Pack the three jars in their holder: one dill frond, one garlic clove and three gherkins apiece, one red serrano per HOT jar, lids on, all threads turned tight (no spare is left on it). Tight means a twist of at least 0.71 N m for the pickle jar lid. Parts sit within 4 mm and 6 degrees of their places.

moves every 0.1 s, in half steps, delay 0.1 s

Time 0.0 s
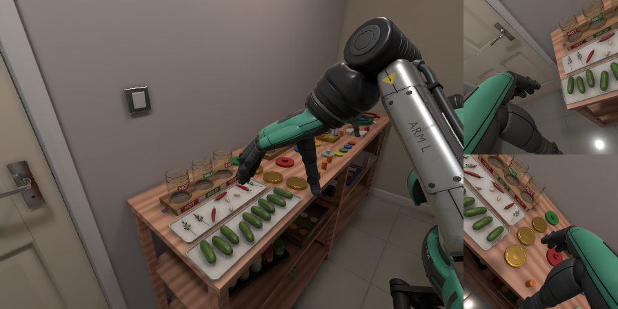C525 R587565435500600501412500547096t515488623i521606624m504606625r487607622l472604602e684553444 L515551335500600500588500452096t515512623i521394624m504394625r487393622l472396602e545557258

hold
R502492499 L502492499e494502505
R504478498501500502500e507476492 L505476497501500502500e486498511
R505460497e515454486 L507460497e485486516
R507448497501500502500e516438483 L507448497501500502500e487476519
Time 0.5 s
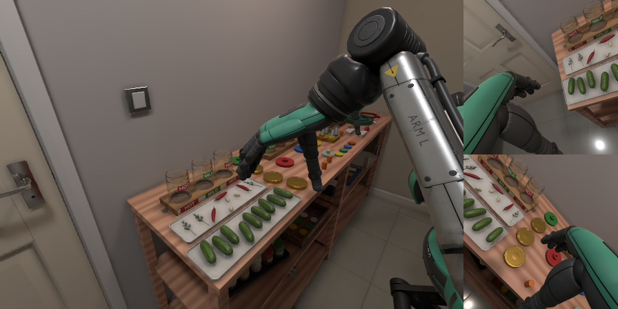C525 R587562435499600501412499547096t515488623i521606624m504606625r487607622l472604602e684551444 L516548335499600500588501452096t515512623i521394624m504394625r487393622l472396602e544557259

R505442497e512432483 L505442497e490470525
R502450499e511436486 L502448499e495468518
R498460501e510442489 L498460501e499468512
R498464501e509446491 L496464502e502470508
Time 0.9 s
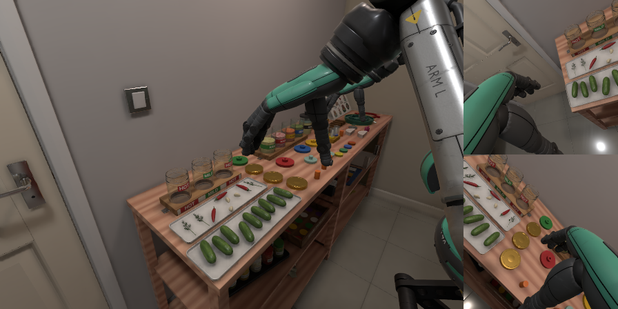C525 R589551434499600501412499547096t515488623i521606624m504606625r487607622l472604602e687537440 L517536334499600501588501452096t515512623i521394624m504394625r487393622l472396602e542551263

R500462500e507444492 L498462501e501470511
R500458500e508442489 L498458501e501468511
R498462501e506442490 L498462501e501470511
R496466502e504446494 L496466502e500474513
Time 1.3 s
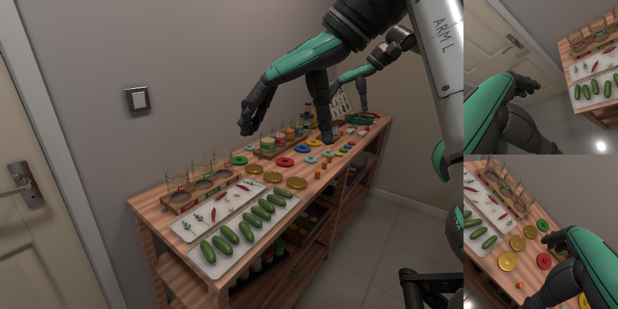C525 R588542434499600501412499547096t515488623i521606624m504606625r487607622l472604602e689525438 L516528334499600500588501452096t515512623i521394624m504394625r487393622l472396602e542544266

R495474503499500498500e505448496 L495474503e502476508
R495486503e501464497 L495488504499500498500e504484503
R496498502e500486500 L496500502
hold
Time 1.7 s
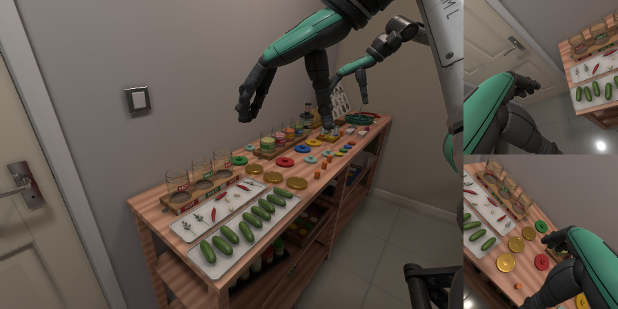C525 R587538435500600500412500547096t515488623i521606624m504606625r487607622l472604602e689514437 L516524335500600500588500452096t515512623i521394624m504394625r487393622l472396602e542539267

hold
hold
hold
R504498498
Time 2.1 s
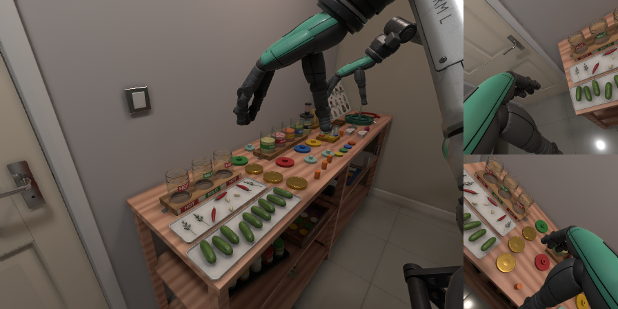C525 R587538435500600500412500547096t515488623i521606624m504606625r487607622l472604602e689515437 L515524335500600500588500452096t515512623i521394624m504394625r487393622l472396602e542539267

R504500503498500501500
R502506508496498502500 L500498500
R504510513493496503500e512514506
R507516519491492504500e517520507
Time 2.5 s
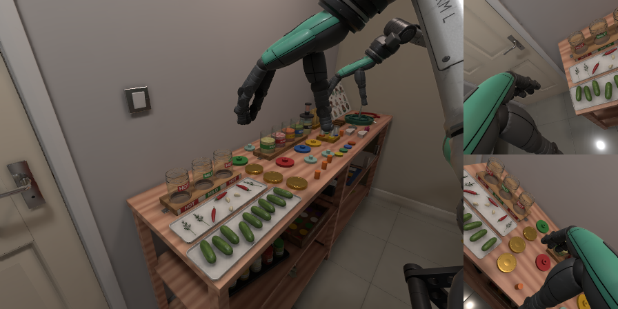C525 R587539436499600499411500546096t515488623i521606624m504606625r487607622l472604602e690516438 L515524335500600500588500452096t515512623i521394624m504394625r487393622l472396602e542539267

R506520522487490506500e519530513
R504528522485488510500e519540517
R502534523481486511500e520548519
R501540520480484514500e518554520
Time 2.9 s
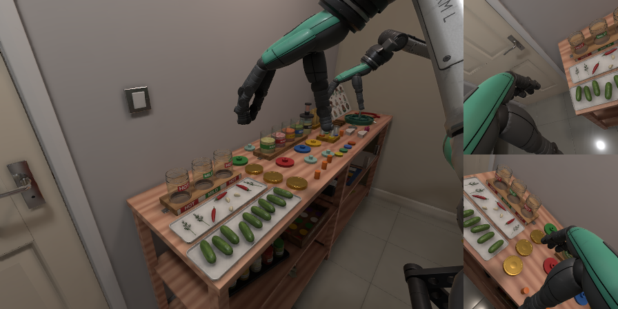C525 R588544440494599488408499539096t515488623i521606624m504606625r487607622l472604602e693522440 L515524335500600500588500452096t515512623i521394624m504394625r487393622l472396602e542539267

R495546518479482517500e518562523
R489552510478480519500e511566523
R480556501477476522500e503570525
R472558487476474525500e495578527
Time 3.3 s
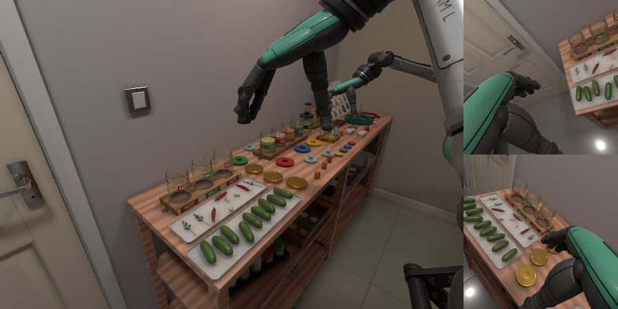C525 R586554442485595471404493526096t515488623i521606624m504606625r487607622l472604602e697535445 L515524335500600500588500452096t515512623i521394624m504394625r487393622l472396602e542539267

R463560474477472526500
R454560460478470528500
R448556447478470528500
R443550437482468527500e449582527
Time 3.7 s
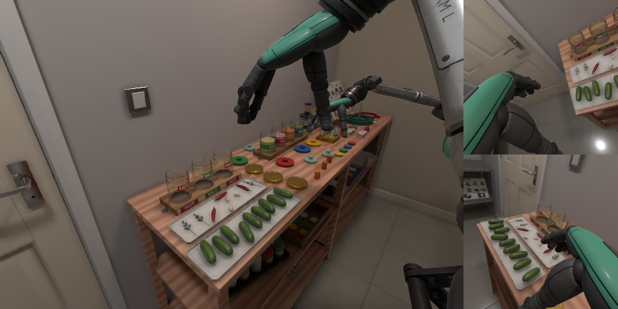C525 R577566435476584451403477508096t515488623i521606624m504606625r487607622l472604602e694551451 L515524335500600500588500452096t515512623i521394624m504394625r487393622l472396602e542539267

R438544426488464526500e434580525
R435534416497458526500e417570522
R441532409506452522500e402552518
R447520408517450516500e393532514
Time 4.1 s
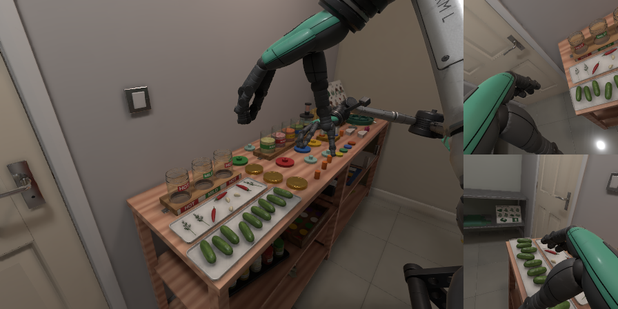C525 R565575418478576439410460483096t515488623i521606624m504606625r487607622l472604602e680568455 L515524335500600500588500452096t515512623i521394624m504394625r487393622l472396602e542539267

R453514412525448515500e389512509
R459512415530448512500e390496502
R466510421535448512500e394480496
R472510427537450511500e400468490
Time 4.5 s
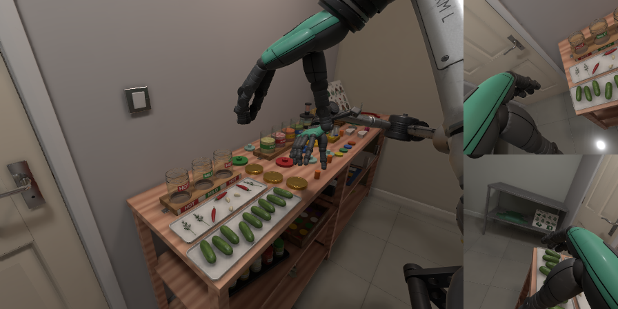C525 R556579400492585448429459443096t515488623i521606624m504606625r487607622l472604602e657572457 L515524335500600500588500452096t515512623i521394624m504394625r487393622l472396602e542539267

R478510435536452509500e408460484
R482508444537456507500e417454480
R486506453537460507500e430450478
R491510462534466506500e440452478
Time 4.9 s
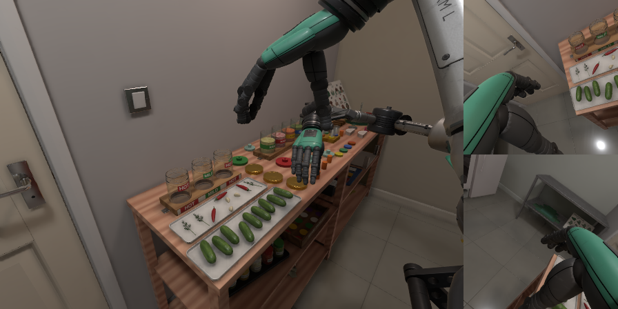C525 R552581388500596472456475414096t515488623i521606624m504606625r487607622l472604602e637563453 L515524335500600500588500452096t515512623i521394624m504394625r487393622l472396602e542539267

R491506473531470505500e451456477
R493504481526476503500e460460477
R496502487521480503500e471464481
R497502490517486503500e477474484
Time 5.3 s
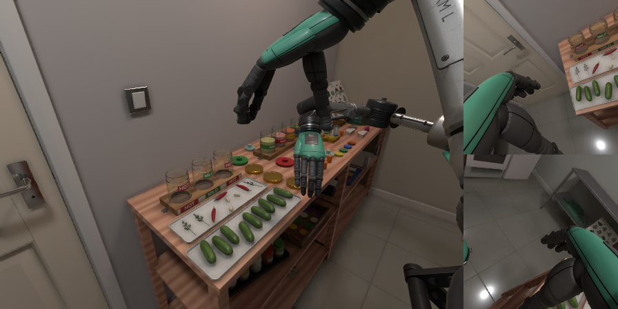C525 R550583383501600493476493403096t515488623i521606624m504606625r487607622l472604602e626554448 L515524335500600500588500452096t515512623i521394624m504394625r487393622l472396602e542539267

R497500495512490501500e483484488
R499500498
hold
R502500499500500500500
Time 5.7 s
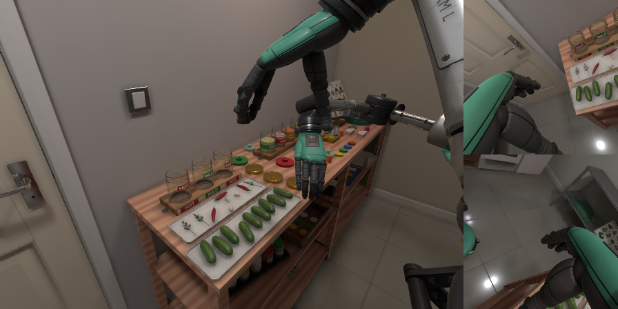C525 R550583382500600500482500402096t515488623i521606624m504606625r487607622l472604602e623550446 L515524335500600500588500452096t515512623i521394624m504394625r487393622l472396602e542539267

hold
R500498500
hold
hold
hold
R500498500
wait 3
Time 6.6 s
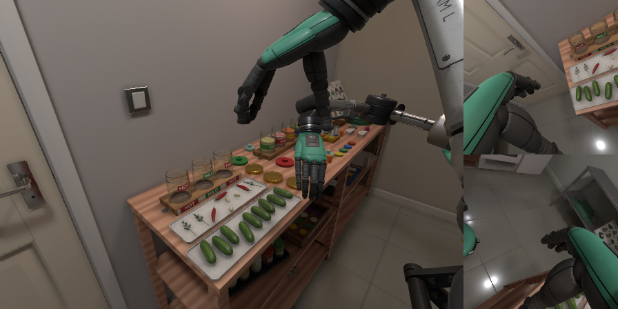C525 R550583382500600500482500402096t515488623i521606624m504606625r487607622l472604602e623550446 L515524335500600500588500452096t515512623i521394624m504394625r487393622l472396602e542539267

B501501500
B504504498
B508508495
R497500499 B513513493
B518517491
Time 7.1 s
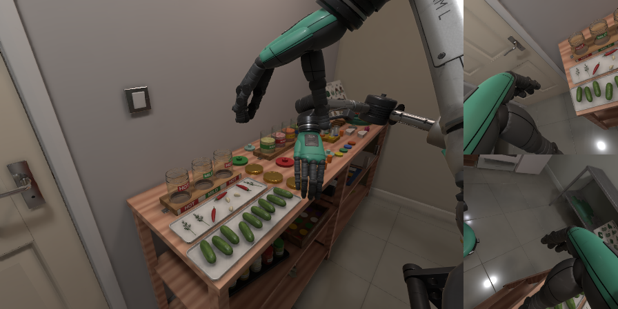C525 R549583382500600500482500402096t515488623i521606624m504606625r487607622l472604602e621550445 L514524335499600500588500452096t515512623i521394624m504394625r487393622l472396602e540539267

B523522488
B527525485
B530529484
B533531483
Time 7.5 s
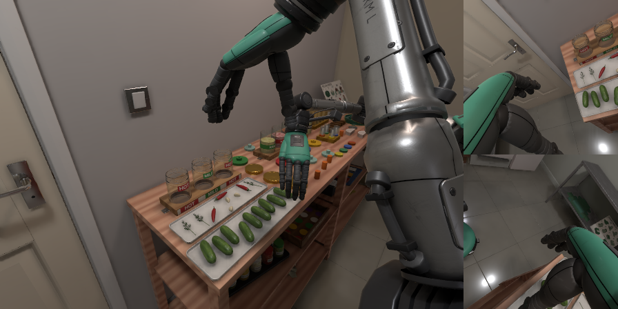C525 R538583383500600500478500402096t515488623i521606624m504606625r487607622l472604602e613550443 L502524337500600500586500449096t515512623i521394624m504394625r487393622l472396602e526539268

B536534481
B538536480
B539537479
B540537479
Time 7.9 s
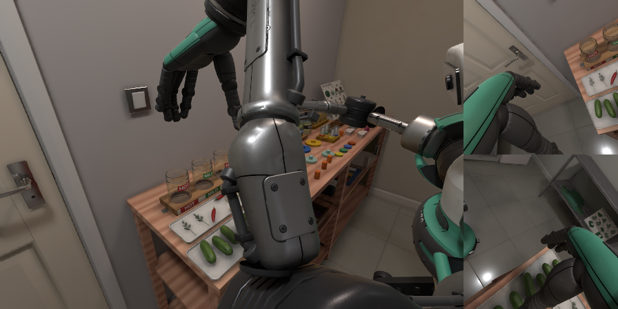C525 R521583383500600500473500404096t515488623i521606624m504606625r487607622l472604602e600550440 L483524339500600500583500444096t515512623i521394624m504394625r487393622l472396602e503539269

B541538479
B540538479
B539537479
B537535480
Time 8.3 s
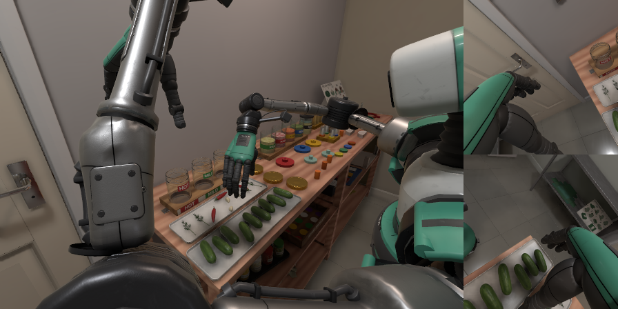C525 R502583386500600500467500406096t515488623i521606624m504606625r487607622l472604602e584550437 L461524344500600500579500439096t515512623i521394624m504394625r487393622l472396602e477539273

B535533481
B532530483
B529527485
B526524487
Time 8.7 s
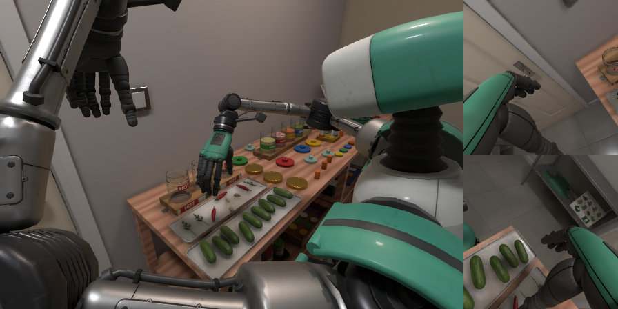C525 R485583389500600500462500407096t515488623i521606624m504606625r487607622l472604602e570550435 L442524350500600500576500435096t515512623i521394624m504394625r487393622l472396602e454539278

B521521489
B517516491
B512511493
B507507496
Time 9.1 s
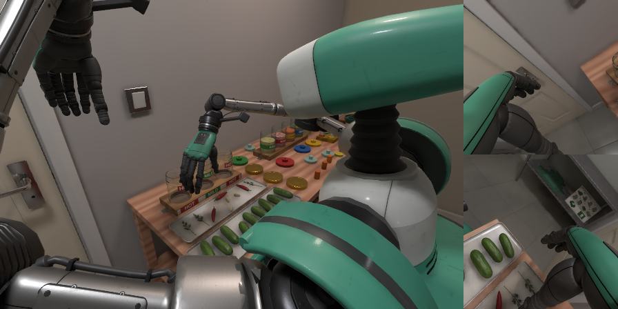C525 R475583391500600500459500409096t515488623i521606624m504606625r487607622l472604602e561550435 L430524354500600500574500432096t515512623i521394624m504394625r487393622l472396602e440539281

hold
hold
R504498498
hold
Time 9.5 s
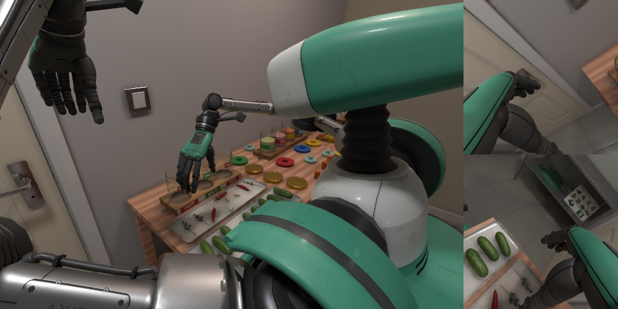C525 R473583392500600500458500409096t515488623i521606624m504606625r487607622l472604602e560550435 L428524354500600500573500432096t515512623i521394624m504394625r487393622l472396602e437539282

hold
hold
hold
hold
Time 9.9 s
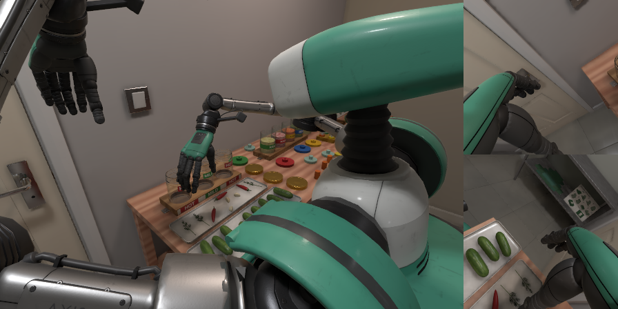C525 R473583392500600500458500409096t515488623i521606624m504606625r487607622l472604602e560550435 L428524354500600500573500432096t515512623i521394624m504394625r487393622l472396602e437539282

hold
Rm500497500
Ri498500500m500480498r500487501l500497502
Ri496500500m500453483r500460494l502476507
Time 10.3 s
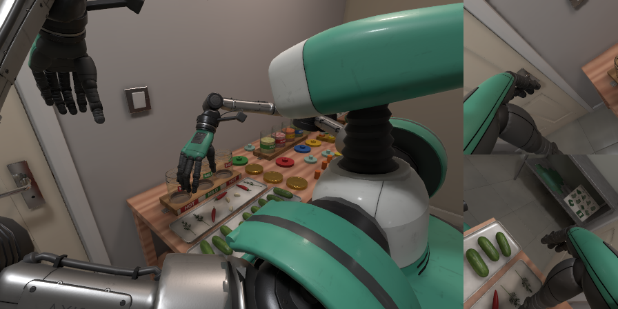C525 R473583392500600500458500409096t515488623i521606624m504606625r487607622l472604602e560550435 L428524354500600500573500432096t515512623i521394624m504394625r487393622l472396602e437539282

Ri495500500m502445459r502440468l506444494
Rm503463455r503451451l507440465
Ri498500500m502486469r503478455l504464454
Rl501493468
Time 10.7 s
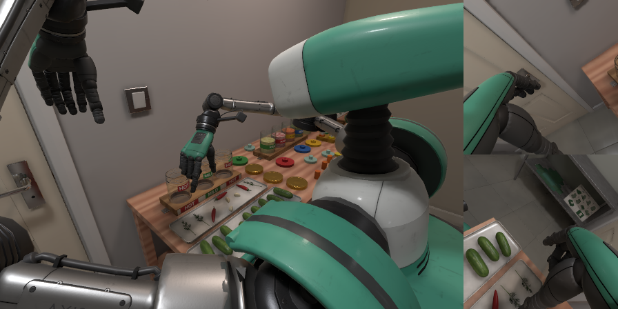C525 R473583392500600500458500409073t515488623i516605624m506546587r489544591l477547595e560550435 L428524354500600500573500432096t515512623i521394624m504394625r487393622l472396602e437539282

Rl500501487
Rt500501500i500499500m500500499r500500497l501501495
R497498504t500506502i500493502 L498498501510506497500
R492498511t500511501i500488501 L496494502523512493500e499514461
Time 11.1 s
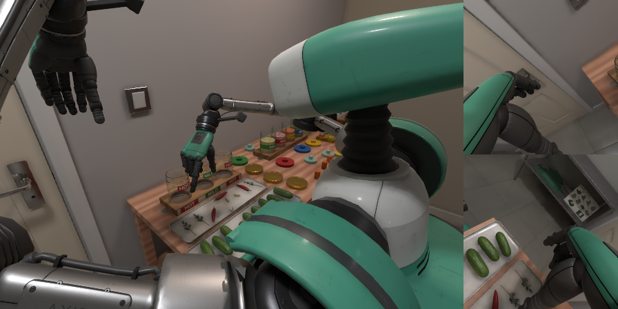C525 R473583392500600500458500409071t515488623i515605624m506543575r490540567l479539561e560550435 L428524354500600500573500432096t515512623i521394624m504394625r487393622l472396602e437539282

R487528515t500514500i500485497 L495490498531514492500
R485568519500498500500t500511498i500489494 L493484495534514492500
R484600521t500509493i500489487e494542501 L494480492535514494500
R484608521499498503500t500511486i501489486e496544500 L492476488538512495500
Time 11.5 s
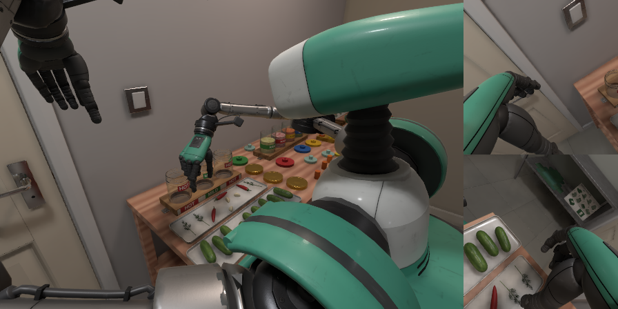C525 R471589395500600500459500409048t515503624i516587622m506544575r490540566l479539560e558554435 L427522355505598519567511426096t515512623i521394624m504394625r487393622l472396602e437543274

R488610517t500510485i501490489e495546498 L492472479539510497500
R490608511t501510489i500497495e496548495 L491468473538508500500
R495598507499498503500t500504495i500498499e496544495 L492464469536506501500
R497586504t500503498i500498500 L492462466537504502500
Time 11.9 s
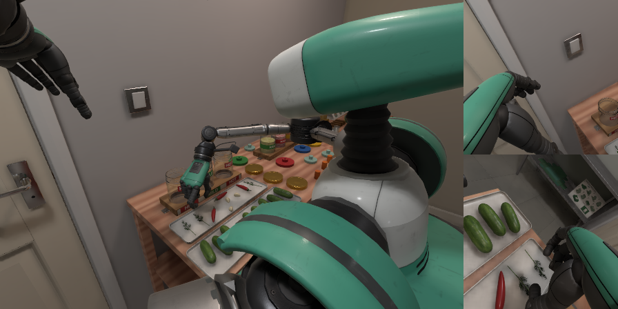C525 R467612398499600499460499408028t516516608i516575608m506544575r490540566l479539560e557563434 L426516352508589544561531427096t515512623i521394624m504394625r487393622l472396602e439550262

R499556503i500499500 L497472475526502503500
Rt500504499i500497499m500500498r500500499l500500499 L499486489512502501500
Rt500502500i500499500m500500499r499500500
Ri500497500
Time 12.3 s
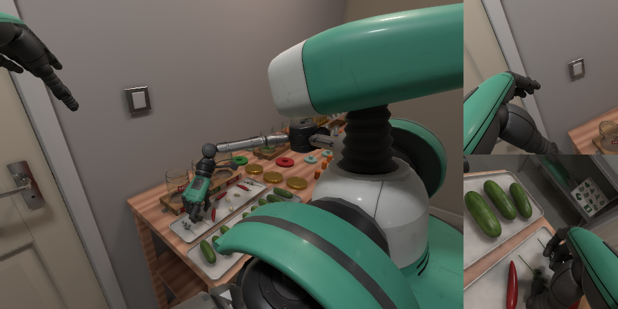C525 R467625399498600498461498408024t516520606i516573607m506544574r490540566l479539560e556569433 L425510348508580560559545433096t515512623i521394624m504394625r487393622l472396602e441553254

R500500500t501499501i500500501m500500501r500500501 L500500500
R500510500500498500500i500501500
R498524501500494500500
R498532501500492500500
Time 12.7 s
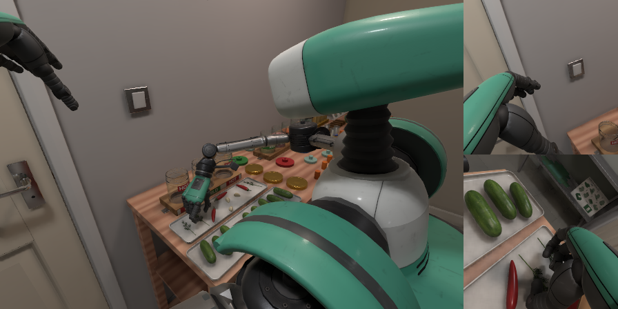C525 R467625399498600498461498408023t517520607i517572608m506544574r490540566l479539559e556569433 L424510348508580560559545432096t515512623i521394624m504394625r487393622l472396602e441553254

R498528501500494500500
R500518500502496499500
Rt500501500
hold
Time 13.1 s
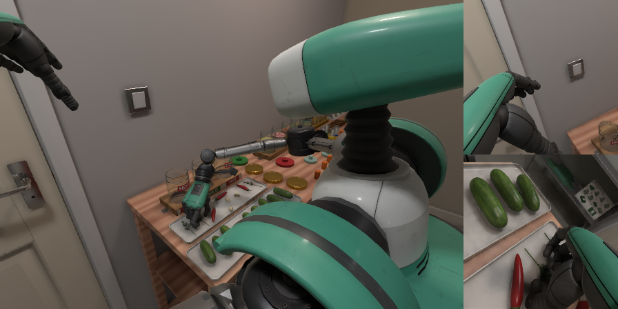C525 R466630399498600499465498406023t517520606i517573607m506544574r490540566l479539559e554572432 L425510348508580560559545432096t515512623i521394624m504394625r487393622l472396602e441553254

Rt499501500
Ri500499501
Rt500505501i500496501
hold
Rt501504500i501495500
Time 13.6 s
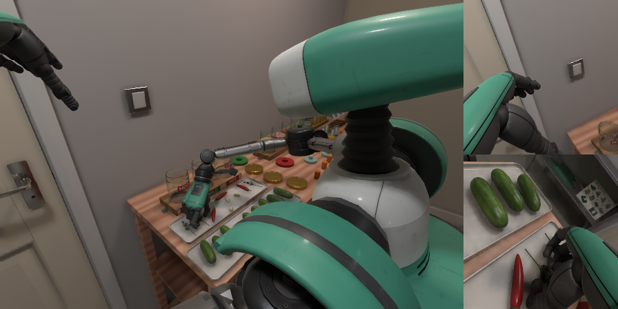C525 R466630399498600499465498406021t516522606i517572607m506544574r490540566l479539559e554572432 L425510348508580560559545432096t515512623i521394624m504394625r487393622l472396602e441553254

Ri501495500
Rt501502500i501495500
Rt500502501i500496501
Rt500503501i500496501
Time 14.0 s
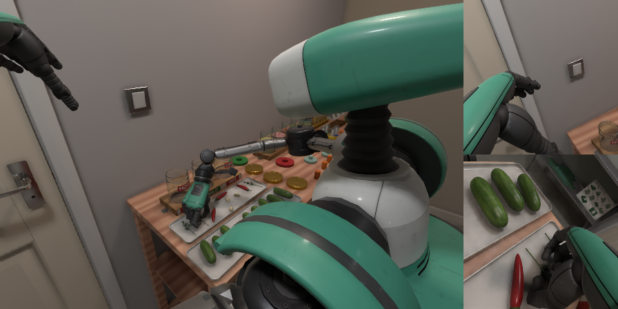C525 R466631399499600499465499406014t517525606i518565607m506544574r490540566l479539559e554572432 L425510348508580560559545432096t515512623i521394624m504394625r487393622l472396602e441553254

Rt500504501i500496501
Rt501504500i500498500
Rt500501499i500499499m500500499r500500499
Rt500501499i500498499m500500497r500500497l500500498
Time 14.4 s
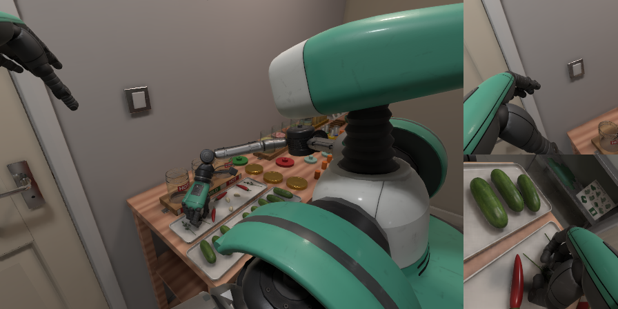C525 R466630399498600499465498406010t517528607i518562608m506544574r490540566l479539559e554572432 L425510348508580560559545432096t515512623i521394624m504394625r487393622l472396602e441553254

hold
Rt501502500i501497500m500500497r500500497l501500497
Rm500500497r500500497
hold
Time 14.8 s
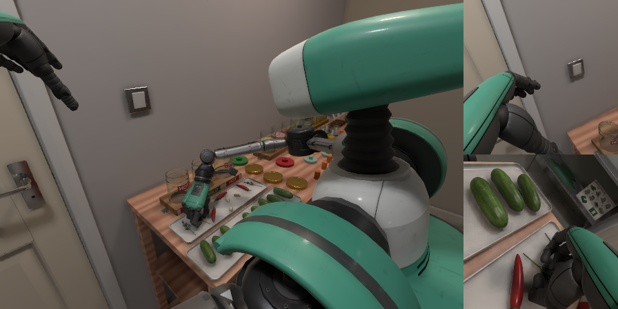C525 R466631399498600499465498406009t517529606i518562607m506544571r490540563l479539557e554572432 L425510348508580560559545432096t515512623i521394624m504394625r487393622l472396602e441553254

R503504501500500500500i500497499m500500497r500501498l500501498
hold
hold
R500500500m500500499r499501498l500501499
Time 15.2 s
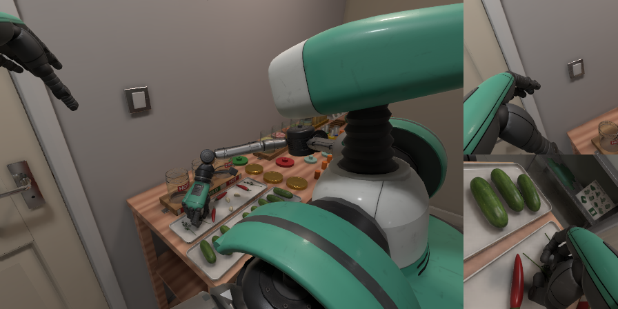C525 R466630399498600499465498406008t517530606i518562607m506544567r490541560l479540554e554572432 L425510348508580560559545432096t515512623i521394624m504394625r487393622l472396602e441553254

R500494500
R500488500
R500482500
R502478499r500500501
R502476499t499500499m500500501l501499501
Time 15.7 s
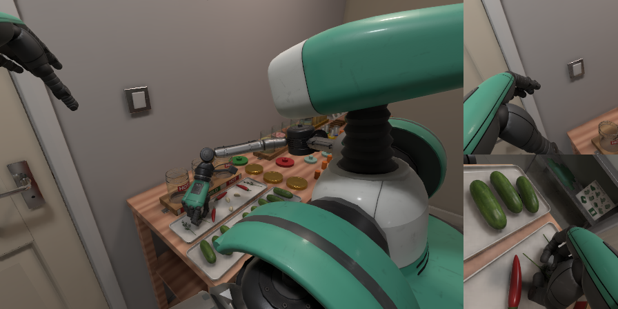C525 R466629399498600499465498406008t518530606i518562607m506544567r490541559l478541553e554571432 L424510348508580560559545432096t515512623i521394624m504394625r487393622l472396602e441553254

R500472500e502482504
R500470500e499480503
R500476500
hold
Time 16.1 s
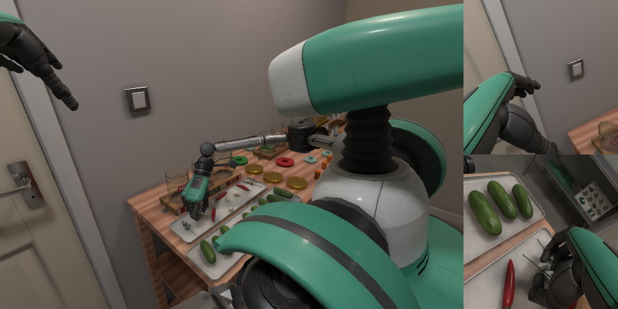C525 R467623399498600499465498406009t517529606i518562607m506544567r490541560l479540554e555568433 L424510348508580560559545432096t515512623i521394624m504394625r487393622l472396602e441553254

hold
hold
R500474504504500509500
R501446511509500518500
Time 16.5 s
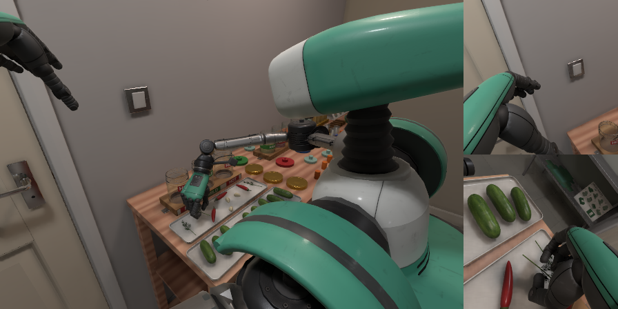C525 R467622399498600499465498406009t517529606i518562607m506544568r490541560l479540554e555568433 L424510348508580560559545432096t515512623i521394624m504394625r487393622l472396602e442553254

R501430524513500527500
R500432538515500531500
R497434553517500532500e549474514
R496442560517500532500e545478511
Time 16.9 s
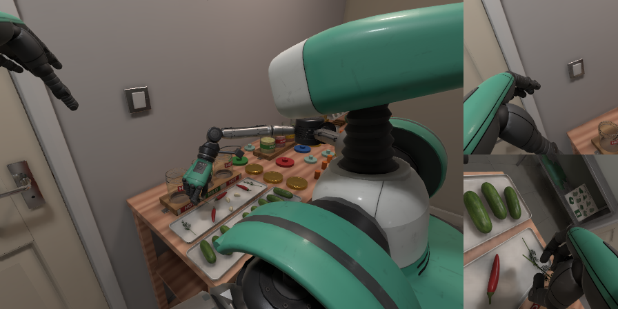C525 R466609404481598507465500406009t517529606i518562607m506544568r490541560l479540554e563563436 L425510348508580560559545432096t515512623i521394624m504394625r487393622l472396602e442553254

R495448564518500533500e549488510
R497454568516500534500e544496508
R497456572516500534500
R496460575518500533500
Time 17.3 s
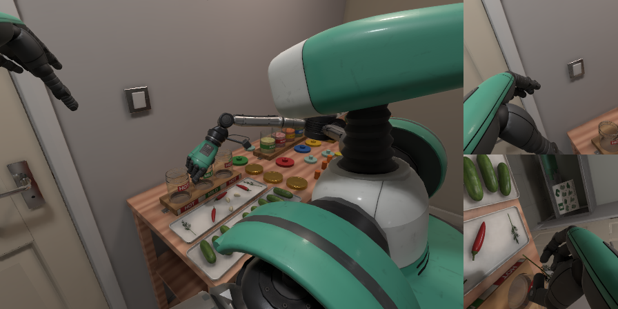C525 R464597418458589519465503406009t517529606i518562607m506544568r490541560l479540554e572560438 L424510348508580560559545432096t515512623i521394624m504394625r487393622l472396602e441553254

R496466575518500533500
R494470576517500532500
R496476580517500532500
R496484580516500534500
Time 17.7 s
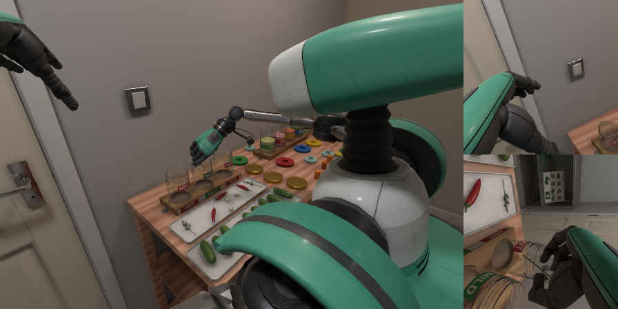C525 R462589434438573528464506407009t517529606i518562607m506544568r490541560l479540554e580562439 L425510348508580560559545432096t515512623i521394624m504394625r487393622l472396602e441553254

R497504568516500532500
R497524553516500528500
R499538529511500519500e516524497
R500542509505500511500
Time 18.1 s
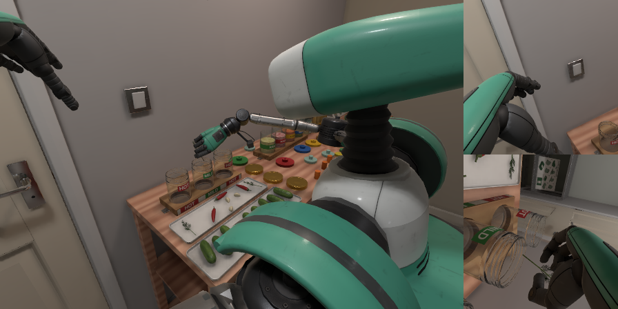C525 R460589449423554535463507408009t517529606i518562607m506544568r490541560l479540554e585568439 L425510348508580560559545432096t515512623i521394624m504394625r487393622l472396602e441553254

R500526500
R501510497
hold
hold
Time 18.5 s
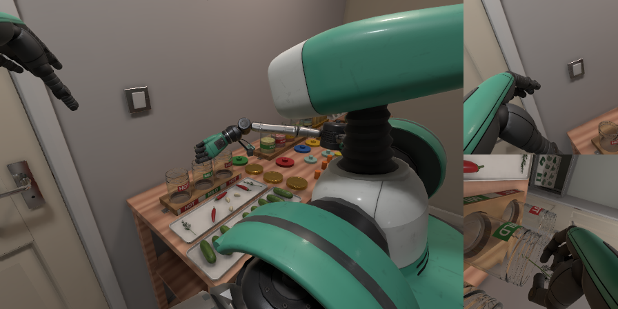C525 R460594450421549536462507408009t517529606i518562607m506544568r490541560l479540554e586571438 L424510348508580560559545432096t515512623i521394624m504394625r487393622l472396602e441553254

R500500500
hold
Ri500499500
R500498500i500499500
R500496500t500499500i500501500
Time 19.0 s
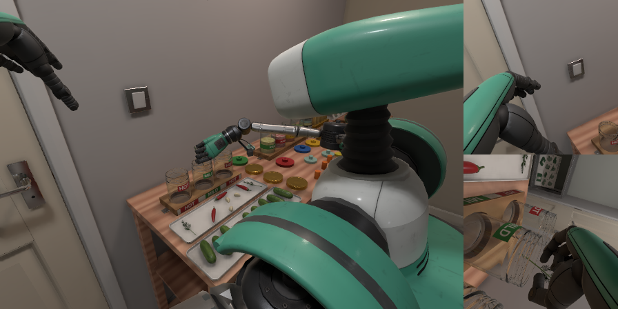C525 R460594450421549536462507408009t517529606i518562608m506544568r490541560l479540554e586571438 L424510348508580560559545432096t515512623i521394624m504394625r487393622l472396602e441553254

Rt500498500i500502499
Rt500497501i500503500
R499498498t500497500i500503500
R499494498i499505500m500500503r500500502l500500502
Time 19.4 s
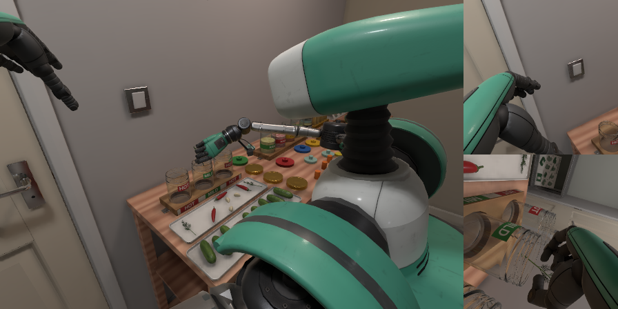C525 R460594450421549536462507408013t517527606i518565607m506544568r490541560l479540554e586571438 L424510348508580560559545432096t515512623i521394624m504394625r487393622l472396602e441553254

R500488500t500499500m500500504r500499503
R501478493498502496500m500500505r500498503
R499464480494506492500r500499503l500500502
R499466456487510486500m500500502
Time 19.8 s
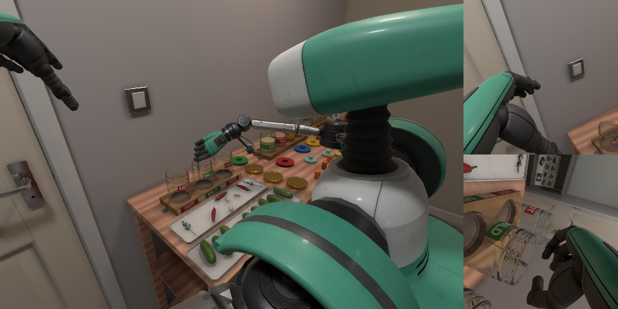C525 R460591449422551537462507408016t517525606i517569607m506544572r490540563l478540556e586570438 L424510348508580560559545432096t515512623i521394624m504394625r487393622l472396602e441553254

R498484426482514480500m500500501l500500502
R497506406478516477500r500501501e486466502
R496520400477516476500m500500501
R495528402476516474500r500500501
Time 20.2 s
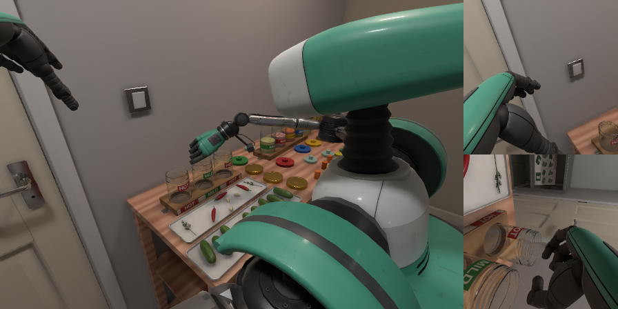C525 R460589433434566536453502412016t517525606i517569607m506543574r490540565l478540559e584563439 L424510348508580560559545432096t515512623i521394624m504394625r487393622l472396602e441553254

R495536402476516474500l501499501
R496540404476518474500
R497544406474518475500e454490498
R497548411475518476500
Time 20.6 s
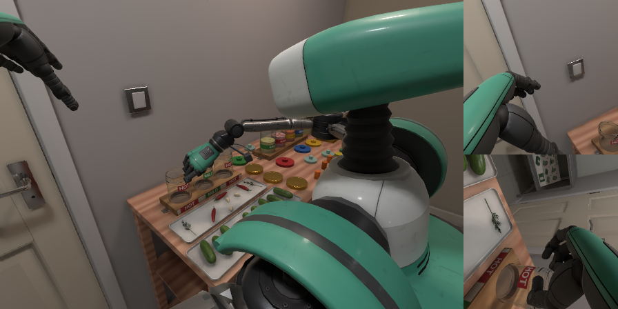C525 R460598413453583531442498418016t517525606i517569607m506543574r490540566l479539560e577560439 L424510348508580560559545432096t515512623i521394624m504394625r487393622l472396602e442553254

R497556415477516476500
R497562419476516474500
R497570428476516474500
R499572443478516477500
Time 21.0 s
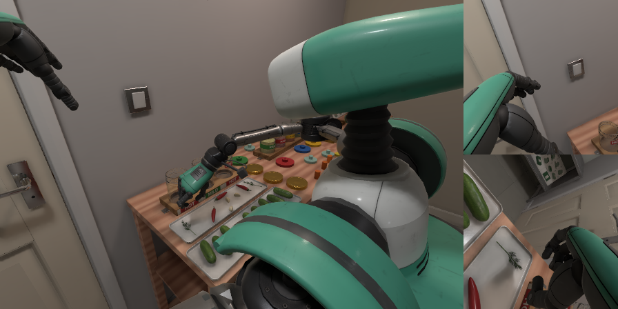C525 R460611395473594521432497426016t517525606i517569607m506543574r490540566l479539560e566561437 L424510348508580560559545432096t515512623i521394624m504394625r487393622l472396602e441553254

R500570462482514480500e468524489
R499554480487510486500e478518491
hold
R501506497497502499500
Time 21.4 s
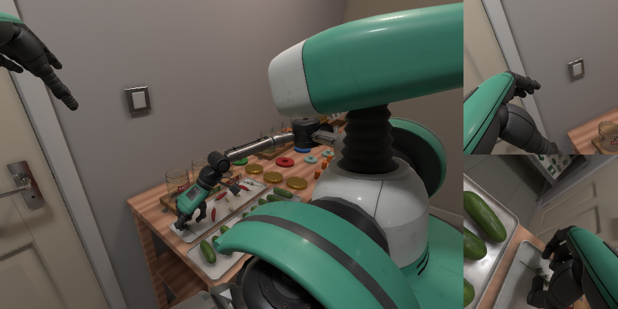C525 R461624388488599512426498433016t517525606i517569607m506543574r490540566l479539560e559566435 L424510348508580560559545432096t515512623i521394624m504394625r487393622l472396602e441553254

hold
hold
hold
hold
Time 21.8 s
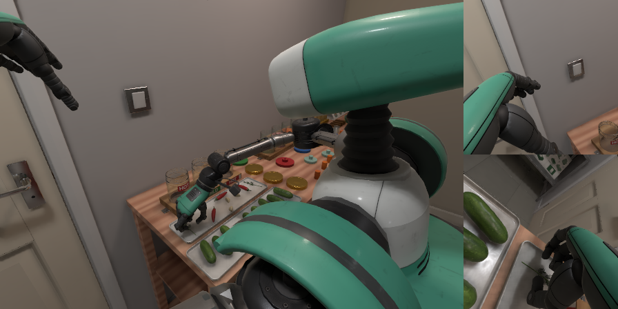C525 R461624388488599511426498433016t517525606i517569607m506543574r490540566l479539560e559566435 L425510348508580560559545432096t515512623i521394624m504394625r487393622l472396602e442553254

R501514502t500501500
R501528502t500503499i500497499m500500498r500501498l500500499
R501532502t500501500i500499500m499500500r500501500l500500501
R501524502t500502500i500498500m500500499r500500499l500500499
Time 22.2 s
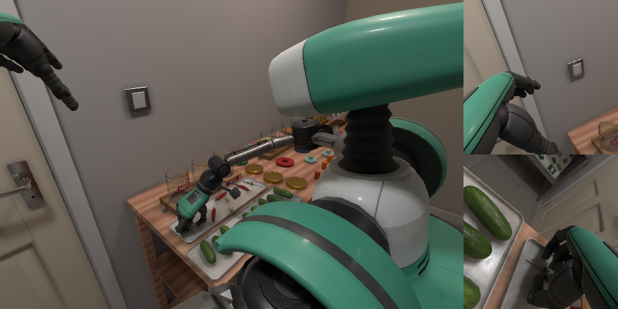C525 R461628388488599511425498433014t517527606i517568607m506543573r490540565l479539559e559568434 L425510348508580560559545432096t515512623i521394624m504394625r487393622l472396602e442553254

R502514499t500499501i500500501m500500501r500500501l500500501
hold
R502502499
Ri500501501
Rt501502500i500498501
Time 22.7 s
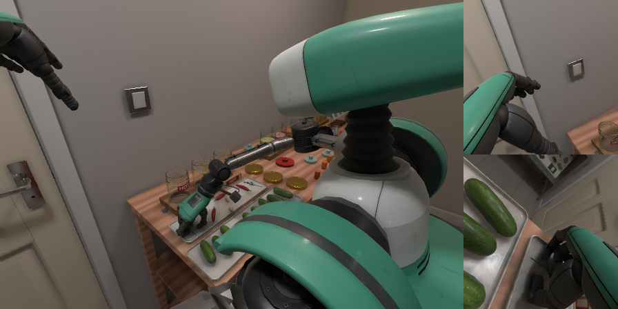C525 R461630388487599511425498433014t517527606i517567607m506543574r490540566l479539560e559569434 L425510348508580560559545432096t515512623i521394624m504394625r487393622l472396602e442553254

Rt501504500i501496500
Rt501505500i501495500
Ri500495500
Ri500496500
Rt500502500i500496501
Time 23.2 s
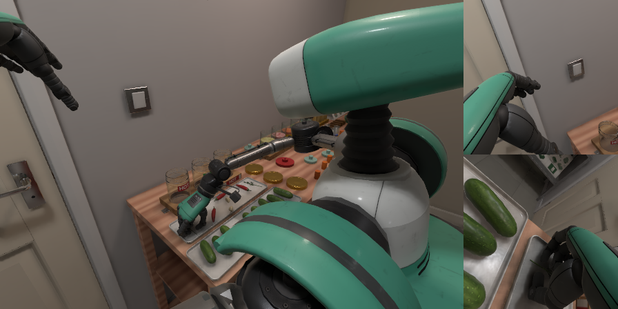C525 R461630388487599511425498433007t518531606i518562607m506543574r490540566l479539560e559569434 L425510348508580560559545432096t515512623i521394624m504394625r487393622l472396602e442553254

R500502500t500502500i501496501
Rt500503500i501496501
Rt500504500i500495500
Rt500501499i500499499m500500499r500500499l500500499
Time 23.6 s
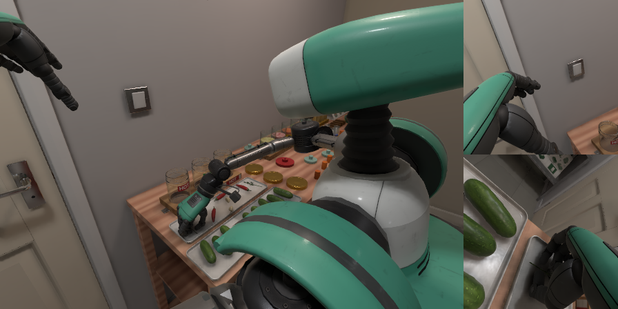C525 R461630388487599511426498433003t518533607i519558608m506543574r490540566l479539560e559569434 L424510348508580560559545432096t515512623i521394624m504394625r487393622l472396602e442553254

Rt500502498i500498498m500500497r500500497l501500497
R501498502
R500490500t500503499i500496499m500500497r500500497l501500497
R500484500i500497499m500500497r500500497
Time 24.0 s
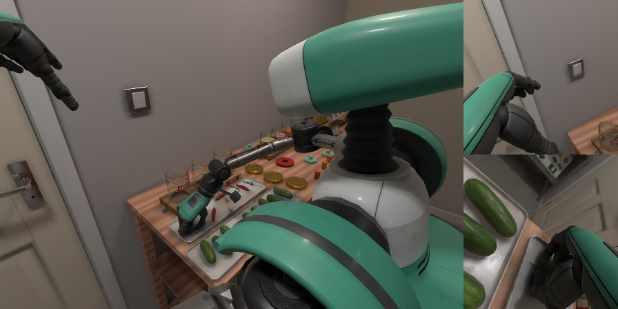C525 R461630388488599511426498433002t517534606i518558607m506543572r490540564l479539558e559569434 L424510348508580560559545432096t515512623i521394624m504394625r487393622l472396602e442553254

R502480499m500500497l500501498
R502478499i500498500r500501498
R500476500t501502499
R498472501
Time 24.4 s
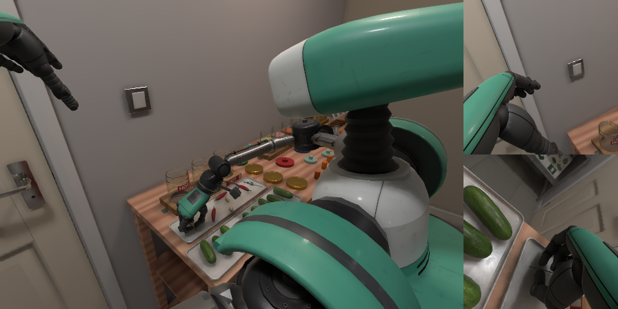C525 R461627388488599511426498433000t517534606i519556607m506544568r490541561l479540555e559568435 L425510348508580560559545432096t515512623i521394624m504394625r487393622l472396602e442553254

R500470500
R500480500e501484502
R500492500
R500498500
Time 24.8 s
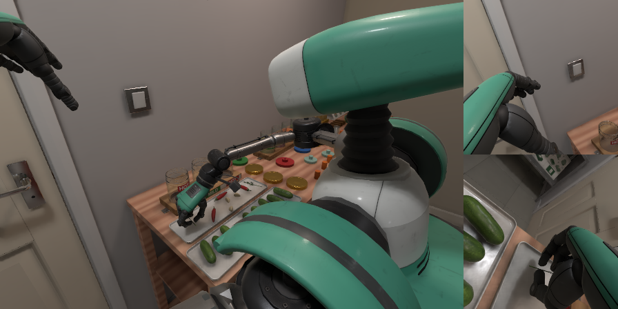C525 R461621388487599511426498433000t518534606i519556608m506543568r490541560l479540555e560565435 L424510348508580560559545432096t515512623i521394624m504394625r487393622l472396602e442553254

hold
R500496500497502499500
R501474502492506497500
R500448504487512495500
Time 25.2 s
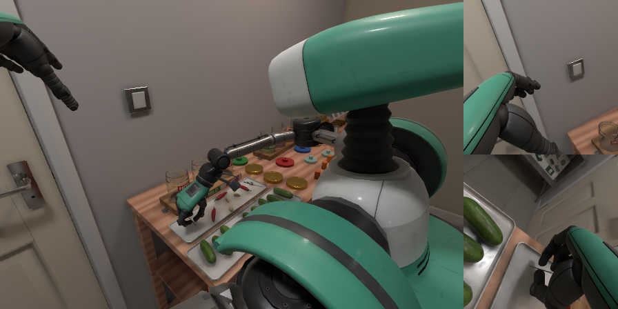C525 R461621388488599510425498434000t518534606i519556608m506543568r490541560l479540555e559565435 L424510348508580560559545432096t515512623i521394624m504394625r487393622l472396602e442553254

R495430509480516492500
R492424515475520490500
R489424523473522491500
R486428531473522491500e501482502
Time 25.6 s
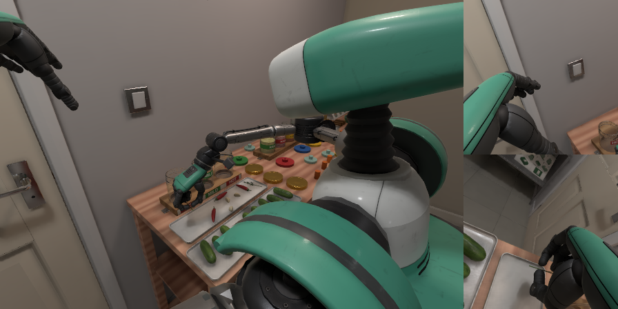C525 R460606390495600496417493445000t518534606i519556608m506543568r490541560l479540555e560562435 L425510348508580560559545432096t515512623i521394624m504394625r487393622l472396602e442553254

R483432539471520490500e500482500
R481434544471520490500
R477438549473522491500
R476446552473522491500
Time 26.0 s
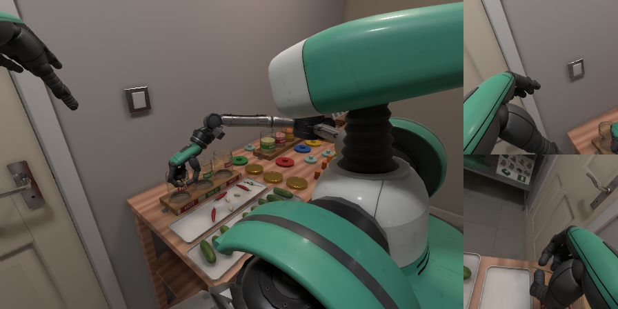C525 R457592397500597476409490460000t518534606i519556608m506543568r490541560l479540555e560558435 L424510348508580560559545432096t515512623i521394624m504394625r487393622l472396602e442553254

R473452560473520491500
R473458564473520491500
R470468566473522491500
R469480568472522489500
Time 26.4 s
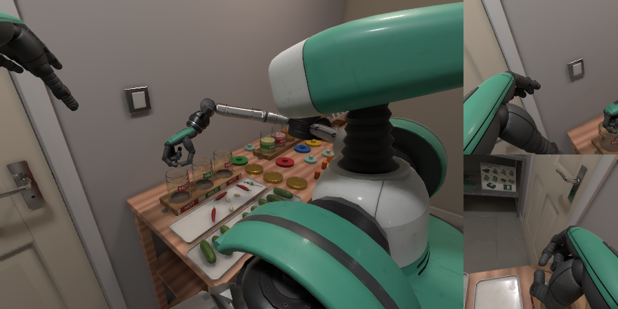C525 R451581409502590457403490476000t518534606i519556608m506543568r490541560l479540555e556558434 L424510348508580560559545432096t515512623i521394624m504394625r487393622l472396602e442553254

R470502566472522489500
R473524560475522490500
R483548539478520491500e482520491
R494560516481516493500e500528500
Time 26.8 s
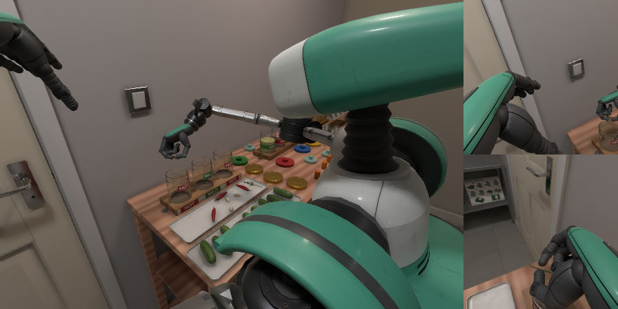C525 R444583421501580440400496493000t518534606i519556608m506543568r490541560l479540555e547560430 L424510348508580560559545432096t515512623i521394624m504394625r487393622l472396602e442553254

R500560504489510496500e508530503
R501548502
R500528500
hold
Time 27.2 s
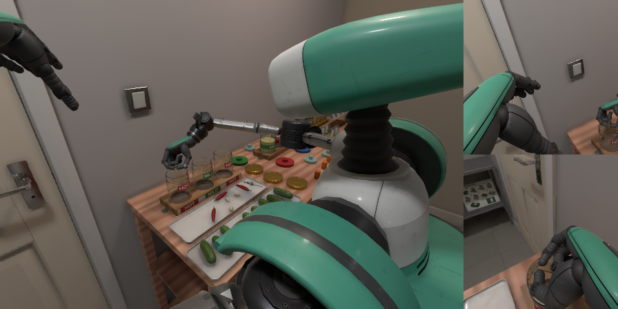C525 R444594422499576435400498499000t518534606i519556608m506543568r490541560l479540555e548565430 L425510348508580560559545432096t515512623i521394624m504394625r487393622l472396602e441553254

Rt500503499i501497498
hold
Rt499502500i500498499
R500498500t500501500i500499500
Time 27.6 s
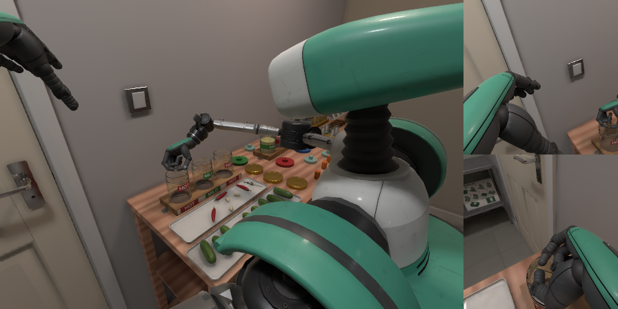C525 R444594422499576435400498499000t518535606i519556608m506543568r490541560l479540555e548566430 L425510348508580560559545432096t515512623i521394624m504394625r487393622l472396602e441553254

R500496500t500499500i499501500
Rt501498500i500502500
Rt500497500i499503500
R502498499t500493501i499508500m500500502r500500502l500500502
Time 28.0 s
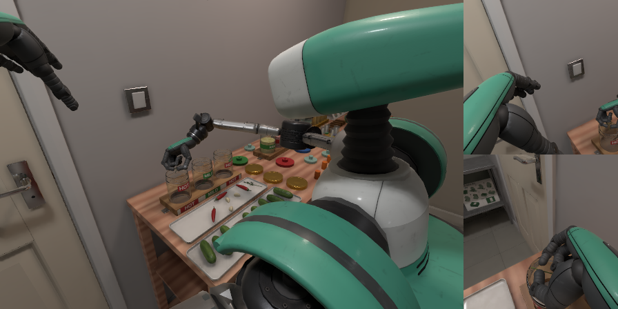C525 R444594422499576435400498499002t518534606i518557608m506543568r490541560l479540555e548565430 L424510348508580560559545432096t515512623i521394624m504394625r487393622l472396602e441553254

R502496499t499490501i499512500m500499503l500499502
R500490500t498486501i498515499m500499503r500500503l500499503
R500484500501498502500t497485505i498516503m500500504
R503466496504492505500t497485512i498517512m500501503r500500502l500500502
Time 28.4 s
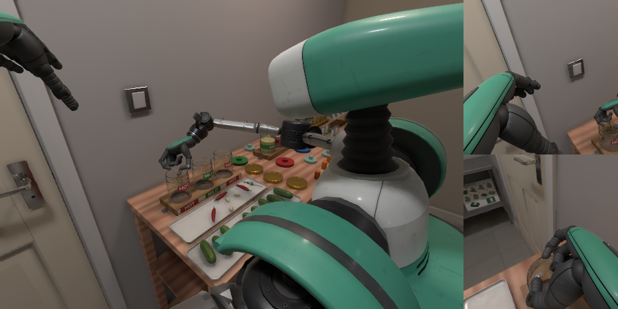C525 R444593422499576435400498499022t517520608i517572608m506542571r490541563l478539558e548565430 L424510348508580560559545432096t515512623i521394624m504394625r487393622l472396602e441553254

R509448496509484509500t499485515i499513516r500500502
R524444504514476515500t501489511
R540454514515472517500t502496505i500502505r500499501
R554466520515472517500t501500501i500503502
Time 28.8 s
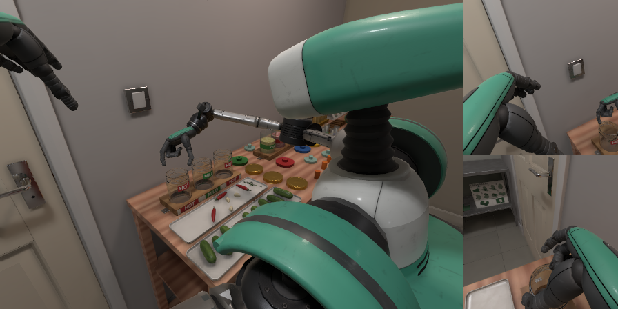C525 R447584423501581441402490485048t516503624i515589624m506543574r490541565l478539559e548562430 L424510348508580560559545432096t515512623i521394624m504394625r487393622l472396602e441553254

R563478525518472518500t501499501e541490520
R569490529518470518500t500498500
R573498531517470516500t498499500
R576508534515470517500
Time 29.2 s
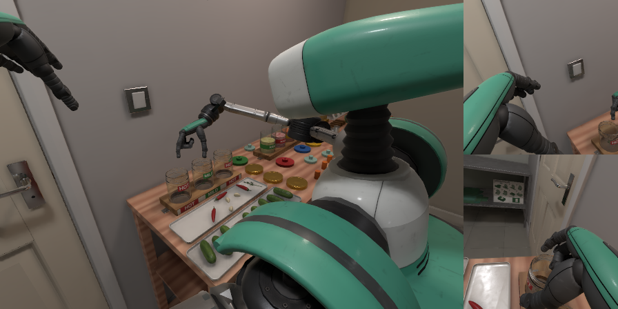C525 R460580429501587452409480463051t517502625i515592626m506543574r490540566l478539559e556560434 L425510348508580560559545432096t515512623i521394624m504394625r487393622l472396602e441553254

R580514537515472517500t499500500
R585524539517472516500
R588530540517470516500e558510510
R590542539516470515500
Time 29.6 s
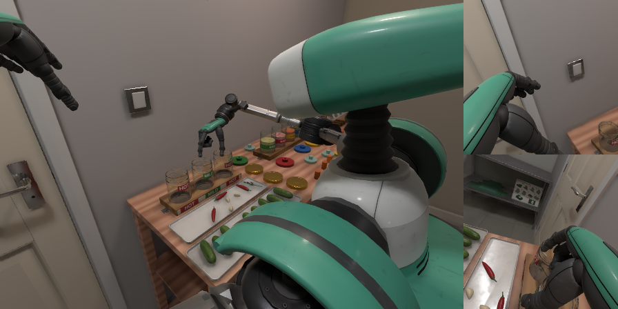C525 R477584438497593463422475443050t515502625i515592626m506543574r490540566l478539559e567564437 L424510348508580560559545432096t515512623i521394624m504394625r487393622l472396602e441553254

R587550538516472515500
R583562538514474515500
R575568537513476514500
R565578529512478512500
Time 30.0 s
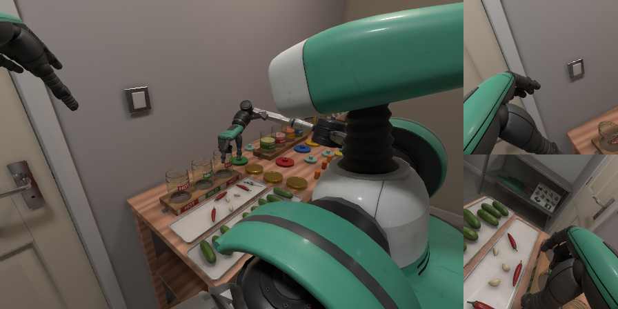C525 R495596447492596472438473426050t515502625i515592626m506543574r490540566l478539559e580568438 L425510348508580560559545432096t515512623i521394624m504394625r487393622l472396602e442553254

R552584521512480512500e531520496
R537584513511482510500e522518496
R523570507508486507500
R510544502504492505500
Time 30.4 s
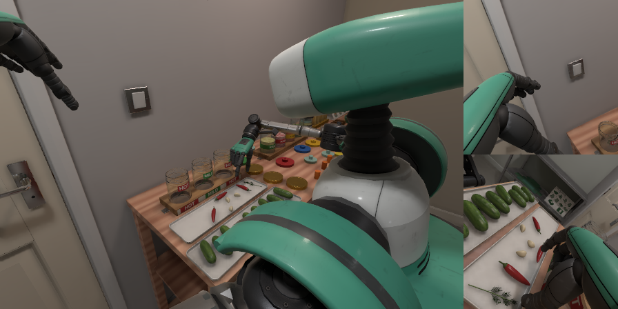C525 R504613451488597478451475417050t515502625i515592626m506543574r490540566l478539559e587572438 L425510348508580560559545432096t515512623i521394624m504394625r487393622l472396602e442553254

hold
hold
hold
hold
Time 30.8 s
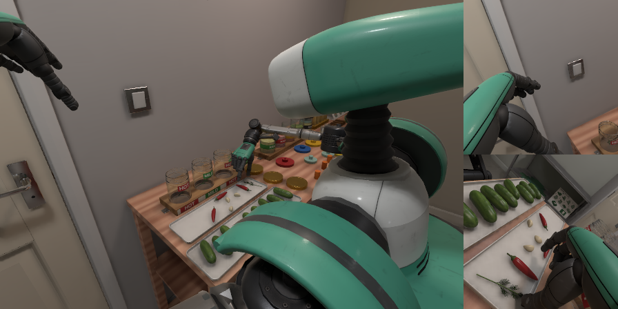C525 R505616452487597479453475415050t515502625i515592626m506543574r490540566l478539559e587574437 L425510348508580560559545432096t515512623i521394624m504394625r487393622l472396602e441553254

R500510500
R499522498
R501528497
R501526497
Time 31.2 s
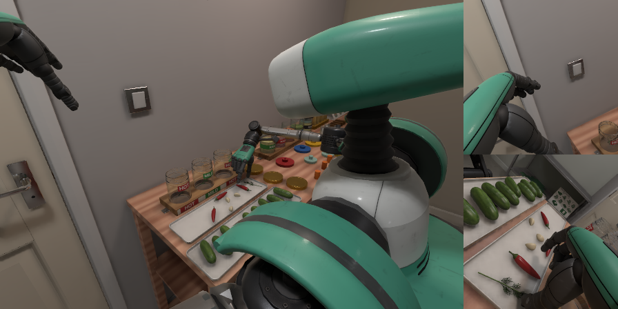C525 R505619451487597479453475415050t515502625i515592626m506543574r490540566l478539559e587575437 L424510348508580560559545432096t515512623i521394624m504394625r487393622l472396602e442553254

R498518492
R492510484
R488504479
R487500477
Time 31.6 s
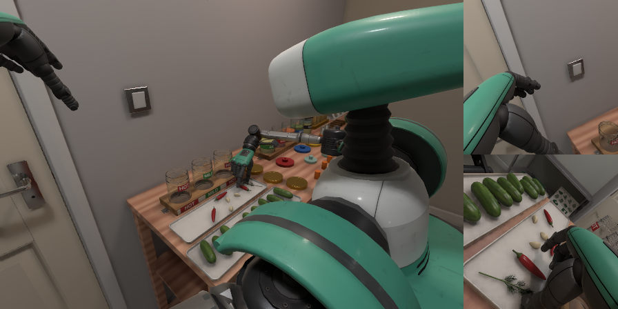C525 R504623449487597479453475415050t515502625i515592626m506543574r490540566l478539559e587577437 L425510348508580560559545432096t515512623i521394624m504394625r487393622l472396602e442553254

R487496477
R489494481
R495484489
R499476498
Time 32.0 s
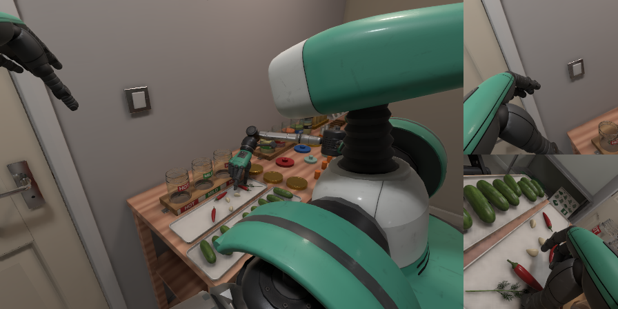C525 R501622445487597479453476415050t515502625i515592626m506543574r490540566l478539559e587577437 L424510348508580560559545432096t515512623i521394624m504394625r487393622l472396602e442553254

R501472502
R503474501e500486504
R503482501
hold
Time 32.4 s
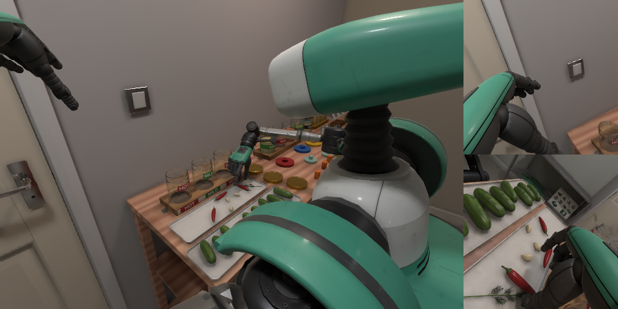C525 R502617445487597479453476415050t515502625i515592626m506543574r490540566l478539559e588575437 L425510348508580560559545432096t515512623i521394624m504394625r487393622l472396602e442553254

R500500500
hold
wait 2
R500490500502512499500t500502498i500496495
R500480500501526497500t500507493i500490487
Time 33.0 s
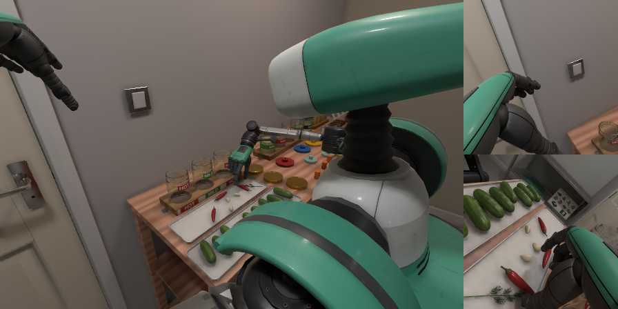C525 R501616445487597479453476415050t515502625i515592626m506543574r490540566l478539559e588575437 L424510348508580560559545432096t515512623i521394624m504394625r487393622l472396602e442553254

R505482502501536497500t501512485i501488483
R510490502504538498500t501510485i502490488
R512496503504538498500t501510489i501497494
R511498504502538499500t500504495i500497498
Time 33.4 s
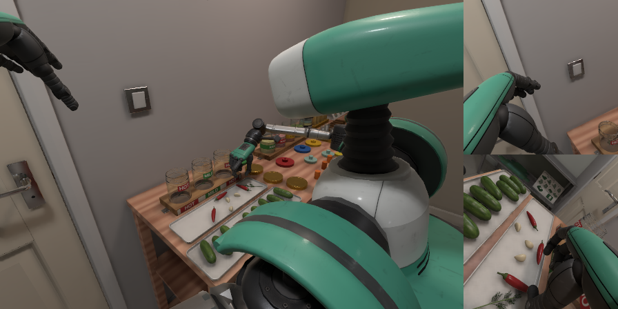C525 R502614446484598484434478428031t516515611i516577609m506543574r490540566l478539559e597573436 L425510348508580560559545432096t515512623i521394624m504394625r487393622l472396602e442553254

R511502504501540497500i500497500
R511502504503540496500t500501500i500499500
R511504504503538496500t500503499i500498499m500500498r500501498l501500498
R511504504501538497500t500501500i500499500m500500501r500500501l501500500
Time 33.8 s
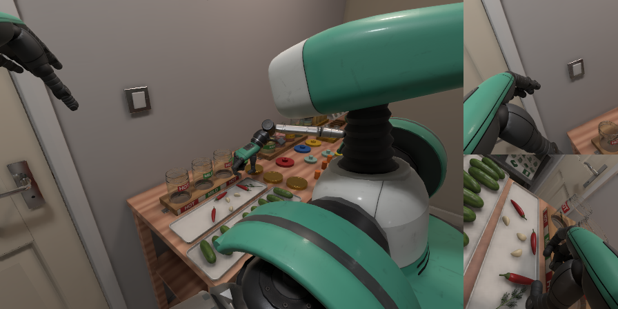C525 R504614447483598491416481449025t516519606i516574608m506543574r490540566l478539559e608570434 L424510348508580560559545432096t515512623i521394624m504394625r487393622l472396602e442553254

R510504502501538497500t500501500i500497500m500500499r499500500
R512504501501538497500i500500501m500500501r500500501
R512504501501538497500t500501500i500499500
R511504504501538497500t501500500i500501500
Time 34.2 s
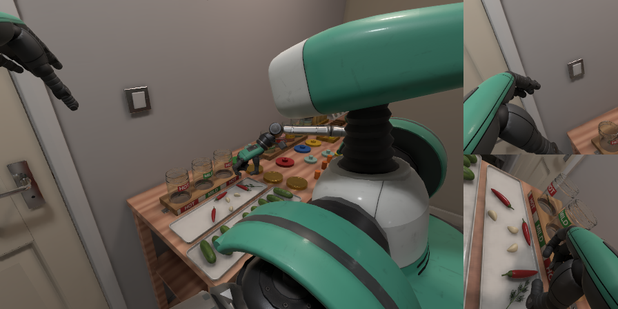C525 R506615448483599496405483474022t516521606i517572607m506544573r490540566l479539559e616567431 L425510348508580560559545432096t515512623i521394624m504394625r487393622l472396602e442553254

R511504504501538497500
R510506502500540496500t500499500
R510506502500540496500
R508504503500540496500
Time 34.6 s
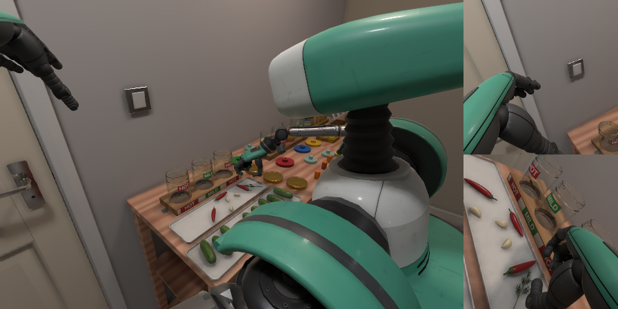C525 R509616449485599501401485502022t517521606i517573607m506543574r490540566l479539559e621564429 L425510348508580560559545432096t515512623i521394624m504394625r487393622l472396602e442553254

R508504503498538496500
R510506502498538496500
R510508502498540496500
R508506503498540496500
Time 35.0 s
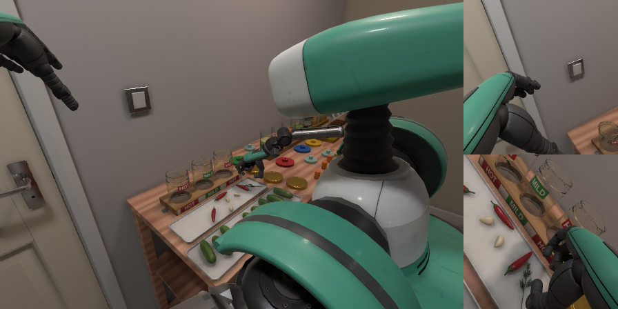C525 R511617449489599504405488530023t517520606i517573607m506543574r490540566l479539559e622563428 L425510348508580560559545432096t515512623i521394624m504394625r487393622l472396602e442553254

R508506503498540496500
R508506503498540496500
R507508501499538498500
R507508501499538498500
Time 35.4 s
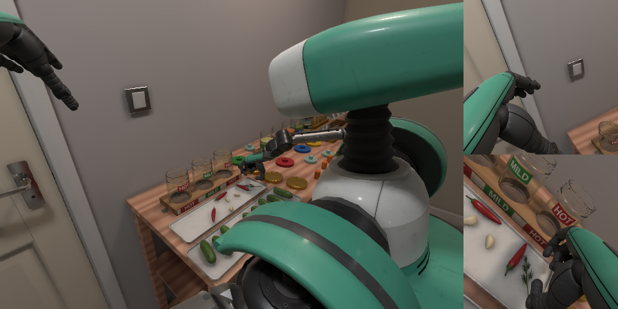C525 R513619450493600505418491556023t517520606i517573607m506543574r490540566l479539559e622564428 L425510348508580560559545432096t515512623i521394624m504394625r487393622l472396602e442553254

R507508501498538496500e481504511
R506508504496540497500
R505508502496540497500
R506512499496538497500
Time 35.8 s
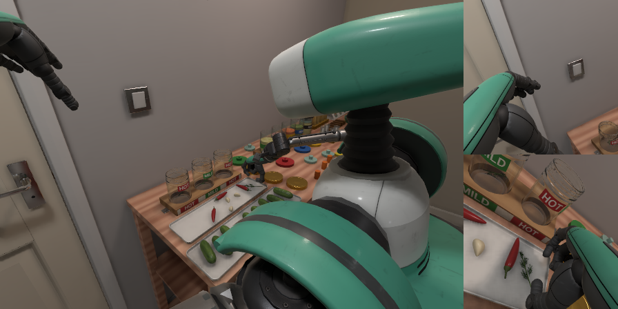C525 R514621451495600505436493577023t517520606i517573607m506543574r490540566l479539559e618565430 L425510348508580560559545432096t515512623i521394624m504394625r487393622l472396602e442553254

R504510500496538497500
R505510502496538497500
R503510501496540497500
R502510499496536497500
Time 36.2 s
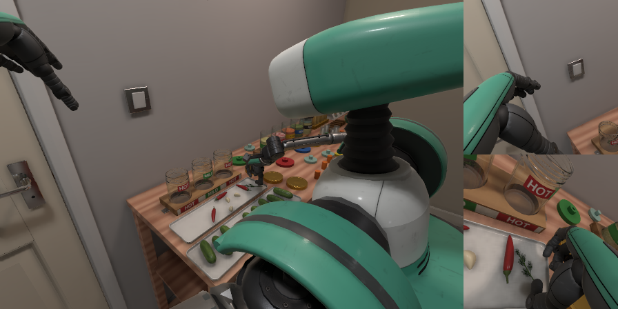C525 R516623451498600503460496592023t517520606i517573607m506543574r490540566l479539559e612569432 L425510348508580560559545432096t515512623i521394624m504394625r487393622l472396602e442553254

R502506499499522498500
hold
R500500500500502500500
hold
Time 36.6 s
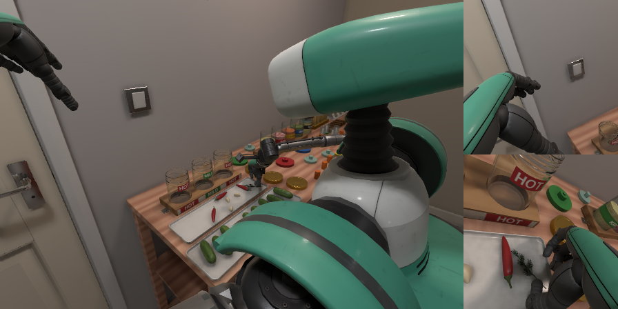C525 R516624451500600502477498597023t517520606i517573607m506543574r490540566l479539559e608571434 L424510348508580560559545432096t515512623i521394624m504394625r487393622l472396602e442553254

hold
R500514500
R498528501
R498532501
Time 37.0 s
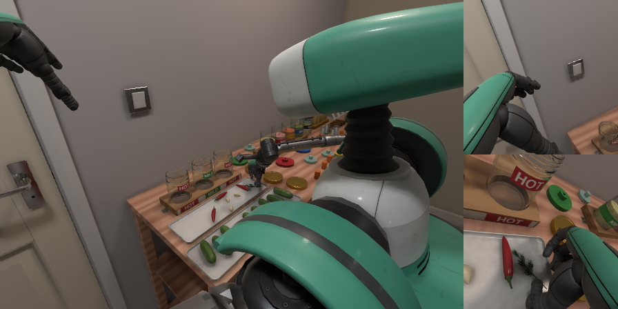C525 R516625451499600502477498597023t517520606i517573607m506543574r490540566l479539559e608572434 L424510348508580560559545432096t515512623i521394624m504394625r487393622l472396602e442553254

R500526500
R500514500
hold
hold
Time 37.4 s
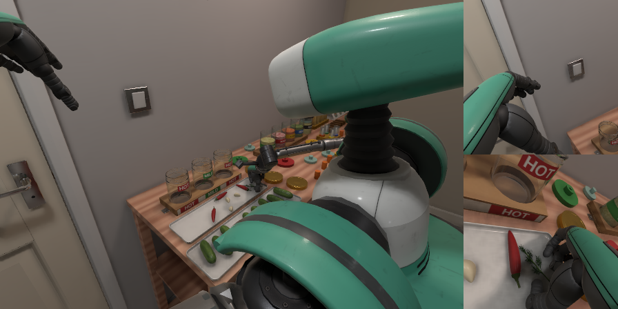C525 R515631451499600502477498597023t516520606i517573607m506543574r490540566l479539559e607573434 L425510348508580560559545432096t515512623i521394624m504394625r487393622l472396602e442553254

Rt500500501
Rt500503501i500498501
Rt501505500i501495500
hold
Ri501495500
Rt500502500i500496500
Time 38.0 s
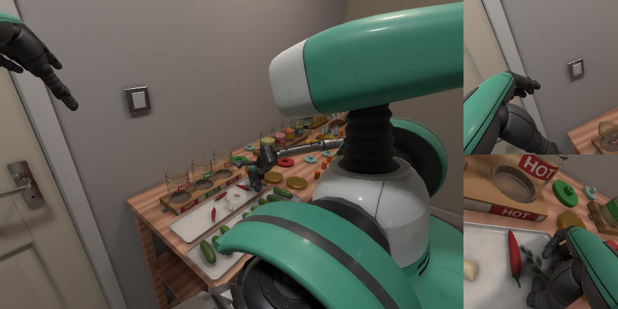C525 R515631451499600502477498597017t517524606i517569607m506543574r490540566l479539559e607573434 L425510348508580560559545432096t515512623i521394624m504394625r487393622l472396602e442553254

Ri500496501
Rt500503501i500496501
Rt501503501i501496501
Rt501504500i501495500
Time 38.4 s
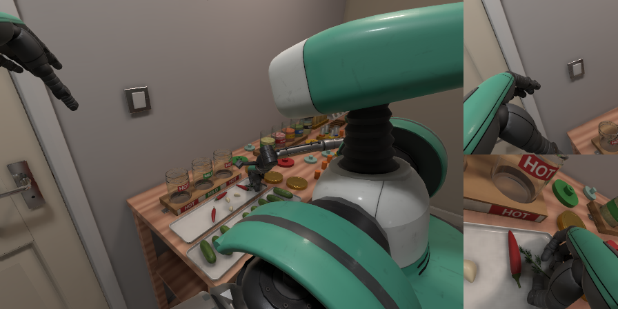C525 R515631451499600502477498597012t517526606i518564608m506543574r490540566l479539559e607573434 L425510348508580560559545432096t515512623i521394624m504394625r487393622l472396602e442553254

Rt500501499i500499499
Rt500502498i500498498m500500497r500500497l500500498
Rt500502499
Rt500503499i500496499m500500497r500500497l500500497
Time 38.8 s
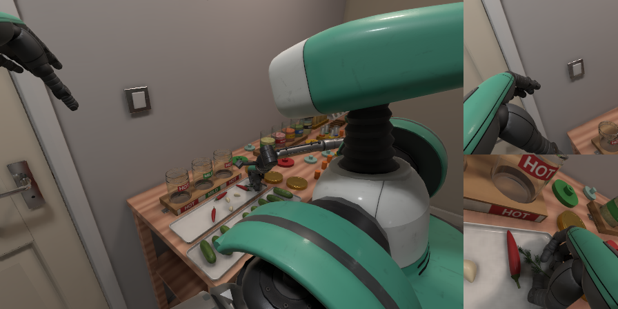C525 R515631451499600502477498597010t517528606i518563607m506544573r490540565l479539559e607573434 L425510348508580560559545432096t515512623i521394624m504394625r487393622l472396602e442553254

Rm500500497r500500497
R501502502m500500497l500501498
hold
Rm500500498r499501498l500501498
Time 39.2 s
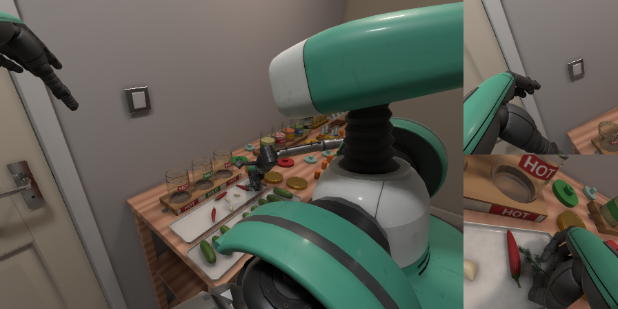C525 R515631451499600502477498597009t517529606i518563607m506544569r491540561l479540555e607573434 L425510348508580560559545432096t515512623i521394624m504394625r487393622l472396602e442553254

R501496502
R501490502
R500484500t500501500i500497499
R502480499
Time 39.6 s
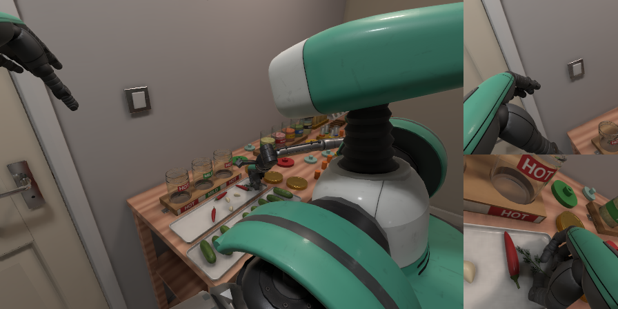C525 R515630451499600502477498597008t517529606i518562607m506544567r490541559l478541554e607573434 L424510348508580560559545432096t515512623i521394624m504394625r487393622l472396602e442553254

R500478500r500500501l501500501
R500476500m500500501
R499472498
R500470500
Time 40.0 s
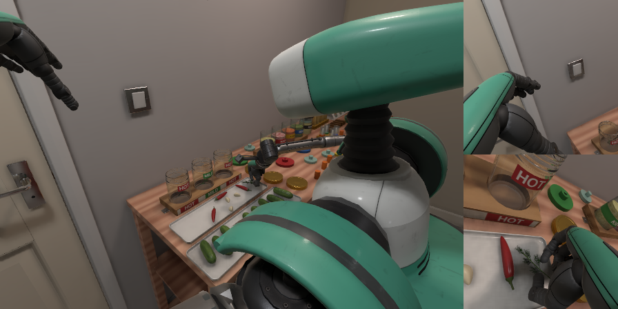C525 R516625451499600502477498597008t517529607i518562607m506544567r490541560l479541554e607572434 L425510348508580560559545432096t515512623i521394624m504394625r487393622l472396602e442553254

R500480500
hold
R500498500
hold
R500494500502498499500
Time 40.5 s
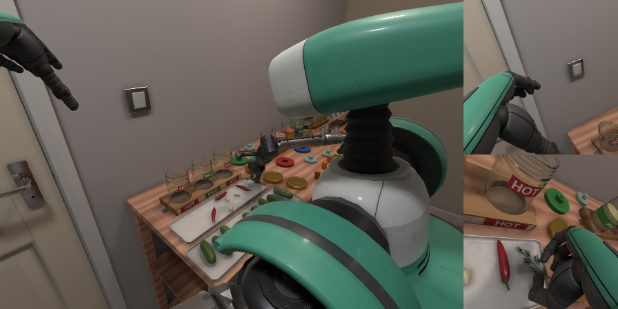C525 R516621451499600502477498597008t517529607i518562607m506544568r490541560l479541555e607571434 L425510348508580560559545432096t515512623i521394624m504394625r487393622l472396602e442553254

R498472501505494491500
R496448502509488482500e478484510
R491434504513484476500
R487430506515482471500
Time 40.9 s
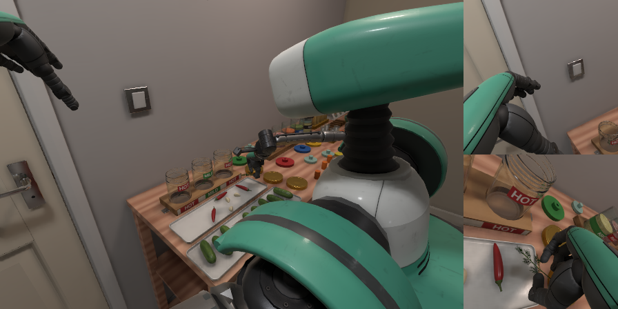C525 R515614452507599507471495596008t517529607i518562607m506544568r490541560l479541555e605570435 L425510348508580560559545432096t515512623i521394624m504394625r487393622l472396602e442553254

R481432511514480469500
R476434514514480469500
R469436519517480470500
R466440521517480470500
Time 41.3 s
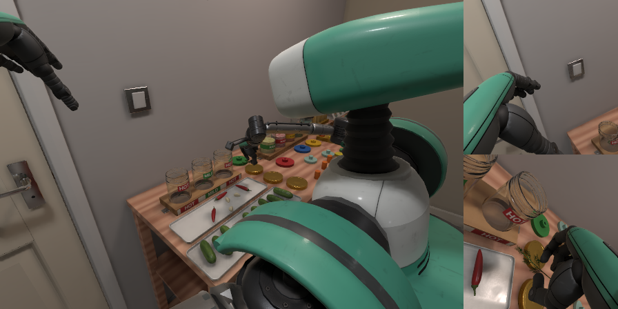C525 R512600454527594520457493590008t517529607i518562607m506544568r490541560l479541555e595567438 L425510348508580560559545432096t515512623i521394624m504394625r487393622l472396602e442553254

R461444525515480471500
R458448527515480471500e440472504
R454454529517480470500e441470502
R451460532517480470500e442474499
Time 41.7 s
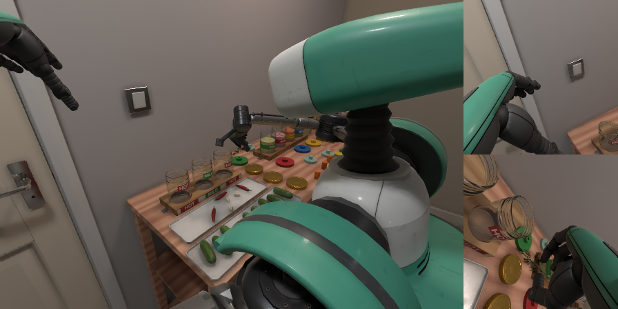C525 R504588460542583535443495582008t517529607i518562607m506544568r490541560l479541555e582562439 L425510348508580560559545432096t515512623i521394624m504394625r487393622l472396602e442553254

R446468535515480471500t500502498i500498500e445478496
R445476538515480471500m500500499
R444494536516480473500r500501499l500500499
R449516533516478473500
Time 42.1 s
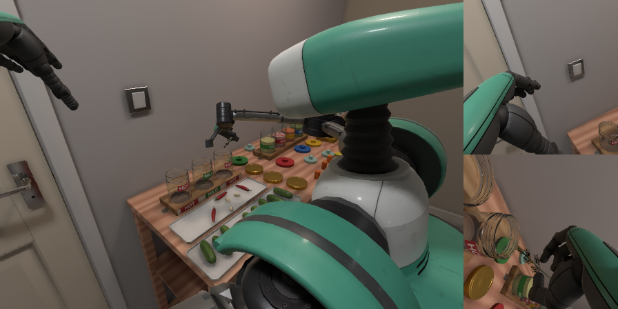C525 R493581468553568551431500573008t517530606i518562608m506544567r490541560l479541555e569557438 L424510348508580560559545432096t515512623i521394624m504394625r487393622l472396602e441553254

R465540524516478473500
R483560510515482475500
R495564503510488484500
R500552500504494494500
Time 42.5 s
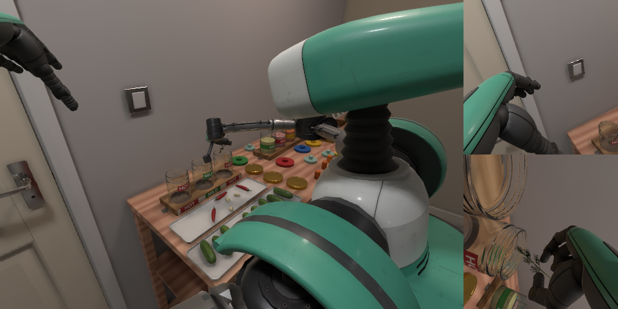C525 R486589473557551564423507563008t517530606i518562608m506544567r490542559l478541554e562559436 L424510348508580560559545432096t515512623i521394624m504394625r487393622l472396602e442553254

R502530499
R502512499
hold
hold
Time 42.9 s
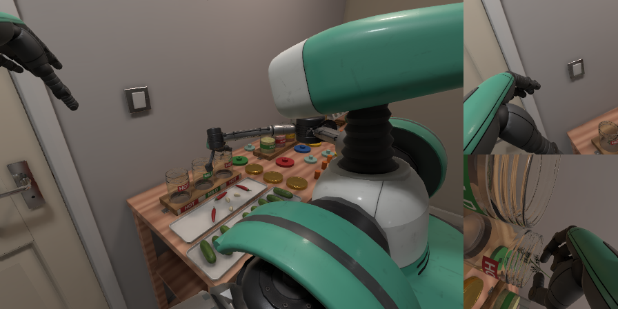C525 R486595473557550566422507562008t517530606i518562608m506544567r490542559l478541554e562562436 L424510348508580560559545432096t515512623i521394624m504394625r487393622l472396602e442553254

R500498500t500501499
R500496500i500499500
Rt500499500i500501500
Rt500498500
R500498500t500497501i500502500e500492500
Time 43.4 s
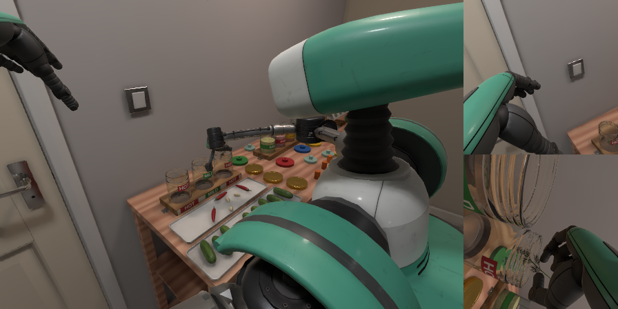C525 R486594473556550565422507562009t517529606i518563608m506544567r490542559l478541554e562562436 L424510348508580560559545432096t515512623i521394624m504394625r487393622l472396602e442553254

R500496500t500497500i500503500
R500490500t499496500i499506500m500500503r500500502l500500502
R502484499t500498500m500500505r500499504
R503466496497506508500t500499500m500500505r500499505
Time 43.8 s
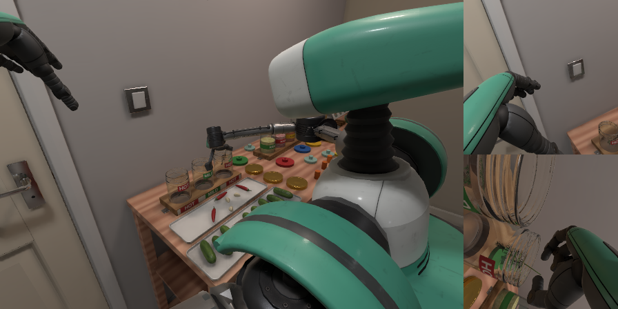C525 R486593473556550565422507562016t517525606i517568608m506543569r490542561l478541555e562561436 L424510348508580560559545432096t515512623i521394624m504394625r487393622l472396602e442553254

R504454489492512515500m500500504r500498503l500500502
R508458472488516521500r500500502
R516472455488518526500r500500502l500500502
R520490444486518527500
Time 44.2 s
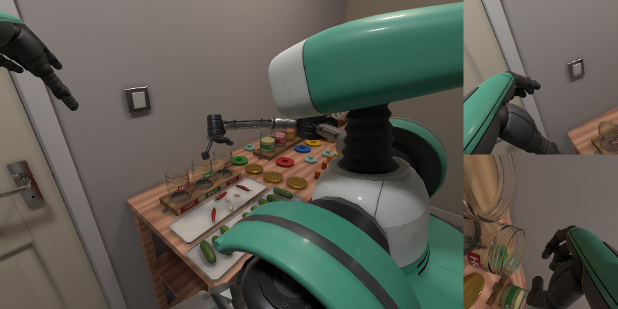C525 R488586468555561557427502568017t517525606i517569608m506543574r490540565l478541557e562559436 L424510348508580560559545432096t515512623i521394624m504394625r487393622l472396602e442553254

R521506441486518527500
R519520442486520527500e512514503
R518528445486520527500m500500501l501498502e512516503
R518534449486520527500
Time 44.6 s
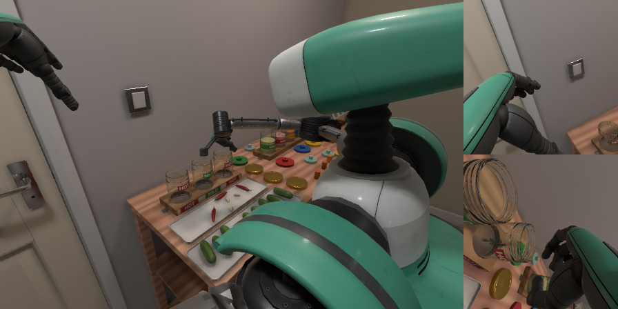C525 R492588456548576543437496577017t517525606i517569608m506543574r490540566l478540558e566561437 L425510348508580560559545432096t515512623i521394624m504394625r487393622l472396602e442553254

R517536452486520527500l501499501
R516540455485520525500
R515544457485518525500
R512548461486518527500
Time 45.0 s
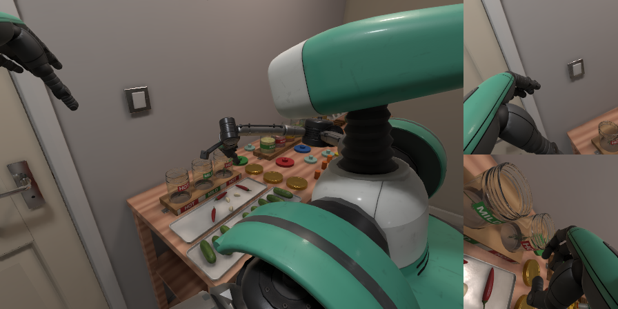C525 R495597445537588529449493586017t517525606i517569608m506543575r490540566l479539560e569567437 L425510348508580560559545432096t515512623i521394624m504394625r487393622l472396602e441553254

R511552463486520527500
R511554468486520527500
R511556472486518527500
R509558478486518527500e535528494
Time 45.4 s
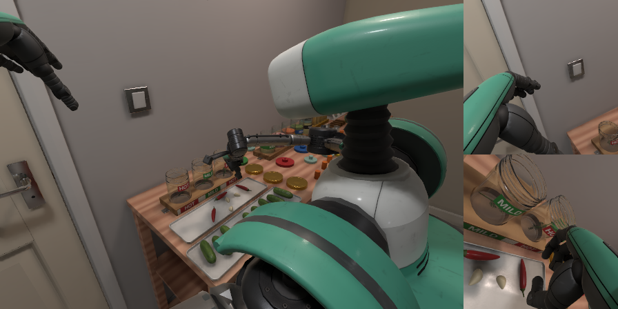C525 R497608438522596515463494593017t517525606i517569608m506543575r490540566l479539560e574575437 L424510348508580560559545432096t515512623i521394624m504394625r487393622l472396602e441553254

R507560483484518527500e535524494
R506560488486518527500
R504558494487516524500
R501534497492510515500
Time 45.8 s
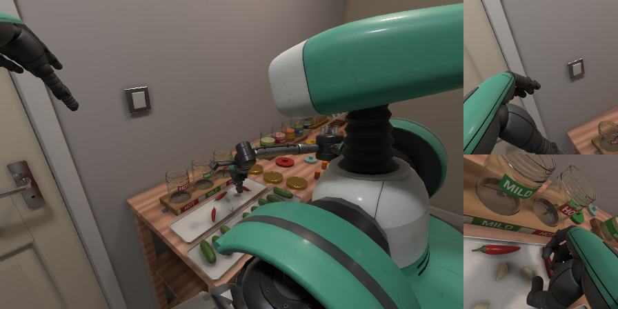C525 R498622434504600503476498597017t517525606i517569608m506543575r490540566l479539560e582581436 L425510348508580560559545432096t515512623i521394624m504394625r487393622l472396602e441553254

hold
hold
R499500498500500500500
R500500500
R500502500
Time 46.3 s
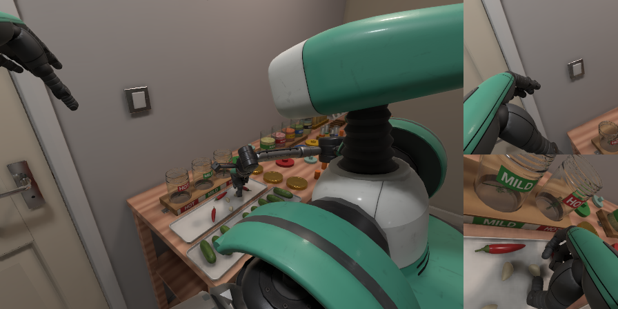C525 R497624434499600501479499598017t517525606i517569608m506543575r490540566l479539560e584583435 L424510348508580560559545432096t515512623i521394624m504394625r487393622l472396602e441553254

R502510504
R500520504
R500524504500502500500
R501522502
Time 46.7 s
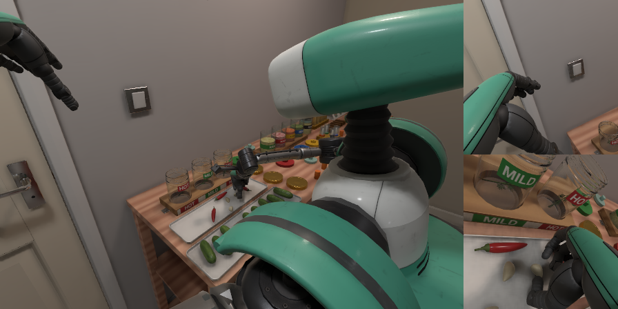C525 R497627434500600500479500598017t517525606i517569608m506543575r490540566l479539560e585583435 L425510348508580560559545432096t515512623i521394624m504394625r487393622l472396602e441553254

R501518502
R501514502
R500508500
hold
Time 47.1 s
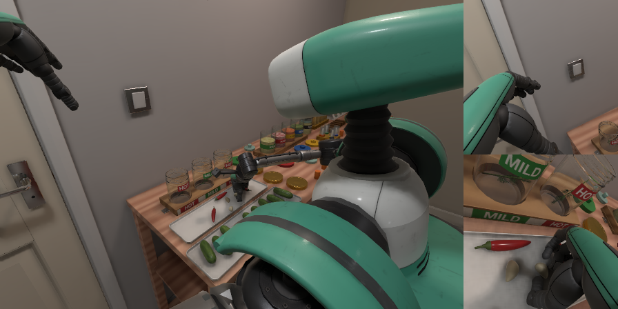C525 R497631435499600501480499598017t517525606i517569607m506543575r490540566l479539560e585585434 L425510348508580560559545432096t515512623i521394624m504394625r487393622l472396602e441553254

hold
Rt500503500i500498500
Rt501505500i501495500
hold
Ri500496501
Ri500496501
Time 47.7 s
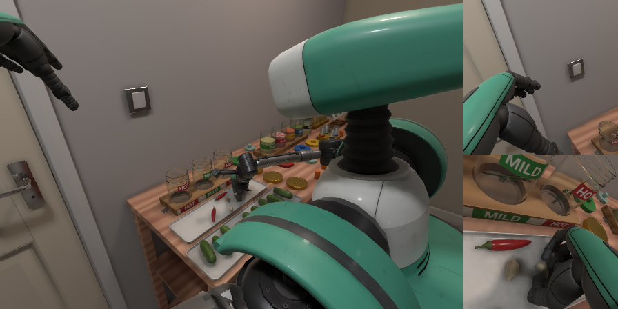C525 R497631435499600501480499598011t517528606i518565607m506543575r490540566l479539560e585585434 L425510348508580560559545432096t515512623i521394624m504394625r487393622l472396602e441553254

Rt500502500i500496500
Rt500503500i501496500
Rt500503500i501496500
Rt500503500i500496501
Rt500503500i500496501
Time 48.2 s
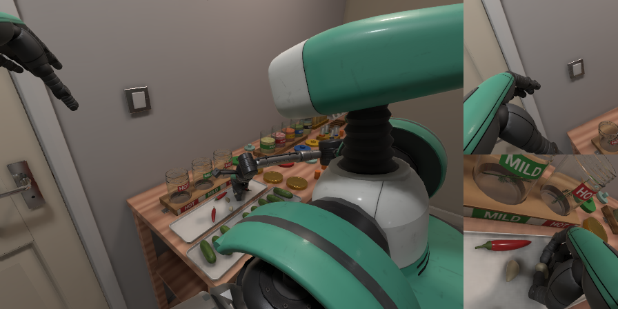C525 R497631435499600501480499598005t518532606i519560607m506543575r490540566l479539560e585585434 L425510348508580560559545432096t515512623i521394624m504394625r487393622l472396602e441553254

Rt500499500i499500500
Rt500501499i500499499m500500497r500500497l500500498
hold
Rt500503499i500498499m500500497r500500497l500500497
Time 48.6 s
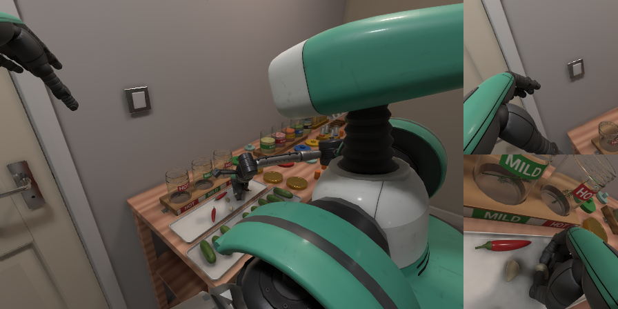C525 R497631435499600501480499598004t517532606i518558607m507543574r490540566l479539559e585585434 L425510348508580560559545432096t515512623i521394624m504394625r487393622l472396602e441553254

Rm500500497r500500497
R502494499
R502484499m500500497r500501498l500501498
R498464501t500501500i500498500
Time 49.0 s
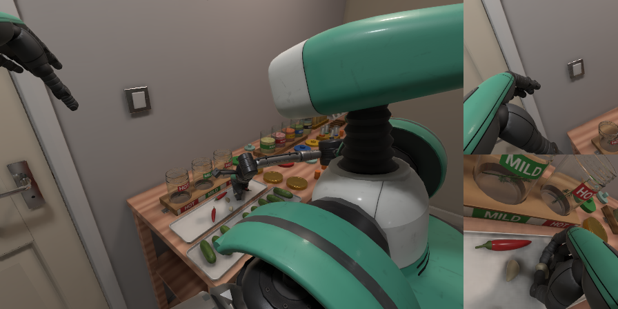C525 R497630435500600500480499598002t517534606i518558607m507543570r490540562l479539556e585585434 L425510348508580560559545432096t515512623i521394624m504394625r487393622l472396602e441553254

R497446504
R495426509e492470511
R493414519t500502499i500497499e490464511
R490410529e487464511
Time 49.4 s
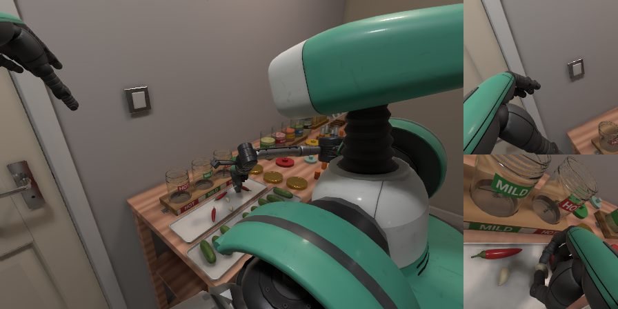C525 R497620436499600501480499598002t517534606i518558608m507543568r490541561l478540555e584581436 L425510348508580560559545432096t515512623i521394624m504394625r487393622l472396602e441553254

R486412540
R481416553
R478424564
R474434570
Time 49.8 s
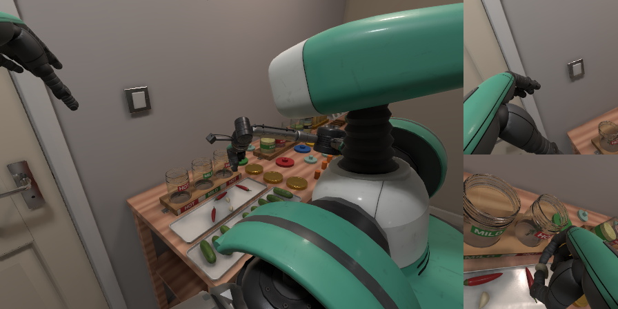C525 R494602444500600500480500598002t517534606i518558608m507543568r490541561l478540555e580574437 L425510348508580560559545432096t515512623i521394624m504394625r487393622l472396602e441553254

R472444576
R470460581
R472480580
R478508564e484492499
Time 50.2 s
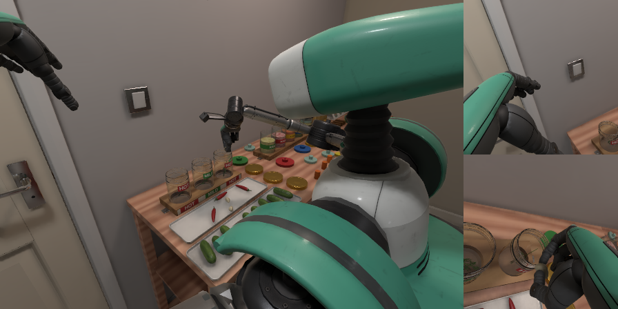C525 R488590459500600500480500598002t517534606i518558608m507543568r490541561l478540555e574569438 L425510348508580560559545432096t515512623i521394624m504394625r487393622l472396602e441553254

R484534545
R492544524
R497542508
R501526502
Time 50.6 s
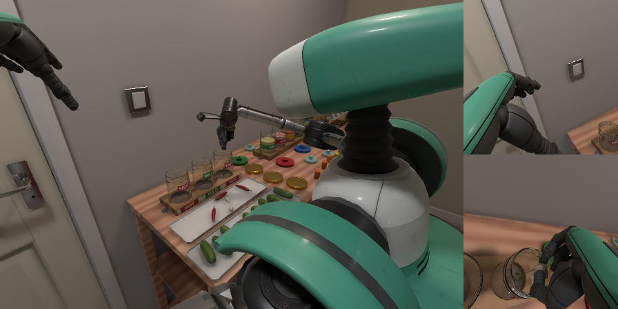C525 R484594469500600500480500598002t517534606i518558608m507543568r490541561l478540555e571569437 L424510348508580560559545432096t515512623i521394624m504394625r487393622l472396602e442553254

hold
hold
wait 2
Rt500501499
R500498500t500501500i500499500
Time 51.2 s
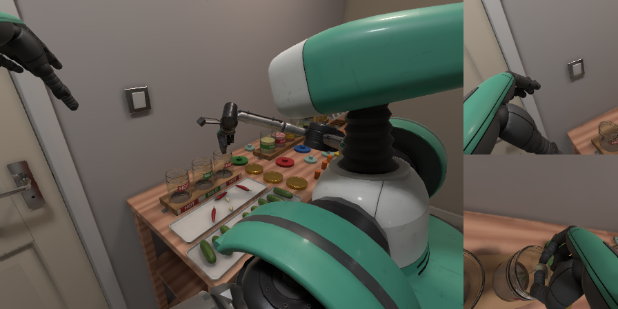C525 R484598470499600500480500598002t517534606i518558608m507543568r490541561l478540555e572571437 L424510348508580560559545432096t515512623i521394624m504394625r487393622l472396602e442553254

R500496500t500499500i500501500
Rt500498500
R502494499t500497500i500502499
R502488499500498500500t500497501i500503500
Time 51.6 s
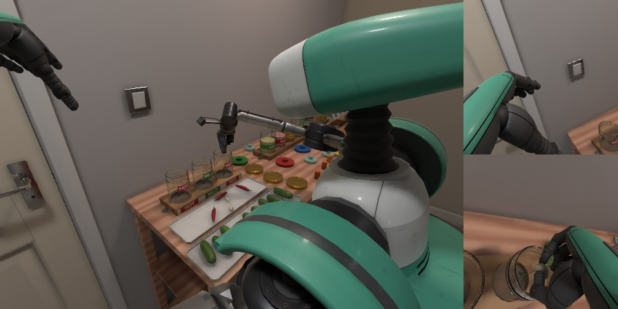C525 R484597470499600500480500598004t517532606i518559608m507543568r490541561l478540555e572571437 L424510348508580560559545432096t515512623i521394624m504394625r487393622l472396602e442553254

R501474497500488500500t500495501i499507500m500500501r500500501l500500501
R500462496500478500500t500493500i499509500m500500504r500500502l500500502
R502460486500470500500t500495500m500500505r500499503l500500503
R503468474500466500500t500498499r500499503l500500502
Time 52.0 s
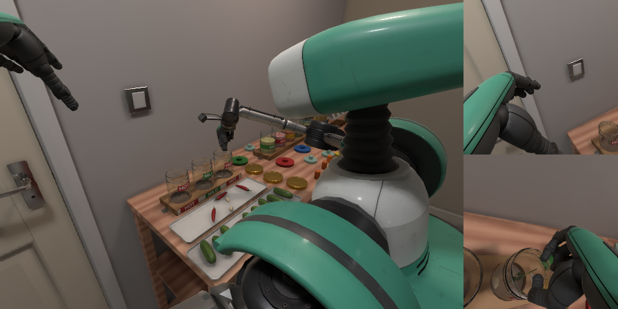C525 R484592469499600500472500596013t517526607i518566608m507543569r490541562l478540556e573569438 L424510348508580560559545432096t515512623i521394624m504394625r487393622l472396602e442553254

R503480465500464500500m500500503r500500502l500500502
R503490461500464500500r500500502
R504498458500464500500e532498502
R506502457500464500500
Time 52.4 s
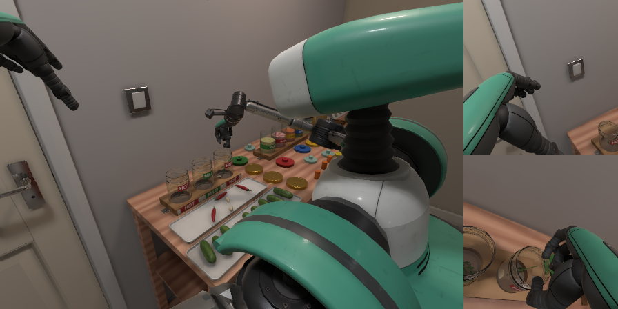C525 R484588463500600501449499586017t517524606i517569608m507543574r490540565l478540558e578569438 L425510348508580560559545432096t515512623i521394624m504394625r487393622l472396602e442553254

R506506457498464501500l501499501
R505512460498462501500
R503516461500462500500
R503516461500464500500
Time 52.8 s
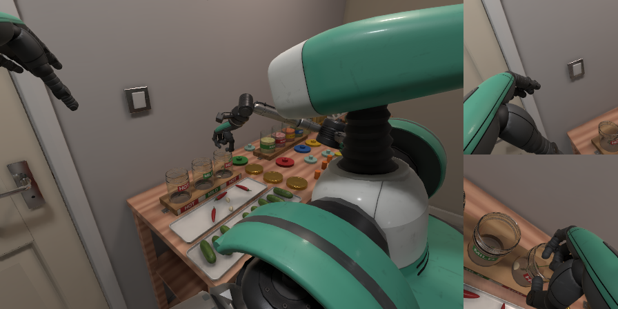C525 R486589454499600501428499569017t517524606i517569608m507543574r490540566l479539559e585569438 L424510348508580560559545432096t515512623i521394624m504394625r487393622l472396602e441553254

R504518462499464498500
R504522462497464499500
R503524465498464501500
R503524465498464501500
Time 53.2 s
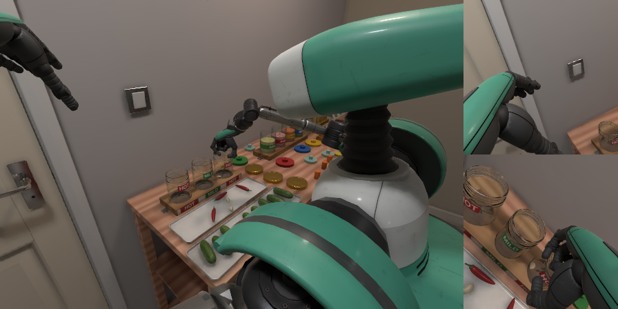C525 R487593446500600501412500547017t517524606i517569608m507543574r490540566l479539559e590571438 L424510348508580560559545432096t515512623i521394624m504394625r487393622l472396602e441553254

R504526467500464500500
R504528467500464500500
R503530470500464500500
R502530472500464500500
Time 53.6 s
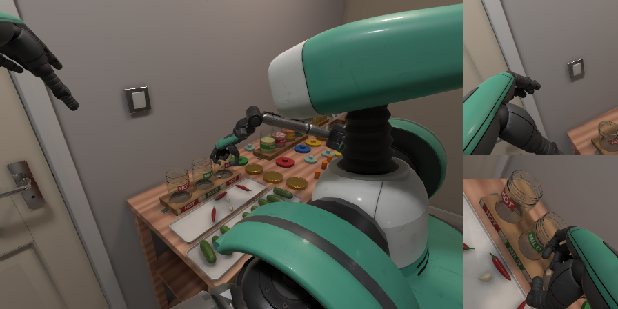C525 R487599439500600501403500523017t517524606i517569608m507543574r490540566l479539559e593573437 L425510348508580560559545432096t515512623i521394624m504394625r487393622l472396602e441553254

R503534474498464501500
R503536474498464501500e505506497
R502536477500464500500
R501536479500464500500
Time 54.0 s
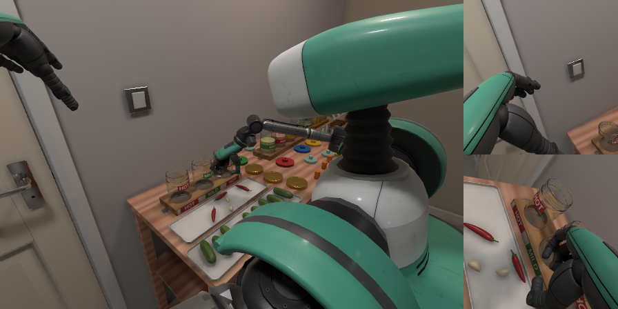C525 R488606433499600501400499496017t517524606i517569608m507543574r490540566l479539559e595575436 L425510348508580560559545432096t515512623i521394624m504394625r487393622l472396602e441553254

R502540481500462500500
R501540484500462500500
R501540488500464500500
R502542490500464500500
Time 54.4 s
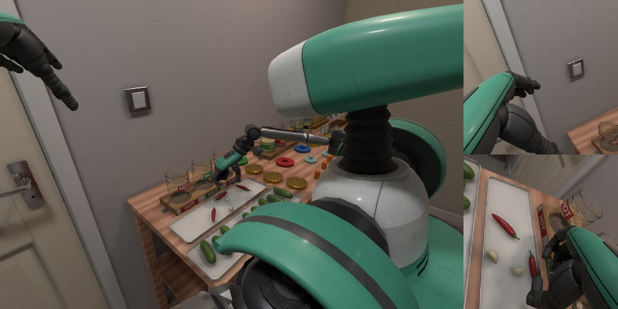C525 R488614429499600501405500469017t517524606i517569608m507543574r490540566l479539559e594578436 L424510348508580560559545432096t515512623i521394624m504394625r487393622l472396602e441553254

R501542493500464500500
R500540496500466500500
R499524498500478500500
hold
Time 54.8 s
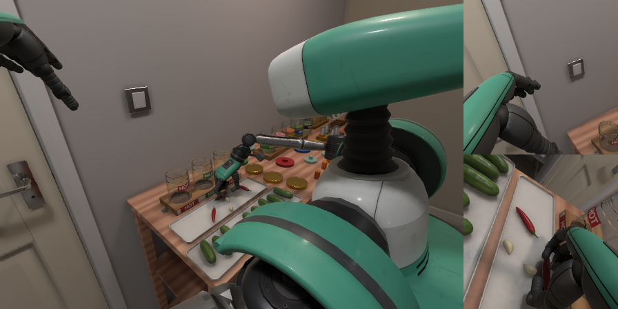C525 R488623428499600501416500446017t517524606i517569608m507543574r490540566l479539559e590582435 L425510348508580560559545432096t515512623i521394624m504394625r487393622l472396602e441553254

R502500499
hold
hold
hold
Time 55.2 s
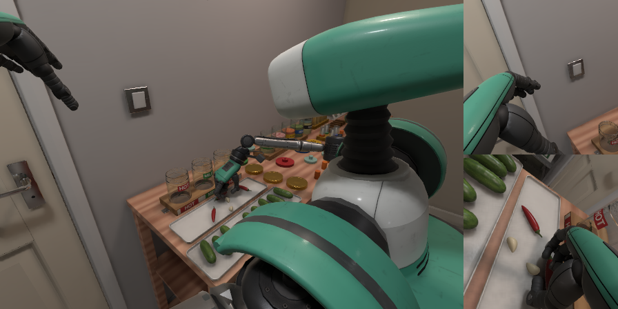C525 R488624427499600501418500443017t517524606i517569608m507543574r490540566l479539559e590583435 L425510348508580560559545432096t515512623i521394624m504394625r487393622l472396602e441553254

R499514498
R499528498
R499532498
R500526500
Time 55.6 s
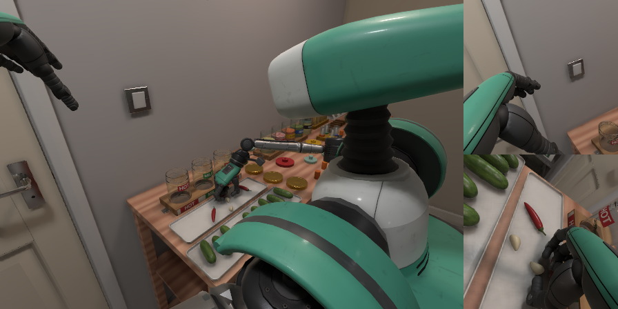C525 R488628427499600501418500443017t517524606i517569608m507543574r490540566l479539559e590584435 L424510348508580560559545432096t515512623i521394624m504394625r487393622l472396602e441553254

hold
R499504498
hold
R502502499
Rt500503500i500498501
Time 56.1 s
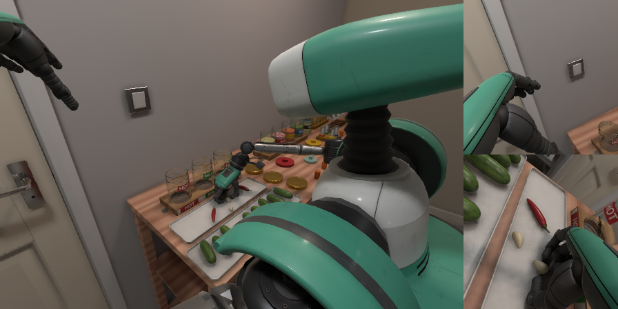C525 R488631427499600501418500443017t517524606i517569607m507543574r490540566l479539559e589585434 L425510348508580560559545432096t515512623i521394624m504394625r487393622l472396602e441553254

Rt500505500i500496501
R500502500499500498500i500496501
Ri500496500
Rt500502500i500496500
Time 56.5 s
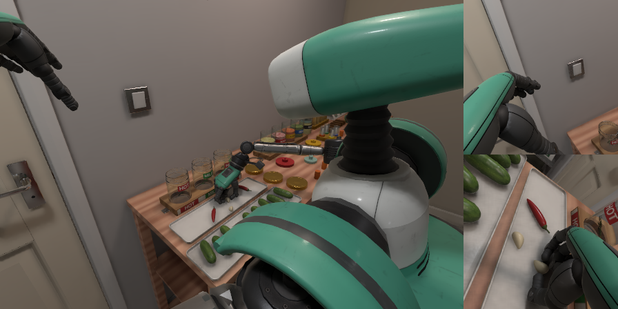C525 R488630427499600500418500443010t517529606i518565607m507543574r490540566l479539559e589585434 L425510348508580560559545432096t515512623i521394624m504394625r487393622l472396602e441553254

Ri500496501
Rt500502500i500496501
Rt500503500i500496501
Rt500503500i500496500
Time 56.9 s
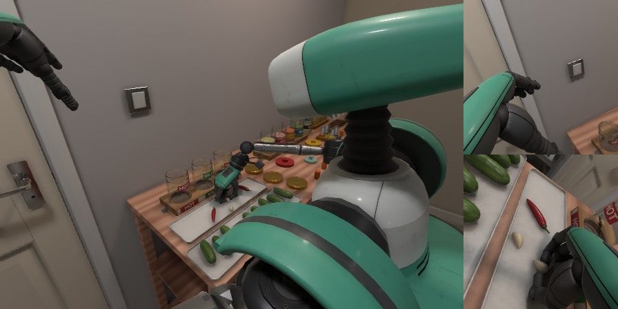C525 R488630427499600500418500443006t517531606i518561607m507543574r490540566l479539559e589585434 L425510348508580560559545432096t515512623i521394624m504394625r487393622l472396602e441553254

Rt500503500i500495500
Rt500500499i500499499
Rt500501499i500498499m500500497r500501498l500500498
Rt501502499i501497499r500500497
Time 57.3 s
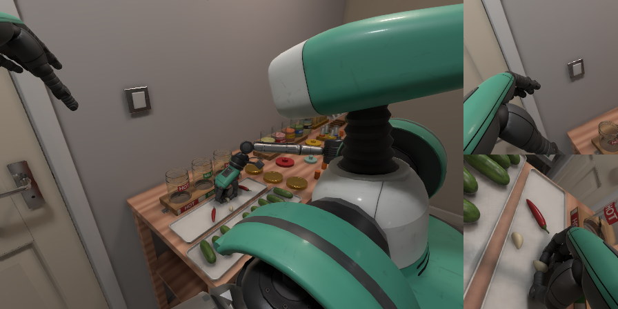C525 R488630427499600500418500443004t517532606i518559608m507543574r490540566l479539559e589585434 L425510348508580560559545432096t515512623i521394624m504394625r487393622l472396602e441553254

Rm500500497l500500497
Rt500502499m500500497r500500497
R502496499i500497499m500500497l500501498
R502484499
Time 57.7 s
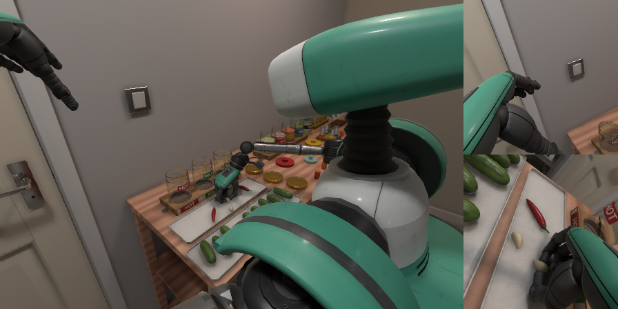C525 R488630427499600500418500443003t518533606i519559608m507543570r490540562l479539556e589585434 L425510348508580560559545432096t515512623i521394624m504394625r487393622l472396602e441553254

R500462500500504500500m500501498r499501498l500501498
R499440503500506500500e503474507
R495418504500510500500e498466510
R491402509500512500500
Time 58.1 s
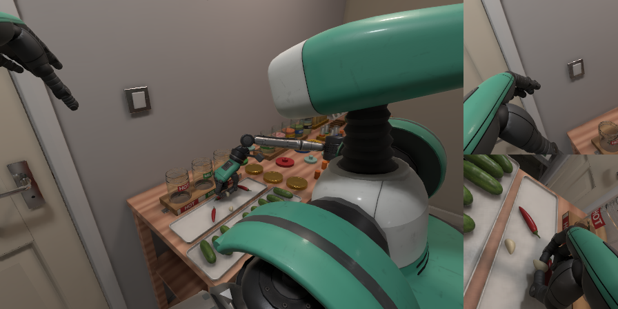C525 R488621428500600500416500446003t518533606i518559608m507544567r490541560l478540554e589582435 L425510348508580560559545432096t515512623i521394624m504394625r487393622l472396602e441553254

R485398514500514500500
R476396523500516500500
R467402529500516500500
R458406538500514500500
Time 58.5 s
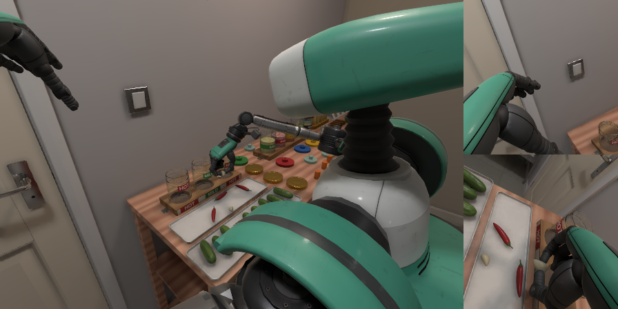C525 R484600431499600500411500455003t518533606i518559608m507544567r490541560l478540554e586576437 L425510348508580560559545432096t515512623i521394624m504394625r487393622l472396602e442553254

R449420547500514500500
R440434555500516500500e429462501
R434470561500516500500e429468494
R435504558503514501500
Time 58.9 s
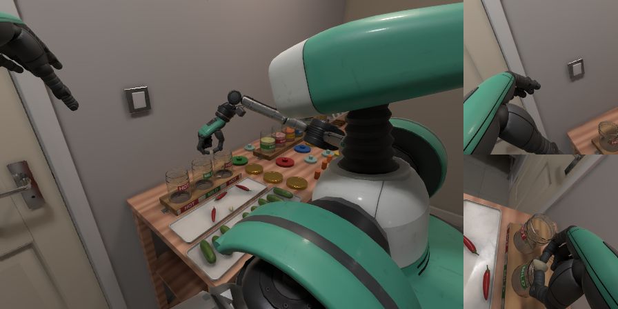C525 R473584441500600500406500465003t518533606i518559608m507544567r490541560l478540554e572569438 L425510348508580560559545432096t515512623i521394624m504394625r487393622l472396602e442553254

R452538543503512501500
R473558526501510502500
R490562511501508502500
R497550504
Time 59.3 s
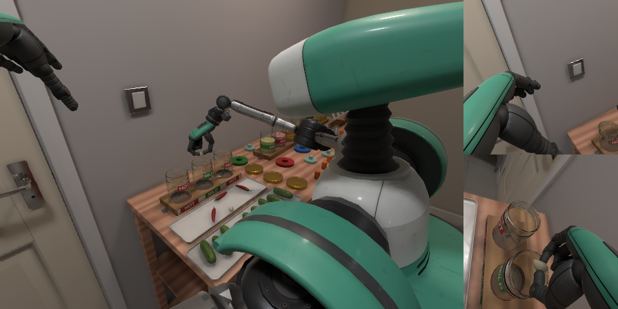C525 R463592449500600499404500473003t518533606i518559608m507544567r490541560l478540554e563568435 L424510348508580560559545432096t515512623i521394624m504394625r487393622l472396602e442553254

R500528500t499501500i501496498
R500510500500502500500
hold
hold
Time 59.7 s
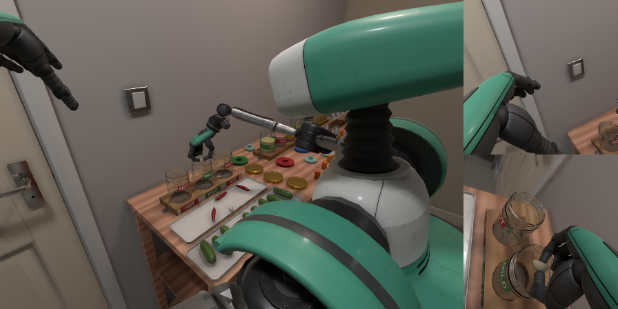C525 R463598449499600500403499475004t517533606i518559608m507544567r490541560l478540554e564571435 L424510348508580560559545432096t515512623i521394624m504394625r487393622l472396602e442553254

R502498499i500497498
R502496499t500501500i500499500
Rt500499500i500501500
R500496500t500498500i500501500
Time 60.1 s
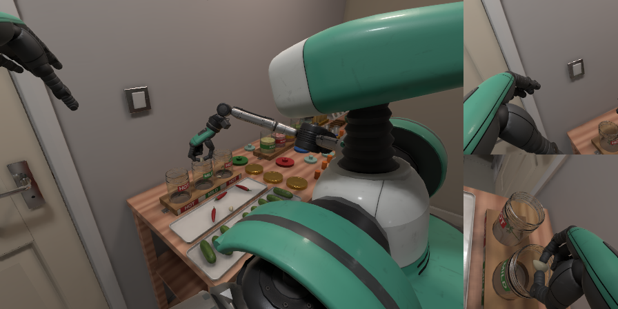C525 R463597449499600500403499475004t517533607i518559608m507544567r490541560l478540554e564571435 L425510348508580560559545432096t515512623i521394624m504394625r487393622l472396602e442553254

R500494500t500498500i500502500
R500488500t500497500i500503500
R501470497501506502500t500495500i499507499m500500502r500500502l500500501
R505452493502514504500t499492499i498511499m500499504r500499503l501499503
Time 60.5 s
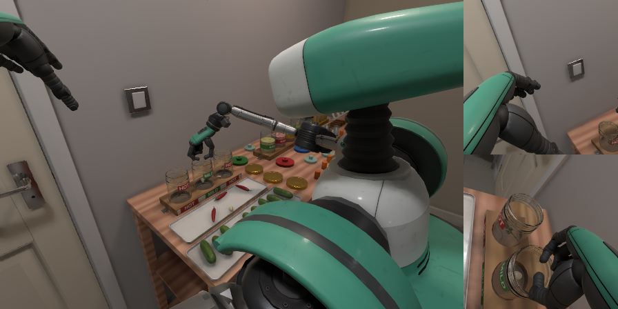C525 R463596449499600500403499475009t517530606i518562608m507544567r490541560l478540554e563571435 L424510348508580560559545432096t515512623i521394624m504394625r487393622l472396602e442553254

R517452476503524507500t498487501i498514499m500499505r500498503l501499504
R527464456502530508500t497486508i498516507m500500504r500499503l501499503e562494513
R535486443502534508500t498485515i498517516l500500502
R538502440500534509500t500486515i500511515m499500502r500500502l500500502
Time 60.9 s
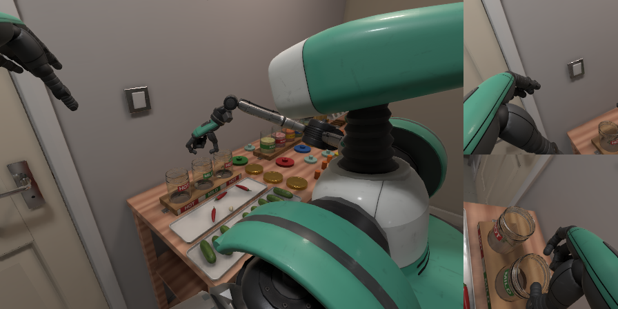C525 R467587443494600502400495493033t515515612i515581613m507544573r490540564l479539558e571569437 L424510348508580560559545432096t515512623i521394624m504394625r487393622l472396602e442553254

R539518437501532511500t502490509
R538528440500532509500i500502503m500500501r500501502
R536536445502534508500t501499501
R535542448502534508500
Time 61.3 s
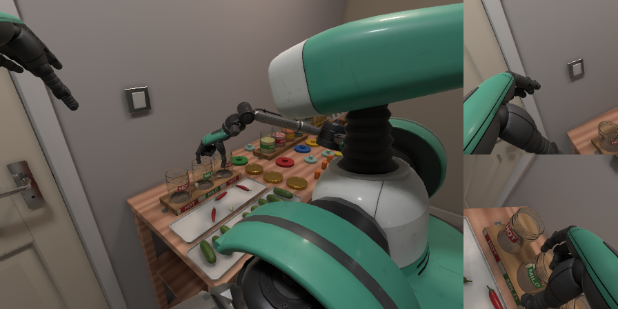C525 R475591431488599505402487517050t516503624i515591625m506544574r490540566l478539560e584571438 L425510348508580560559545432096t515512623i521394624m504394625r487393622l472396602e441553254

R533550453502532508500
R531558458500532509500t499499500
R526564467500534509500
R524568475502534508500t499500500e507528492
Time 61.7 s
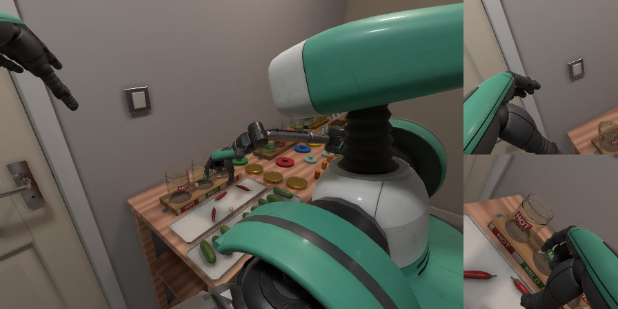C525 R482603422483598510410481540050t516502624i515591626m506544574r490540566l478539560e591575437 L425510348508580560559545432096t515512623i521394624m504394625r487393622l472396602e441553254

R517566485502530508500e503528492
R513560494502526508500e500530491
R506538499502516504500e497520495
R503514501
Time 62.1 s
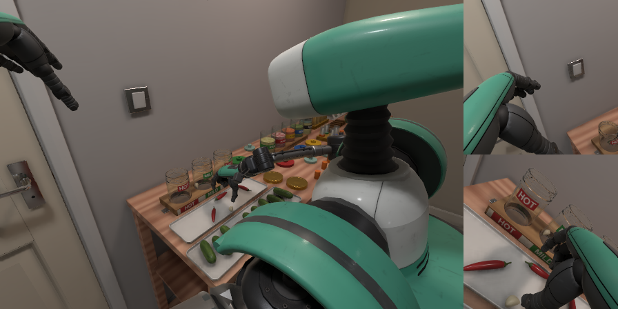C525 R485616419480597515422475557050t515502624i515591626m506544574r490540566l478539560e592581435 L424510348508580560559545432096t515512623i521394624m504394625r487393622l472396602e441553254

R500500500500502500500
hold
hold
R500508500
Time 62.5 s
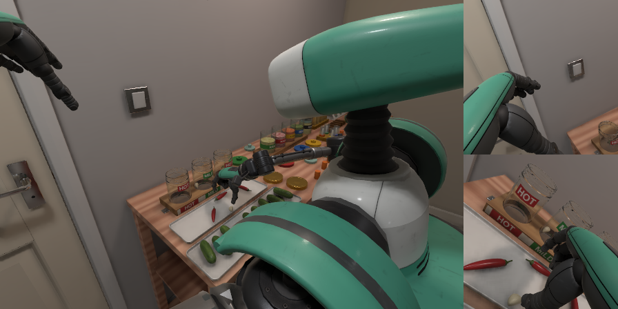C525 R485616420480597515423475559050t515502624i515591626m506544574r490540566l478539560e592582435 L425510348508580560559545432096t515512623i521394624m504394625r487393622l472396602e441553254

R500516500
R500520500
R500518500
R500518500
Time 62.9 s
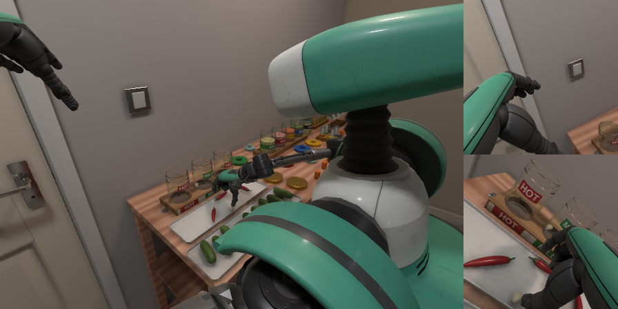C525 R485620420480597515423475559050t515502624i515591626m506544574r490540566l478539560e592583434 L425510348508580560559545432096t515512623i521394624m504394625r487393622l472396602e441553254

R500516500
R496510500
R492504502
R494494501
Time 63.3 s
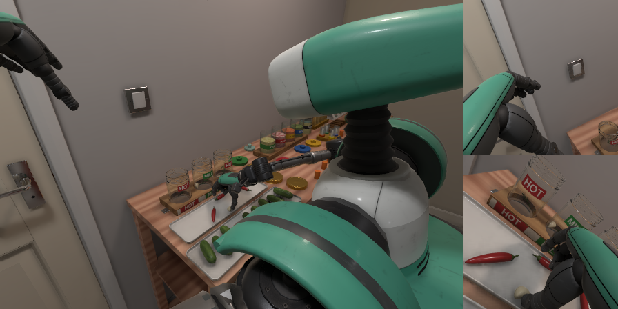C525 R485622420480597515423475559050t515502624i515591626m506544574r490540566l478539560e592585434 L425510348508580560559545432096t515512623i521394624m504394625r487393622l472396602e441553254

R500484500
R502480499
R503480501
R503480501
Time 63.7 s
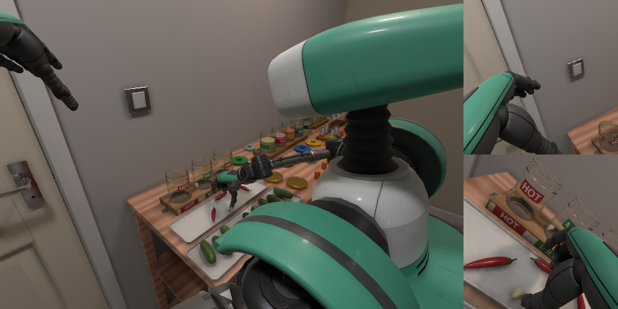C525 R484620420480597515423475559050t515502624i515591626m506544574r490540566l478539560e591584434 L425510348508580560559545432096t515512623i521394624m504394625r487393622l472396602e441553254

R503480501
R502488499
hold
hold
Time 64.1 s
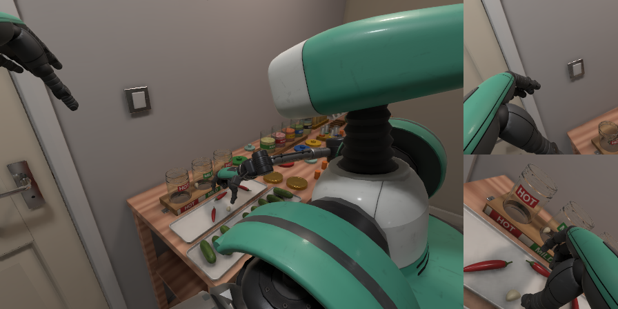C525 R485617420480597515423475559050t515502624i515591626m506544574r490540566l478539560e591583435 L425510348508580560559545432096t515512623i521394624m504394625r487393622l472396602e441553254

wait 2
R500488500501488497500t500501499i500498499
R502480499499476494500t500506494i500492490
R505484496499468494500t501511486i501488482
R507498492499466494500t501511484i501490485
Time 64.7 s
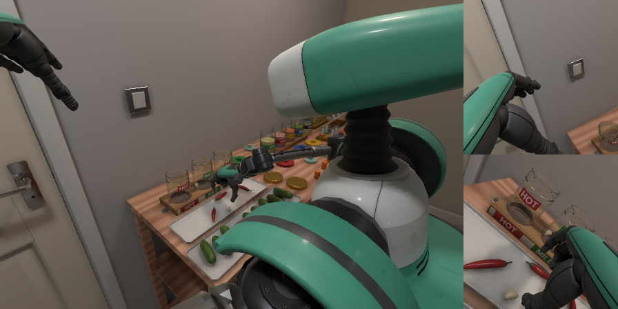C525 R485615419481597514418477552045t515505623i515586623m506544574r490540566l478539560e593581435 L424510348508580560559545432096t515512623i521394624m504394625r487393622l472396602e441553254

R506506490498464492500t501509488i502491492
R506510490498464492500t501510494i501492498
R506510490498464492500t499502499i500499499m500500499r500500499l500500499
R506512490498464492500t500501500i500499500m499500500l501500500e512482501
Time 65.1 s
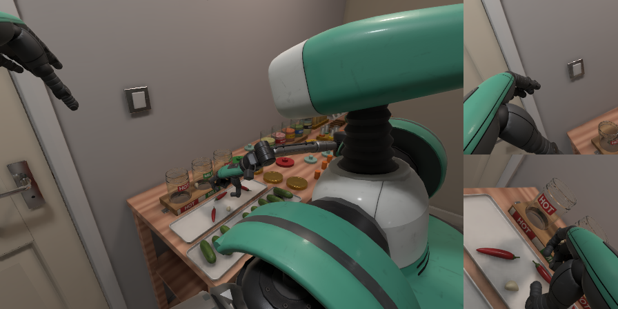C525 R486615417484598509406482529024t517519607i517573608m506544574r490540566l478539560e598578435 L425510348508580560559545432096t515512623i521394624m504394625r487393622l472396602e441553254

R505512493498466492500t500502500i500498500
R505512493498466492500
R505512493498464492500t500504500m501500500
R504512494501464493500t500502499i500498499m501500499l500500499
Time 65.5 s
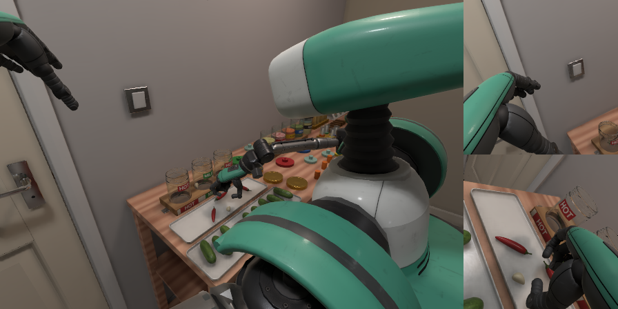C525 R488618415489599504401488504020t517522607i517571607m505544574r490540566l479539560e599575435 L425510348508580560559545432096t515512623i521394624m504394625r487393622l472396602e442553254

R504512494501464493500t500501500i500499500m501500500l500499500
R504514494498464492500i500499500l500499500
R502514495498464492500t500501500i500498500m500500497r500500498l500500498
R502514495498464492500t501500500i500500501m499500500r500500501l500501500
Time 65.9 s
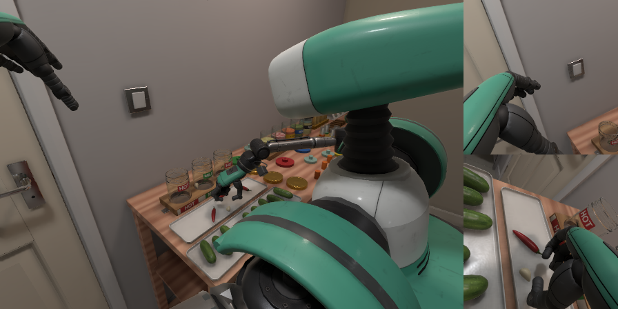C525 R489621414493600502403494478017t516524606i517569607m507544574r490540566l479539559e598575436 L425510348508580560559545432096t515512623i521394624m504394625r487393622l472396602e442553254

R503514496498464492500r500500501
R502514499499468494500i500501500m500500502
R502508499500480496500
hold
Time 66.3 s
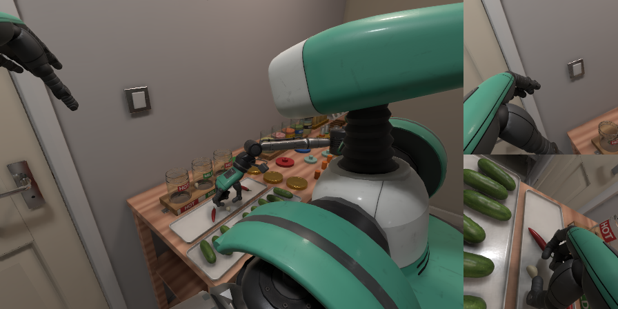C525 R489624413499600500411499454017t517524606i517569608m506544574r490540566l478539559e593576436 L424510348508580560559545432096t515512623i521394624m504394625r487393622l472396602e442553254

hold
R500500500
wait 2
R500502500
hold
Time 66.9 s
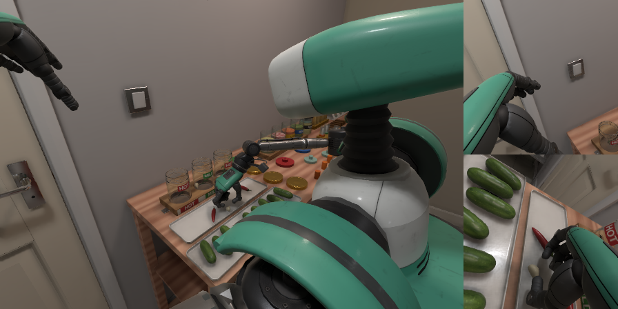C525 R489624413500600500413500452017t517524606i517569607m506544574r490540566l478540559e593576436 L424510348508580560559545432096t515512623i521394624m504394625r487393622l472396602e442553254

hold
hold
R499506498500486500500
R501512497500474500500
R501520497500472500500
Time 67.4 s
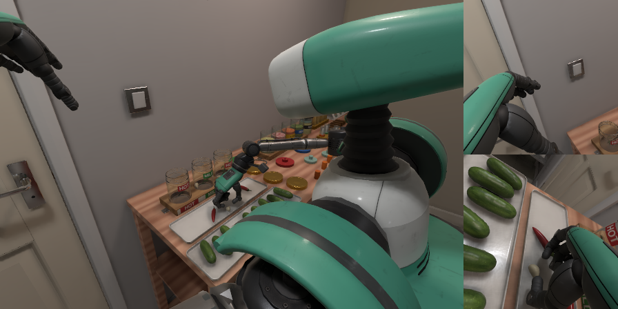C525 R489625413500600500414500449017t517524606i517569607m506544574r490540566l478540559e592577436 L425510348508580560559545432096t515512623i521394624m504394625r487393622l472396602e442553254

R499524498500478500500
R499522498500488500500e491502500
R502518499
R503510501
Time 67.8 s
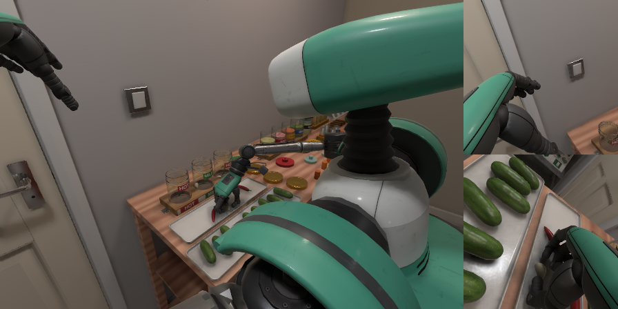C525 R489630413500600500424500436017t517524606i517569607m506544574r490540566l478540559e589579436 L424510348508580560559545432096t515512623i521394624m504394625r487393622l472396602e442553254

hold
hold
Ri500501501
Rt500503500i500498501
Rt500505500i500496501
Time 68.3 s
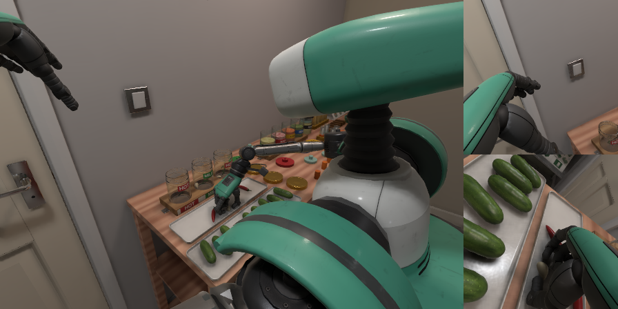C525 R489631413499600500423500436017t517525606i517569607m506544574r490540566l478540559e589579436 L425510348508580560559545432096t515512623i521394624m504394625r487393622l472396602e442553254

hold
Ri500496501
Ri500496501
Rt500502501i500496501
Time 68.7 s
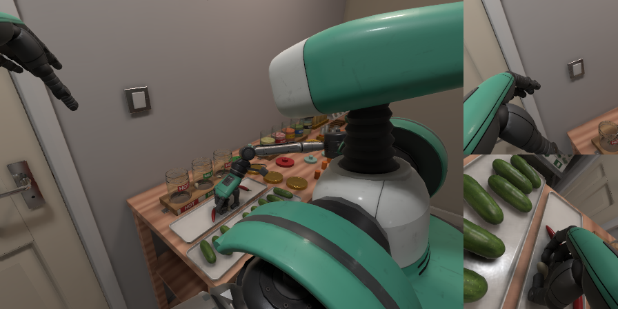C525 R489631413499600500423500436010t517529606i518564607m506544574r490540566l478540559e589579436 L425510348508580560559545432096t515512623i521394624m504394625r487393622l472396602e442553254

Ri500496501
Rt500503500i500496500
Rt500503500i500495501
Rt500503500
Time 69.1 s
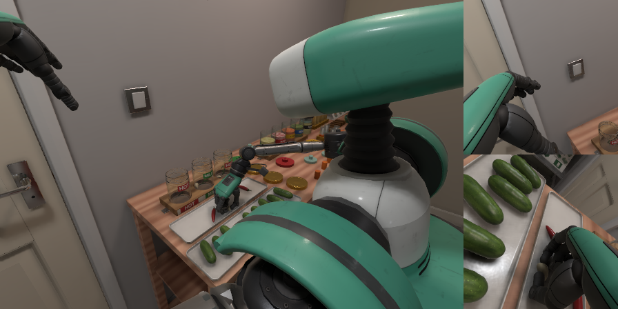C525 R489631413499600500423499436005t517532606i518560607m506544574r490540566l478540559e589579436 L425510348508580560559545432096t515512623i521394624m504394625r487393622l472396602e442553254

Rt500503500i500496501
Rt500500499i500499499
Rt501501499i501498499m500500498r500500498l500500498
Rm500500497r500500497
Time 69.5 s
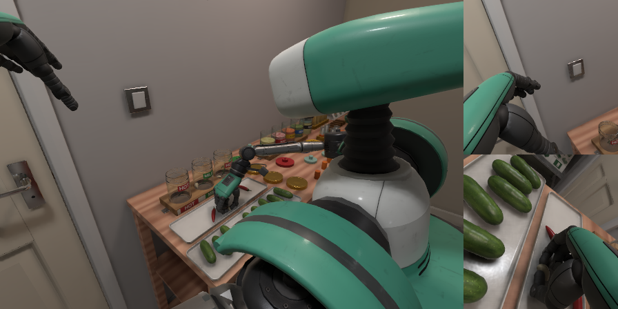C525 R489631413499600500423499436003t517533606i518558607m506544574r490540566l478540559e589579436 L425510348508580560559545432096t515512623i521394624m504394625r487393622l472396602e442553254

Rt501502499i500498500m500500497r500500497l501500497
Rm500500497r500500497
R502502499i500497500m500500497l501501498
R501496502m500500497r500501498l500501498
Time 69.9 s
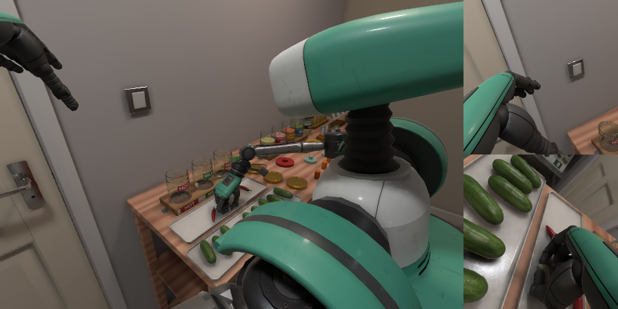C525 R489631413499600500423499436002t518534606i519557607m506544570r490540562l479540556e589579436 L425510348508580560559545432096t515512623i521394624m504394625r487393622l472396602e442553254

R501486502
R498462501500502500500r500501499
R494438501500506500500i500498499
R485416505500510500500
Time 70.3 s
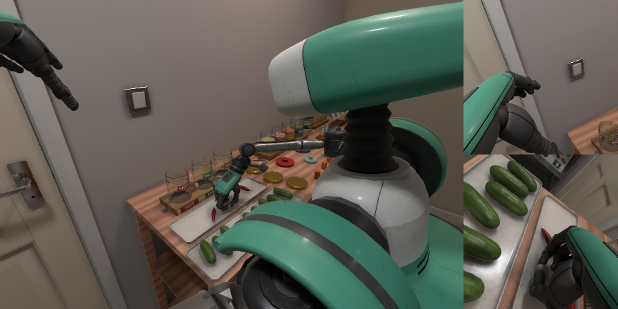C525 R489625413499600500423500436001t518534606i519557608m507544568r490541560l479541554e589578436 L424510348508580560559545432096t515512623i521394624m504394625r487393622l472396602e442553254

R473406509500514500500
R456404515500514500500
R441408520500514500500e442466508
R428416526500516500500
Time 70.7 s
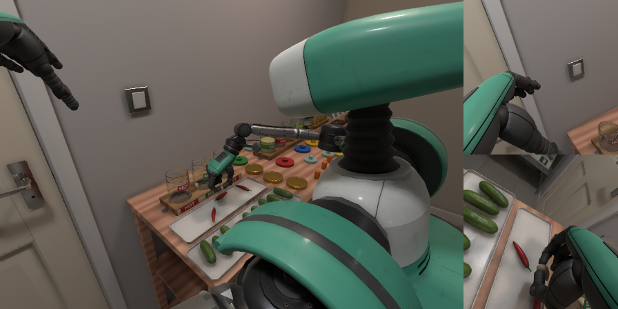C525 R482606415499600500417500444001t518534606i518557608m507544568r490541560l479541554e585573438 L425510348508580560559545432096t515512623i521394624m504394625r487393622l472396602e442553254

R420426527500516500500
R412438529500516500500
R406450532502514499500
R403466533503514501500
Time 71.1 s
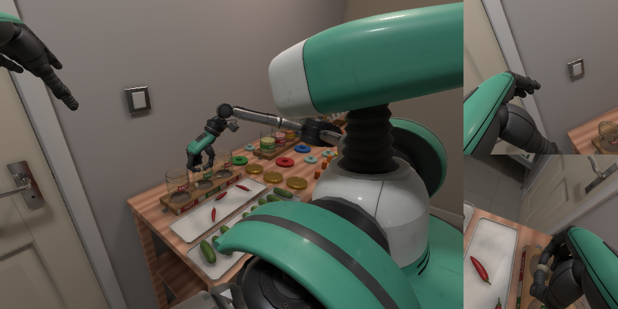C525 R465591420500600500411500454001t518534606i518557608m507544568r490541560l479541554e568566437 L425510348508580560559545432096t515512623i521394624m504394625r487393622l472396602e442553254

R403484533501514502500
R420512527501514502500e429488472
R442536521503512501500t499501500i500497498e454498478
R468548513503508501500
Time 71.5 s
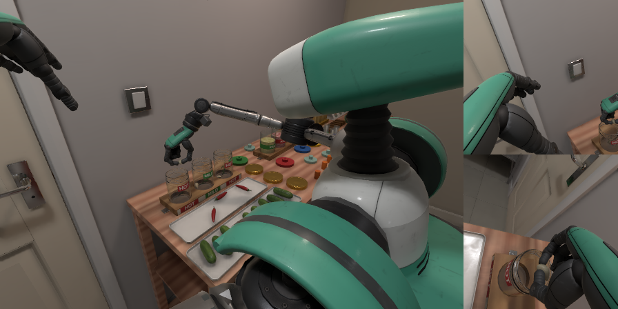C525 R446590426500600499407500462001t518534606i518557608m507544568r490541560l479541554e549562431 L424510348508580560559545432096t515512623i521394624m504394625r487393622l472396602e442553254

R487548506501504502500i501497498
R499530503
hold
R502502499
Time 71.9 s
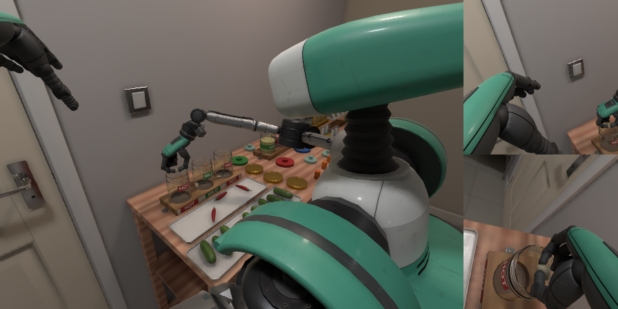C525 R443597427500600500406500465002t517534607i519557607m507544568r490541560l479541554e547564429 L425510348508580560559545432096t515512623i521394624m504394625r487393622l472396602e442553254

hold
Ri500498499
R500498500t500501500i500499500
R500496500t500499500i500501500
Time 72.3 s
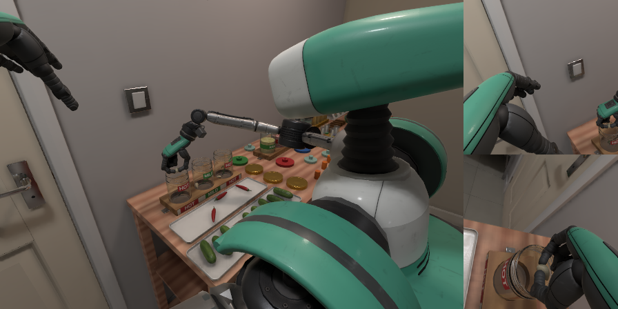C525 R443598427500600500406500465002t517534607i519557607m507544568r490541560l479541554e547565429 L424510348508580560559545432096t515512623i521394624m504394625r487393622l472396602e442553254

Rt500498500
R500496500t500498500i500502500
R500494500t500497500i500503500
R500490500t500494501i499507500m500500501r500500501l500500501
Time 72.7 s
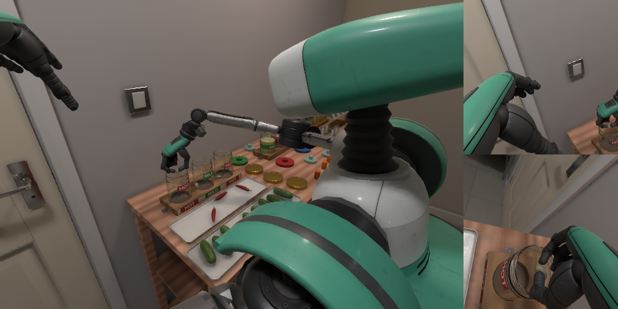C525 R443597427500600500406500465005t517531607i519559608m506544568r490541560l479541554e547564429 L424510348508580560559545432096t515512623i521394624m504394625r487393622l472396602e442553254

R502480499t500494501i499508500m500500504r500499503l500500502
R502470499t500497500m500500505r500498503
R500464500t500499499i499503500m500500504r500499503l500500502
R500464500m500500503r500500502
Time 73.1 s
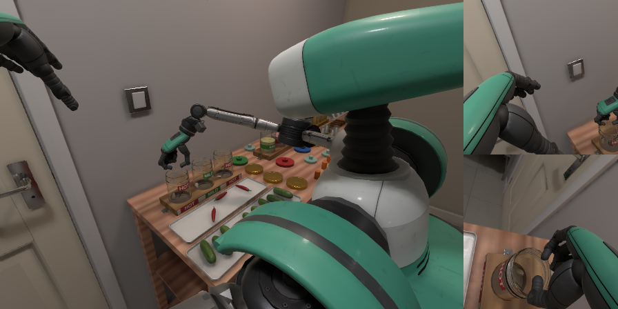C525 R443593427500600500406500465015t517526607i518567608m506544572r490540563l478541556e546563429 L424510348508580560559545432096t515512623i521394624m504394625r487393622l472396602e442553254

R500478500r500500502l500500502
R500490500r500500502
Rl500499501
Rl501499501
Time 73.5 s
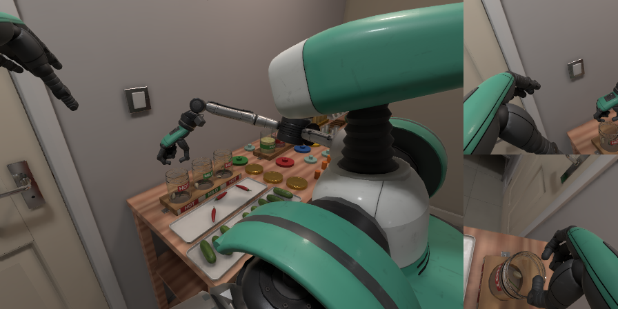C525 R443589427500600500406500465015t517526607i517568608m506543574r490540566l478540558e546561429 L424510348508580560559545432096t515512623i521394624m504394625r487393622l472396602e442553254

Rl501499501
hold
hold
R501498497
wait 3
Rt500500501i499502502
Rt501494509i498509511
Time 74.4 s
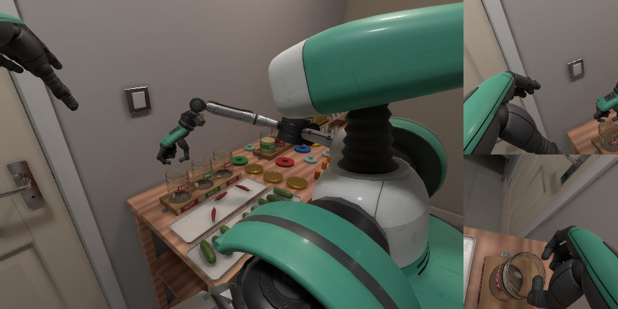C525 R443588427500600500406500465015t517526607i517568608m506543574r490540566l479539559e546561429 L424510348508580560559545432096t515512623i521394624m504394625r487393622l472396602e442553254

Rt501483517i498523517
R500500500t500471515i499529512
Rt500472507i500523504
Rt498480500
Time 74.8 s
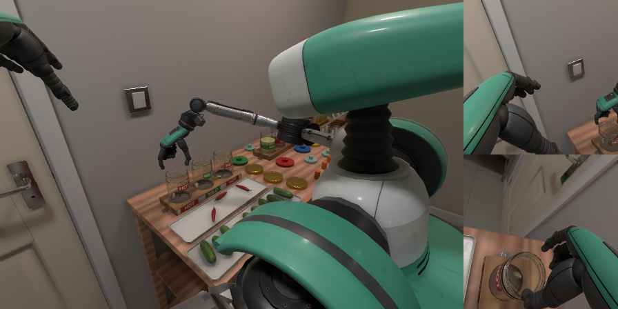C525 R443588427500600500406500465053t518502624i515596625m506544574r490540566l479539559e546561429 L424510348508580560559545432096t515512623i521394624m504394625r487393622l472396602e442553254

Rt498491499i501506499
Rt498496499
hold
R502494499t499507501i499492501
R508478494495498498500t499511501i499486501
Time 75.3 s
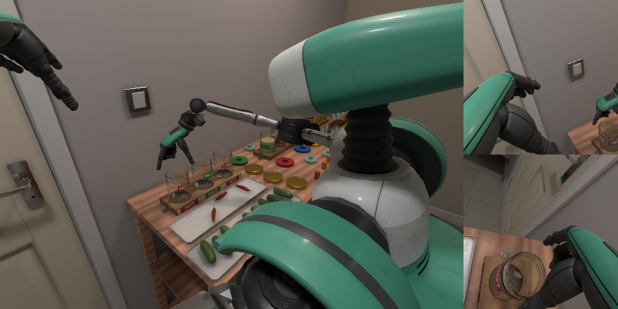C525 R443588427500600500406500465071t515488623i516605624m506544574r490540566l479539559e546561429 L424510348508580560559545432096t515512623i521394624m504394625r487393622l472396602e442553254

R521464483491496495500t500512501i500484501
R540476463485492492500t500512500i500487500
R558496445481490489500t500512500i500487500e538508519
R569514436479488488500t500512500i500489500e546520522
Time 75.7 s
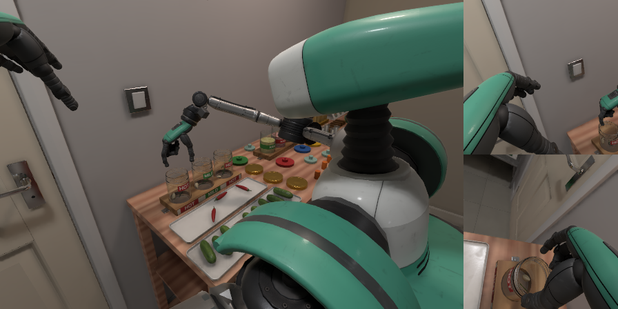C525 R449584421504600492408501461045t515504625i515585625m506544574r490540566l479539559e547560430 L424510348508580560559545432096t515512623i521394624m504394625r487393622l472396602e442553254

R573524434476488487500t500512500i500495500e547528519
R571534435475486485500t500501500e545536514
R569538436475486485500t500502500i500495500m500500498r500501498l500500499e543538510
R566544435476486487500i500498500m499500500r500501500l500499500e544540508
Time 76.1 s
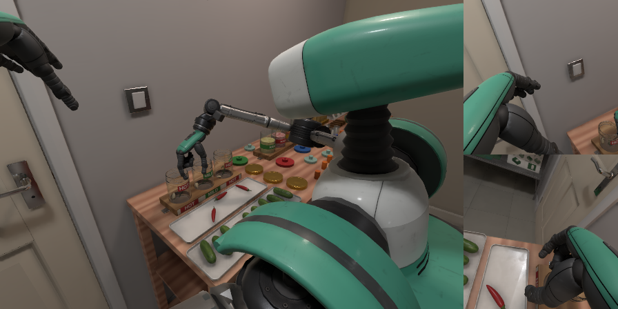C525 R465589408515596478412503452032t515514625i515578625m506544574r490540566l479539559e557565434 L425510348508580560559545432096t515512623i521394624m504394625r487393622l472396602e441553254

R567548437476488487500t500504500m500500501e540540505
R564556440475488485500i500497500m500500501r499500500l500500501e538542501
R561562442475486485500t500505499i500495499m500500497r500500497l500501498e535544499
R553570448476486487500t500501500i500501500m499500500r500499500l500501500e529546495
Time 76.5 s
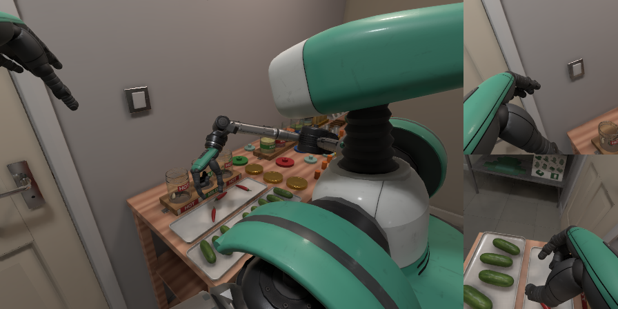C525 R479600395526590465417502444027t515517625i515574625m506543574r490541566l479539560e566573435 L425510348508580560559545432096t515512623i521394624m504394625r487393622l472396602e441553254

R545574456477488489500m500500501e522546491
R530572470480490490500r500500502l500500501e512540488
R518562482484492490500
R507538492
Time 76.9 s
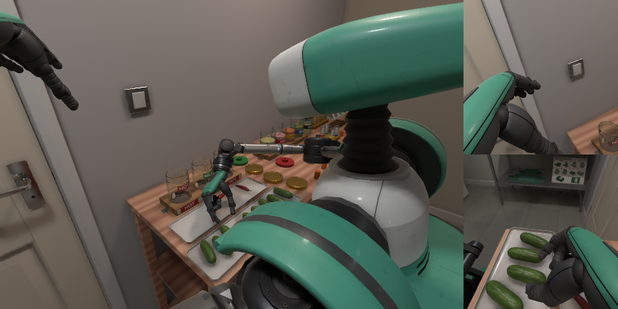C525 R488614387537581454422500437027t515518625i515576625m506543574r490540566l478539559e570582434 L425510348508580560559545432096t515512623i521394624m504394625r487393622l472396602e441553254

R503512496497498499500
hold
hold
R499512503
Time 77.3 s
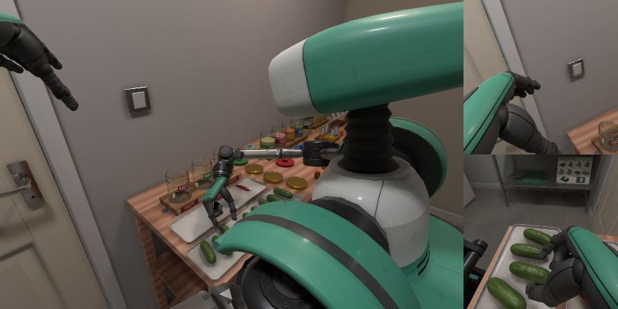C525 R488617386538579453423499436027t515518625i515576625m506543574r490540566l478539559e570585433 L424510348508580560559545432096t515512623i521394624m504394625r487393622l472396602e442553254

R499526503500502500500
R499530503
R501524502
R500520500
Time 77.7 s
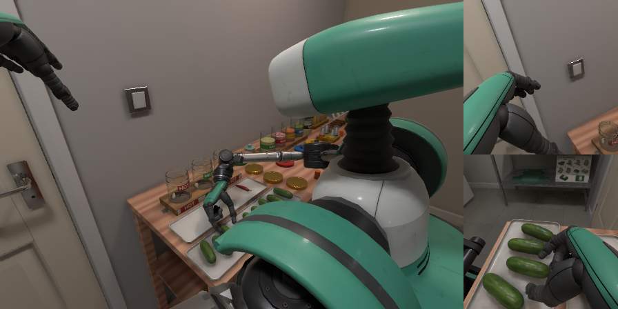C525 R488622386538579452422499437027t515518625i515576625m506543574r490540566l478539559e570587432 L424510348508580560559545432096t515512623i521394624m504394625r487393622l472396602e442553254

R502518499
hold
hold
R500500500
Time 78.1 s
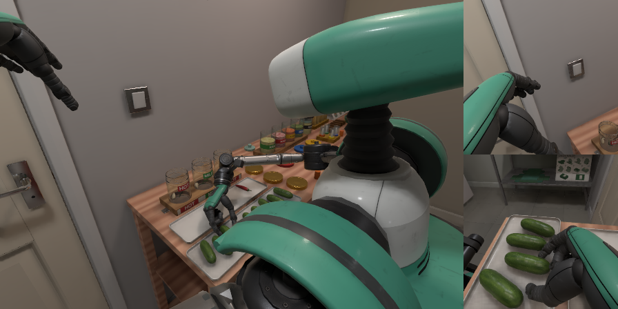C525 R488625386538579452422499437027t515518625i515576625m506543574r490540566l478539559e571588432 L424510348508580560559545432096t515512623i521394624m504394625r487393622l472396602e442553254

hold
Rt500504500i500498500
Rt500506500i500495500
R500498500t500506500
Rt500505500i500495500
Rt500505500i500495500
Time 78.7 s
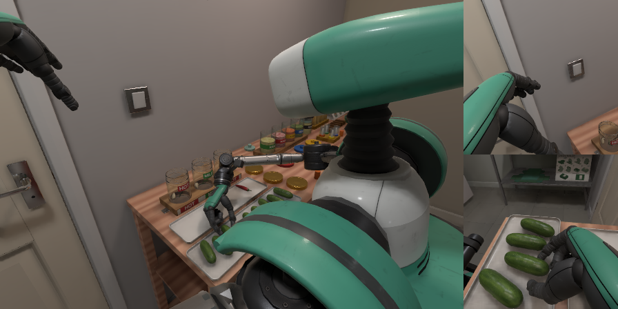C525 R488625386538579452422499437019t515524625i515571625m506543574r490540566l478539559e571588432 L424510348508580560559545432096t515512623i521394624m504394625r487393622l472396602e442553254

Rt500505500i500495500
Rt500505500i500495500
Rt500505500i500495500
Rt500501499i500498499
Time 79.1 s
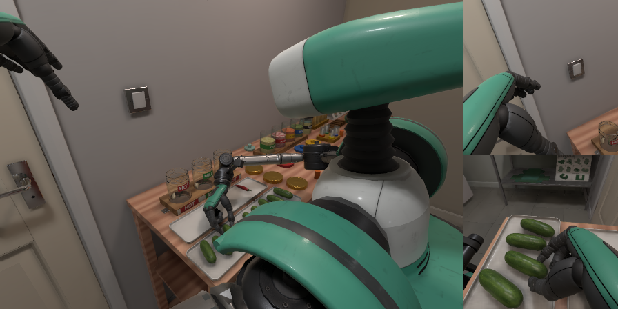C525 R488625386538579452422499437012t515529625i515567626m506543574r490540566l478539559e570588432 L424510348508580560559545432096t515512623i521394624m504394625r487393622l472396602e442553254

Rt501505498i501494498m500500499r500500498l501500499
Rt501510497i501490497m500500497r500500497l501500497
Rt501512497i501490497r500500497
Rm500500497r500500497l501500497
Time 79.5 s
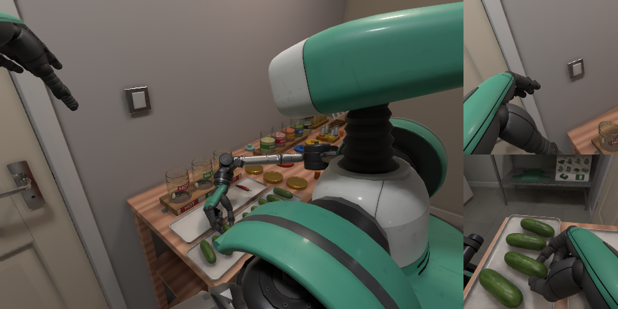C525 R488625386538579452422499437010t515529624i515565625m506544572r490540564l479540557e570588432 L424510348508580560559545432096t515512623i521394624m504394625r487393622l472396602e442553254

R500492500m500500497r500500497
R500480500m500500497r500500497l500500498
R501458502507500505500m500500497r500500497l500500498
R500440504517502512500
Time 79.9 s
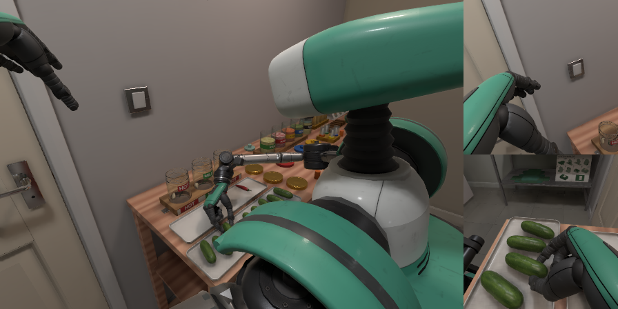C525 R488622386538580453423499437009t515530624i515565625m506544569r490540561l479540555e570587432 L424510348508580560559545432096t515512623i521394624m504394625r487393622l472396602e442553254

R494424516524500517500i502490498m500500497r500501497l500501498e511454519
R492420528527500520500
R486422540529500524500m500500497l500501498
R483428548531500523500r499501499
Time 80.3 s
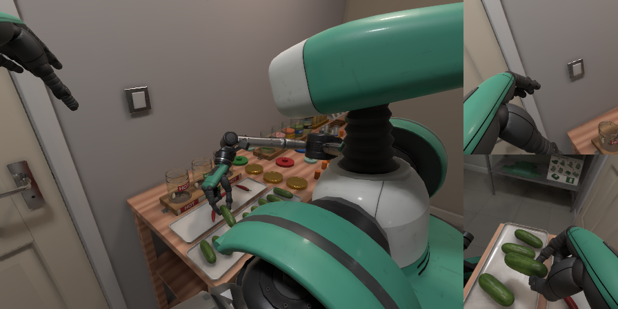C525 R486607391526591468422500437009t515530624i516565625m507544565r490541558l479541552e573579435 L425510348508580560559545432096t515512623i521394624m504394625r487393622l472396602e442553254

R482432555531500523500
R481438558531500523500i501490497m500501499r500501499l500501499
R479444561529500524500
R477448562529500524500
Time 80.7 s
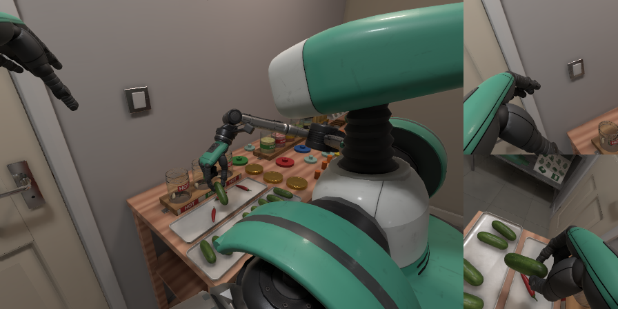C525 R482594404509599489422500437010t515530624i516565625m507544563r490542557l478542551e574572437 L424510348508580560559545432096t515512623i521394624m504394625r487393622l472396602e442553254

R478452564531500523500r499502499e504470505
R477456567531500523500e506472504
R476460569531500523500e506478504
R474464570531500523500
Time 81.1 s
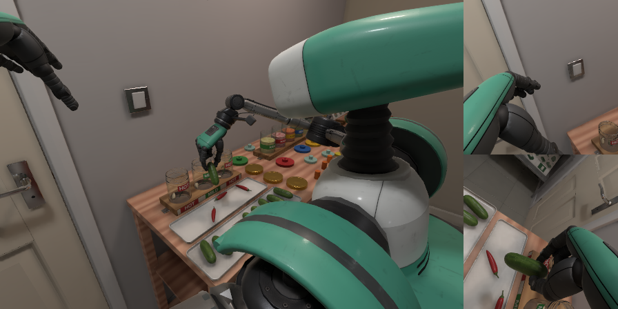C525 R476584418492599510422500437010t515530624i516565625m507545563r490543556l478542551e574566438 L424510348508580560559545432096t515512623i521394624m504394625r487393622l472396602e442553254

R475468572531500523500
R473470573532500525500
R474476575532500525500
R474484575531500523500
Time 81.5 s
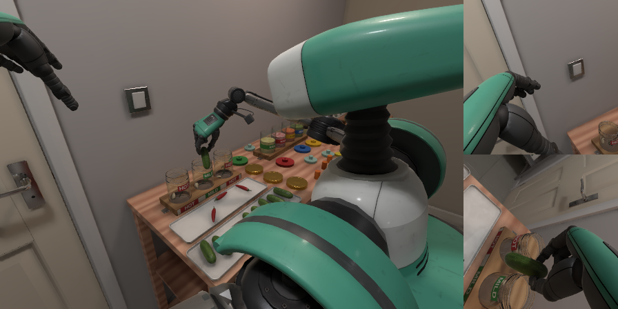C525 R469577434475591532422500437010t515530624i516565625m507545563r489543556l478542551e575563439 L424510348508580560559545432096t515512623i521394624m504394625r487393622l472396602e441553254

R475504572531500523500
R475526563529500524500
R483550539526498521500e528524498
R493566517519500515500
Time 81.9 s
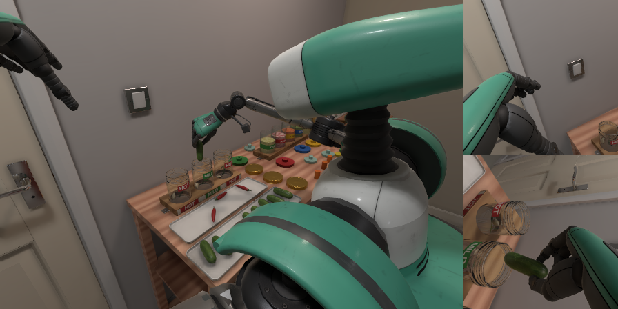C525 R462579449460577549422500437010t515530624i516565625m507545563r489543556l478542551e577566439 L424510348508580560559545432096t515512623i521394624m504394625r487393622l472396602e441553254

R497564504511500508500
R496554502
R496530502
R498512501501500502500
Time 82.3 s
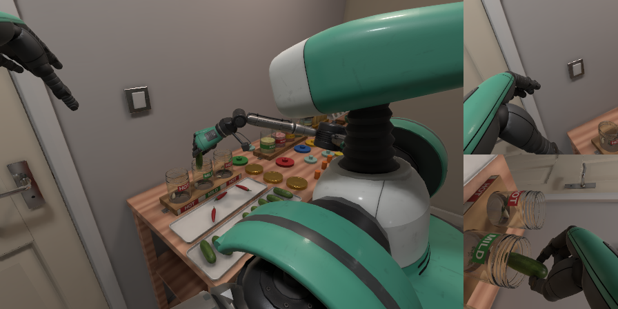C525 R461591451456572554422500437010t515530624i516565625m507545563r489543556l478542551e581571438 L425510348508580560559545432096t515512623i521394624m504394625r487393622l472396602e442553254

hold
R502498499500500500500
Rt501508498i501493498
R500498500t500503499i500498499
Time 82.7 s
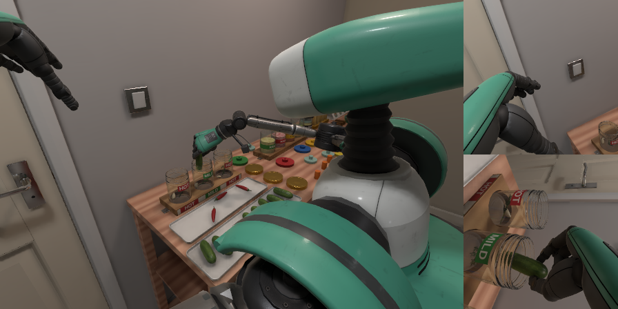C525 R461592451456571554422500437010t515530624i516565625m507545563r489543556l478542551e582572438 L425510348508580560559545432096t515512623i521394624m504394625r487393622l472396602e442553254

R500496500t500499500i500501500
Rt500498500i500501500
R502496499t500498500i500501500
R502494499t500498500i500502500
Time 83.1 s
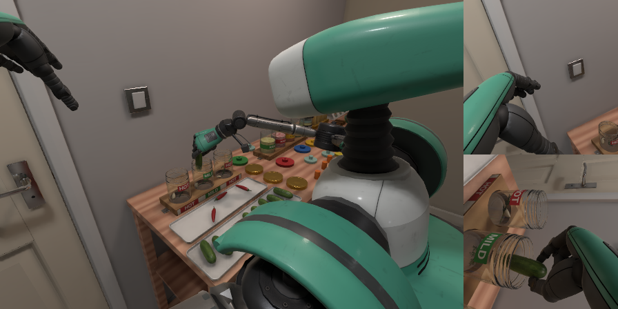C525 R461591451456571554422500437012t515528624i515566625m507545563r489543556l478542551e582572438 L424510348508580560559545432096t515512623i521394624m504394625r487393622l472396602e442553254

R502488499499500498500t500492500i500507500m500499504r500499502l500499501
R508470498495498494500t500491500i500508500m500500506r500498506l501498505
R521456499487498486500m500500506r500498504l500498504
R548460493480496481500t500496500m500500506r500498506l501499506
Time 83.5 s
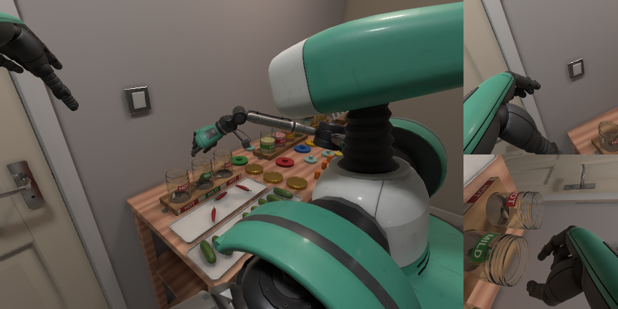C525 R462587451458574552423501437024t515520624i515574625m507544568r490542560l478540554e581570438 L424510348508580560559545432096t515512623i521394624m504394625r487393622l472396602e442553254

R570478489475496476500m500499505r500499505
R581492488472496474500l501499504
R582502490471494472500r500500502l500500502
R579508489474494473500l500500501
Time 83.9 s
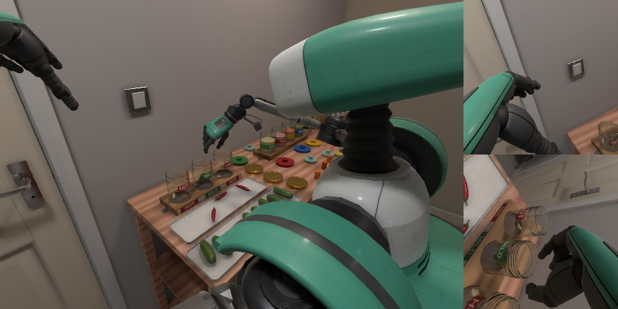C525 R477584448471588537425503434026t515518624i515575625m507543573r490540565l479539559e585566439 L425510348508580560559545432096t515512623i521394624m504394625r487393622l472396602e442553254

R579514489474494473500m500500501
R579518489473496471500e528492498
R579520489471496472500e528492498
R579522489471496472500
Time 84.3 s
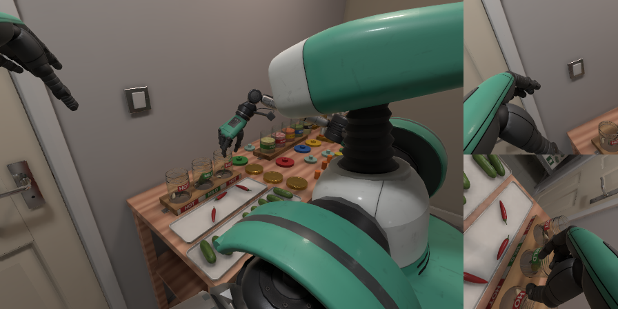C525 R494587445488597519429504430026t515518624i515575625m507543574r490540566l478539559e591565438 L424510348508580560559545432096t515512623i521394624m504394625r487393622l472396602e442553254

R577526490473494471500
R575530490473494471500
R574534489471494472500
R574536489472496474500
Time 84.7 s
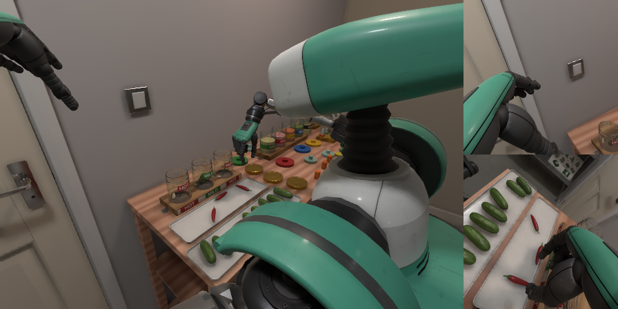C525 R511593443507600499433504426026t515518624i515575625m507543574r490540566l478539559e596565438 L424510348508580560559545432096t515512623i521394624m504394625r487393622l472396602e441553254

R573540489474496473500
R569544491474496473500
R566548490473494471500
R563556492473494471500
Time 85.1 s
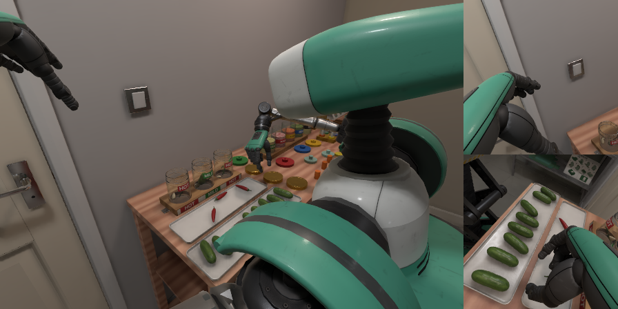C525 R527601440527594481436503423026t515518624i515575625m507543574r490540566l478539559e601568436 L425510348508580560559545432096t515512623i521394624m504394625r487393622l472396602e441553254

R554562492474494473500
R539566494475496476500
R525564497479496479500e477520502
R513540498487496486500
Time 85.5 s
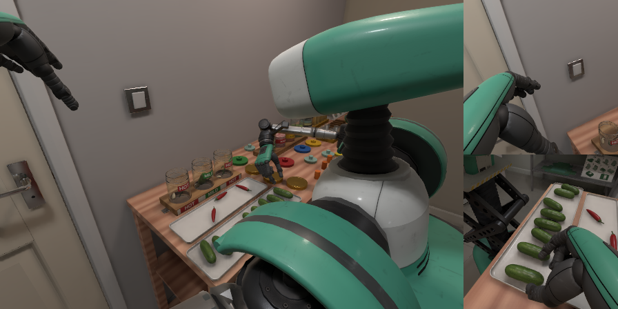C525 R538614438544583466439500421026t515518624i515575625m507543574r490540566l478539559e601572436 L425510348508580560559545432096t515512623i521394624m504394625r487393622l472396602e441553254

R504514498
hold
hold
R500510500500504500500
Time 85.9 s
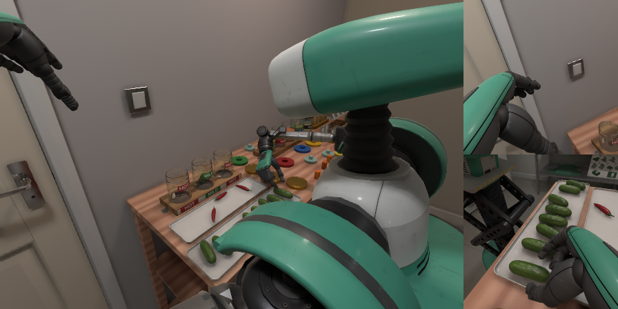C525 R539617438548579463440499420026t515518624i515575625m507543574r490540566l478539559e598574436 L425510348508580560559545432096t515512623i521394624m504394625r487393622l472396602e442553254

R500520500500506500500
R503524501
R503520501500502500500
R501516502
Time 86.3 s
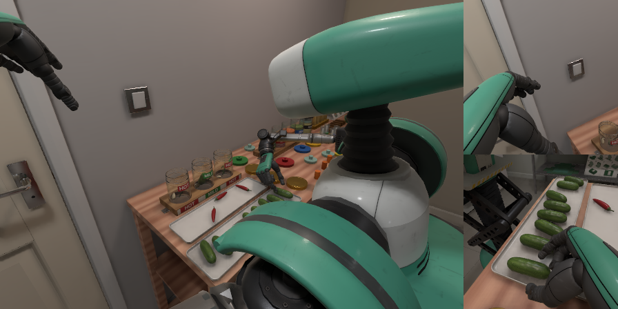C525 R539621438548579462438500422026t515518624i515575625m507543574r490540566l478539559e599575436 L424510348508580560559545432096t515512623i521394624m504394625r487393622l472396602e442553254

R501514502
R504514503
R504512503
hold
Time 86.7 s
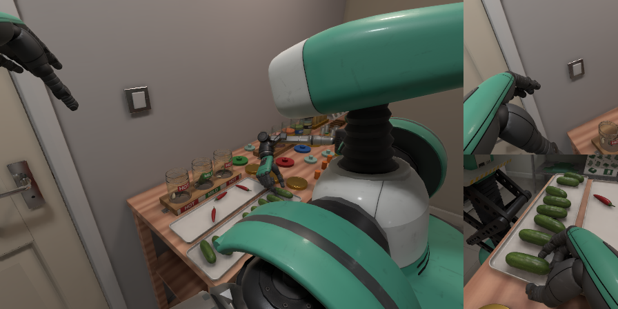C525 R539624439547579461438499422027t515518624i515575625m507543574r490540566l478539559e598576435 L424510348508580560559545432096t515512623i521394624m504394625r487393622l472396602e442553254

hold
R500500500
hold
Rt500503500i499498500
Rt500505500i499496500
Ri500496500
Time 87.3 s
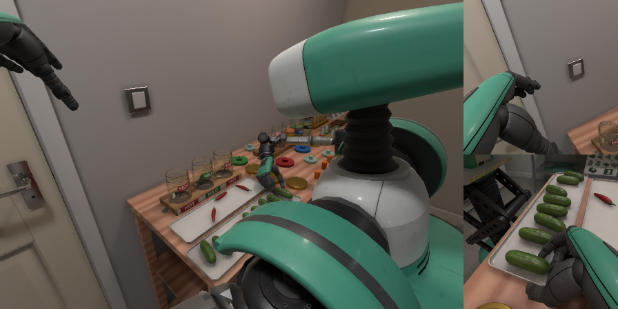C525 R539625439547579461438499422026t515518624i515575625m507543574r490540566l478539559e598576435 L425510348508580560559545432096t515512623i521394624m504394625r487393622l472396602e442553254

Rt500504500i500495500
Rt500504500i500495500
Rt500504500i500495500
Rt500499500i500495500
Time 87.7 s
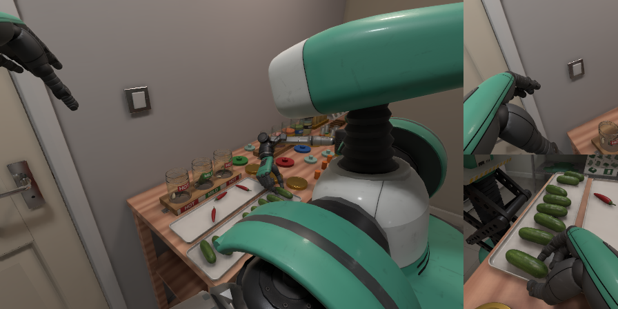C525 R539625439547579462438499422018t515523624i515570625m507543574r490540566l478539559e598576435 L425510348508580560559545432096t515512623i521394624m504394625r487393622l472396602e442553254

Rt500498500i500495500
Ri500495500
Ri501495500
Rt500505499i500496499m500500499
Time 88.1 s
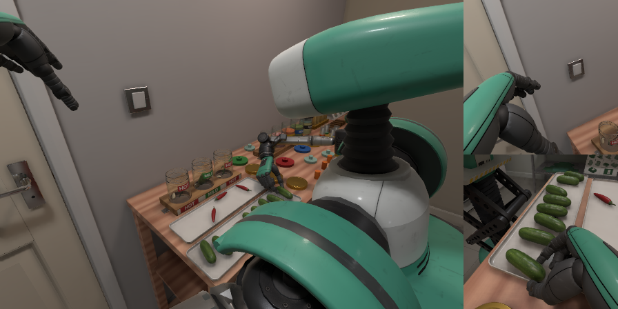C525 R539625439547579462438499422017t515522624i515565626m507543574r490540566l478539559e598576435 L424510348508580560559545432096t515512623i521394624m504394625r487393622l472396602e442553254

Rt501509499i501494498m500500497r500500498l501500498
Ri501494498r500500497l501500497
Rt500507499i501493498m500500497
Rt500507498m500500497r500500497l500500498
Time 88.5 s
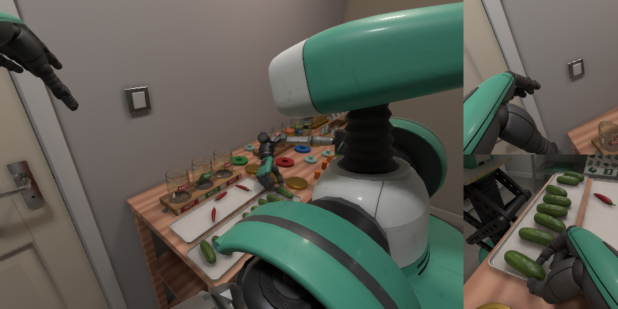C525 R539625439547579462438499422012t516526624i515562625m507543572r490540564l479539558e598576435 L425510348508580560559545432096t515512623i521394624m504394625r487393622l472396602e442553254

R500492500t500508498i501492498m500500497l500500498
R500482500501500502500t499509498i501491497m500500497r500500497l500500498
R500460500506500508500t500509498i502490497m500500497l501501498
R496440500514500515500t501506499i501494498m500500497r500501497l501501498
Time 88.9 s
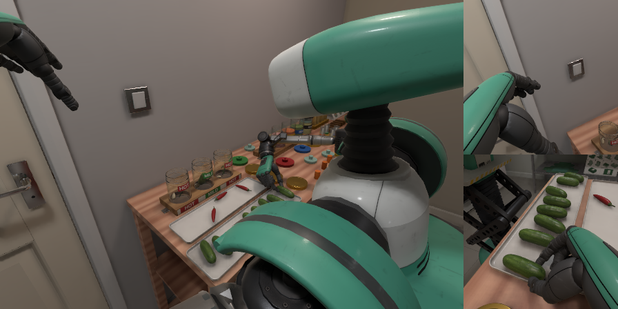C525 R539623439547580462438499422009t515528624i516561625m507544568r490540561l479539555e599575435 L424510348508580560559545432096t515512623i521394624m504394625r487393622l472396602e442553254

R487424506519500522500t501503500i500497500r500501498l500501498
R475420512522500527500i500497499m500501499r500502499l500501499
R465422519523500529500t501505499i500495499
R458428523525500528500t500507498i501493498m500501499r500501499
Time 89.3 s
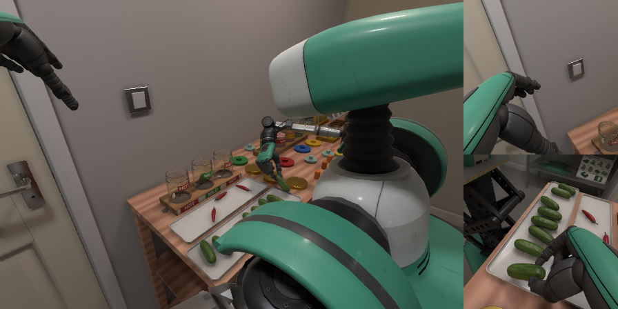C525 R536609441534590473438500422008t515529624i516559625m507544566r490541558l479541553e604570435 L425510348508580560559545432096t515512623i521394624m504394625r487393622l472396602e442553254

R453436527525500528500t500506499i501494499m500500498r500501499l500500499e495478504
R449442529524500531500t499498502i499504502m499499509r500498508l500498507
R448446530524500531500t499499502i499502502
R446448531525500530500t500501501i500500501
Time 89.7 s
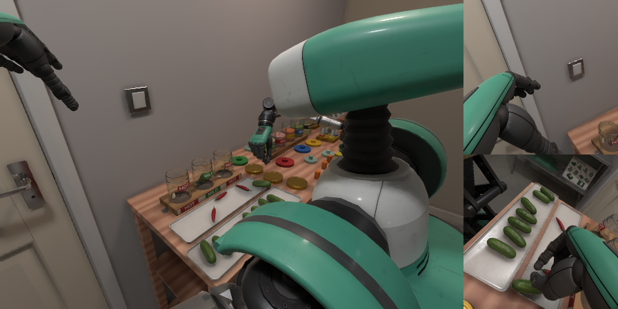C525 R525596446514598489438500422000t515534623i517554624m507544566r490541559l478540554e603566436 L424510348508580560559544432096t515512623i521394624m504394625r487393622l472396602e441553254

R449456529521500525500t500505500i500496500
R470476517511500514500t500506500i500496500
R491494504504500505500t500505500i501496500
Rt500505500
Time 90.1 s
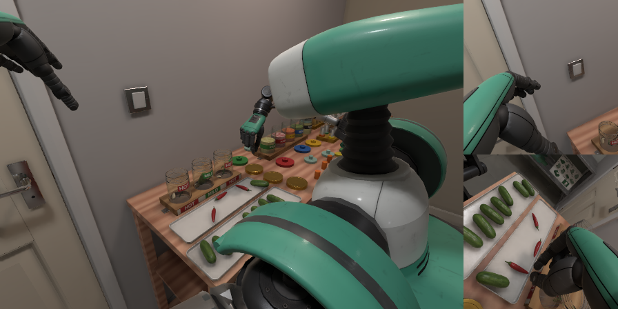C525 R515587452497600502438500422000t515537624i516554626m506544574r490540566l478539560e599564437 L424510348508580560559545432096t515512623i521394624m504394625r487393622l472396602e441553254

Ri500498500
R504496498502498504500t500501500i500501500
R511490495507496510500t500490501i499511501
R520502490510492517500t500479500i498521501
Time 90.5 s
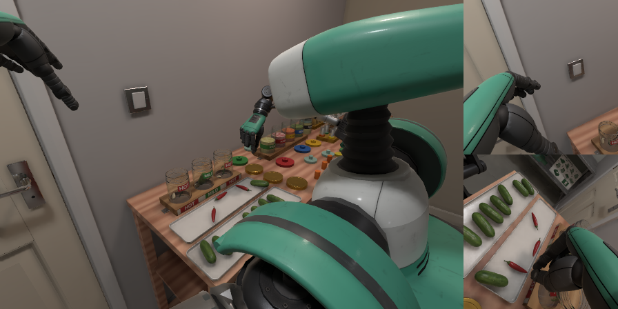C525 R515587452495600504438500421000t515540625i517552626m506544574r490540566l478539560e600564437 L425510348508580560559545432096t515512623i521394624m504394625r487393622l472396602e441553254

R528528489515490522500t500477499i498525500
R528550489517490525500i499520499
R526558490517490525500i500510498
R524560491517488525500
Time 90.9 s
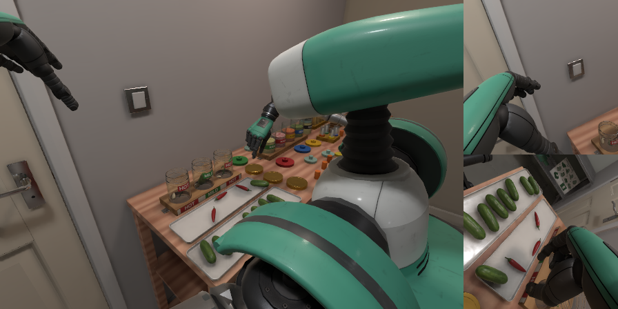C525 R519592450480597513443499418028t515517625i515576627m506544574r490540566l478539560e613564433 L425510348508580560559545432096t515512623i521394624m504394625r487393622l472396602e441553254

R522562490515488526500
R520562490515488526500
R517562494517490525500
R513562496517490525500
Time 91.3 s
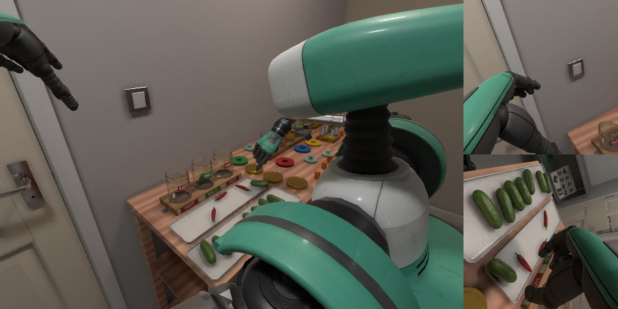C525 R523605449461590521451499413032t515514624i515579625m506544574r490540566l478539560e625561426 L424510348508580560559545432096t515512623i521394624m504394625r487393622l472396602e441553254

R511562495517488525500
R507548497512490521500
hold
R500504500
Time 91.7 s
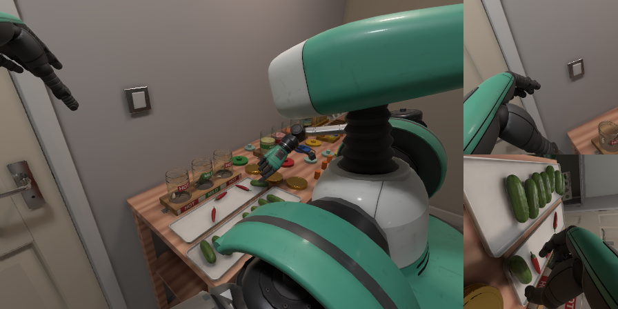C525 R525617448444579526457500410032t515514624i515579625m506544574r490540566l478539560e631557422 L425510348508580560559545432096t515512623i521394624m504394625r487393622l472396602e441553254

hold
hold
R499518498502498499500t500506500i500495500
R496536497502496499500
R496540497t500505500i500495500
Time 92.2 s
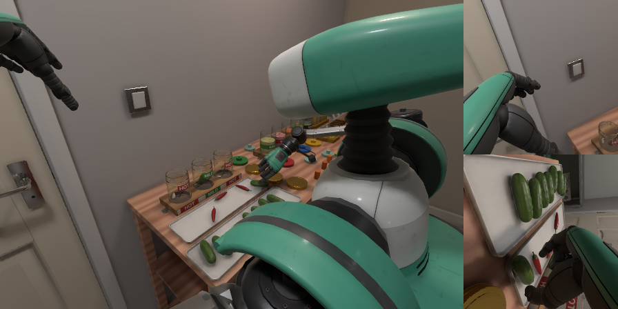C525 R524618448443578527458500409030t515516624i515578625m506544574r490540566l478539560e630558422 L425510348508580560559545432096t515512623i521394624m504394625r487393622l472396602e441553254

R498528501t500504500i500495500
R500514500t500503500i500495500
Rt500503500i500495500
R502500499t500499500i500495500
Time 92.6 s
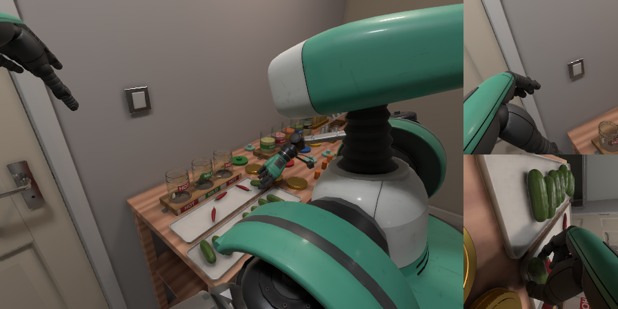C525 R524625448443578526459501409021t515521624i515572625m506543574r490540566l478539560e629560423 L424510348508580560559545432096t515512623i521394624m504394625r487393622l472396602e441553254

Ri499495500
Ri499495500
Ri500495500
Ri501494500
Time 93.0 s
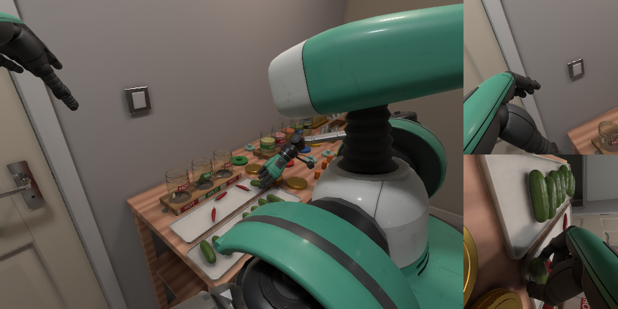C525 R524625448443578526459501409019t515521624i515566626m506543574r490540566l478539560e629560423 L425510348508580560559545432096t515512623i521394624m504394625r487393622l472396602e441553254

Ri501494500
Rt500502500i500498499
Rt501506499i501496498m500500499r500500499l501500499
R500500500t501511498i501492497m500500497r500500497l501500497
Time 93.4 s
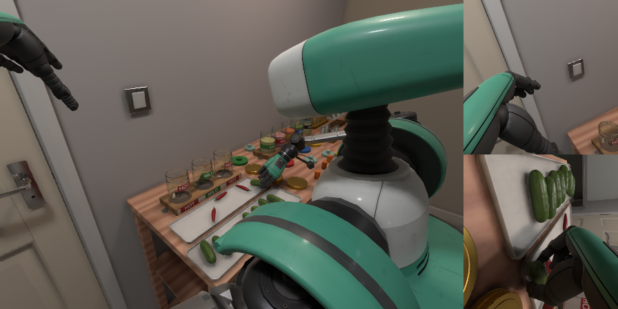C525 R524625448443578526459501409017t515521624i516561626m506544574r490540566l478539560e629560423 L425510348508580560559545432096t515512623i521394624m504394625r487393622l472396602e441553254

R500498500t501512498i501490497
R500492500m500500497r500500497l501500497
R500482500497500499500t501511498i502490497m500500497r500500497l501500497
R498466501492506497500m500500497r500500497
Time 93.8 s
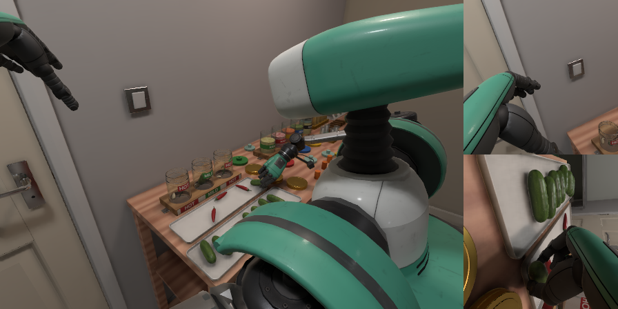C525 R524624448443578526459501409014t515523624i516560625m506544571r490540563l479539557e629560423 L425510348508580560559545432096t515512623i521394624m504394625r487393622l472396602e441553254

R496452502484514494500m500500497r500500497l500500498
R493442503478520491500
R491442504472522489500i501490497m500500497r500501497l500501498
R488444508472522489500
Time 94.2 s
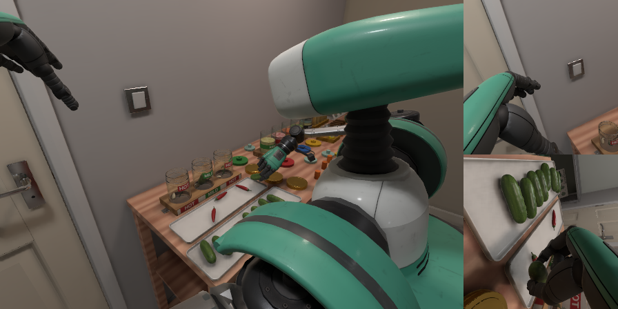C525 R524616448449583522451493413014t515523624i516560625m506544568r490540559l479539554e629559423 L425510348508580560559545432096t515512623i521394624m504394625r487393622l472396602e441553254

R485446510473522491500m500500497
R483448510473522491500m500500497r499501499l500501499
R481448511472524489500
R477448513472524489500
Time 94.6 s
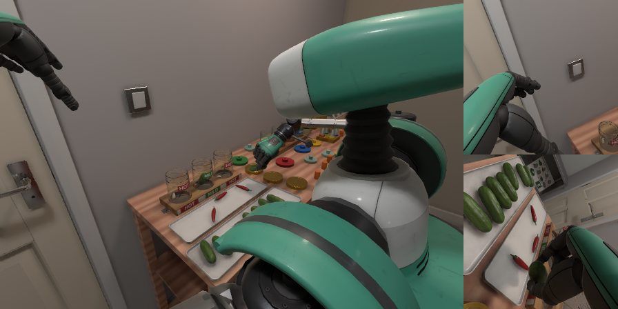C525 R521604449459590512437481424014t515523624i516559625m506544564r490541557l479540552e627560425 L425510348508580560559545432096t515512623i521394624m504394625r487393622l472396602e441553254

R474450515472522489500m500501499r500502499l500501499
R473454517474522488500
R469456519475524490500e464508522
R467456520473524491500
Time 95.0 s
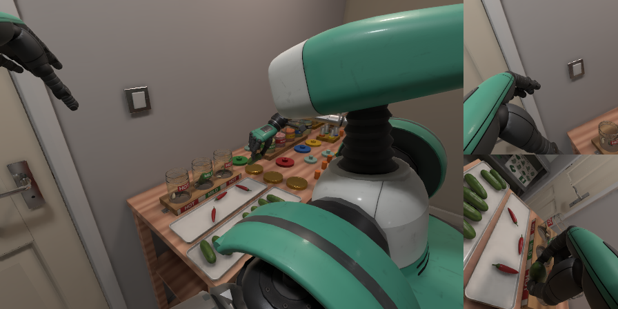C525 R516594452468595500424474440014t515523624i516559625m506545562r490543556l478542551e620564429 L425510348508580560559545432096t515512623i521394624m504394625r487393622l472396602e441553254

R467458520473522491500
R466460521472522489500
R464462522474524488500
R462466523475524490500
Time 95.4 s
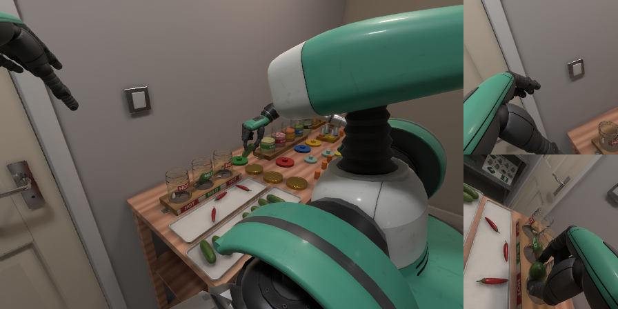C525 R510586456475596485413471459014t515523624i516559625m506545562r490543556l478542551e611565434 L425510348508580560559545432096t515512623i521394624m504394625r487393622l472396602e441553254

R460470524475524490500
R458472524473522491500
R457474525472522489500
R458478527472524489500
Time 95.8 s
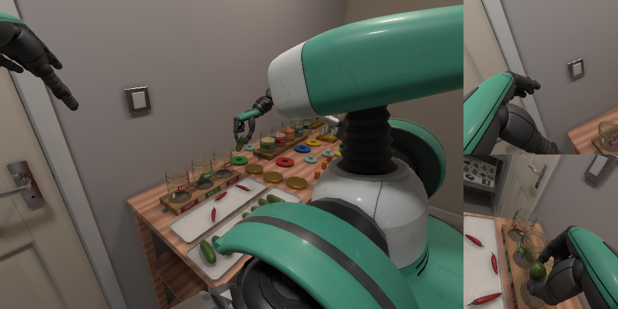C525 R501579460479593471406473480014t515523624i516559625m506545562r490543556l478542551e599565437 L425510348508580560559545432096t515512623i521394624m504394625r487393622l472396602e441553254

R456480528475524490500
R456486528475522490500
R453494527475522490500e442486504
R454504529475524490500e445486502
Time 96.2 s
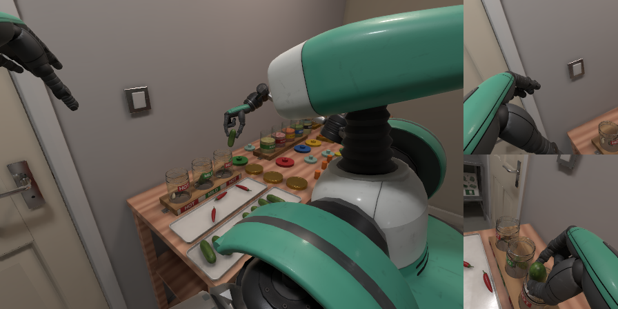C525 R492575465481588456402479501014t515523624i516559625m506545562r490543556l478542551e587564439 L425510348508580560559545432096t515512623i521394624m504394625r487393622l472396602e441553254

R458512527475524490500
R467530523472524489500
R477542518473522491500
R489552514478520491500
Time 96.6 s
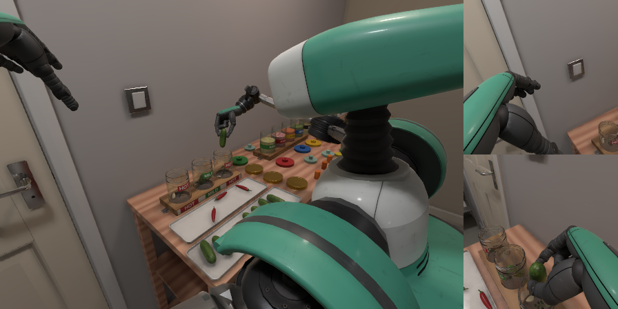C525 R483577470480579443403490520014t515523624i516559625m506545562r490543556l478542551e575562439 L424510348508580560559545432096t515512623i521394624m504394625r487393622l472396602e441553254

R494554510483516493500
R496554506489510496500
R497546504
R499526503500502500500
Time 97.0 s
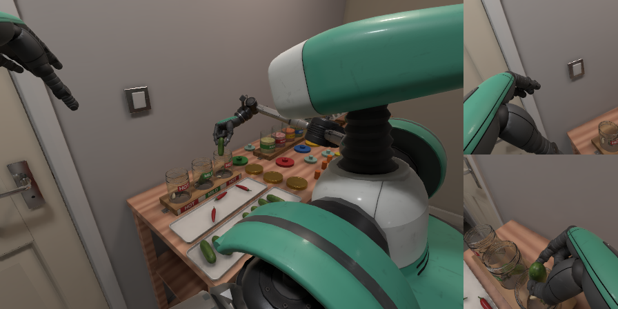C525 R481588472477572435405499532014t515523624i516559625m506545562r490543556l478542551e573567438 L425510348508580560559545432096t515512623i521394624m504394625r487393622l472396602e441553254

hold
hold
hold
R500500500
Rt501508498i501493498
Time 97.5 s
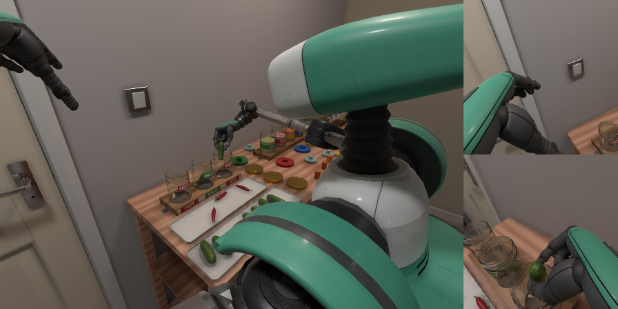C525 R480592472476572435406499533014t515523624i516559625m506545562r490543556l478542551e573568438 L425510348508580560559545432096t515512623i521394624m504394625r487393622l472396602e441553254

R500498500t500503499i500498499
R500496500t500499500i500501500
R500494500t500499500i500501500
Rt500498500i500501500
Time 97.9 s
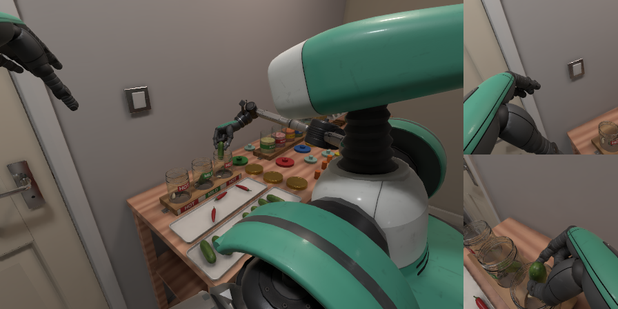C525 R480592472476572435406499533015t515523624i516561625m506545562r490543556l478542551e573568438 L424510348508580560559545432096t515512623i521394624m504394625r487393622l472396602e441553254

R502494499t500498500i500502500
R502488499500498500500t501495500i500507500m500500502r500499501l500499501
R509472491500492500500t500493500i499513500r500499502
R517460481502482499500t500496500m500499507r500498506l501498505
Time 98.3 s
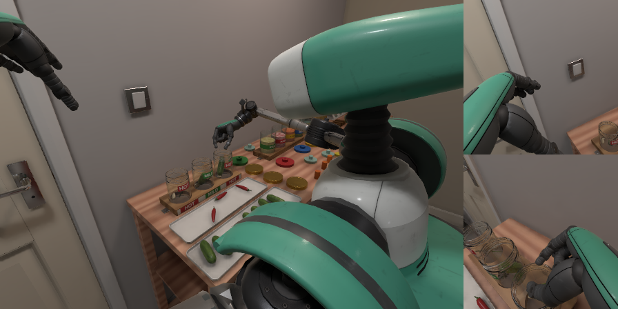C525 R481590472477572435405499532020t515520624i516564625m506545563r490543556l478542551e573568438 L424510348508580560559545432096t515512623i521394624m504394625r487393622l472396602e441553254

R537470462503472501500t500500501m500500506r500499504l501499504e521486503
R555488444503466501500t500502500i500503500m500500506
R567504437503462501500t500502500i500501500m500499505r500498503l500499504
R568514434503460501500m500499504r500498503l500499504
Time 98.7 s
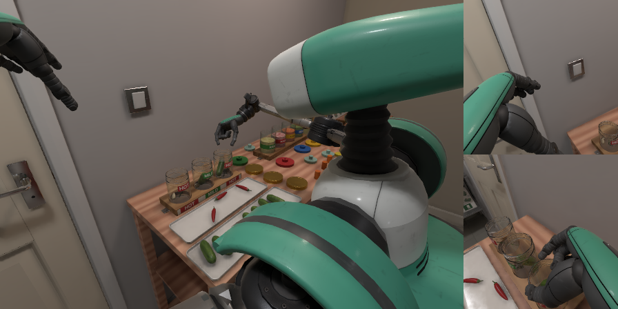C525 R488585465488573433401498515028t515517624i515575625m506545570r490541561l479540555e578566439 L424510348508580560559545432096t515512623i521394624m504394625r487393622l472396602e441553254

R566520435503460501500r500499503
R564524436502460499500m500500501
R564528436504460498500r500501501
R563532437503460501500r500501501e543508493
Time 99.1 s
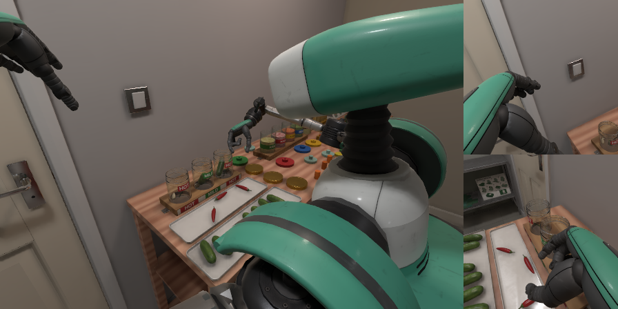C525 R503589452506575435401497487027t515518624i515575625m506543574r490539565l478539559e588569438 L424510348508580560559545432096t515512623i521394624m504394625r487393622l472396602e441553254

R563538437503460501500r500501501e543504493
R561542437503462501500
R559546438502462499500
R555550440502460499500
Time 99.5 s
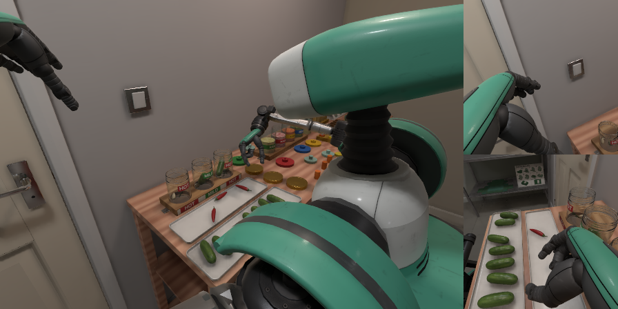C525 R517596440523578441408498460027t515518624i515575625m506543574r490540566l478539559e597571437 L425510348508580560559544432096t515512623i521394624m504394625r487393622l472396602e441553254

R553558444503460501500
R547564451503462501500
R535568461503466501500
R521564474502470499500
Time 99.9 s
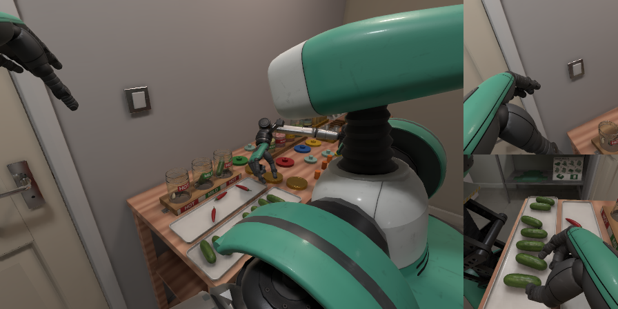C525 R529608429538579452423499436027t515518624i515575625m506543574r490540566l478539559e603573435 L425510348508580560559545432096t515512623i521394624m504394625r487393622l472396602e441553254

R510540489502482499500
R503514496
hold
R502498499500500500500
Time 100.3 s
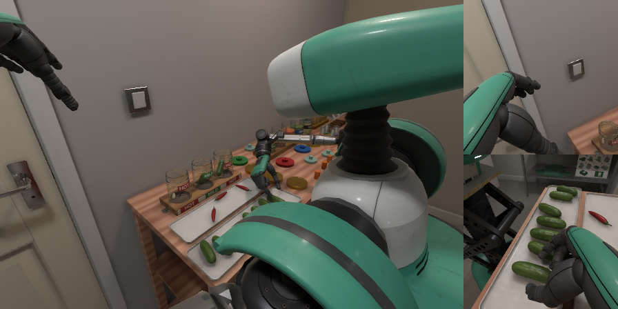C525 R532617426545579459432500426027t515518624i515575625m506543574r490540566l478539559e601576435 L424510348508580560559544432096t515512623i521394624m504394625r487393622l472396602e441553254

R500500500
R499510498500502500500
R499520498500504500500
R502522499
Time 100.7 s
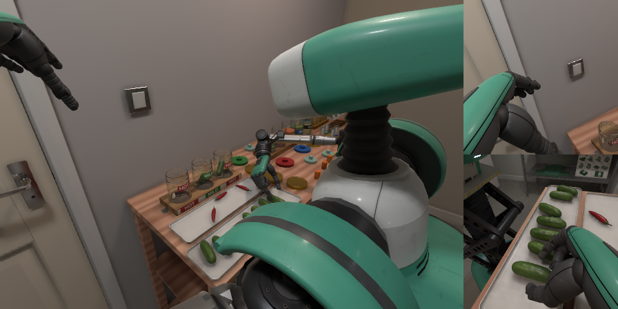C525 R532618426544579459432500427027t515518624i515575625m506543574r490540566l478539559e601576435 L425510348508580560559545432096t515512623i521394624m504394625r487393622l472396602e441553254

R504520503e502498499
R504518503
R504516503
R503514501
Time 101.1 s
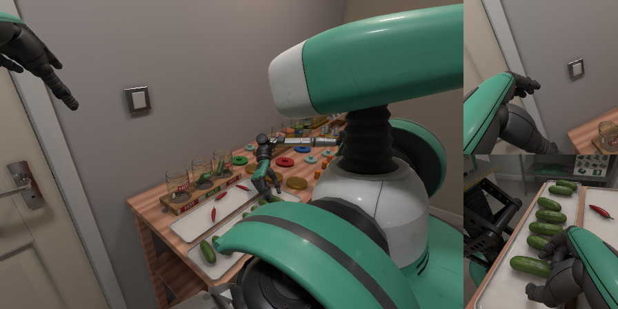C525 R532623426544579458431500428027t515518624i515575625m506543574r490540566l478539559e602576435 L425510348508580560559545432096t515512623i521394624m504394625r487393622l472396602e441553254

R503510501
R501506502
hold
hold
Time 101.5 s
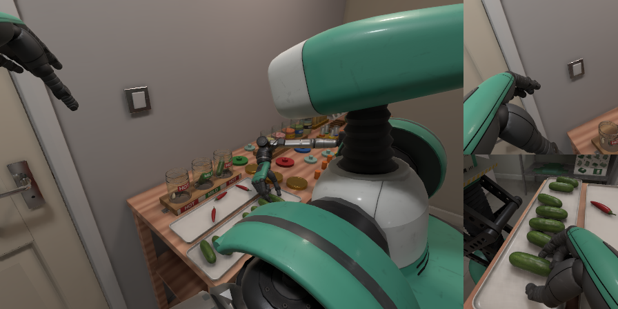C525 R532625426544579458431500427027t515518624i515576625m506543574r490540566l478539559e601577434 L424510348508580560559545432096t515512623i521394624m504394625r487393622l472396602e441553254

hold
Rt500505500i500496500
hold
Ri500496500
Rt500504500i500496500
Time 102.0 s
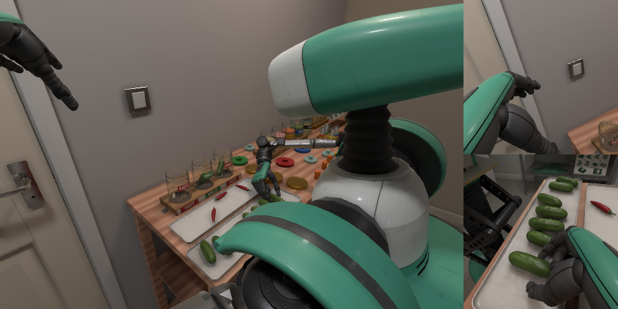C525 R532625426544579458431500427022t515521624i515573625m506543574r490540566l478539559e601577434 L424510348508580560559545432096t515512623i521394624m504394625r487393622l472396602e441553254

Ri500496500
Rt500504500i500495500
Rt500504500i500495500
Rt500504500i500495500
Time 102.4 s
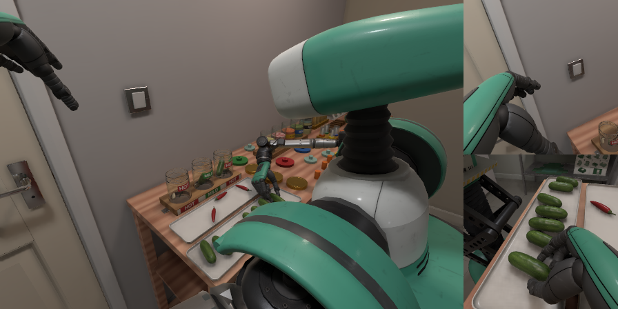C525 R532625426544579458431500427016t515525624i515569625m506543574r490540566l478539559e601577434 L425510348508580560559545432096t515512623i521394624m504394625r487393622l472396602e441553254

Rt500504500i500495500
Rt500502499i500497499
Rt500506498i501494498m500500499r500500499l501500499
Rt501510497i502490497m500500497r500500497l501500497
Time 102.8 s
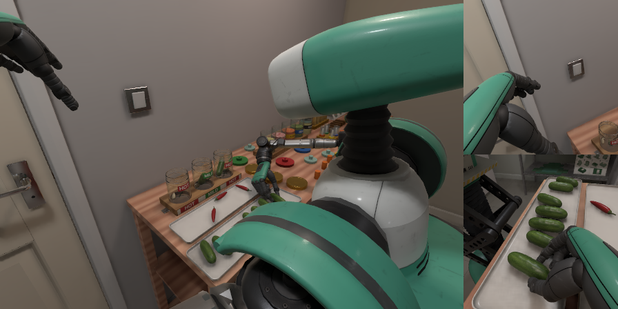C525 R532625426544579458431500427013t515527625i515566626m506543574r490540566l478539559e601577434 L425510348508580560559545432096t515512623i521394624m504394625r487393622l472396602e441553254

R502496499t501511497i501490497
R502488499i501490497m500500497r500500497l501500497
R499470498502500504500m500500497r500500497
R495448498509500509500m500500497l500500498
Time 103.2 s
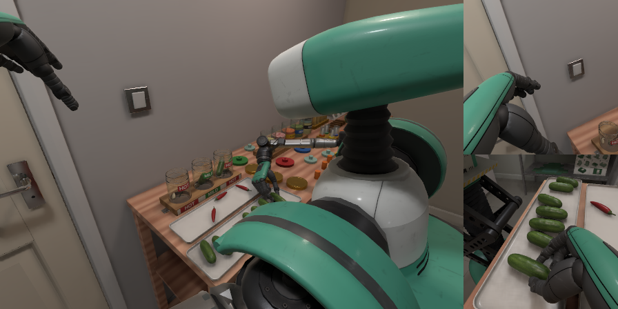C525 R533624426544579458431500428010t515529624i515564625m506544571r490540563l479539556e602577434 L424510348508580560559545432096t515512623i521394624m504394625r487393622l472396602e441553254

R484428499517500516500m500500497r500500497l500500498
R466414499522502523500
R445412497526500525500m500500497r500501497l500501498
R432420497526500525500
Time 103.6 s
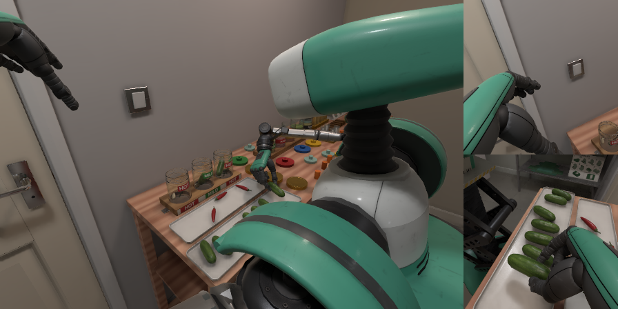C525 R529611426534588467431500428010t515529624i515564625m507544567r490540559l479539554e605572435 L425510348508580560559545432096t515512623i521394624m504394625r487393622l472396602e441553254

R421428498526500527500t502510498m500500497e464482513
R416434501526500527500m500501498r499501499l500501499e458482514
R411440500527500529500
R409448500527500529500
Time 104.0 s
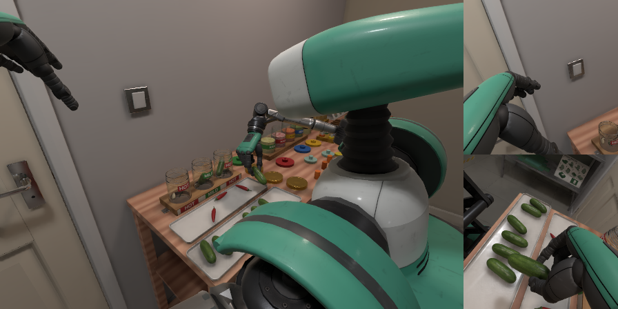C525 R512595426516597485431500428011t515529624i515564625m507544564r490541557l479540552e598569437 L424510348508580560559545432096t515512623i521394624m504394625r487393622l472396602e441553254

R406452499527500529500m500501499r500501499l500501499
R404456499529500528500
R404460499529502528500
R402464500527502529500
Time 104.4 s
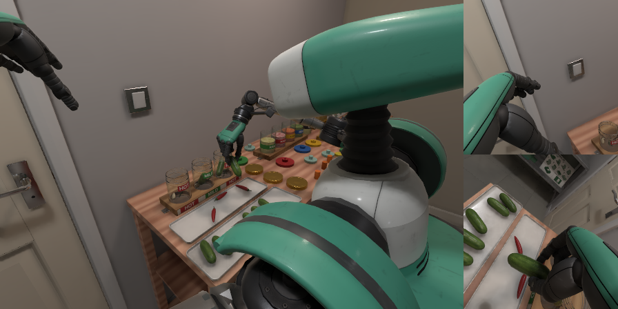C525 R492585427496600504431500427011t515529624i515564625m507545563r490542556l478542551e585567439 L425510348508580560559545432096t515512623i521394624m504394625r487393622l472396602e441553254

R401470501527500529500e442486499
R399476502529500528500
R399480502529500528500
R397486503527500529500
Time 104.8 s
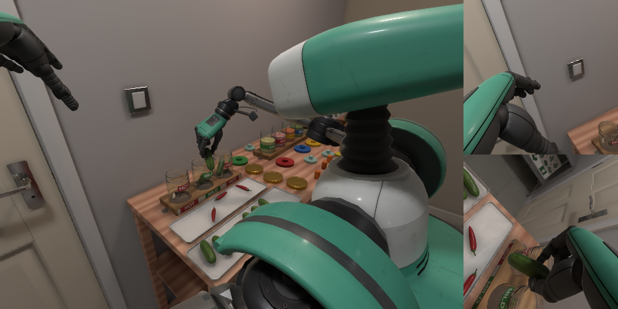C525 R470578427476594523431500428011t515529624i515564625m507545563r490542556l478542551e573564438 L425510348508580560559545432096t515512623i521394624m504394625r487393622l472396602e441553254

R397498503527500529500
R402516505529500528500
R423538506526500525500
R459562507521500521500e503532496
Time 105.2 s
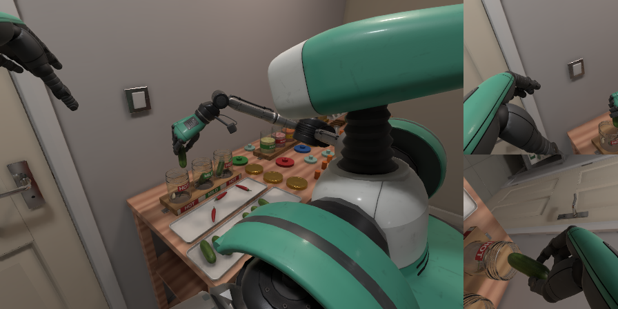C525 R448577428458581540431500428011t515529624i515564625m507545563r490542556l478542551e561565435 L424510348508580560559545432096t515512623i521394624m504394625r487393622l472396602e441553254

R486570507514500515500e518534500
R497566508e518530500
R498546505
R499522503
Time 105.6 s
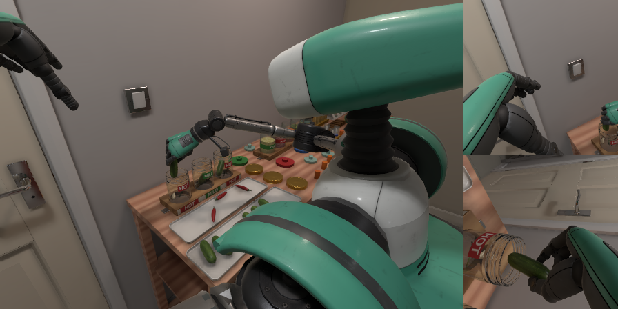C525 R442589429450572548431500428011t515529624i515564625m507545563r490542556l478542551e562571435 L425510348508580560559545432096t515512623i521394624m504394625r487393622l472396602e441553254

hold
hold
hold
hold
R500498500t501508498i501493498r500501500
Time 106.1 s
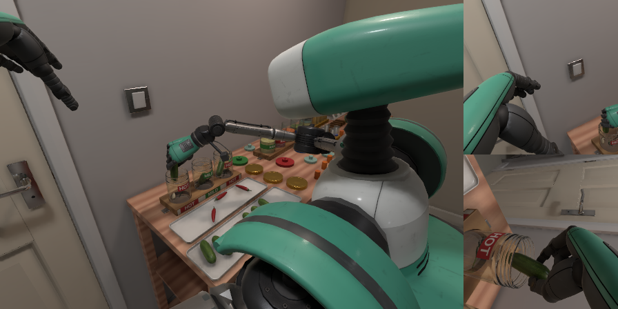C525 R441592430450572548431500428011t515529624i515564625m507545563r490542556l478542551e562573435 L425510348508580560559545432096t515512623i521394624m504394625r487393622l472396602e441553254

R500496500t500503500i500498500
Rt500499500i500501500r500499500
Rt500499500i500501500r500499500
R500494500t500498500i500501500
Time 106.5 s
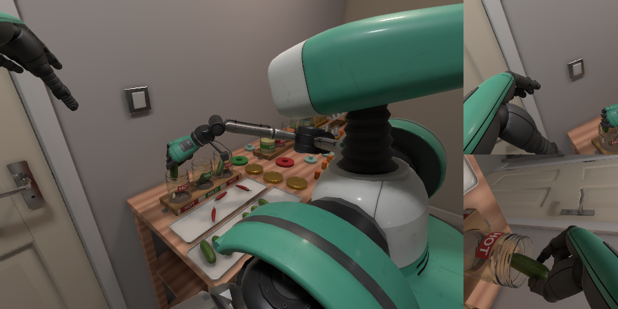C525 R441591430450572548431500428013t515527624i515566625m507545563r490542556l478542551e562572435 L424510348508580560559545432096t515512623i521394624m504394625r487393622l472396602e441553254

R502488499t500497500i500502500m500500501
R510470497493500495500t500491500i500509500m500499505r500498503l500499501
R523456498486502489500t500489500i500512500m500499506r500499506l501498505
R547460495479504484500t500491500m500500506r500499505l500498504
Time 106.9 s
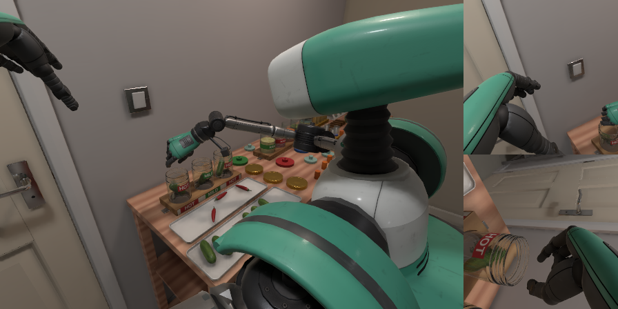C525 R443587429452574546431499428022t515521624i515571625m507545566r490540558l478541552e562571435 L424510348508580560559545432096t515512623i521394624m504394625r487393622l472396602e441553254

R570478493474504477500i500505500m500500506r500500503l501498504
R582492491471504476500m500499505r500500502l501498503
R584500491470504475500r500500502
R582508491470506475500r500500502l500500502
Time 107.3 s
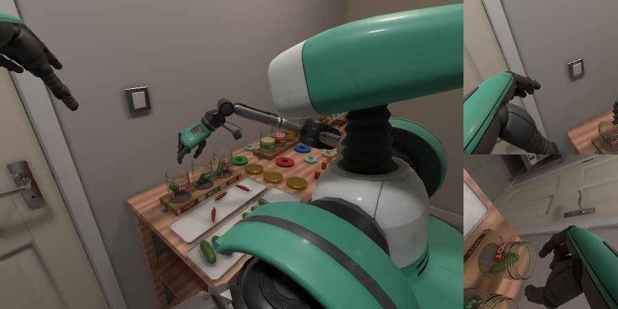C525 R458584428465588532428497430032t515515624i515579625m507544573r490540563l479538557e567568437 L425510348508580560559545432096t515512623i521394624m504394625r487393622l472396602e441553254

R582514490470506475500r500500502
R582518491470504475500m500500501r500500502e549500505
R581520492468504475500l500501501e548500503
R581524492468504475500
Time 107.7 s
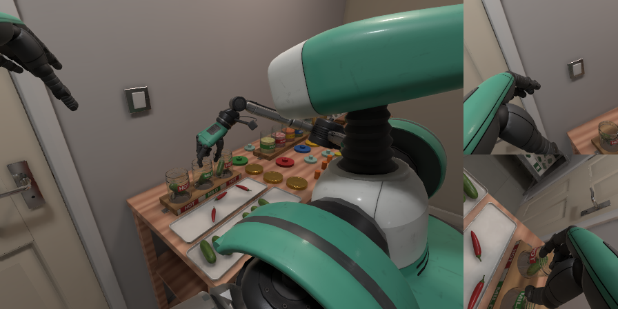C525 R475587425482597514426496433032t515514624i515579625m507543574r490540565l479538559e577568438 L424510348508580560559545432096t515512623i521394624m504394625r487393622l472396602e441553254

R580526490470504475500
R578530491470506475500
R576534492470506475500
R577536494470504475500
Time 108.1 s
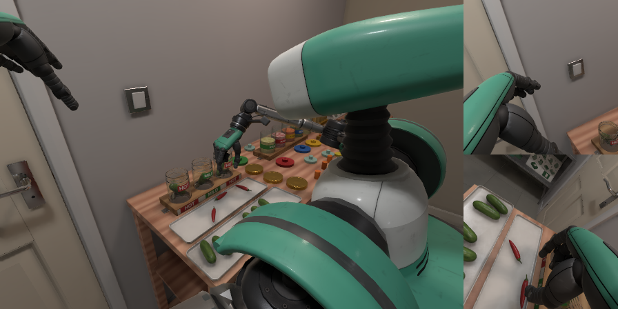C525 R493593423500600493422496437032t515514624i515579625m507544574r490540566l479539559e588570438 L425510348508580560559545432096t515512623i521394624m504394625r487393622l472396602e441553254

R574538493470504475500
R572544492468504475500
R570550493470504475500
R566556495471504476500
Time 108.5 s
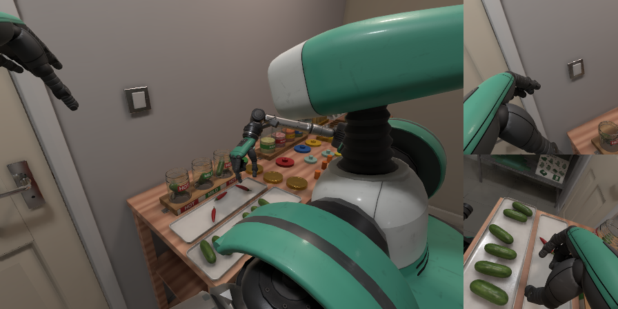C525 R509601421517594471420497440032t515514624i515579625m507544574r490540566l479539559e597572437 L425510348508580560559545432096t515512623i521394624m504394625r487393622l472396602e441553254

R557562495471504476500
R543566497472504478500e508514494
R527564500477504480500e496514497
R513540500486502489500
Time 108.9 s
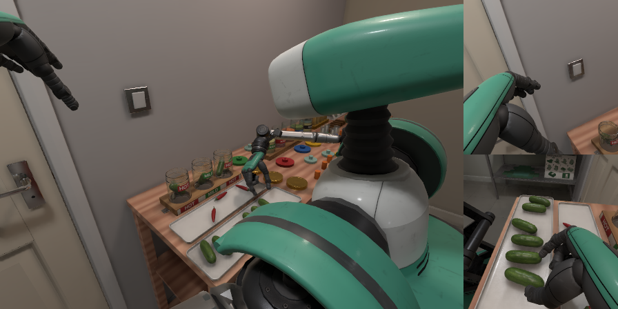C525 R520614420531582453418498443032t515514624i515579625m507544574r490540566l479539559e603575435 L425510348508580560559545432096t515512623i521394624m504394625r487393622l472396602e441553254

R504516498496500495500
hold
hold
R500518500500504500500t500503500i500497500
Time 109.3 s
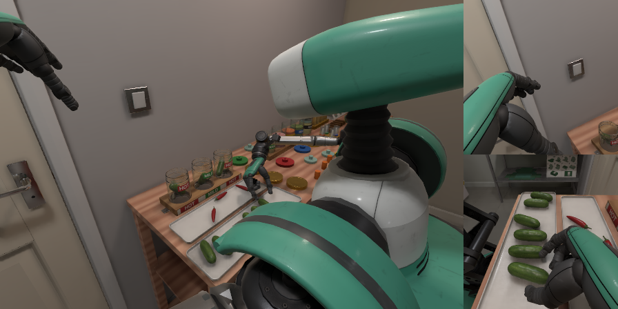C525 R521617420534579449417499444032t515514624i515579625m507544574r490540566l479539559e602576435 L424510348508580560559545432096t515512623i521394624m504394625r487393622l472396602e441553254

R500538500500506500500t500505500i500495500
R502540499t500505500i500495500
R502528499t500504500i500495500
R500514500t500504500i500496500
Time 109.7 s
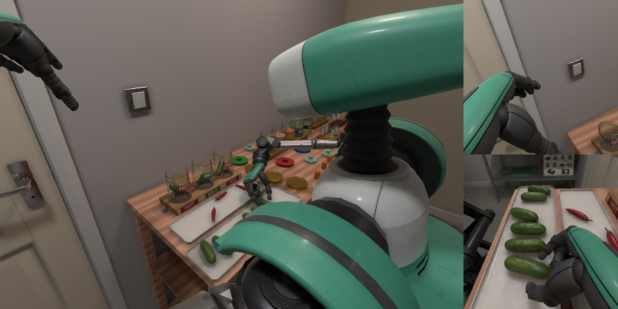C525 R521624420533579448416499446025t515519624i515574625m507544574r490540566l479539559e603578434 L425510348508580560559545432096t515512623i521394624m504394625r487393622l472396602e441553254

Rt500504500i500496500
Rt500504500i500496500
R500500500t500504500i500496500
Rt500504500i500496500
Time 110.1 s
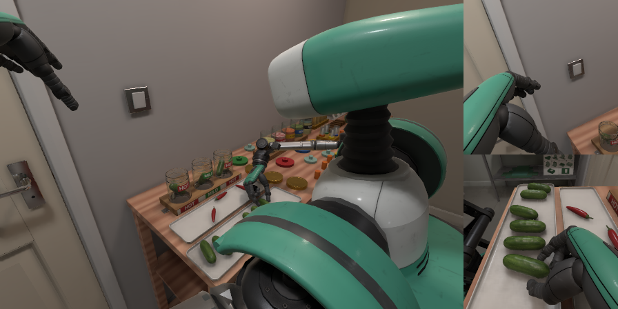C525 R521625420532579449416499446018t515524624i515569625m507544574r490540566l479539559e602578434 L425510348508580560559545432096t515512623i521394624m504394625r487393622l472396602e441553254

Rt500504500i500495500
Rt500504500i500495500
Rt500504500i500495500
Rt500502499i500498499
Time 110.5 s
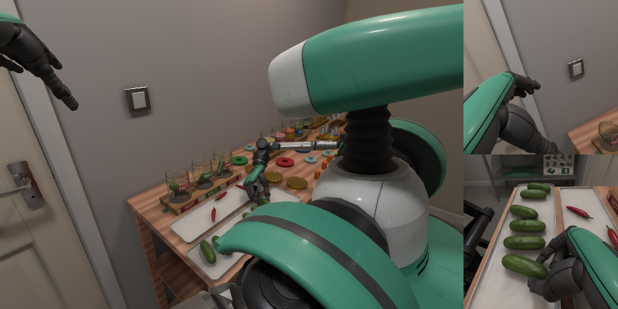C525 R521625420532579449416499446012t515527625i515564626m507544574r490540566l479539559e602578434 L425510348508580560559545432096t515512623i521394624m504394625r487393622l472396602e441553254

Rt500506498i501494498m500500498r500500499l500500499
Rt500510497i501490497m500500497r500500497l501500497
R502498499t501511497i502490497m500500497
R500492500i502490497m500500497r500500497l501501497
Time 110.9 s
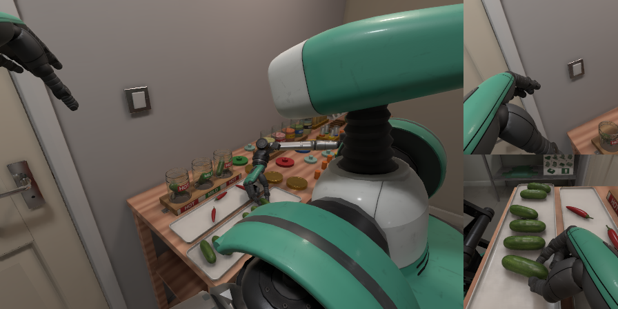C525 R521625420532579449416499446010t515529624i515563625m507544572r490540564l479539557e602578434 L424510348508580560559545432096t515512623i521394624m504394625r487393622l472396602e441553254

R500480500m500500497r500500497
R498460501509500505500m500500497r500500497l500500498
R497442504518500509500t501510498m500500497r500500497l500500498
R490428511525500515500
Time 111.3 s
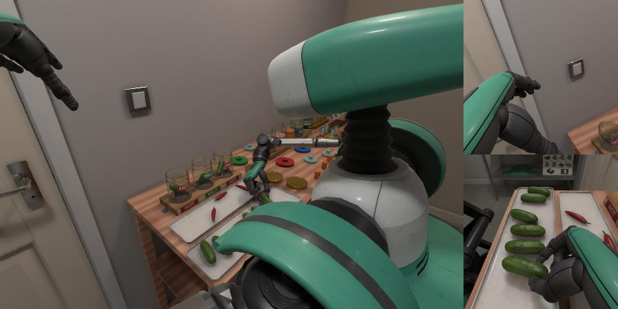C525 R521620420531582452416500446009t515529624i516563625m507544569r490540560l479540554e604577434 L424510348508580560559545432096t515512623i521394624m504394625r487393622l472396602e441553254

R485424520528498517500i501490497m500500497r500501497l500501498
R477424531531498518500
R473430535533500517500m500500497l500501498
R468436540533500517500r499501499e488476508
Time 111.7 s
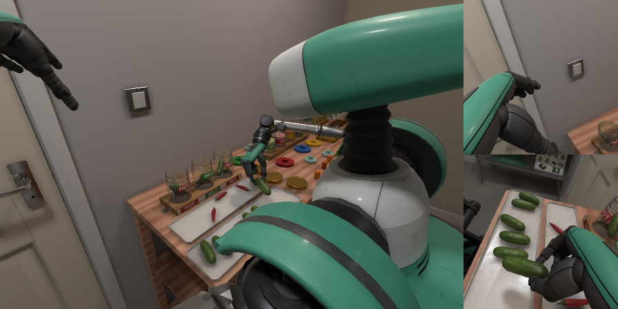C525 R517605426520594471416500445009t515529624i516563625m507544565r491541557l479541552e606571434 L425510348508580560559545432096t515512623i521394624m504394625r487393622l472396602e441553254

R466442545531498518500
R463446549531498518500m500501499r499501499l500501500
R464450550533500517500
R463452551533500517500
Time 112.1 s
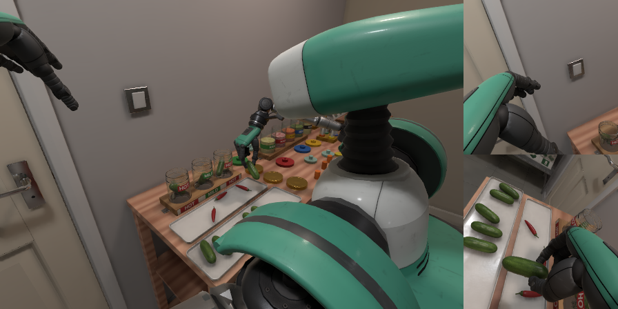C525 R509593436507600493417502445010t515529624i515563625m507545563r490542556l478542551e602567436 L425510348508580560559545432096t515512623i521394624m504394625r487393622l472396602e441553254

R461456552534500519500
R461460552534498519500
R460462555534498519500
R459464558532498520500
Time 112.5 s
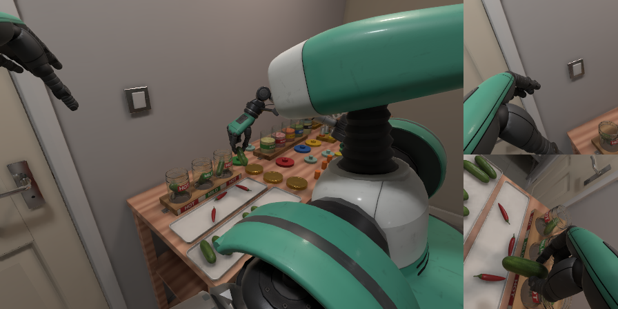C525 R500584448493598517417503445010t515529624i515563625m507545563r490542556l478542551e598566437 L425510348508580560559545432096t515512623i521394624m504394625r487393622l472396602e441553254

R459470558531500518500e484490503
R460476559533500517500
R460482559534500519500
R466504554534498519500
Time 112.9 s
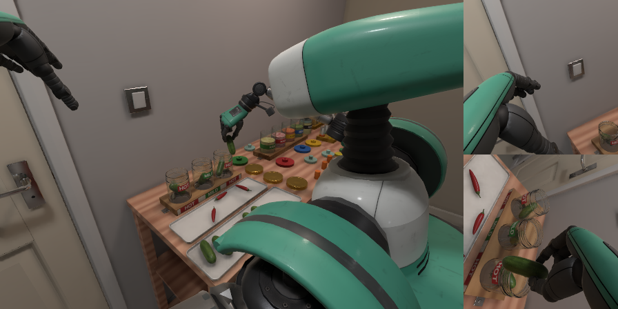C525 R490577461479590538416504446010t515529624i515563625m507545563r490542556l478542551e593564438 L425510348508580560559545432096t515512623i521394624m504394625r487393622l472396602e441553254

R476526547533498517500
R495550527527500516500
R511564504519500513500
R517562494
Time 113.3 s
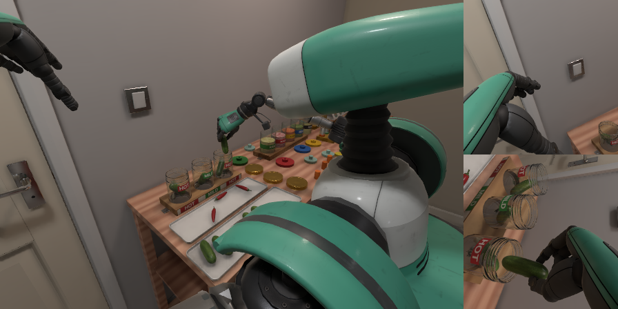C525 R486584470469577556416505446010t515529624i515563625m507545563r490542556l478542551e595567438 L424510348508580560559544432096t515512623i521394624m504394625r487393622l472396602e441553254

R514550493504500503500t502511497r500501499
R507528497
hold
hold
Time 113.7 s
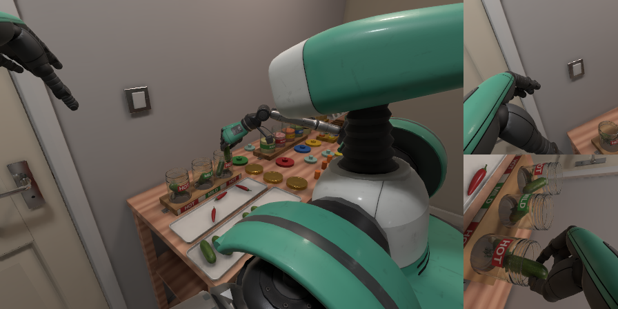C525 R488592469467575558416505446010t516529624i515563625m507545563r490543556l478542551e602570436 L425510348508580560559545432096t515512623i521394624m504394625r487393622l472396602e441553254

hold
Rt501508498i501493498
R500496500t500503499i500498499
Rt500499500i500501500
R500496500i500501500
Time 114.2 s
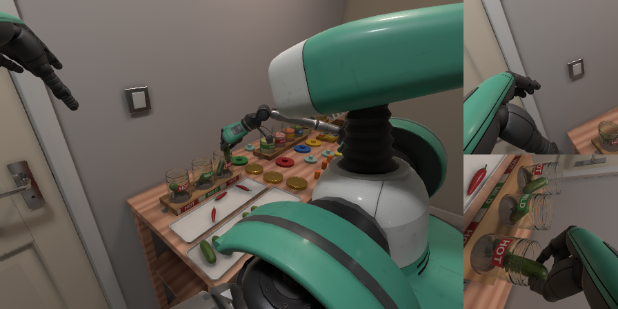C525 R488592469467575558416505446010t516529624i515563625m507545563r490543556l478542551e602570436 L425510348508580560559545432096t515512623i521394624m504394625r487393622l472396602e441553254

R502494499t500498500i500501500
R502488499499500498500t500497500i500502500m500500501r500500501
R503474492493498495500t500492500i500509500m500499505r500499502l500500503
R507460481486498489500t500491500i500510500m499500506r500498506l501498505
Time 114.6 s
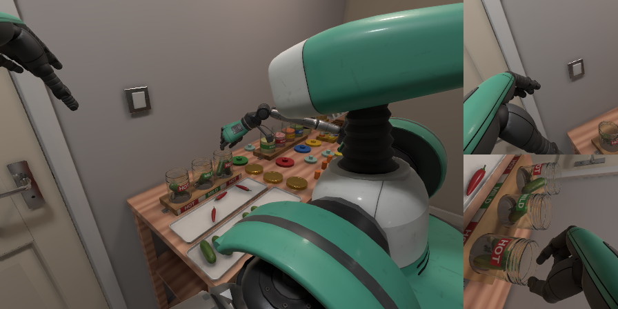C525 R488591469468575558416505446013t516527624i515565625m507545563r490543556l478542551e602569436 L425510348508580560559545432096t515512623i521394624m504394625r487393622l472396602e441553254

R516466464479496484500t499494500m499500506r500499504l501497504
R521482448473496480500t499497500m500500506l501498504
R524496440470496479500m500499505r500498503l500499504e493486503
R525504437470496479500r500498503l500500502
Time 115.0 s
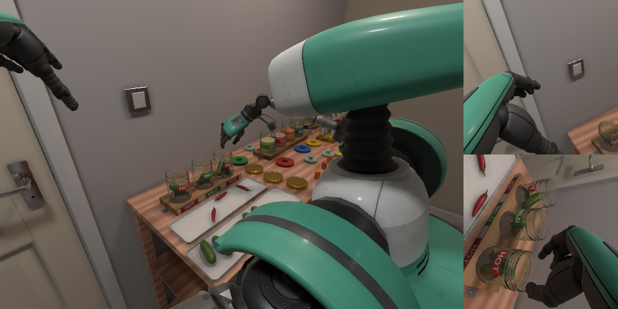C525 R491585461475585546418506443026t515519624i515575625m506544571r490541561l479539556e599567437 L424510348508580560559545432096t515512623i521394624m504394625r487393622l472396602e441553254

R526510439472496478500r500499503l500500502
R524514440472496478500
R523516442469496477500
R523520442469496477500r500501501
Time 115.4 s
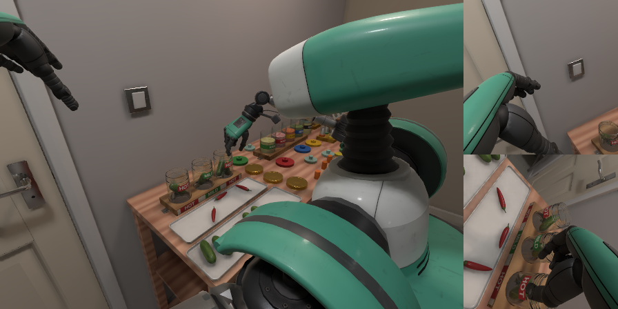C525 R497587448488596527421507440026t515518624i515575625m506543574r490539565l478539559e598566437 L425510348508580560559545432096t515512623i521394624m504394625r487393622l472396602e441553254

R523524442470496479500r500501501
R524526444470494479500
R524528444472494478500r500500501
R522528445472496478500
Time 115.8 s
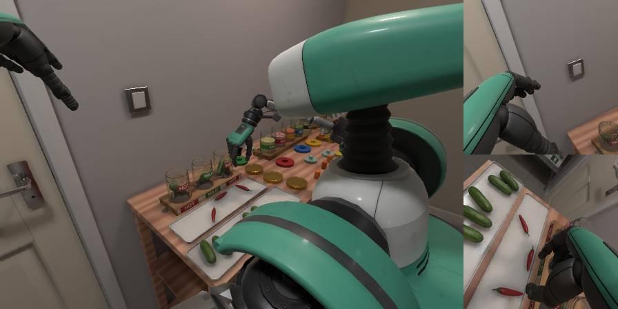C525 R503593435504600505424506435026t515518624i515575625m506543574r490540566l478539560e596568437 L424510348508580560559545432096t515512623i521394624m504394625r487393622l472396602e441553254

R520532446470496479500
R521536448470496479500e496512500
R520542448472496478500
R519544451472496478500
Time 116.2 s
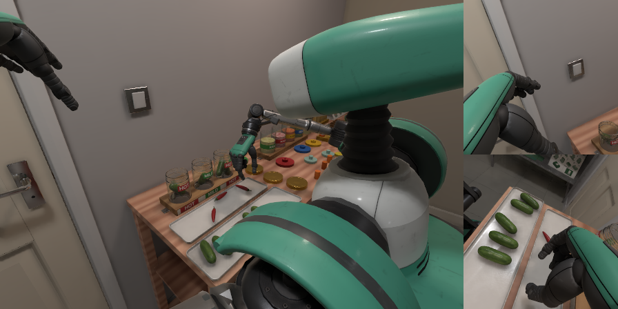C525 R509599423520597485427504432026t515518624i515575625m506543574r490540566l478539560e595571437 L425510348508580560559545432096t515512623i521394624m504394625r487393622l472396602e441553254

R518550454470496479500
R517554461470496479500
R510560471473496480500
R507560481475496481500
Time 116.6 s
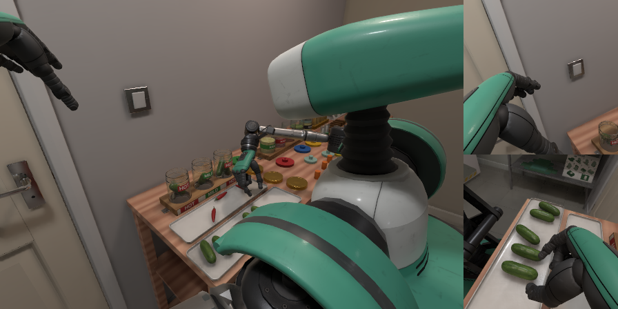C525 R513609413536587467430501429026t515518624i515575625m506543574r490540566l478539560e593576437 L425510348508580560559545432096t515512623i521394624m504394625r487393622l472396602e441553254

R502538490
R501514497496498495500
R500500500500500500500
hold
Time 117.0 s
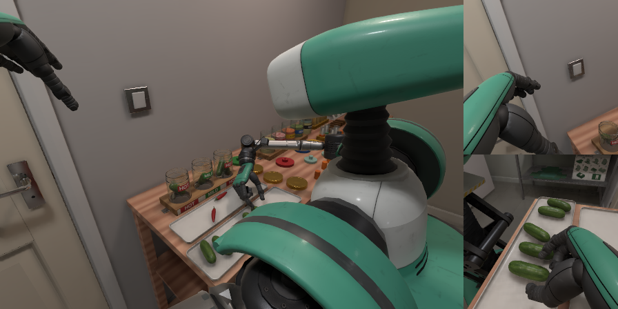C525 R514617410544579458431500427026t515518624i515575625m506543574r490540566l478539560e590581436 L424510348508580560559544432096t515512623i521394624m504394625r487393622l472396602e441553254

hold
R500510500
R502520499
R502524499
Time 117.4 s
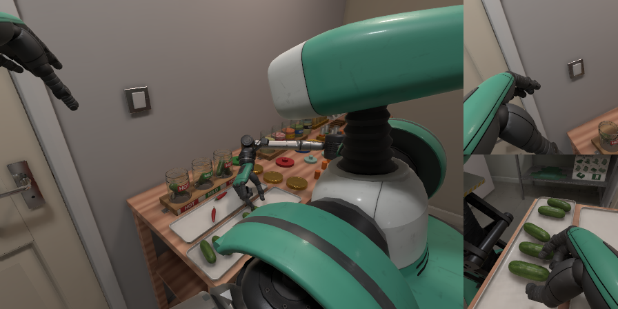C525 R514618410544579458431500427026t515518624i515575625m506543574r490540566l478539560e590581436 L425510348508580560559545432096t515512623i521394624m504394625r487393622l472396602e441553254

R503520501
R503516501
R504514503
R502514504
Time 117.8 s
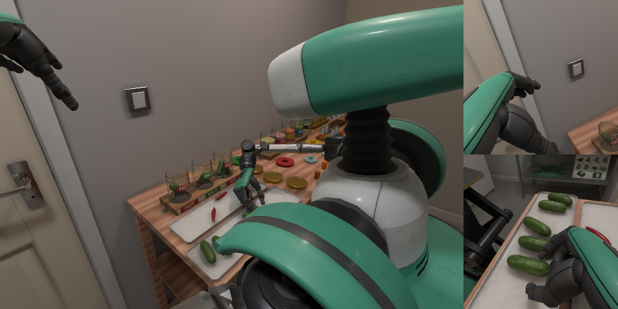C525 R515623410544579458431500427026t515518624i515575625m506543574r490540566l478539560e590582435 L424510348508580560559545432096t515512623i521394624m504394625r487393622l472396602e441553254

R501512502
hold
hold
hold
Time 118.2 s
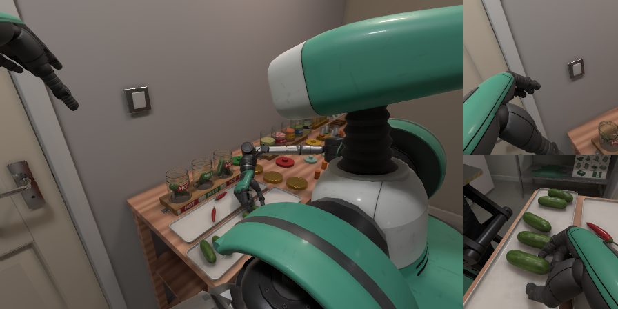C525 R515625410544579458431500427026t515518624i515575625m506543574r490540566l478539560e590583435 L424510348508580560559545432096t515512623i521394624m504394625r487393622l472396602e441553254

Rt500505500i500496500
hold
Ri500496500
Rt500504500i500496500
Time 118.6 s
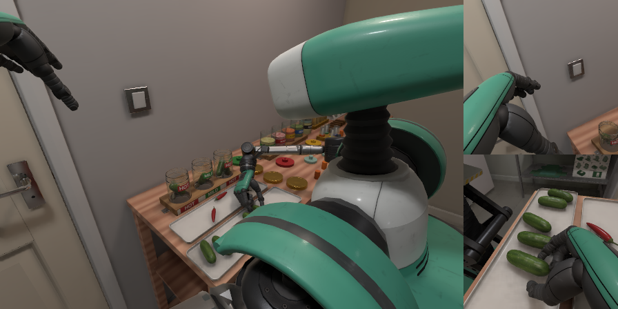C525 R515625410544579458431500427021t515522624i515572625m506543574r490540566l478539560e590583435 L424510348508580560559545432096t515512623i521394624m504394625r487393622l472396602e441553254

hold
Rt500503500i500496500
Rt500504500i500496500
Ri500496500
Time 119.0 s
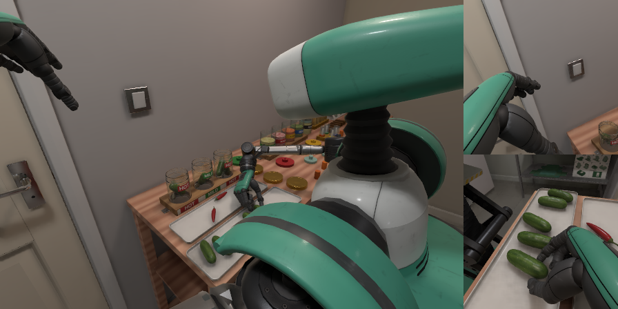C525 R515625410544579458431500427015t515526624i516568625m506543574r490540566l478539560e590583435 L425510348508580560559545432096t515512623i521394624m504394625r487393622l472396602e441553254

Rt500504500i500496500
Rt500499500i499500500
Rt500504499i500496499r500500499l501500499
Rt501508498i501492498m500500497r500500497l501500497
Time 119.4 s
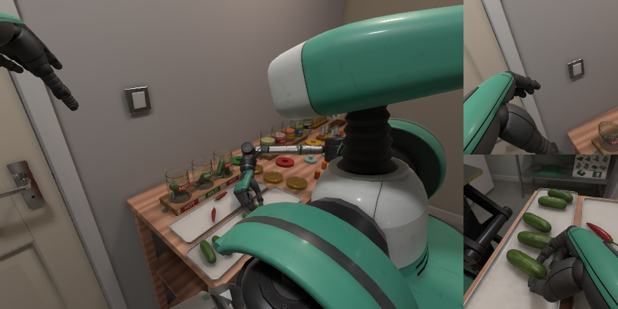C525 R515625410544579458431500427013t515527624i515567625m506543574r490540566l478539560e590583435 L425510348508580560559545432096t515512623i521394624m504394625r487393622l472396602e441553254

Rt501511497i502489497
Rm500500497r500500497l501500497
R500496500t501510497i501490497m500500497r500500497
R500488500t501510498m500500497r500500497l501501498
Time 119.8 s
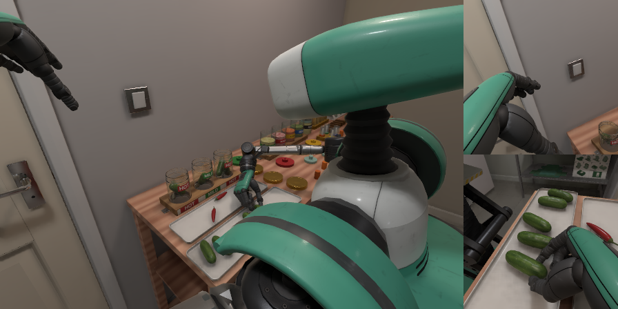C525 R515625410544579458431500427010t515530624i516565625m506544571r490540563l479539556e590583435 L424510348508580560559545432096t515512623i521394624m504394625r487393622l472396602e441553254

R500470500504500503500m500500497r500500497l500500498e506482504
R498448501511498510500m500500497r500500497l500500498e514470506
R492430506519498517500
R483424510526498521500m500500497r500501498l500501498
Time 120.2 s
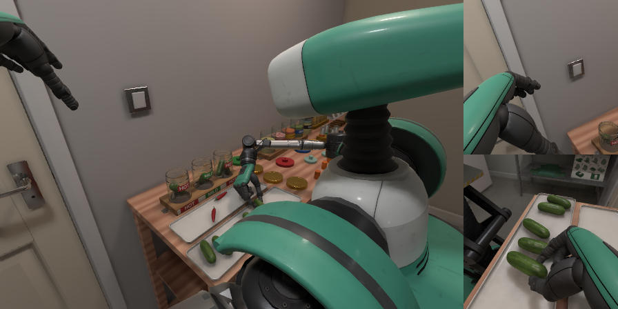C525 R514617411540584463432500427009t515530624i515564625m506544567r490540559l479539554e591580436 L424510348508580560559545432096t515512623i521394624m504394625r487393622l472396602e441553254

R471422518528498522500
R461426525529496524500
R455432531529496524500m500501498r500501499l500501499
R453438532530496525500
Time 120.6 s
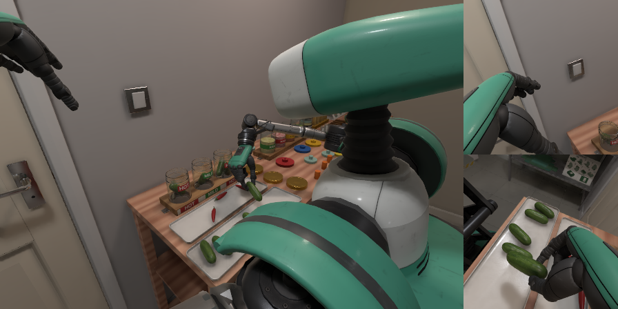C525 R507602416525595482433504426009t515530624i515564625m506544564r490541558l479540552e591574437 L425510348508580560559545432096t515512623i521394624m504394625r487393622l472396602e441553254

R449444533530496525500
R448448536530496525500r499501499l500501499e474474506
R447452537529498524500e473474504
R446454539529498524500e475476503
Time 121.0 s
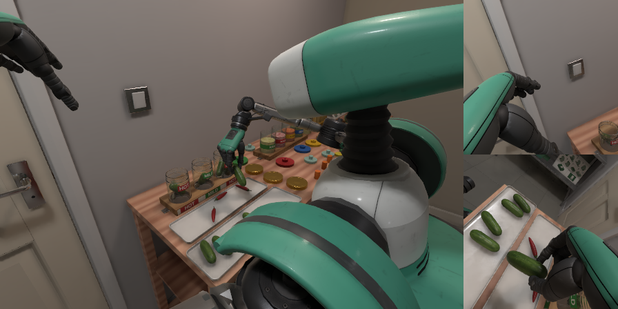C525 R496591424507600503434507425010t515530624i515564625m506545563r490542556l478542551e585569438 L425510348508580560559545432096t515512623i521394624m504394625r487393622l472396602e441553254

R444458540530496525500
R442462541530496525500
R440464542530496525500
R441470544530498525500
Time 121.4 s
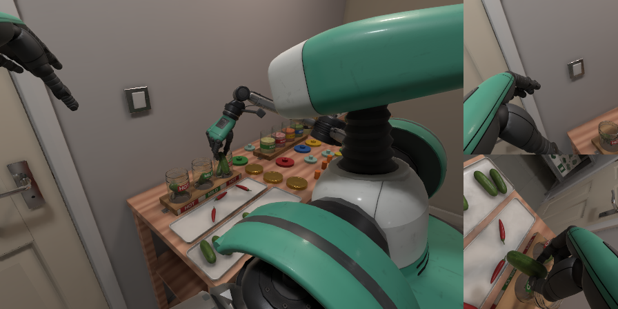C525 R483582433489597524434511426010t515530624i515564625m506545563r490542556l478542551e579565439 L424510348508580560559545432096t515512623i521394624m504394625r487393622l472396602e441553254

R441474544530498525500
R440480547530496525500
R445496547530496525500
R454518547530496525500
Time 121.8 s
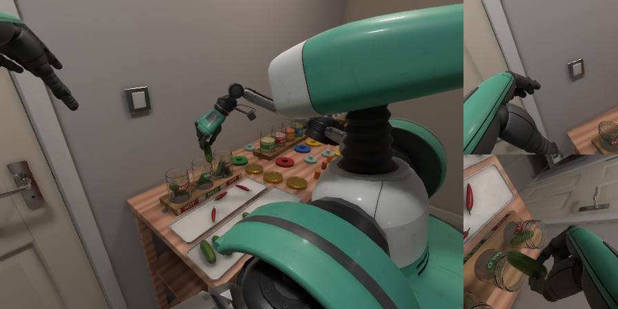C525 R469577443471586543433514427010t515530624i515564625m506545563r490542556l478542551e573564438 L425510348508580560559545432096t515512623i521394624m504394625r487393622l472396602e441553254

R474544537528498522500
R499566525522498518500e545530501
R513570514515498513500
R514560511
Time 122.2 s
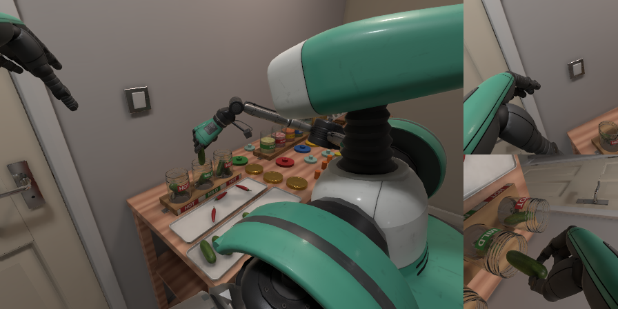C525 R464586450459572556432517428010t515530624i515564625m506545563r490542556l478542551e577568438 L424510348508580560559544432096t515512623i521394624m504394625r487393622l472396602e441553254

R507542505
R503520501
hold
hold
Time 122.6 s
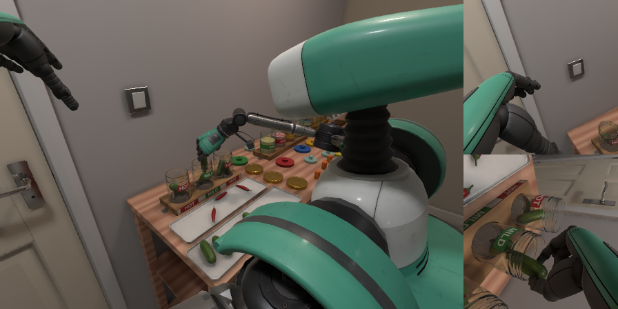C525 R465593451458570557432517428010t515530624i515564625m506545563r490542556l478542551e581572438 L424510348508580560559545432096t515512623i521394624m504394625r487393622l472396602e441553254

hold
Rt501505499i501495499r500501500
R500496500t500501500i500499500r500500499
Rt500499500i500501500r500499500
R500496500t500498500i500502500r500499500
R500494500t500498500i500502500
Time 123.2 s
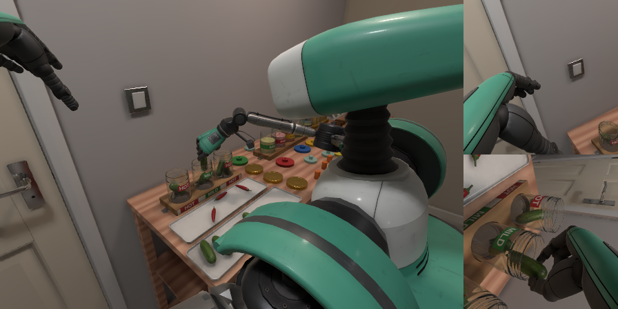C525 R465593451458570557432517428012t515529624i515566625m506545563r490542556l478542551e581572438 L424510348508580560559545432096t515512623i521394624m504394625r487393622l472396602e441553254

R502488499t500494500i500505500m500499503r500499502l500499501
R507474492493502495500t500491500i500509500m500499506r500501504l501498505
R515460484483502488500t500492500i500507500m500500506r500499505l500499504
R525464468476504483500m500500506l501498504
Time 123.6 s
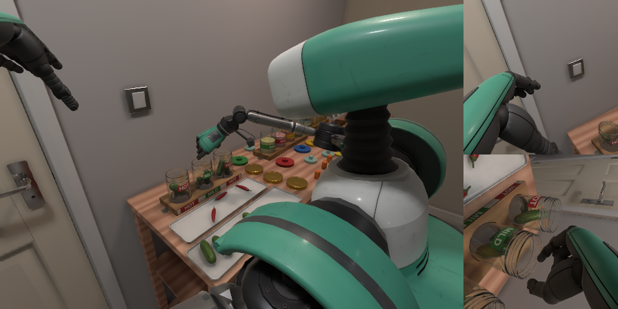C525 R466590451459572556432517429020t515523624i515571625m506544566r490541558l478541552e581571438 L424510348508580560559545432096t515512623i521394624m504394625r487393622l472396602e441553254

R534482455472504478500m500500505r500499505l501499504
R539496448471504476500m500500504l501499504
R539504448471504476500r500501503l500500502
R540508450471504476500r500500502l500500502
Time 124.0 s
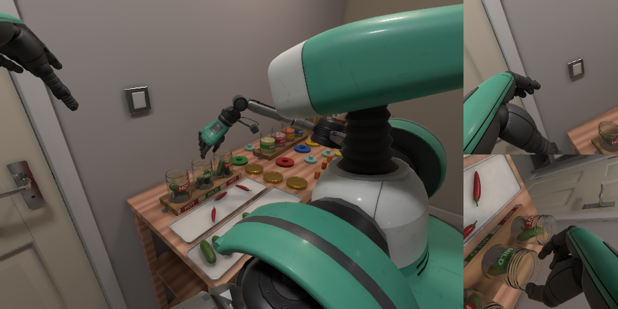C525 R473586442472586542433513427026t515518624i515575625m506544573r490540564l479539558e579568439 L424510348508580560559545432096t515512623i521394624m504394625r487393622l472396602e441553254

R540512450471504476500m500500501e504494500
R538516450471504476500
R538518450469504477500
R538522450469504477500
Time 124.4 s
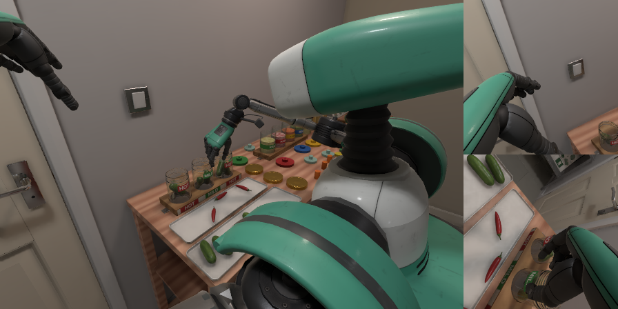C525 R482589431488596524432510427026t515518624i515575625m506544574r490540566l478539560e580567439 L425510348508580560559545432096t515512623i521394624m504394625r487393622l472396602e441553254

R537524453471504476500
R536526454471504476500
R536528454471504476500
R536532454471504476500
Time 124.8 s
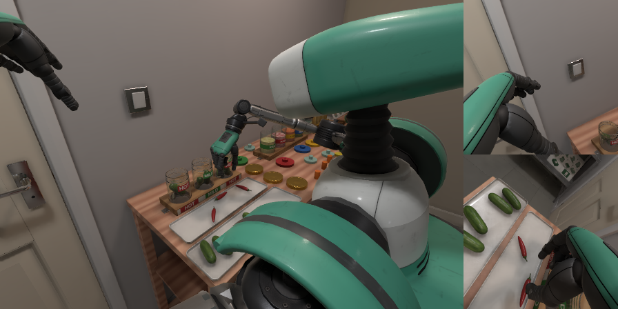C525 R491594420506600503432506427026t515518624i515575625m506544574r490540566l478539560e582570438 L424510348508580560559545432096t515512623i521394624m504394625r487393622l472396602e441553254

R536536456471506476500
R535538457469506477500e514516498
R532542460469504477500
R528548462471504476500
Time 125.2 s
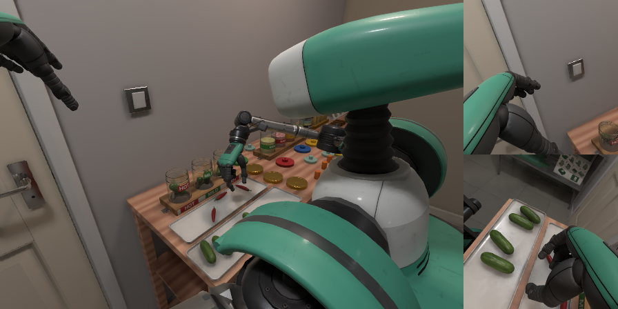C525 R499602410523596482430503429026t515518624i515575625m506544574r490540566l478539560e585574438 L425510348508580560559545432096t515512623i521394624m504394625r487393622l472396602e441553254

R526554465472504478500
R521560474472504478500
R513560485473504480500
R505538493483502488500
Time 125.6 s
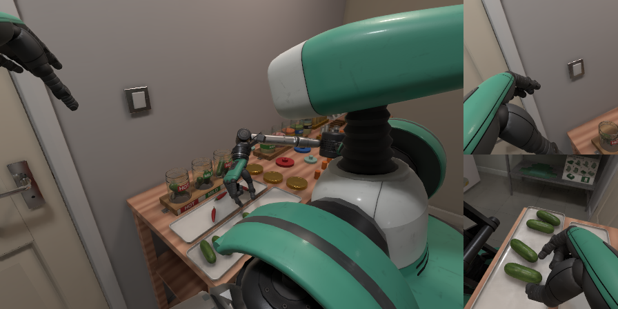C525 R506612402537585462428500430026t515518624i515575625m506544574r490540566l478539560e586580436 L425510348508580560559545432096t515512623i521394624m504394625r487393622l472396602e441553254

R504514498
R502500499
hold
R500500500
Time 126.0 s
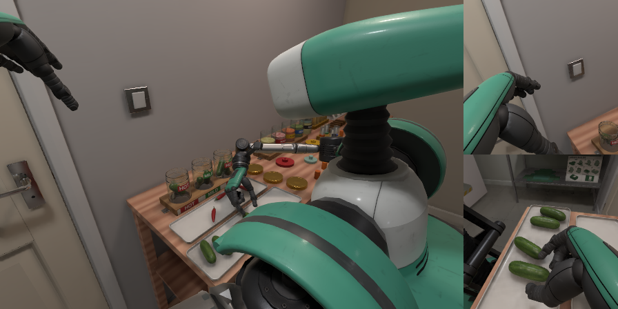C525 R506617401541579455428499431026t515518624i515575625m506544574r490540566l478539560e585583435 L424510348508580560559545432096t515512623i521394624m504394625r487393622l472396602e441553254

R500512500500502500500
R499524498
R502528499
R502524499
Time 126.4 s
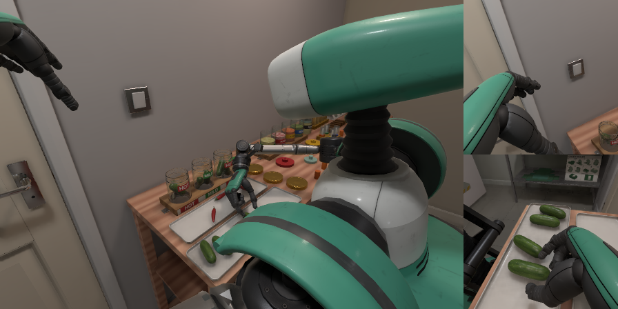C525 R506620401541579455427499432026t515518624i515575625m506544574r490540566l478539560e586584435 L424510348508580560559545432096t515512623i521394624m504394625r487393622l472396602e441553254

R500522500
R500518500
hold
hold
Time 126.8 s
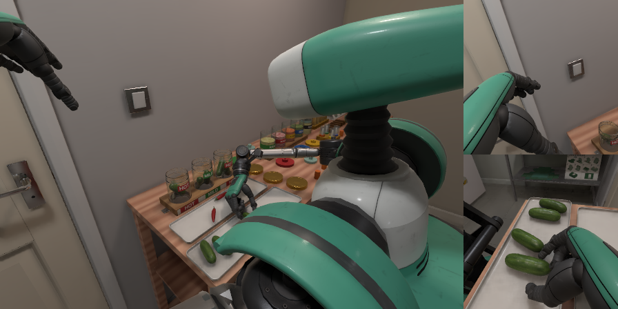C525 R506625401541579455427499432026t515518624i515575625m506544574r490540566l478539560e586585434 L424510348508580560559545432096t515512623i521394624m504394625r487393622l472396602e441553254

hold
Rt500505500i500496500
hold
Rt500505500i500496500
Rt500504500i500496500
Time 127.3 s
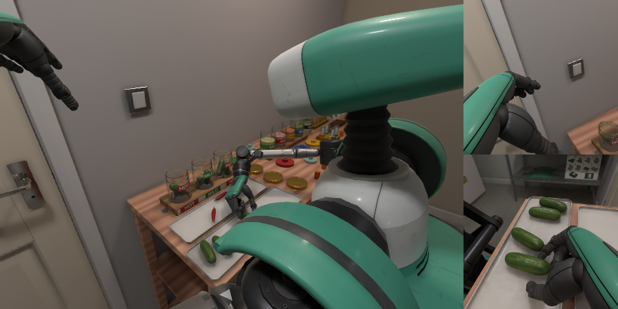C525 R507625401541579455427499432022t515522624i515573625m506544574r490540566l478539560e586585434 L425510348508580560559545432096t515512623i521394624m504394625r487393622l472396602e441553254

Rt500504500i500496500
Rt500504500i500496500
Rt500504500i500495500
Rt500504500i500495500
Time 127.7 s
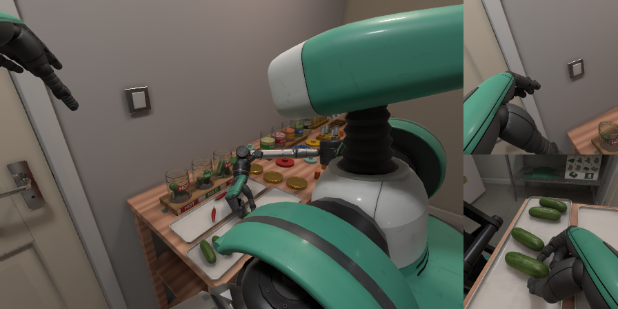C525 R507625401541579455427499432015t515526624i515568625m506544574r490540566l478539560e586585434 L425510348508580560559545432096t515512623i521394624m504394625r487393622l472396602e441553254

Rt500504500i500495500
Rt500503499i500497499
Rt500507498i501493498m500500498r500500498l500500498
Rt501511497i502490497m500500497r500500497l501500497
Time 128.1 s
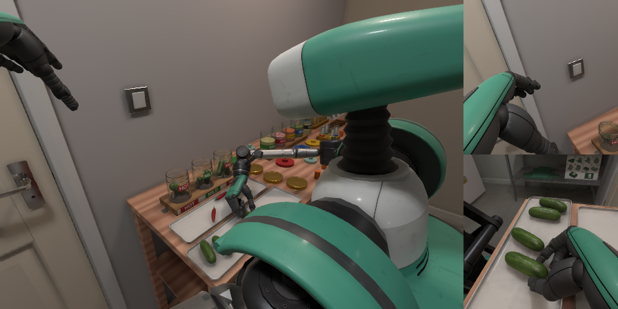C525 R507625401541579455427499432011t515528625i515565626m506544574r490540566l478539560e586585434 L424510348508580560559545432096t515512623i521394624m504394625r487393622l472396602e441553254

R500496500i502490497m500500497r500500497
R500488500t501511497i501489497m500500497r500500497l501501497
R500470500504500503500m500500497r500500497e505482506
R498450501511500508500m500500497r500500497l501500498e511470508
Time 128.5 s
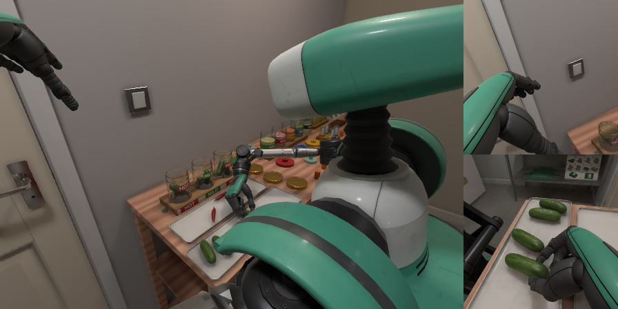C525 R507623401541579455427499432010t515530624i516564625m507544570r490540562l479540556e586585434 L424510348508580560559545432096t515512623i521394624m504394625r487393622l472396602e441553254

R490432503519500515500m500500497r500500497l500500498
R478422509524502522500
R467422514527500525500m500500497r500501497l500500498
R456426519527500525500
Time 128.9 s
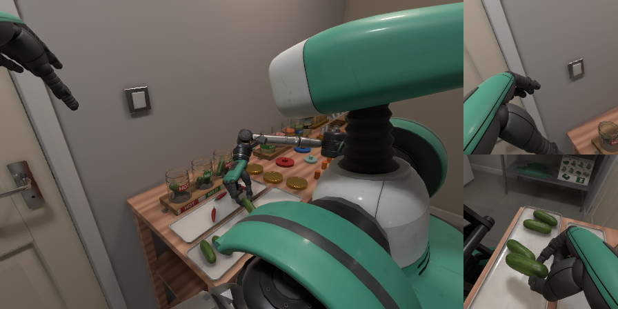C525 R503610403530589467427499432009t515530624i515564625m507544567r490540559l479540554e587579436 L425510348508580560559545432096t515512623i521394624m504394625r487393622l472396602e442553254

R448432521527500525500m500500497l500501498
R443438521526500525500
R441442524527500525500m500501498r499501499
R439446525528502526500e467472505
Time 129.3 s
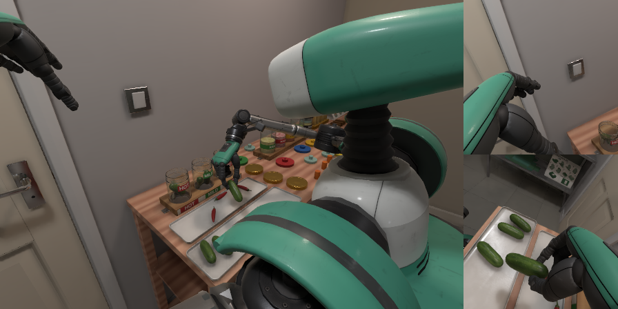C525 R491596408513598485427499432009t515530624i515564625m507544564r490541557l478541551e582573438 L424510348508580560559545432096t515512623i521394624m504394625r487393622l472396602e442553254

R437452526528502526500e466472503
R435456527528500526500i502489497r500502499l500501499e465476501
R433458526527500525500
R431462527528500526500
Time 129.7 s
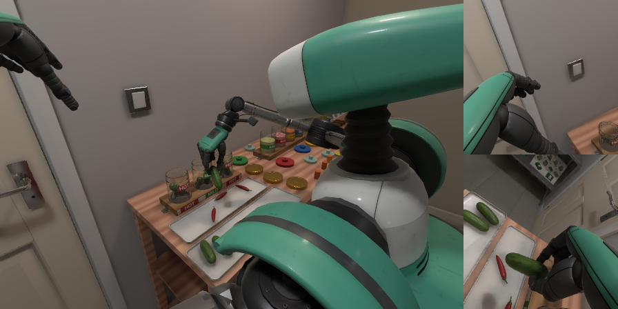C525 R477586414494600505427499432010t515530624i515564625m507545563r490542556l478541551e574568438 L425510348508580560559545432096t515512623i521394624m504394625r487393622l472396602e441553254

R432466529528500526500
R430468529528500526500
R427474528528502526500
R426478527528502526500
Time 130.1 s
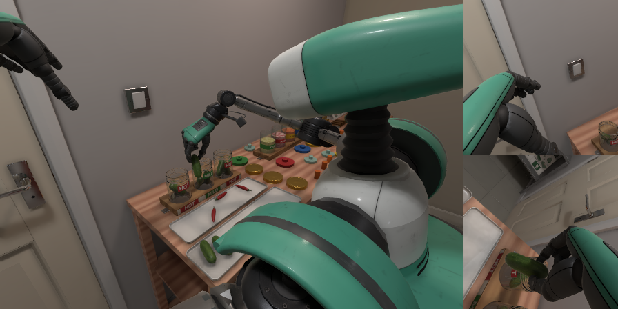C525 R461579420475594524427499432010t515530624i515564625m507545563r490543556l478542550e566565437 L425510348508580560559545432096t515512623i521394624m504394625r487393622l472396602e441553254

R427494524528500526500
R432512520528500526500e481506493
R451538508526500523500
R481558493520500519500
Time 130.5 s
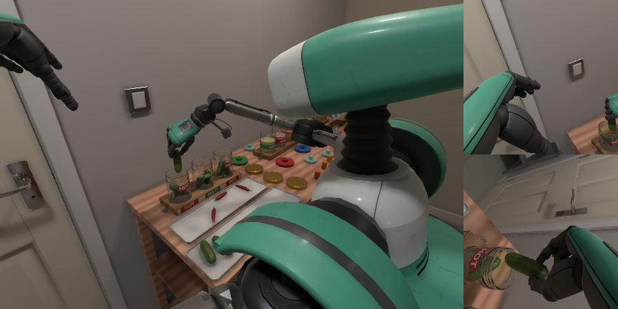C525 R445578425459581542427498432010t515530624i515564625m507545563r490543556l478542550e560565435 L424510348508580560559545432096t515512623i521394624m504394625r487393622l472396602e441553254

R503568483513500514500
R508558485
R504540489
hold
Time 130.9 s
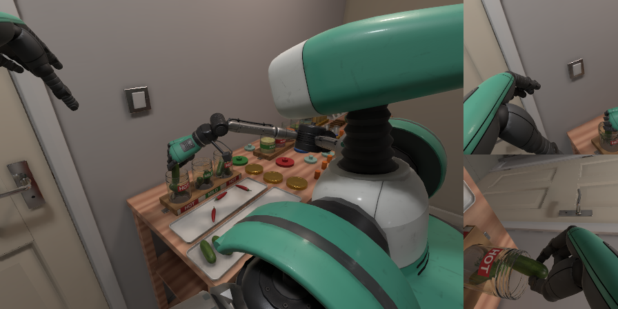C525 R445590423453574548427498432010t515530624i515564625m507545563r490543556l478542550e563571435 L425510348508580560559545432096t515512623i521394624m504394625r487393622l472396602e441553254

hold
R502498499
hold
Rt500505499i500494499
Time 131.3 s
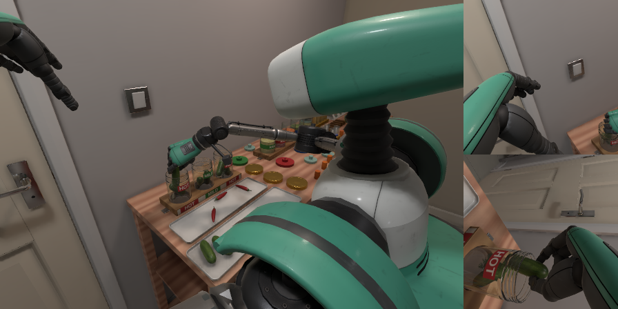C525 R445592423453574548427498432010t515530624i516564625m507545563r490543556l478542550e563572435 L424510348508580560559545432096t515512623i521394624m504394625r487393622l472396602e441553254

R499496498t499500500i500499500
Rt500499500i500501500
R500496500t500499500i500501500
R503496501t500498500i500502500
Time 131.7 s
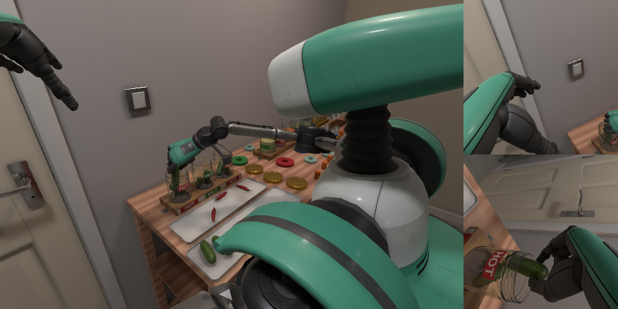C525 R445591422453574548427498432012t515528624i515566626m507545563r490543556l478542550e563572435 L424510348508580560559545432096t515512623i521394624m504394625r487393622l472396602e441553254

R503492501t500496500i500504500m500500502r500499501l500499501
R505482497496500497500t500490500i500510500m500499506r500499502l501497503
R510464493488502493500t500488500i500511500m500498507r500498506l500499504
R525462483481506487500m500499507r500499504l501499503
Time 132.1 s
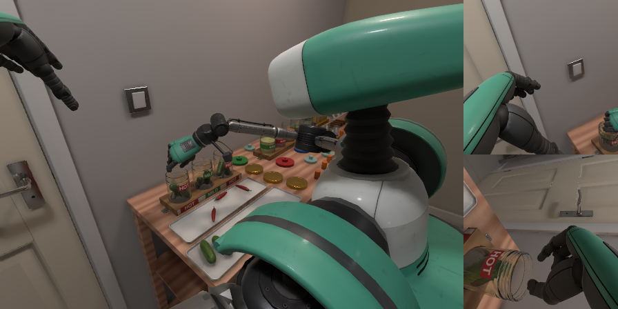C525 R445589422455576547426498432022t515521624i515573626m507544567r490542557l478540552e563571435 L424510348508580560559545432096t515512623i521394624m504394625r487393622l472396602e441553254

R542474473474506484500m499500505r500497504l501500505
R555490467471506481500m499500504r500498504
R559500465468508480500l500500504e526494508
R560510467468508480500m500500501l500500502e529496506
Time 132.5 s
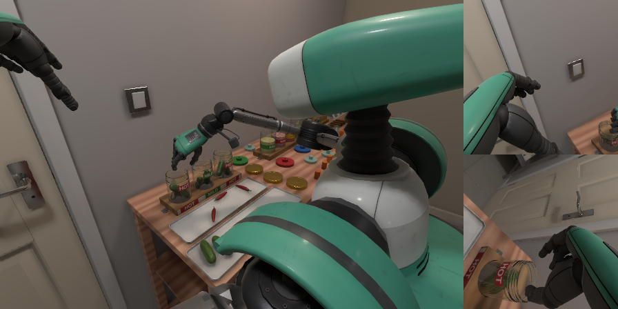C525 R455585416466588533423495436031t515515624i515579626m506543573r490539563l479539558e565569436 L424510348508580560559545432096t515512623i521394624m504394625r487393622l472396602e441553254

R559514465468508480500r500501501
R557516466468506480500r500501501
R557520466468506480500r500501501
R556522469470506479500
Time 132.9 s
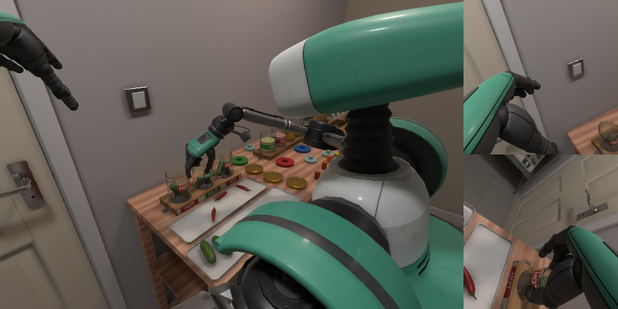C525 R468588408481597513419492442032t515515624i515579626m506543574r490540565l478539559e571569437 L425510348508580560559545432096t515512623i521394624m504394625r487393622l472396602e442553254

R554524469470508479500r500500501
R554526469468508480500
R553528468469506482500
R552532470469506482500
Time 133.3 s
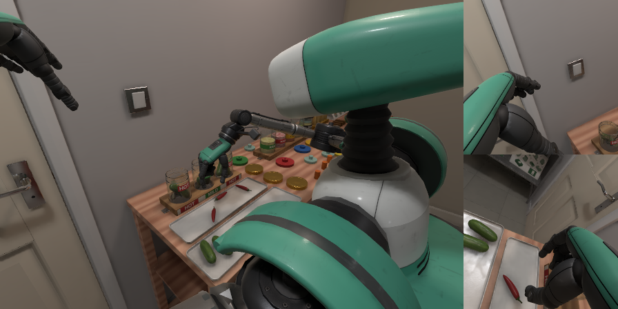C525 R480594401496600492415493448032t515515624i515579626m506543574r490540566l479539559e578572438 L424510348508580560559545432096t515512623i521394624m504394625r487393622l472396602e442553254

R552536470470508479500
R551538471470506479500e540512496
R549542472468506480500e539512494
R546548476468506480500
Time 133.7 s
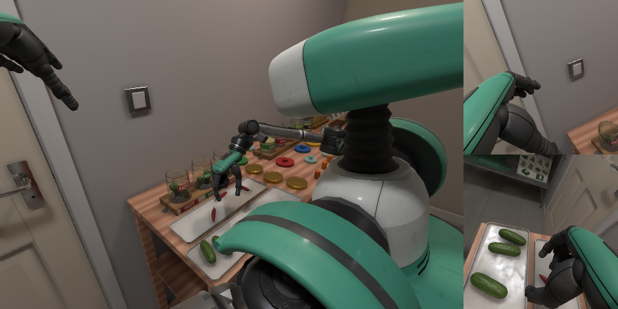C525 R492601394509595471412494453032t515515624i515579626m506543574r490540566l479539559e587576437 L425510348508580560559545432096t515512623i521394624m504394625r487393622l472396602e442553254

R542554477468508480500
R533558482471506481500
R523564489472506483500
R513552494478506486500
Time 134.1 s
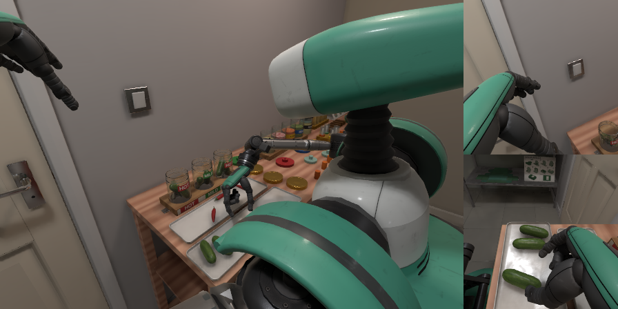C525 R500612389521584450409498459032t515515624i515579626m506543574r490540566l479539559e594580435 L425510348508580560559545432096t515512623i521394624m504394625r487393622l472396602e441553254

R505526497
hold
hold
R501518497t501503500i500497500
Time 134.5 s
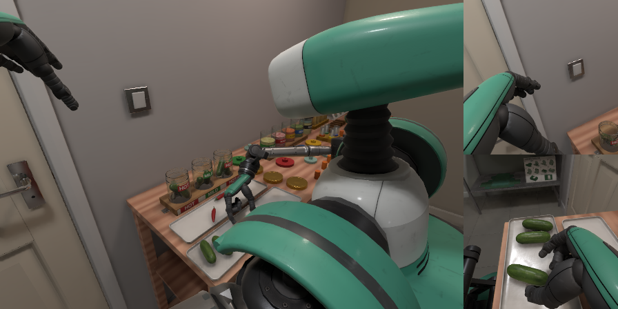C525 R501617389523579444408499461032t515515624i515579626m506543574r490540566l479539559e595583434 L424510348508580560559545432096t515512623i521394624m504394625r487393622l472396602e441553254

R501536497500498500500t501505500i500495500
R500538500t500505500i500495500
R498528501t500504500i500494500
R500516500t500504500i500494500
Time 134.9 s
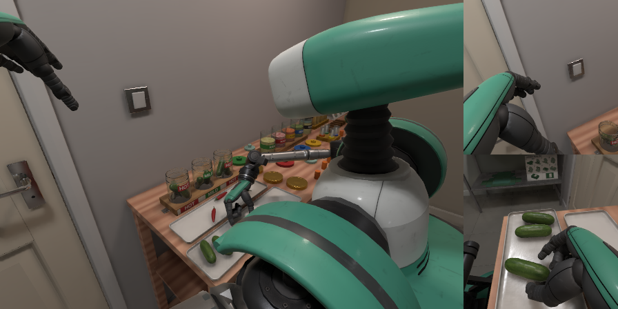C525 R501624389524579444408499460025t515519624i515574626m506543574r490540566l479539559e595585433 L424510348508580560559545432096t515512623i521394624m504394625r487393622l472396602e441553254

Rt500504500i500494500
Rt500504500i500494500
Rt500504500i500494500
Rt500504500i500494500
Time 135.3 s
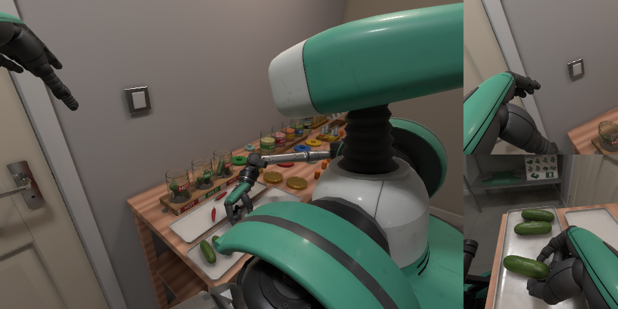C525 R501625389524579444408499460016t515524624i515567626m506543574r490540566l479539559e595586433 L425510348508580560559545432096t515512623i521394624m504394625r487393622l472396602e441553254

Rt500504500i500493500
Rt500501500i500497499
Rt500505499i501494498m500500499r500501499
Rt500510497i501490496m500500497r500500497l500500497
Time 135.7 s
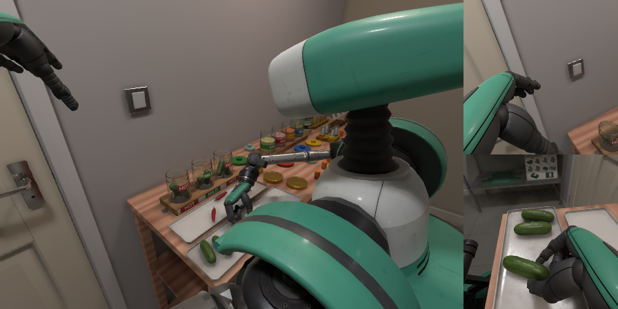C525 R501625389524579444408499460013t515525625i515563626m506543574r490540566l479539559e595586433 L424510348508580560559545432096t515512623i521394624m504394625r487393622l472396602e441553254

Rt501513497i502489497l501500497
R500492500m500500497r500500497
R500480500503500501500i502489497m500500497r500500497l501501498
R499458503509502505500m500500497r500500497l501500498
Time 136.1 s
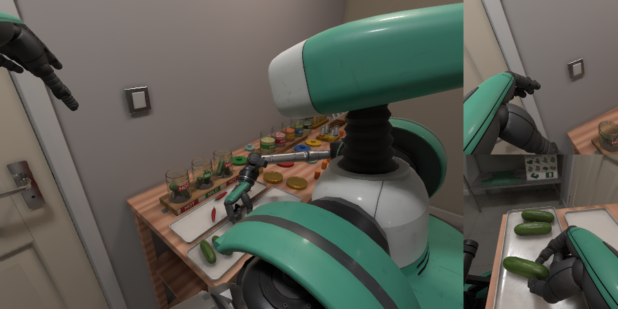C525 R501624389524579444408499460011t515527624i516562626m506544571r490540562l479539556e595586433 L424510348508580560559545432096t515512623i521394624m504394625r487393622l472396602e441553254

R498440505518502509500m500500497r500500497l500500498e512464512
R493426512527502514500
R488422521533504517500t501512497m500500497r500501497l500500498
R483426533533504517500
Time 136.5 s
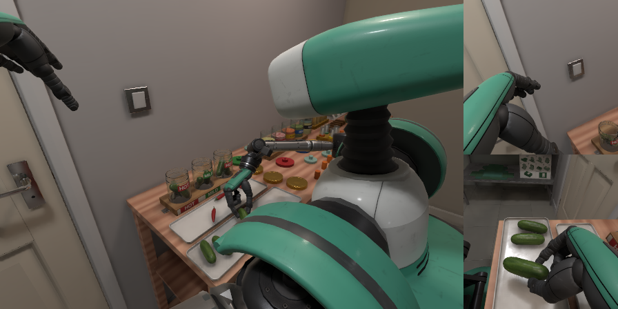C525 R500612391516588456408498461011t515526624i516562626m506544567r490540559l479540554e596580435 L425510348508580560559545432096t515512623i521394624m504394625r487393622l472396602e441553254

R480434541533504517500m500500497l500501498
R475438545533502517500
R472442549534502519500m500501498r499501499
R470448552536504518500
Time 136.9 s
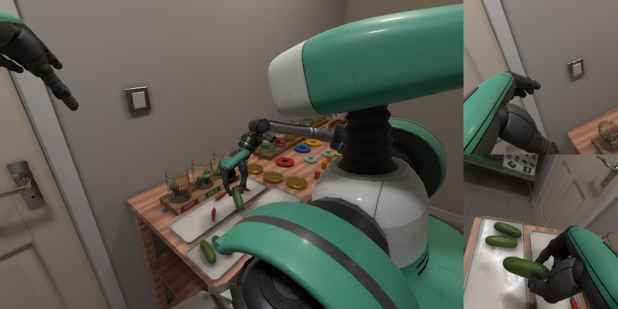C525 R495598401502598479407494463011t515527624i516562626m506544564r490541557l478541552e596573437 L425510348508580560559545432096t515512623i521394624m504394625r487393622l472396602e441553254

R471452554536504518500m500501499r500501499l500501499
R469454555533504517500
R469458555533504517500
R468462558536504518500r499502499e493482503
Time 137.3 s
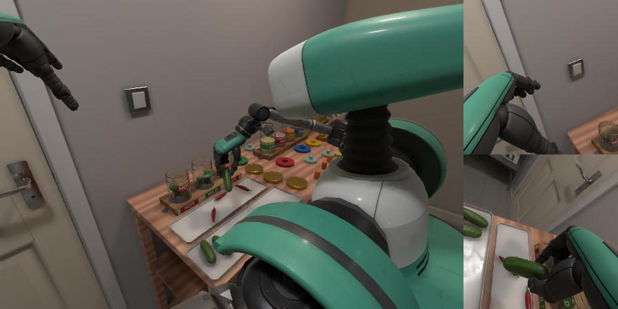C525 R487588413488599503407490464012t515527624i516562626m506545563r490542556l478542551e593570438 L425510348508580560559545432096t515512623i521394624m504394625r487393622l472396602e441553254

R466464559536504518500
R464468559534504519500
R465472561534502519500
R463476562536502518500
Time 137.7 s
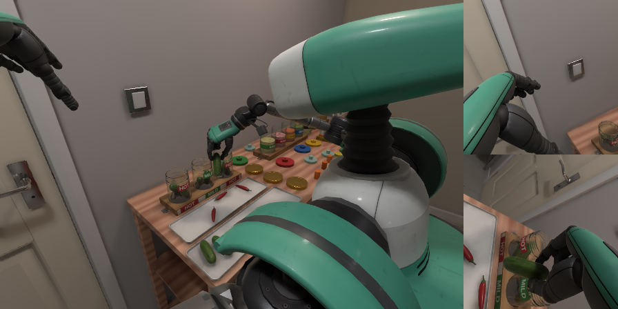C525 R479581426475593527408486464012t515527624i516562626m506545563r490543556l478542551e591567438 L425510348508580560559545432096t515512623i521394624m504394625r487393622l472396602e441553254

R463478562536504518500
R461484563534504519500
R461494563534504519500
R461514557536504518500
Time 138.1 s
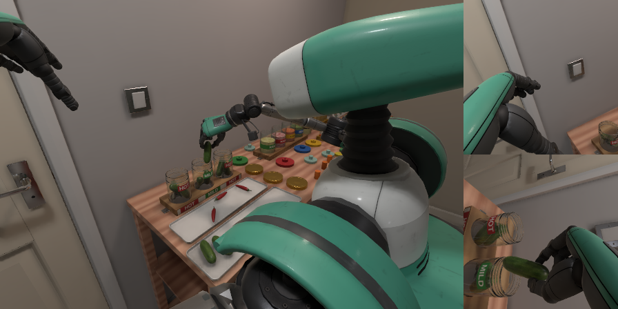C525 R471576440464579549409483462012t515527624i516562626m506545563r489543556l478542551e588567438 L424510348508580560559545432096t515512623i521394624m504394625r487393622l472396602e441553254

R464536546534504519500
R470558525527502516500e502532495
R480572510521502512500e501536493
R485566501e499534494
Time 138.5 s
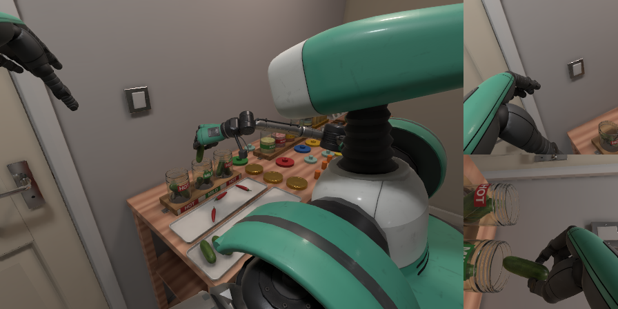C525 R463584449457562566410480460012t515527624i516562626m506545563r489543556l478542551e587573438 L424510348508580560559545432096t515512623i521394624m504394625r487393622l472396602e441553254

R488554499504500503500e495526494
R494530501
hold
hold
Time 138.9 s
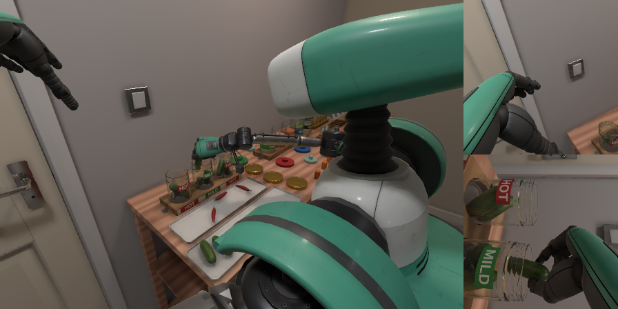C525 R461593450456559568411480460012t515527624i516562626m506545563r489543556l478542551e587578437 L424510348508580560559545432096t515512623i521394624m504394625r487393622l472396602e441553254

hold
R500498500t502509498i501492498
R500496500t500503499i500497499
R500496500t500499500i500501500
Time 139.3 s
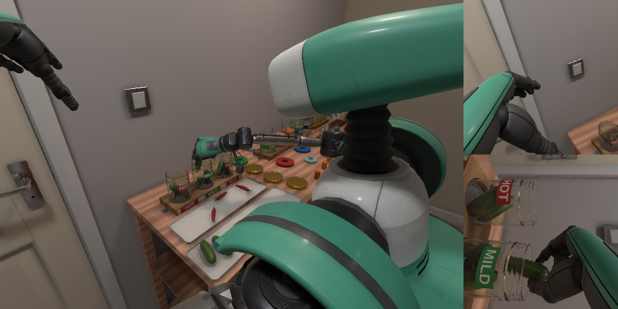C525 R461593450456559568411480460012t516527624i516562626m506545563r489543556l478542551e587578437 L424510348508580560559545432096t515512623i521394624m504394625r487393622l472396602e441553254

R500496500t499499500i500501500
R500494500t500498500i500502500
R501488497t500498500i500502500
R501470488t500495500i500507500m500500502r500499502l500499501
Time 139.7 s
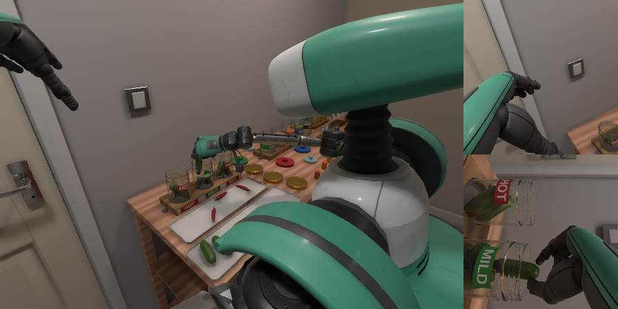C525 R461592450456559568411480460015t515524624i516564626m506545563r489543556l478542551e586578437 L424510348508580560559545432096t515512623i521394624m504394625r487393622l472396602e441553254

R504454476500500496500t500494500i500509500m500499505r500498504l500498504
R509458445497498495500t499497500i499507500m500498508r501497505l501497504
R515474415497496493500m500499507r500499506l501499505
R518492398496496491500m500500506r500500504
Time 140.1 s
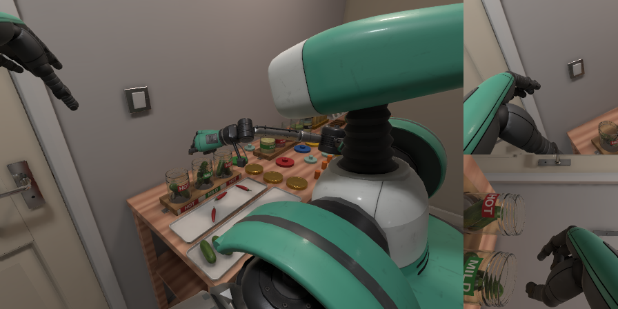C525 R462585441457561567411482459024t515519624i515573626m506543569r490541560l478539555e585575437 L424510348508580560559545432096t515512623i521394624m504394625r487393622l472396602e441553254

R519500393496498491500m500500502r500501503l501500503
R519508391496498491500m500500502r500500502l500500502e471502500
R519514391496498491500r500500502l500500502
R517518392495498489500
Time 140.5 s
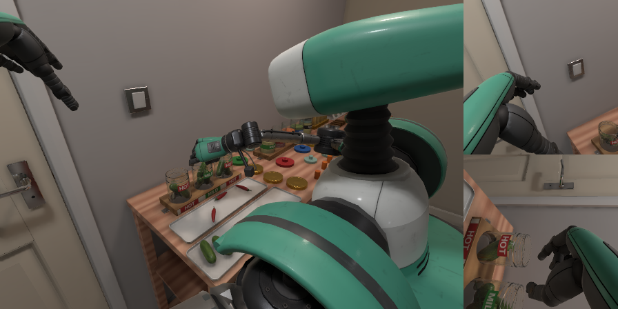C525 R467586419460565564410486458024t515520624i515574626m506543573r490541564l478539558e581576437 L425510348508580560559545432096t515512623i521394624m504394625r487393622l472396602e441553254

R518522394493496490500r500499501
R518526394496496491500r500499501
R519530396496498491500
R517534396496498491500e435518480
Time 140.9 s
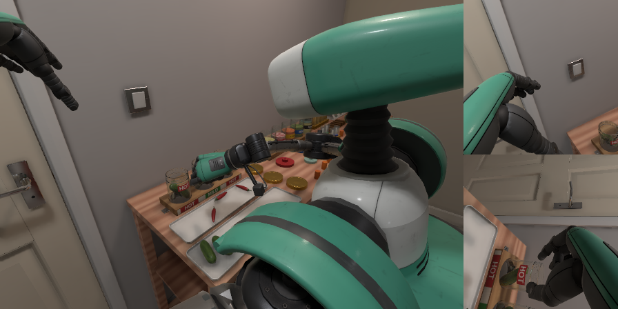C525 R471591396463570561411491456024t515520624i515574626m506543574r490540566l478539559e571579435 L425510348508580560559545432096t515512623i521394624m504394625r487393622l472396602e441553254

R516538399495496489500e433520477
R516542399496496491500e434526470
R516550404496498491500e436532464
R515558411494498492500e445534460
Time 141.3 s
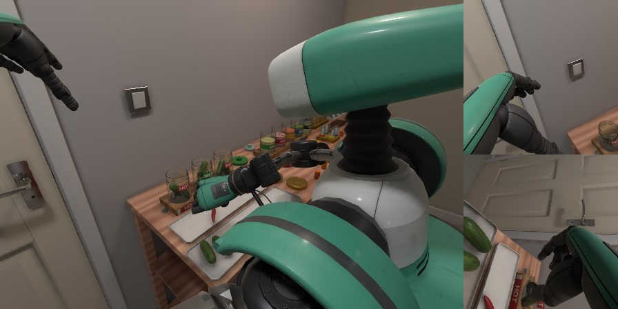C525 R475600375466574558411495455024t515520624i515574626m506543574r490540566l478539559e557584430 L424510348508580560559545432096t515512623i521394624m504394625r487393622l472396602e441553254

R513566421494496492500e458536463
R510568442496496491500
R507562463497498493500
R504540485
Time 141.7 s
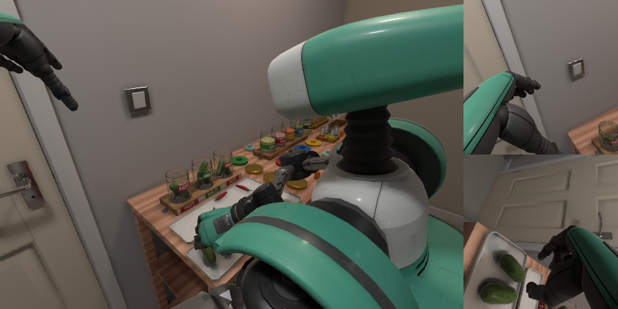C525 R478614361470578556412500453024t515520624i515574626m506543574r490540566l478539559e548591422 L424510348508580560559544432096t515512623i521394624m504394625r487393622l472396602e441553254

hold
hold
R500500500
R500502500
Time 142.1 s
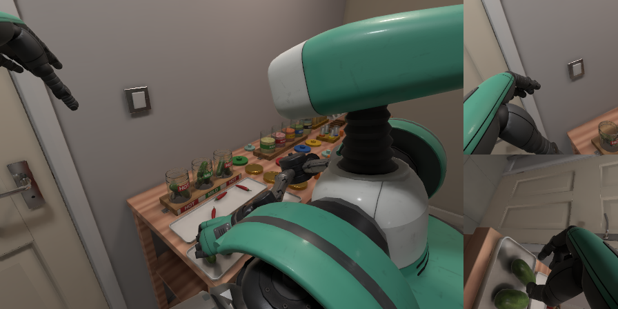C525 R478617359471578555412500453024t515520624i515574626m506543574r490540566l478539559e548593421 L425510348508580560559545432096t515512623i521394624m504394625r487393622l472396602e441553254

R500512500
R500522500
R500528500
R498526501
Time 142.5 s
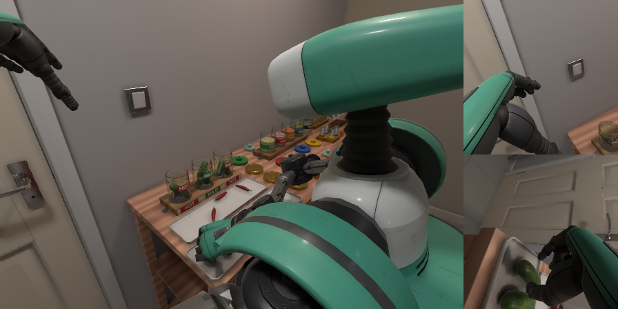C525 R478621359471578555412500453024t515520624i515574626m506543574r490540566l478539559e549594421 L425510348508580560559545432096t515512623i521394624m504394625r487393622l472396602e441553254

R498522501
R500516500
hold
R500502500
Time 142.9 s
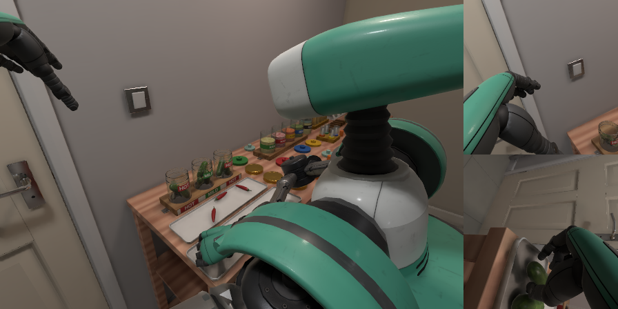C525 R478625360471578555412500453024t515520624i515574626m506543574r490540566l478539559e551596420 L424510348508580560559545432096t515512623i521394624m504394625r487393622l472396602e441553254

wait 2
Rt500503500i500495500
Rt500505500i500493500
Rt500505500i500493499
Rt500504500i500493499
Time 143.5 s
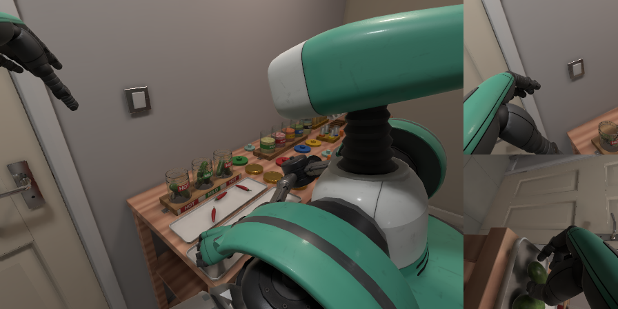C525 R478625360471578555412500453019t515522624i515570626m506543574r490540566l478539559e551596420 L424510348508580560559545432096t515512623i521394624m504394625r487393622l472396602e441553254

Rt500504500i500494500
Rt500504500
Rt500501500i500499500
Rt501505499i501495498m500500499r500500499l501500499
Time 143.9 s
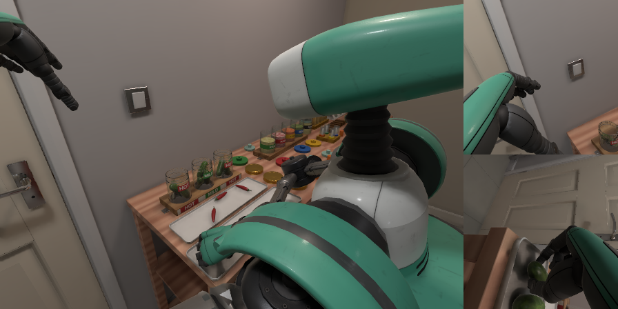C525 R478625360471578555412500453013t515526625i515564626m506543574r490540566l478539559e551596420 L424510348508580560559545432096t515512623i521394624m504394625r487393622l472396602e441553254

Rt501509498i502491497m500500497r500500497l501500497
Rt501511497i502490497
Rt501512497i501489497m500500497r500500497l501500497
R500492500i501489497m500500497r500500497
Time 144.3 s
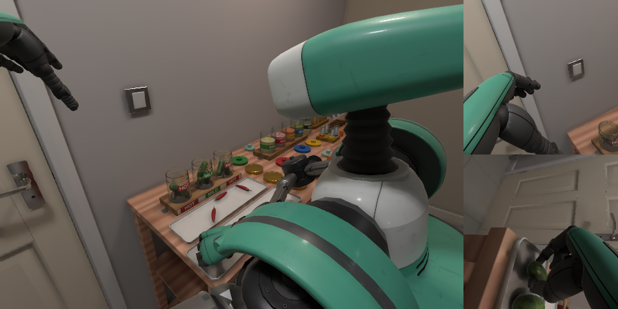C525 R478625360471578555412500453011t515527624i516563625m506543571r490540564l479539557e551596420 L424510348508580560559545432096t515512623i521394624m504394625r487393622l472396602e441553254

R501482502497500499500m500500497r500500497l500500498
R500460504490502498500m500500497r500500497l500500498
R495444509479506497500e503482512
R492434520471508496500m500500497r500501497l500501498
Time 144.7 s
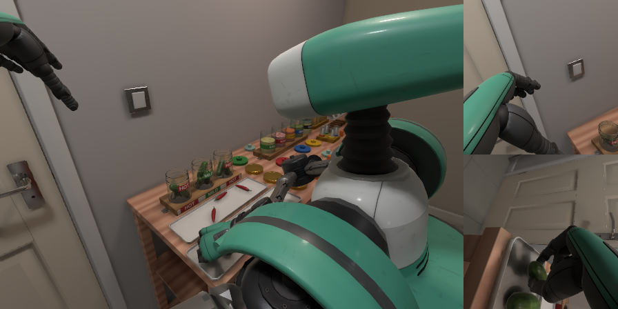C525 R478621360472580553411499454010t515528624i515562625m507543568r490540560l479539554e551595421 L424510348508580560559545432096t515512623i521394624m504394625r487393622l472396602e441553254

R488434530467510496500
R483438539464512495500i502489497m500500497l500501498
R480442545464512495500
R478446551464512495500t501511498m500501498r500501499l500501499
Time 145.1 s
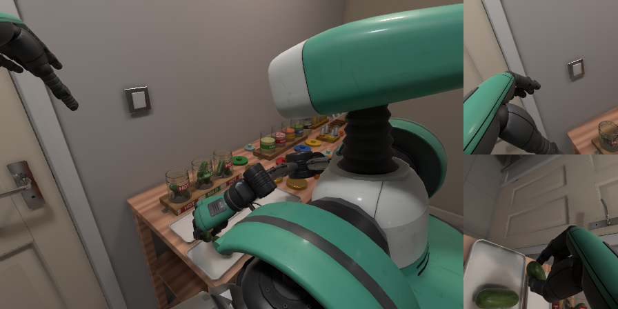C525 R475608365478591534408492461010t515528624i516561625m507544565r490541557l479540552e554592425 L425510348508580560559545432096t515512623i521394624m504394625r487393622l472396602e441553254

R477450553464510495500
R476454556466510494500
R476456556467512496500t501511497m500501500r499501499
R475460559465512497500
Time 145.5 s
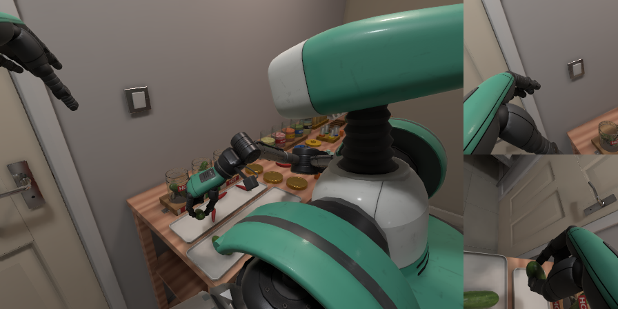C525 R471598375484598511405488470010t515528625i516561625m507544563r490541557l478541551e559590428 L425510348508580560559545432096t515512623i521394624m504394625r487393622l472396602e441553254

R474462561464512495500
R472464562464512495500
R472466562465510497500
R472470562465510497500
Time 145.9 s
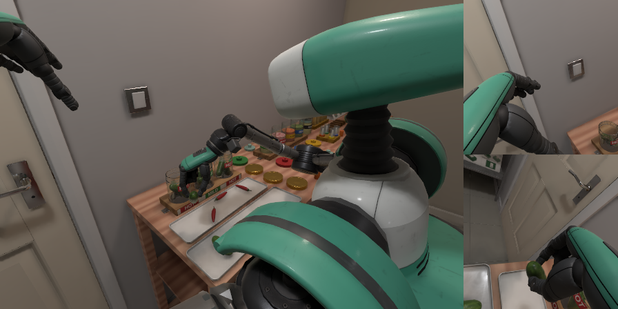C525 R465589386488598487403486482010t515528624i516561625m507545563r490542556l478541551e560589429 L425510348508580560559545432096t515512623i521394624m504394625r487393622l472396602e441553254

R472472562466512494500
R473474564466512494500
R473474564467512496500
R471478565465512497500
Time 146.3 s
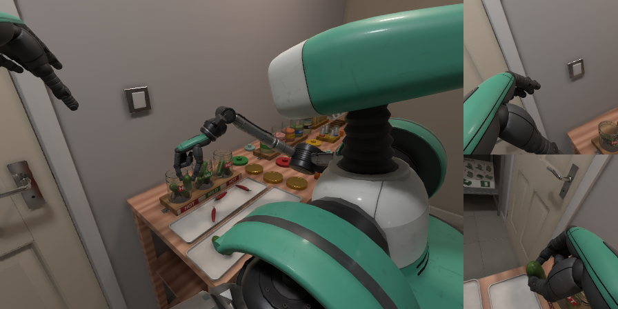C525 R459583398490592463401487493010t515528624i516561625m507545563r490542556l478541551e558588428 L424510348508580560559545432096t515512623i521394624m504394625r487393622l472396602e441553254

R471480565464512495500
R471482565464510495500
R471484565467510496500
R471490565467512496500
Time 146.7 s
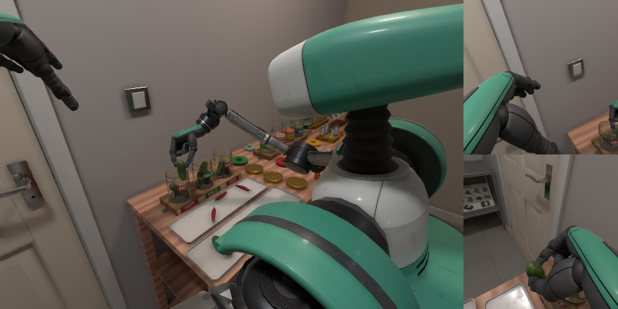C525 R453578411490580441401490504010t515528624i516561625m507545563r490542556l478541551e553586427 L424510348508580560559545432096t515512623i521394624m504394625r487393622l472396602e441553254

R471494565464512495500
R471510560464512495500
R472524551467512496500
R481546525471510496500
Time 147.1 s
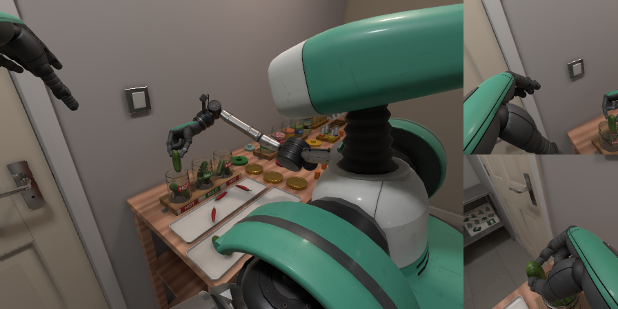C525 R446577424488563423401497513010t515528624i516561625m507545563r490542556l478541551e546582425 L425510348508580560559545432096t515512623i521394624m504394625r487393622l472396602e441553254

R493560499476508496500
R500562487486506498500
R501546488496504500500
R501526493
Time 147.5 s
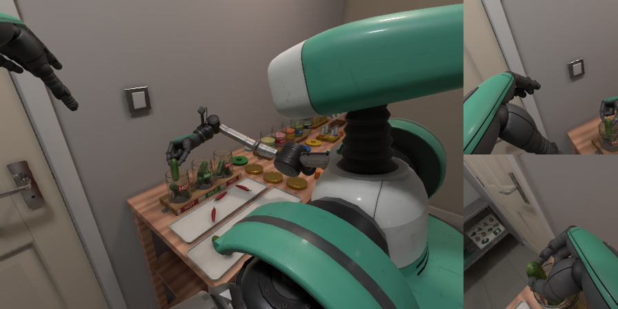C525 R443587425485549414402502519010t515528624i516561625m507545563r490542556l478541551e545587422 L424510348508580560559545432096t515512623i521394624m504394625r487393622l472396602e441553254

hold
hold
hold
Rt501505499i501495499
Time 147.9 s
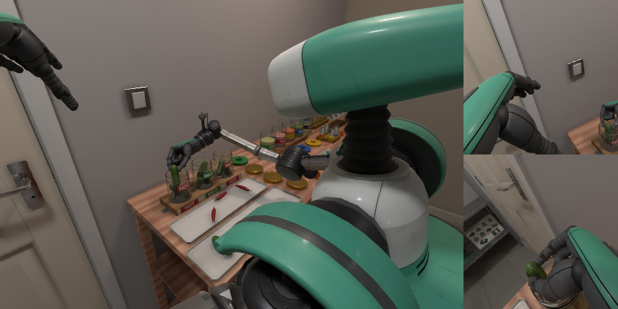C525 R443591424484549414402502520010t515529624i516561625m507545563r490542556l478541551e546589421 L424510348508580560559545432096t515512623i521394624m504394625r487393622l472396602e441553254

R500496500t500499500i500499500
Ri500501500
Rt500498500i500501500
R500494500t500498500i500502500
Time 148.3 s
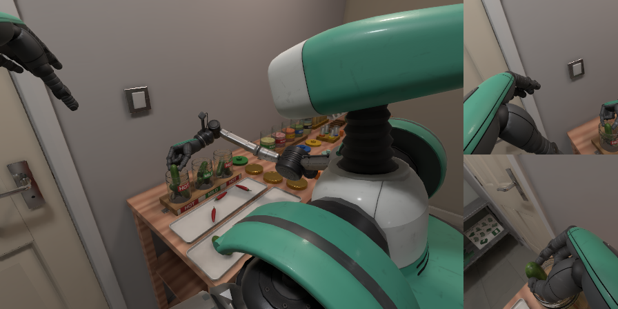C525 R443590425484549414402502520012t515527624i516563626m507545563r490542556l478541551e546589422 L424510348508580560559545432096t515512623i521394624m504394625r487393622l472396602e441553254

R502488499500498500500t500496500i499505500m500500502r500499501l500499501
R508472489503492501500t500492500i499511500m500498504r500500503l500500503
R516462474505484502500t500488500i499514500m500497505r500499504l500499503e500484509
R532472451511474504500t500492500m500499507r500499507l501498506e513498509
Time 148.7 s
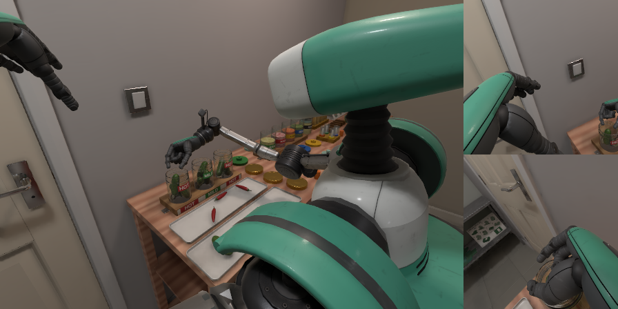C525 R444586423487550414401502516022t515521624i515571626m507544566r490542558l478541553e545588422 L424510348508580560559545432096t515512623i521394624m504394625r487393622l472396602e441553254

R547494431513468505500m499500506
R555512420513464505500m499501505r500500504l500500503
R557520419513464505500r500500502l500500502
R555528420514464506500r500500502
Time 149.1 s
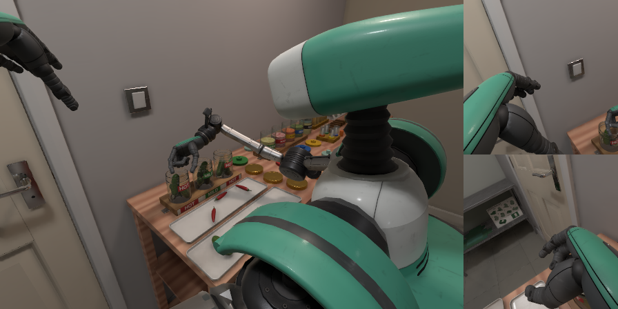C525 R455586409504558419400498493031t515515624i515579626m506543573r490541565l478539558e549590423 L424510348508580560559545432096t515512623i521394624m504394625r487393622l472396602e441553254

R553532421516464506500l501500501
R553538421515462504500
R551542422513462505500
R549548423513462505500
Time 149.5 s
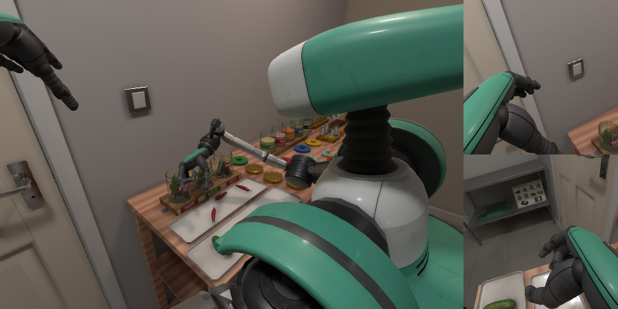C525 R467594394522567429406496467032t515515624i515579626m506544574r490540566l479539559e554597421 L425510348508580560559545432096t515512623i521394624m504394625r487393622l472396602e441553254

R549552427513464505500
R545560432515464504500
R539568439514464506500
R529570455513468505500
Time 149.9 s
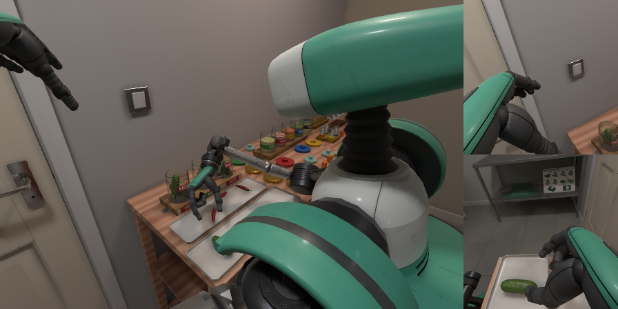C525 R478606380536575445417498444032t515515624i515579626m506544574r490540566l479539559e557603418 L425510348508580560559545432096t515512623i521394624m504394625r487393622l472396602e441553254

R517564472511474504500e498508492
R506540486505484502500
R503514496503494501500
hold
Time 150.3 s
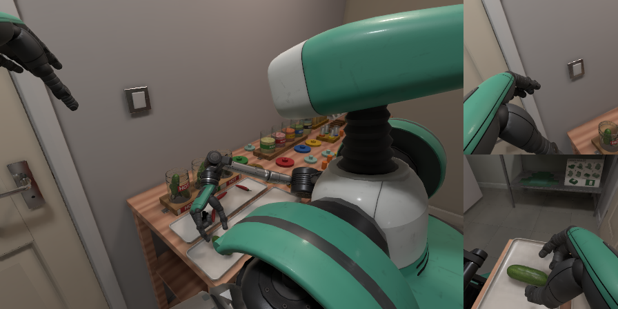C525 R481617375542579455428499431032t515515624i515579626m506544574r490540566l479539559e557605416 L424510348508580560559545432096t515512623i521394624m504394625r487393622l472396602e441553254

hold
R500518500t500503500i500496500
R499536498t500505500i500494500
R499538498i500494500
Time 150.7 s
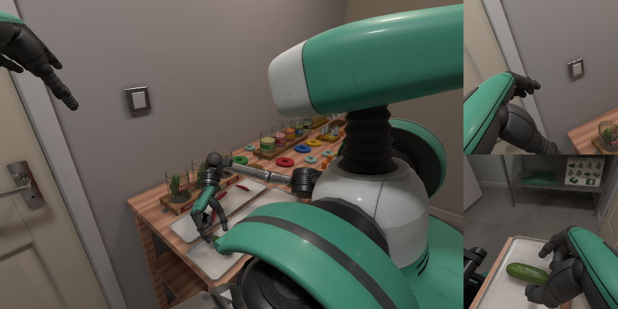C525 R481620375542579456428500431029t515516624i515577626m506544574r490540566l479539559e557606416 L425510348508580560559545432096t515512623i521394624m504394625r487393622l472396602e441553254

R500528500t500504500i500493500
R500516500t500504500i500493500
Rt500504500i500493499
Rt500504500i500493499
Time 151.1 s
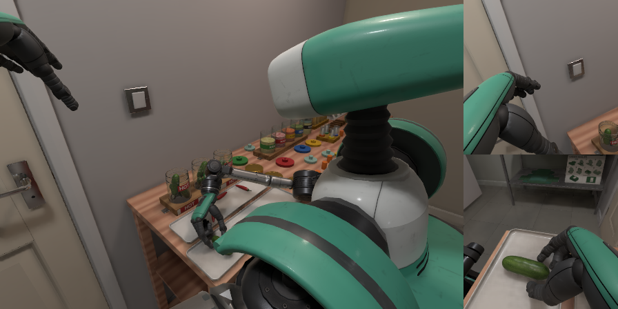C525 R481625375542579456428500431020t515521624i515569626m506544574r490540566l479539559e558608415 L424510348508580560559545432096t515512623i521394624m504394625r487393622l472396602e441553254

Rt500504500i500494500
Rt500504500
Rt500505500i500495500
Rt500501500
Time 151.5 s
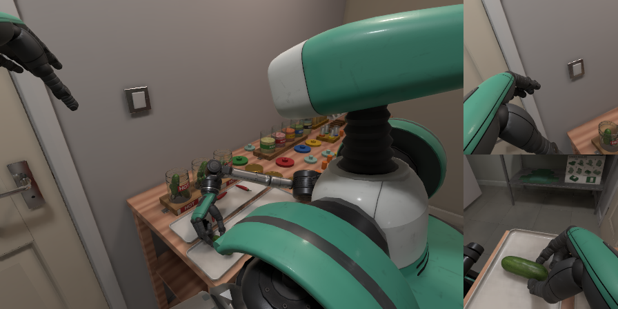C525 R481625375542579456427500431013t515525625i515563626m506544574r490540566l479539559e558608415 L424510348508580560559545432096t515512623i521394624m504394625r487393622l472396602e441553254

Rt501504499i501494498r500500499
Rt501509498i502491497m500500498r500500497l500500498
Rt501513497i502489496m500500497
Rr500500497l501500497
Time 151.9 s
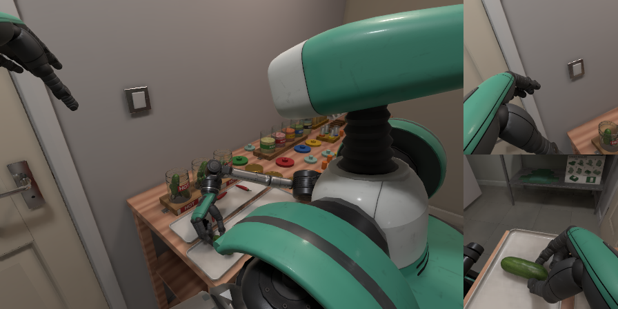C525 R481625375542579456427500431011t515526624i516561625m506544573r490540564l479539558e558608415 L424510348508580560559545432096t515512623i521394624m504394625r487393622l472396602e441553254

R502498499t501513497i501489497m500500497r500500497
R502492499m500500497l501501498
R500482500m500500497r500500497l500500498
R499460503504500505500
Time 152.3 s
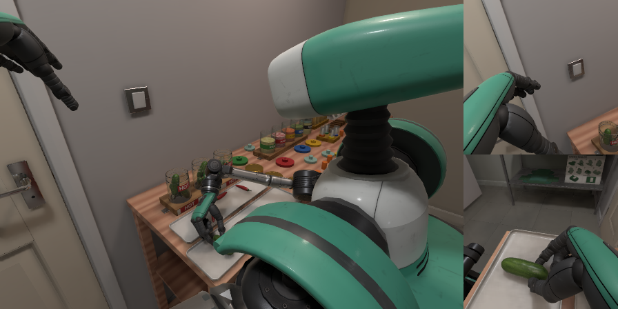C525 R481624375542579456427500431010t515527624i515560626m506544569r490540561l479540555e558607415 L424510348508580560559545432096t515512623i521394624m504394625r487393622l472396602e441553254

R502440508511500510500m500500497r500501497l500500498
R504424522519498515500
R504416540522498518500m500500497r500501498l500501498
R504418558524500522500
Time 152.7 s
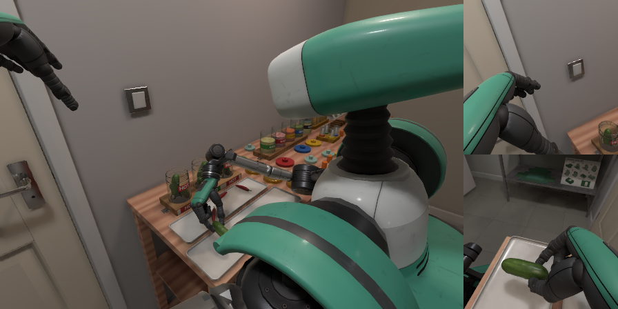C525 R481611378535587464428500431010t515527624i515560626m506544566r490541558l479540553e558604418 L424510348508580560559545432096t515512623i521394624m504394625r487393622l472396602e441553254

R505424571526500521500m500500497r500501498l500501498
R505430580526498523500
R505436584526498523500
R505442589526498523500
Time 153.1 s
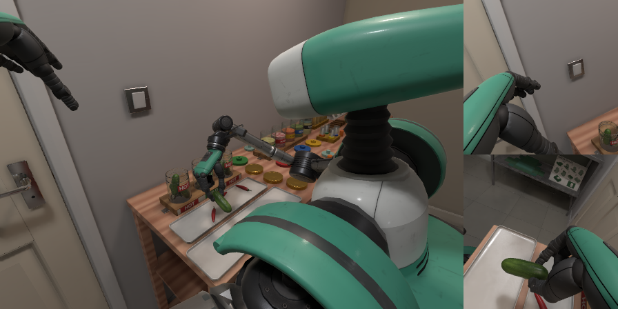C525 R481596394519596481428501431010t515527624i515560626m506544563r490542556l478541551e558594425 L424510348508580560559545432096t515512623i521394624m504394625r487393622l472396602e441553254

R506448590527498520500
R507454592528498522500
R506456595526500523500
R507460597526500523500
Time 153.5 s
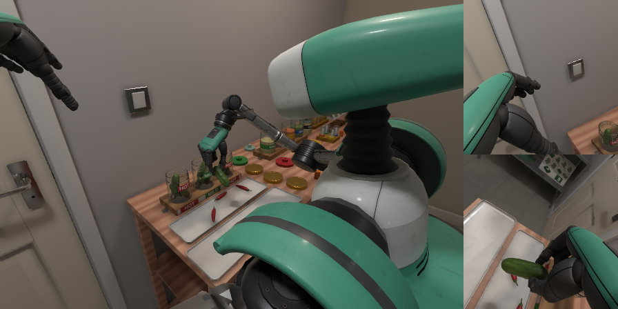C525 R482586414503600500429502430010t515527624i515560626m506544563r490542556l478541551e562586431 L424510348508580560559545432096t515512623i521394624m504394625r487393622l472396602e441553254

R507464597526498523500
R507470597528498522500
R507472599528500522500
R508476600528500522500
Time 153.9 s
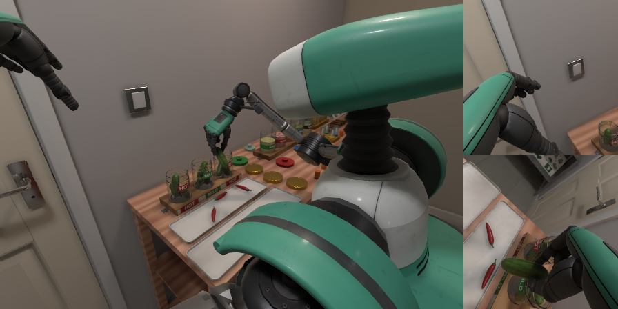C525 R482578435486597519429504430010t515527624i515560626m506544563r490542556l478541551e567581434 L424510348508580560559545432096t515512623i521394624m504394625r487393622l472396602e441553254

R508480600526498523500
R509488602526498523500
R513498600528500522500
R517520587528500522500
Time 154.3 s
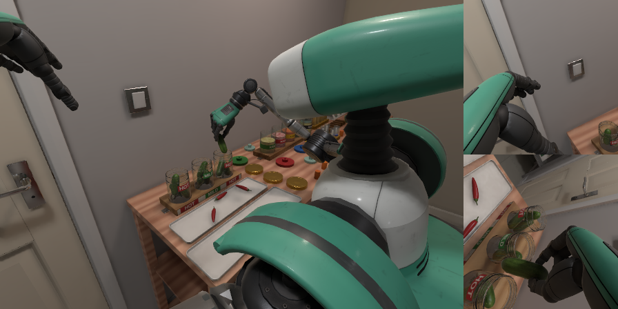C525 R482575458470588536428504430010t515527624i515560626m506544563r490542556l478541551e573579436 L424510348508580560559545432096t515512623i521394624m504394625r487393622l472396602e441553254

R520542568526500521500
R520560537519500517500e563536488
R521566512512500512500
R518560500507500505500
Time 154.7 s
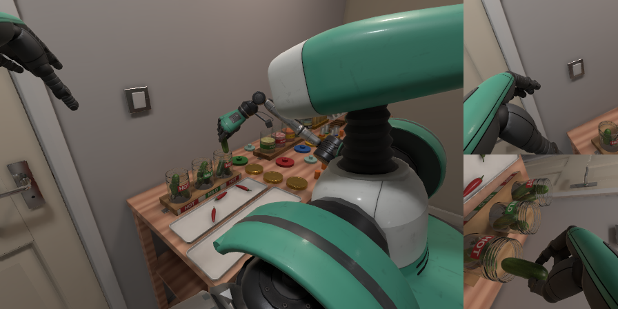C525 R486584470459576550428506431010t515527624i515560626m506544563r490542556l478541551e584585434 L425510348508580560559545432096t515512623i521394624m504394625r487393622l472396602e441553254

R514548498
R505526497
R502510499
hold
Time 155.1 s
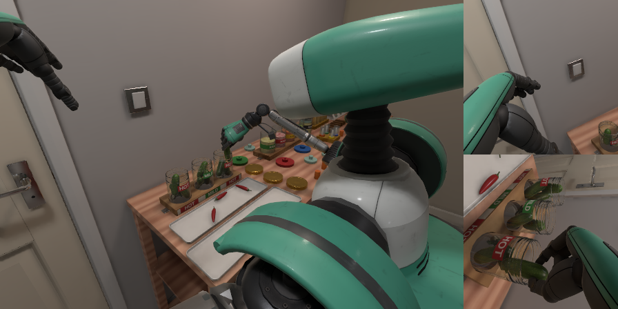C525 R488592470458575551427506431010t515527624i515560626m506544563r490542556l478541551e591589432 L424510348508580560559545432096t515512623i521394624m504394625r487393622l472396602e441553254

hold
R502496499t502509498i502492498m500501500r500501500l500501500
Rt500503499i500497499m500501500l500501500
R500496500t500499500i500501500m500499500r500499500l500499500
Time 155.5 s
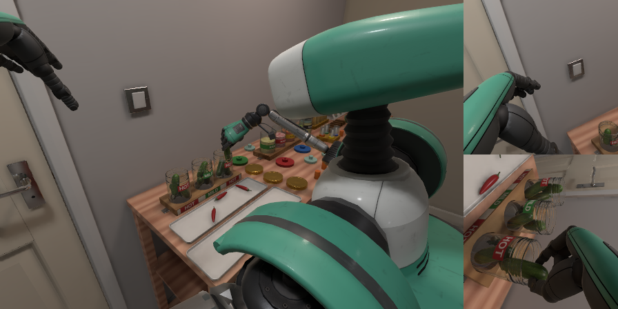C525 R488592470458575551427506431011t515527624i516561626m506545563r490543556l478542551e591589432 L424510348508580560559545432096t515512623i521394624m504394625r487393622l472396602e441553254

R500496500t499499500m500499500r500499500l500499500
R499494498t500498500i500501500
R499490498t500498500i500502500
R500480500t500494500i499509500m500500502r500500503l500500502
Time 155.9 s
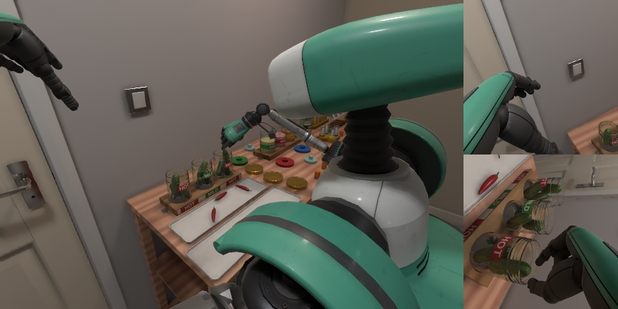C525 R488591470458575551427506431013t515525624i516562626m506544563r490542556l478541551e591589432 L425510348508580560559545432096t515512623i521394624m504394625r487393622l472396602e441553254

R500472500t500494500i499510500m500499507r500499503l501499503
R500466500t500497500m500499505r500499507l501498506
R502464499m500500503l501499505
R502476499m500500502
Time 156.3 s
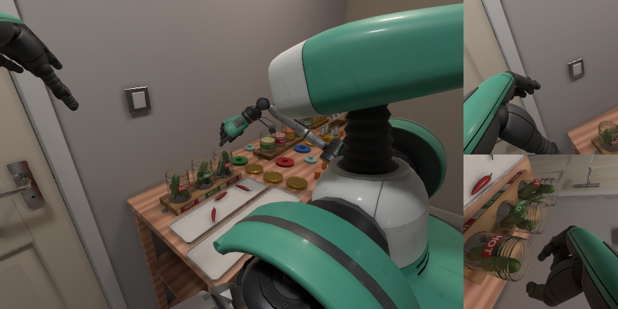C525 R488585470458575551428506431023t515520624i515572626m506543568r490540562l478539556e589587433 L425510348508580560559545432096t515512623i521394624m504394625r487393622l472396602e441553254

Rm500500502r500500502l500500502
Rm500500502r500500502l500500502
Rm500500502
Rm500500502
Rt500497501i500505501
Rt500487501i500515501m500501502
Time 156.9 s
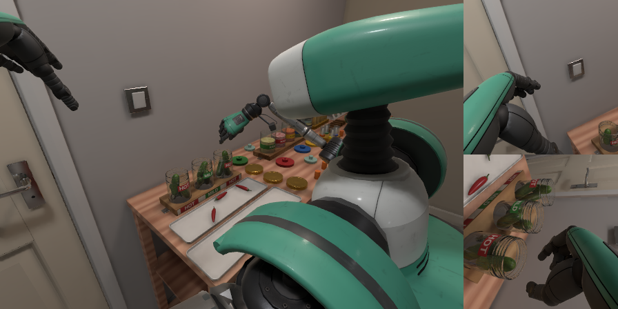C525 R488583470458575551428506431023t515520624i515573626m506543571r490541565l478539559e588586434 L424510348508580560559545432096t515512623i521394624m504394625r487393622l472396602e441553254

Rt500476500i500522500r500500501
Rt501473498i501523498m500501502
Rt501480497i501517496
Rm500500501
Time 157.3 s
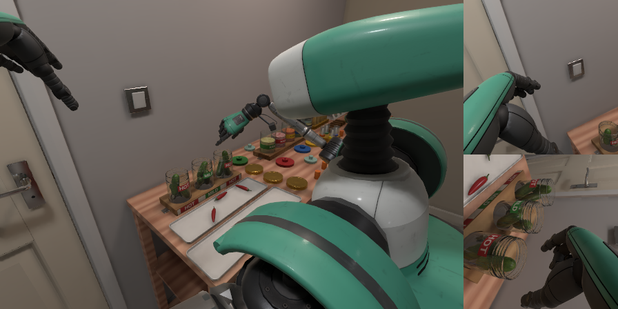C525 R488583470458575551428506431058t515497625i515596626m506544573r490541566l478539559e588586434 L425510348508580560559545432096t515512623i521394624m504394625r487393622l472396602e441553254

Rt500497499
hold
Rt500502501i499500500
R497486495495502498500t500511501i500495500
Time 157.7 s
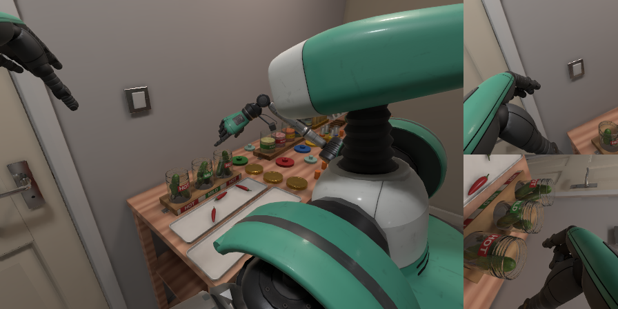C525 R488583470458575551428506431070t515488623i515601625m506544574r490541566l478539559e588586434 L425510348508580560559545432096t515512623i521394624m504394625r487393622l472396602e441553254

R497468484488506497500t500515501i500490500
R492468464480512494500t500513499i500489497
R486488443473516491500t500510494i500489490
R483508433471516490500t500511487i501488483
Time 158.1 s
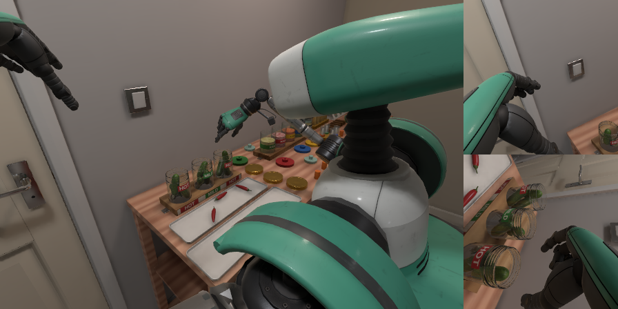C525 R487579465463581545424501435047t516504624i515588624m506544574r490541566l478539559e585584435 L425510348508580560559545432096t515512623i521394624m504394625r487393622l472396602e441553254

R484518430471516490500t500510484i501490486
R485524432471518490500t500509488i501490492
R484528434470518488500t501511494i501491498
R484532434468516489500t500502498i500499499r500500499
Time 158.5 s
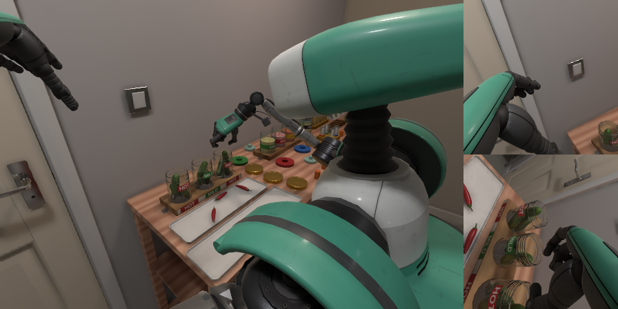C525 R484583450475592530416495446027t516517607i516574608m506544574r490541566l478539559e582586434 L425510348508580560559545432096t515512623i521394624m504394625r487393622l472396602e441553254

R485534436469516491500t500505499i500497499m500500498r500500498l501500498
R485536436469518491500t500502500i500498500m500499500r499500500l501500500
R486538438471518490500m500500501r500500501
R487540440471516490500t501502500m500500501l500500501
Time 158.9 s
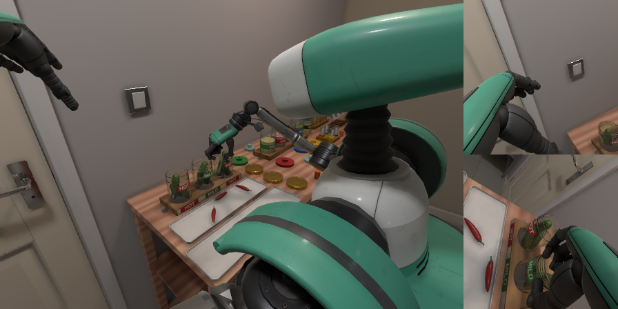C525 R482591435486598511409491459019t516523606i517570607m506543574r490540565l479539559e579590432 L424510348508580560559545432096t515512623i521394624m504394625r487393622l472396602e441553254

R487544442469516491500t500501500i500498500
R488546443469518491500t501503499i501496499m500500497r500500498l500500498
R487548446471518490500t500499500i500499500m500501500r499500500l500500501
R486550449471516490500t500500501i500501500m500500501l500500501
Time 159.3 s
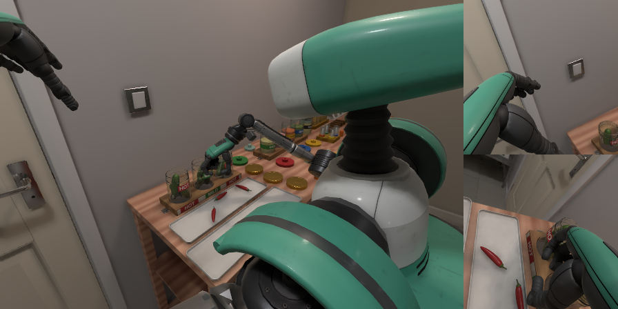C525 R479601422494599491404491472015t517525606i518567607m506544573r490541565l479539558e578596429 L424510348508580560559545432096t515512623i521394624m504394625r487393622l472396602e441553254

R489554450469516491500t500500501r500500501
R490560456469518491500
R491562462471518490500
R495564471471516490500
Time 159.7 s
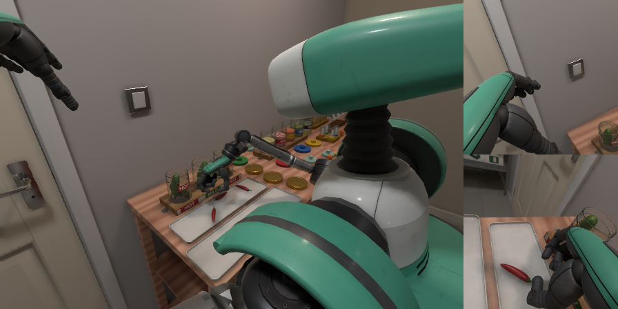C525 R477613412499595469401494486016t517525607i517568607m506543574r490540566l479539560e578602425 L424510348508580560559545432096t515512623i521394624m504394625r487393622l472396602e441553254

R498566481473516491500
R497550490480512494500
R500524496
hold
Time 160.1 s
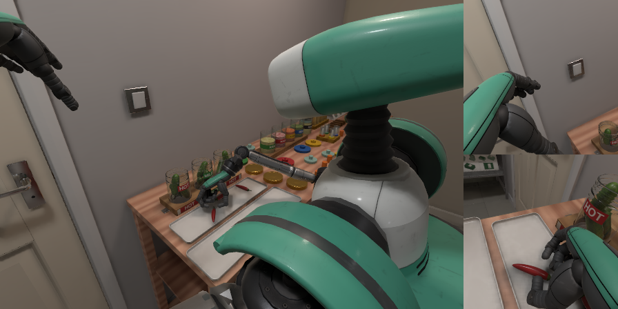C525 R477624408501588453400499496016t517525607i517568607m506543574r490540566l479539560e579608420 L424510348508580560559545432096t515512623i521394624m504394625r487393622l472396602e441553254

hold
R500500500
R500514500
R498526501499498498500
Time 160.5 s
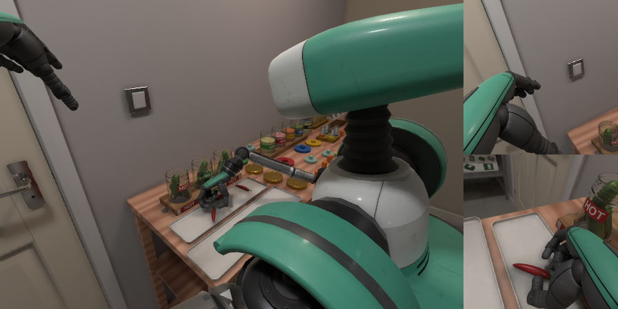C525 R477624407501589453400499496016t517525607i517568607m506543574r490540566l479539560e580609420 L425510348508580560559545432096t515512623i521394624m504394625r487393622l472396602e441553254

R500530500499496498500
R500524500
R500514500
R500504500
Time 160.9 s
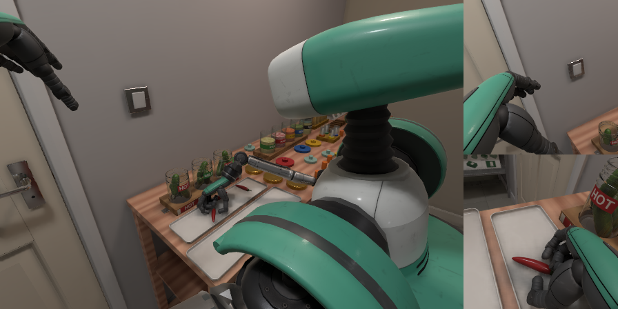C525 R477630408502588453400500495016t517525607i517568607m506543574r490540566l479539560e580610419 L424510348508580560559545432096t515512623i521394624m504394625r487393622l472396602e441553254

hold
hold
Rt500501500
Rt500505500i500496501
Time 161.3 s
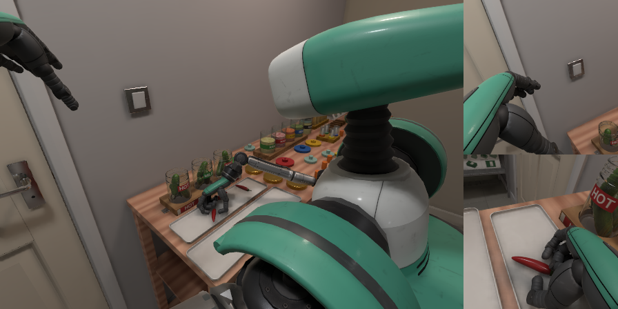C525 R477630408502588453400500495016t517525607i517568607m506543574r490540566l479539560e580610418 L425510348508580560559545432096t515512623i521394624m504394625r487393622l472396602e441553254

hold
Rt500504500i501495500
Ri501495500
Ri501495500
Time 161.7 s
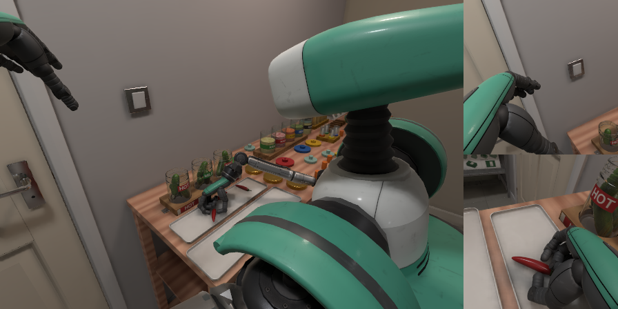C525 R477630408502588453400500495009t518530607i518564608m506543574r490540566l479539560e580610418 L425510348508580560559545432096t515512623i521394624m504394625r487393622l472396602e441553254

Rt500502500i500495500
Rt499503500i500495500
Rt499504500i500495500
Rt500500499i500499500
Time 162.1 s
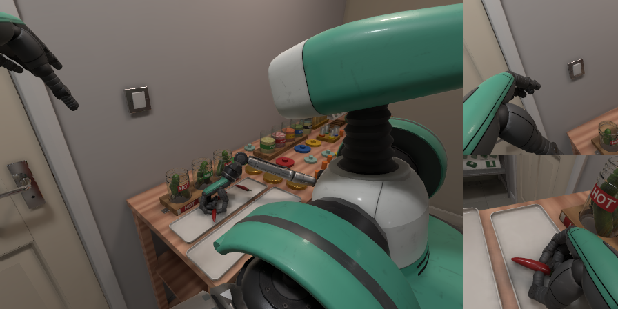C525 R477630408502588453400500495004t518532607i518558608m506543574r490540566l479539560e580610418 L425510348508580560559545432096t515512623i521394624m504394625r487393622l472396602e441553254

Rt500501498i500498498m500500499r500500499l500500499
Rm500500497r500500497l501500497
Rt500503499
R500494500t500502500m500500497r500500497l501500497
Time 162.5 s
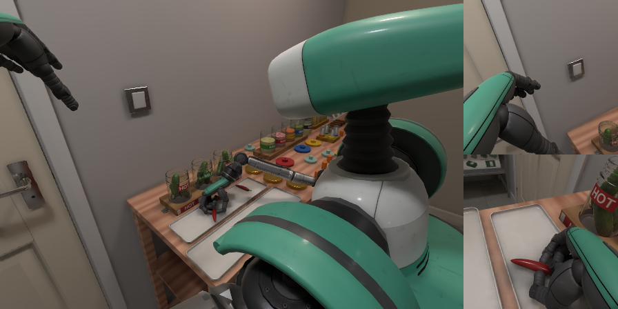C525 R476630408502588453400500495003t518532606i518557607m506544572r490540564l479539558e580610418 L424510348508580560559545432096t515512623i521394624m504394625r487393622l472396602e441553254

R500486500i500498500m500500497r500500497
R500468500509500500500m500500497r500501498l500501498
R498448501521500501500
R496434502529500501500
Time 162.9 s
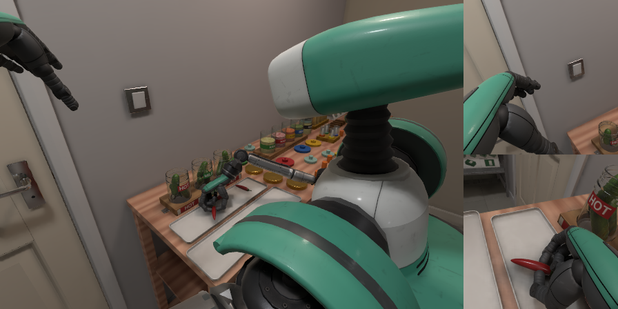C525 R476626408502590457400500495002t517533606i518558608m506544569r490541561l479540555e579609419 L424510348508580560559545432096t515512623i521394624m504394625r487393622l472396602e441553254

R493430503533500500500
R487430506534498501500
R483432510536498501500
R480434514536500501500
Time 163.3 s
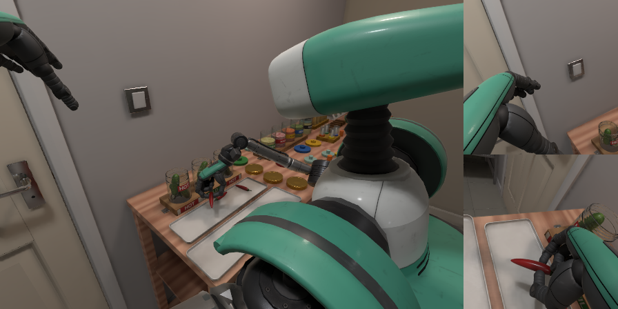C525 R474612410501598480400499494002t517533606i518558608m506544568r490541561l479540555e575603424 L425510348508580560559545432096t515512623i521394624m504394625r487393622l472396602e441553254

R477436516536500501500
R473438517537500502500
R468440522537500502500
R466444525537500502500
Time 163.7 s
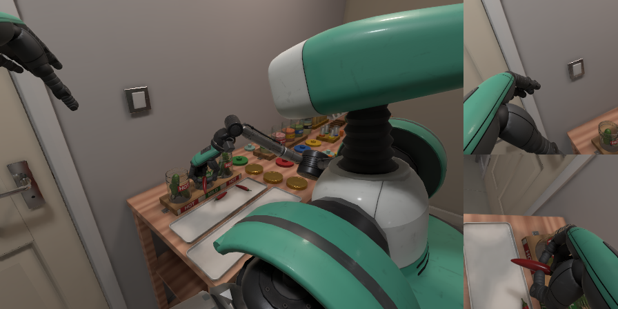C525 R469599414499600506400500495002t517533606i518558608m506544568r490541561l479540555e566594428 L425510348508580560559545432096t515512623i521394624m504394625r487393622l472396602e441553254

R464446526536500501500
R460450528536500501500
R457454532537500502500
R454460533537500502500
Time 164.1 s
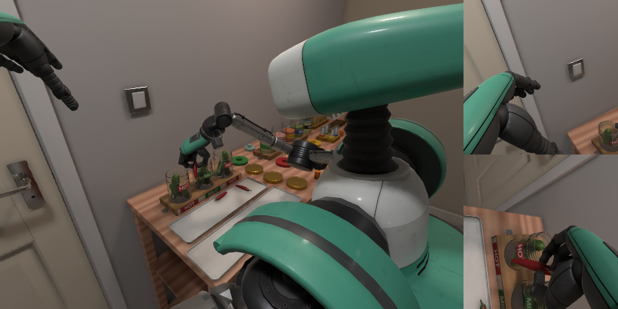C525 R461588421499595532400500495002t517533606i518558608m506544568r490541561l479540555e556585429 L424510348508580560559545432096t515512623i521394624m504394625r487393622l472396602e441553254

R452464534537500502500
R450472535537500502500
R449480538537498502500t501501499i501497498r500500499e471468494
R450500535537498502500t501503499i501495498m500500499e477478493
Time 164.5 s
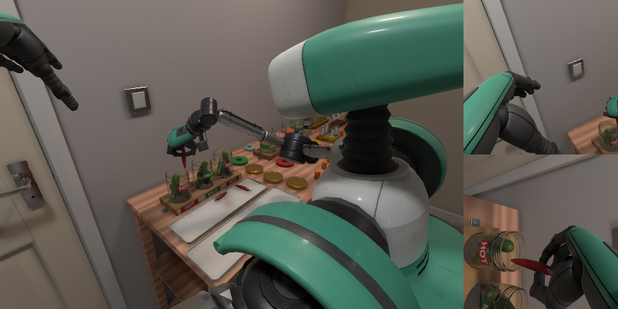C525 R450580429497583555400500495002t518533606i518558608m506544568r490541561l479540555e548578428 L424510348508580560559545432096t515512623i521394624m504394625r487393622l472396602e441553254

R454522533537500502500l500500499
R468544522534500501500m500501499r499501499
R486560509529498501500m500501499
R498562501521498501500t500502499i500497499
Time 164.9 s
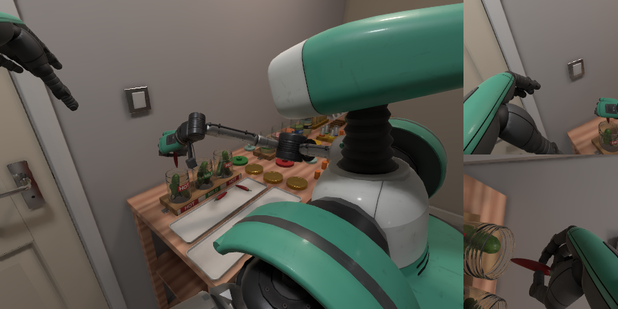C525 R442585435497567574400501495002t518533607i519557608m506544567r490542560l479540554e544576426 L424510348508580560559545432096t515512623i521394624m504394625r487393622l472396602e441553254

R503554501510500502500
R502534499m500499501
Rl500500501
Rr500500501
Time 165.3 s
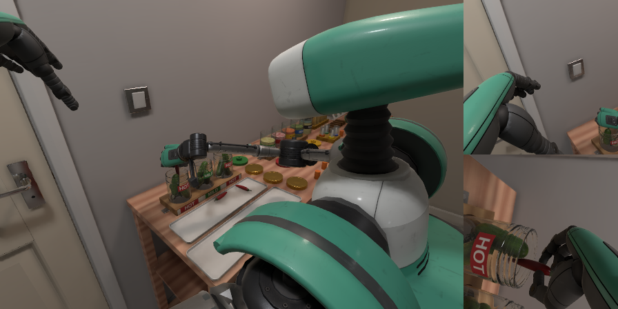C525 R442594436496561579400500495002t518533607i518557608m507544567r490542560l478540554e546581425 L425510348508580560559545432096t515512623i521394624m504394625r487393622l472396602e441553254

R500500500
hold
R500498500t500501499i500499499
R502496499t500499500i500501500r500500499
hold
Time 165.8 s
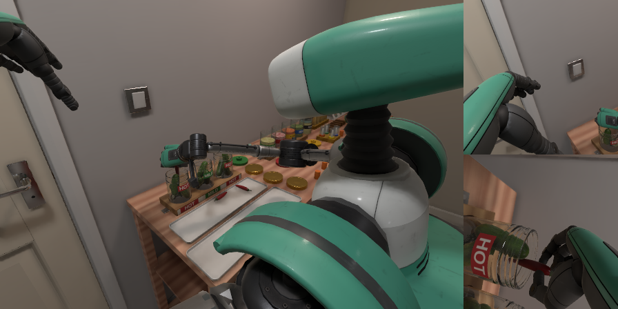C525 R442594436496562579400500495003t518533607i518558608m507543568r490542561l478540555e546581425 L424510348508580560559545432096t515512623i521394624m504394625r487393622l472396602e441553254

Rt500498500i500501500
R500496500t500497501i500502500
R500490500t500496500i499504500
R503474501499496498500t499492500i498510499m500500503r500500502l500500502
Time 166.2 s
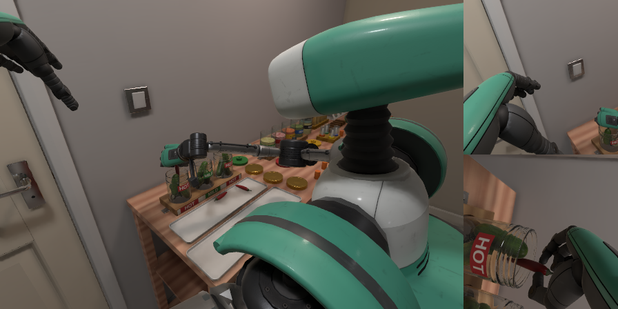C525 R442594436496562579400500495007t518530607i518560609m507543568r490542560l478540555e546581425 L424510348508580560559545432096t515512623i521394624m504394625r487393622l472396602e441553254

R509454500496490497500t499495499i499509499m500500505r500499504
R536448505494482496500m500500505r500499505
R568456512488476494500r500499503l501500502
R590474517486472494500m500500502r500500502e600492543
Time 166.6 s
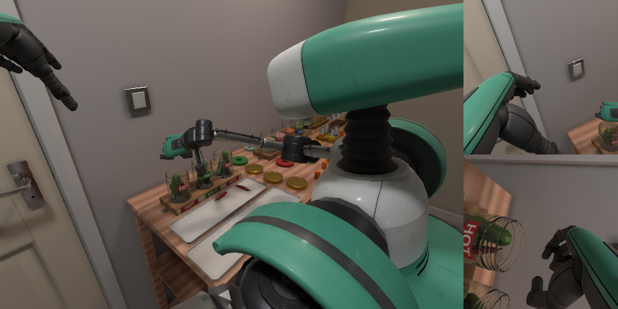C525 R447585436490564576401502485017t517524607i517569608m507543573r490541564l478540557e549578428 L424510348508580560559545432096t515512623i521394624m504394625r487393622l472396602e441553254

R602494518486470494500r500500501
R606512518488470493500l500499501
R606524518487470491500
R602532518485470492500
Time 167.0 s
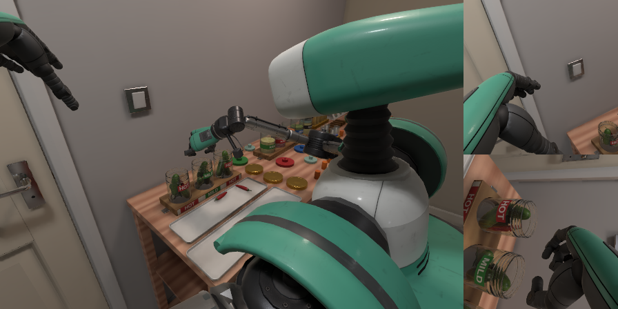C525 R467585440477571567407504464017t517524607i517569608m507543574r490540566l478540559e572578436 L425510348508580560559545432096t515512623i521394624m504394625r487393622l472396602e441553254

R599540517485468492500l501500501
R596550516485468492500
R591556514485470492500
R583564516485470492500
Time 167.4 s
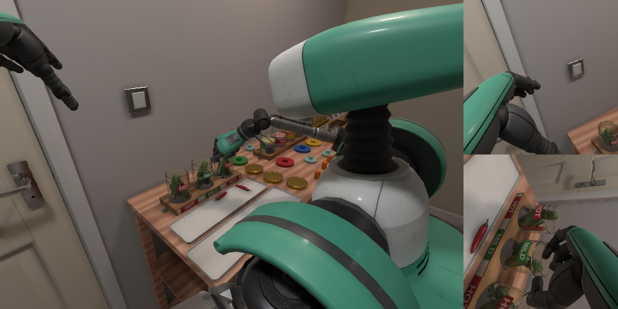C525 R487594443468578553418505443017t517524607i517569608m507543574r490540566l479539559e598576435 L425510348508580560559545432096t515512623i521394624m504394625r487393622l472396602e441553254

R576572515485470492500
R566582513486470494500
R554588510488470493500
R537586507488474493500
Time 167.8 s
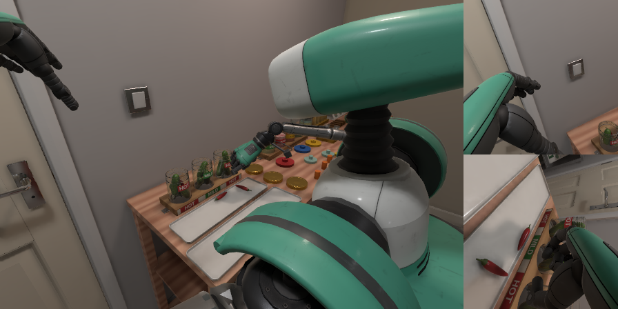C525 R501610445462584538432502426017t517524607i517569608m507543574r490540566l479539560e614572431 L425510348508580560559545432096t515512623i521394624m504394625r487393622l472396602e441553254

R520576504490478494500
R507550501494486496500
R502520499
hold
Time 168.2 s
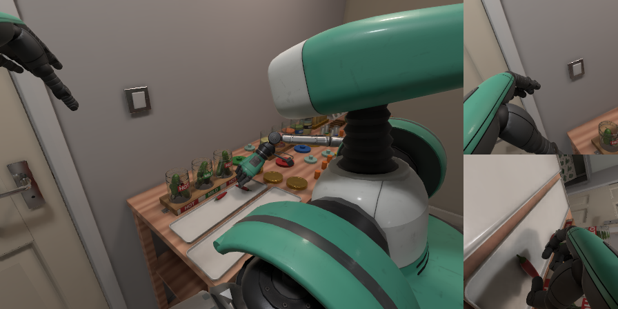C525 R504623445460588527443500418017t517524606i517569608m507543574r490540566l479539560e614576430 L424510348508580560559545432096t515512623i521394624m504394625r487393622l472396602e441553254

hold
R500506504500486500500
R498516510500476500500
R496522511500476500500
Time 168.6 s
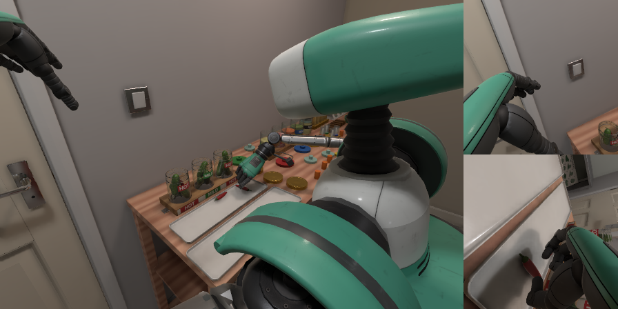C525 R504624446459588524449500414017t517524606i517569608m507543574r490540566l479539560e613577430 L425510348508580560559545432096t515512623i521394624m504394625r487393622l472396602e441553254

R497524508500484500500e480510505
R499520503499492498500
R500516500
R502510499
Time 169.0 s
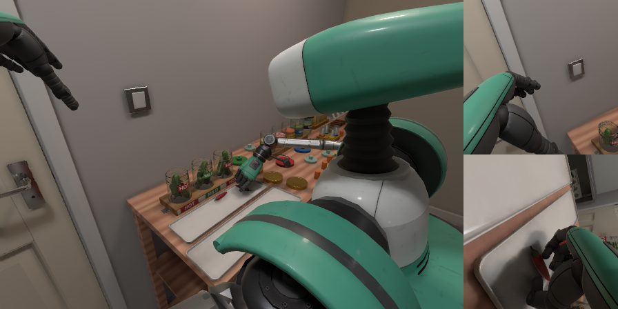C525 R504629447457588520457500410017t517524607i517569608m507543574r490540566l479539560e609580431 L425510348508580560559545432096t515512623i521394624m504394625r487393622l472396602e442553254

hold
Rt500501500
Ri500499500
Rt500503500i500497500
Rt501505500i501495500
hold
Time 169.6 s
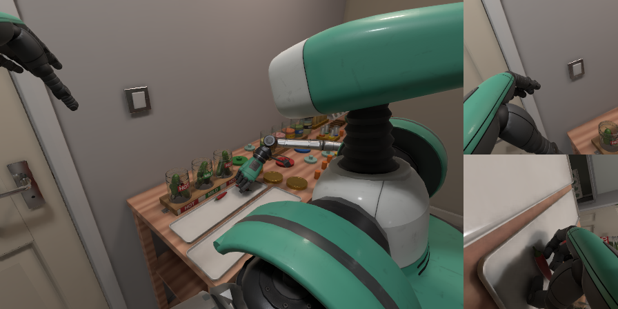C525 R504630447457588520457500410016t517525606i517569607m507543574r490540566l479539560e609580431 L425510348508580560559545432096t515512623i521394624m504394625r487393622l472396602e442553254

Ri500496501
Ri500496501
Rt500501500i500495500
Rt500502500i501495500
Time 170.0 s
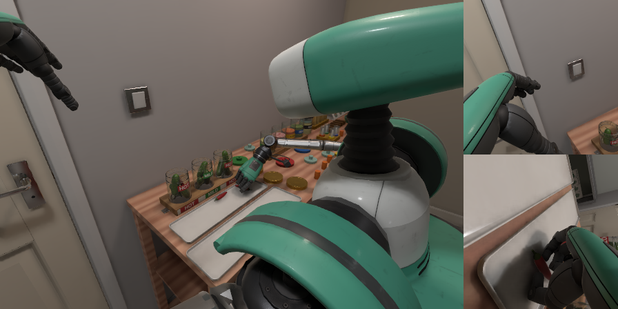C525 R504629447457588520457500410009t518530606i518563608m507543574r490540566l479539560e609580431 L425510348508580560559545432096t515512623i521394624m504394625r487393622l472396602e442553254

Rt500503500i501495500
Rt500504500i501496500
Rt500499500i499500500
Rt500501499i500498499m500500498r500500499l500500499
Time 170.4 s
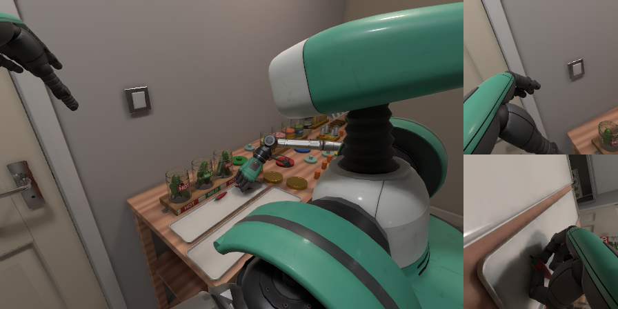C525 R504629447457588520457500410004t518532607i519559608m507543574r490540566l479539560e609580431 L425510348508580560559545432096t515512623i521394624m504394625r487393622l472396602e442553254

Rm500500497r500500497l500500497
Rt500503499i500497499m500500497
R500494500m500500497r500500497l501500497
R500484500m500500497r500500497
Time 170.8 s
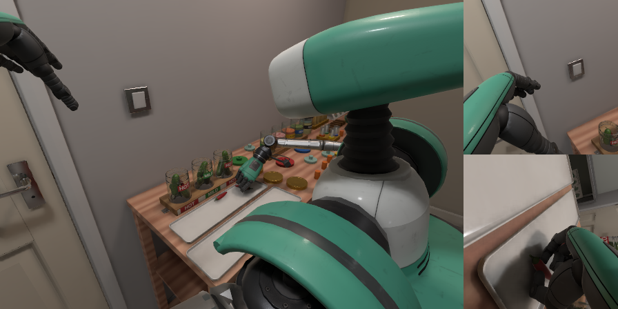C525 R504629447457588520457500410004t517533606i518559607m507543571r490540563l479539557e609580431 L425510348508580560559545432096t515512623i521394624m504394625r487393622l472396602e442553254

R498466501495508498500m500500497l500501498
R498452501486516494500t500501499r500501498
R498444501479522493500
R497444504476524492500
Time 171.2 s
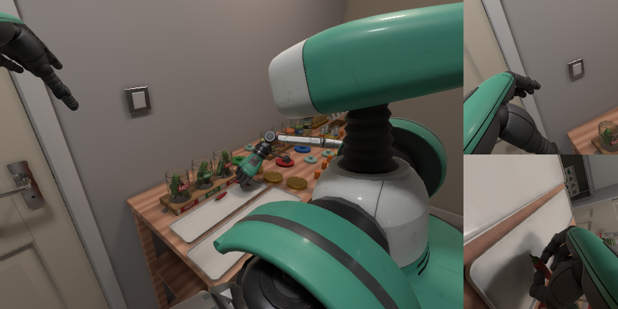C525 R504624447460590518452497412003t517533606i518559608m507543568r490541561l479540555e609579431 L425510348508580560559545432096t515512623i521394624m504394625r487393622l472396602e442553254

R495446504475526490500
R493446503475526490500
R494446505476526492500
R493446508476526492500
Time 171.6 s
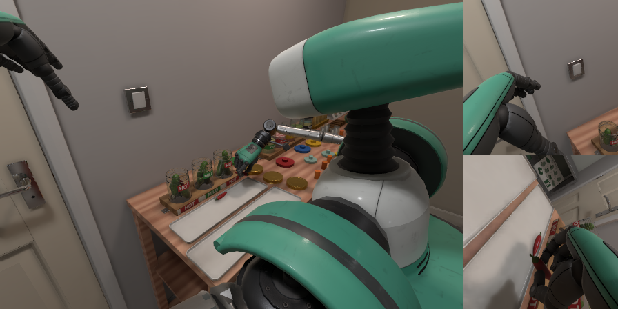C525 R504612447470595508437486424003t517533606i518559608m507543568r490541560l478540554e607577433 L425510348508580560559545432096t515512623i521394624m504394625r487393622l472396602e442553254

R493446508476524492500
R488446508476524492500
R486448509476526492500
R486450511475526490500
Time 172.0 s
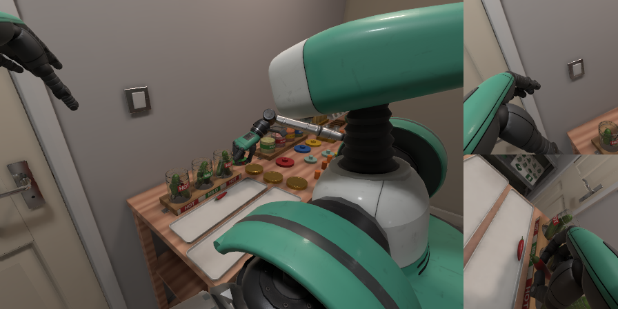C525 R502601448476597496423479440003t517533606i518559608m507543568r490541560l478540554e604575434 L425510348508580560559545432096t515512623i521394624m504394625r487393622l472396602e442553254

R486450511475526490500e478486510
R482450513476526492500e478484510
R481452516476526492500
R477454518476526492500
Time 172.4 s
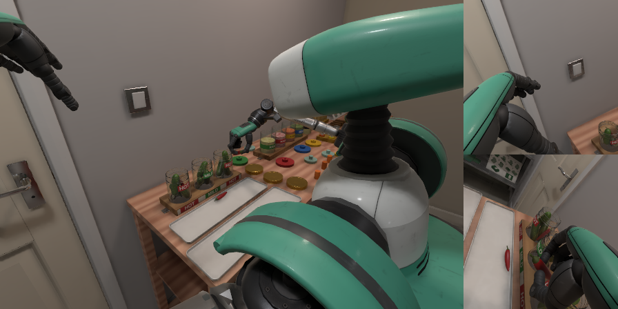C525 R499591450482597482412476460003t517533606i518559608m507543568r490541560l478540554e600573436 L424510348508580560559544432096t515512623i521394624m504394625r487393622l472396602e441553254

R476456518476526492500
R472460520476524492500
R469464524476524492500
R466468525476526492500
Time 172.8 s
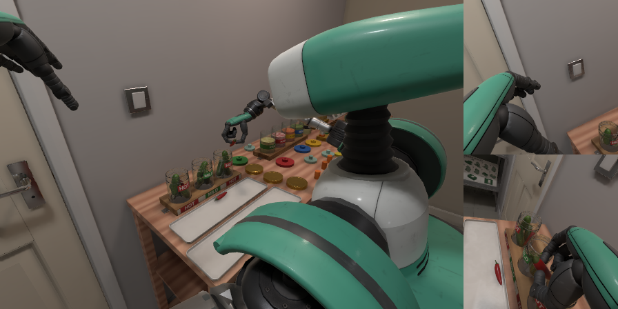C525 R494581453484593468405477481003t517533606i518559608m507543568r490541560l478540554e593571438 L425510348508580560559545432096t515512623i521394624m504394625r487393622l472396602e441553254

R463476529476526492500
R461488530477526489500
R463506529477526489500
R466522527476526492500
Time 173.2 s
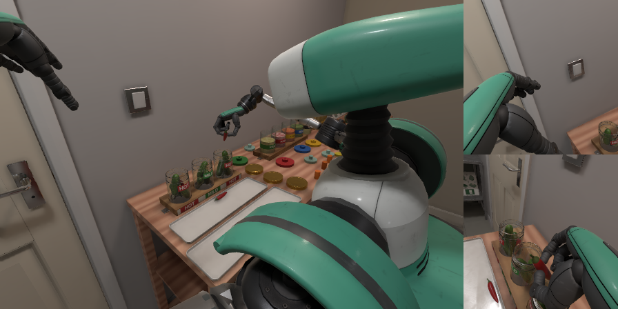C525 R486576459483588455402483503003t517533606i518559608m507543568r490541560l478540554e583569439 L425510348508580560559545432096t515512623i521394624m504394625r487393622l472396602e441553254

R476538520476526492500
R486548511476526492500
R494552505478524491500e514516498
R499552503480522492500t501500500
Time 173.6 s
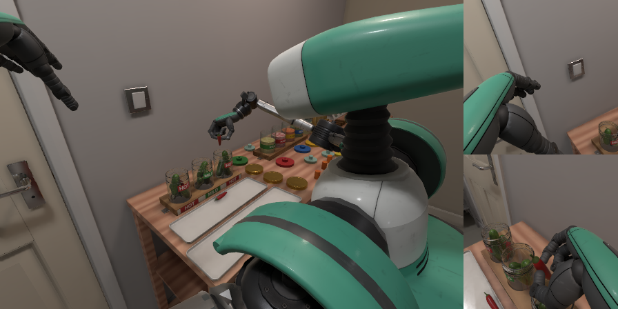C525 R480583462480580443403493523003t517533606i518559608m507543568r490541560l478540554e578571438 L424510348508580560559545432096t515512623i521394624m504394625r487393622l472396602e441553254

R501550502487516495500
R500544500
R502526499
R502510499
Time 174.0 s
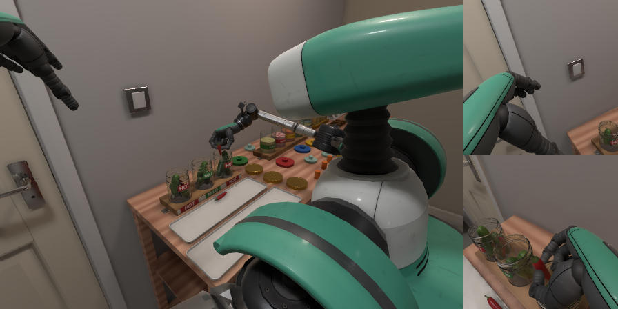C525 R480593463476574437406499535003t518533606i518558608m507543568r490541560l478540554e581574438 L425510348508580560559545432096t515512623i521394624m504394625r487393622l472396602e441553254

hold
hold
R499496498t499501500
Rt499500500i500499500
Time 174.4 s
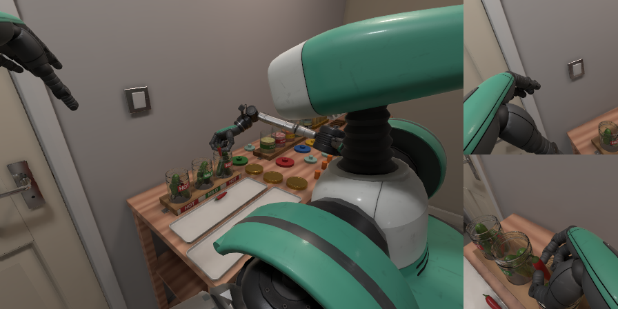C525 R480594463476575438406499535003t518533606i518558608m507543568r490541560l478540554e582575437 L425510348508580560559545432096t515512623i521394624m504394625r487393622l472396602e441553254

R500496500t500499500i500501500
R500496500t501498500
R500494500t501498500i500502500
R500490500t500497500i499503500
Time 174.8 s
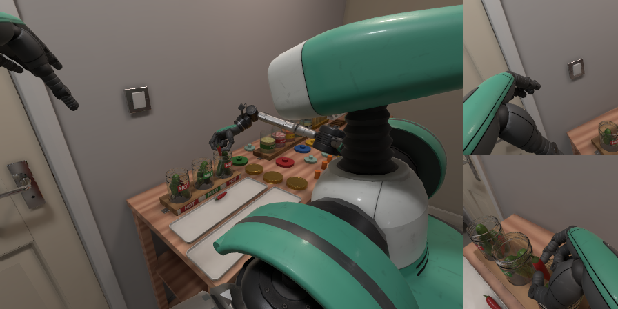C525 R480594463476575438406499535005t518531607i518560608m507543568r490541560l478540554e581575438 L425510348508580560559545432096t515512623i521394624m504394625r487393622l472396602e441553254

R500480500t499495500i499507500m500500501r500500501l500500501
R500470500t499494500i499508500m500500504r500500502l500500502
R502464499t499496500m500500505
R502464499m500500504r500500502l500500502
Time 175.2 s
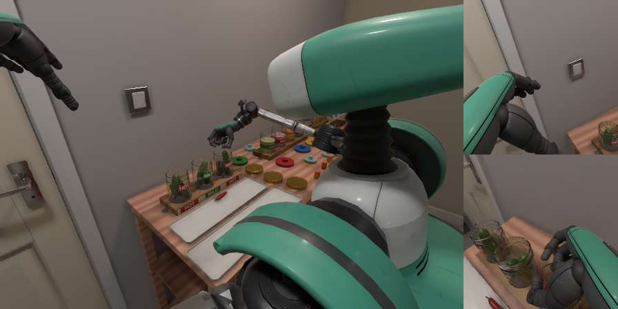C525 R480589463476575438406499535015t518525606i517567608m507543570r490541562l478540556e581573438 L424510348508580560559545432096t515512623i521394624m504394625r487393622l472396602e441553254

R500476500m500500503r500500502
Rr500500502l500500502
Rr500500502
Rr500500502
Ri500501500l501499501
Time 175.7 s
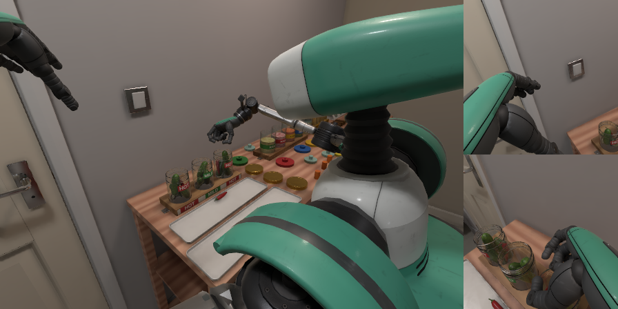C525 R480585463477575438406499534017t517524606i517569608m507543574r490541565l478540558e580572438 L424510348508580560559545432096t515512623i521394624m504394625r487393622l472396602e441553254

Rt500498504i500504505m499500504
Rt500489513i501515514m499502520
Rt502476517i502527516m498522542
Rt498469511i503527509m500555544r500499500
Rt498476503i506518501m501553527
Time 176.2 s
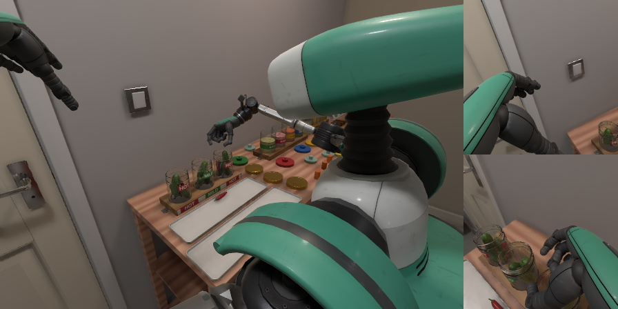C525 R480585463477575438406499534039t518512620i517587623m505547598r490541566l479539559e580572438 L424510348508580560559545432096t515512623i521394624m504394625r487393622l472396602e441553254

Rt498488499i505508499m502539507
Rt499495499i503504500m501517500
hold
hold
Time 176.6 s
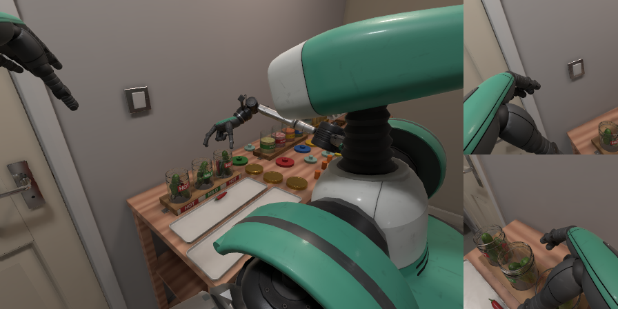C525 R480585463477575438406499534096t516489623i523605624m506604626r490540566l479539559e580572438 L425510348508580560559545432096t515512623i521394624m504394625r487393622l472396602e441553254

hold
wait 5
R503496501 L504502503499498498500
R517474507509500496500 L515520522493492495500
R535456517519500493500 L530540543486486489500
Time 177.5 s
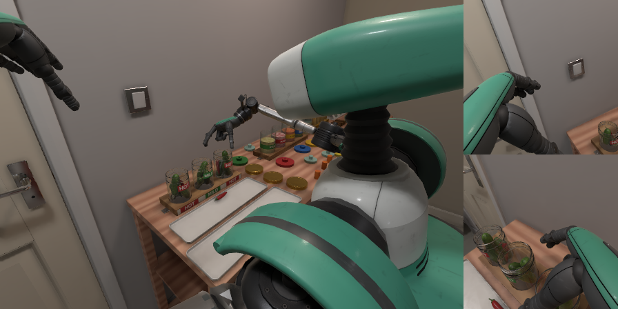C525 R480585463477575438406499534096t515488623i523606624m506606626r490540566l479539559e580572438 L425511348508580559560544433096t515512623i521394624m504394625r487393622l472396602e441553254

R560466533524498491500 L541556558483482484500
R581494543528498489500e549476501 L544566563484478481500
R587520547530498488500 L544574563487476482500
R584536546531498490500 L544578559490474485500
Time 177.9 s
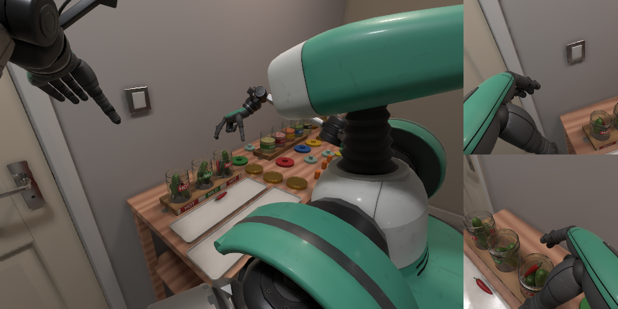C525 R494581471483587453406499534096t515488623i523606624m506606626r490540566l479539559e587567439 L433523361511585551574528438096t515512623i521394624m504394625r487393622l472396602e439552261

R577550541530498488500 L542580555495472485500
R574560538530498488500 L538580555501472484500
R565572533530498488500 L536578556508472485500e492516530
R558580528530498488500 L531574556515472484500e494520534
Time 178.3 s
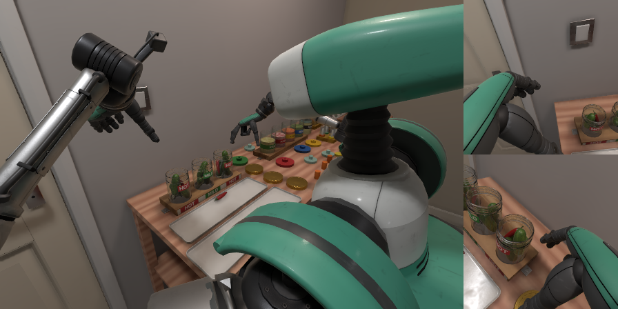C525 R510592481490596473405499533096t515488623i523606624m506606626r490540566l479539559e600567437 L441540373510585552587518454096t515512623i521394624m504394625r487393622l472396602e436554269

R545586520528498489500 L526568554518472487500e494522534
R533588513526498490500 L521564552521474488500
R519580507524498491500 L517560549523474487500
R508564503519498493500 L512560548523474487500
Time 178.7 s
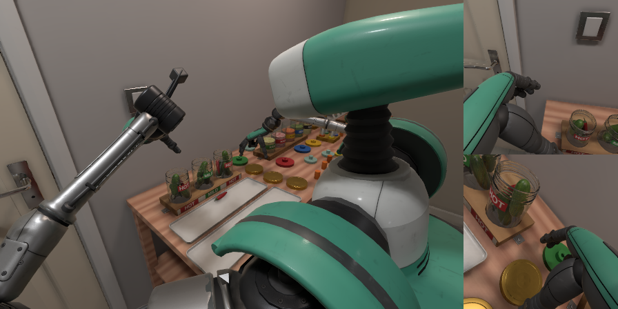C525 R519611486498600493405500531096t515488623i523606624m506606626r490540566l479539559e609568434 L446554385505576565596515475096t515512623i521394624m504394625r487393622l472396602e435559276

R502538499512500497500 L510560544523474489500
L507562541524474491500
L506564539522472491500e506538544
L506562535521474492500
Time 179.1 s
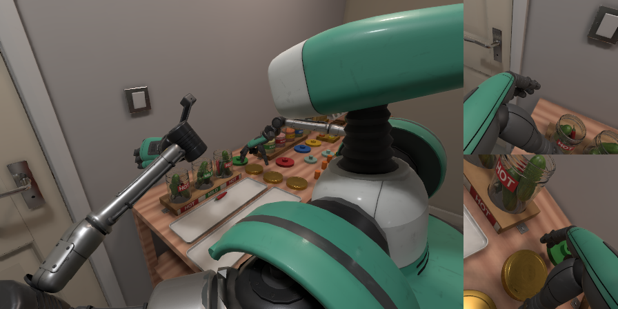C525 R519618486500600501405500531096t515488623i523606624m506606626r490540566l479539559e612569433 L447567395497563577599510496096t515512623i521394624m504394625r487393622l472396602e435567285

L504540522513482494500
hold
hold
hold
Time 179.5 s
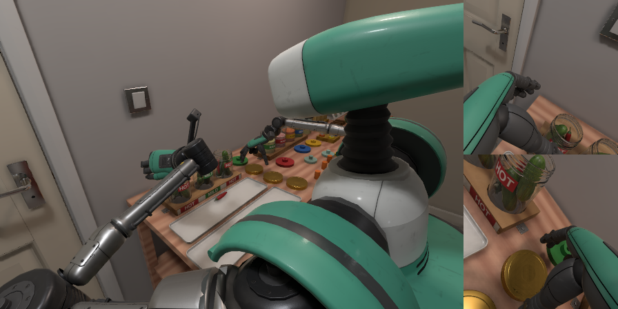C525 R519618486500600500405500531096t515488623i523606624m506606626r490540566l479539559e612569433 L447574399490557581600507507096t515512623i521394624m504394625r487393622l472396602e436573292

hold
hold
L500498500
hold
L499498498
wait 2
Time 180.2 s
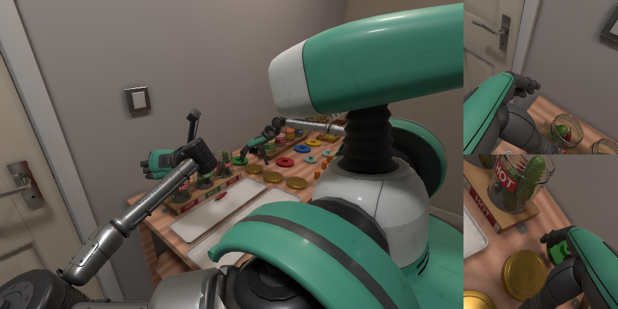C525 R519617486500600500405500531096t515488623i523606624m506606626r490540566l479539559e612569433 L447573399490557581600507507096t515512623i521394624m504394625r487393622l472396602e436573291

hold
hold
R500520500
R501540502
R503546501
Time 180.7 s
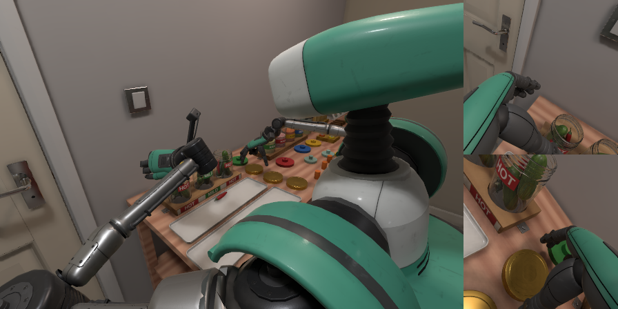C525 R519620486500600500405499531096t515488623i523606624m506606626r490540566l479539559e612570433 L447573399491557581600507507096t515512623i521394624m504394625r487393622l472396602e436573291

R502536499
R499520498
hold
R500498500
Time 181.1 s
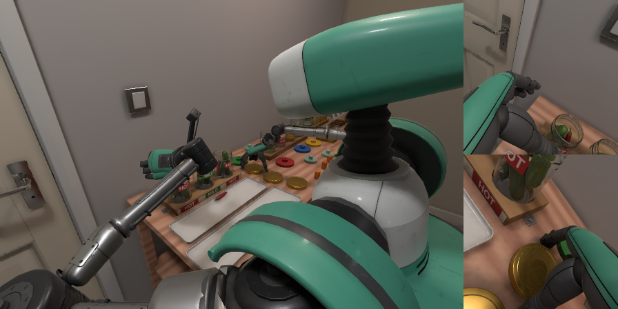C525 R519626486500600500405500531096t515488623i523606624m506606626r490540566l479539559e611572432 L447573399490557581600507507096t515512623i521394624m504394625r487393622l472396602e436573291

hold
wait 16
Rt500507501i500495501m500498499 L503520521507494501500t500499500i500501500m500502500r500502500l500501501
R500498500t500510501i500492501m500495499 L507546541514488502500t500497501m500501500r500503500l500502501
Rt500509501i500493501m500495500 L512568548519480502500t500489503i500507502m500505500e520544555
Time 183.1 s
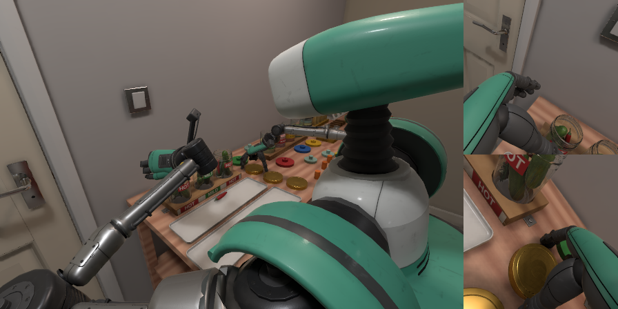C525 R519626486500600500405499531096t515490623i523604625m506606625r490540566l479539559e611572432 L447574400489556582599507508096t515512623i521395624m504394625r487394622l472396602e436574293

R500500500t500507500i500495500m500494500 L515578541521474499500t500499500i500501500m500502500e526548559
Rt500506500i500495500m500494500 L518580524519470498500e535560554
Rt500501500i501500500m500495500 L520580510514468498500t500504499i500498500m500499500e547576546
Ri500501500m500494500 L522576500512468497500i500499500e558586538
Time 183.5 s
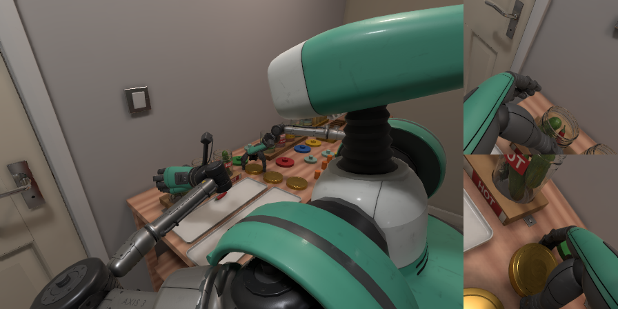C525 R519626486500600500405500531084t515499624i523597625m506598625r490540566l479539559e611572432 L449590409474544586596505526096t515509624i521398625m504397625r488396622l472398603e441584304

Rt500509501i500495501m500497501 L519570502507466497500e566586535
R500500500t500523500i499489501m500492500r500501498l500500498 L504556527504468498500e571570546
R500496500500498500500t501535498i499484501m500487499r500500497 L487544555502474499500e573550556
R500476500500496500500t502537497i499482501m500483499r500500497l501500497 L476536565500482500500e566536550
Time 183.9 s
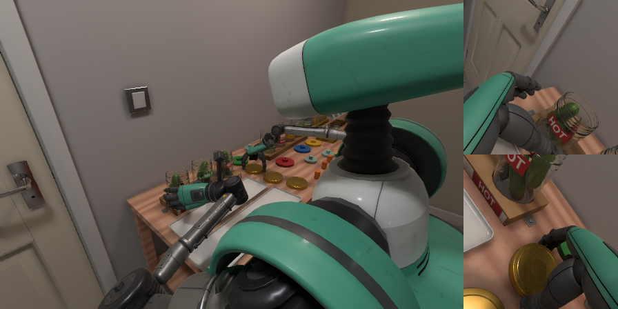C525 R519626486500600501405500531081t515500624i524597625m506596625r490540565l479539559e611572432 L452604411455540580588501548096t515510624i521397625m504397625r488396622l472398603e455601313

R500450500500492500500i499481501r500500497 L471530559500490500500e548518539
R496426497500486500500r500500497l501501498 L472524547500494500500
R493410495500480500500m500483499r500500497l500500498 L475516536
R486404489500476500500r500500497l500500498e481480511 L486508522
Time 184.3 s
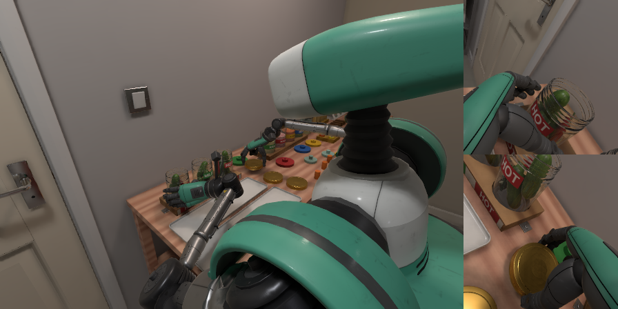C525 R519617486500600501403499526080t515501624i524596625m506596625r490540561l479540555e611570433 L446611423447540575582501557096t515510624i521397625m504397625r488396622l472398603e465605323

R479400484500476500500
R469398477500474500500i498481501r500501498l500501498
R462402472498474501500
R454410464497474499500
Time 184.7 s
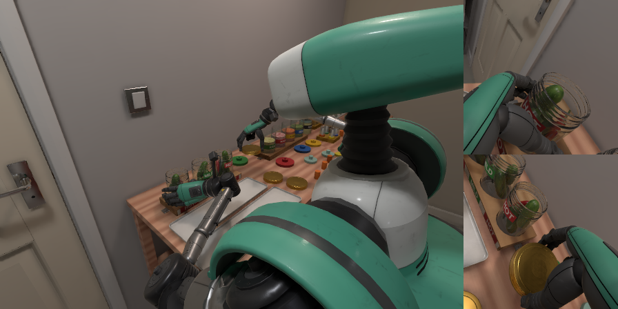C525 R515597483499600501400499508080t515501624i524596625m506596625r491540558l479540553e606566435 L444612426447540575582501557096t515510624i521397625m504397625r488396622l472398603e466605325

R447418459499474498500r499501498l500501499
R438424454500474500500
R434432450500474500500
R429440445500474500500r500502499l500500499e428474508
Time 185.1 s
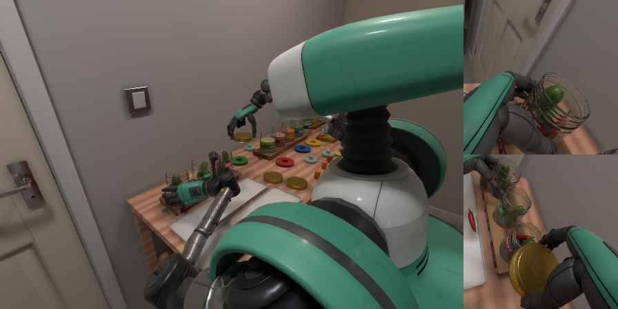C525 R504579474499600500401500489080t515501624i524596625m506596625r490542556l478541552e593563438 L444612426448540575582501557096t515510624i521397625m504397625r488396622l472398603e466605324

R424448443500474500500e426472502
R420458441500474500500
R419468437500474500500
R416478436500474500500
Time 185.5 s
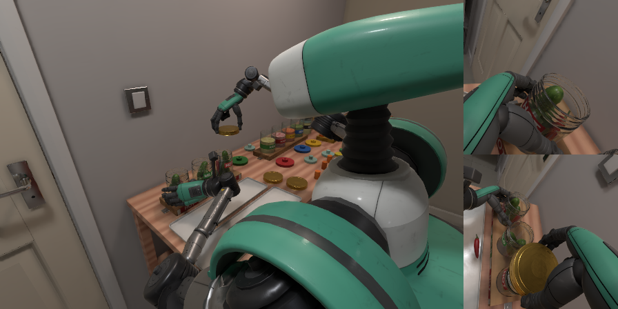C525 R489568462500600500405500470080t515501624i524596625m506596625r490543556l478542551e577558439 L444612426448540575582501557096t515510624i521397625m504397625r488396622l472398603e466605324

R414484437501474502500
R414492437501474502500
R416502436500474500500
R416514436500474500500e420486468
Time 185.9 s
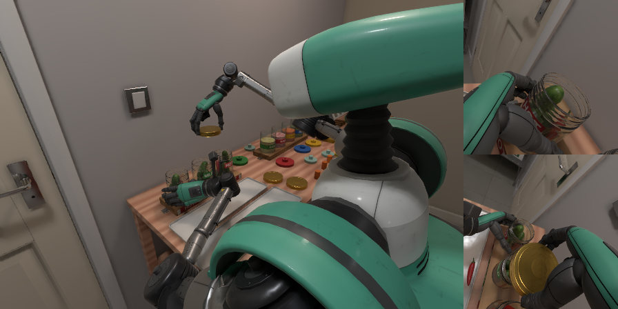C525 R471564449500600500412500452080t515501624i524596625m506596625r490543556l478541551e559555435 L444612426448540575582501557096t515510624i521397625m504397625r488396622l472398603e466605324

R417526438501474502500e423490464
R423540442501474502500e430498460
R429552445498474501500
R443568454498476501500
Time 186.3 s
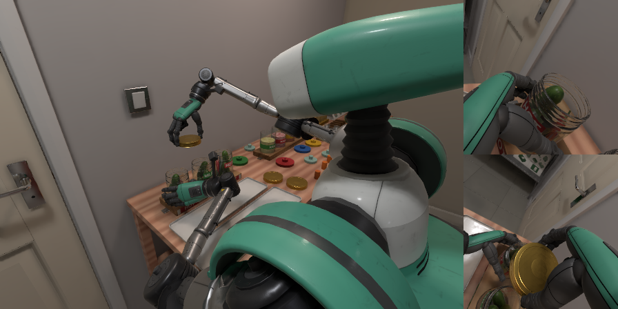C525 R454570435500600500423500436080t515501624i524596625m506596625r490543556l478541551e543553427 L444612426448540575582501557096t515510624i521397625m504397625r488396622l472398603e466605324

R454578464501476502500
R472576478501480502500
R486562489501484502500
R496538497500490500500
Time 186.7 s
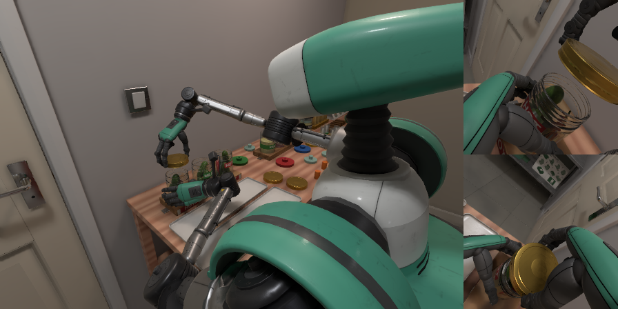C525 R444585427499600500435499424080t515501624i524596625m506596625r490543556l478541551e532557418 L444612426448540575582501557096t515510624i521397625m504397625r488396622l472398603e466605324

hold
hold
hold
hold
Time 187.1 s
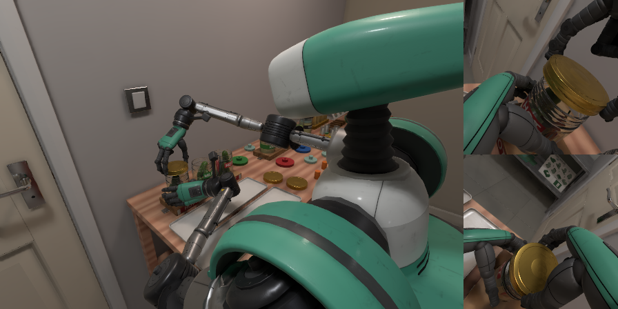C525 R444590427500600500439499421080t515501624i524596625m506596625r490543556l478541551e530558417 L444612426448540575582501557096t515510624i521397625m504397625r488396622l472398603e466605324

hold
R501506502 Lt500494501i500507501m500505500r500505500l500501501
R500514504
R500518504 Lt500495500i500505500m500505500r500505500
R500516500 Lt500497500i500503500m500505500r500505500l500503502
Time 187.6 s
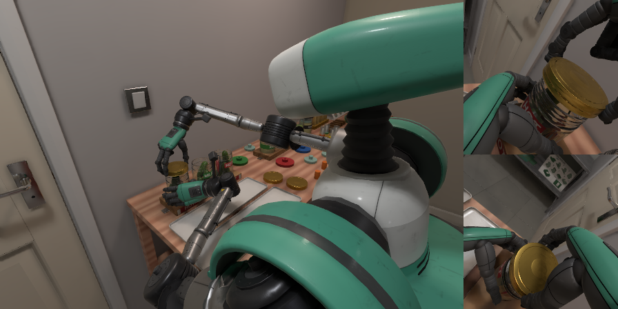C525 R444591427499600500439499421080t515501624i524596625m506596625r490543556l478541551e530559417 L444612425448540575582501557088t515505625i521403626m504401625r488400622l472398604e466605324

R501514497 Lt500497500i500503500m500505500r500505500l500504502
R502510499 Lt500496500i500504500m500505500r500505500
R500508500 Lm500505500r500505500l500502501
R500508500500504500500t503535496i497480501 Lt500497500i500503500m500505500r500505500l500502501
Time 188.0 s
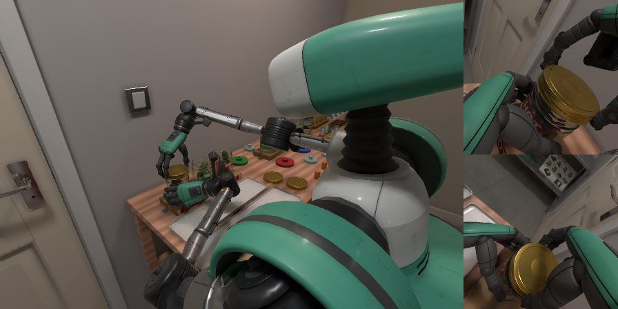C525 R444595427500600500439500421080t515501624i524596625m506596625r490543556l478541551e531561417 L444612426448540575582501557079t515501625i521407626m504406625r488406622l472402606e466605324

R500506500500514500500 Lt500496500i500498500m500499500r500505500l501502501
R501500502501530502500 Lt500490501i500504501m500502500l501506502
R503500501500556500500e567528552 Lt501477500i500511501m500506500l501507503
R503502501500582500500 Lt502468497i500518500m500511499r500505500l500505502
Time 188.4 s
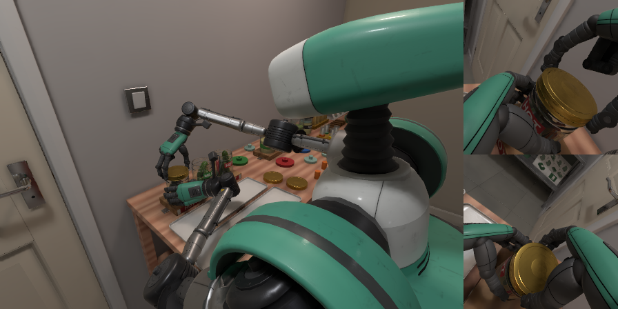C525 R443595427499600500431500428080t516502624i524597625m506596625r490543556l478541551e535564421 L444612425448540575582501557076t515498625i521407626m504407625r488410621l473406607e466605324

R504502498500596500500
R502502499500602500500 Lt501469497m500511499
R501502497500602500500 Lr500505500
R501502497500604500500
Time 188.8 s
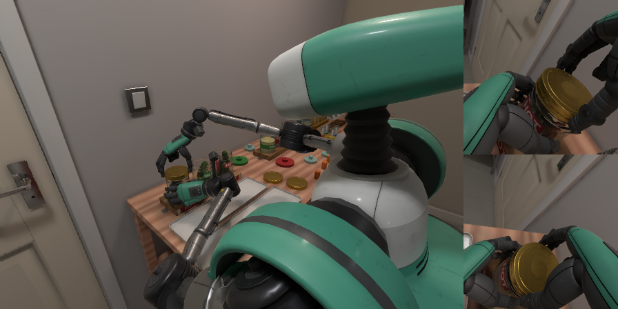C525 R444596427500600501401500484080t516502624i523597625m506596625r490543556l478541551e549567430 L444612426448540575582501557073t515496625i521409626m504408625r487411621l473411609e466605324

R501502497500604500500
R499502498500604500500e465478483
R499502498500606500500
R499502498500606500500
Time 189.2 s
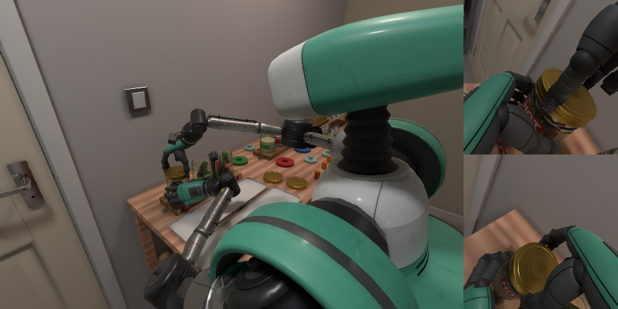C525 R444596427500600500416499555080t516502624i523597625m506596625r490543556l478541551e548564430 L444612426448540575582501557073t515497625i521409626m504408625r487411621l473411609e466605324

R499502498499604498500t501535497i498480501m501483499
R499502498499604498500e419484437
R499502498499606498500
R499504498501602497500e416476409
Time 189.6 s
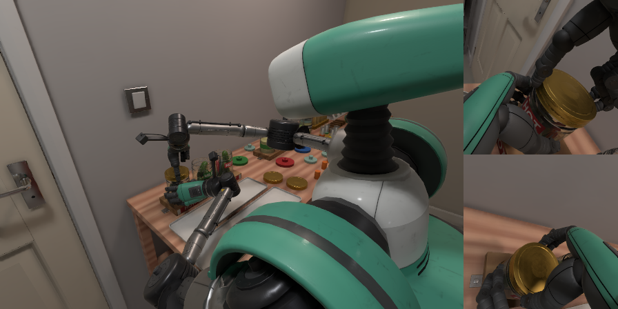C525 R444596427499600500477500597080t516502624i524596625m506596625r490543556l478541551e533561420 L444612426448540575582501557073t515497625i521409626m504408625r487411621l473411609e466605324

R501502497501570497500
R502502499500530500500
hold
hold
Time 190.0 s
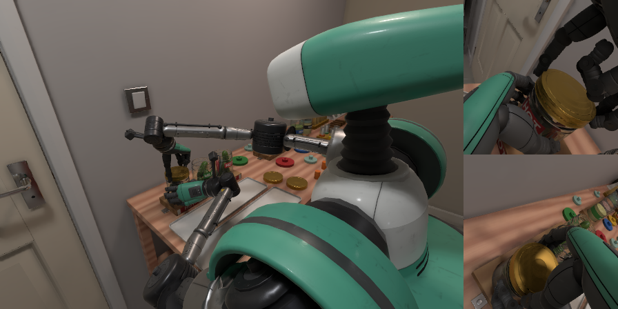C525 R444596426500600500527500596080t515501624i524596625m506596625r490543556l478541551e522558406 L444612425448540575583501556073t515497625i521410626m504408625r487411621l473411609e466605324

R500500500t501531498i498484501m500486499e500490500
R498498501t500513501i499493501m500494500e500486500
R499498503500494500500t500499500i500501500m500501500e505488506
R501498502500482500500e514492520
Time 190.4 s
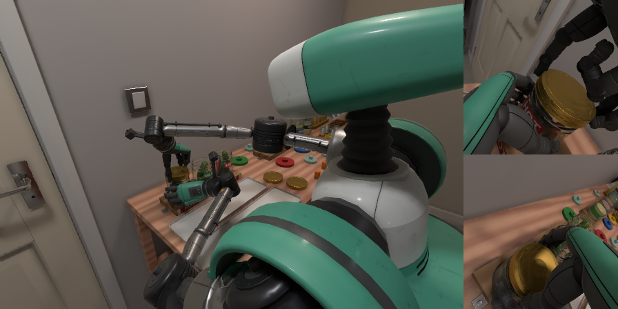C525 R444596427500600500527500596080t515501624i524596625m506596625r490543556l478541551e522557406 L444612426448540575582501557073t515497625i521409626m504408625r487411621l473411609e466605324

R500496500498454501500t500499500i500502500m500502500
R502496499497424499500i500503500m500503500
R503496501499402498500t499497500i500505500m500505500
R502496499500394500500t499492499i500507499m500509500r500499502l500499501
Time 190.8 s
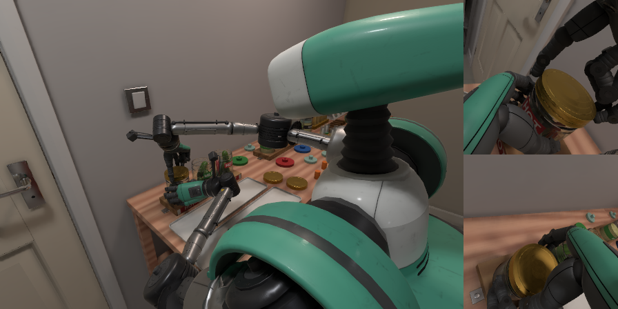C525 R443596427500600500497500600086t516497624i524599625m506598625r490543556l478541551e529556415 L444612425448540575582501557073t515497625i521409626m504408625r487411621l473411609e466605324

R501494497498392501500t499491499m500506500r500498506l501498505
R501494497498390501500t500495500i500501500m500502500r500498504l501499504
R500496500498390501500m500499500r500498506l501499506
R500496500498390501500t500501501r500499505e548516526
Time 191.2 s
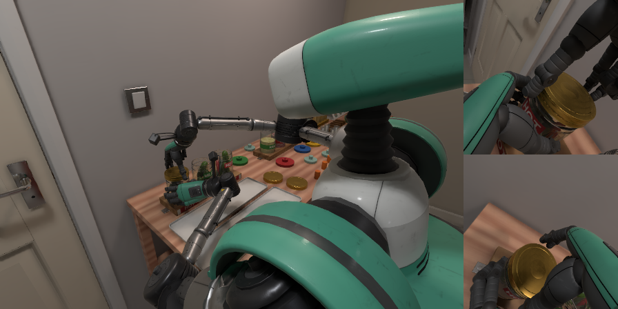C525 R444595427501600500428500569096t515488623i524605624m506605625r490541560l479540554e544559428 L444612426448540575582501557073t515497625i521409626m504408625r487411621l473411609e466605324

R500498500499392503500l500499504
R498498501497394504500r500500502l500500502
R498502501496396502500
R498502501499398503500r500500501
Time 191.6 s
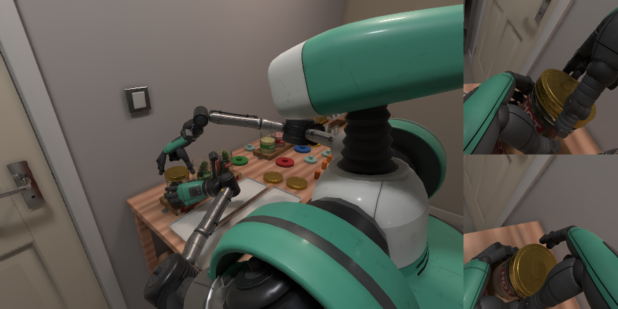C525 R444595427501600501400501499096t515489623i524604625m506604625r490540565l479539559e550563431 L444612426448540575582501557073t515497625i521409626m504408625r487411621l473411609e466605324

R500502500499406503500
R500502500498416501500
R499502498500426500500e424466443
R499500498501452502500
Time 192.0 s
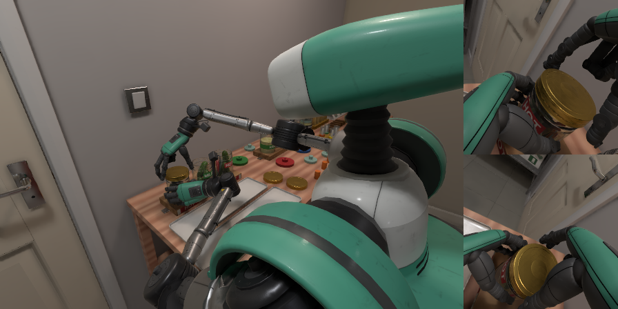C525 R444596427500600500423500436096t515489623i524604625m506604625r490540566l479539560e539564424 L444612426448540575582501557073t515497625i521409626m504408625r487411621l473411609e466605324

hold
hold
hold
hold
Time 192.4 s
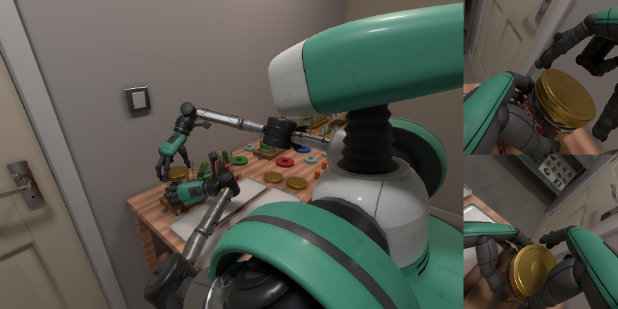C525 R443596427499600500438499421096t515489623i524604625m506604625r490540566l479539560e532560419 L444612426448540575582501557073t515497625i521409626m504408625r487411621l473411609e466605324

Li499516499r501505500
R500500500t500504501i500495501m500495500
R500502500
R498504501500498500500t500507501i500495500m500495500
Ri500496500m500495500
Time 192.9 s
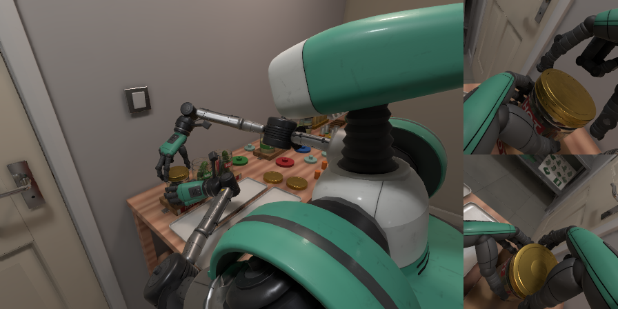C525 R443596427499600500438499421092t515493624i524599626m506600625r490540566l479539560e532560419 L444612426448540575582501557073t515497625i521409625m504408625r488411621l473411609e466605324

R500498500t500504500m500495500
Rt500503500i500496500m500495500
Rt500498500i500501500m500495500
Rt500509501i499497501r500500499l500500499
R501498502500506500500t500523501i499490501m500490499r500500497l500500497
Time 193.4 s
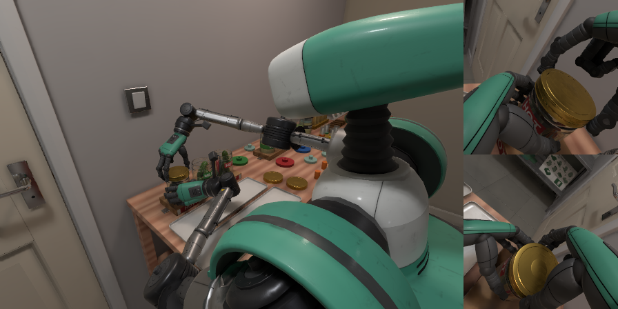C525 R443597427499600500439499421084t515496625i524596626m506595625r490540566l479539560e531560418 L444612426448540575582501557073t515497625i521409625m504408625r488411621l473411609e466605324

R504498503500520500500t501535499i499484501m500484498l501500497
R504498503500542500500t501532499i499484501m500483498r500500497
R504498503500568500500i498484501m500482499r500500497l501501498
R504500500500586500500l501501498e581508552
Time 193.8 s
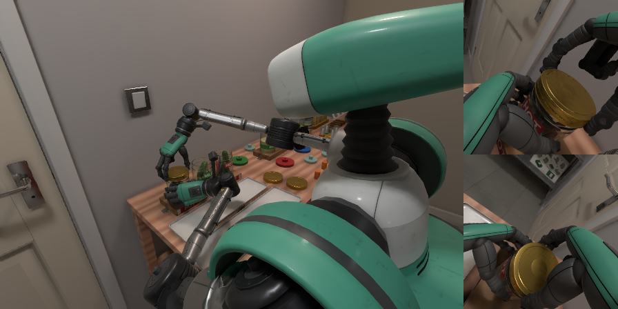C525 R443596427500600500428500431080t515500625i525595626m506595625r490540563l479539557e537562423 L444612426448540575582501557073t515497625i521409625m504408625r488411621l473411609e466605324

R504500500500598500500t502531499r500500497l500500498
R504500498500602500500l500500498
R504500498500604500500t503531499i498483501m499481498r500501497l500500498
R503500496502604499500
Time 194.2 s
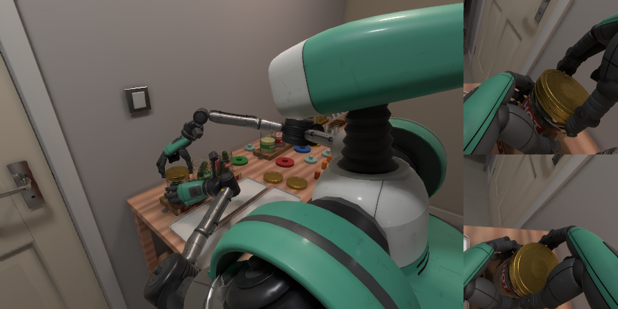C525 R444597427500600500400500490080t514500625i525595626m506595625r490540560l479540554e551562432 L444612426448540575583501556073t515497625i521410625m504409625r488411621l473411609e466605324

R501500497502604499500l500501498
R501500497502604499500r499501498e459474480
R501500497502604499500
R501500497502596499500
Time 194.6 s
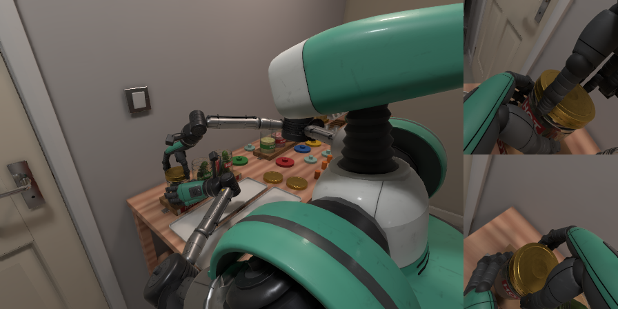C525 R444597427499600500420500560080t515500625i525595626m505595625r490541557l479541552e548557430 L444612426448540575583501556073t515497625i521410625m504409625r488411621l473411609e466605324

R502498499501574497500t505531499r500502499l500501499
R502498499501554497500t510530499i496484501e458488469
R502498499499540498500t514530499 Lt504468497i499514500m500509499
R502498499499534498500
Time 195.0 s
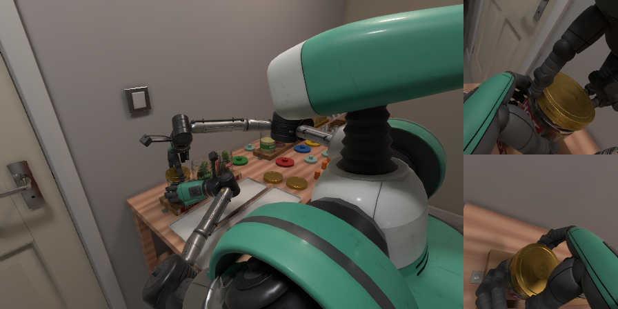C525 R444597427499600500461499592079t508501625i526595626m508596625r490543556l478542551e538555423 L444612426449540576583501555073t513497625i521410625m504409625r488411621l473411609e466605324

R502498499499530498500t516530499m498479498
R502498499499526498500t517531499i495483501
R502500499499524498500 Lt506468497r500505500
R504500500499522498500
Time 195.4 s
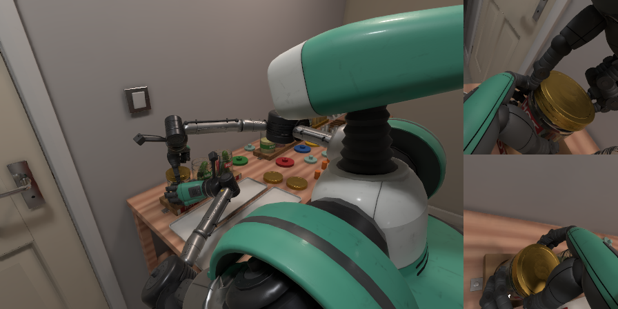C525 R444597426499600500478500597079t512501625i526594626m508596625r490543556l478542551e534555420 L444612426450540577584501555073t513498624i521410626m505409625r488411621l473411609e465605324

R504500500t516531498i494484500m497479498
R504500500499512498500t518531498 Lt508467498
hold
Rt519531498
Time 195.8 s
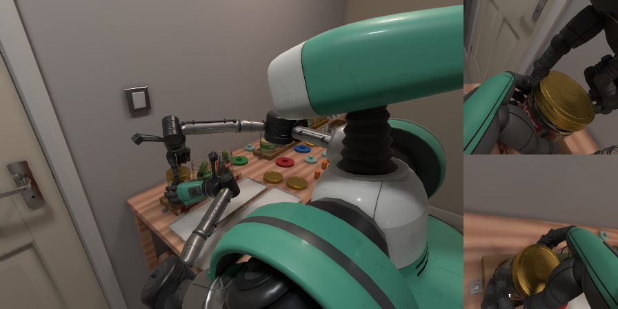C525 R444597426499600500483499599079t511501625i526594626m508596625r490543556l478542551e532555419 L444612426450540577584501554073t513498624i522410626m505408625r488411621l473411609e465605323

R502500499499506498500t511520500i497489501m498486499 Lt506479500i498510500m499506500r500502500
R502502499499502498500t501504500i499497500m500497500 Lt501495500i499502500m500501500r500501500
R502504499499498498500t497499500i501500500m501501500 Lt500501500i500499500m500499500r500499500l500499500
R502502499t497499500i500501500m500501500 Lt500501500m501498500r500498500l500498499
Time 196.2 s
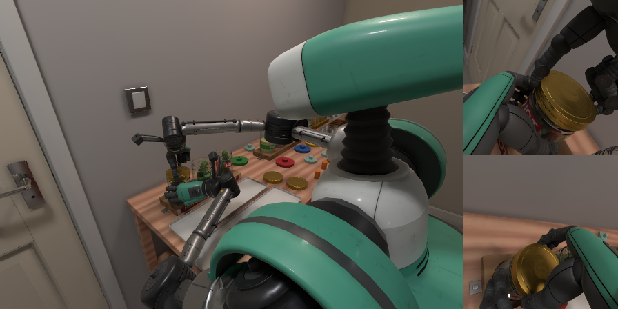C525 R444597427499600501482499598080t514501625i526595626m508597625r490543556l478542551e533555419 L444612425450540577584501554074t513499624i522410626m504409625r488412621l473411609e465605323

R502500499t498498500i500501500m500501500 Lt500501500i500498500m500497500r500497500l500497499
R502496499t499498500i499502500m500502500 L500500500500496500500t500501500i500497500m500496500r500496500l500496499
R502492499t500494499i498505500m499505500r500499502l500499501 Lt500505500i500493500m500493500r500491500l500493497
R502490499t502494499i497505500r500496504l501498505 Lt502509500i500491500m500490500r500488500l500492497
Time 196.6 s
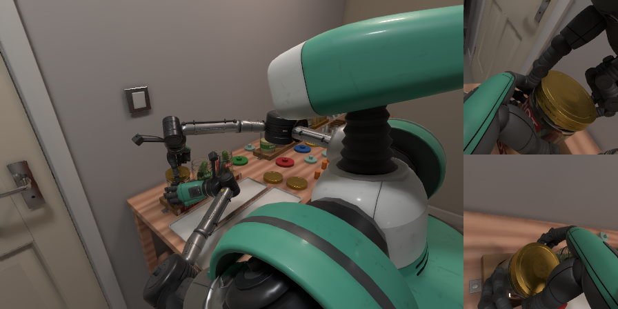C525 R444597427500600501482499598086t512498625i527598625m508599625r490543556l478542551e533555419 L444613425448540575582501557080t513502624i522407626m505406625r488409622l473409609e466605324

R501490497i497503500r500499505l500499504 Lm500493500r500490500
R500494500t502497500m499500500r500499503l501498504 Li499496499l499493497
Rr500501504l501499504 Lt501500500l499494497
R500500500l501499504
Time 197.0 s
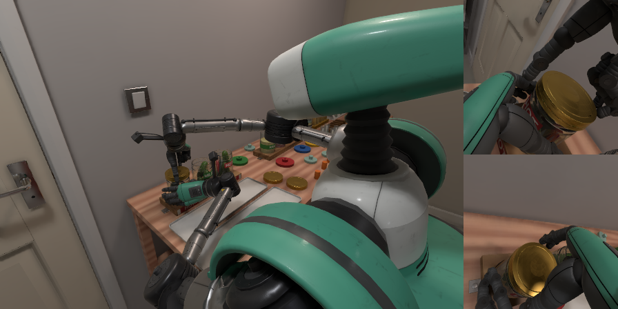C525 R444595426500600500482500598096t514491624i524603625m507603625r490541560l478540555e533555419 L444612425447540575582501557096t515511623i521398625m505397625r488396622l473402606e466605325

Rt501500500r500501503 Lm499500500
R500496500t501497499i500502499m500503500r500500502 L503496496
R500488500i500503499l500500501 L511490481500502500500
R500478500r500499501 L519482466500504500500
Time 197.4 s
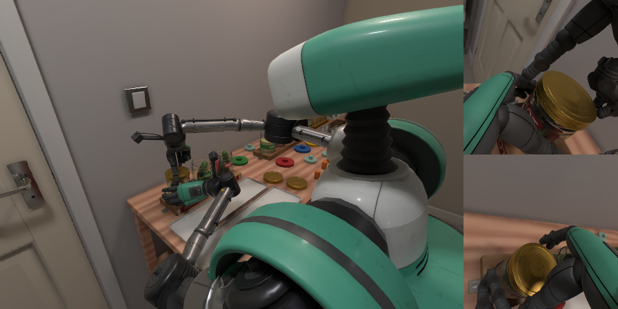C525 R444595427500600500482500598096t515490624i524603625m507604625r490541564l479539559e533554419 L444612425447540575582501557096t515510624i521397625m504397625r488396622l473400605e466605324

R501468497i500501500r500499501 L526472452500506500500
R508460498500496500500 L529462444500506500500e478502464
R527454500498484501500 L532456438500506500500e488514461
R549456505498472501500 L534452437500508500500e508532461
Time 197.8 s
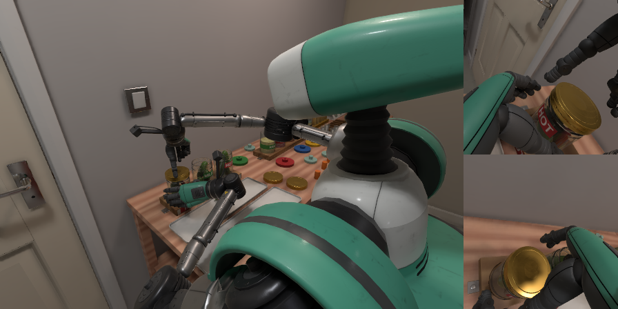C525 R445590426500600500481500598096t515488623i524606624m507606625r490540566l479539560e533552419 L449607416450540577584501554096t515510624i521397625m504397625r488396622l472400605e463607318

R570472506498466501500e585490557 L530456443500506500500e522542463
R580482506498464501500 L522462458501504502500e525534473
R587492505497464499500 L511480477e515518486
R587498505497464499500 Le506506495
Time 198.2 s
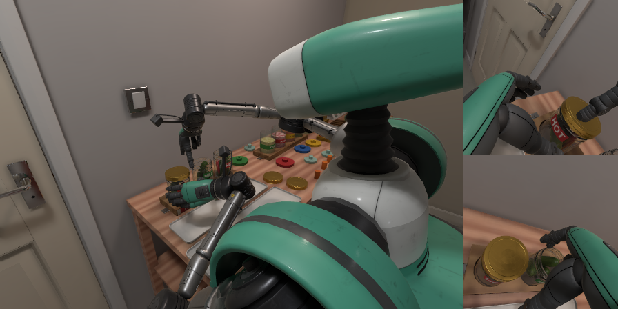C525 R458583428499600500460500592096t515488623i524606624m507606625r490540566l479539560e549549430 L456598405454541579587501550096t515510624i521397625m504397625r488396622l473400605e466613311

R585502506498464501500 L500498500500500500500
R583504507498462501500
R585508506497462499500
R585508506497464499500 L500500500
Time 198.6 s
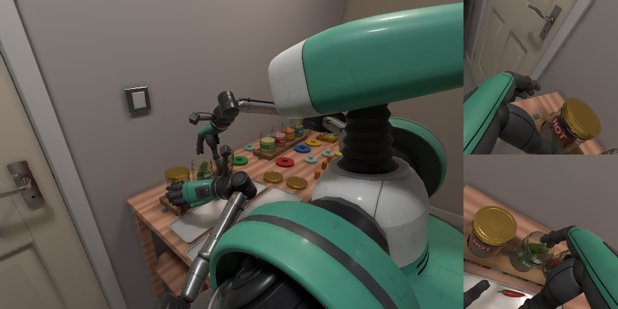C525 R475583429499600499437500578096t515488623i524606624m507606625r490540566l479539560e572552438 L456597404455541579587501549096t515510624i521397625m504397625r488396622l473400605e467614310

R585512506497464499500
R583512507497464499500
R582514505498464501500
R582516505496464502500
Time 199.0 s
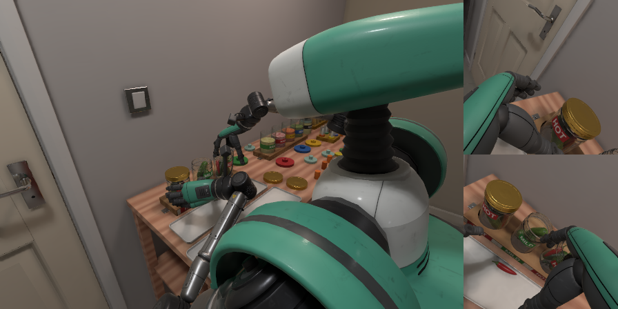C525 R493585431499600498419501558096t515488623i524606624m507606625r490540566l479539560e595556438 L456597404454541579587501549096t515510624i521397625m504397625r488396622l473400605e467614310

R582518505496464500500
R581520507497464499500
R581522507498464501500
R580526506498464501500
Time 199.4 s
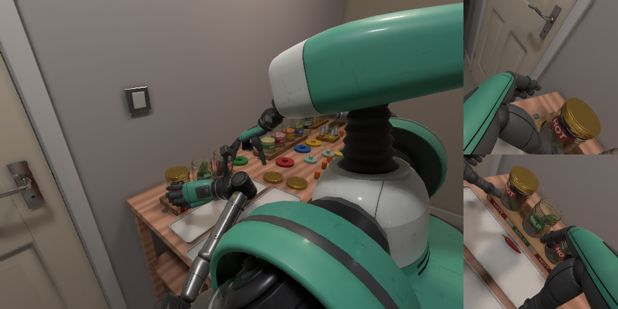C525 R510589432500600496406501535096t515488623i524606624m507606625r490540566l479539560e617558431 L456597404454541579587501549096t515510624i521397625m504397625r488396622l473400605e467614310

R580528504498464501500
R578530505498462501500
R576534506497462499500
R572540507499464498500e542504458
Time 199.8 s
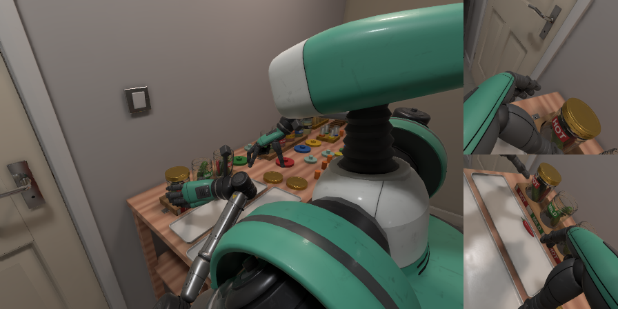C525 R527595433500600495400500509096t515488623i524606624m507606625r490540566l479539560e633557419 L456597404454541579587501549096t515510624i521397625m504397625r488396622l473400605e467614310

R570548506500464500500e529506464
R560552504498464501500
R544556503497466499500
R525550501500474500500
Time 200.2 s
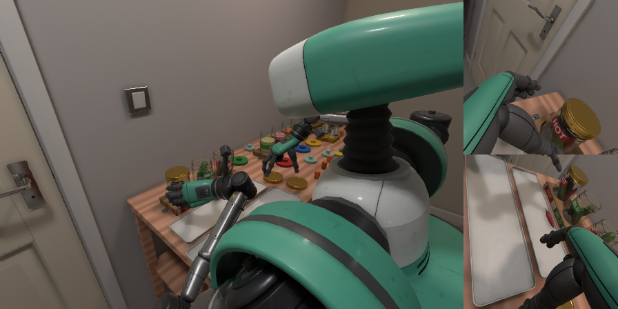C525 R541605435501600494401500483096t515488623i524606624m507606625r490540566l479539560e641557411 L456597404454541579587501549096t515510624i521397625m504397625r488396622l473400605e467614310

R512530501500486500500
hold
hold
hold
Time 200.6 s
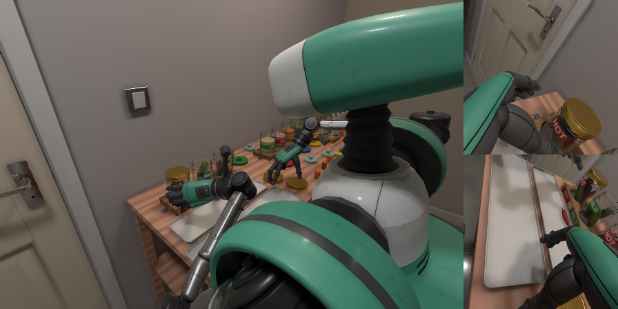C525 R545612435501600494404499471096t515488623i524606624m507606625r490540566l479539560e641557411 L456597404454541579587501550096t515510624i521397625m504397625r488396622l473400605e467614310

hold
B500499500
B501491500
B502478499
B503465499
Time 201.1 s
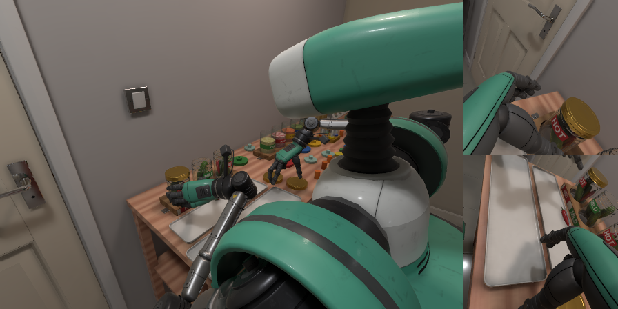C525 R546611436502600494404500471096t515488623i524606624m507606625r490540566l479539560e641557412 L457597405455540579587500550096t515510624i521397625m504397625r488396622l473400605e467614311

B503457499
B504455499
B503460498
B503472499
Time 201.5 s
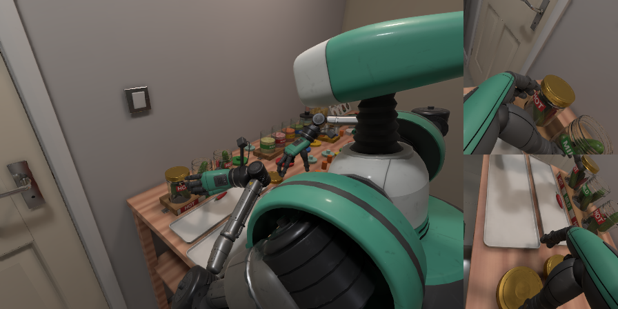C525 R558612452501600493404499471096t515488623i524606624m507606625r490540566l479539560e652557425 L469597421455541579587501549096t515510624i521397625m504397625r488396622l473400605e478614324

B501487500
L494498492
hold
hold
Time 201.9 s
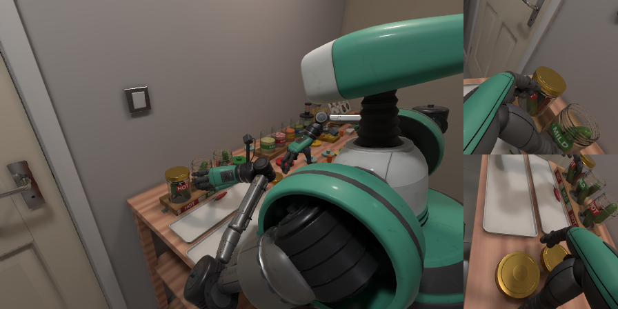C525 R561612455501600494404499472096t515488623i524606624m507606625r490540566l479539560e657557431 L472597424455541579587501549096t515510624i521397625m504397625r488396622l473400605e482614330

hold
hold
hold
hold
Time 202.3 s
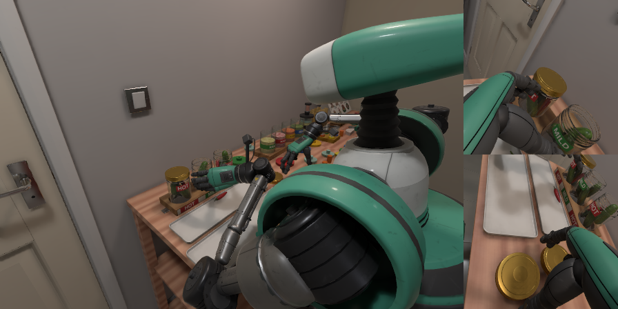C525 R561612455501600494404499472096t515488623i524606624m507606625r490540566l479539560e657557431 L472597425455541579587501549096t515510624i521397625m504397625r488396622l473400605e482614330

hold
hold
hold
hold
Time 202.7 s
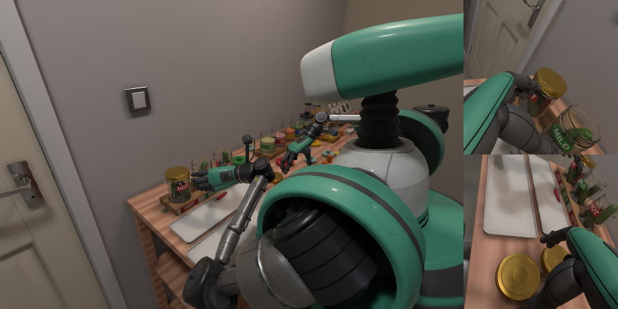C525 R561612455501600494404500472096t515488623i524606624m507606625r490540566l479539560e657557431 L472597424455541579587501549096t515510624i521397625m504397625r488396622l473400605e482614330

hold
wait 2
R502524495
R502550490500498500500
R502558490
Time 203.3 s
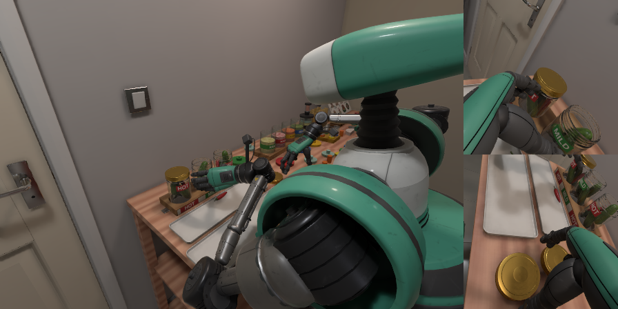C525 R561613455501600494404500471096t515488623i524606624m507606625r490540566l479539560e657557431 L472597424455541579587501549096t515510624i521397625m504397625r488396622l473400605e482614330

R502550495
R501540497
R501532497
R500518500
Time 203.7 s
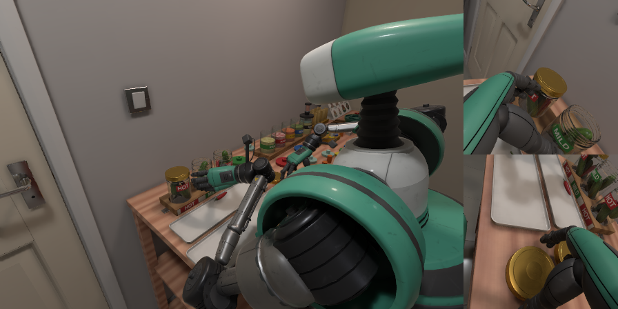C525 R561624454502600493404500471096t515488623i524606624m507606625r490540566l479539560e656557432 L472597424455541579587501549096t515510624i521397625m504397625r488396622l473400605e482614330

hold
R500500500
hold
hold
Rm500500501
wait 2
R500498500t500510501i500496501m500495500 L498520523500496500500
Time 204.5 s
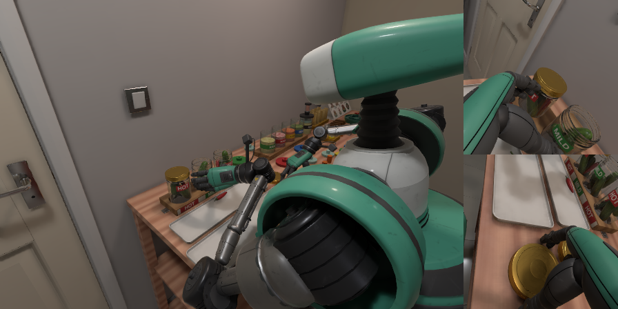C525 R561627454501600494404499471096t515488623i524606624m507606625r490540566l479539560e656557432 L472597424455541579587501549096t515510624i521397625m504397625r488396622l473400605e482614330

Ri500495501 L496540546500492500500
Rt500509501i500495501 L491550564500490500500
R500502500t500507500i500495500m500496500 L485548570500492500500
Rt500507500i500495500m500495500 L478542564500494500500e518486542
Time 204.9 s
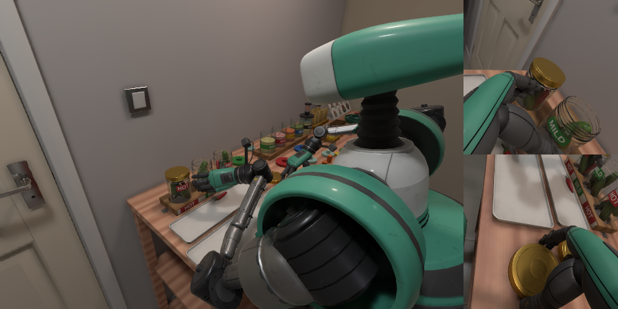C525 R561627454501600494404500471089t515497624i523601625m507601625r490540566l479539560e656557432 L471604432451541577585501553096t515510624i521397625m504397625r488396622l473400605e486614335

Rt500503500i500498500 L473534555500494500500e514482538
Rt500500501i500501500m500495500 L473526546e511484532
Rt500509501i500496501m500497500 L480518536499496498500
Rt501523499i500489501m500492500r500500498l500501498 L487510519
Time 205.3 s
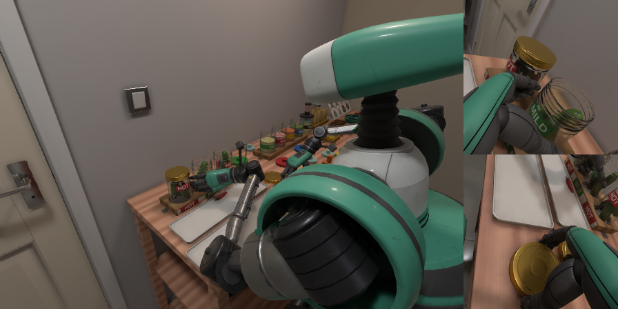C525 R561627454501600494404499471084t515500624i524599625m507599625r490540566l479539560e656557432 L465612444447540575582501557096t515510624i521397625m504397625r488396622l473400605e490611344

R500496500t501535497i499483502m500486500r500500497l501500497
R500474500500498500500t502536496i499481502m499483500r500500497l501500497
R496448500500494500500t502534496m499482500r500500497l501501497
R479428499500490500500r500500497l501500498
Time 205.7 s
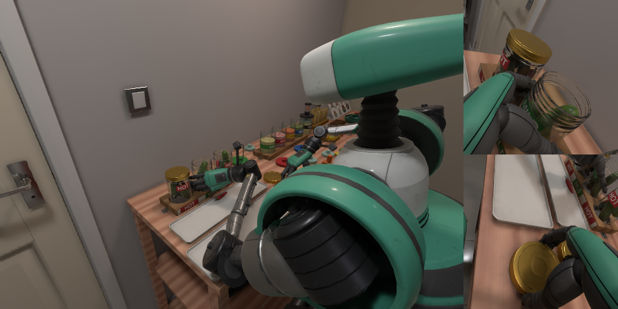C525 R561625454501600494405499470080t515504625i524598625m506598625r490540563l479539557e656557432 L464613447447541574582501558096t515510624i521397625m504397625r488396622l473400605e491610346

R461420497500488500500r500500497l500500498 Lm501499500
R437422497500486500500r500500497l500500498 L500500500
R420430499499484498500
R406438499499484498500i498480501m500483499r500501498l500501498
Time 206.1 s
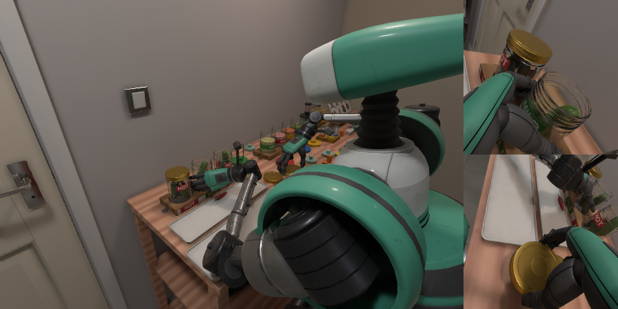C525 R554609453502600494407499462079t515504625i524598625m506598625r490540559l479540554e651557437 L464613447447541574582501558096t515510624i521397625m504397625r488396622l473400604e491610346

R401444497500484500500
R398452496501484502500
R397458494500484500500i499481502r499501499l500501499e399492553
R394460496500486500500
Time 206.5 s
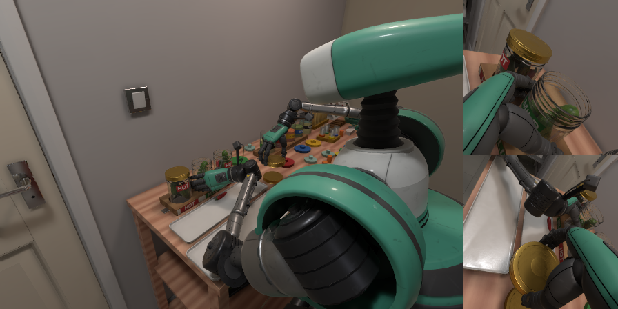C525 R534597452503600494413500451079t515503625i524598625m506598625r491541558l479541552e633559451 L464613447447541574582501558096t515510624i521397625m505397625r488396622l472400604e491610346

R392464497501486502500 Lm499500500
R392470497501484502500r500501499
R392474497501484502500
R391476495501484502500
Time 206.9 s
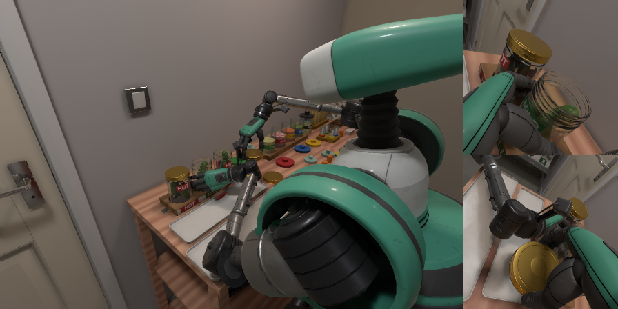C525 R511590451504600494419500442079t515504625i524598625m506598625r490542557l478541551e608557458 L464613447447541574582501558096t515510624i521397625m504397626r488396622l472400604e491610346

R391478495501484502500e379484494
R389484496501484502500
R387490497501486502500
R390498497503486501500
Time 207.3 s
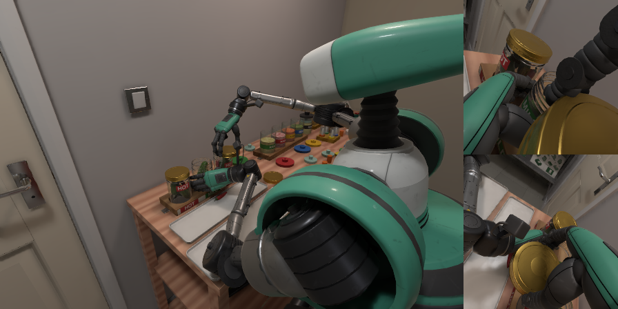C525 R488585449504600494426499433079t515504625i524598625m506598625r490542556l478541551e582554457 L464613447447541574582501558096t515510624i521397625m504397626r488396622l472400604e491610346

R396506497503486501500
R419522497501486502500
R444532498501490502500
R472526502 Lm501499499
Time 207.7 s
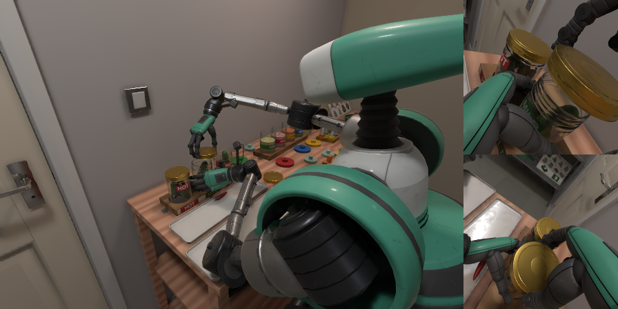C525 R467587448505600495434499425079t515504625i524598625m506598625r490542556l478541551e555553444 L464613447447541574582501558096t515510624i521397625m504397626r488396622l472400604e491610346

R490510503503498501500
hold
Lm500498500
R502500499 Lt500495501i500505501m500503501r500502500l500503501
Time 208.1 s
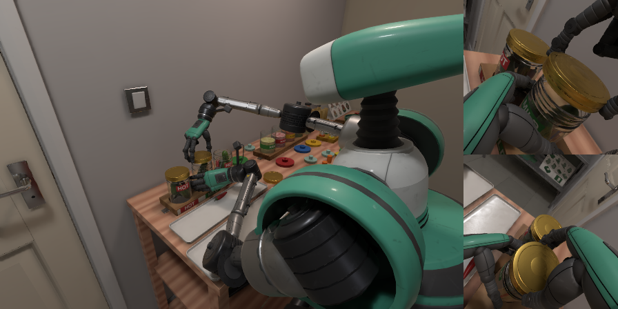C525 R463590448505600495436500423079t515504625i524598625m506598625r490542556l478541551e549554439 L464613447447541574582501558096t515510624i521397625m504397625r488396622l472400604e491610346

R502508504 Lt500492501i500507501m500506501r500505500l500505502
R503516505 Li500506500m500505500l500505502
R502518504 Lt500496500i500504500m500504500r500505500l499506502
R501516502 Lt500496500i500504500m500504500r500505500l499506501
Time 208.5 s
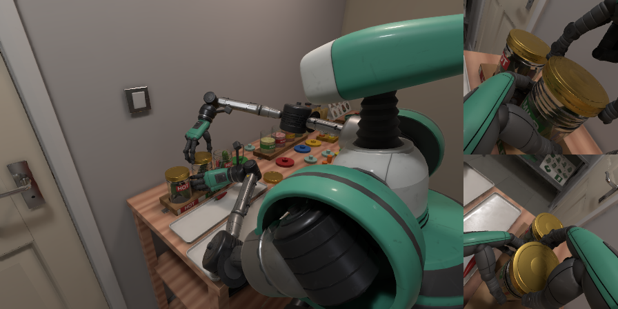C525 R464592449505600496436500424079t515504625i524598625m506598625r490542556l478541551e550554439 L464613447447541574582501558085t515503625i521404626m504402626r488400622l473408608e491610346

R500512500 L500498500i500505500m500505500r500505500l499504500
R500510500i498481501m501483499r500501499 Lt500496500m500504500r499505500l499500499
R502510499 Lt500496500i501500500m500505500r499505500
R502508499500504500500 Lt500501500i500499500m500505500r500505500l499497498
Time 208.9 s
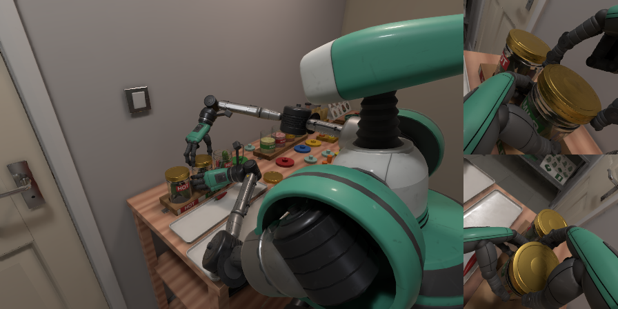C525 R463595449505600496436500424079t515504625i524598625m506598625r490543556l478541551e550556440 L464613447447541574582501558077t515499625i521408625m504407626r488406622l473417611e491610346

R502504499500514500500 Lt500496500i500503500m500501499r500505500l499494498
R503502501500530500500e545498534 Lt500482500i500510500m500503499
R503502501500556500500 Lt501469498i500516500m500506499
R504502500500580500500 Lt502466497i500517500m500509500r500504500
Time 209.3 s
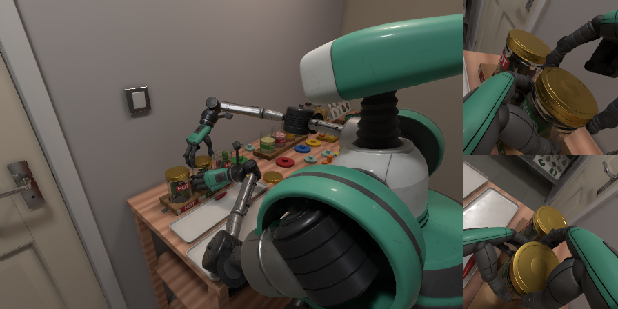C525 R464596449504600495428500431079t515503624i524597625m507598625r490543556l478541551e555557444 L463613447447541574582501558075t515499624i521409625m505408625r487410622l473415610e491610346

R506502499498592501500e586478545 Lt502465496i499518499m500511499l500497499
R504502498498594501500 Li499519499l500498499
R504502498500594500500 Lt502466496
R503502496500592500500 Lr501505500l499498499
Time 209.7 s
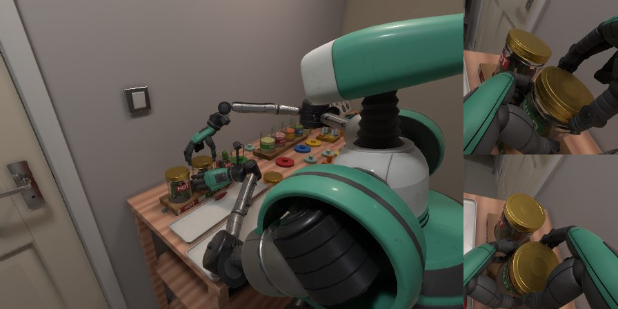C525 R464596449501600493401500485079t515503624i524597625m507598625r490543556l478541551e571552453 L464613447447541574582501558073t515497624i521410625m504408625r487410622l473415610e491610346

R503502496500590500500
R503502496500594500500e483452484
R501502497500600500500
R500502496500606500500e438466463
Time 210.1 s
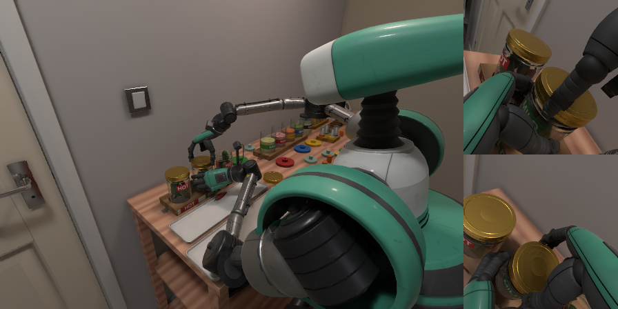C525 R465596448496600494413500549079t515504624i524598625m507598625r490543556l478541551e572543452 L464613447447541574582501558073t515497624i521410625m504409625r487410621l473417611e491610346

R498502496499608498500
R498502496499608498500
R498502496502608499500e412502438
R496502497502608499500t503535496m500484500
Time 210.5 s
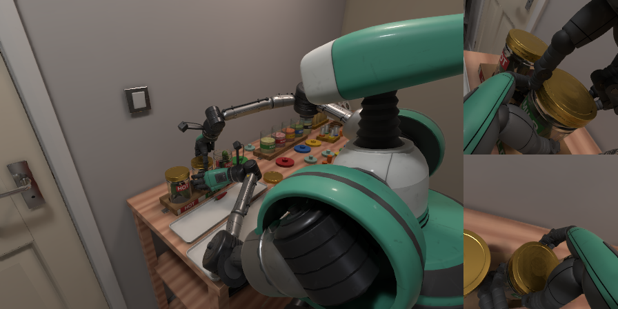C525 R464596447493600497471500596079t515503624i524597625m507597625r490543556l478541551e559538443 L464613447447541574582501558073t515497624i521410625m504409625r487410621l473417611e491610346

R496502497499604498500
R499502498499568498500
R501502497500528500500
hold
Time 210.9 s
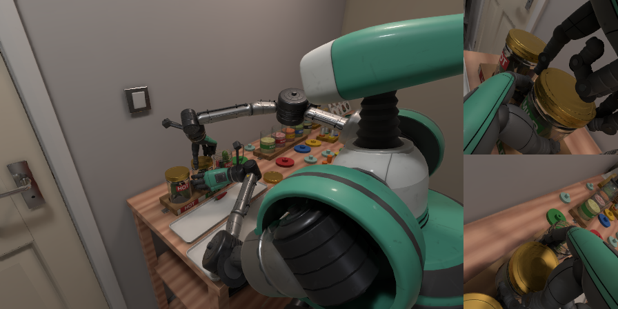C525 R464597447494600502537500593079t515503624i524597625m507597625r490543556l478541551e543543429 L464613447447541574582501557073t515498624i521410625m504409625r487410621l473417611e491610346

hold
R500500504t502528498i498485502m500487500 Lt503465496m500509500r500504500
R499498507499498498500t501511500i499495501m500495500
R501498506499494498500t500499500i500501500m500501500
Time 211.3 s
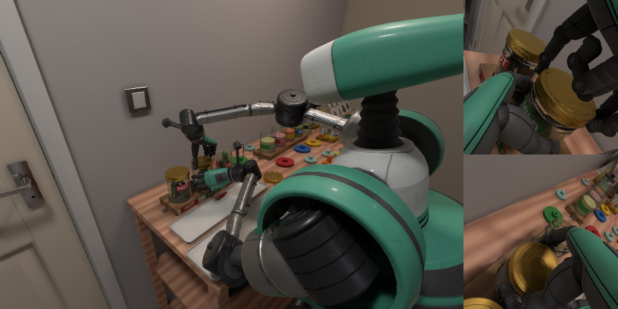C525 R464597447493600503540500592080t516503624i524597625m507597625r490543556l478541551e542543429 L464613447447541574582501557073t515498624i521410625m504409625r487410621l473417611e491610346

R500498504500482500500i500502500m500502500e512486512
R499496503498456501500t499500500i500503500m500503500
R501496502497432499500t499501500i500503500m500503500
R501494502499412498500t499497500i500504500m500505500r500499501l500500501
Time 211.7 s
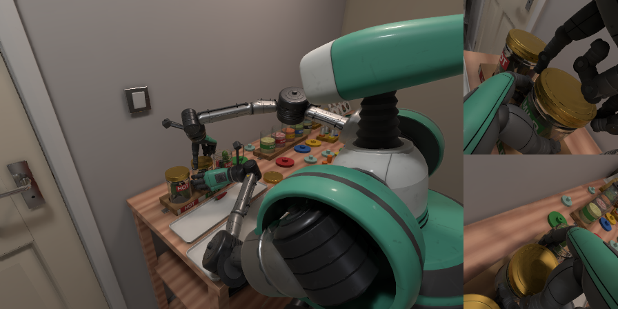C525 R464597448494600502526500597086t516498624i524599625m507599625r490543556l478541551e545541431 L464613447447541574582501558073t515498624i521410625m504409625r487411621l473416611e491610346

R500494500499404498500t499490499i500505499m500507500r500498504e576480557
R500494500499400498500t499490499i500504499l501498505
R499494498499398498500t500495500i500501500m500502500r500499507l500499503
R499496498500398500500t500501500i499500500m500499500r500499505l501497504e573514545
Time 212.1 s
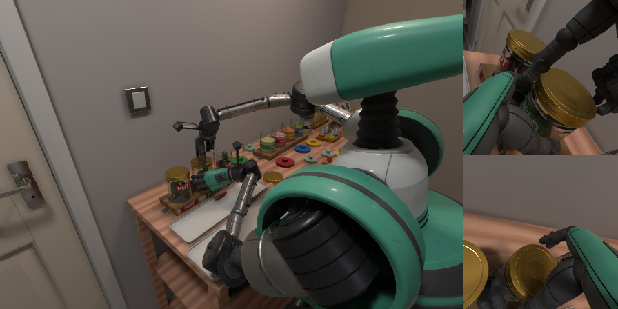C525 R464596448496600498463500593096t515488623i524604625m507606625r490541559l478541553e559538443 L464613447447541574582501558073t515497624i521410625m504409625r487410621l473416611e491610346

R500496496500400500500i500499500m500498500r500499504l501498503
R500496496501400502500r500500502
R499498498501400502500r500500502
R498498501501402502500l500501501
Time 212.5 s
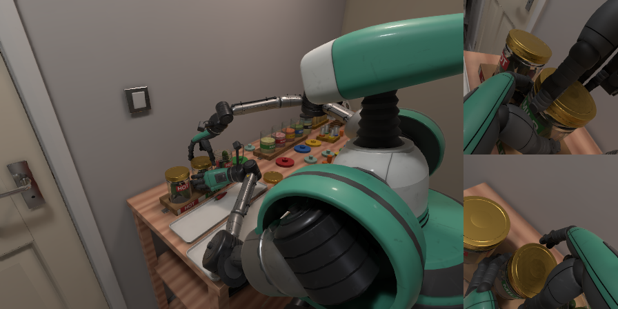C525 R464596448500600497411501546096t515489623i524603625m507605625r490540565l479538558e570542451 L464613447447541574582501558073t515497624i521410625m504409625r487410621l473416611e491610346

R497498499501402502500
R498500501502402504500l500501501e479546497
R500500500502402504500
R500500500502402504500l500500501
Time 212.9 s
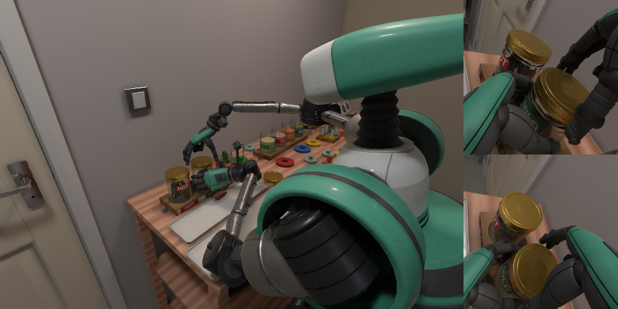C525 R464596448501600499403501477096t515489623i524604625m507604625r490540566l479539559e570552452 L464613447447541574582501558073t515497624i521410625m504409625r487410621l473416611e491610346

R499502498502406504500
R498502496501438502500
R499500498501474502500
hold
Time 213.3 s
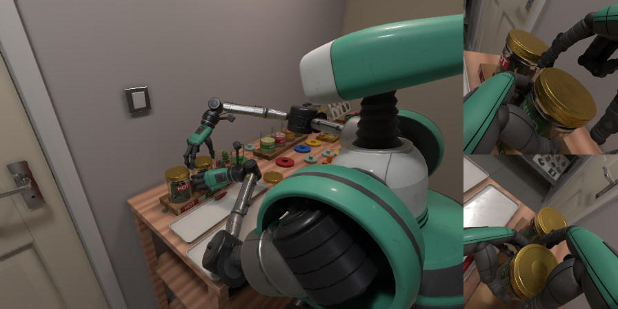C525 R463596448499600500434499425096t515489623i524604625m507604625r490540566l479539560e556557445 L464613447447541574582501558073t516497624i521410625m504409625r487410621l473416611e491610346

hold
hold
hold
R500502500t500510501i500493501m500495500
R498502501
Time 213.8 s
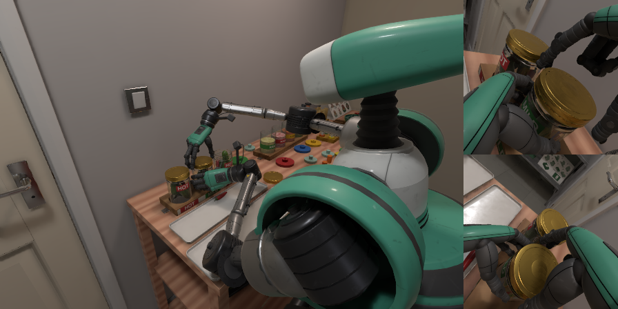C525 R464596448499600500436499424096t515489623i524604625m507604625r490540566l479539560e556557445 L464613447447541574582501558073t515497624i521410625m504409625r487410621l473416611e491610346

Ri500494500m500495500
Rt500506500i500496500m500495500
R500498500t500501500i500501500m500495500
Rm500495500
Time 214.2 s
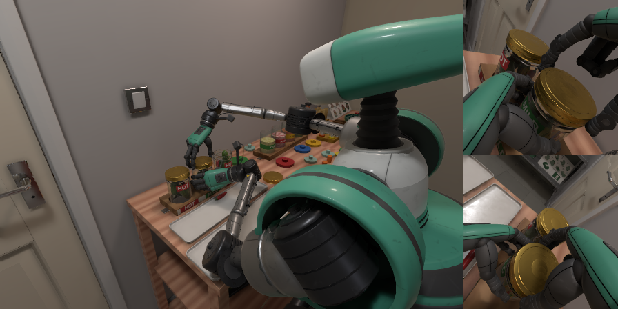C525 R463597448499600500435499424084t516498624i524597625m507598625r490540566l479539560e555557444 L464613447447541574582501558073t516497624i521410625m504409625r487410621l473415610e491610346

Rt499509501i499495501m500498500
R500498500500502500500t500523500i499488501m499492500r500500498l500501498
R504498503500514500500t501534498i499483501m499486499r500500497l501500497e519492513
R506500504500530500500t502537497i499482501m499483499r500500497l501500497
R506500504500560500500t502535497r500500497l501500497
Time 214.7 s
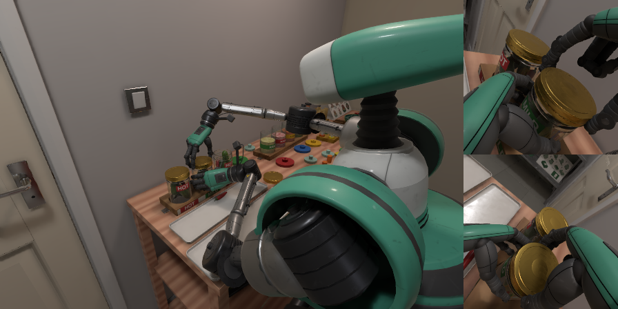C525 R463596448499600500433499426080t515501624i524596625m506596625r490540564l479539558e557557445 L463613447447541574582501558073t516497624i521410625m504409625r487410621l473415610e491610346

R507500501499584498500r500500497
R506500499500594500500t503534497r500500497l500500498e568464530
R504500498500596500500r500500497l500500498
R504500498500594500500
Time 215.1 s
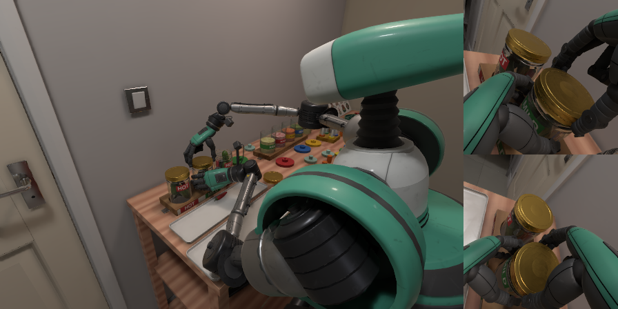C525 R464597448500600500405500470080t514502624i524597625m506597625r490540561l479539555e570553452 L464613447447541574582501557073t515497624i521410625m504409625r487410621l473415610e491610346

R503500496500594500500r500501498l500501498
R503500496501596497500e485448483
R503500496501598497500
R501500497501600497500r499501498l500501499
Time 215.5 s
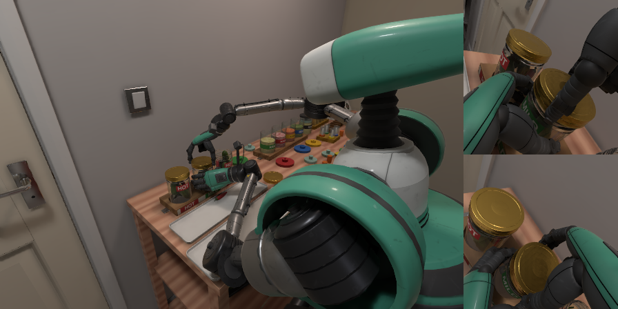C525 R465597448499600500407500537080t515502624i524597625m506597625r491541558l479540552e572543452 L464613447447541574582501557073t515497624i521410625m504409625r487410621l473415610e491610346

R501500497502598499500e439474461
R501500497502582499500
R501500497501560497500t508533497i497481501m498481499r500502499l500501499
R502500499499542498500
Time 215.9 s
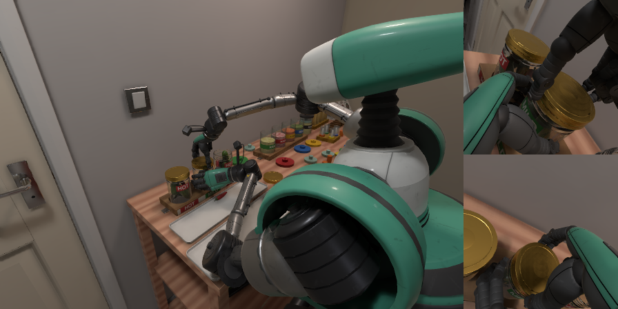C525 R464597447499600500448499586080t510503624i525597625m508598625r490541556l478541551e561537445 L464613447448541575582501557073t513498624i521410625m505409625r487410621l473415610e491610345

R502500499499534498500t513533497m497480499
R502500499499530498500
R502500499499528498500t515533497
R501500497499526498500e478498482 Lt507465497i499517500m499510499l500498499
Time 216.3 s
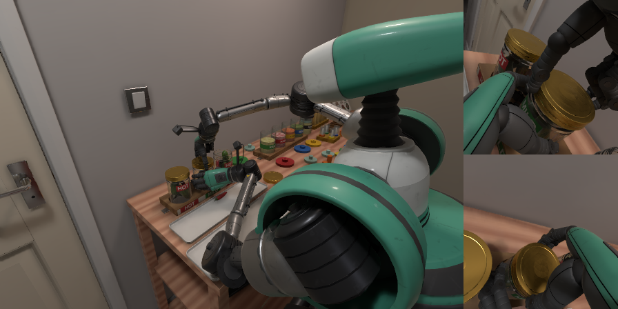C525 R464597447499600501469499595079t508503624i526596625m509598625r490543556l478542551e556538441 L464613447449541576583501556073t513498624i521411625m505409626r487410621l473415610e490610345

R504500498499524498500t520534497i495482501m496479499
R501498497499518498500 L497502499501494502500
Rt520534497i493481501m498481499
hold
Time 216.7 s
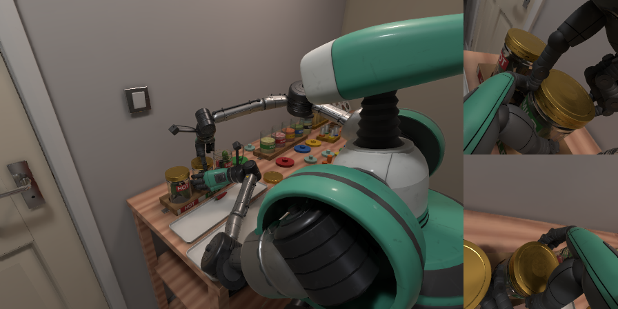C525 R464597447500600501480499598078t509503624i527596625m506596625r490543556l478542551e553538439 L464613447449541576583501555073t514497624i522410626m504408626r487410621l474416611e490611344

Rt521534496
Lt507465497i498518499
R499498498498516501500
R499498498498524501500t521534496i494480501
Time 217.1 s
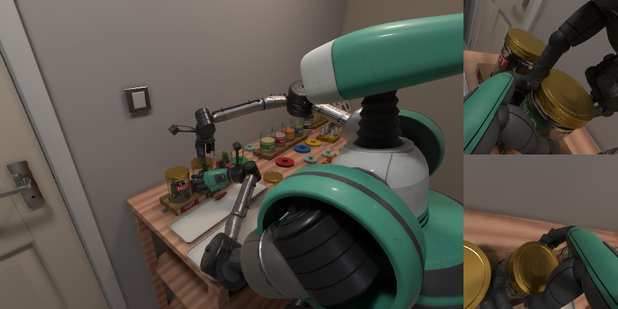C525 R464597447500600500480500598078t511503624i526596625m506596626r490543556l478542551e553538439 L464613447449540576584501555073t514497624i521410626m504408626r487410621l474416611e490611344

R498498496500522500500
R499498498500516500500 Lt508466496i499519499
hold
hold
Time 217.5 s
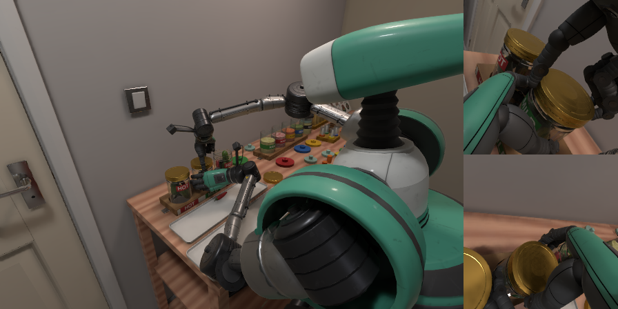C525 R464597447500600500488500599078t511503624i526596625m506596626r490543556l478542551e551538437 L464613447450540577584501554073t514497624i521410626m504408626r487410621l474416611e490611344

R499500498500504500500t512521500i497488501m499490500 Lt505479500i499511500m500507499r500503500l500503501
R499502498500498500500t502503500i499498500m500498500 Lt501497500i500502500m500501500r500501500l500499500
Rt500499500i500501500m500501500 Lt500501500i500499500m500499500r500499500
R500500500t500498500i500501500m500501500 Lt500501500i500499500m500498500r500498500l500497499
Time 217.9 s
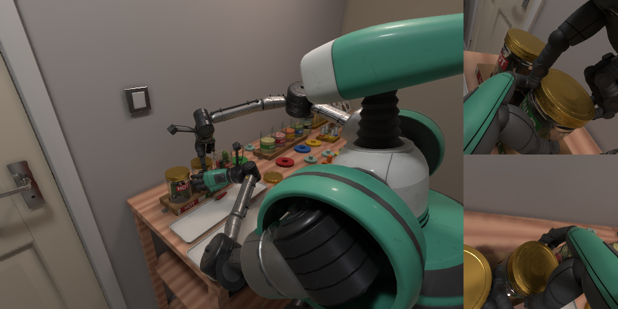C525 R464597447500600500484500599080t510502624i526598625m506597625r490543556l478542551e552538438 L463613447449540576583501555075t514498624i522409626m505407626r487409621l474416611e490611344

R499496498t501498500i500501500m500502500 Lt500501500i500498500m500498500r500498500
R499494498t501498500i500502500m500502500 Lt500502500i500498500m500498500r500497500l500497499
R500490500t502491500i499505500m500507500r500498502l500499502 Lt500508500i499492500m500493500r500492500l499488496
R500490500t503492500i498506500m500507500r500499504l500499503 Lt501511500i499490500m499490500r500491500l498483494
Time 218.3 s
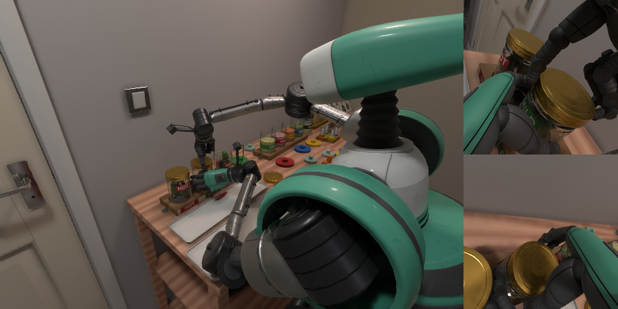C525 R464597447500600500487500599087t511499624i526601625m506600625r490543556l478542551e552538437 L464613447447540575582501557081t514501624i522406626m505404626r487406622l474415610e491610345

R500492500t503494500i498503500m500504500r500497505l501498506 Lt501507499m499493499r500492500l499489496
Rt503498500i499499501m500499500r500499506l500499504 Lt501502500m499498499l499492496
Ri499498501
Rr500501503l500500502
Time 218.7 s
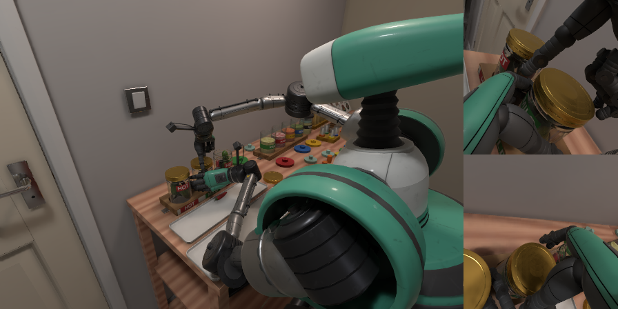C525 R464596447500600500487500599096t514491624i524604625m506604626r490540562l478540556e552538437 L464613447447540575582501558096t515510624i521398626m504397625r487397622l473400605e491610346

R502498499t501497499i500502499m500503500r500500502 L503498496
R502490499i500503499m500503500r500500502 L510490484500502500500m500499500
R500480500l501500501 L518482469500504500500
R500470500r500500501 L525472455500504500500
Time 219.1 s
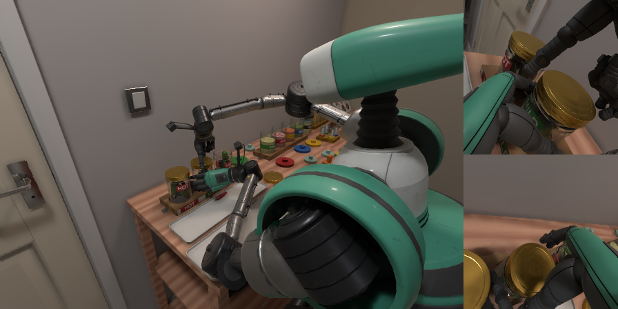C525 R464594447500600500487500599096t515488623i524606624m506606626r490540565l478540558e552538437 L465612445448540575582501557096t515510624i521398626m504397625r487397622l473400604e490611345

R502462499500498500500e507478497 L528466447500506500500e482512467
R513454498500484500500l500499501 L533458440500508500500e478510464
R528450498500470500500 L533452435500508500500e479508466
R545460496500464500500 L531454441500506500500e484504472
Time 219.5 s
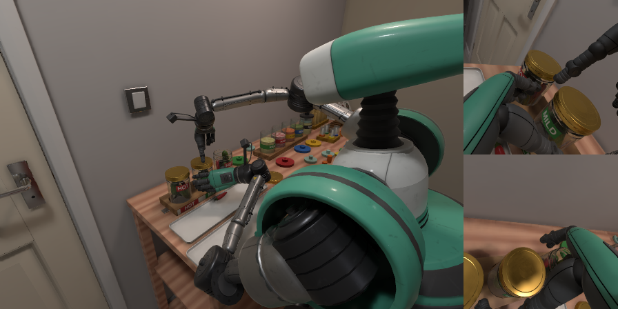C525 R466586447500600500480500598096t515488623i524606624m506606626r490540566l479539559e554533438 L471604433452541577585501553096t515510624i521398626m504397625r487397622l473400604e487613337

R556474497500464500500 L524462453500506500500
R561488497500464500500 L514476473
R563498496499464498500
R563504496497464499500
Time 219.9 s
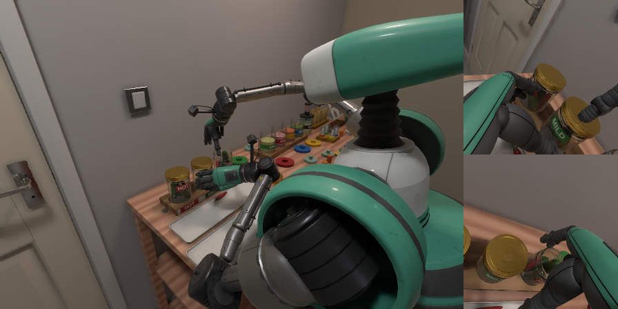C525 R478581446499600501455499589096t515488623i524606624m506606626r490540566l479539559e570530446 L476598425454541579587501550096t515510624i521398626m504397625r487397622l473400604e484614332

R563508496498462501500
R562510495500462500500
R562514495500464500500
R560520496499464498500
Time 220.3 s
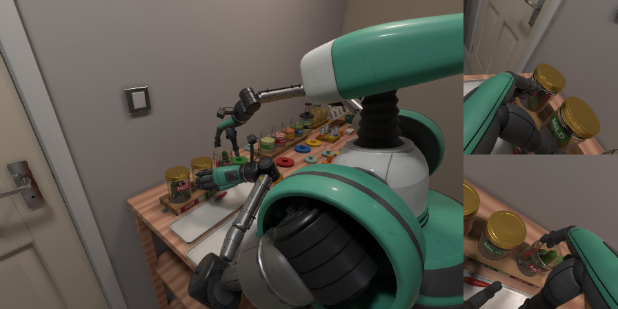C525 R491583446499600501432499573096t515488623i524606624m506606626r490540566l479539559e588533453 L476598426454541579587501550096t515510624i521398626m504397625r487397622l473400604e484614333

R558524496499464498500e582524509
R556528495499464498500e578526505
R556530495500464500500e573532500
R554536496500464500500e572534497
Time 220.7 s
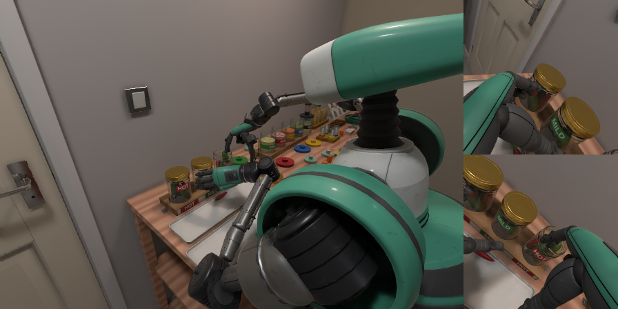C525 R503589445500600501415499553096t515488623i524606624m506606626r490540566l479539559e605538456 L476598426454541579587501550096t515510624i521398626m504397625r487397622l473400604e484614333

R549538496498464501500e568538494
R546542498497464499500e563538492
R541546498499464498500e553534490
R535550499500464500500
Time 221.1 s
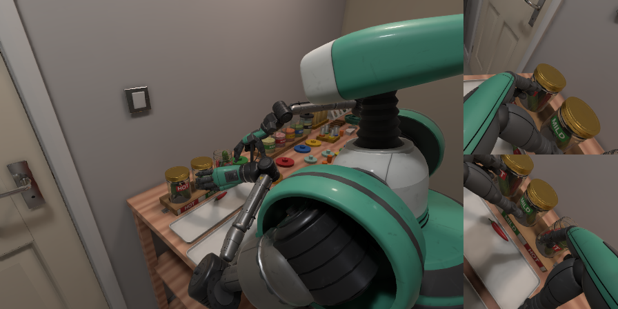C525 R513597445500600500404500529096t515488623i524606624m506606626r490540566l479539559e619546455 L476598426454541579587501550096t515510624i521398626m504397625r487397622l473400604e484614333

R530554497500462500500
R521556499500464500500
R511554499500468500500
R504534500500480500500
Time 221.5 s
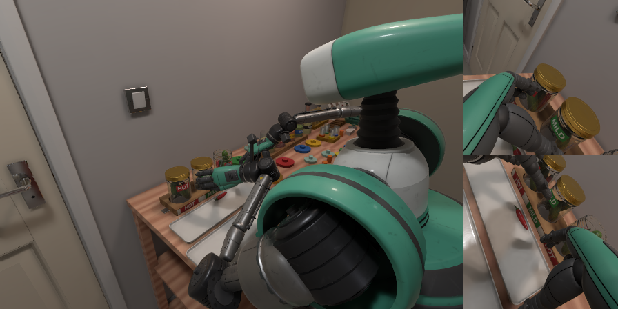C525 R518609445499600500400499503096t515488623i524606624m506606626r490540566l479539559e626552453 L476598426454541579587501550096t515510624i521398626m504397625r487397622l473400604e484614333

R502512499
hold
hold
B500497500
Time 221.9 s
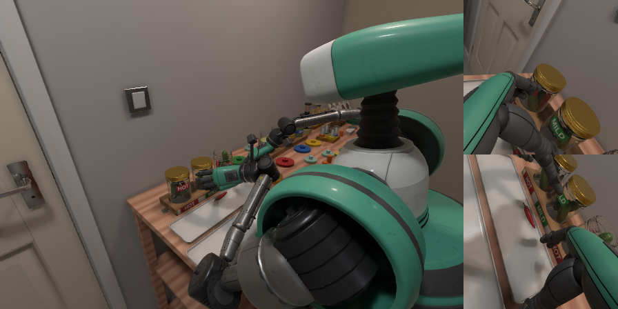C525 R519612445499600500400499497096t515488623i524606624m506606626r490540566l479539559e627553453 L476598426454541579587501550096t515510624i521398626m504397625r487397622l473400604e484614333

B500487500
R501500502 B500473500
B500461500
B500454500
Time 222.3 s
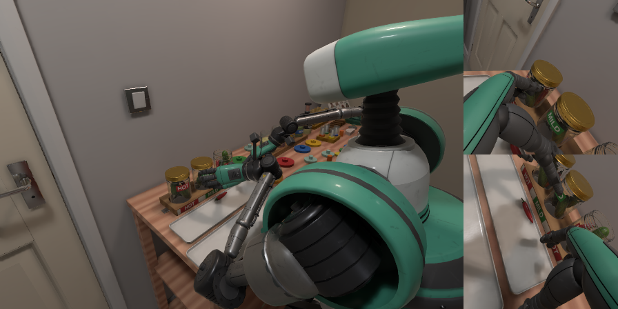C525 R523612449500600501400500497096t515488623i524606624m506606626r490540566l479539559e630553457 L480598430454540579587500550096t515510624i521398626m504397625r487397622l473400604e488614336

B500452500
B501457500
B501467500
B500480500
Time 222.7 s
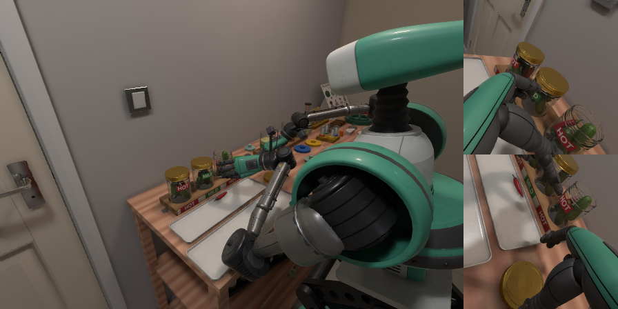C525 R537612465499600500400499497096t515488623i524606624m506606626r490540566l479539559e643553471 L494598445454541579587501550096t515510624i521398626m504397625r487397622l473400604e501614351

hold
hold
hold
hold
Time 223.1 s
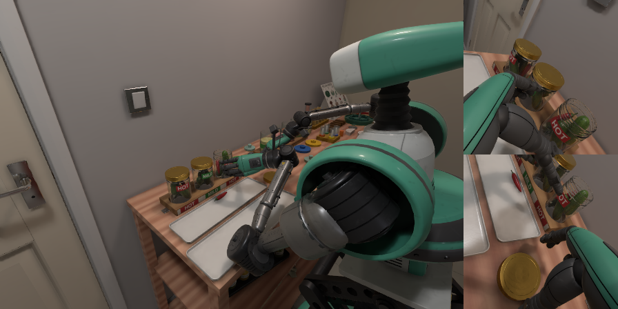C525 R539612466499600500400499497096t515488623i524606624m506606626r490540566l479539559e647553475 L496598447454541579587501550096t515510624i521398626m504397625r487397622l473400604e505614354

hold
hold
hold
hold
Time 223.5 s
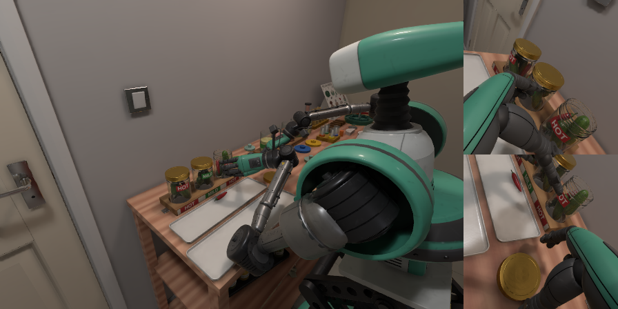C525 R539612467499600500400499497096t515488623i524606624m506606626r490540566l479539559e647553475 L496598447454541579587501550096t515510624i521398626m504397625r487397622l473400604e505614354

hold
hold
R500526500
R500550500
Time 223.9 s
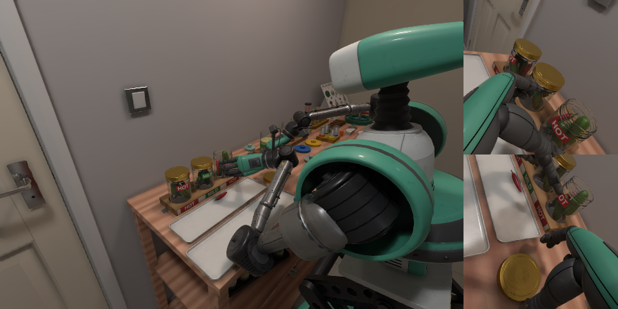C525 R539612466499600501400499497096t515488623i524606624m506606626r490540566l479539559e647553475 L496598447454541579587501550096t515510624i521398626m504397625r487397622l473400604e505614354

R499558498
R498550501
R500540500
R500530500
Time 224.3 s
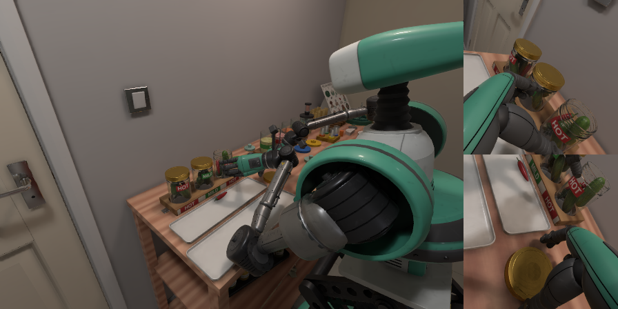C525 R538624467500600500400500497096t515488623i524606624m506606626r490540566l479539559e645556476 L496598447454541579587501550096t515510624i521398626m504397625r487397622l473400604e505614354

R499518498
hold
hold
hold
R500498500t500510501i500495501m500495499 L490518520500496500500
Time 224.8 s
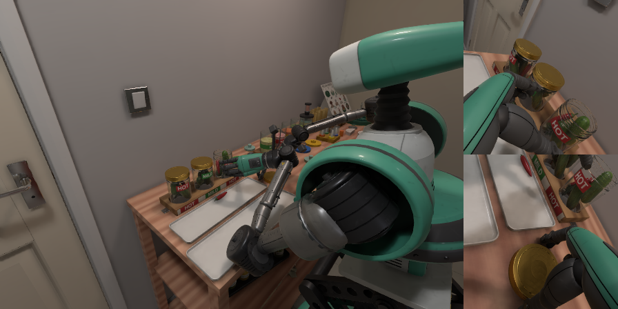C525 R538627466499600500400499497096t515488623i524606624m506606626r490540566l479539559e644557476 L496598447454541579587501550096t515510624i521398626m504397625r487397622l473400604e505614354

R500496500 L481538543500494500500
R501498502t500508501i500495501m500495500 L472548558500492500500
Rt499507500i500494500m500494500 L468548562500492500500e516490534
R500502500t500507500m500494500 L467540560500494500500e513486536
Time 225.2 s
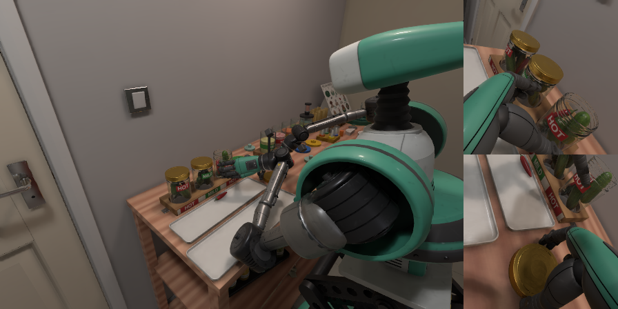C525 R538627466499600500400499497089t515497624i524601625m506601625r490540566l479539559e644557476 L492604454451541577585501553096t515510624i521398626m504397625r487397622l473400604e507614358

Rt500503500i500498500m500494500 L471532554500496500500e512486534
Rt500507501i500497501m500497501 L475524545500496500500e512486530
Rt500520501i499490502m500491501r500500498l500500498 L479518535
Rt501533498i499485501m500485499r500500497l501500497 L488510521500498500500
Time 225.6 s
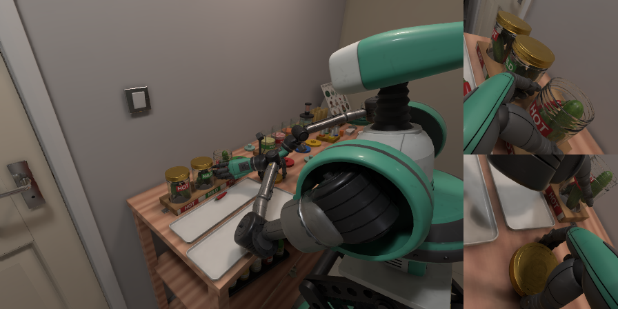C525 R538627467499600500400499497083t515499624i524597625m506597625r490540566l479539559e644557476 L485612466448541575582501557096t515510624i521398626m504397625r487397622l473400604e510611365

R502496499500498500500t502536497i499483501m500483499
R500474500500494500500i499483501m500483499r500500497l501501497
R497448499500488500500r500500497
R489424501500480500500r500500497l500501498
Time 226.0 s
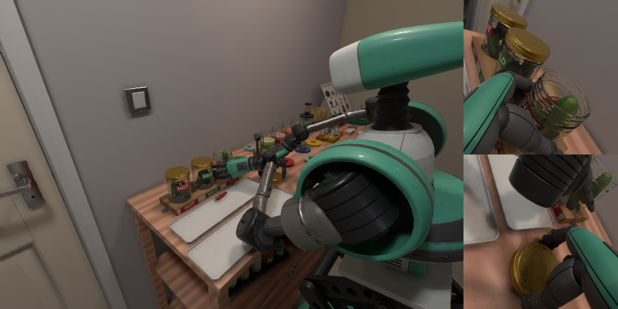C525 R538625467499600500400499495079t515502625i524596625m506596625r490540563l479539556e644557476 L484613468447540574582501558096t515510624i521398626m504397625r487397622l473400604e511610367

R479410501500472500500r500500497l500500498e480472505
R461404503500464500500e457466512
R444406505500462500500r500501497l500501498e434466516
R429414505499460498500e413468517
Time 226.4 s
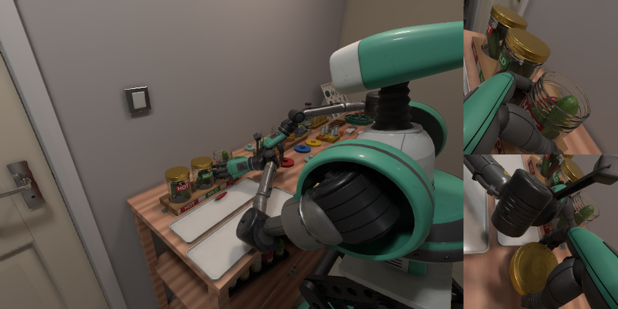C525 R534607467499600501403499476079t515502625i524596625m506596625r490540559l479540553e641551477 L484613468447540574582501558096t515510624i521398626m504397625r487397622l473400604e511610367

R419422506500460500500
R407432505500462500500t504535496r499501499l500501499
R401444506500462500500
R395456508500462500500
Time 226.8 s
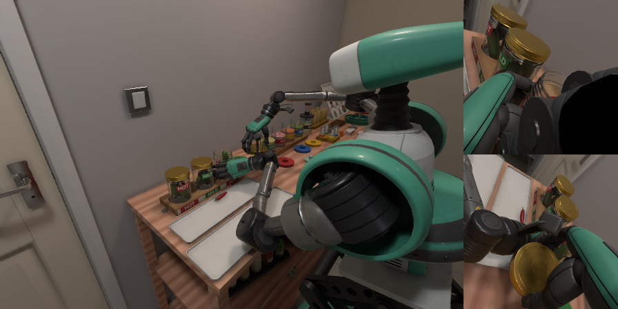C525 R518591468500600501414500449079t514502625i524596625m506596625r490541557l478541552e620546479 L484613468447541574582501558096t515510624i521398626m504397625r487397622l473400604e511610367

R393468509501462502500i498483501r500501499e361498474
R400484508501466502500e361500460
R409500508501468502500e363506446
R426518507501472502500e380518440
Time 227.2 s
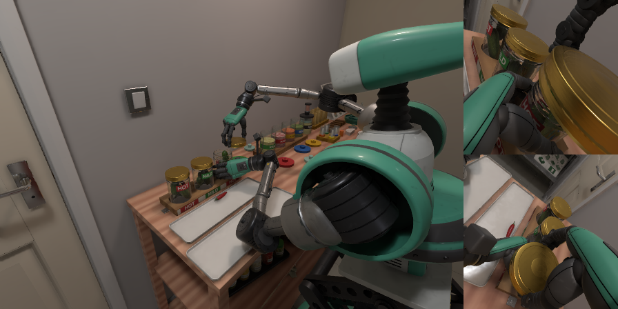C525 R496584468500600500431500428079t515502624i524596625m506596625r490542556l478542551e591545473 L484613468447541574582501558096t515510624i521398626m504397625r487397622l473400604e511610367

R447538505501476502500
R470536506503484501500
R488518503
hold
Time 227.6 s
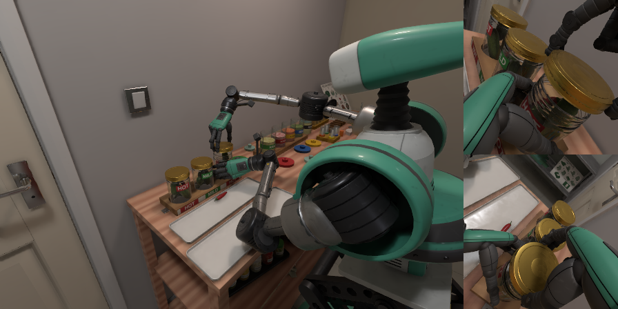C525 R484590469499600499445499416079t515502624i524596625m505596625r490543556l478542551e571550461 L483613468447541574582501558096t515510624i521398626m504397625r487397622l473400604e511610367

R503498501500500500500
hold
hold
R498500501 Lt500498501r500501500l499500500
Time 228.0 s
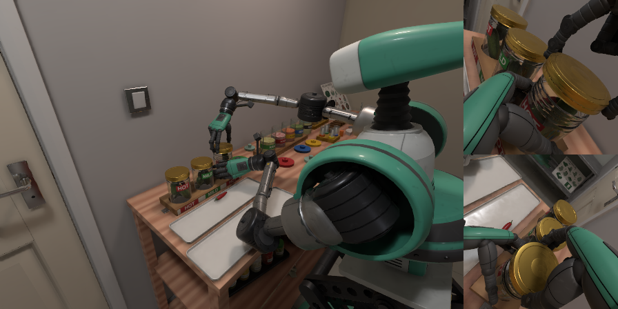C525 R484590469499600500446499416079t515502624i524596625m505596625r490543556l478542551e570550460 L484613468447541574582501558096t515510624i521398626m504397625r487397622l473400604e511610367

R499508503 Lt500494501i500502500m500505500r500505500l499505502
R500516504 Lt500495501
R501518502 Lt500496500m500505500r500505500l500505502
R500516500 Lt500502500i500495499m500505500r500505500l500506502
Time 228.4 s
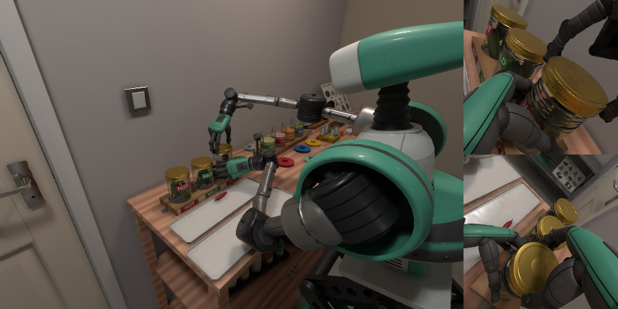C525 R483592470499600500446499416079t515502624i524596625m505596625r490543556l478542551e569551460 L484613468447541574582501558090t515506624i521402626m504400625r487401622l473406608e511610367

R500514500 Li500494498m500505500r500505500l500506501
R501512502 Lm500505500r500505500l499503500
R500508500 Lm500505500r500505500l499500499
R500506500500502500500 Lm500505500r500505500l499497498
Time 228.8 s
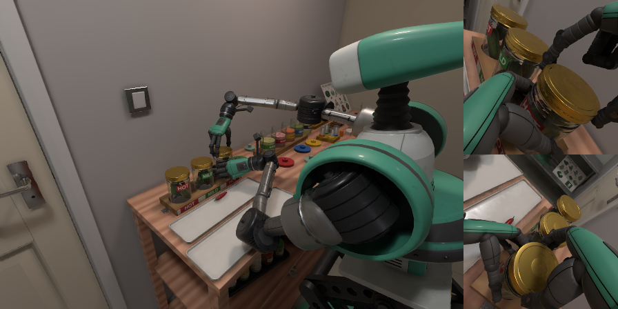C525 R483595470499600500446499416079t515502624i524596625m505596625r490543556l478542551e570552460 L484613468447541574582501558090t515508624i521400626m504406625r487407622l474417611e511610367

R502504499500514500500t501534496m501483499 Lt500499500m501500500r500499500l499493498
R502502499500530500500 Lt500487503i500503501m500503500l499488496
R502502499500556500500e575482550 Lt501475503i500509502m500506499
R502502499500580500500 Lt501467502i500514503m500509500r501500500
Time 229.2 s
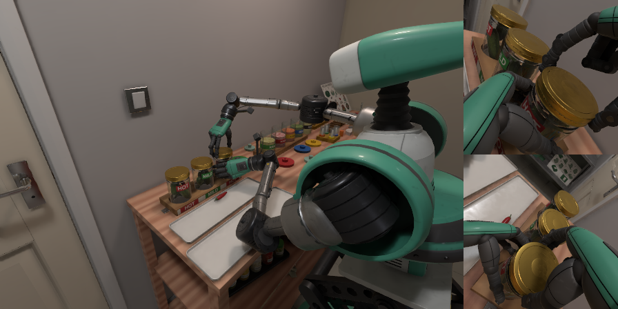C525 R483596470500600500437500422079t514502624i524596625m506596625r490543556l478542551e574552464 L483613468447541574582501558086t515505625i521401626m504408625r487408622l473413610e511610367

R504504498500592500500 Lm500511499r500502500
R502504499501594502500e561440517 Lt501475500i500512502m500513499r500505500l499497499
R502502499501592502500e536418496 Li500513502
R502504499500588500500t504534497e509406473 Lr500502500
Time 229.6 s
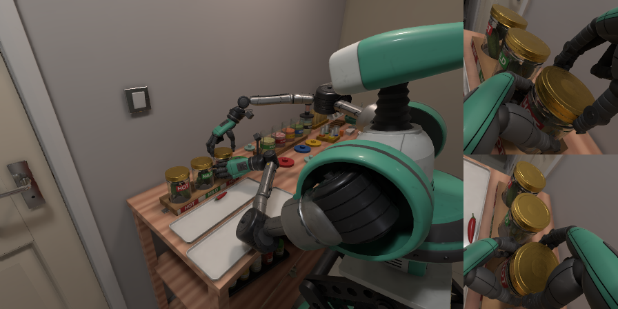C525 R484596469500600500404500473079t514502624i524596625m506597625r490543556l478542551e590544472 L484613468447540575582501557076t515497627i521404627m504407626r487408621l473409608e511610367

R502504499500586500500 Li500511502r500499500
R502504499499586498500
R502504499499588498500e465456459 Lr500501500
R501504497500594500500e457490472
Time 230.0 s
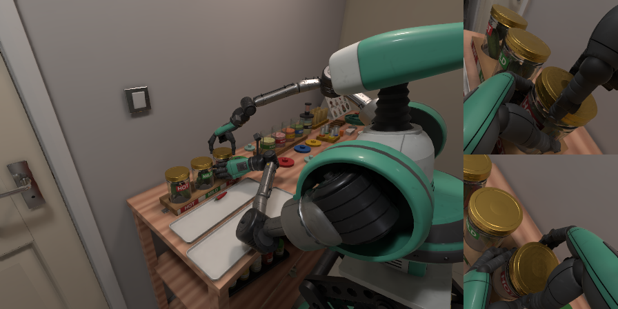C525 R484596469500600500406500534079t515502624i524596625m506597625r490543556l478542551e589526465 L484613468447540575582501557076t515497626i521404627m504408626r487408621l473407608e511611367

R499504498502598499500
R499504498502600499500e435526471
R497504499502600499500e433554481
R497504499499600498500
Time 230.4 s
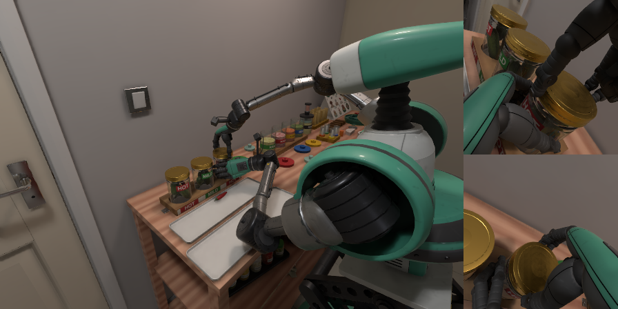C525 R484596469500600500448499586079t515502624i524596625m506596625r490543556l478542551e579525458 L484613468447540575582501557076t514498626i521405627m504408626r487409621l473407608e511611367

R500504500499600498500
R498504496500600500500e419558442
R498502496502588499500e431576449
R501504497499554498500
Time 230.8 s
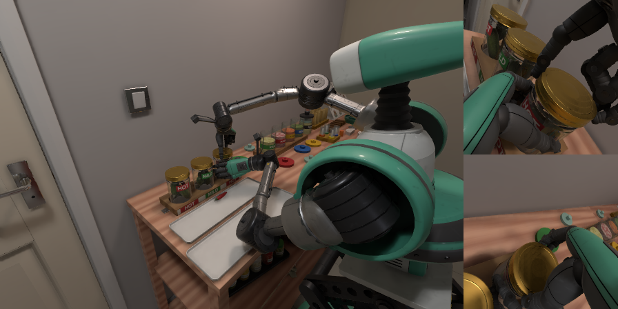C525 R484597469499600500517500599079t515502624i524596625m506596625r490543556l478542551e564536450 L484613468447540575582501557076t515498626i521405627m504408626r487409621l473407608e511610367

hold
hold
hold
R501502502t502523500i498489502m500489500
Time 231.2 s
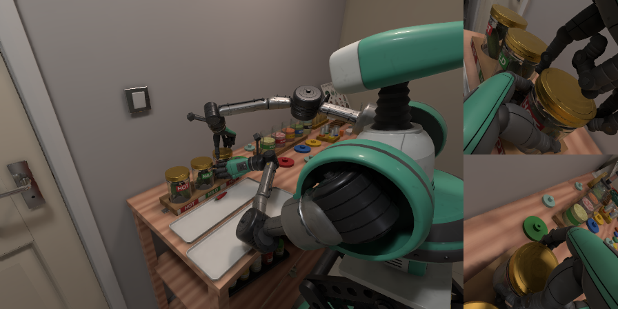C525 R483597469499600500539500592079t515502624i524596625m506596625r490543556l478542551e559543446 L484613468447540575582501557076t515498626i521405627m504408626r487409621l473407608e511610367

R500500504499500498500t500505500i499497500m500497500
R502500504499494498500t500499500i500501500m500501500e505510511
R503500501499484498500i500502500m500502500
R500498500500456500500t500499500i500503500m500503500
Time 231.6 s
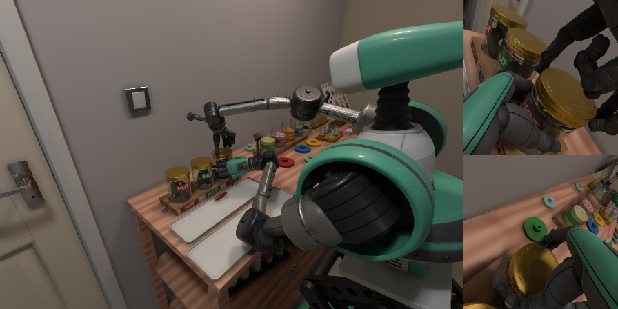C525 R483597469500600500537500593082t515499624i524596625m506596625r490543556l478542551e559543446 L484613468447540575582501558076t515498626i521405627m504408626r487409621l473407608e511610367

R500496500500430500500i500503500m500503500
R502494499500410500500t499493500i500503500m500506500r500499502l500499501
R502494499498402501500t499490499i500505500m500508500r500497503l500500503e581480567
R502494499498398501500t500493499i500505499m500504500r500498506l500499503
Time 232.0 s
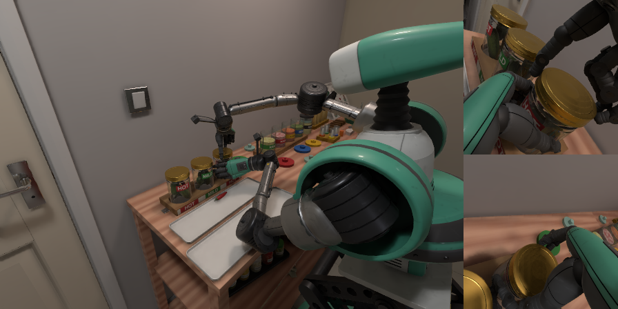C525 R483596469500600501494499600091t515495624i524600625m506601625r490542556l478542551e569540457 L484613468447540574582501558076t515498626i521405627m504408626r487409621l473407608e511610367

R501496497500396500500t500498500i500501500r500499504l501498506e580502555
R501496497498396501500t500501500m500499500r500500503
R502496499498398501500r500500502l500500503e563520539
R502498499498400501500t500501500r500500502l500500502
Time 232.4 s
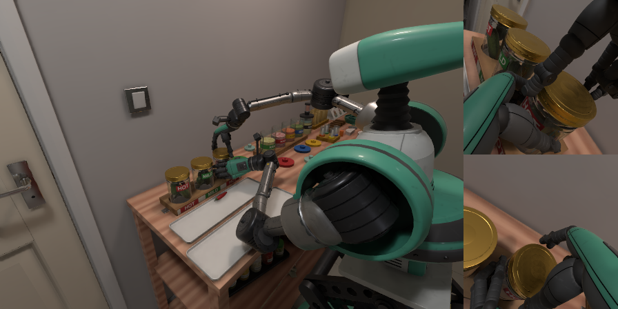C525 R483596469500600501428500569096t515489623i524604625m506605625r490540562l479539557e585540469 L484613468447540574582501558076t515498626i521405627m504408626r487409621l473407608e511610367

R500498500498400501500r500500502
R498500501498404501500r500500502
R498502501499406503500r500500502
R499502503498404501500
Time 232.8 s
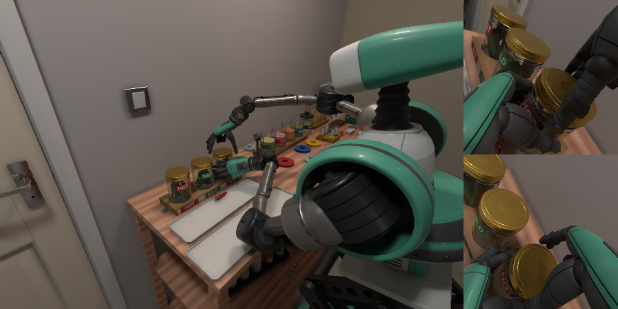C525 R484595469501600501400501505096t515490623i524603625m506605625r490540565l478539559e592548474 L484613468447540574582501558076t515498626i521405627m504408626r487409621l473407608e511610367

R501502502500400500500
R499502498499404503500e431524467
R499504498499416503500
R497502499500428500500
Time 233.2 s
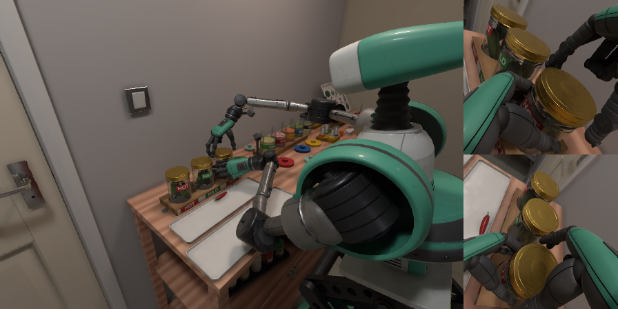C525 R484596469500600500420500440096t515490623i524603625m506605625r490540566l478539559e582556470 L484613468447540574582501558076t515498626i521405627m504408626r487409621l473407608e511610367

R499502498502454499500
hold
hold
R503500501500500500500
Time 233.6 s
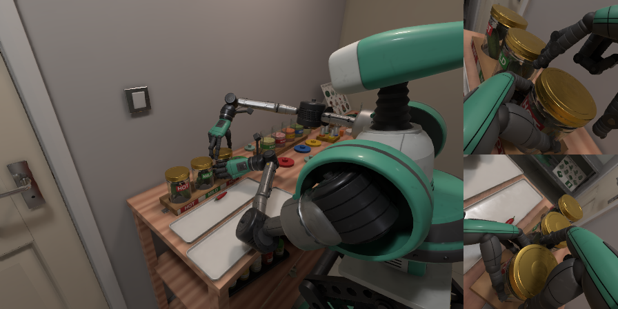C525 R483596469499600500446499416096t515490623i524603625m506605625r490540566l478539559e570556462 L484613468447540574582501558076t515498626i521405627m504408626r487409621l473407608e511610367

hold
R500500500
Li500510501m500511499
Rt500507501i500498500m500497500
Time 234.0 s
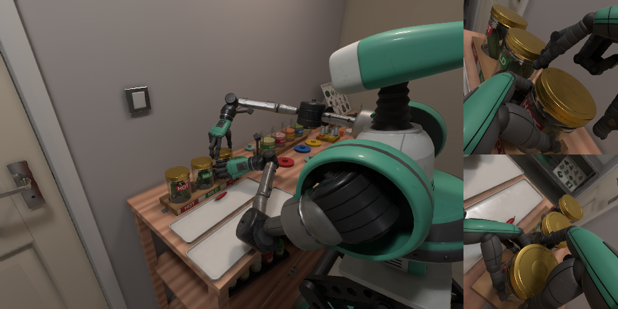C525 R483596469499600500446499416096t515490623i524603625m506605625r490540566l478539559e570557462 L484613468447540574582501558076t515498626i521405627m504408626r487409621l473407608e511610367

R498498501t500509501i500496500m500495500
R498500501t500508501i500496500m500495500
R498500501t500503500i500495500m500495500
Rt499500500i500495500m500495500
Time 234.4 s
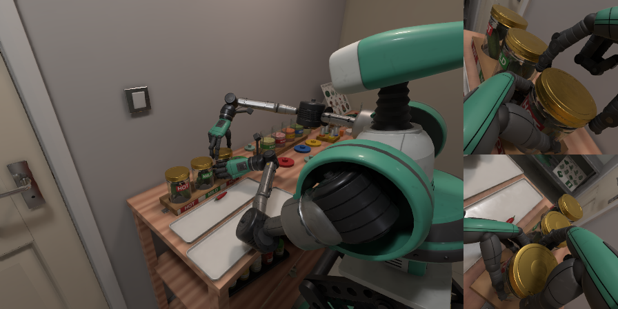C525 R483596469499600500446499416087t515497624i524599625m506599625r490540566l478539559e570556461 L483613468447540574582501558076t515498626i521404627m504409626r487409621l473407608e511610367

R500498500t499500500i500495500m500495500
Ri500501500m500495500
Ri500501500m500495500
R501498502500502500500t500508501i500496500m500498500 Lt502474500m500510499r500499500
R504498503500514500500t500521502i499489501m500492500r500501498l501500498
R504500505500530500500t501533500i499484501m500485499r500500497
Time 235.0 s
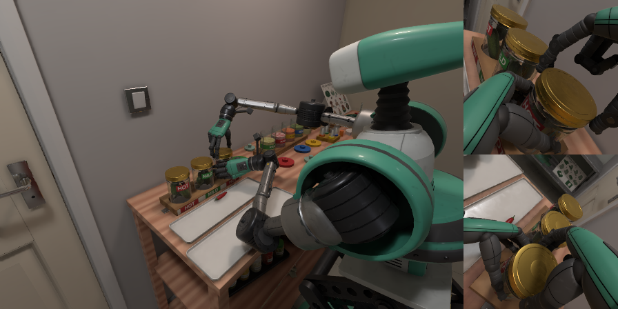C525 R483596469499600500445499416083t515496624i524595625m506594625r490540566l478539559e570556461 L484613468447540574582501558077t515498626i521404627m504409626r487409621l473407608e511610367

R504500505500556500500t502535499i499482501m500483499r500500497l501500497e573498551 Li500509501r500501500
R504500500500578500500m500482498r500500497
R504500500500588500500r500500497l500500498
R504500498500590500500r500500497l500500498
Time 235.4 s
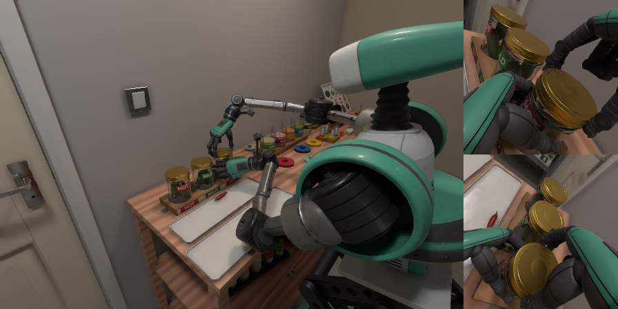C525 R483596470500600500419500442080t515500625i525595625m506595625r490540562l479539556e583556470 L484613468447540575582501557077t515499626i521405627m505409626r487409621l473407608e511610367

R504500498501592502500r500500497l500500498e545454516 Lt502473500r500499500
R504500498501592502500
R504500498500592500500t504532498i497482500r500501497l500501498
R501500497500592500500e483450484
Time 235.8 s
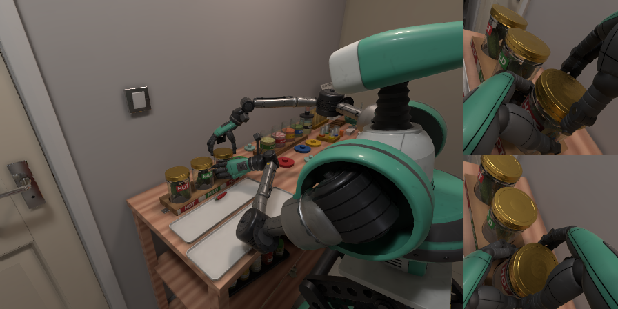C525 R484597470500600500400500503080t514500625i525595625m507595625r490540559l479540554e593548474 L484613468447540575582501557077t514499626i521405627m505410626r487409621l473407608e511610367

R501500497502592499500
R501500497502588499500t504532498i498481501r499501499l500501499 Lm499509499r500501500
R501500497502572499500
R502500499501554497500t512531499m498480499r500501499l500501499
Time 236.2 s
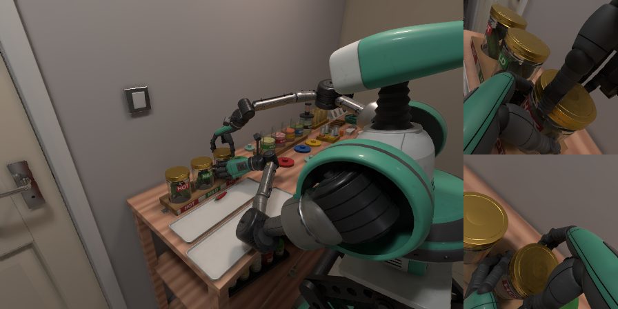C525 R484597469499600500422499562079t510501624i525595625m507595625r490541557l478541552e588540471 L484613468447540575582501557076t514499626i521406627m505410626r487409621l473407608e511610367

R504500498499540498500e468488480 Lt505472501i499506501r500499500
R502500499499534498500t515530499i495480501m497478498r500502499
R502502499499530498500t517530499
R504502498498528496500 Lt507472500r500501500
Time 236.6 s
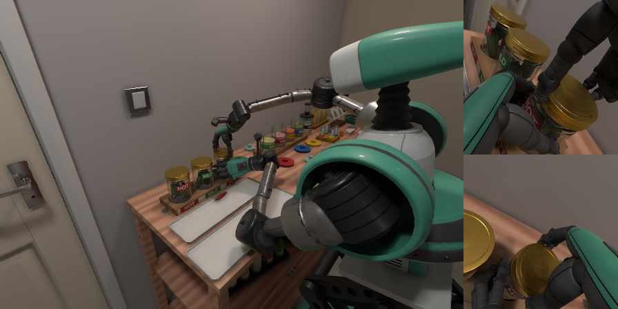C525 R484597469498600501443499582079t509502624i526595625m508597625r490542556l478542551e582538467 L484613468448541575583501556075t512499626i521408628m504410626r487409621l473407608e510611366

R504502498498526496500
R504502498501522497500t516530498m497477498
R504502500501516497500
Lt509472500i498505500r500499500
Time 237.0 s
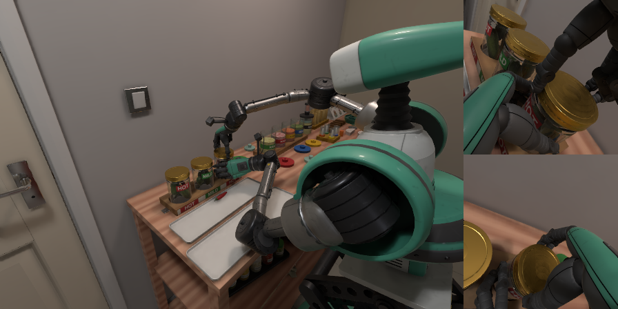C525 R484596469499600501454499589079t513502625i526594626m508597625r490543556l478542551e579538465 L485613468449541576583501556074t512498626i521408628m504410626r487409621l473407608e510611366

hold
Rt515530498i494481500
Rt512523500i496485501m498482499 Lt507479501i499504500m500506499
R504504500499504498500t504508501i498495501m499494501 Lt502493501i500501500m500502500
R504506500499498498500t500499500i500501500m500501500 Lt500501500i500499500m500499500
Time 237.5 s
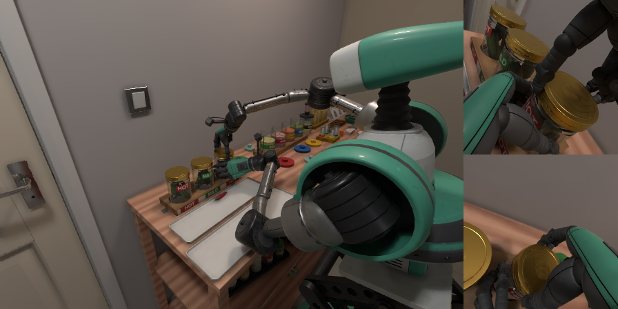C525 R484596469499600501455499589079t514502625i526595626m508597625r490543556l478542551e579538465 L484613468449541576583501556075t512499626i520408628m504411626r487409621l473407608e510611366

Ri500501500m500501500 Li500498499m500498500r500499500l500499499
R503504501498502496500t499498500i500501500m500501500 Lt500500501m500497500r500498500l500498499
R500500500t499498500i500501500m500501500 Lt500499500m500497500r500497500l500496499
R500494500t500493500i499504500m500504500r500499501l500499501 Lt501499500i500497499m500497500r500496500l499495498
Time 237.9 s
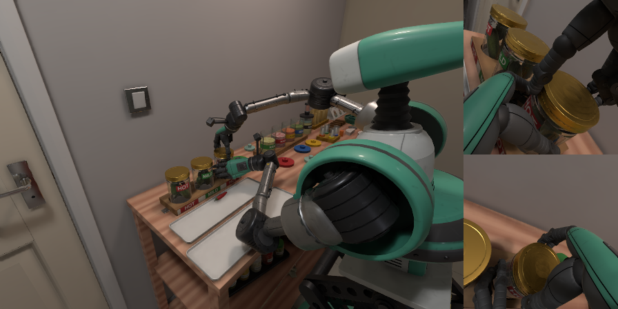C525 R484597469500600500453500588085t514500625i527598625m508601625r490543556l478542551e580538465 L484613468447541575582501557081t511504625i520408628m504408626r487407621l473408608e511610367

R502492499t501493499i497502501m499505500r500499502l500500503
R500490500t501494499r500498506l501498505 Li500496499r500499500
R500494500i498501500m499500500r500499504l500499503 Li501496499
Ri498501500m499498500r500499506l501498504 Li501496499
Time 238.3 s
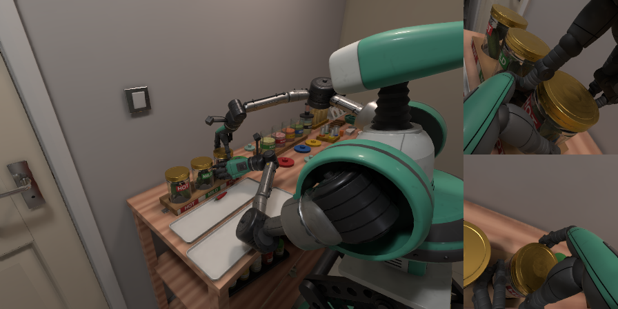C525 R484596469500600500453500588096t514492624i524602626m507605625r490541560l478540555e579538465 L483613468447541574582501558082t512504625i520407628m504406626r487404622l472404606e511610367

R502498499r500499505 Li501496499
Ri500501500l501499503
Rt501500500i501500500 Lt501498500i500496499
Rr500500501 Lt500499500
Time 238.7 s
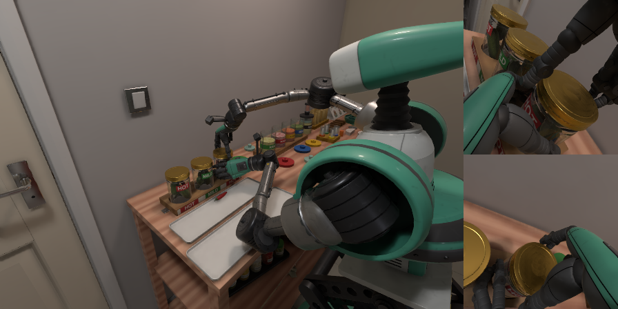C525 R484595469500600500453500589096t514491624i523604625m506604625r490540565l479539559e579538465 L483613468447541574582501558082t512503625i520406628m504406626r487404622l472403606e511610367

Rl500500501 Lt500501500m500499500r500499500l500499500
Lt501506499i501491498m500492500r500493500l500494497
Lt502507499i501487496m500489500l500493496
Li501489497r500493500
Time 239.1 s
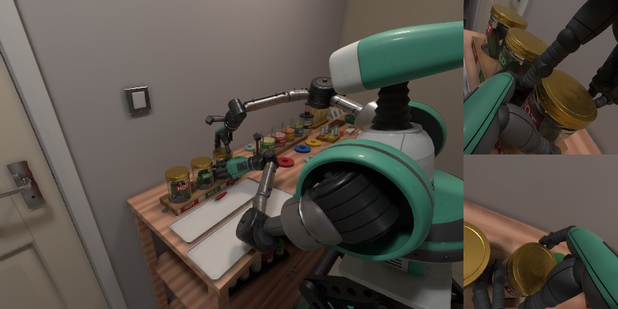C525 R484595469500600500453500589096t515491624i524602626m506604625r490540566l479539560e579538465 L484613468447540574582501558090t513506624i521401626m504401626r487400622l472400605e511610367

Li500495498r500496500
Lt501501500i500499500
Lt501501500
Li500501501
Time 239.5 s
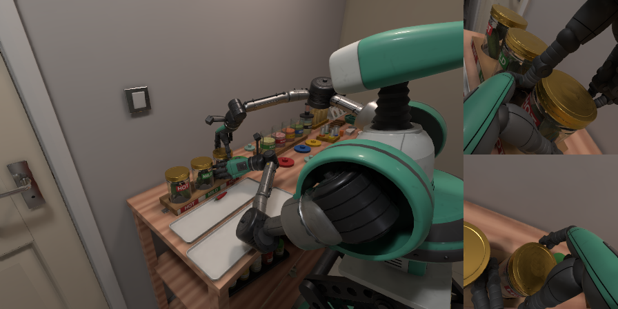C525 R484595469500600500453500589096t515491624i524602626m506604625r490540566l479539560e579538465 L484613468447541574582501558096t515511624i521394624m504395626r487395622l473399604e511610367

Ri500502499
hold
hold
R500490500t500497499i500506498m500503500 L508490485500502500500
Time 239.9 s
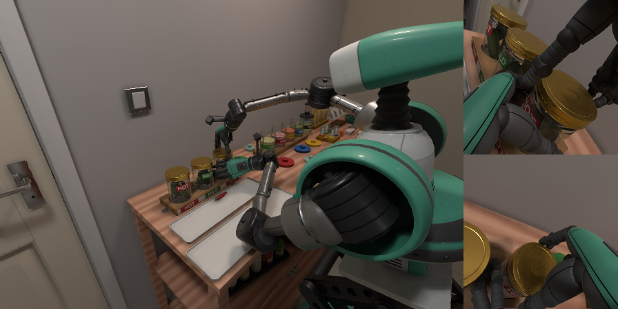C525 R484595469500600500453500589096t515491624i524602626m506604625r490540566l479539560e579538465 L484613468447541574582501558096t515511623i521397625m504395626r487395622l473399604e511610367

R500480500i500506497 L517482467500504500500
R501468497i500505498 L527472454500506500500
R502460499i500501500e505478496 L529466446500506500500e491510482
R505448502 L533458440500506500500e479510466
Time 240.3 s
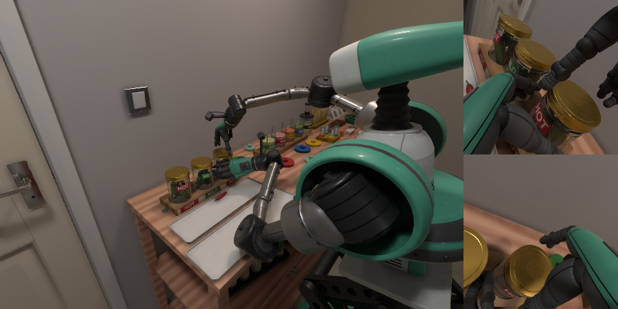C525 R484591469500600500453500588096t515488623i524604625m506606625r490540566l479539560e580537465 L488609461449541576584501555096t515511623i521397625m504395626r487395622l473399604e509612363

R512440506 L533452435500508500500e478508464
R530436517 L529454441500508500500e483504468
R550440525 L524462453500506500500e488502479
R567454534 L514476473
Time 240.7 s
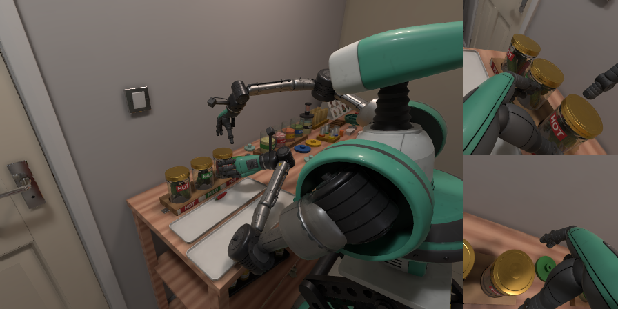C525 R488579471500600500453500588096t515488623i524606624m506606625r490540566l479539560e583531465 L494600449454541579586501551096t515511623i521397625m504395626r487395622l473399604e505614355

R576472539
R577482541
R573486536 L501500502
R561488530e560498513
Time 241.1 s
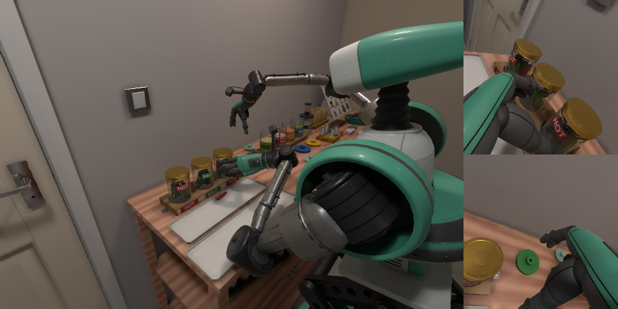C525 R504573479500600500453500588096t515488623i524606624m506606625r490540566l479539560e599529471 L496598447454541579587501550096t515511623i521397625m504395626r487395622l473399604e505614354

R549490523
R528494513
R509498505
hold
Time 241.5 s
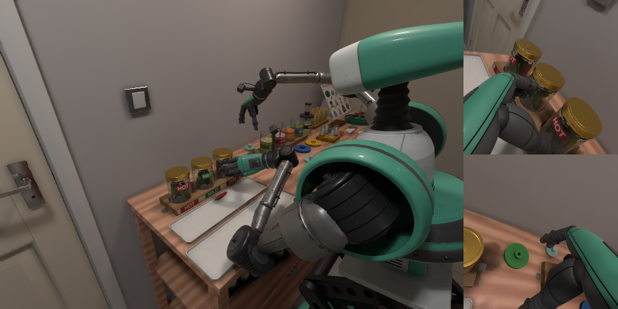C525 R512571484500600500453500588096t515488623i524606624m506606625r490540566l479539560e609529473 L496598447454541579587501550096t515511623i521397625m504395626r487395622l473399604e505615354

L499500498
hold
hold
hold
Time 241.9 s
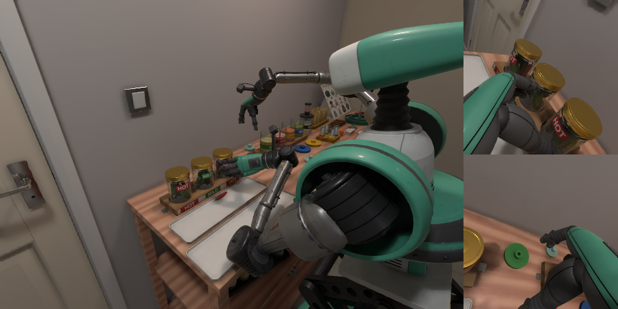C525 R512571484500600500453500588096t515488623i524606624m506606625r490540566l479539560e609529473 L496598447454541579587501550096t515511623i521397625m504395626r487395622l473399604e505615354

hold
hold
hold
hold
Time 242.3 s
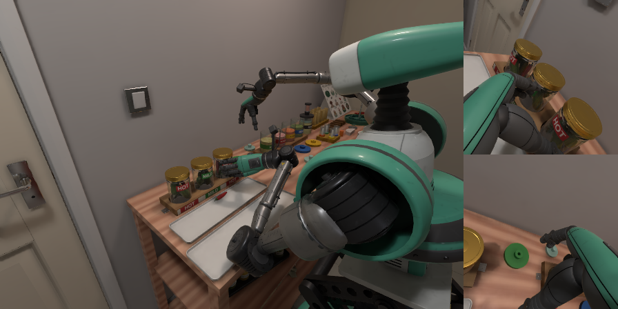C525 R512571484500600500453500588096t515488623i524606624m506606625r490540566l479539560e609529473 L496598447454541579587501550096t515511623i521397625m504395626r487395622l473399604e505615354

hold
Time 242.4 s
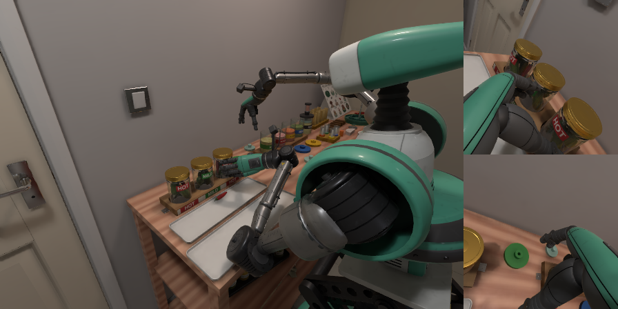C525 R512571484500600500453500588096t515488623i524606624m506606625r490540566l479539560e609529473 L496598447454541579587501550096t515511623i521397625m504395626r487395622l473399604e505615354

hold
hold
hold
hold
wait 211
done
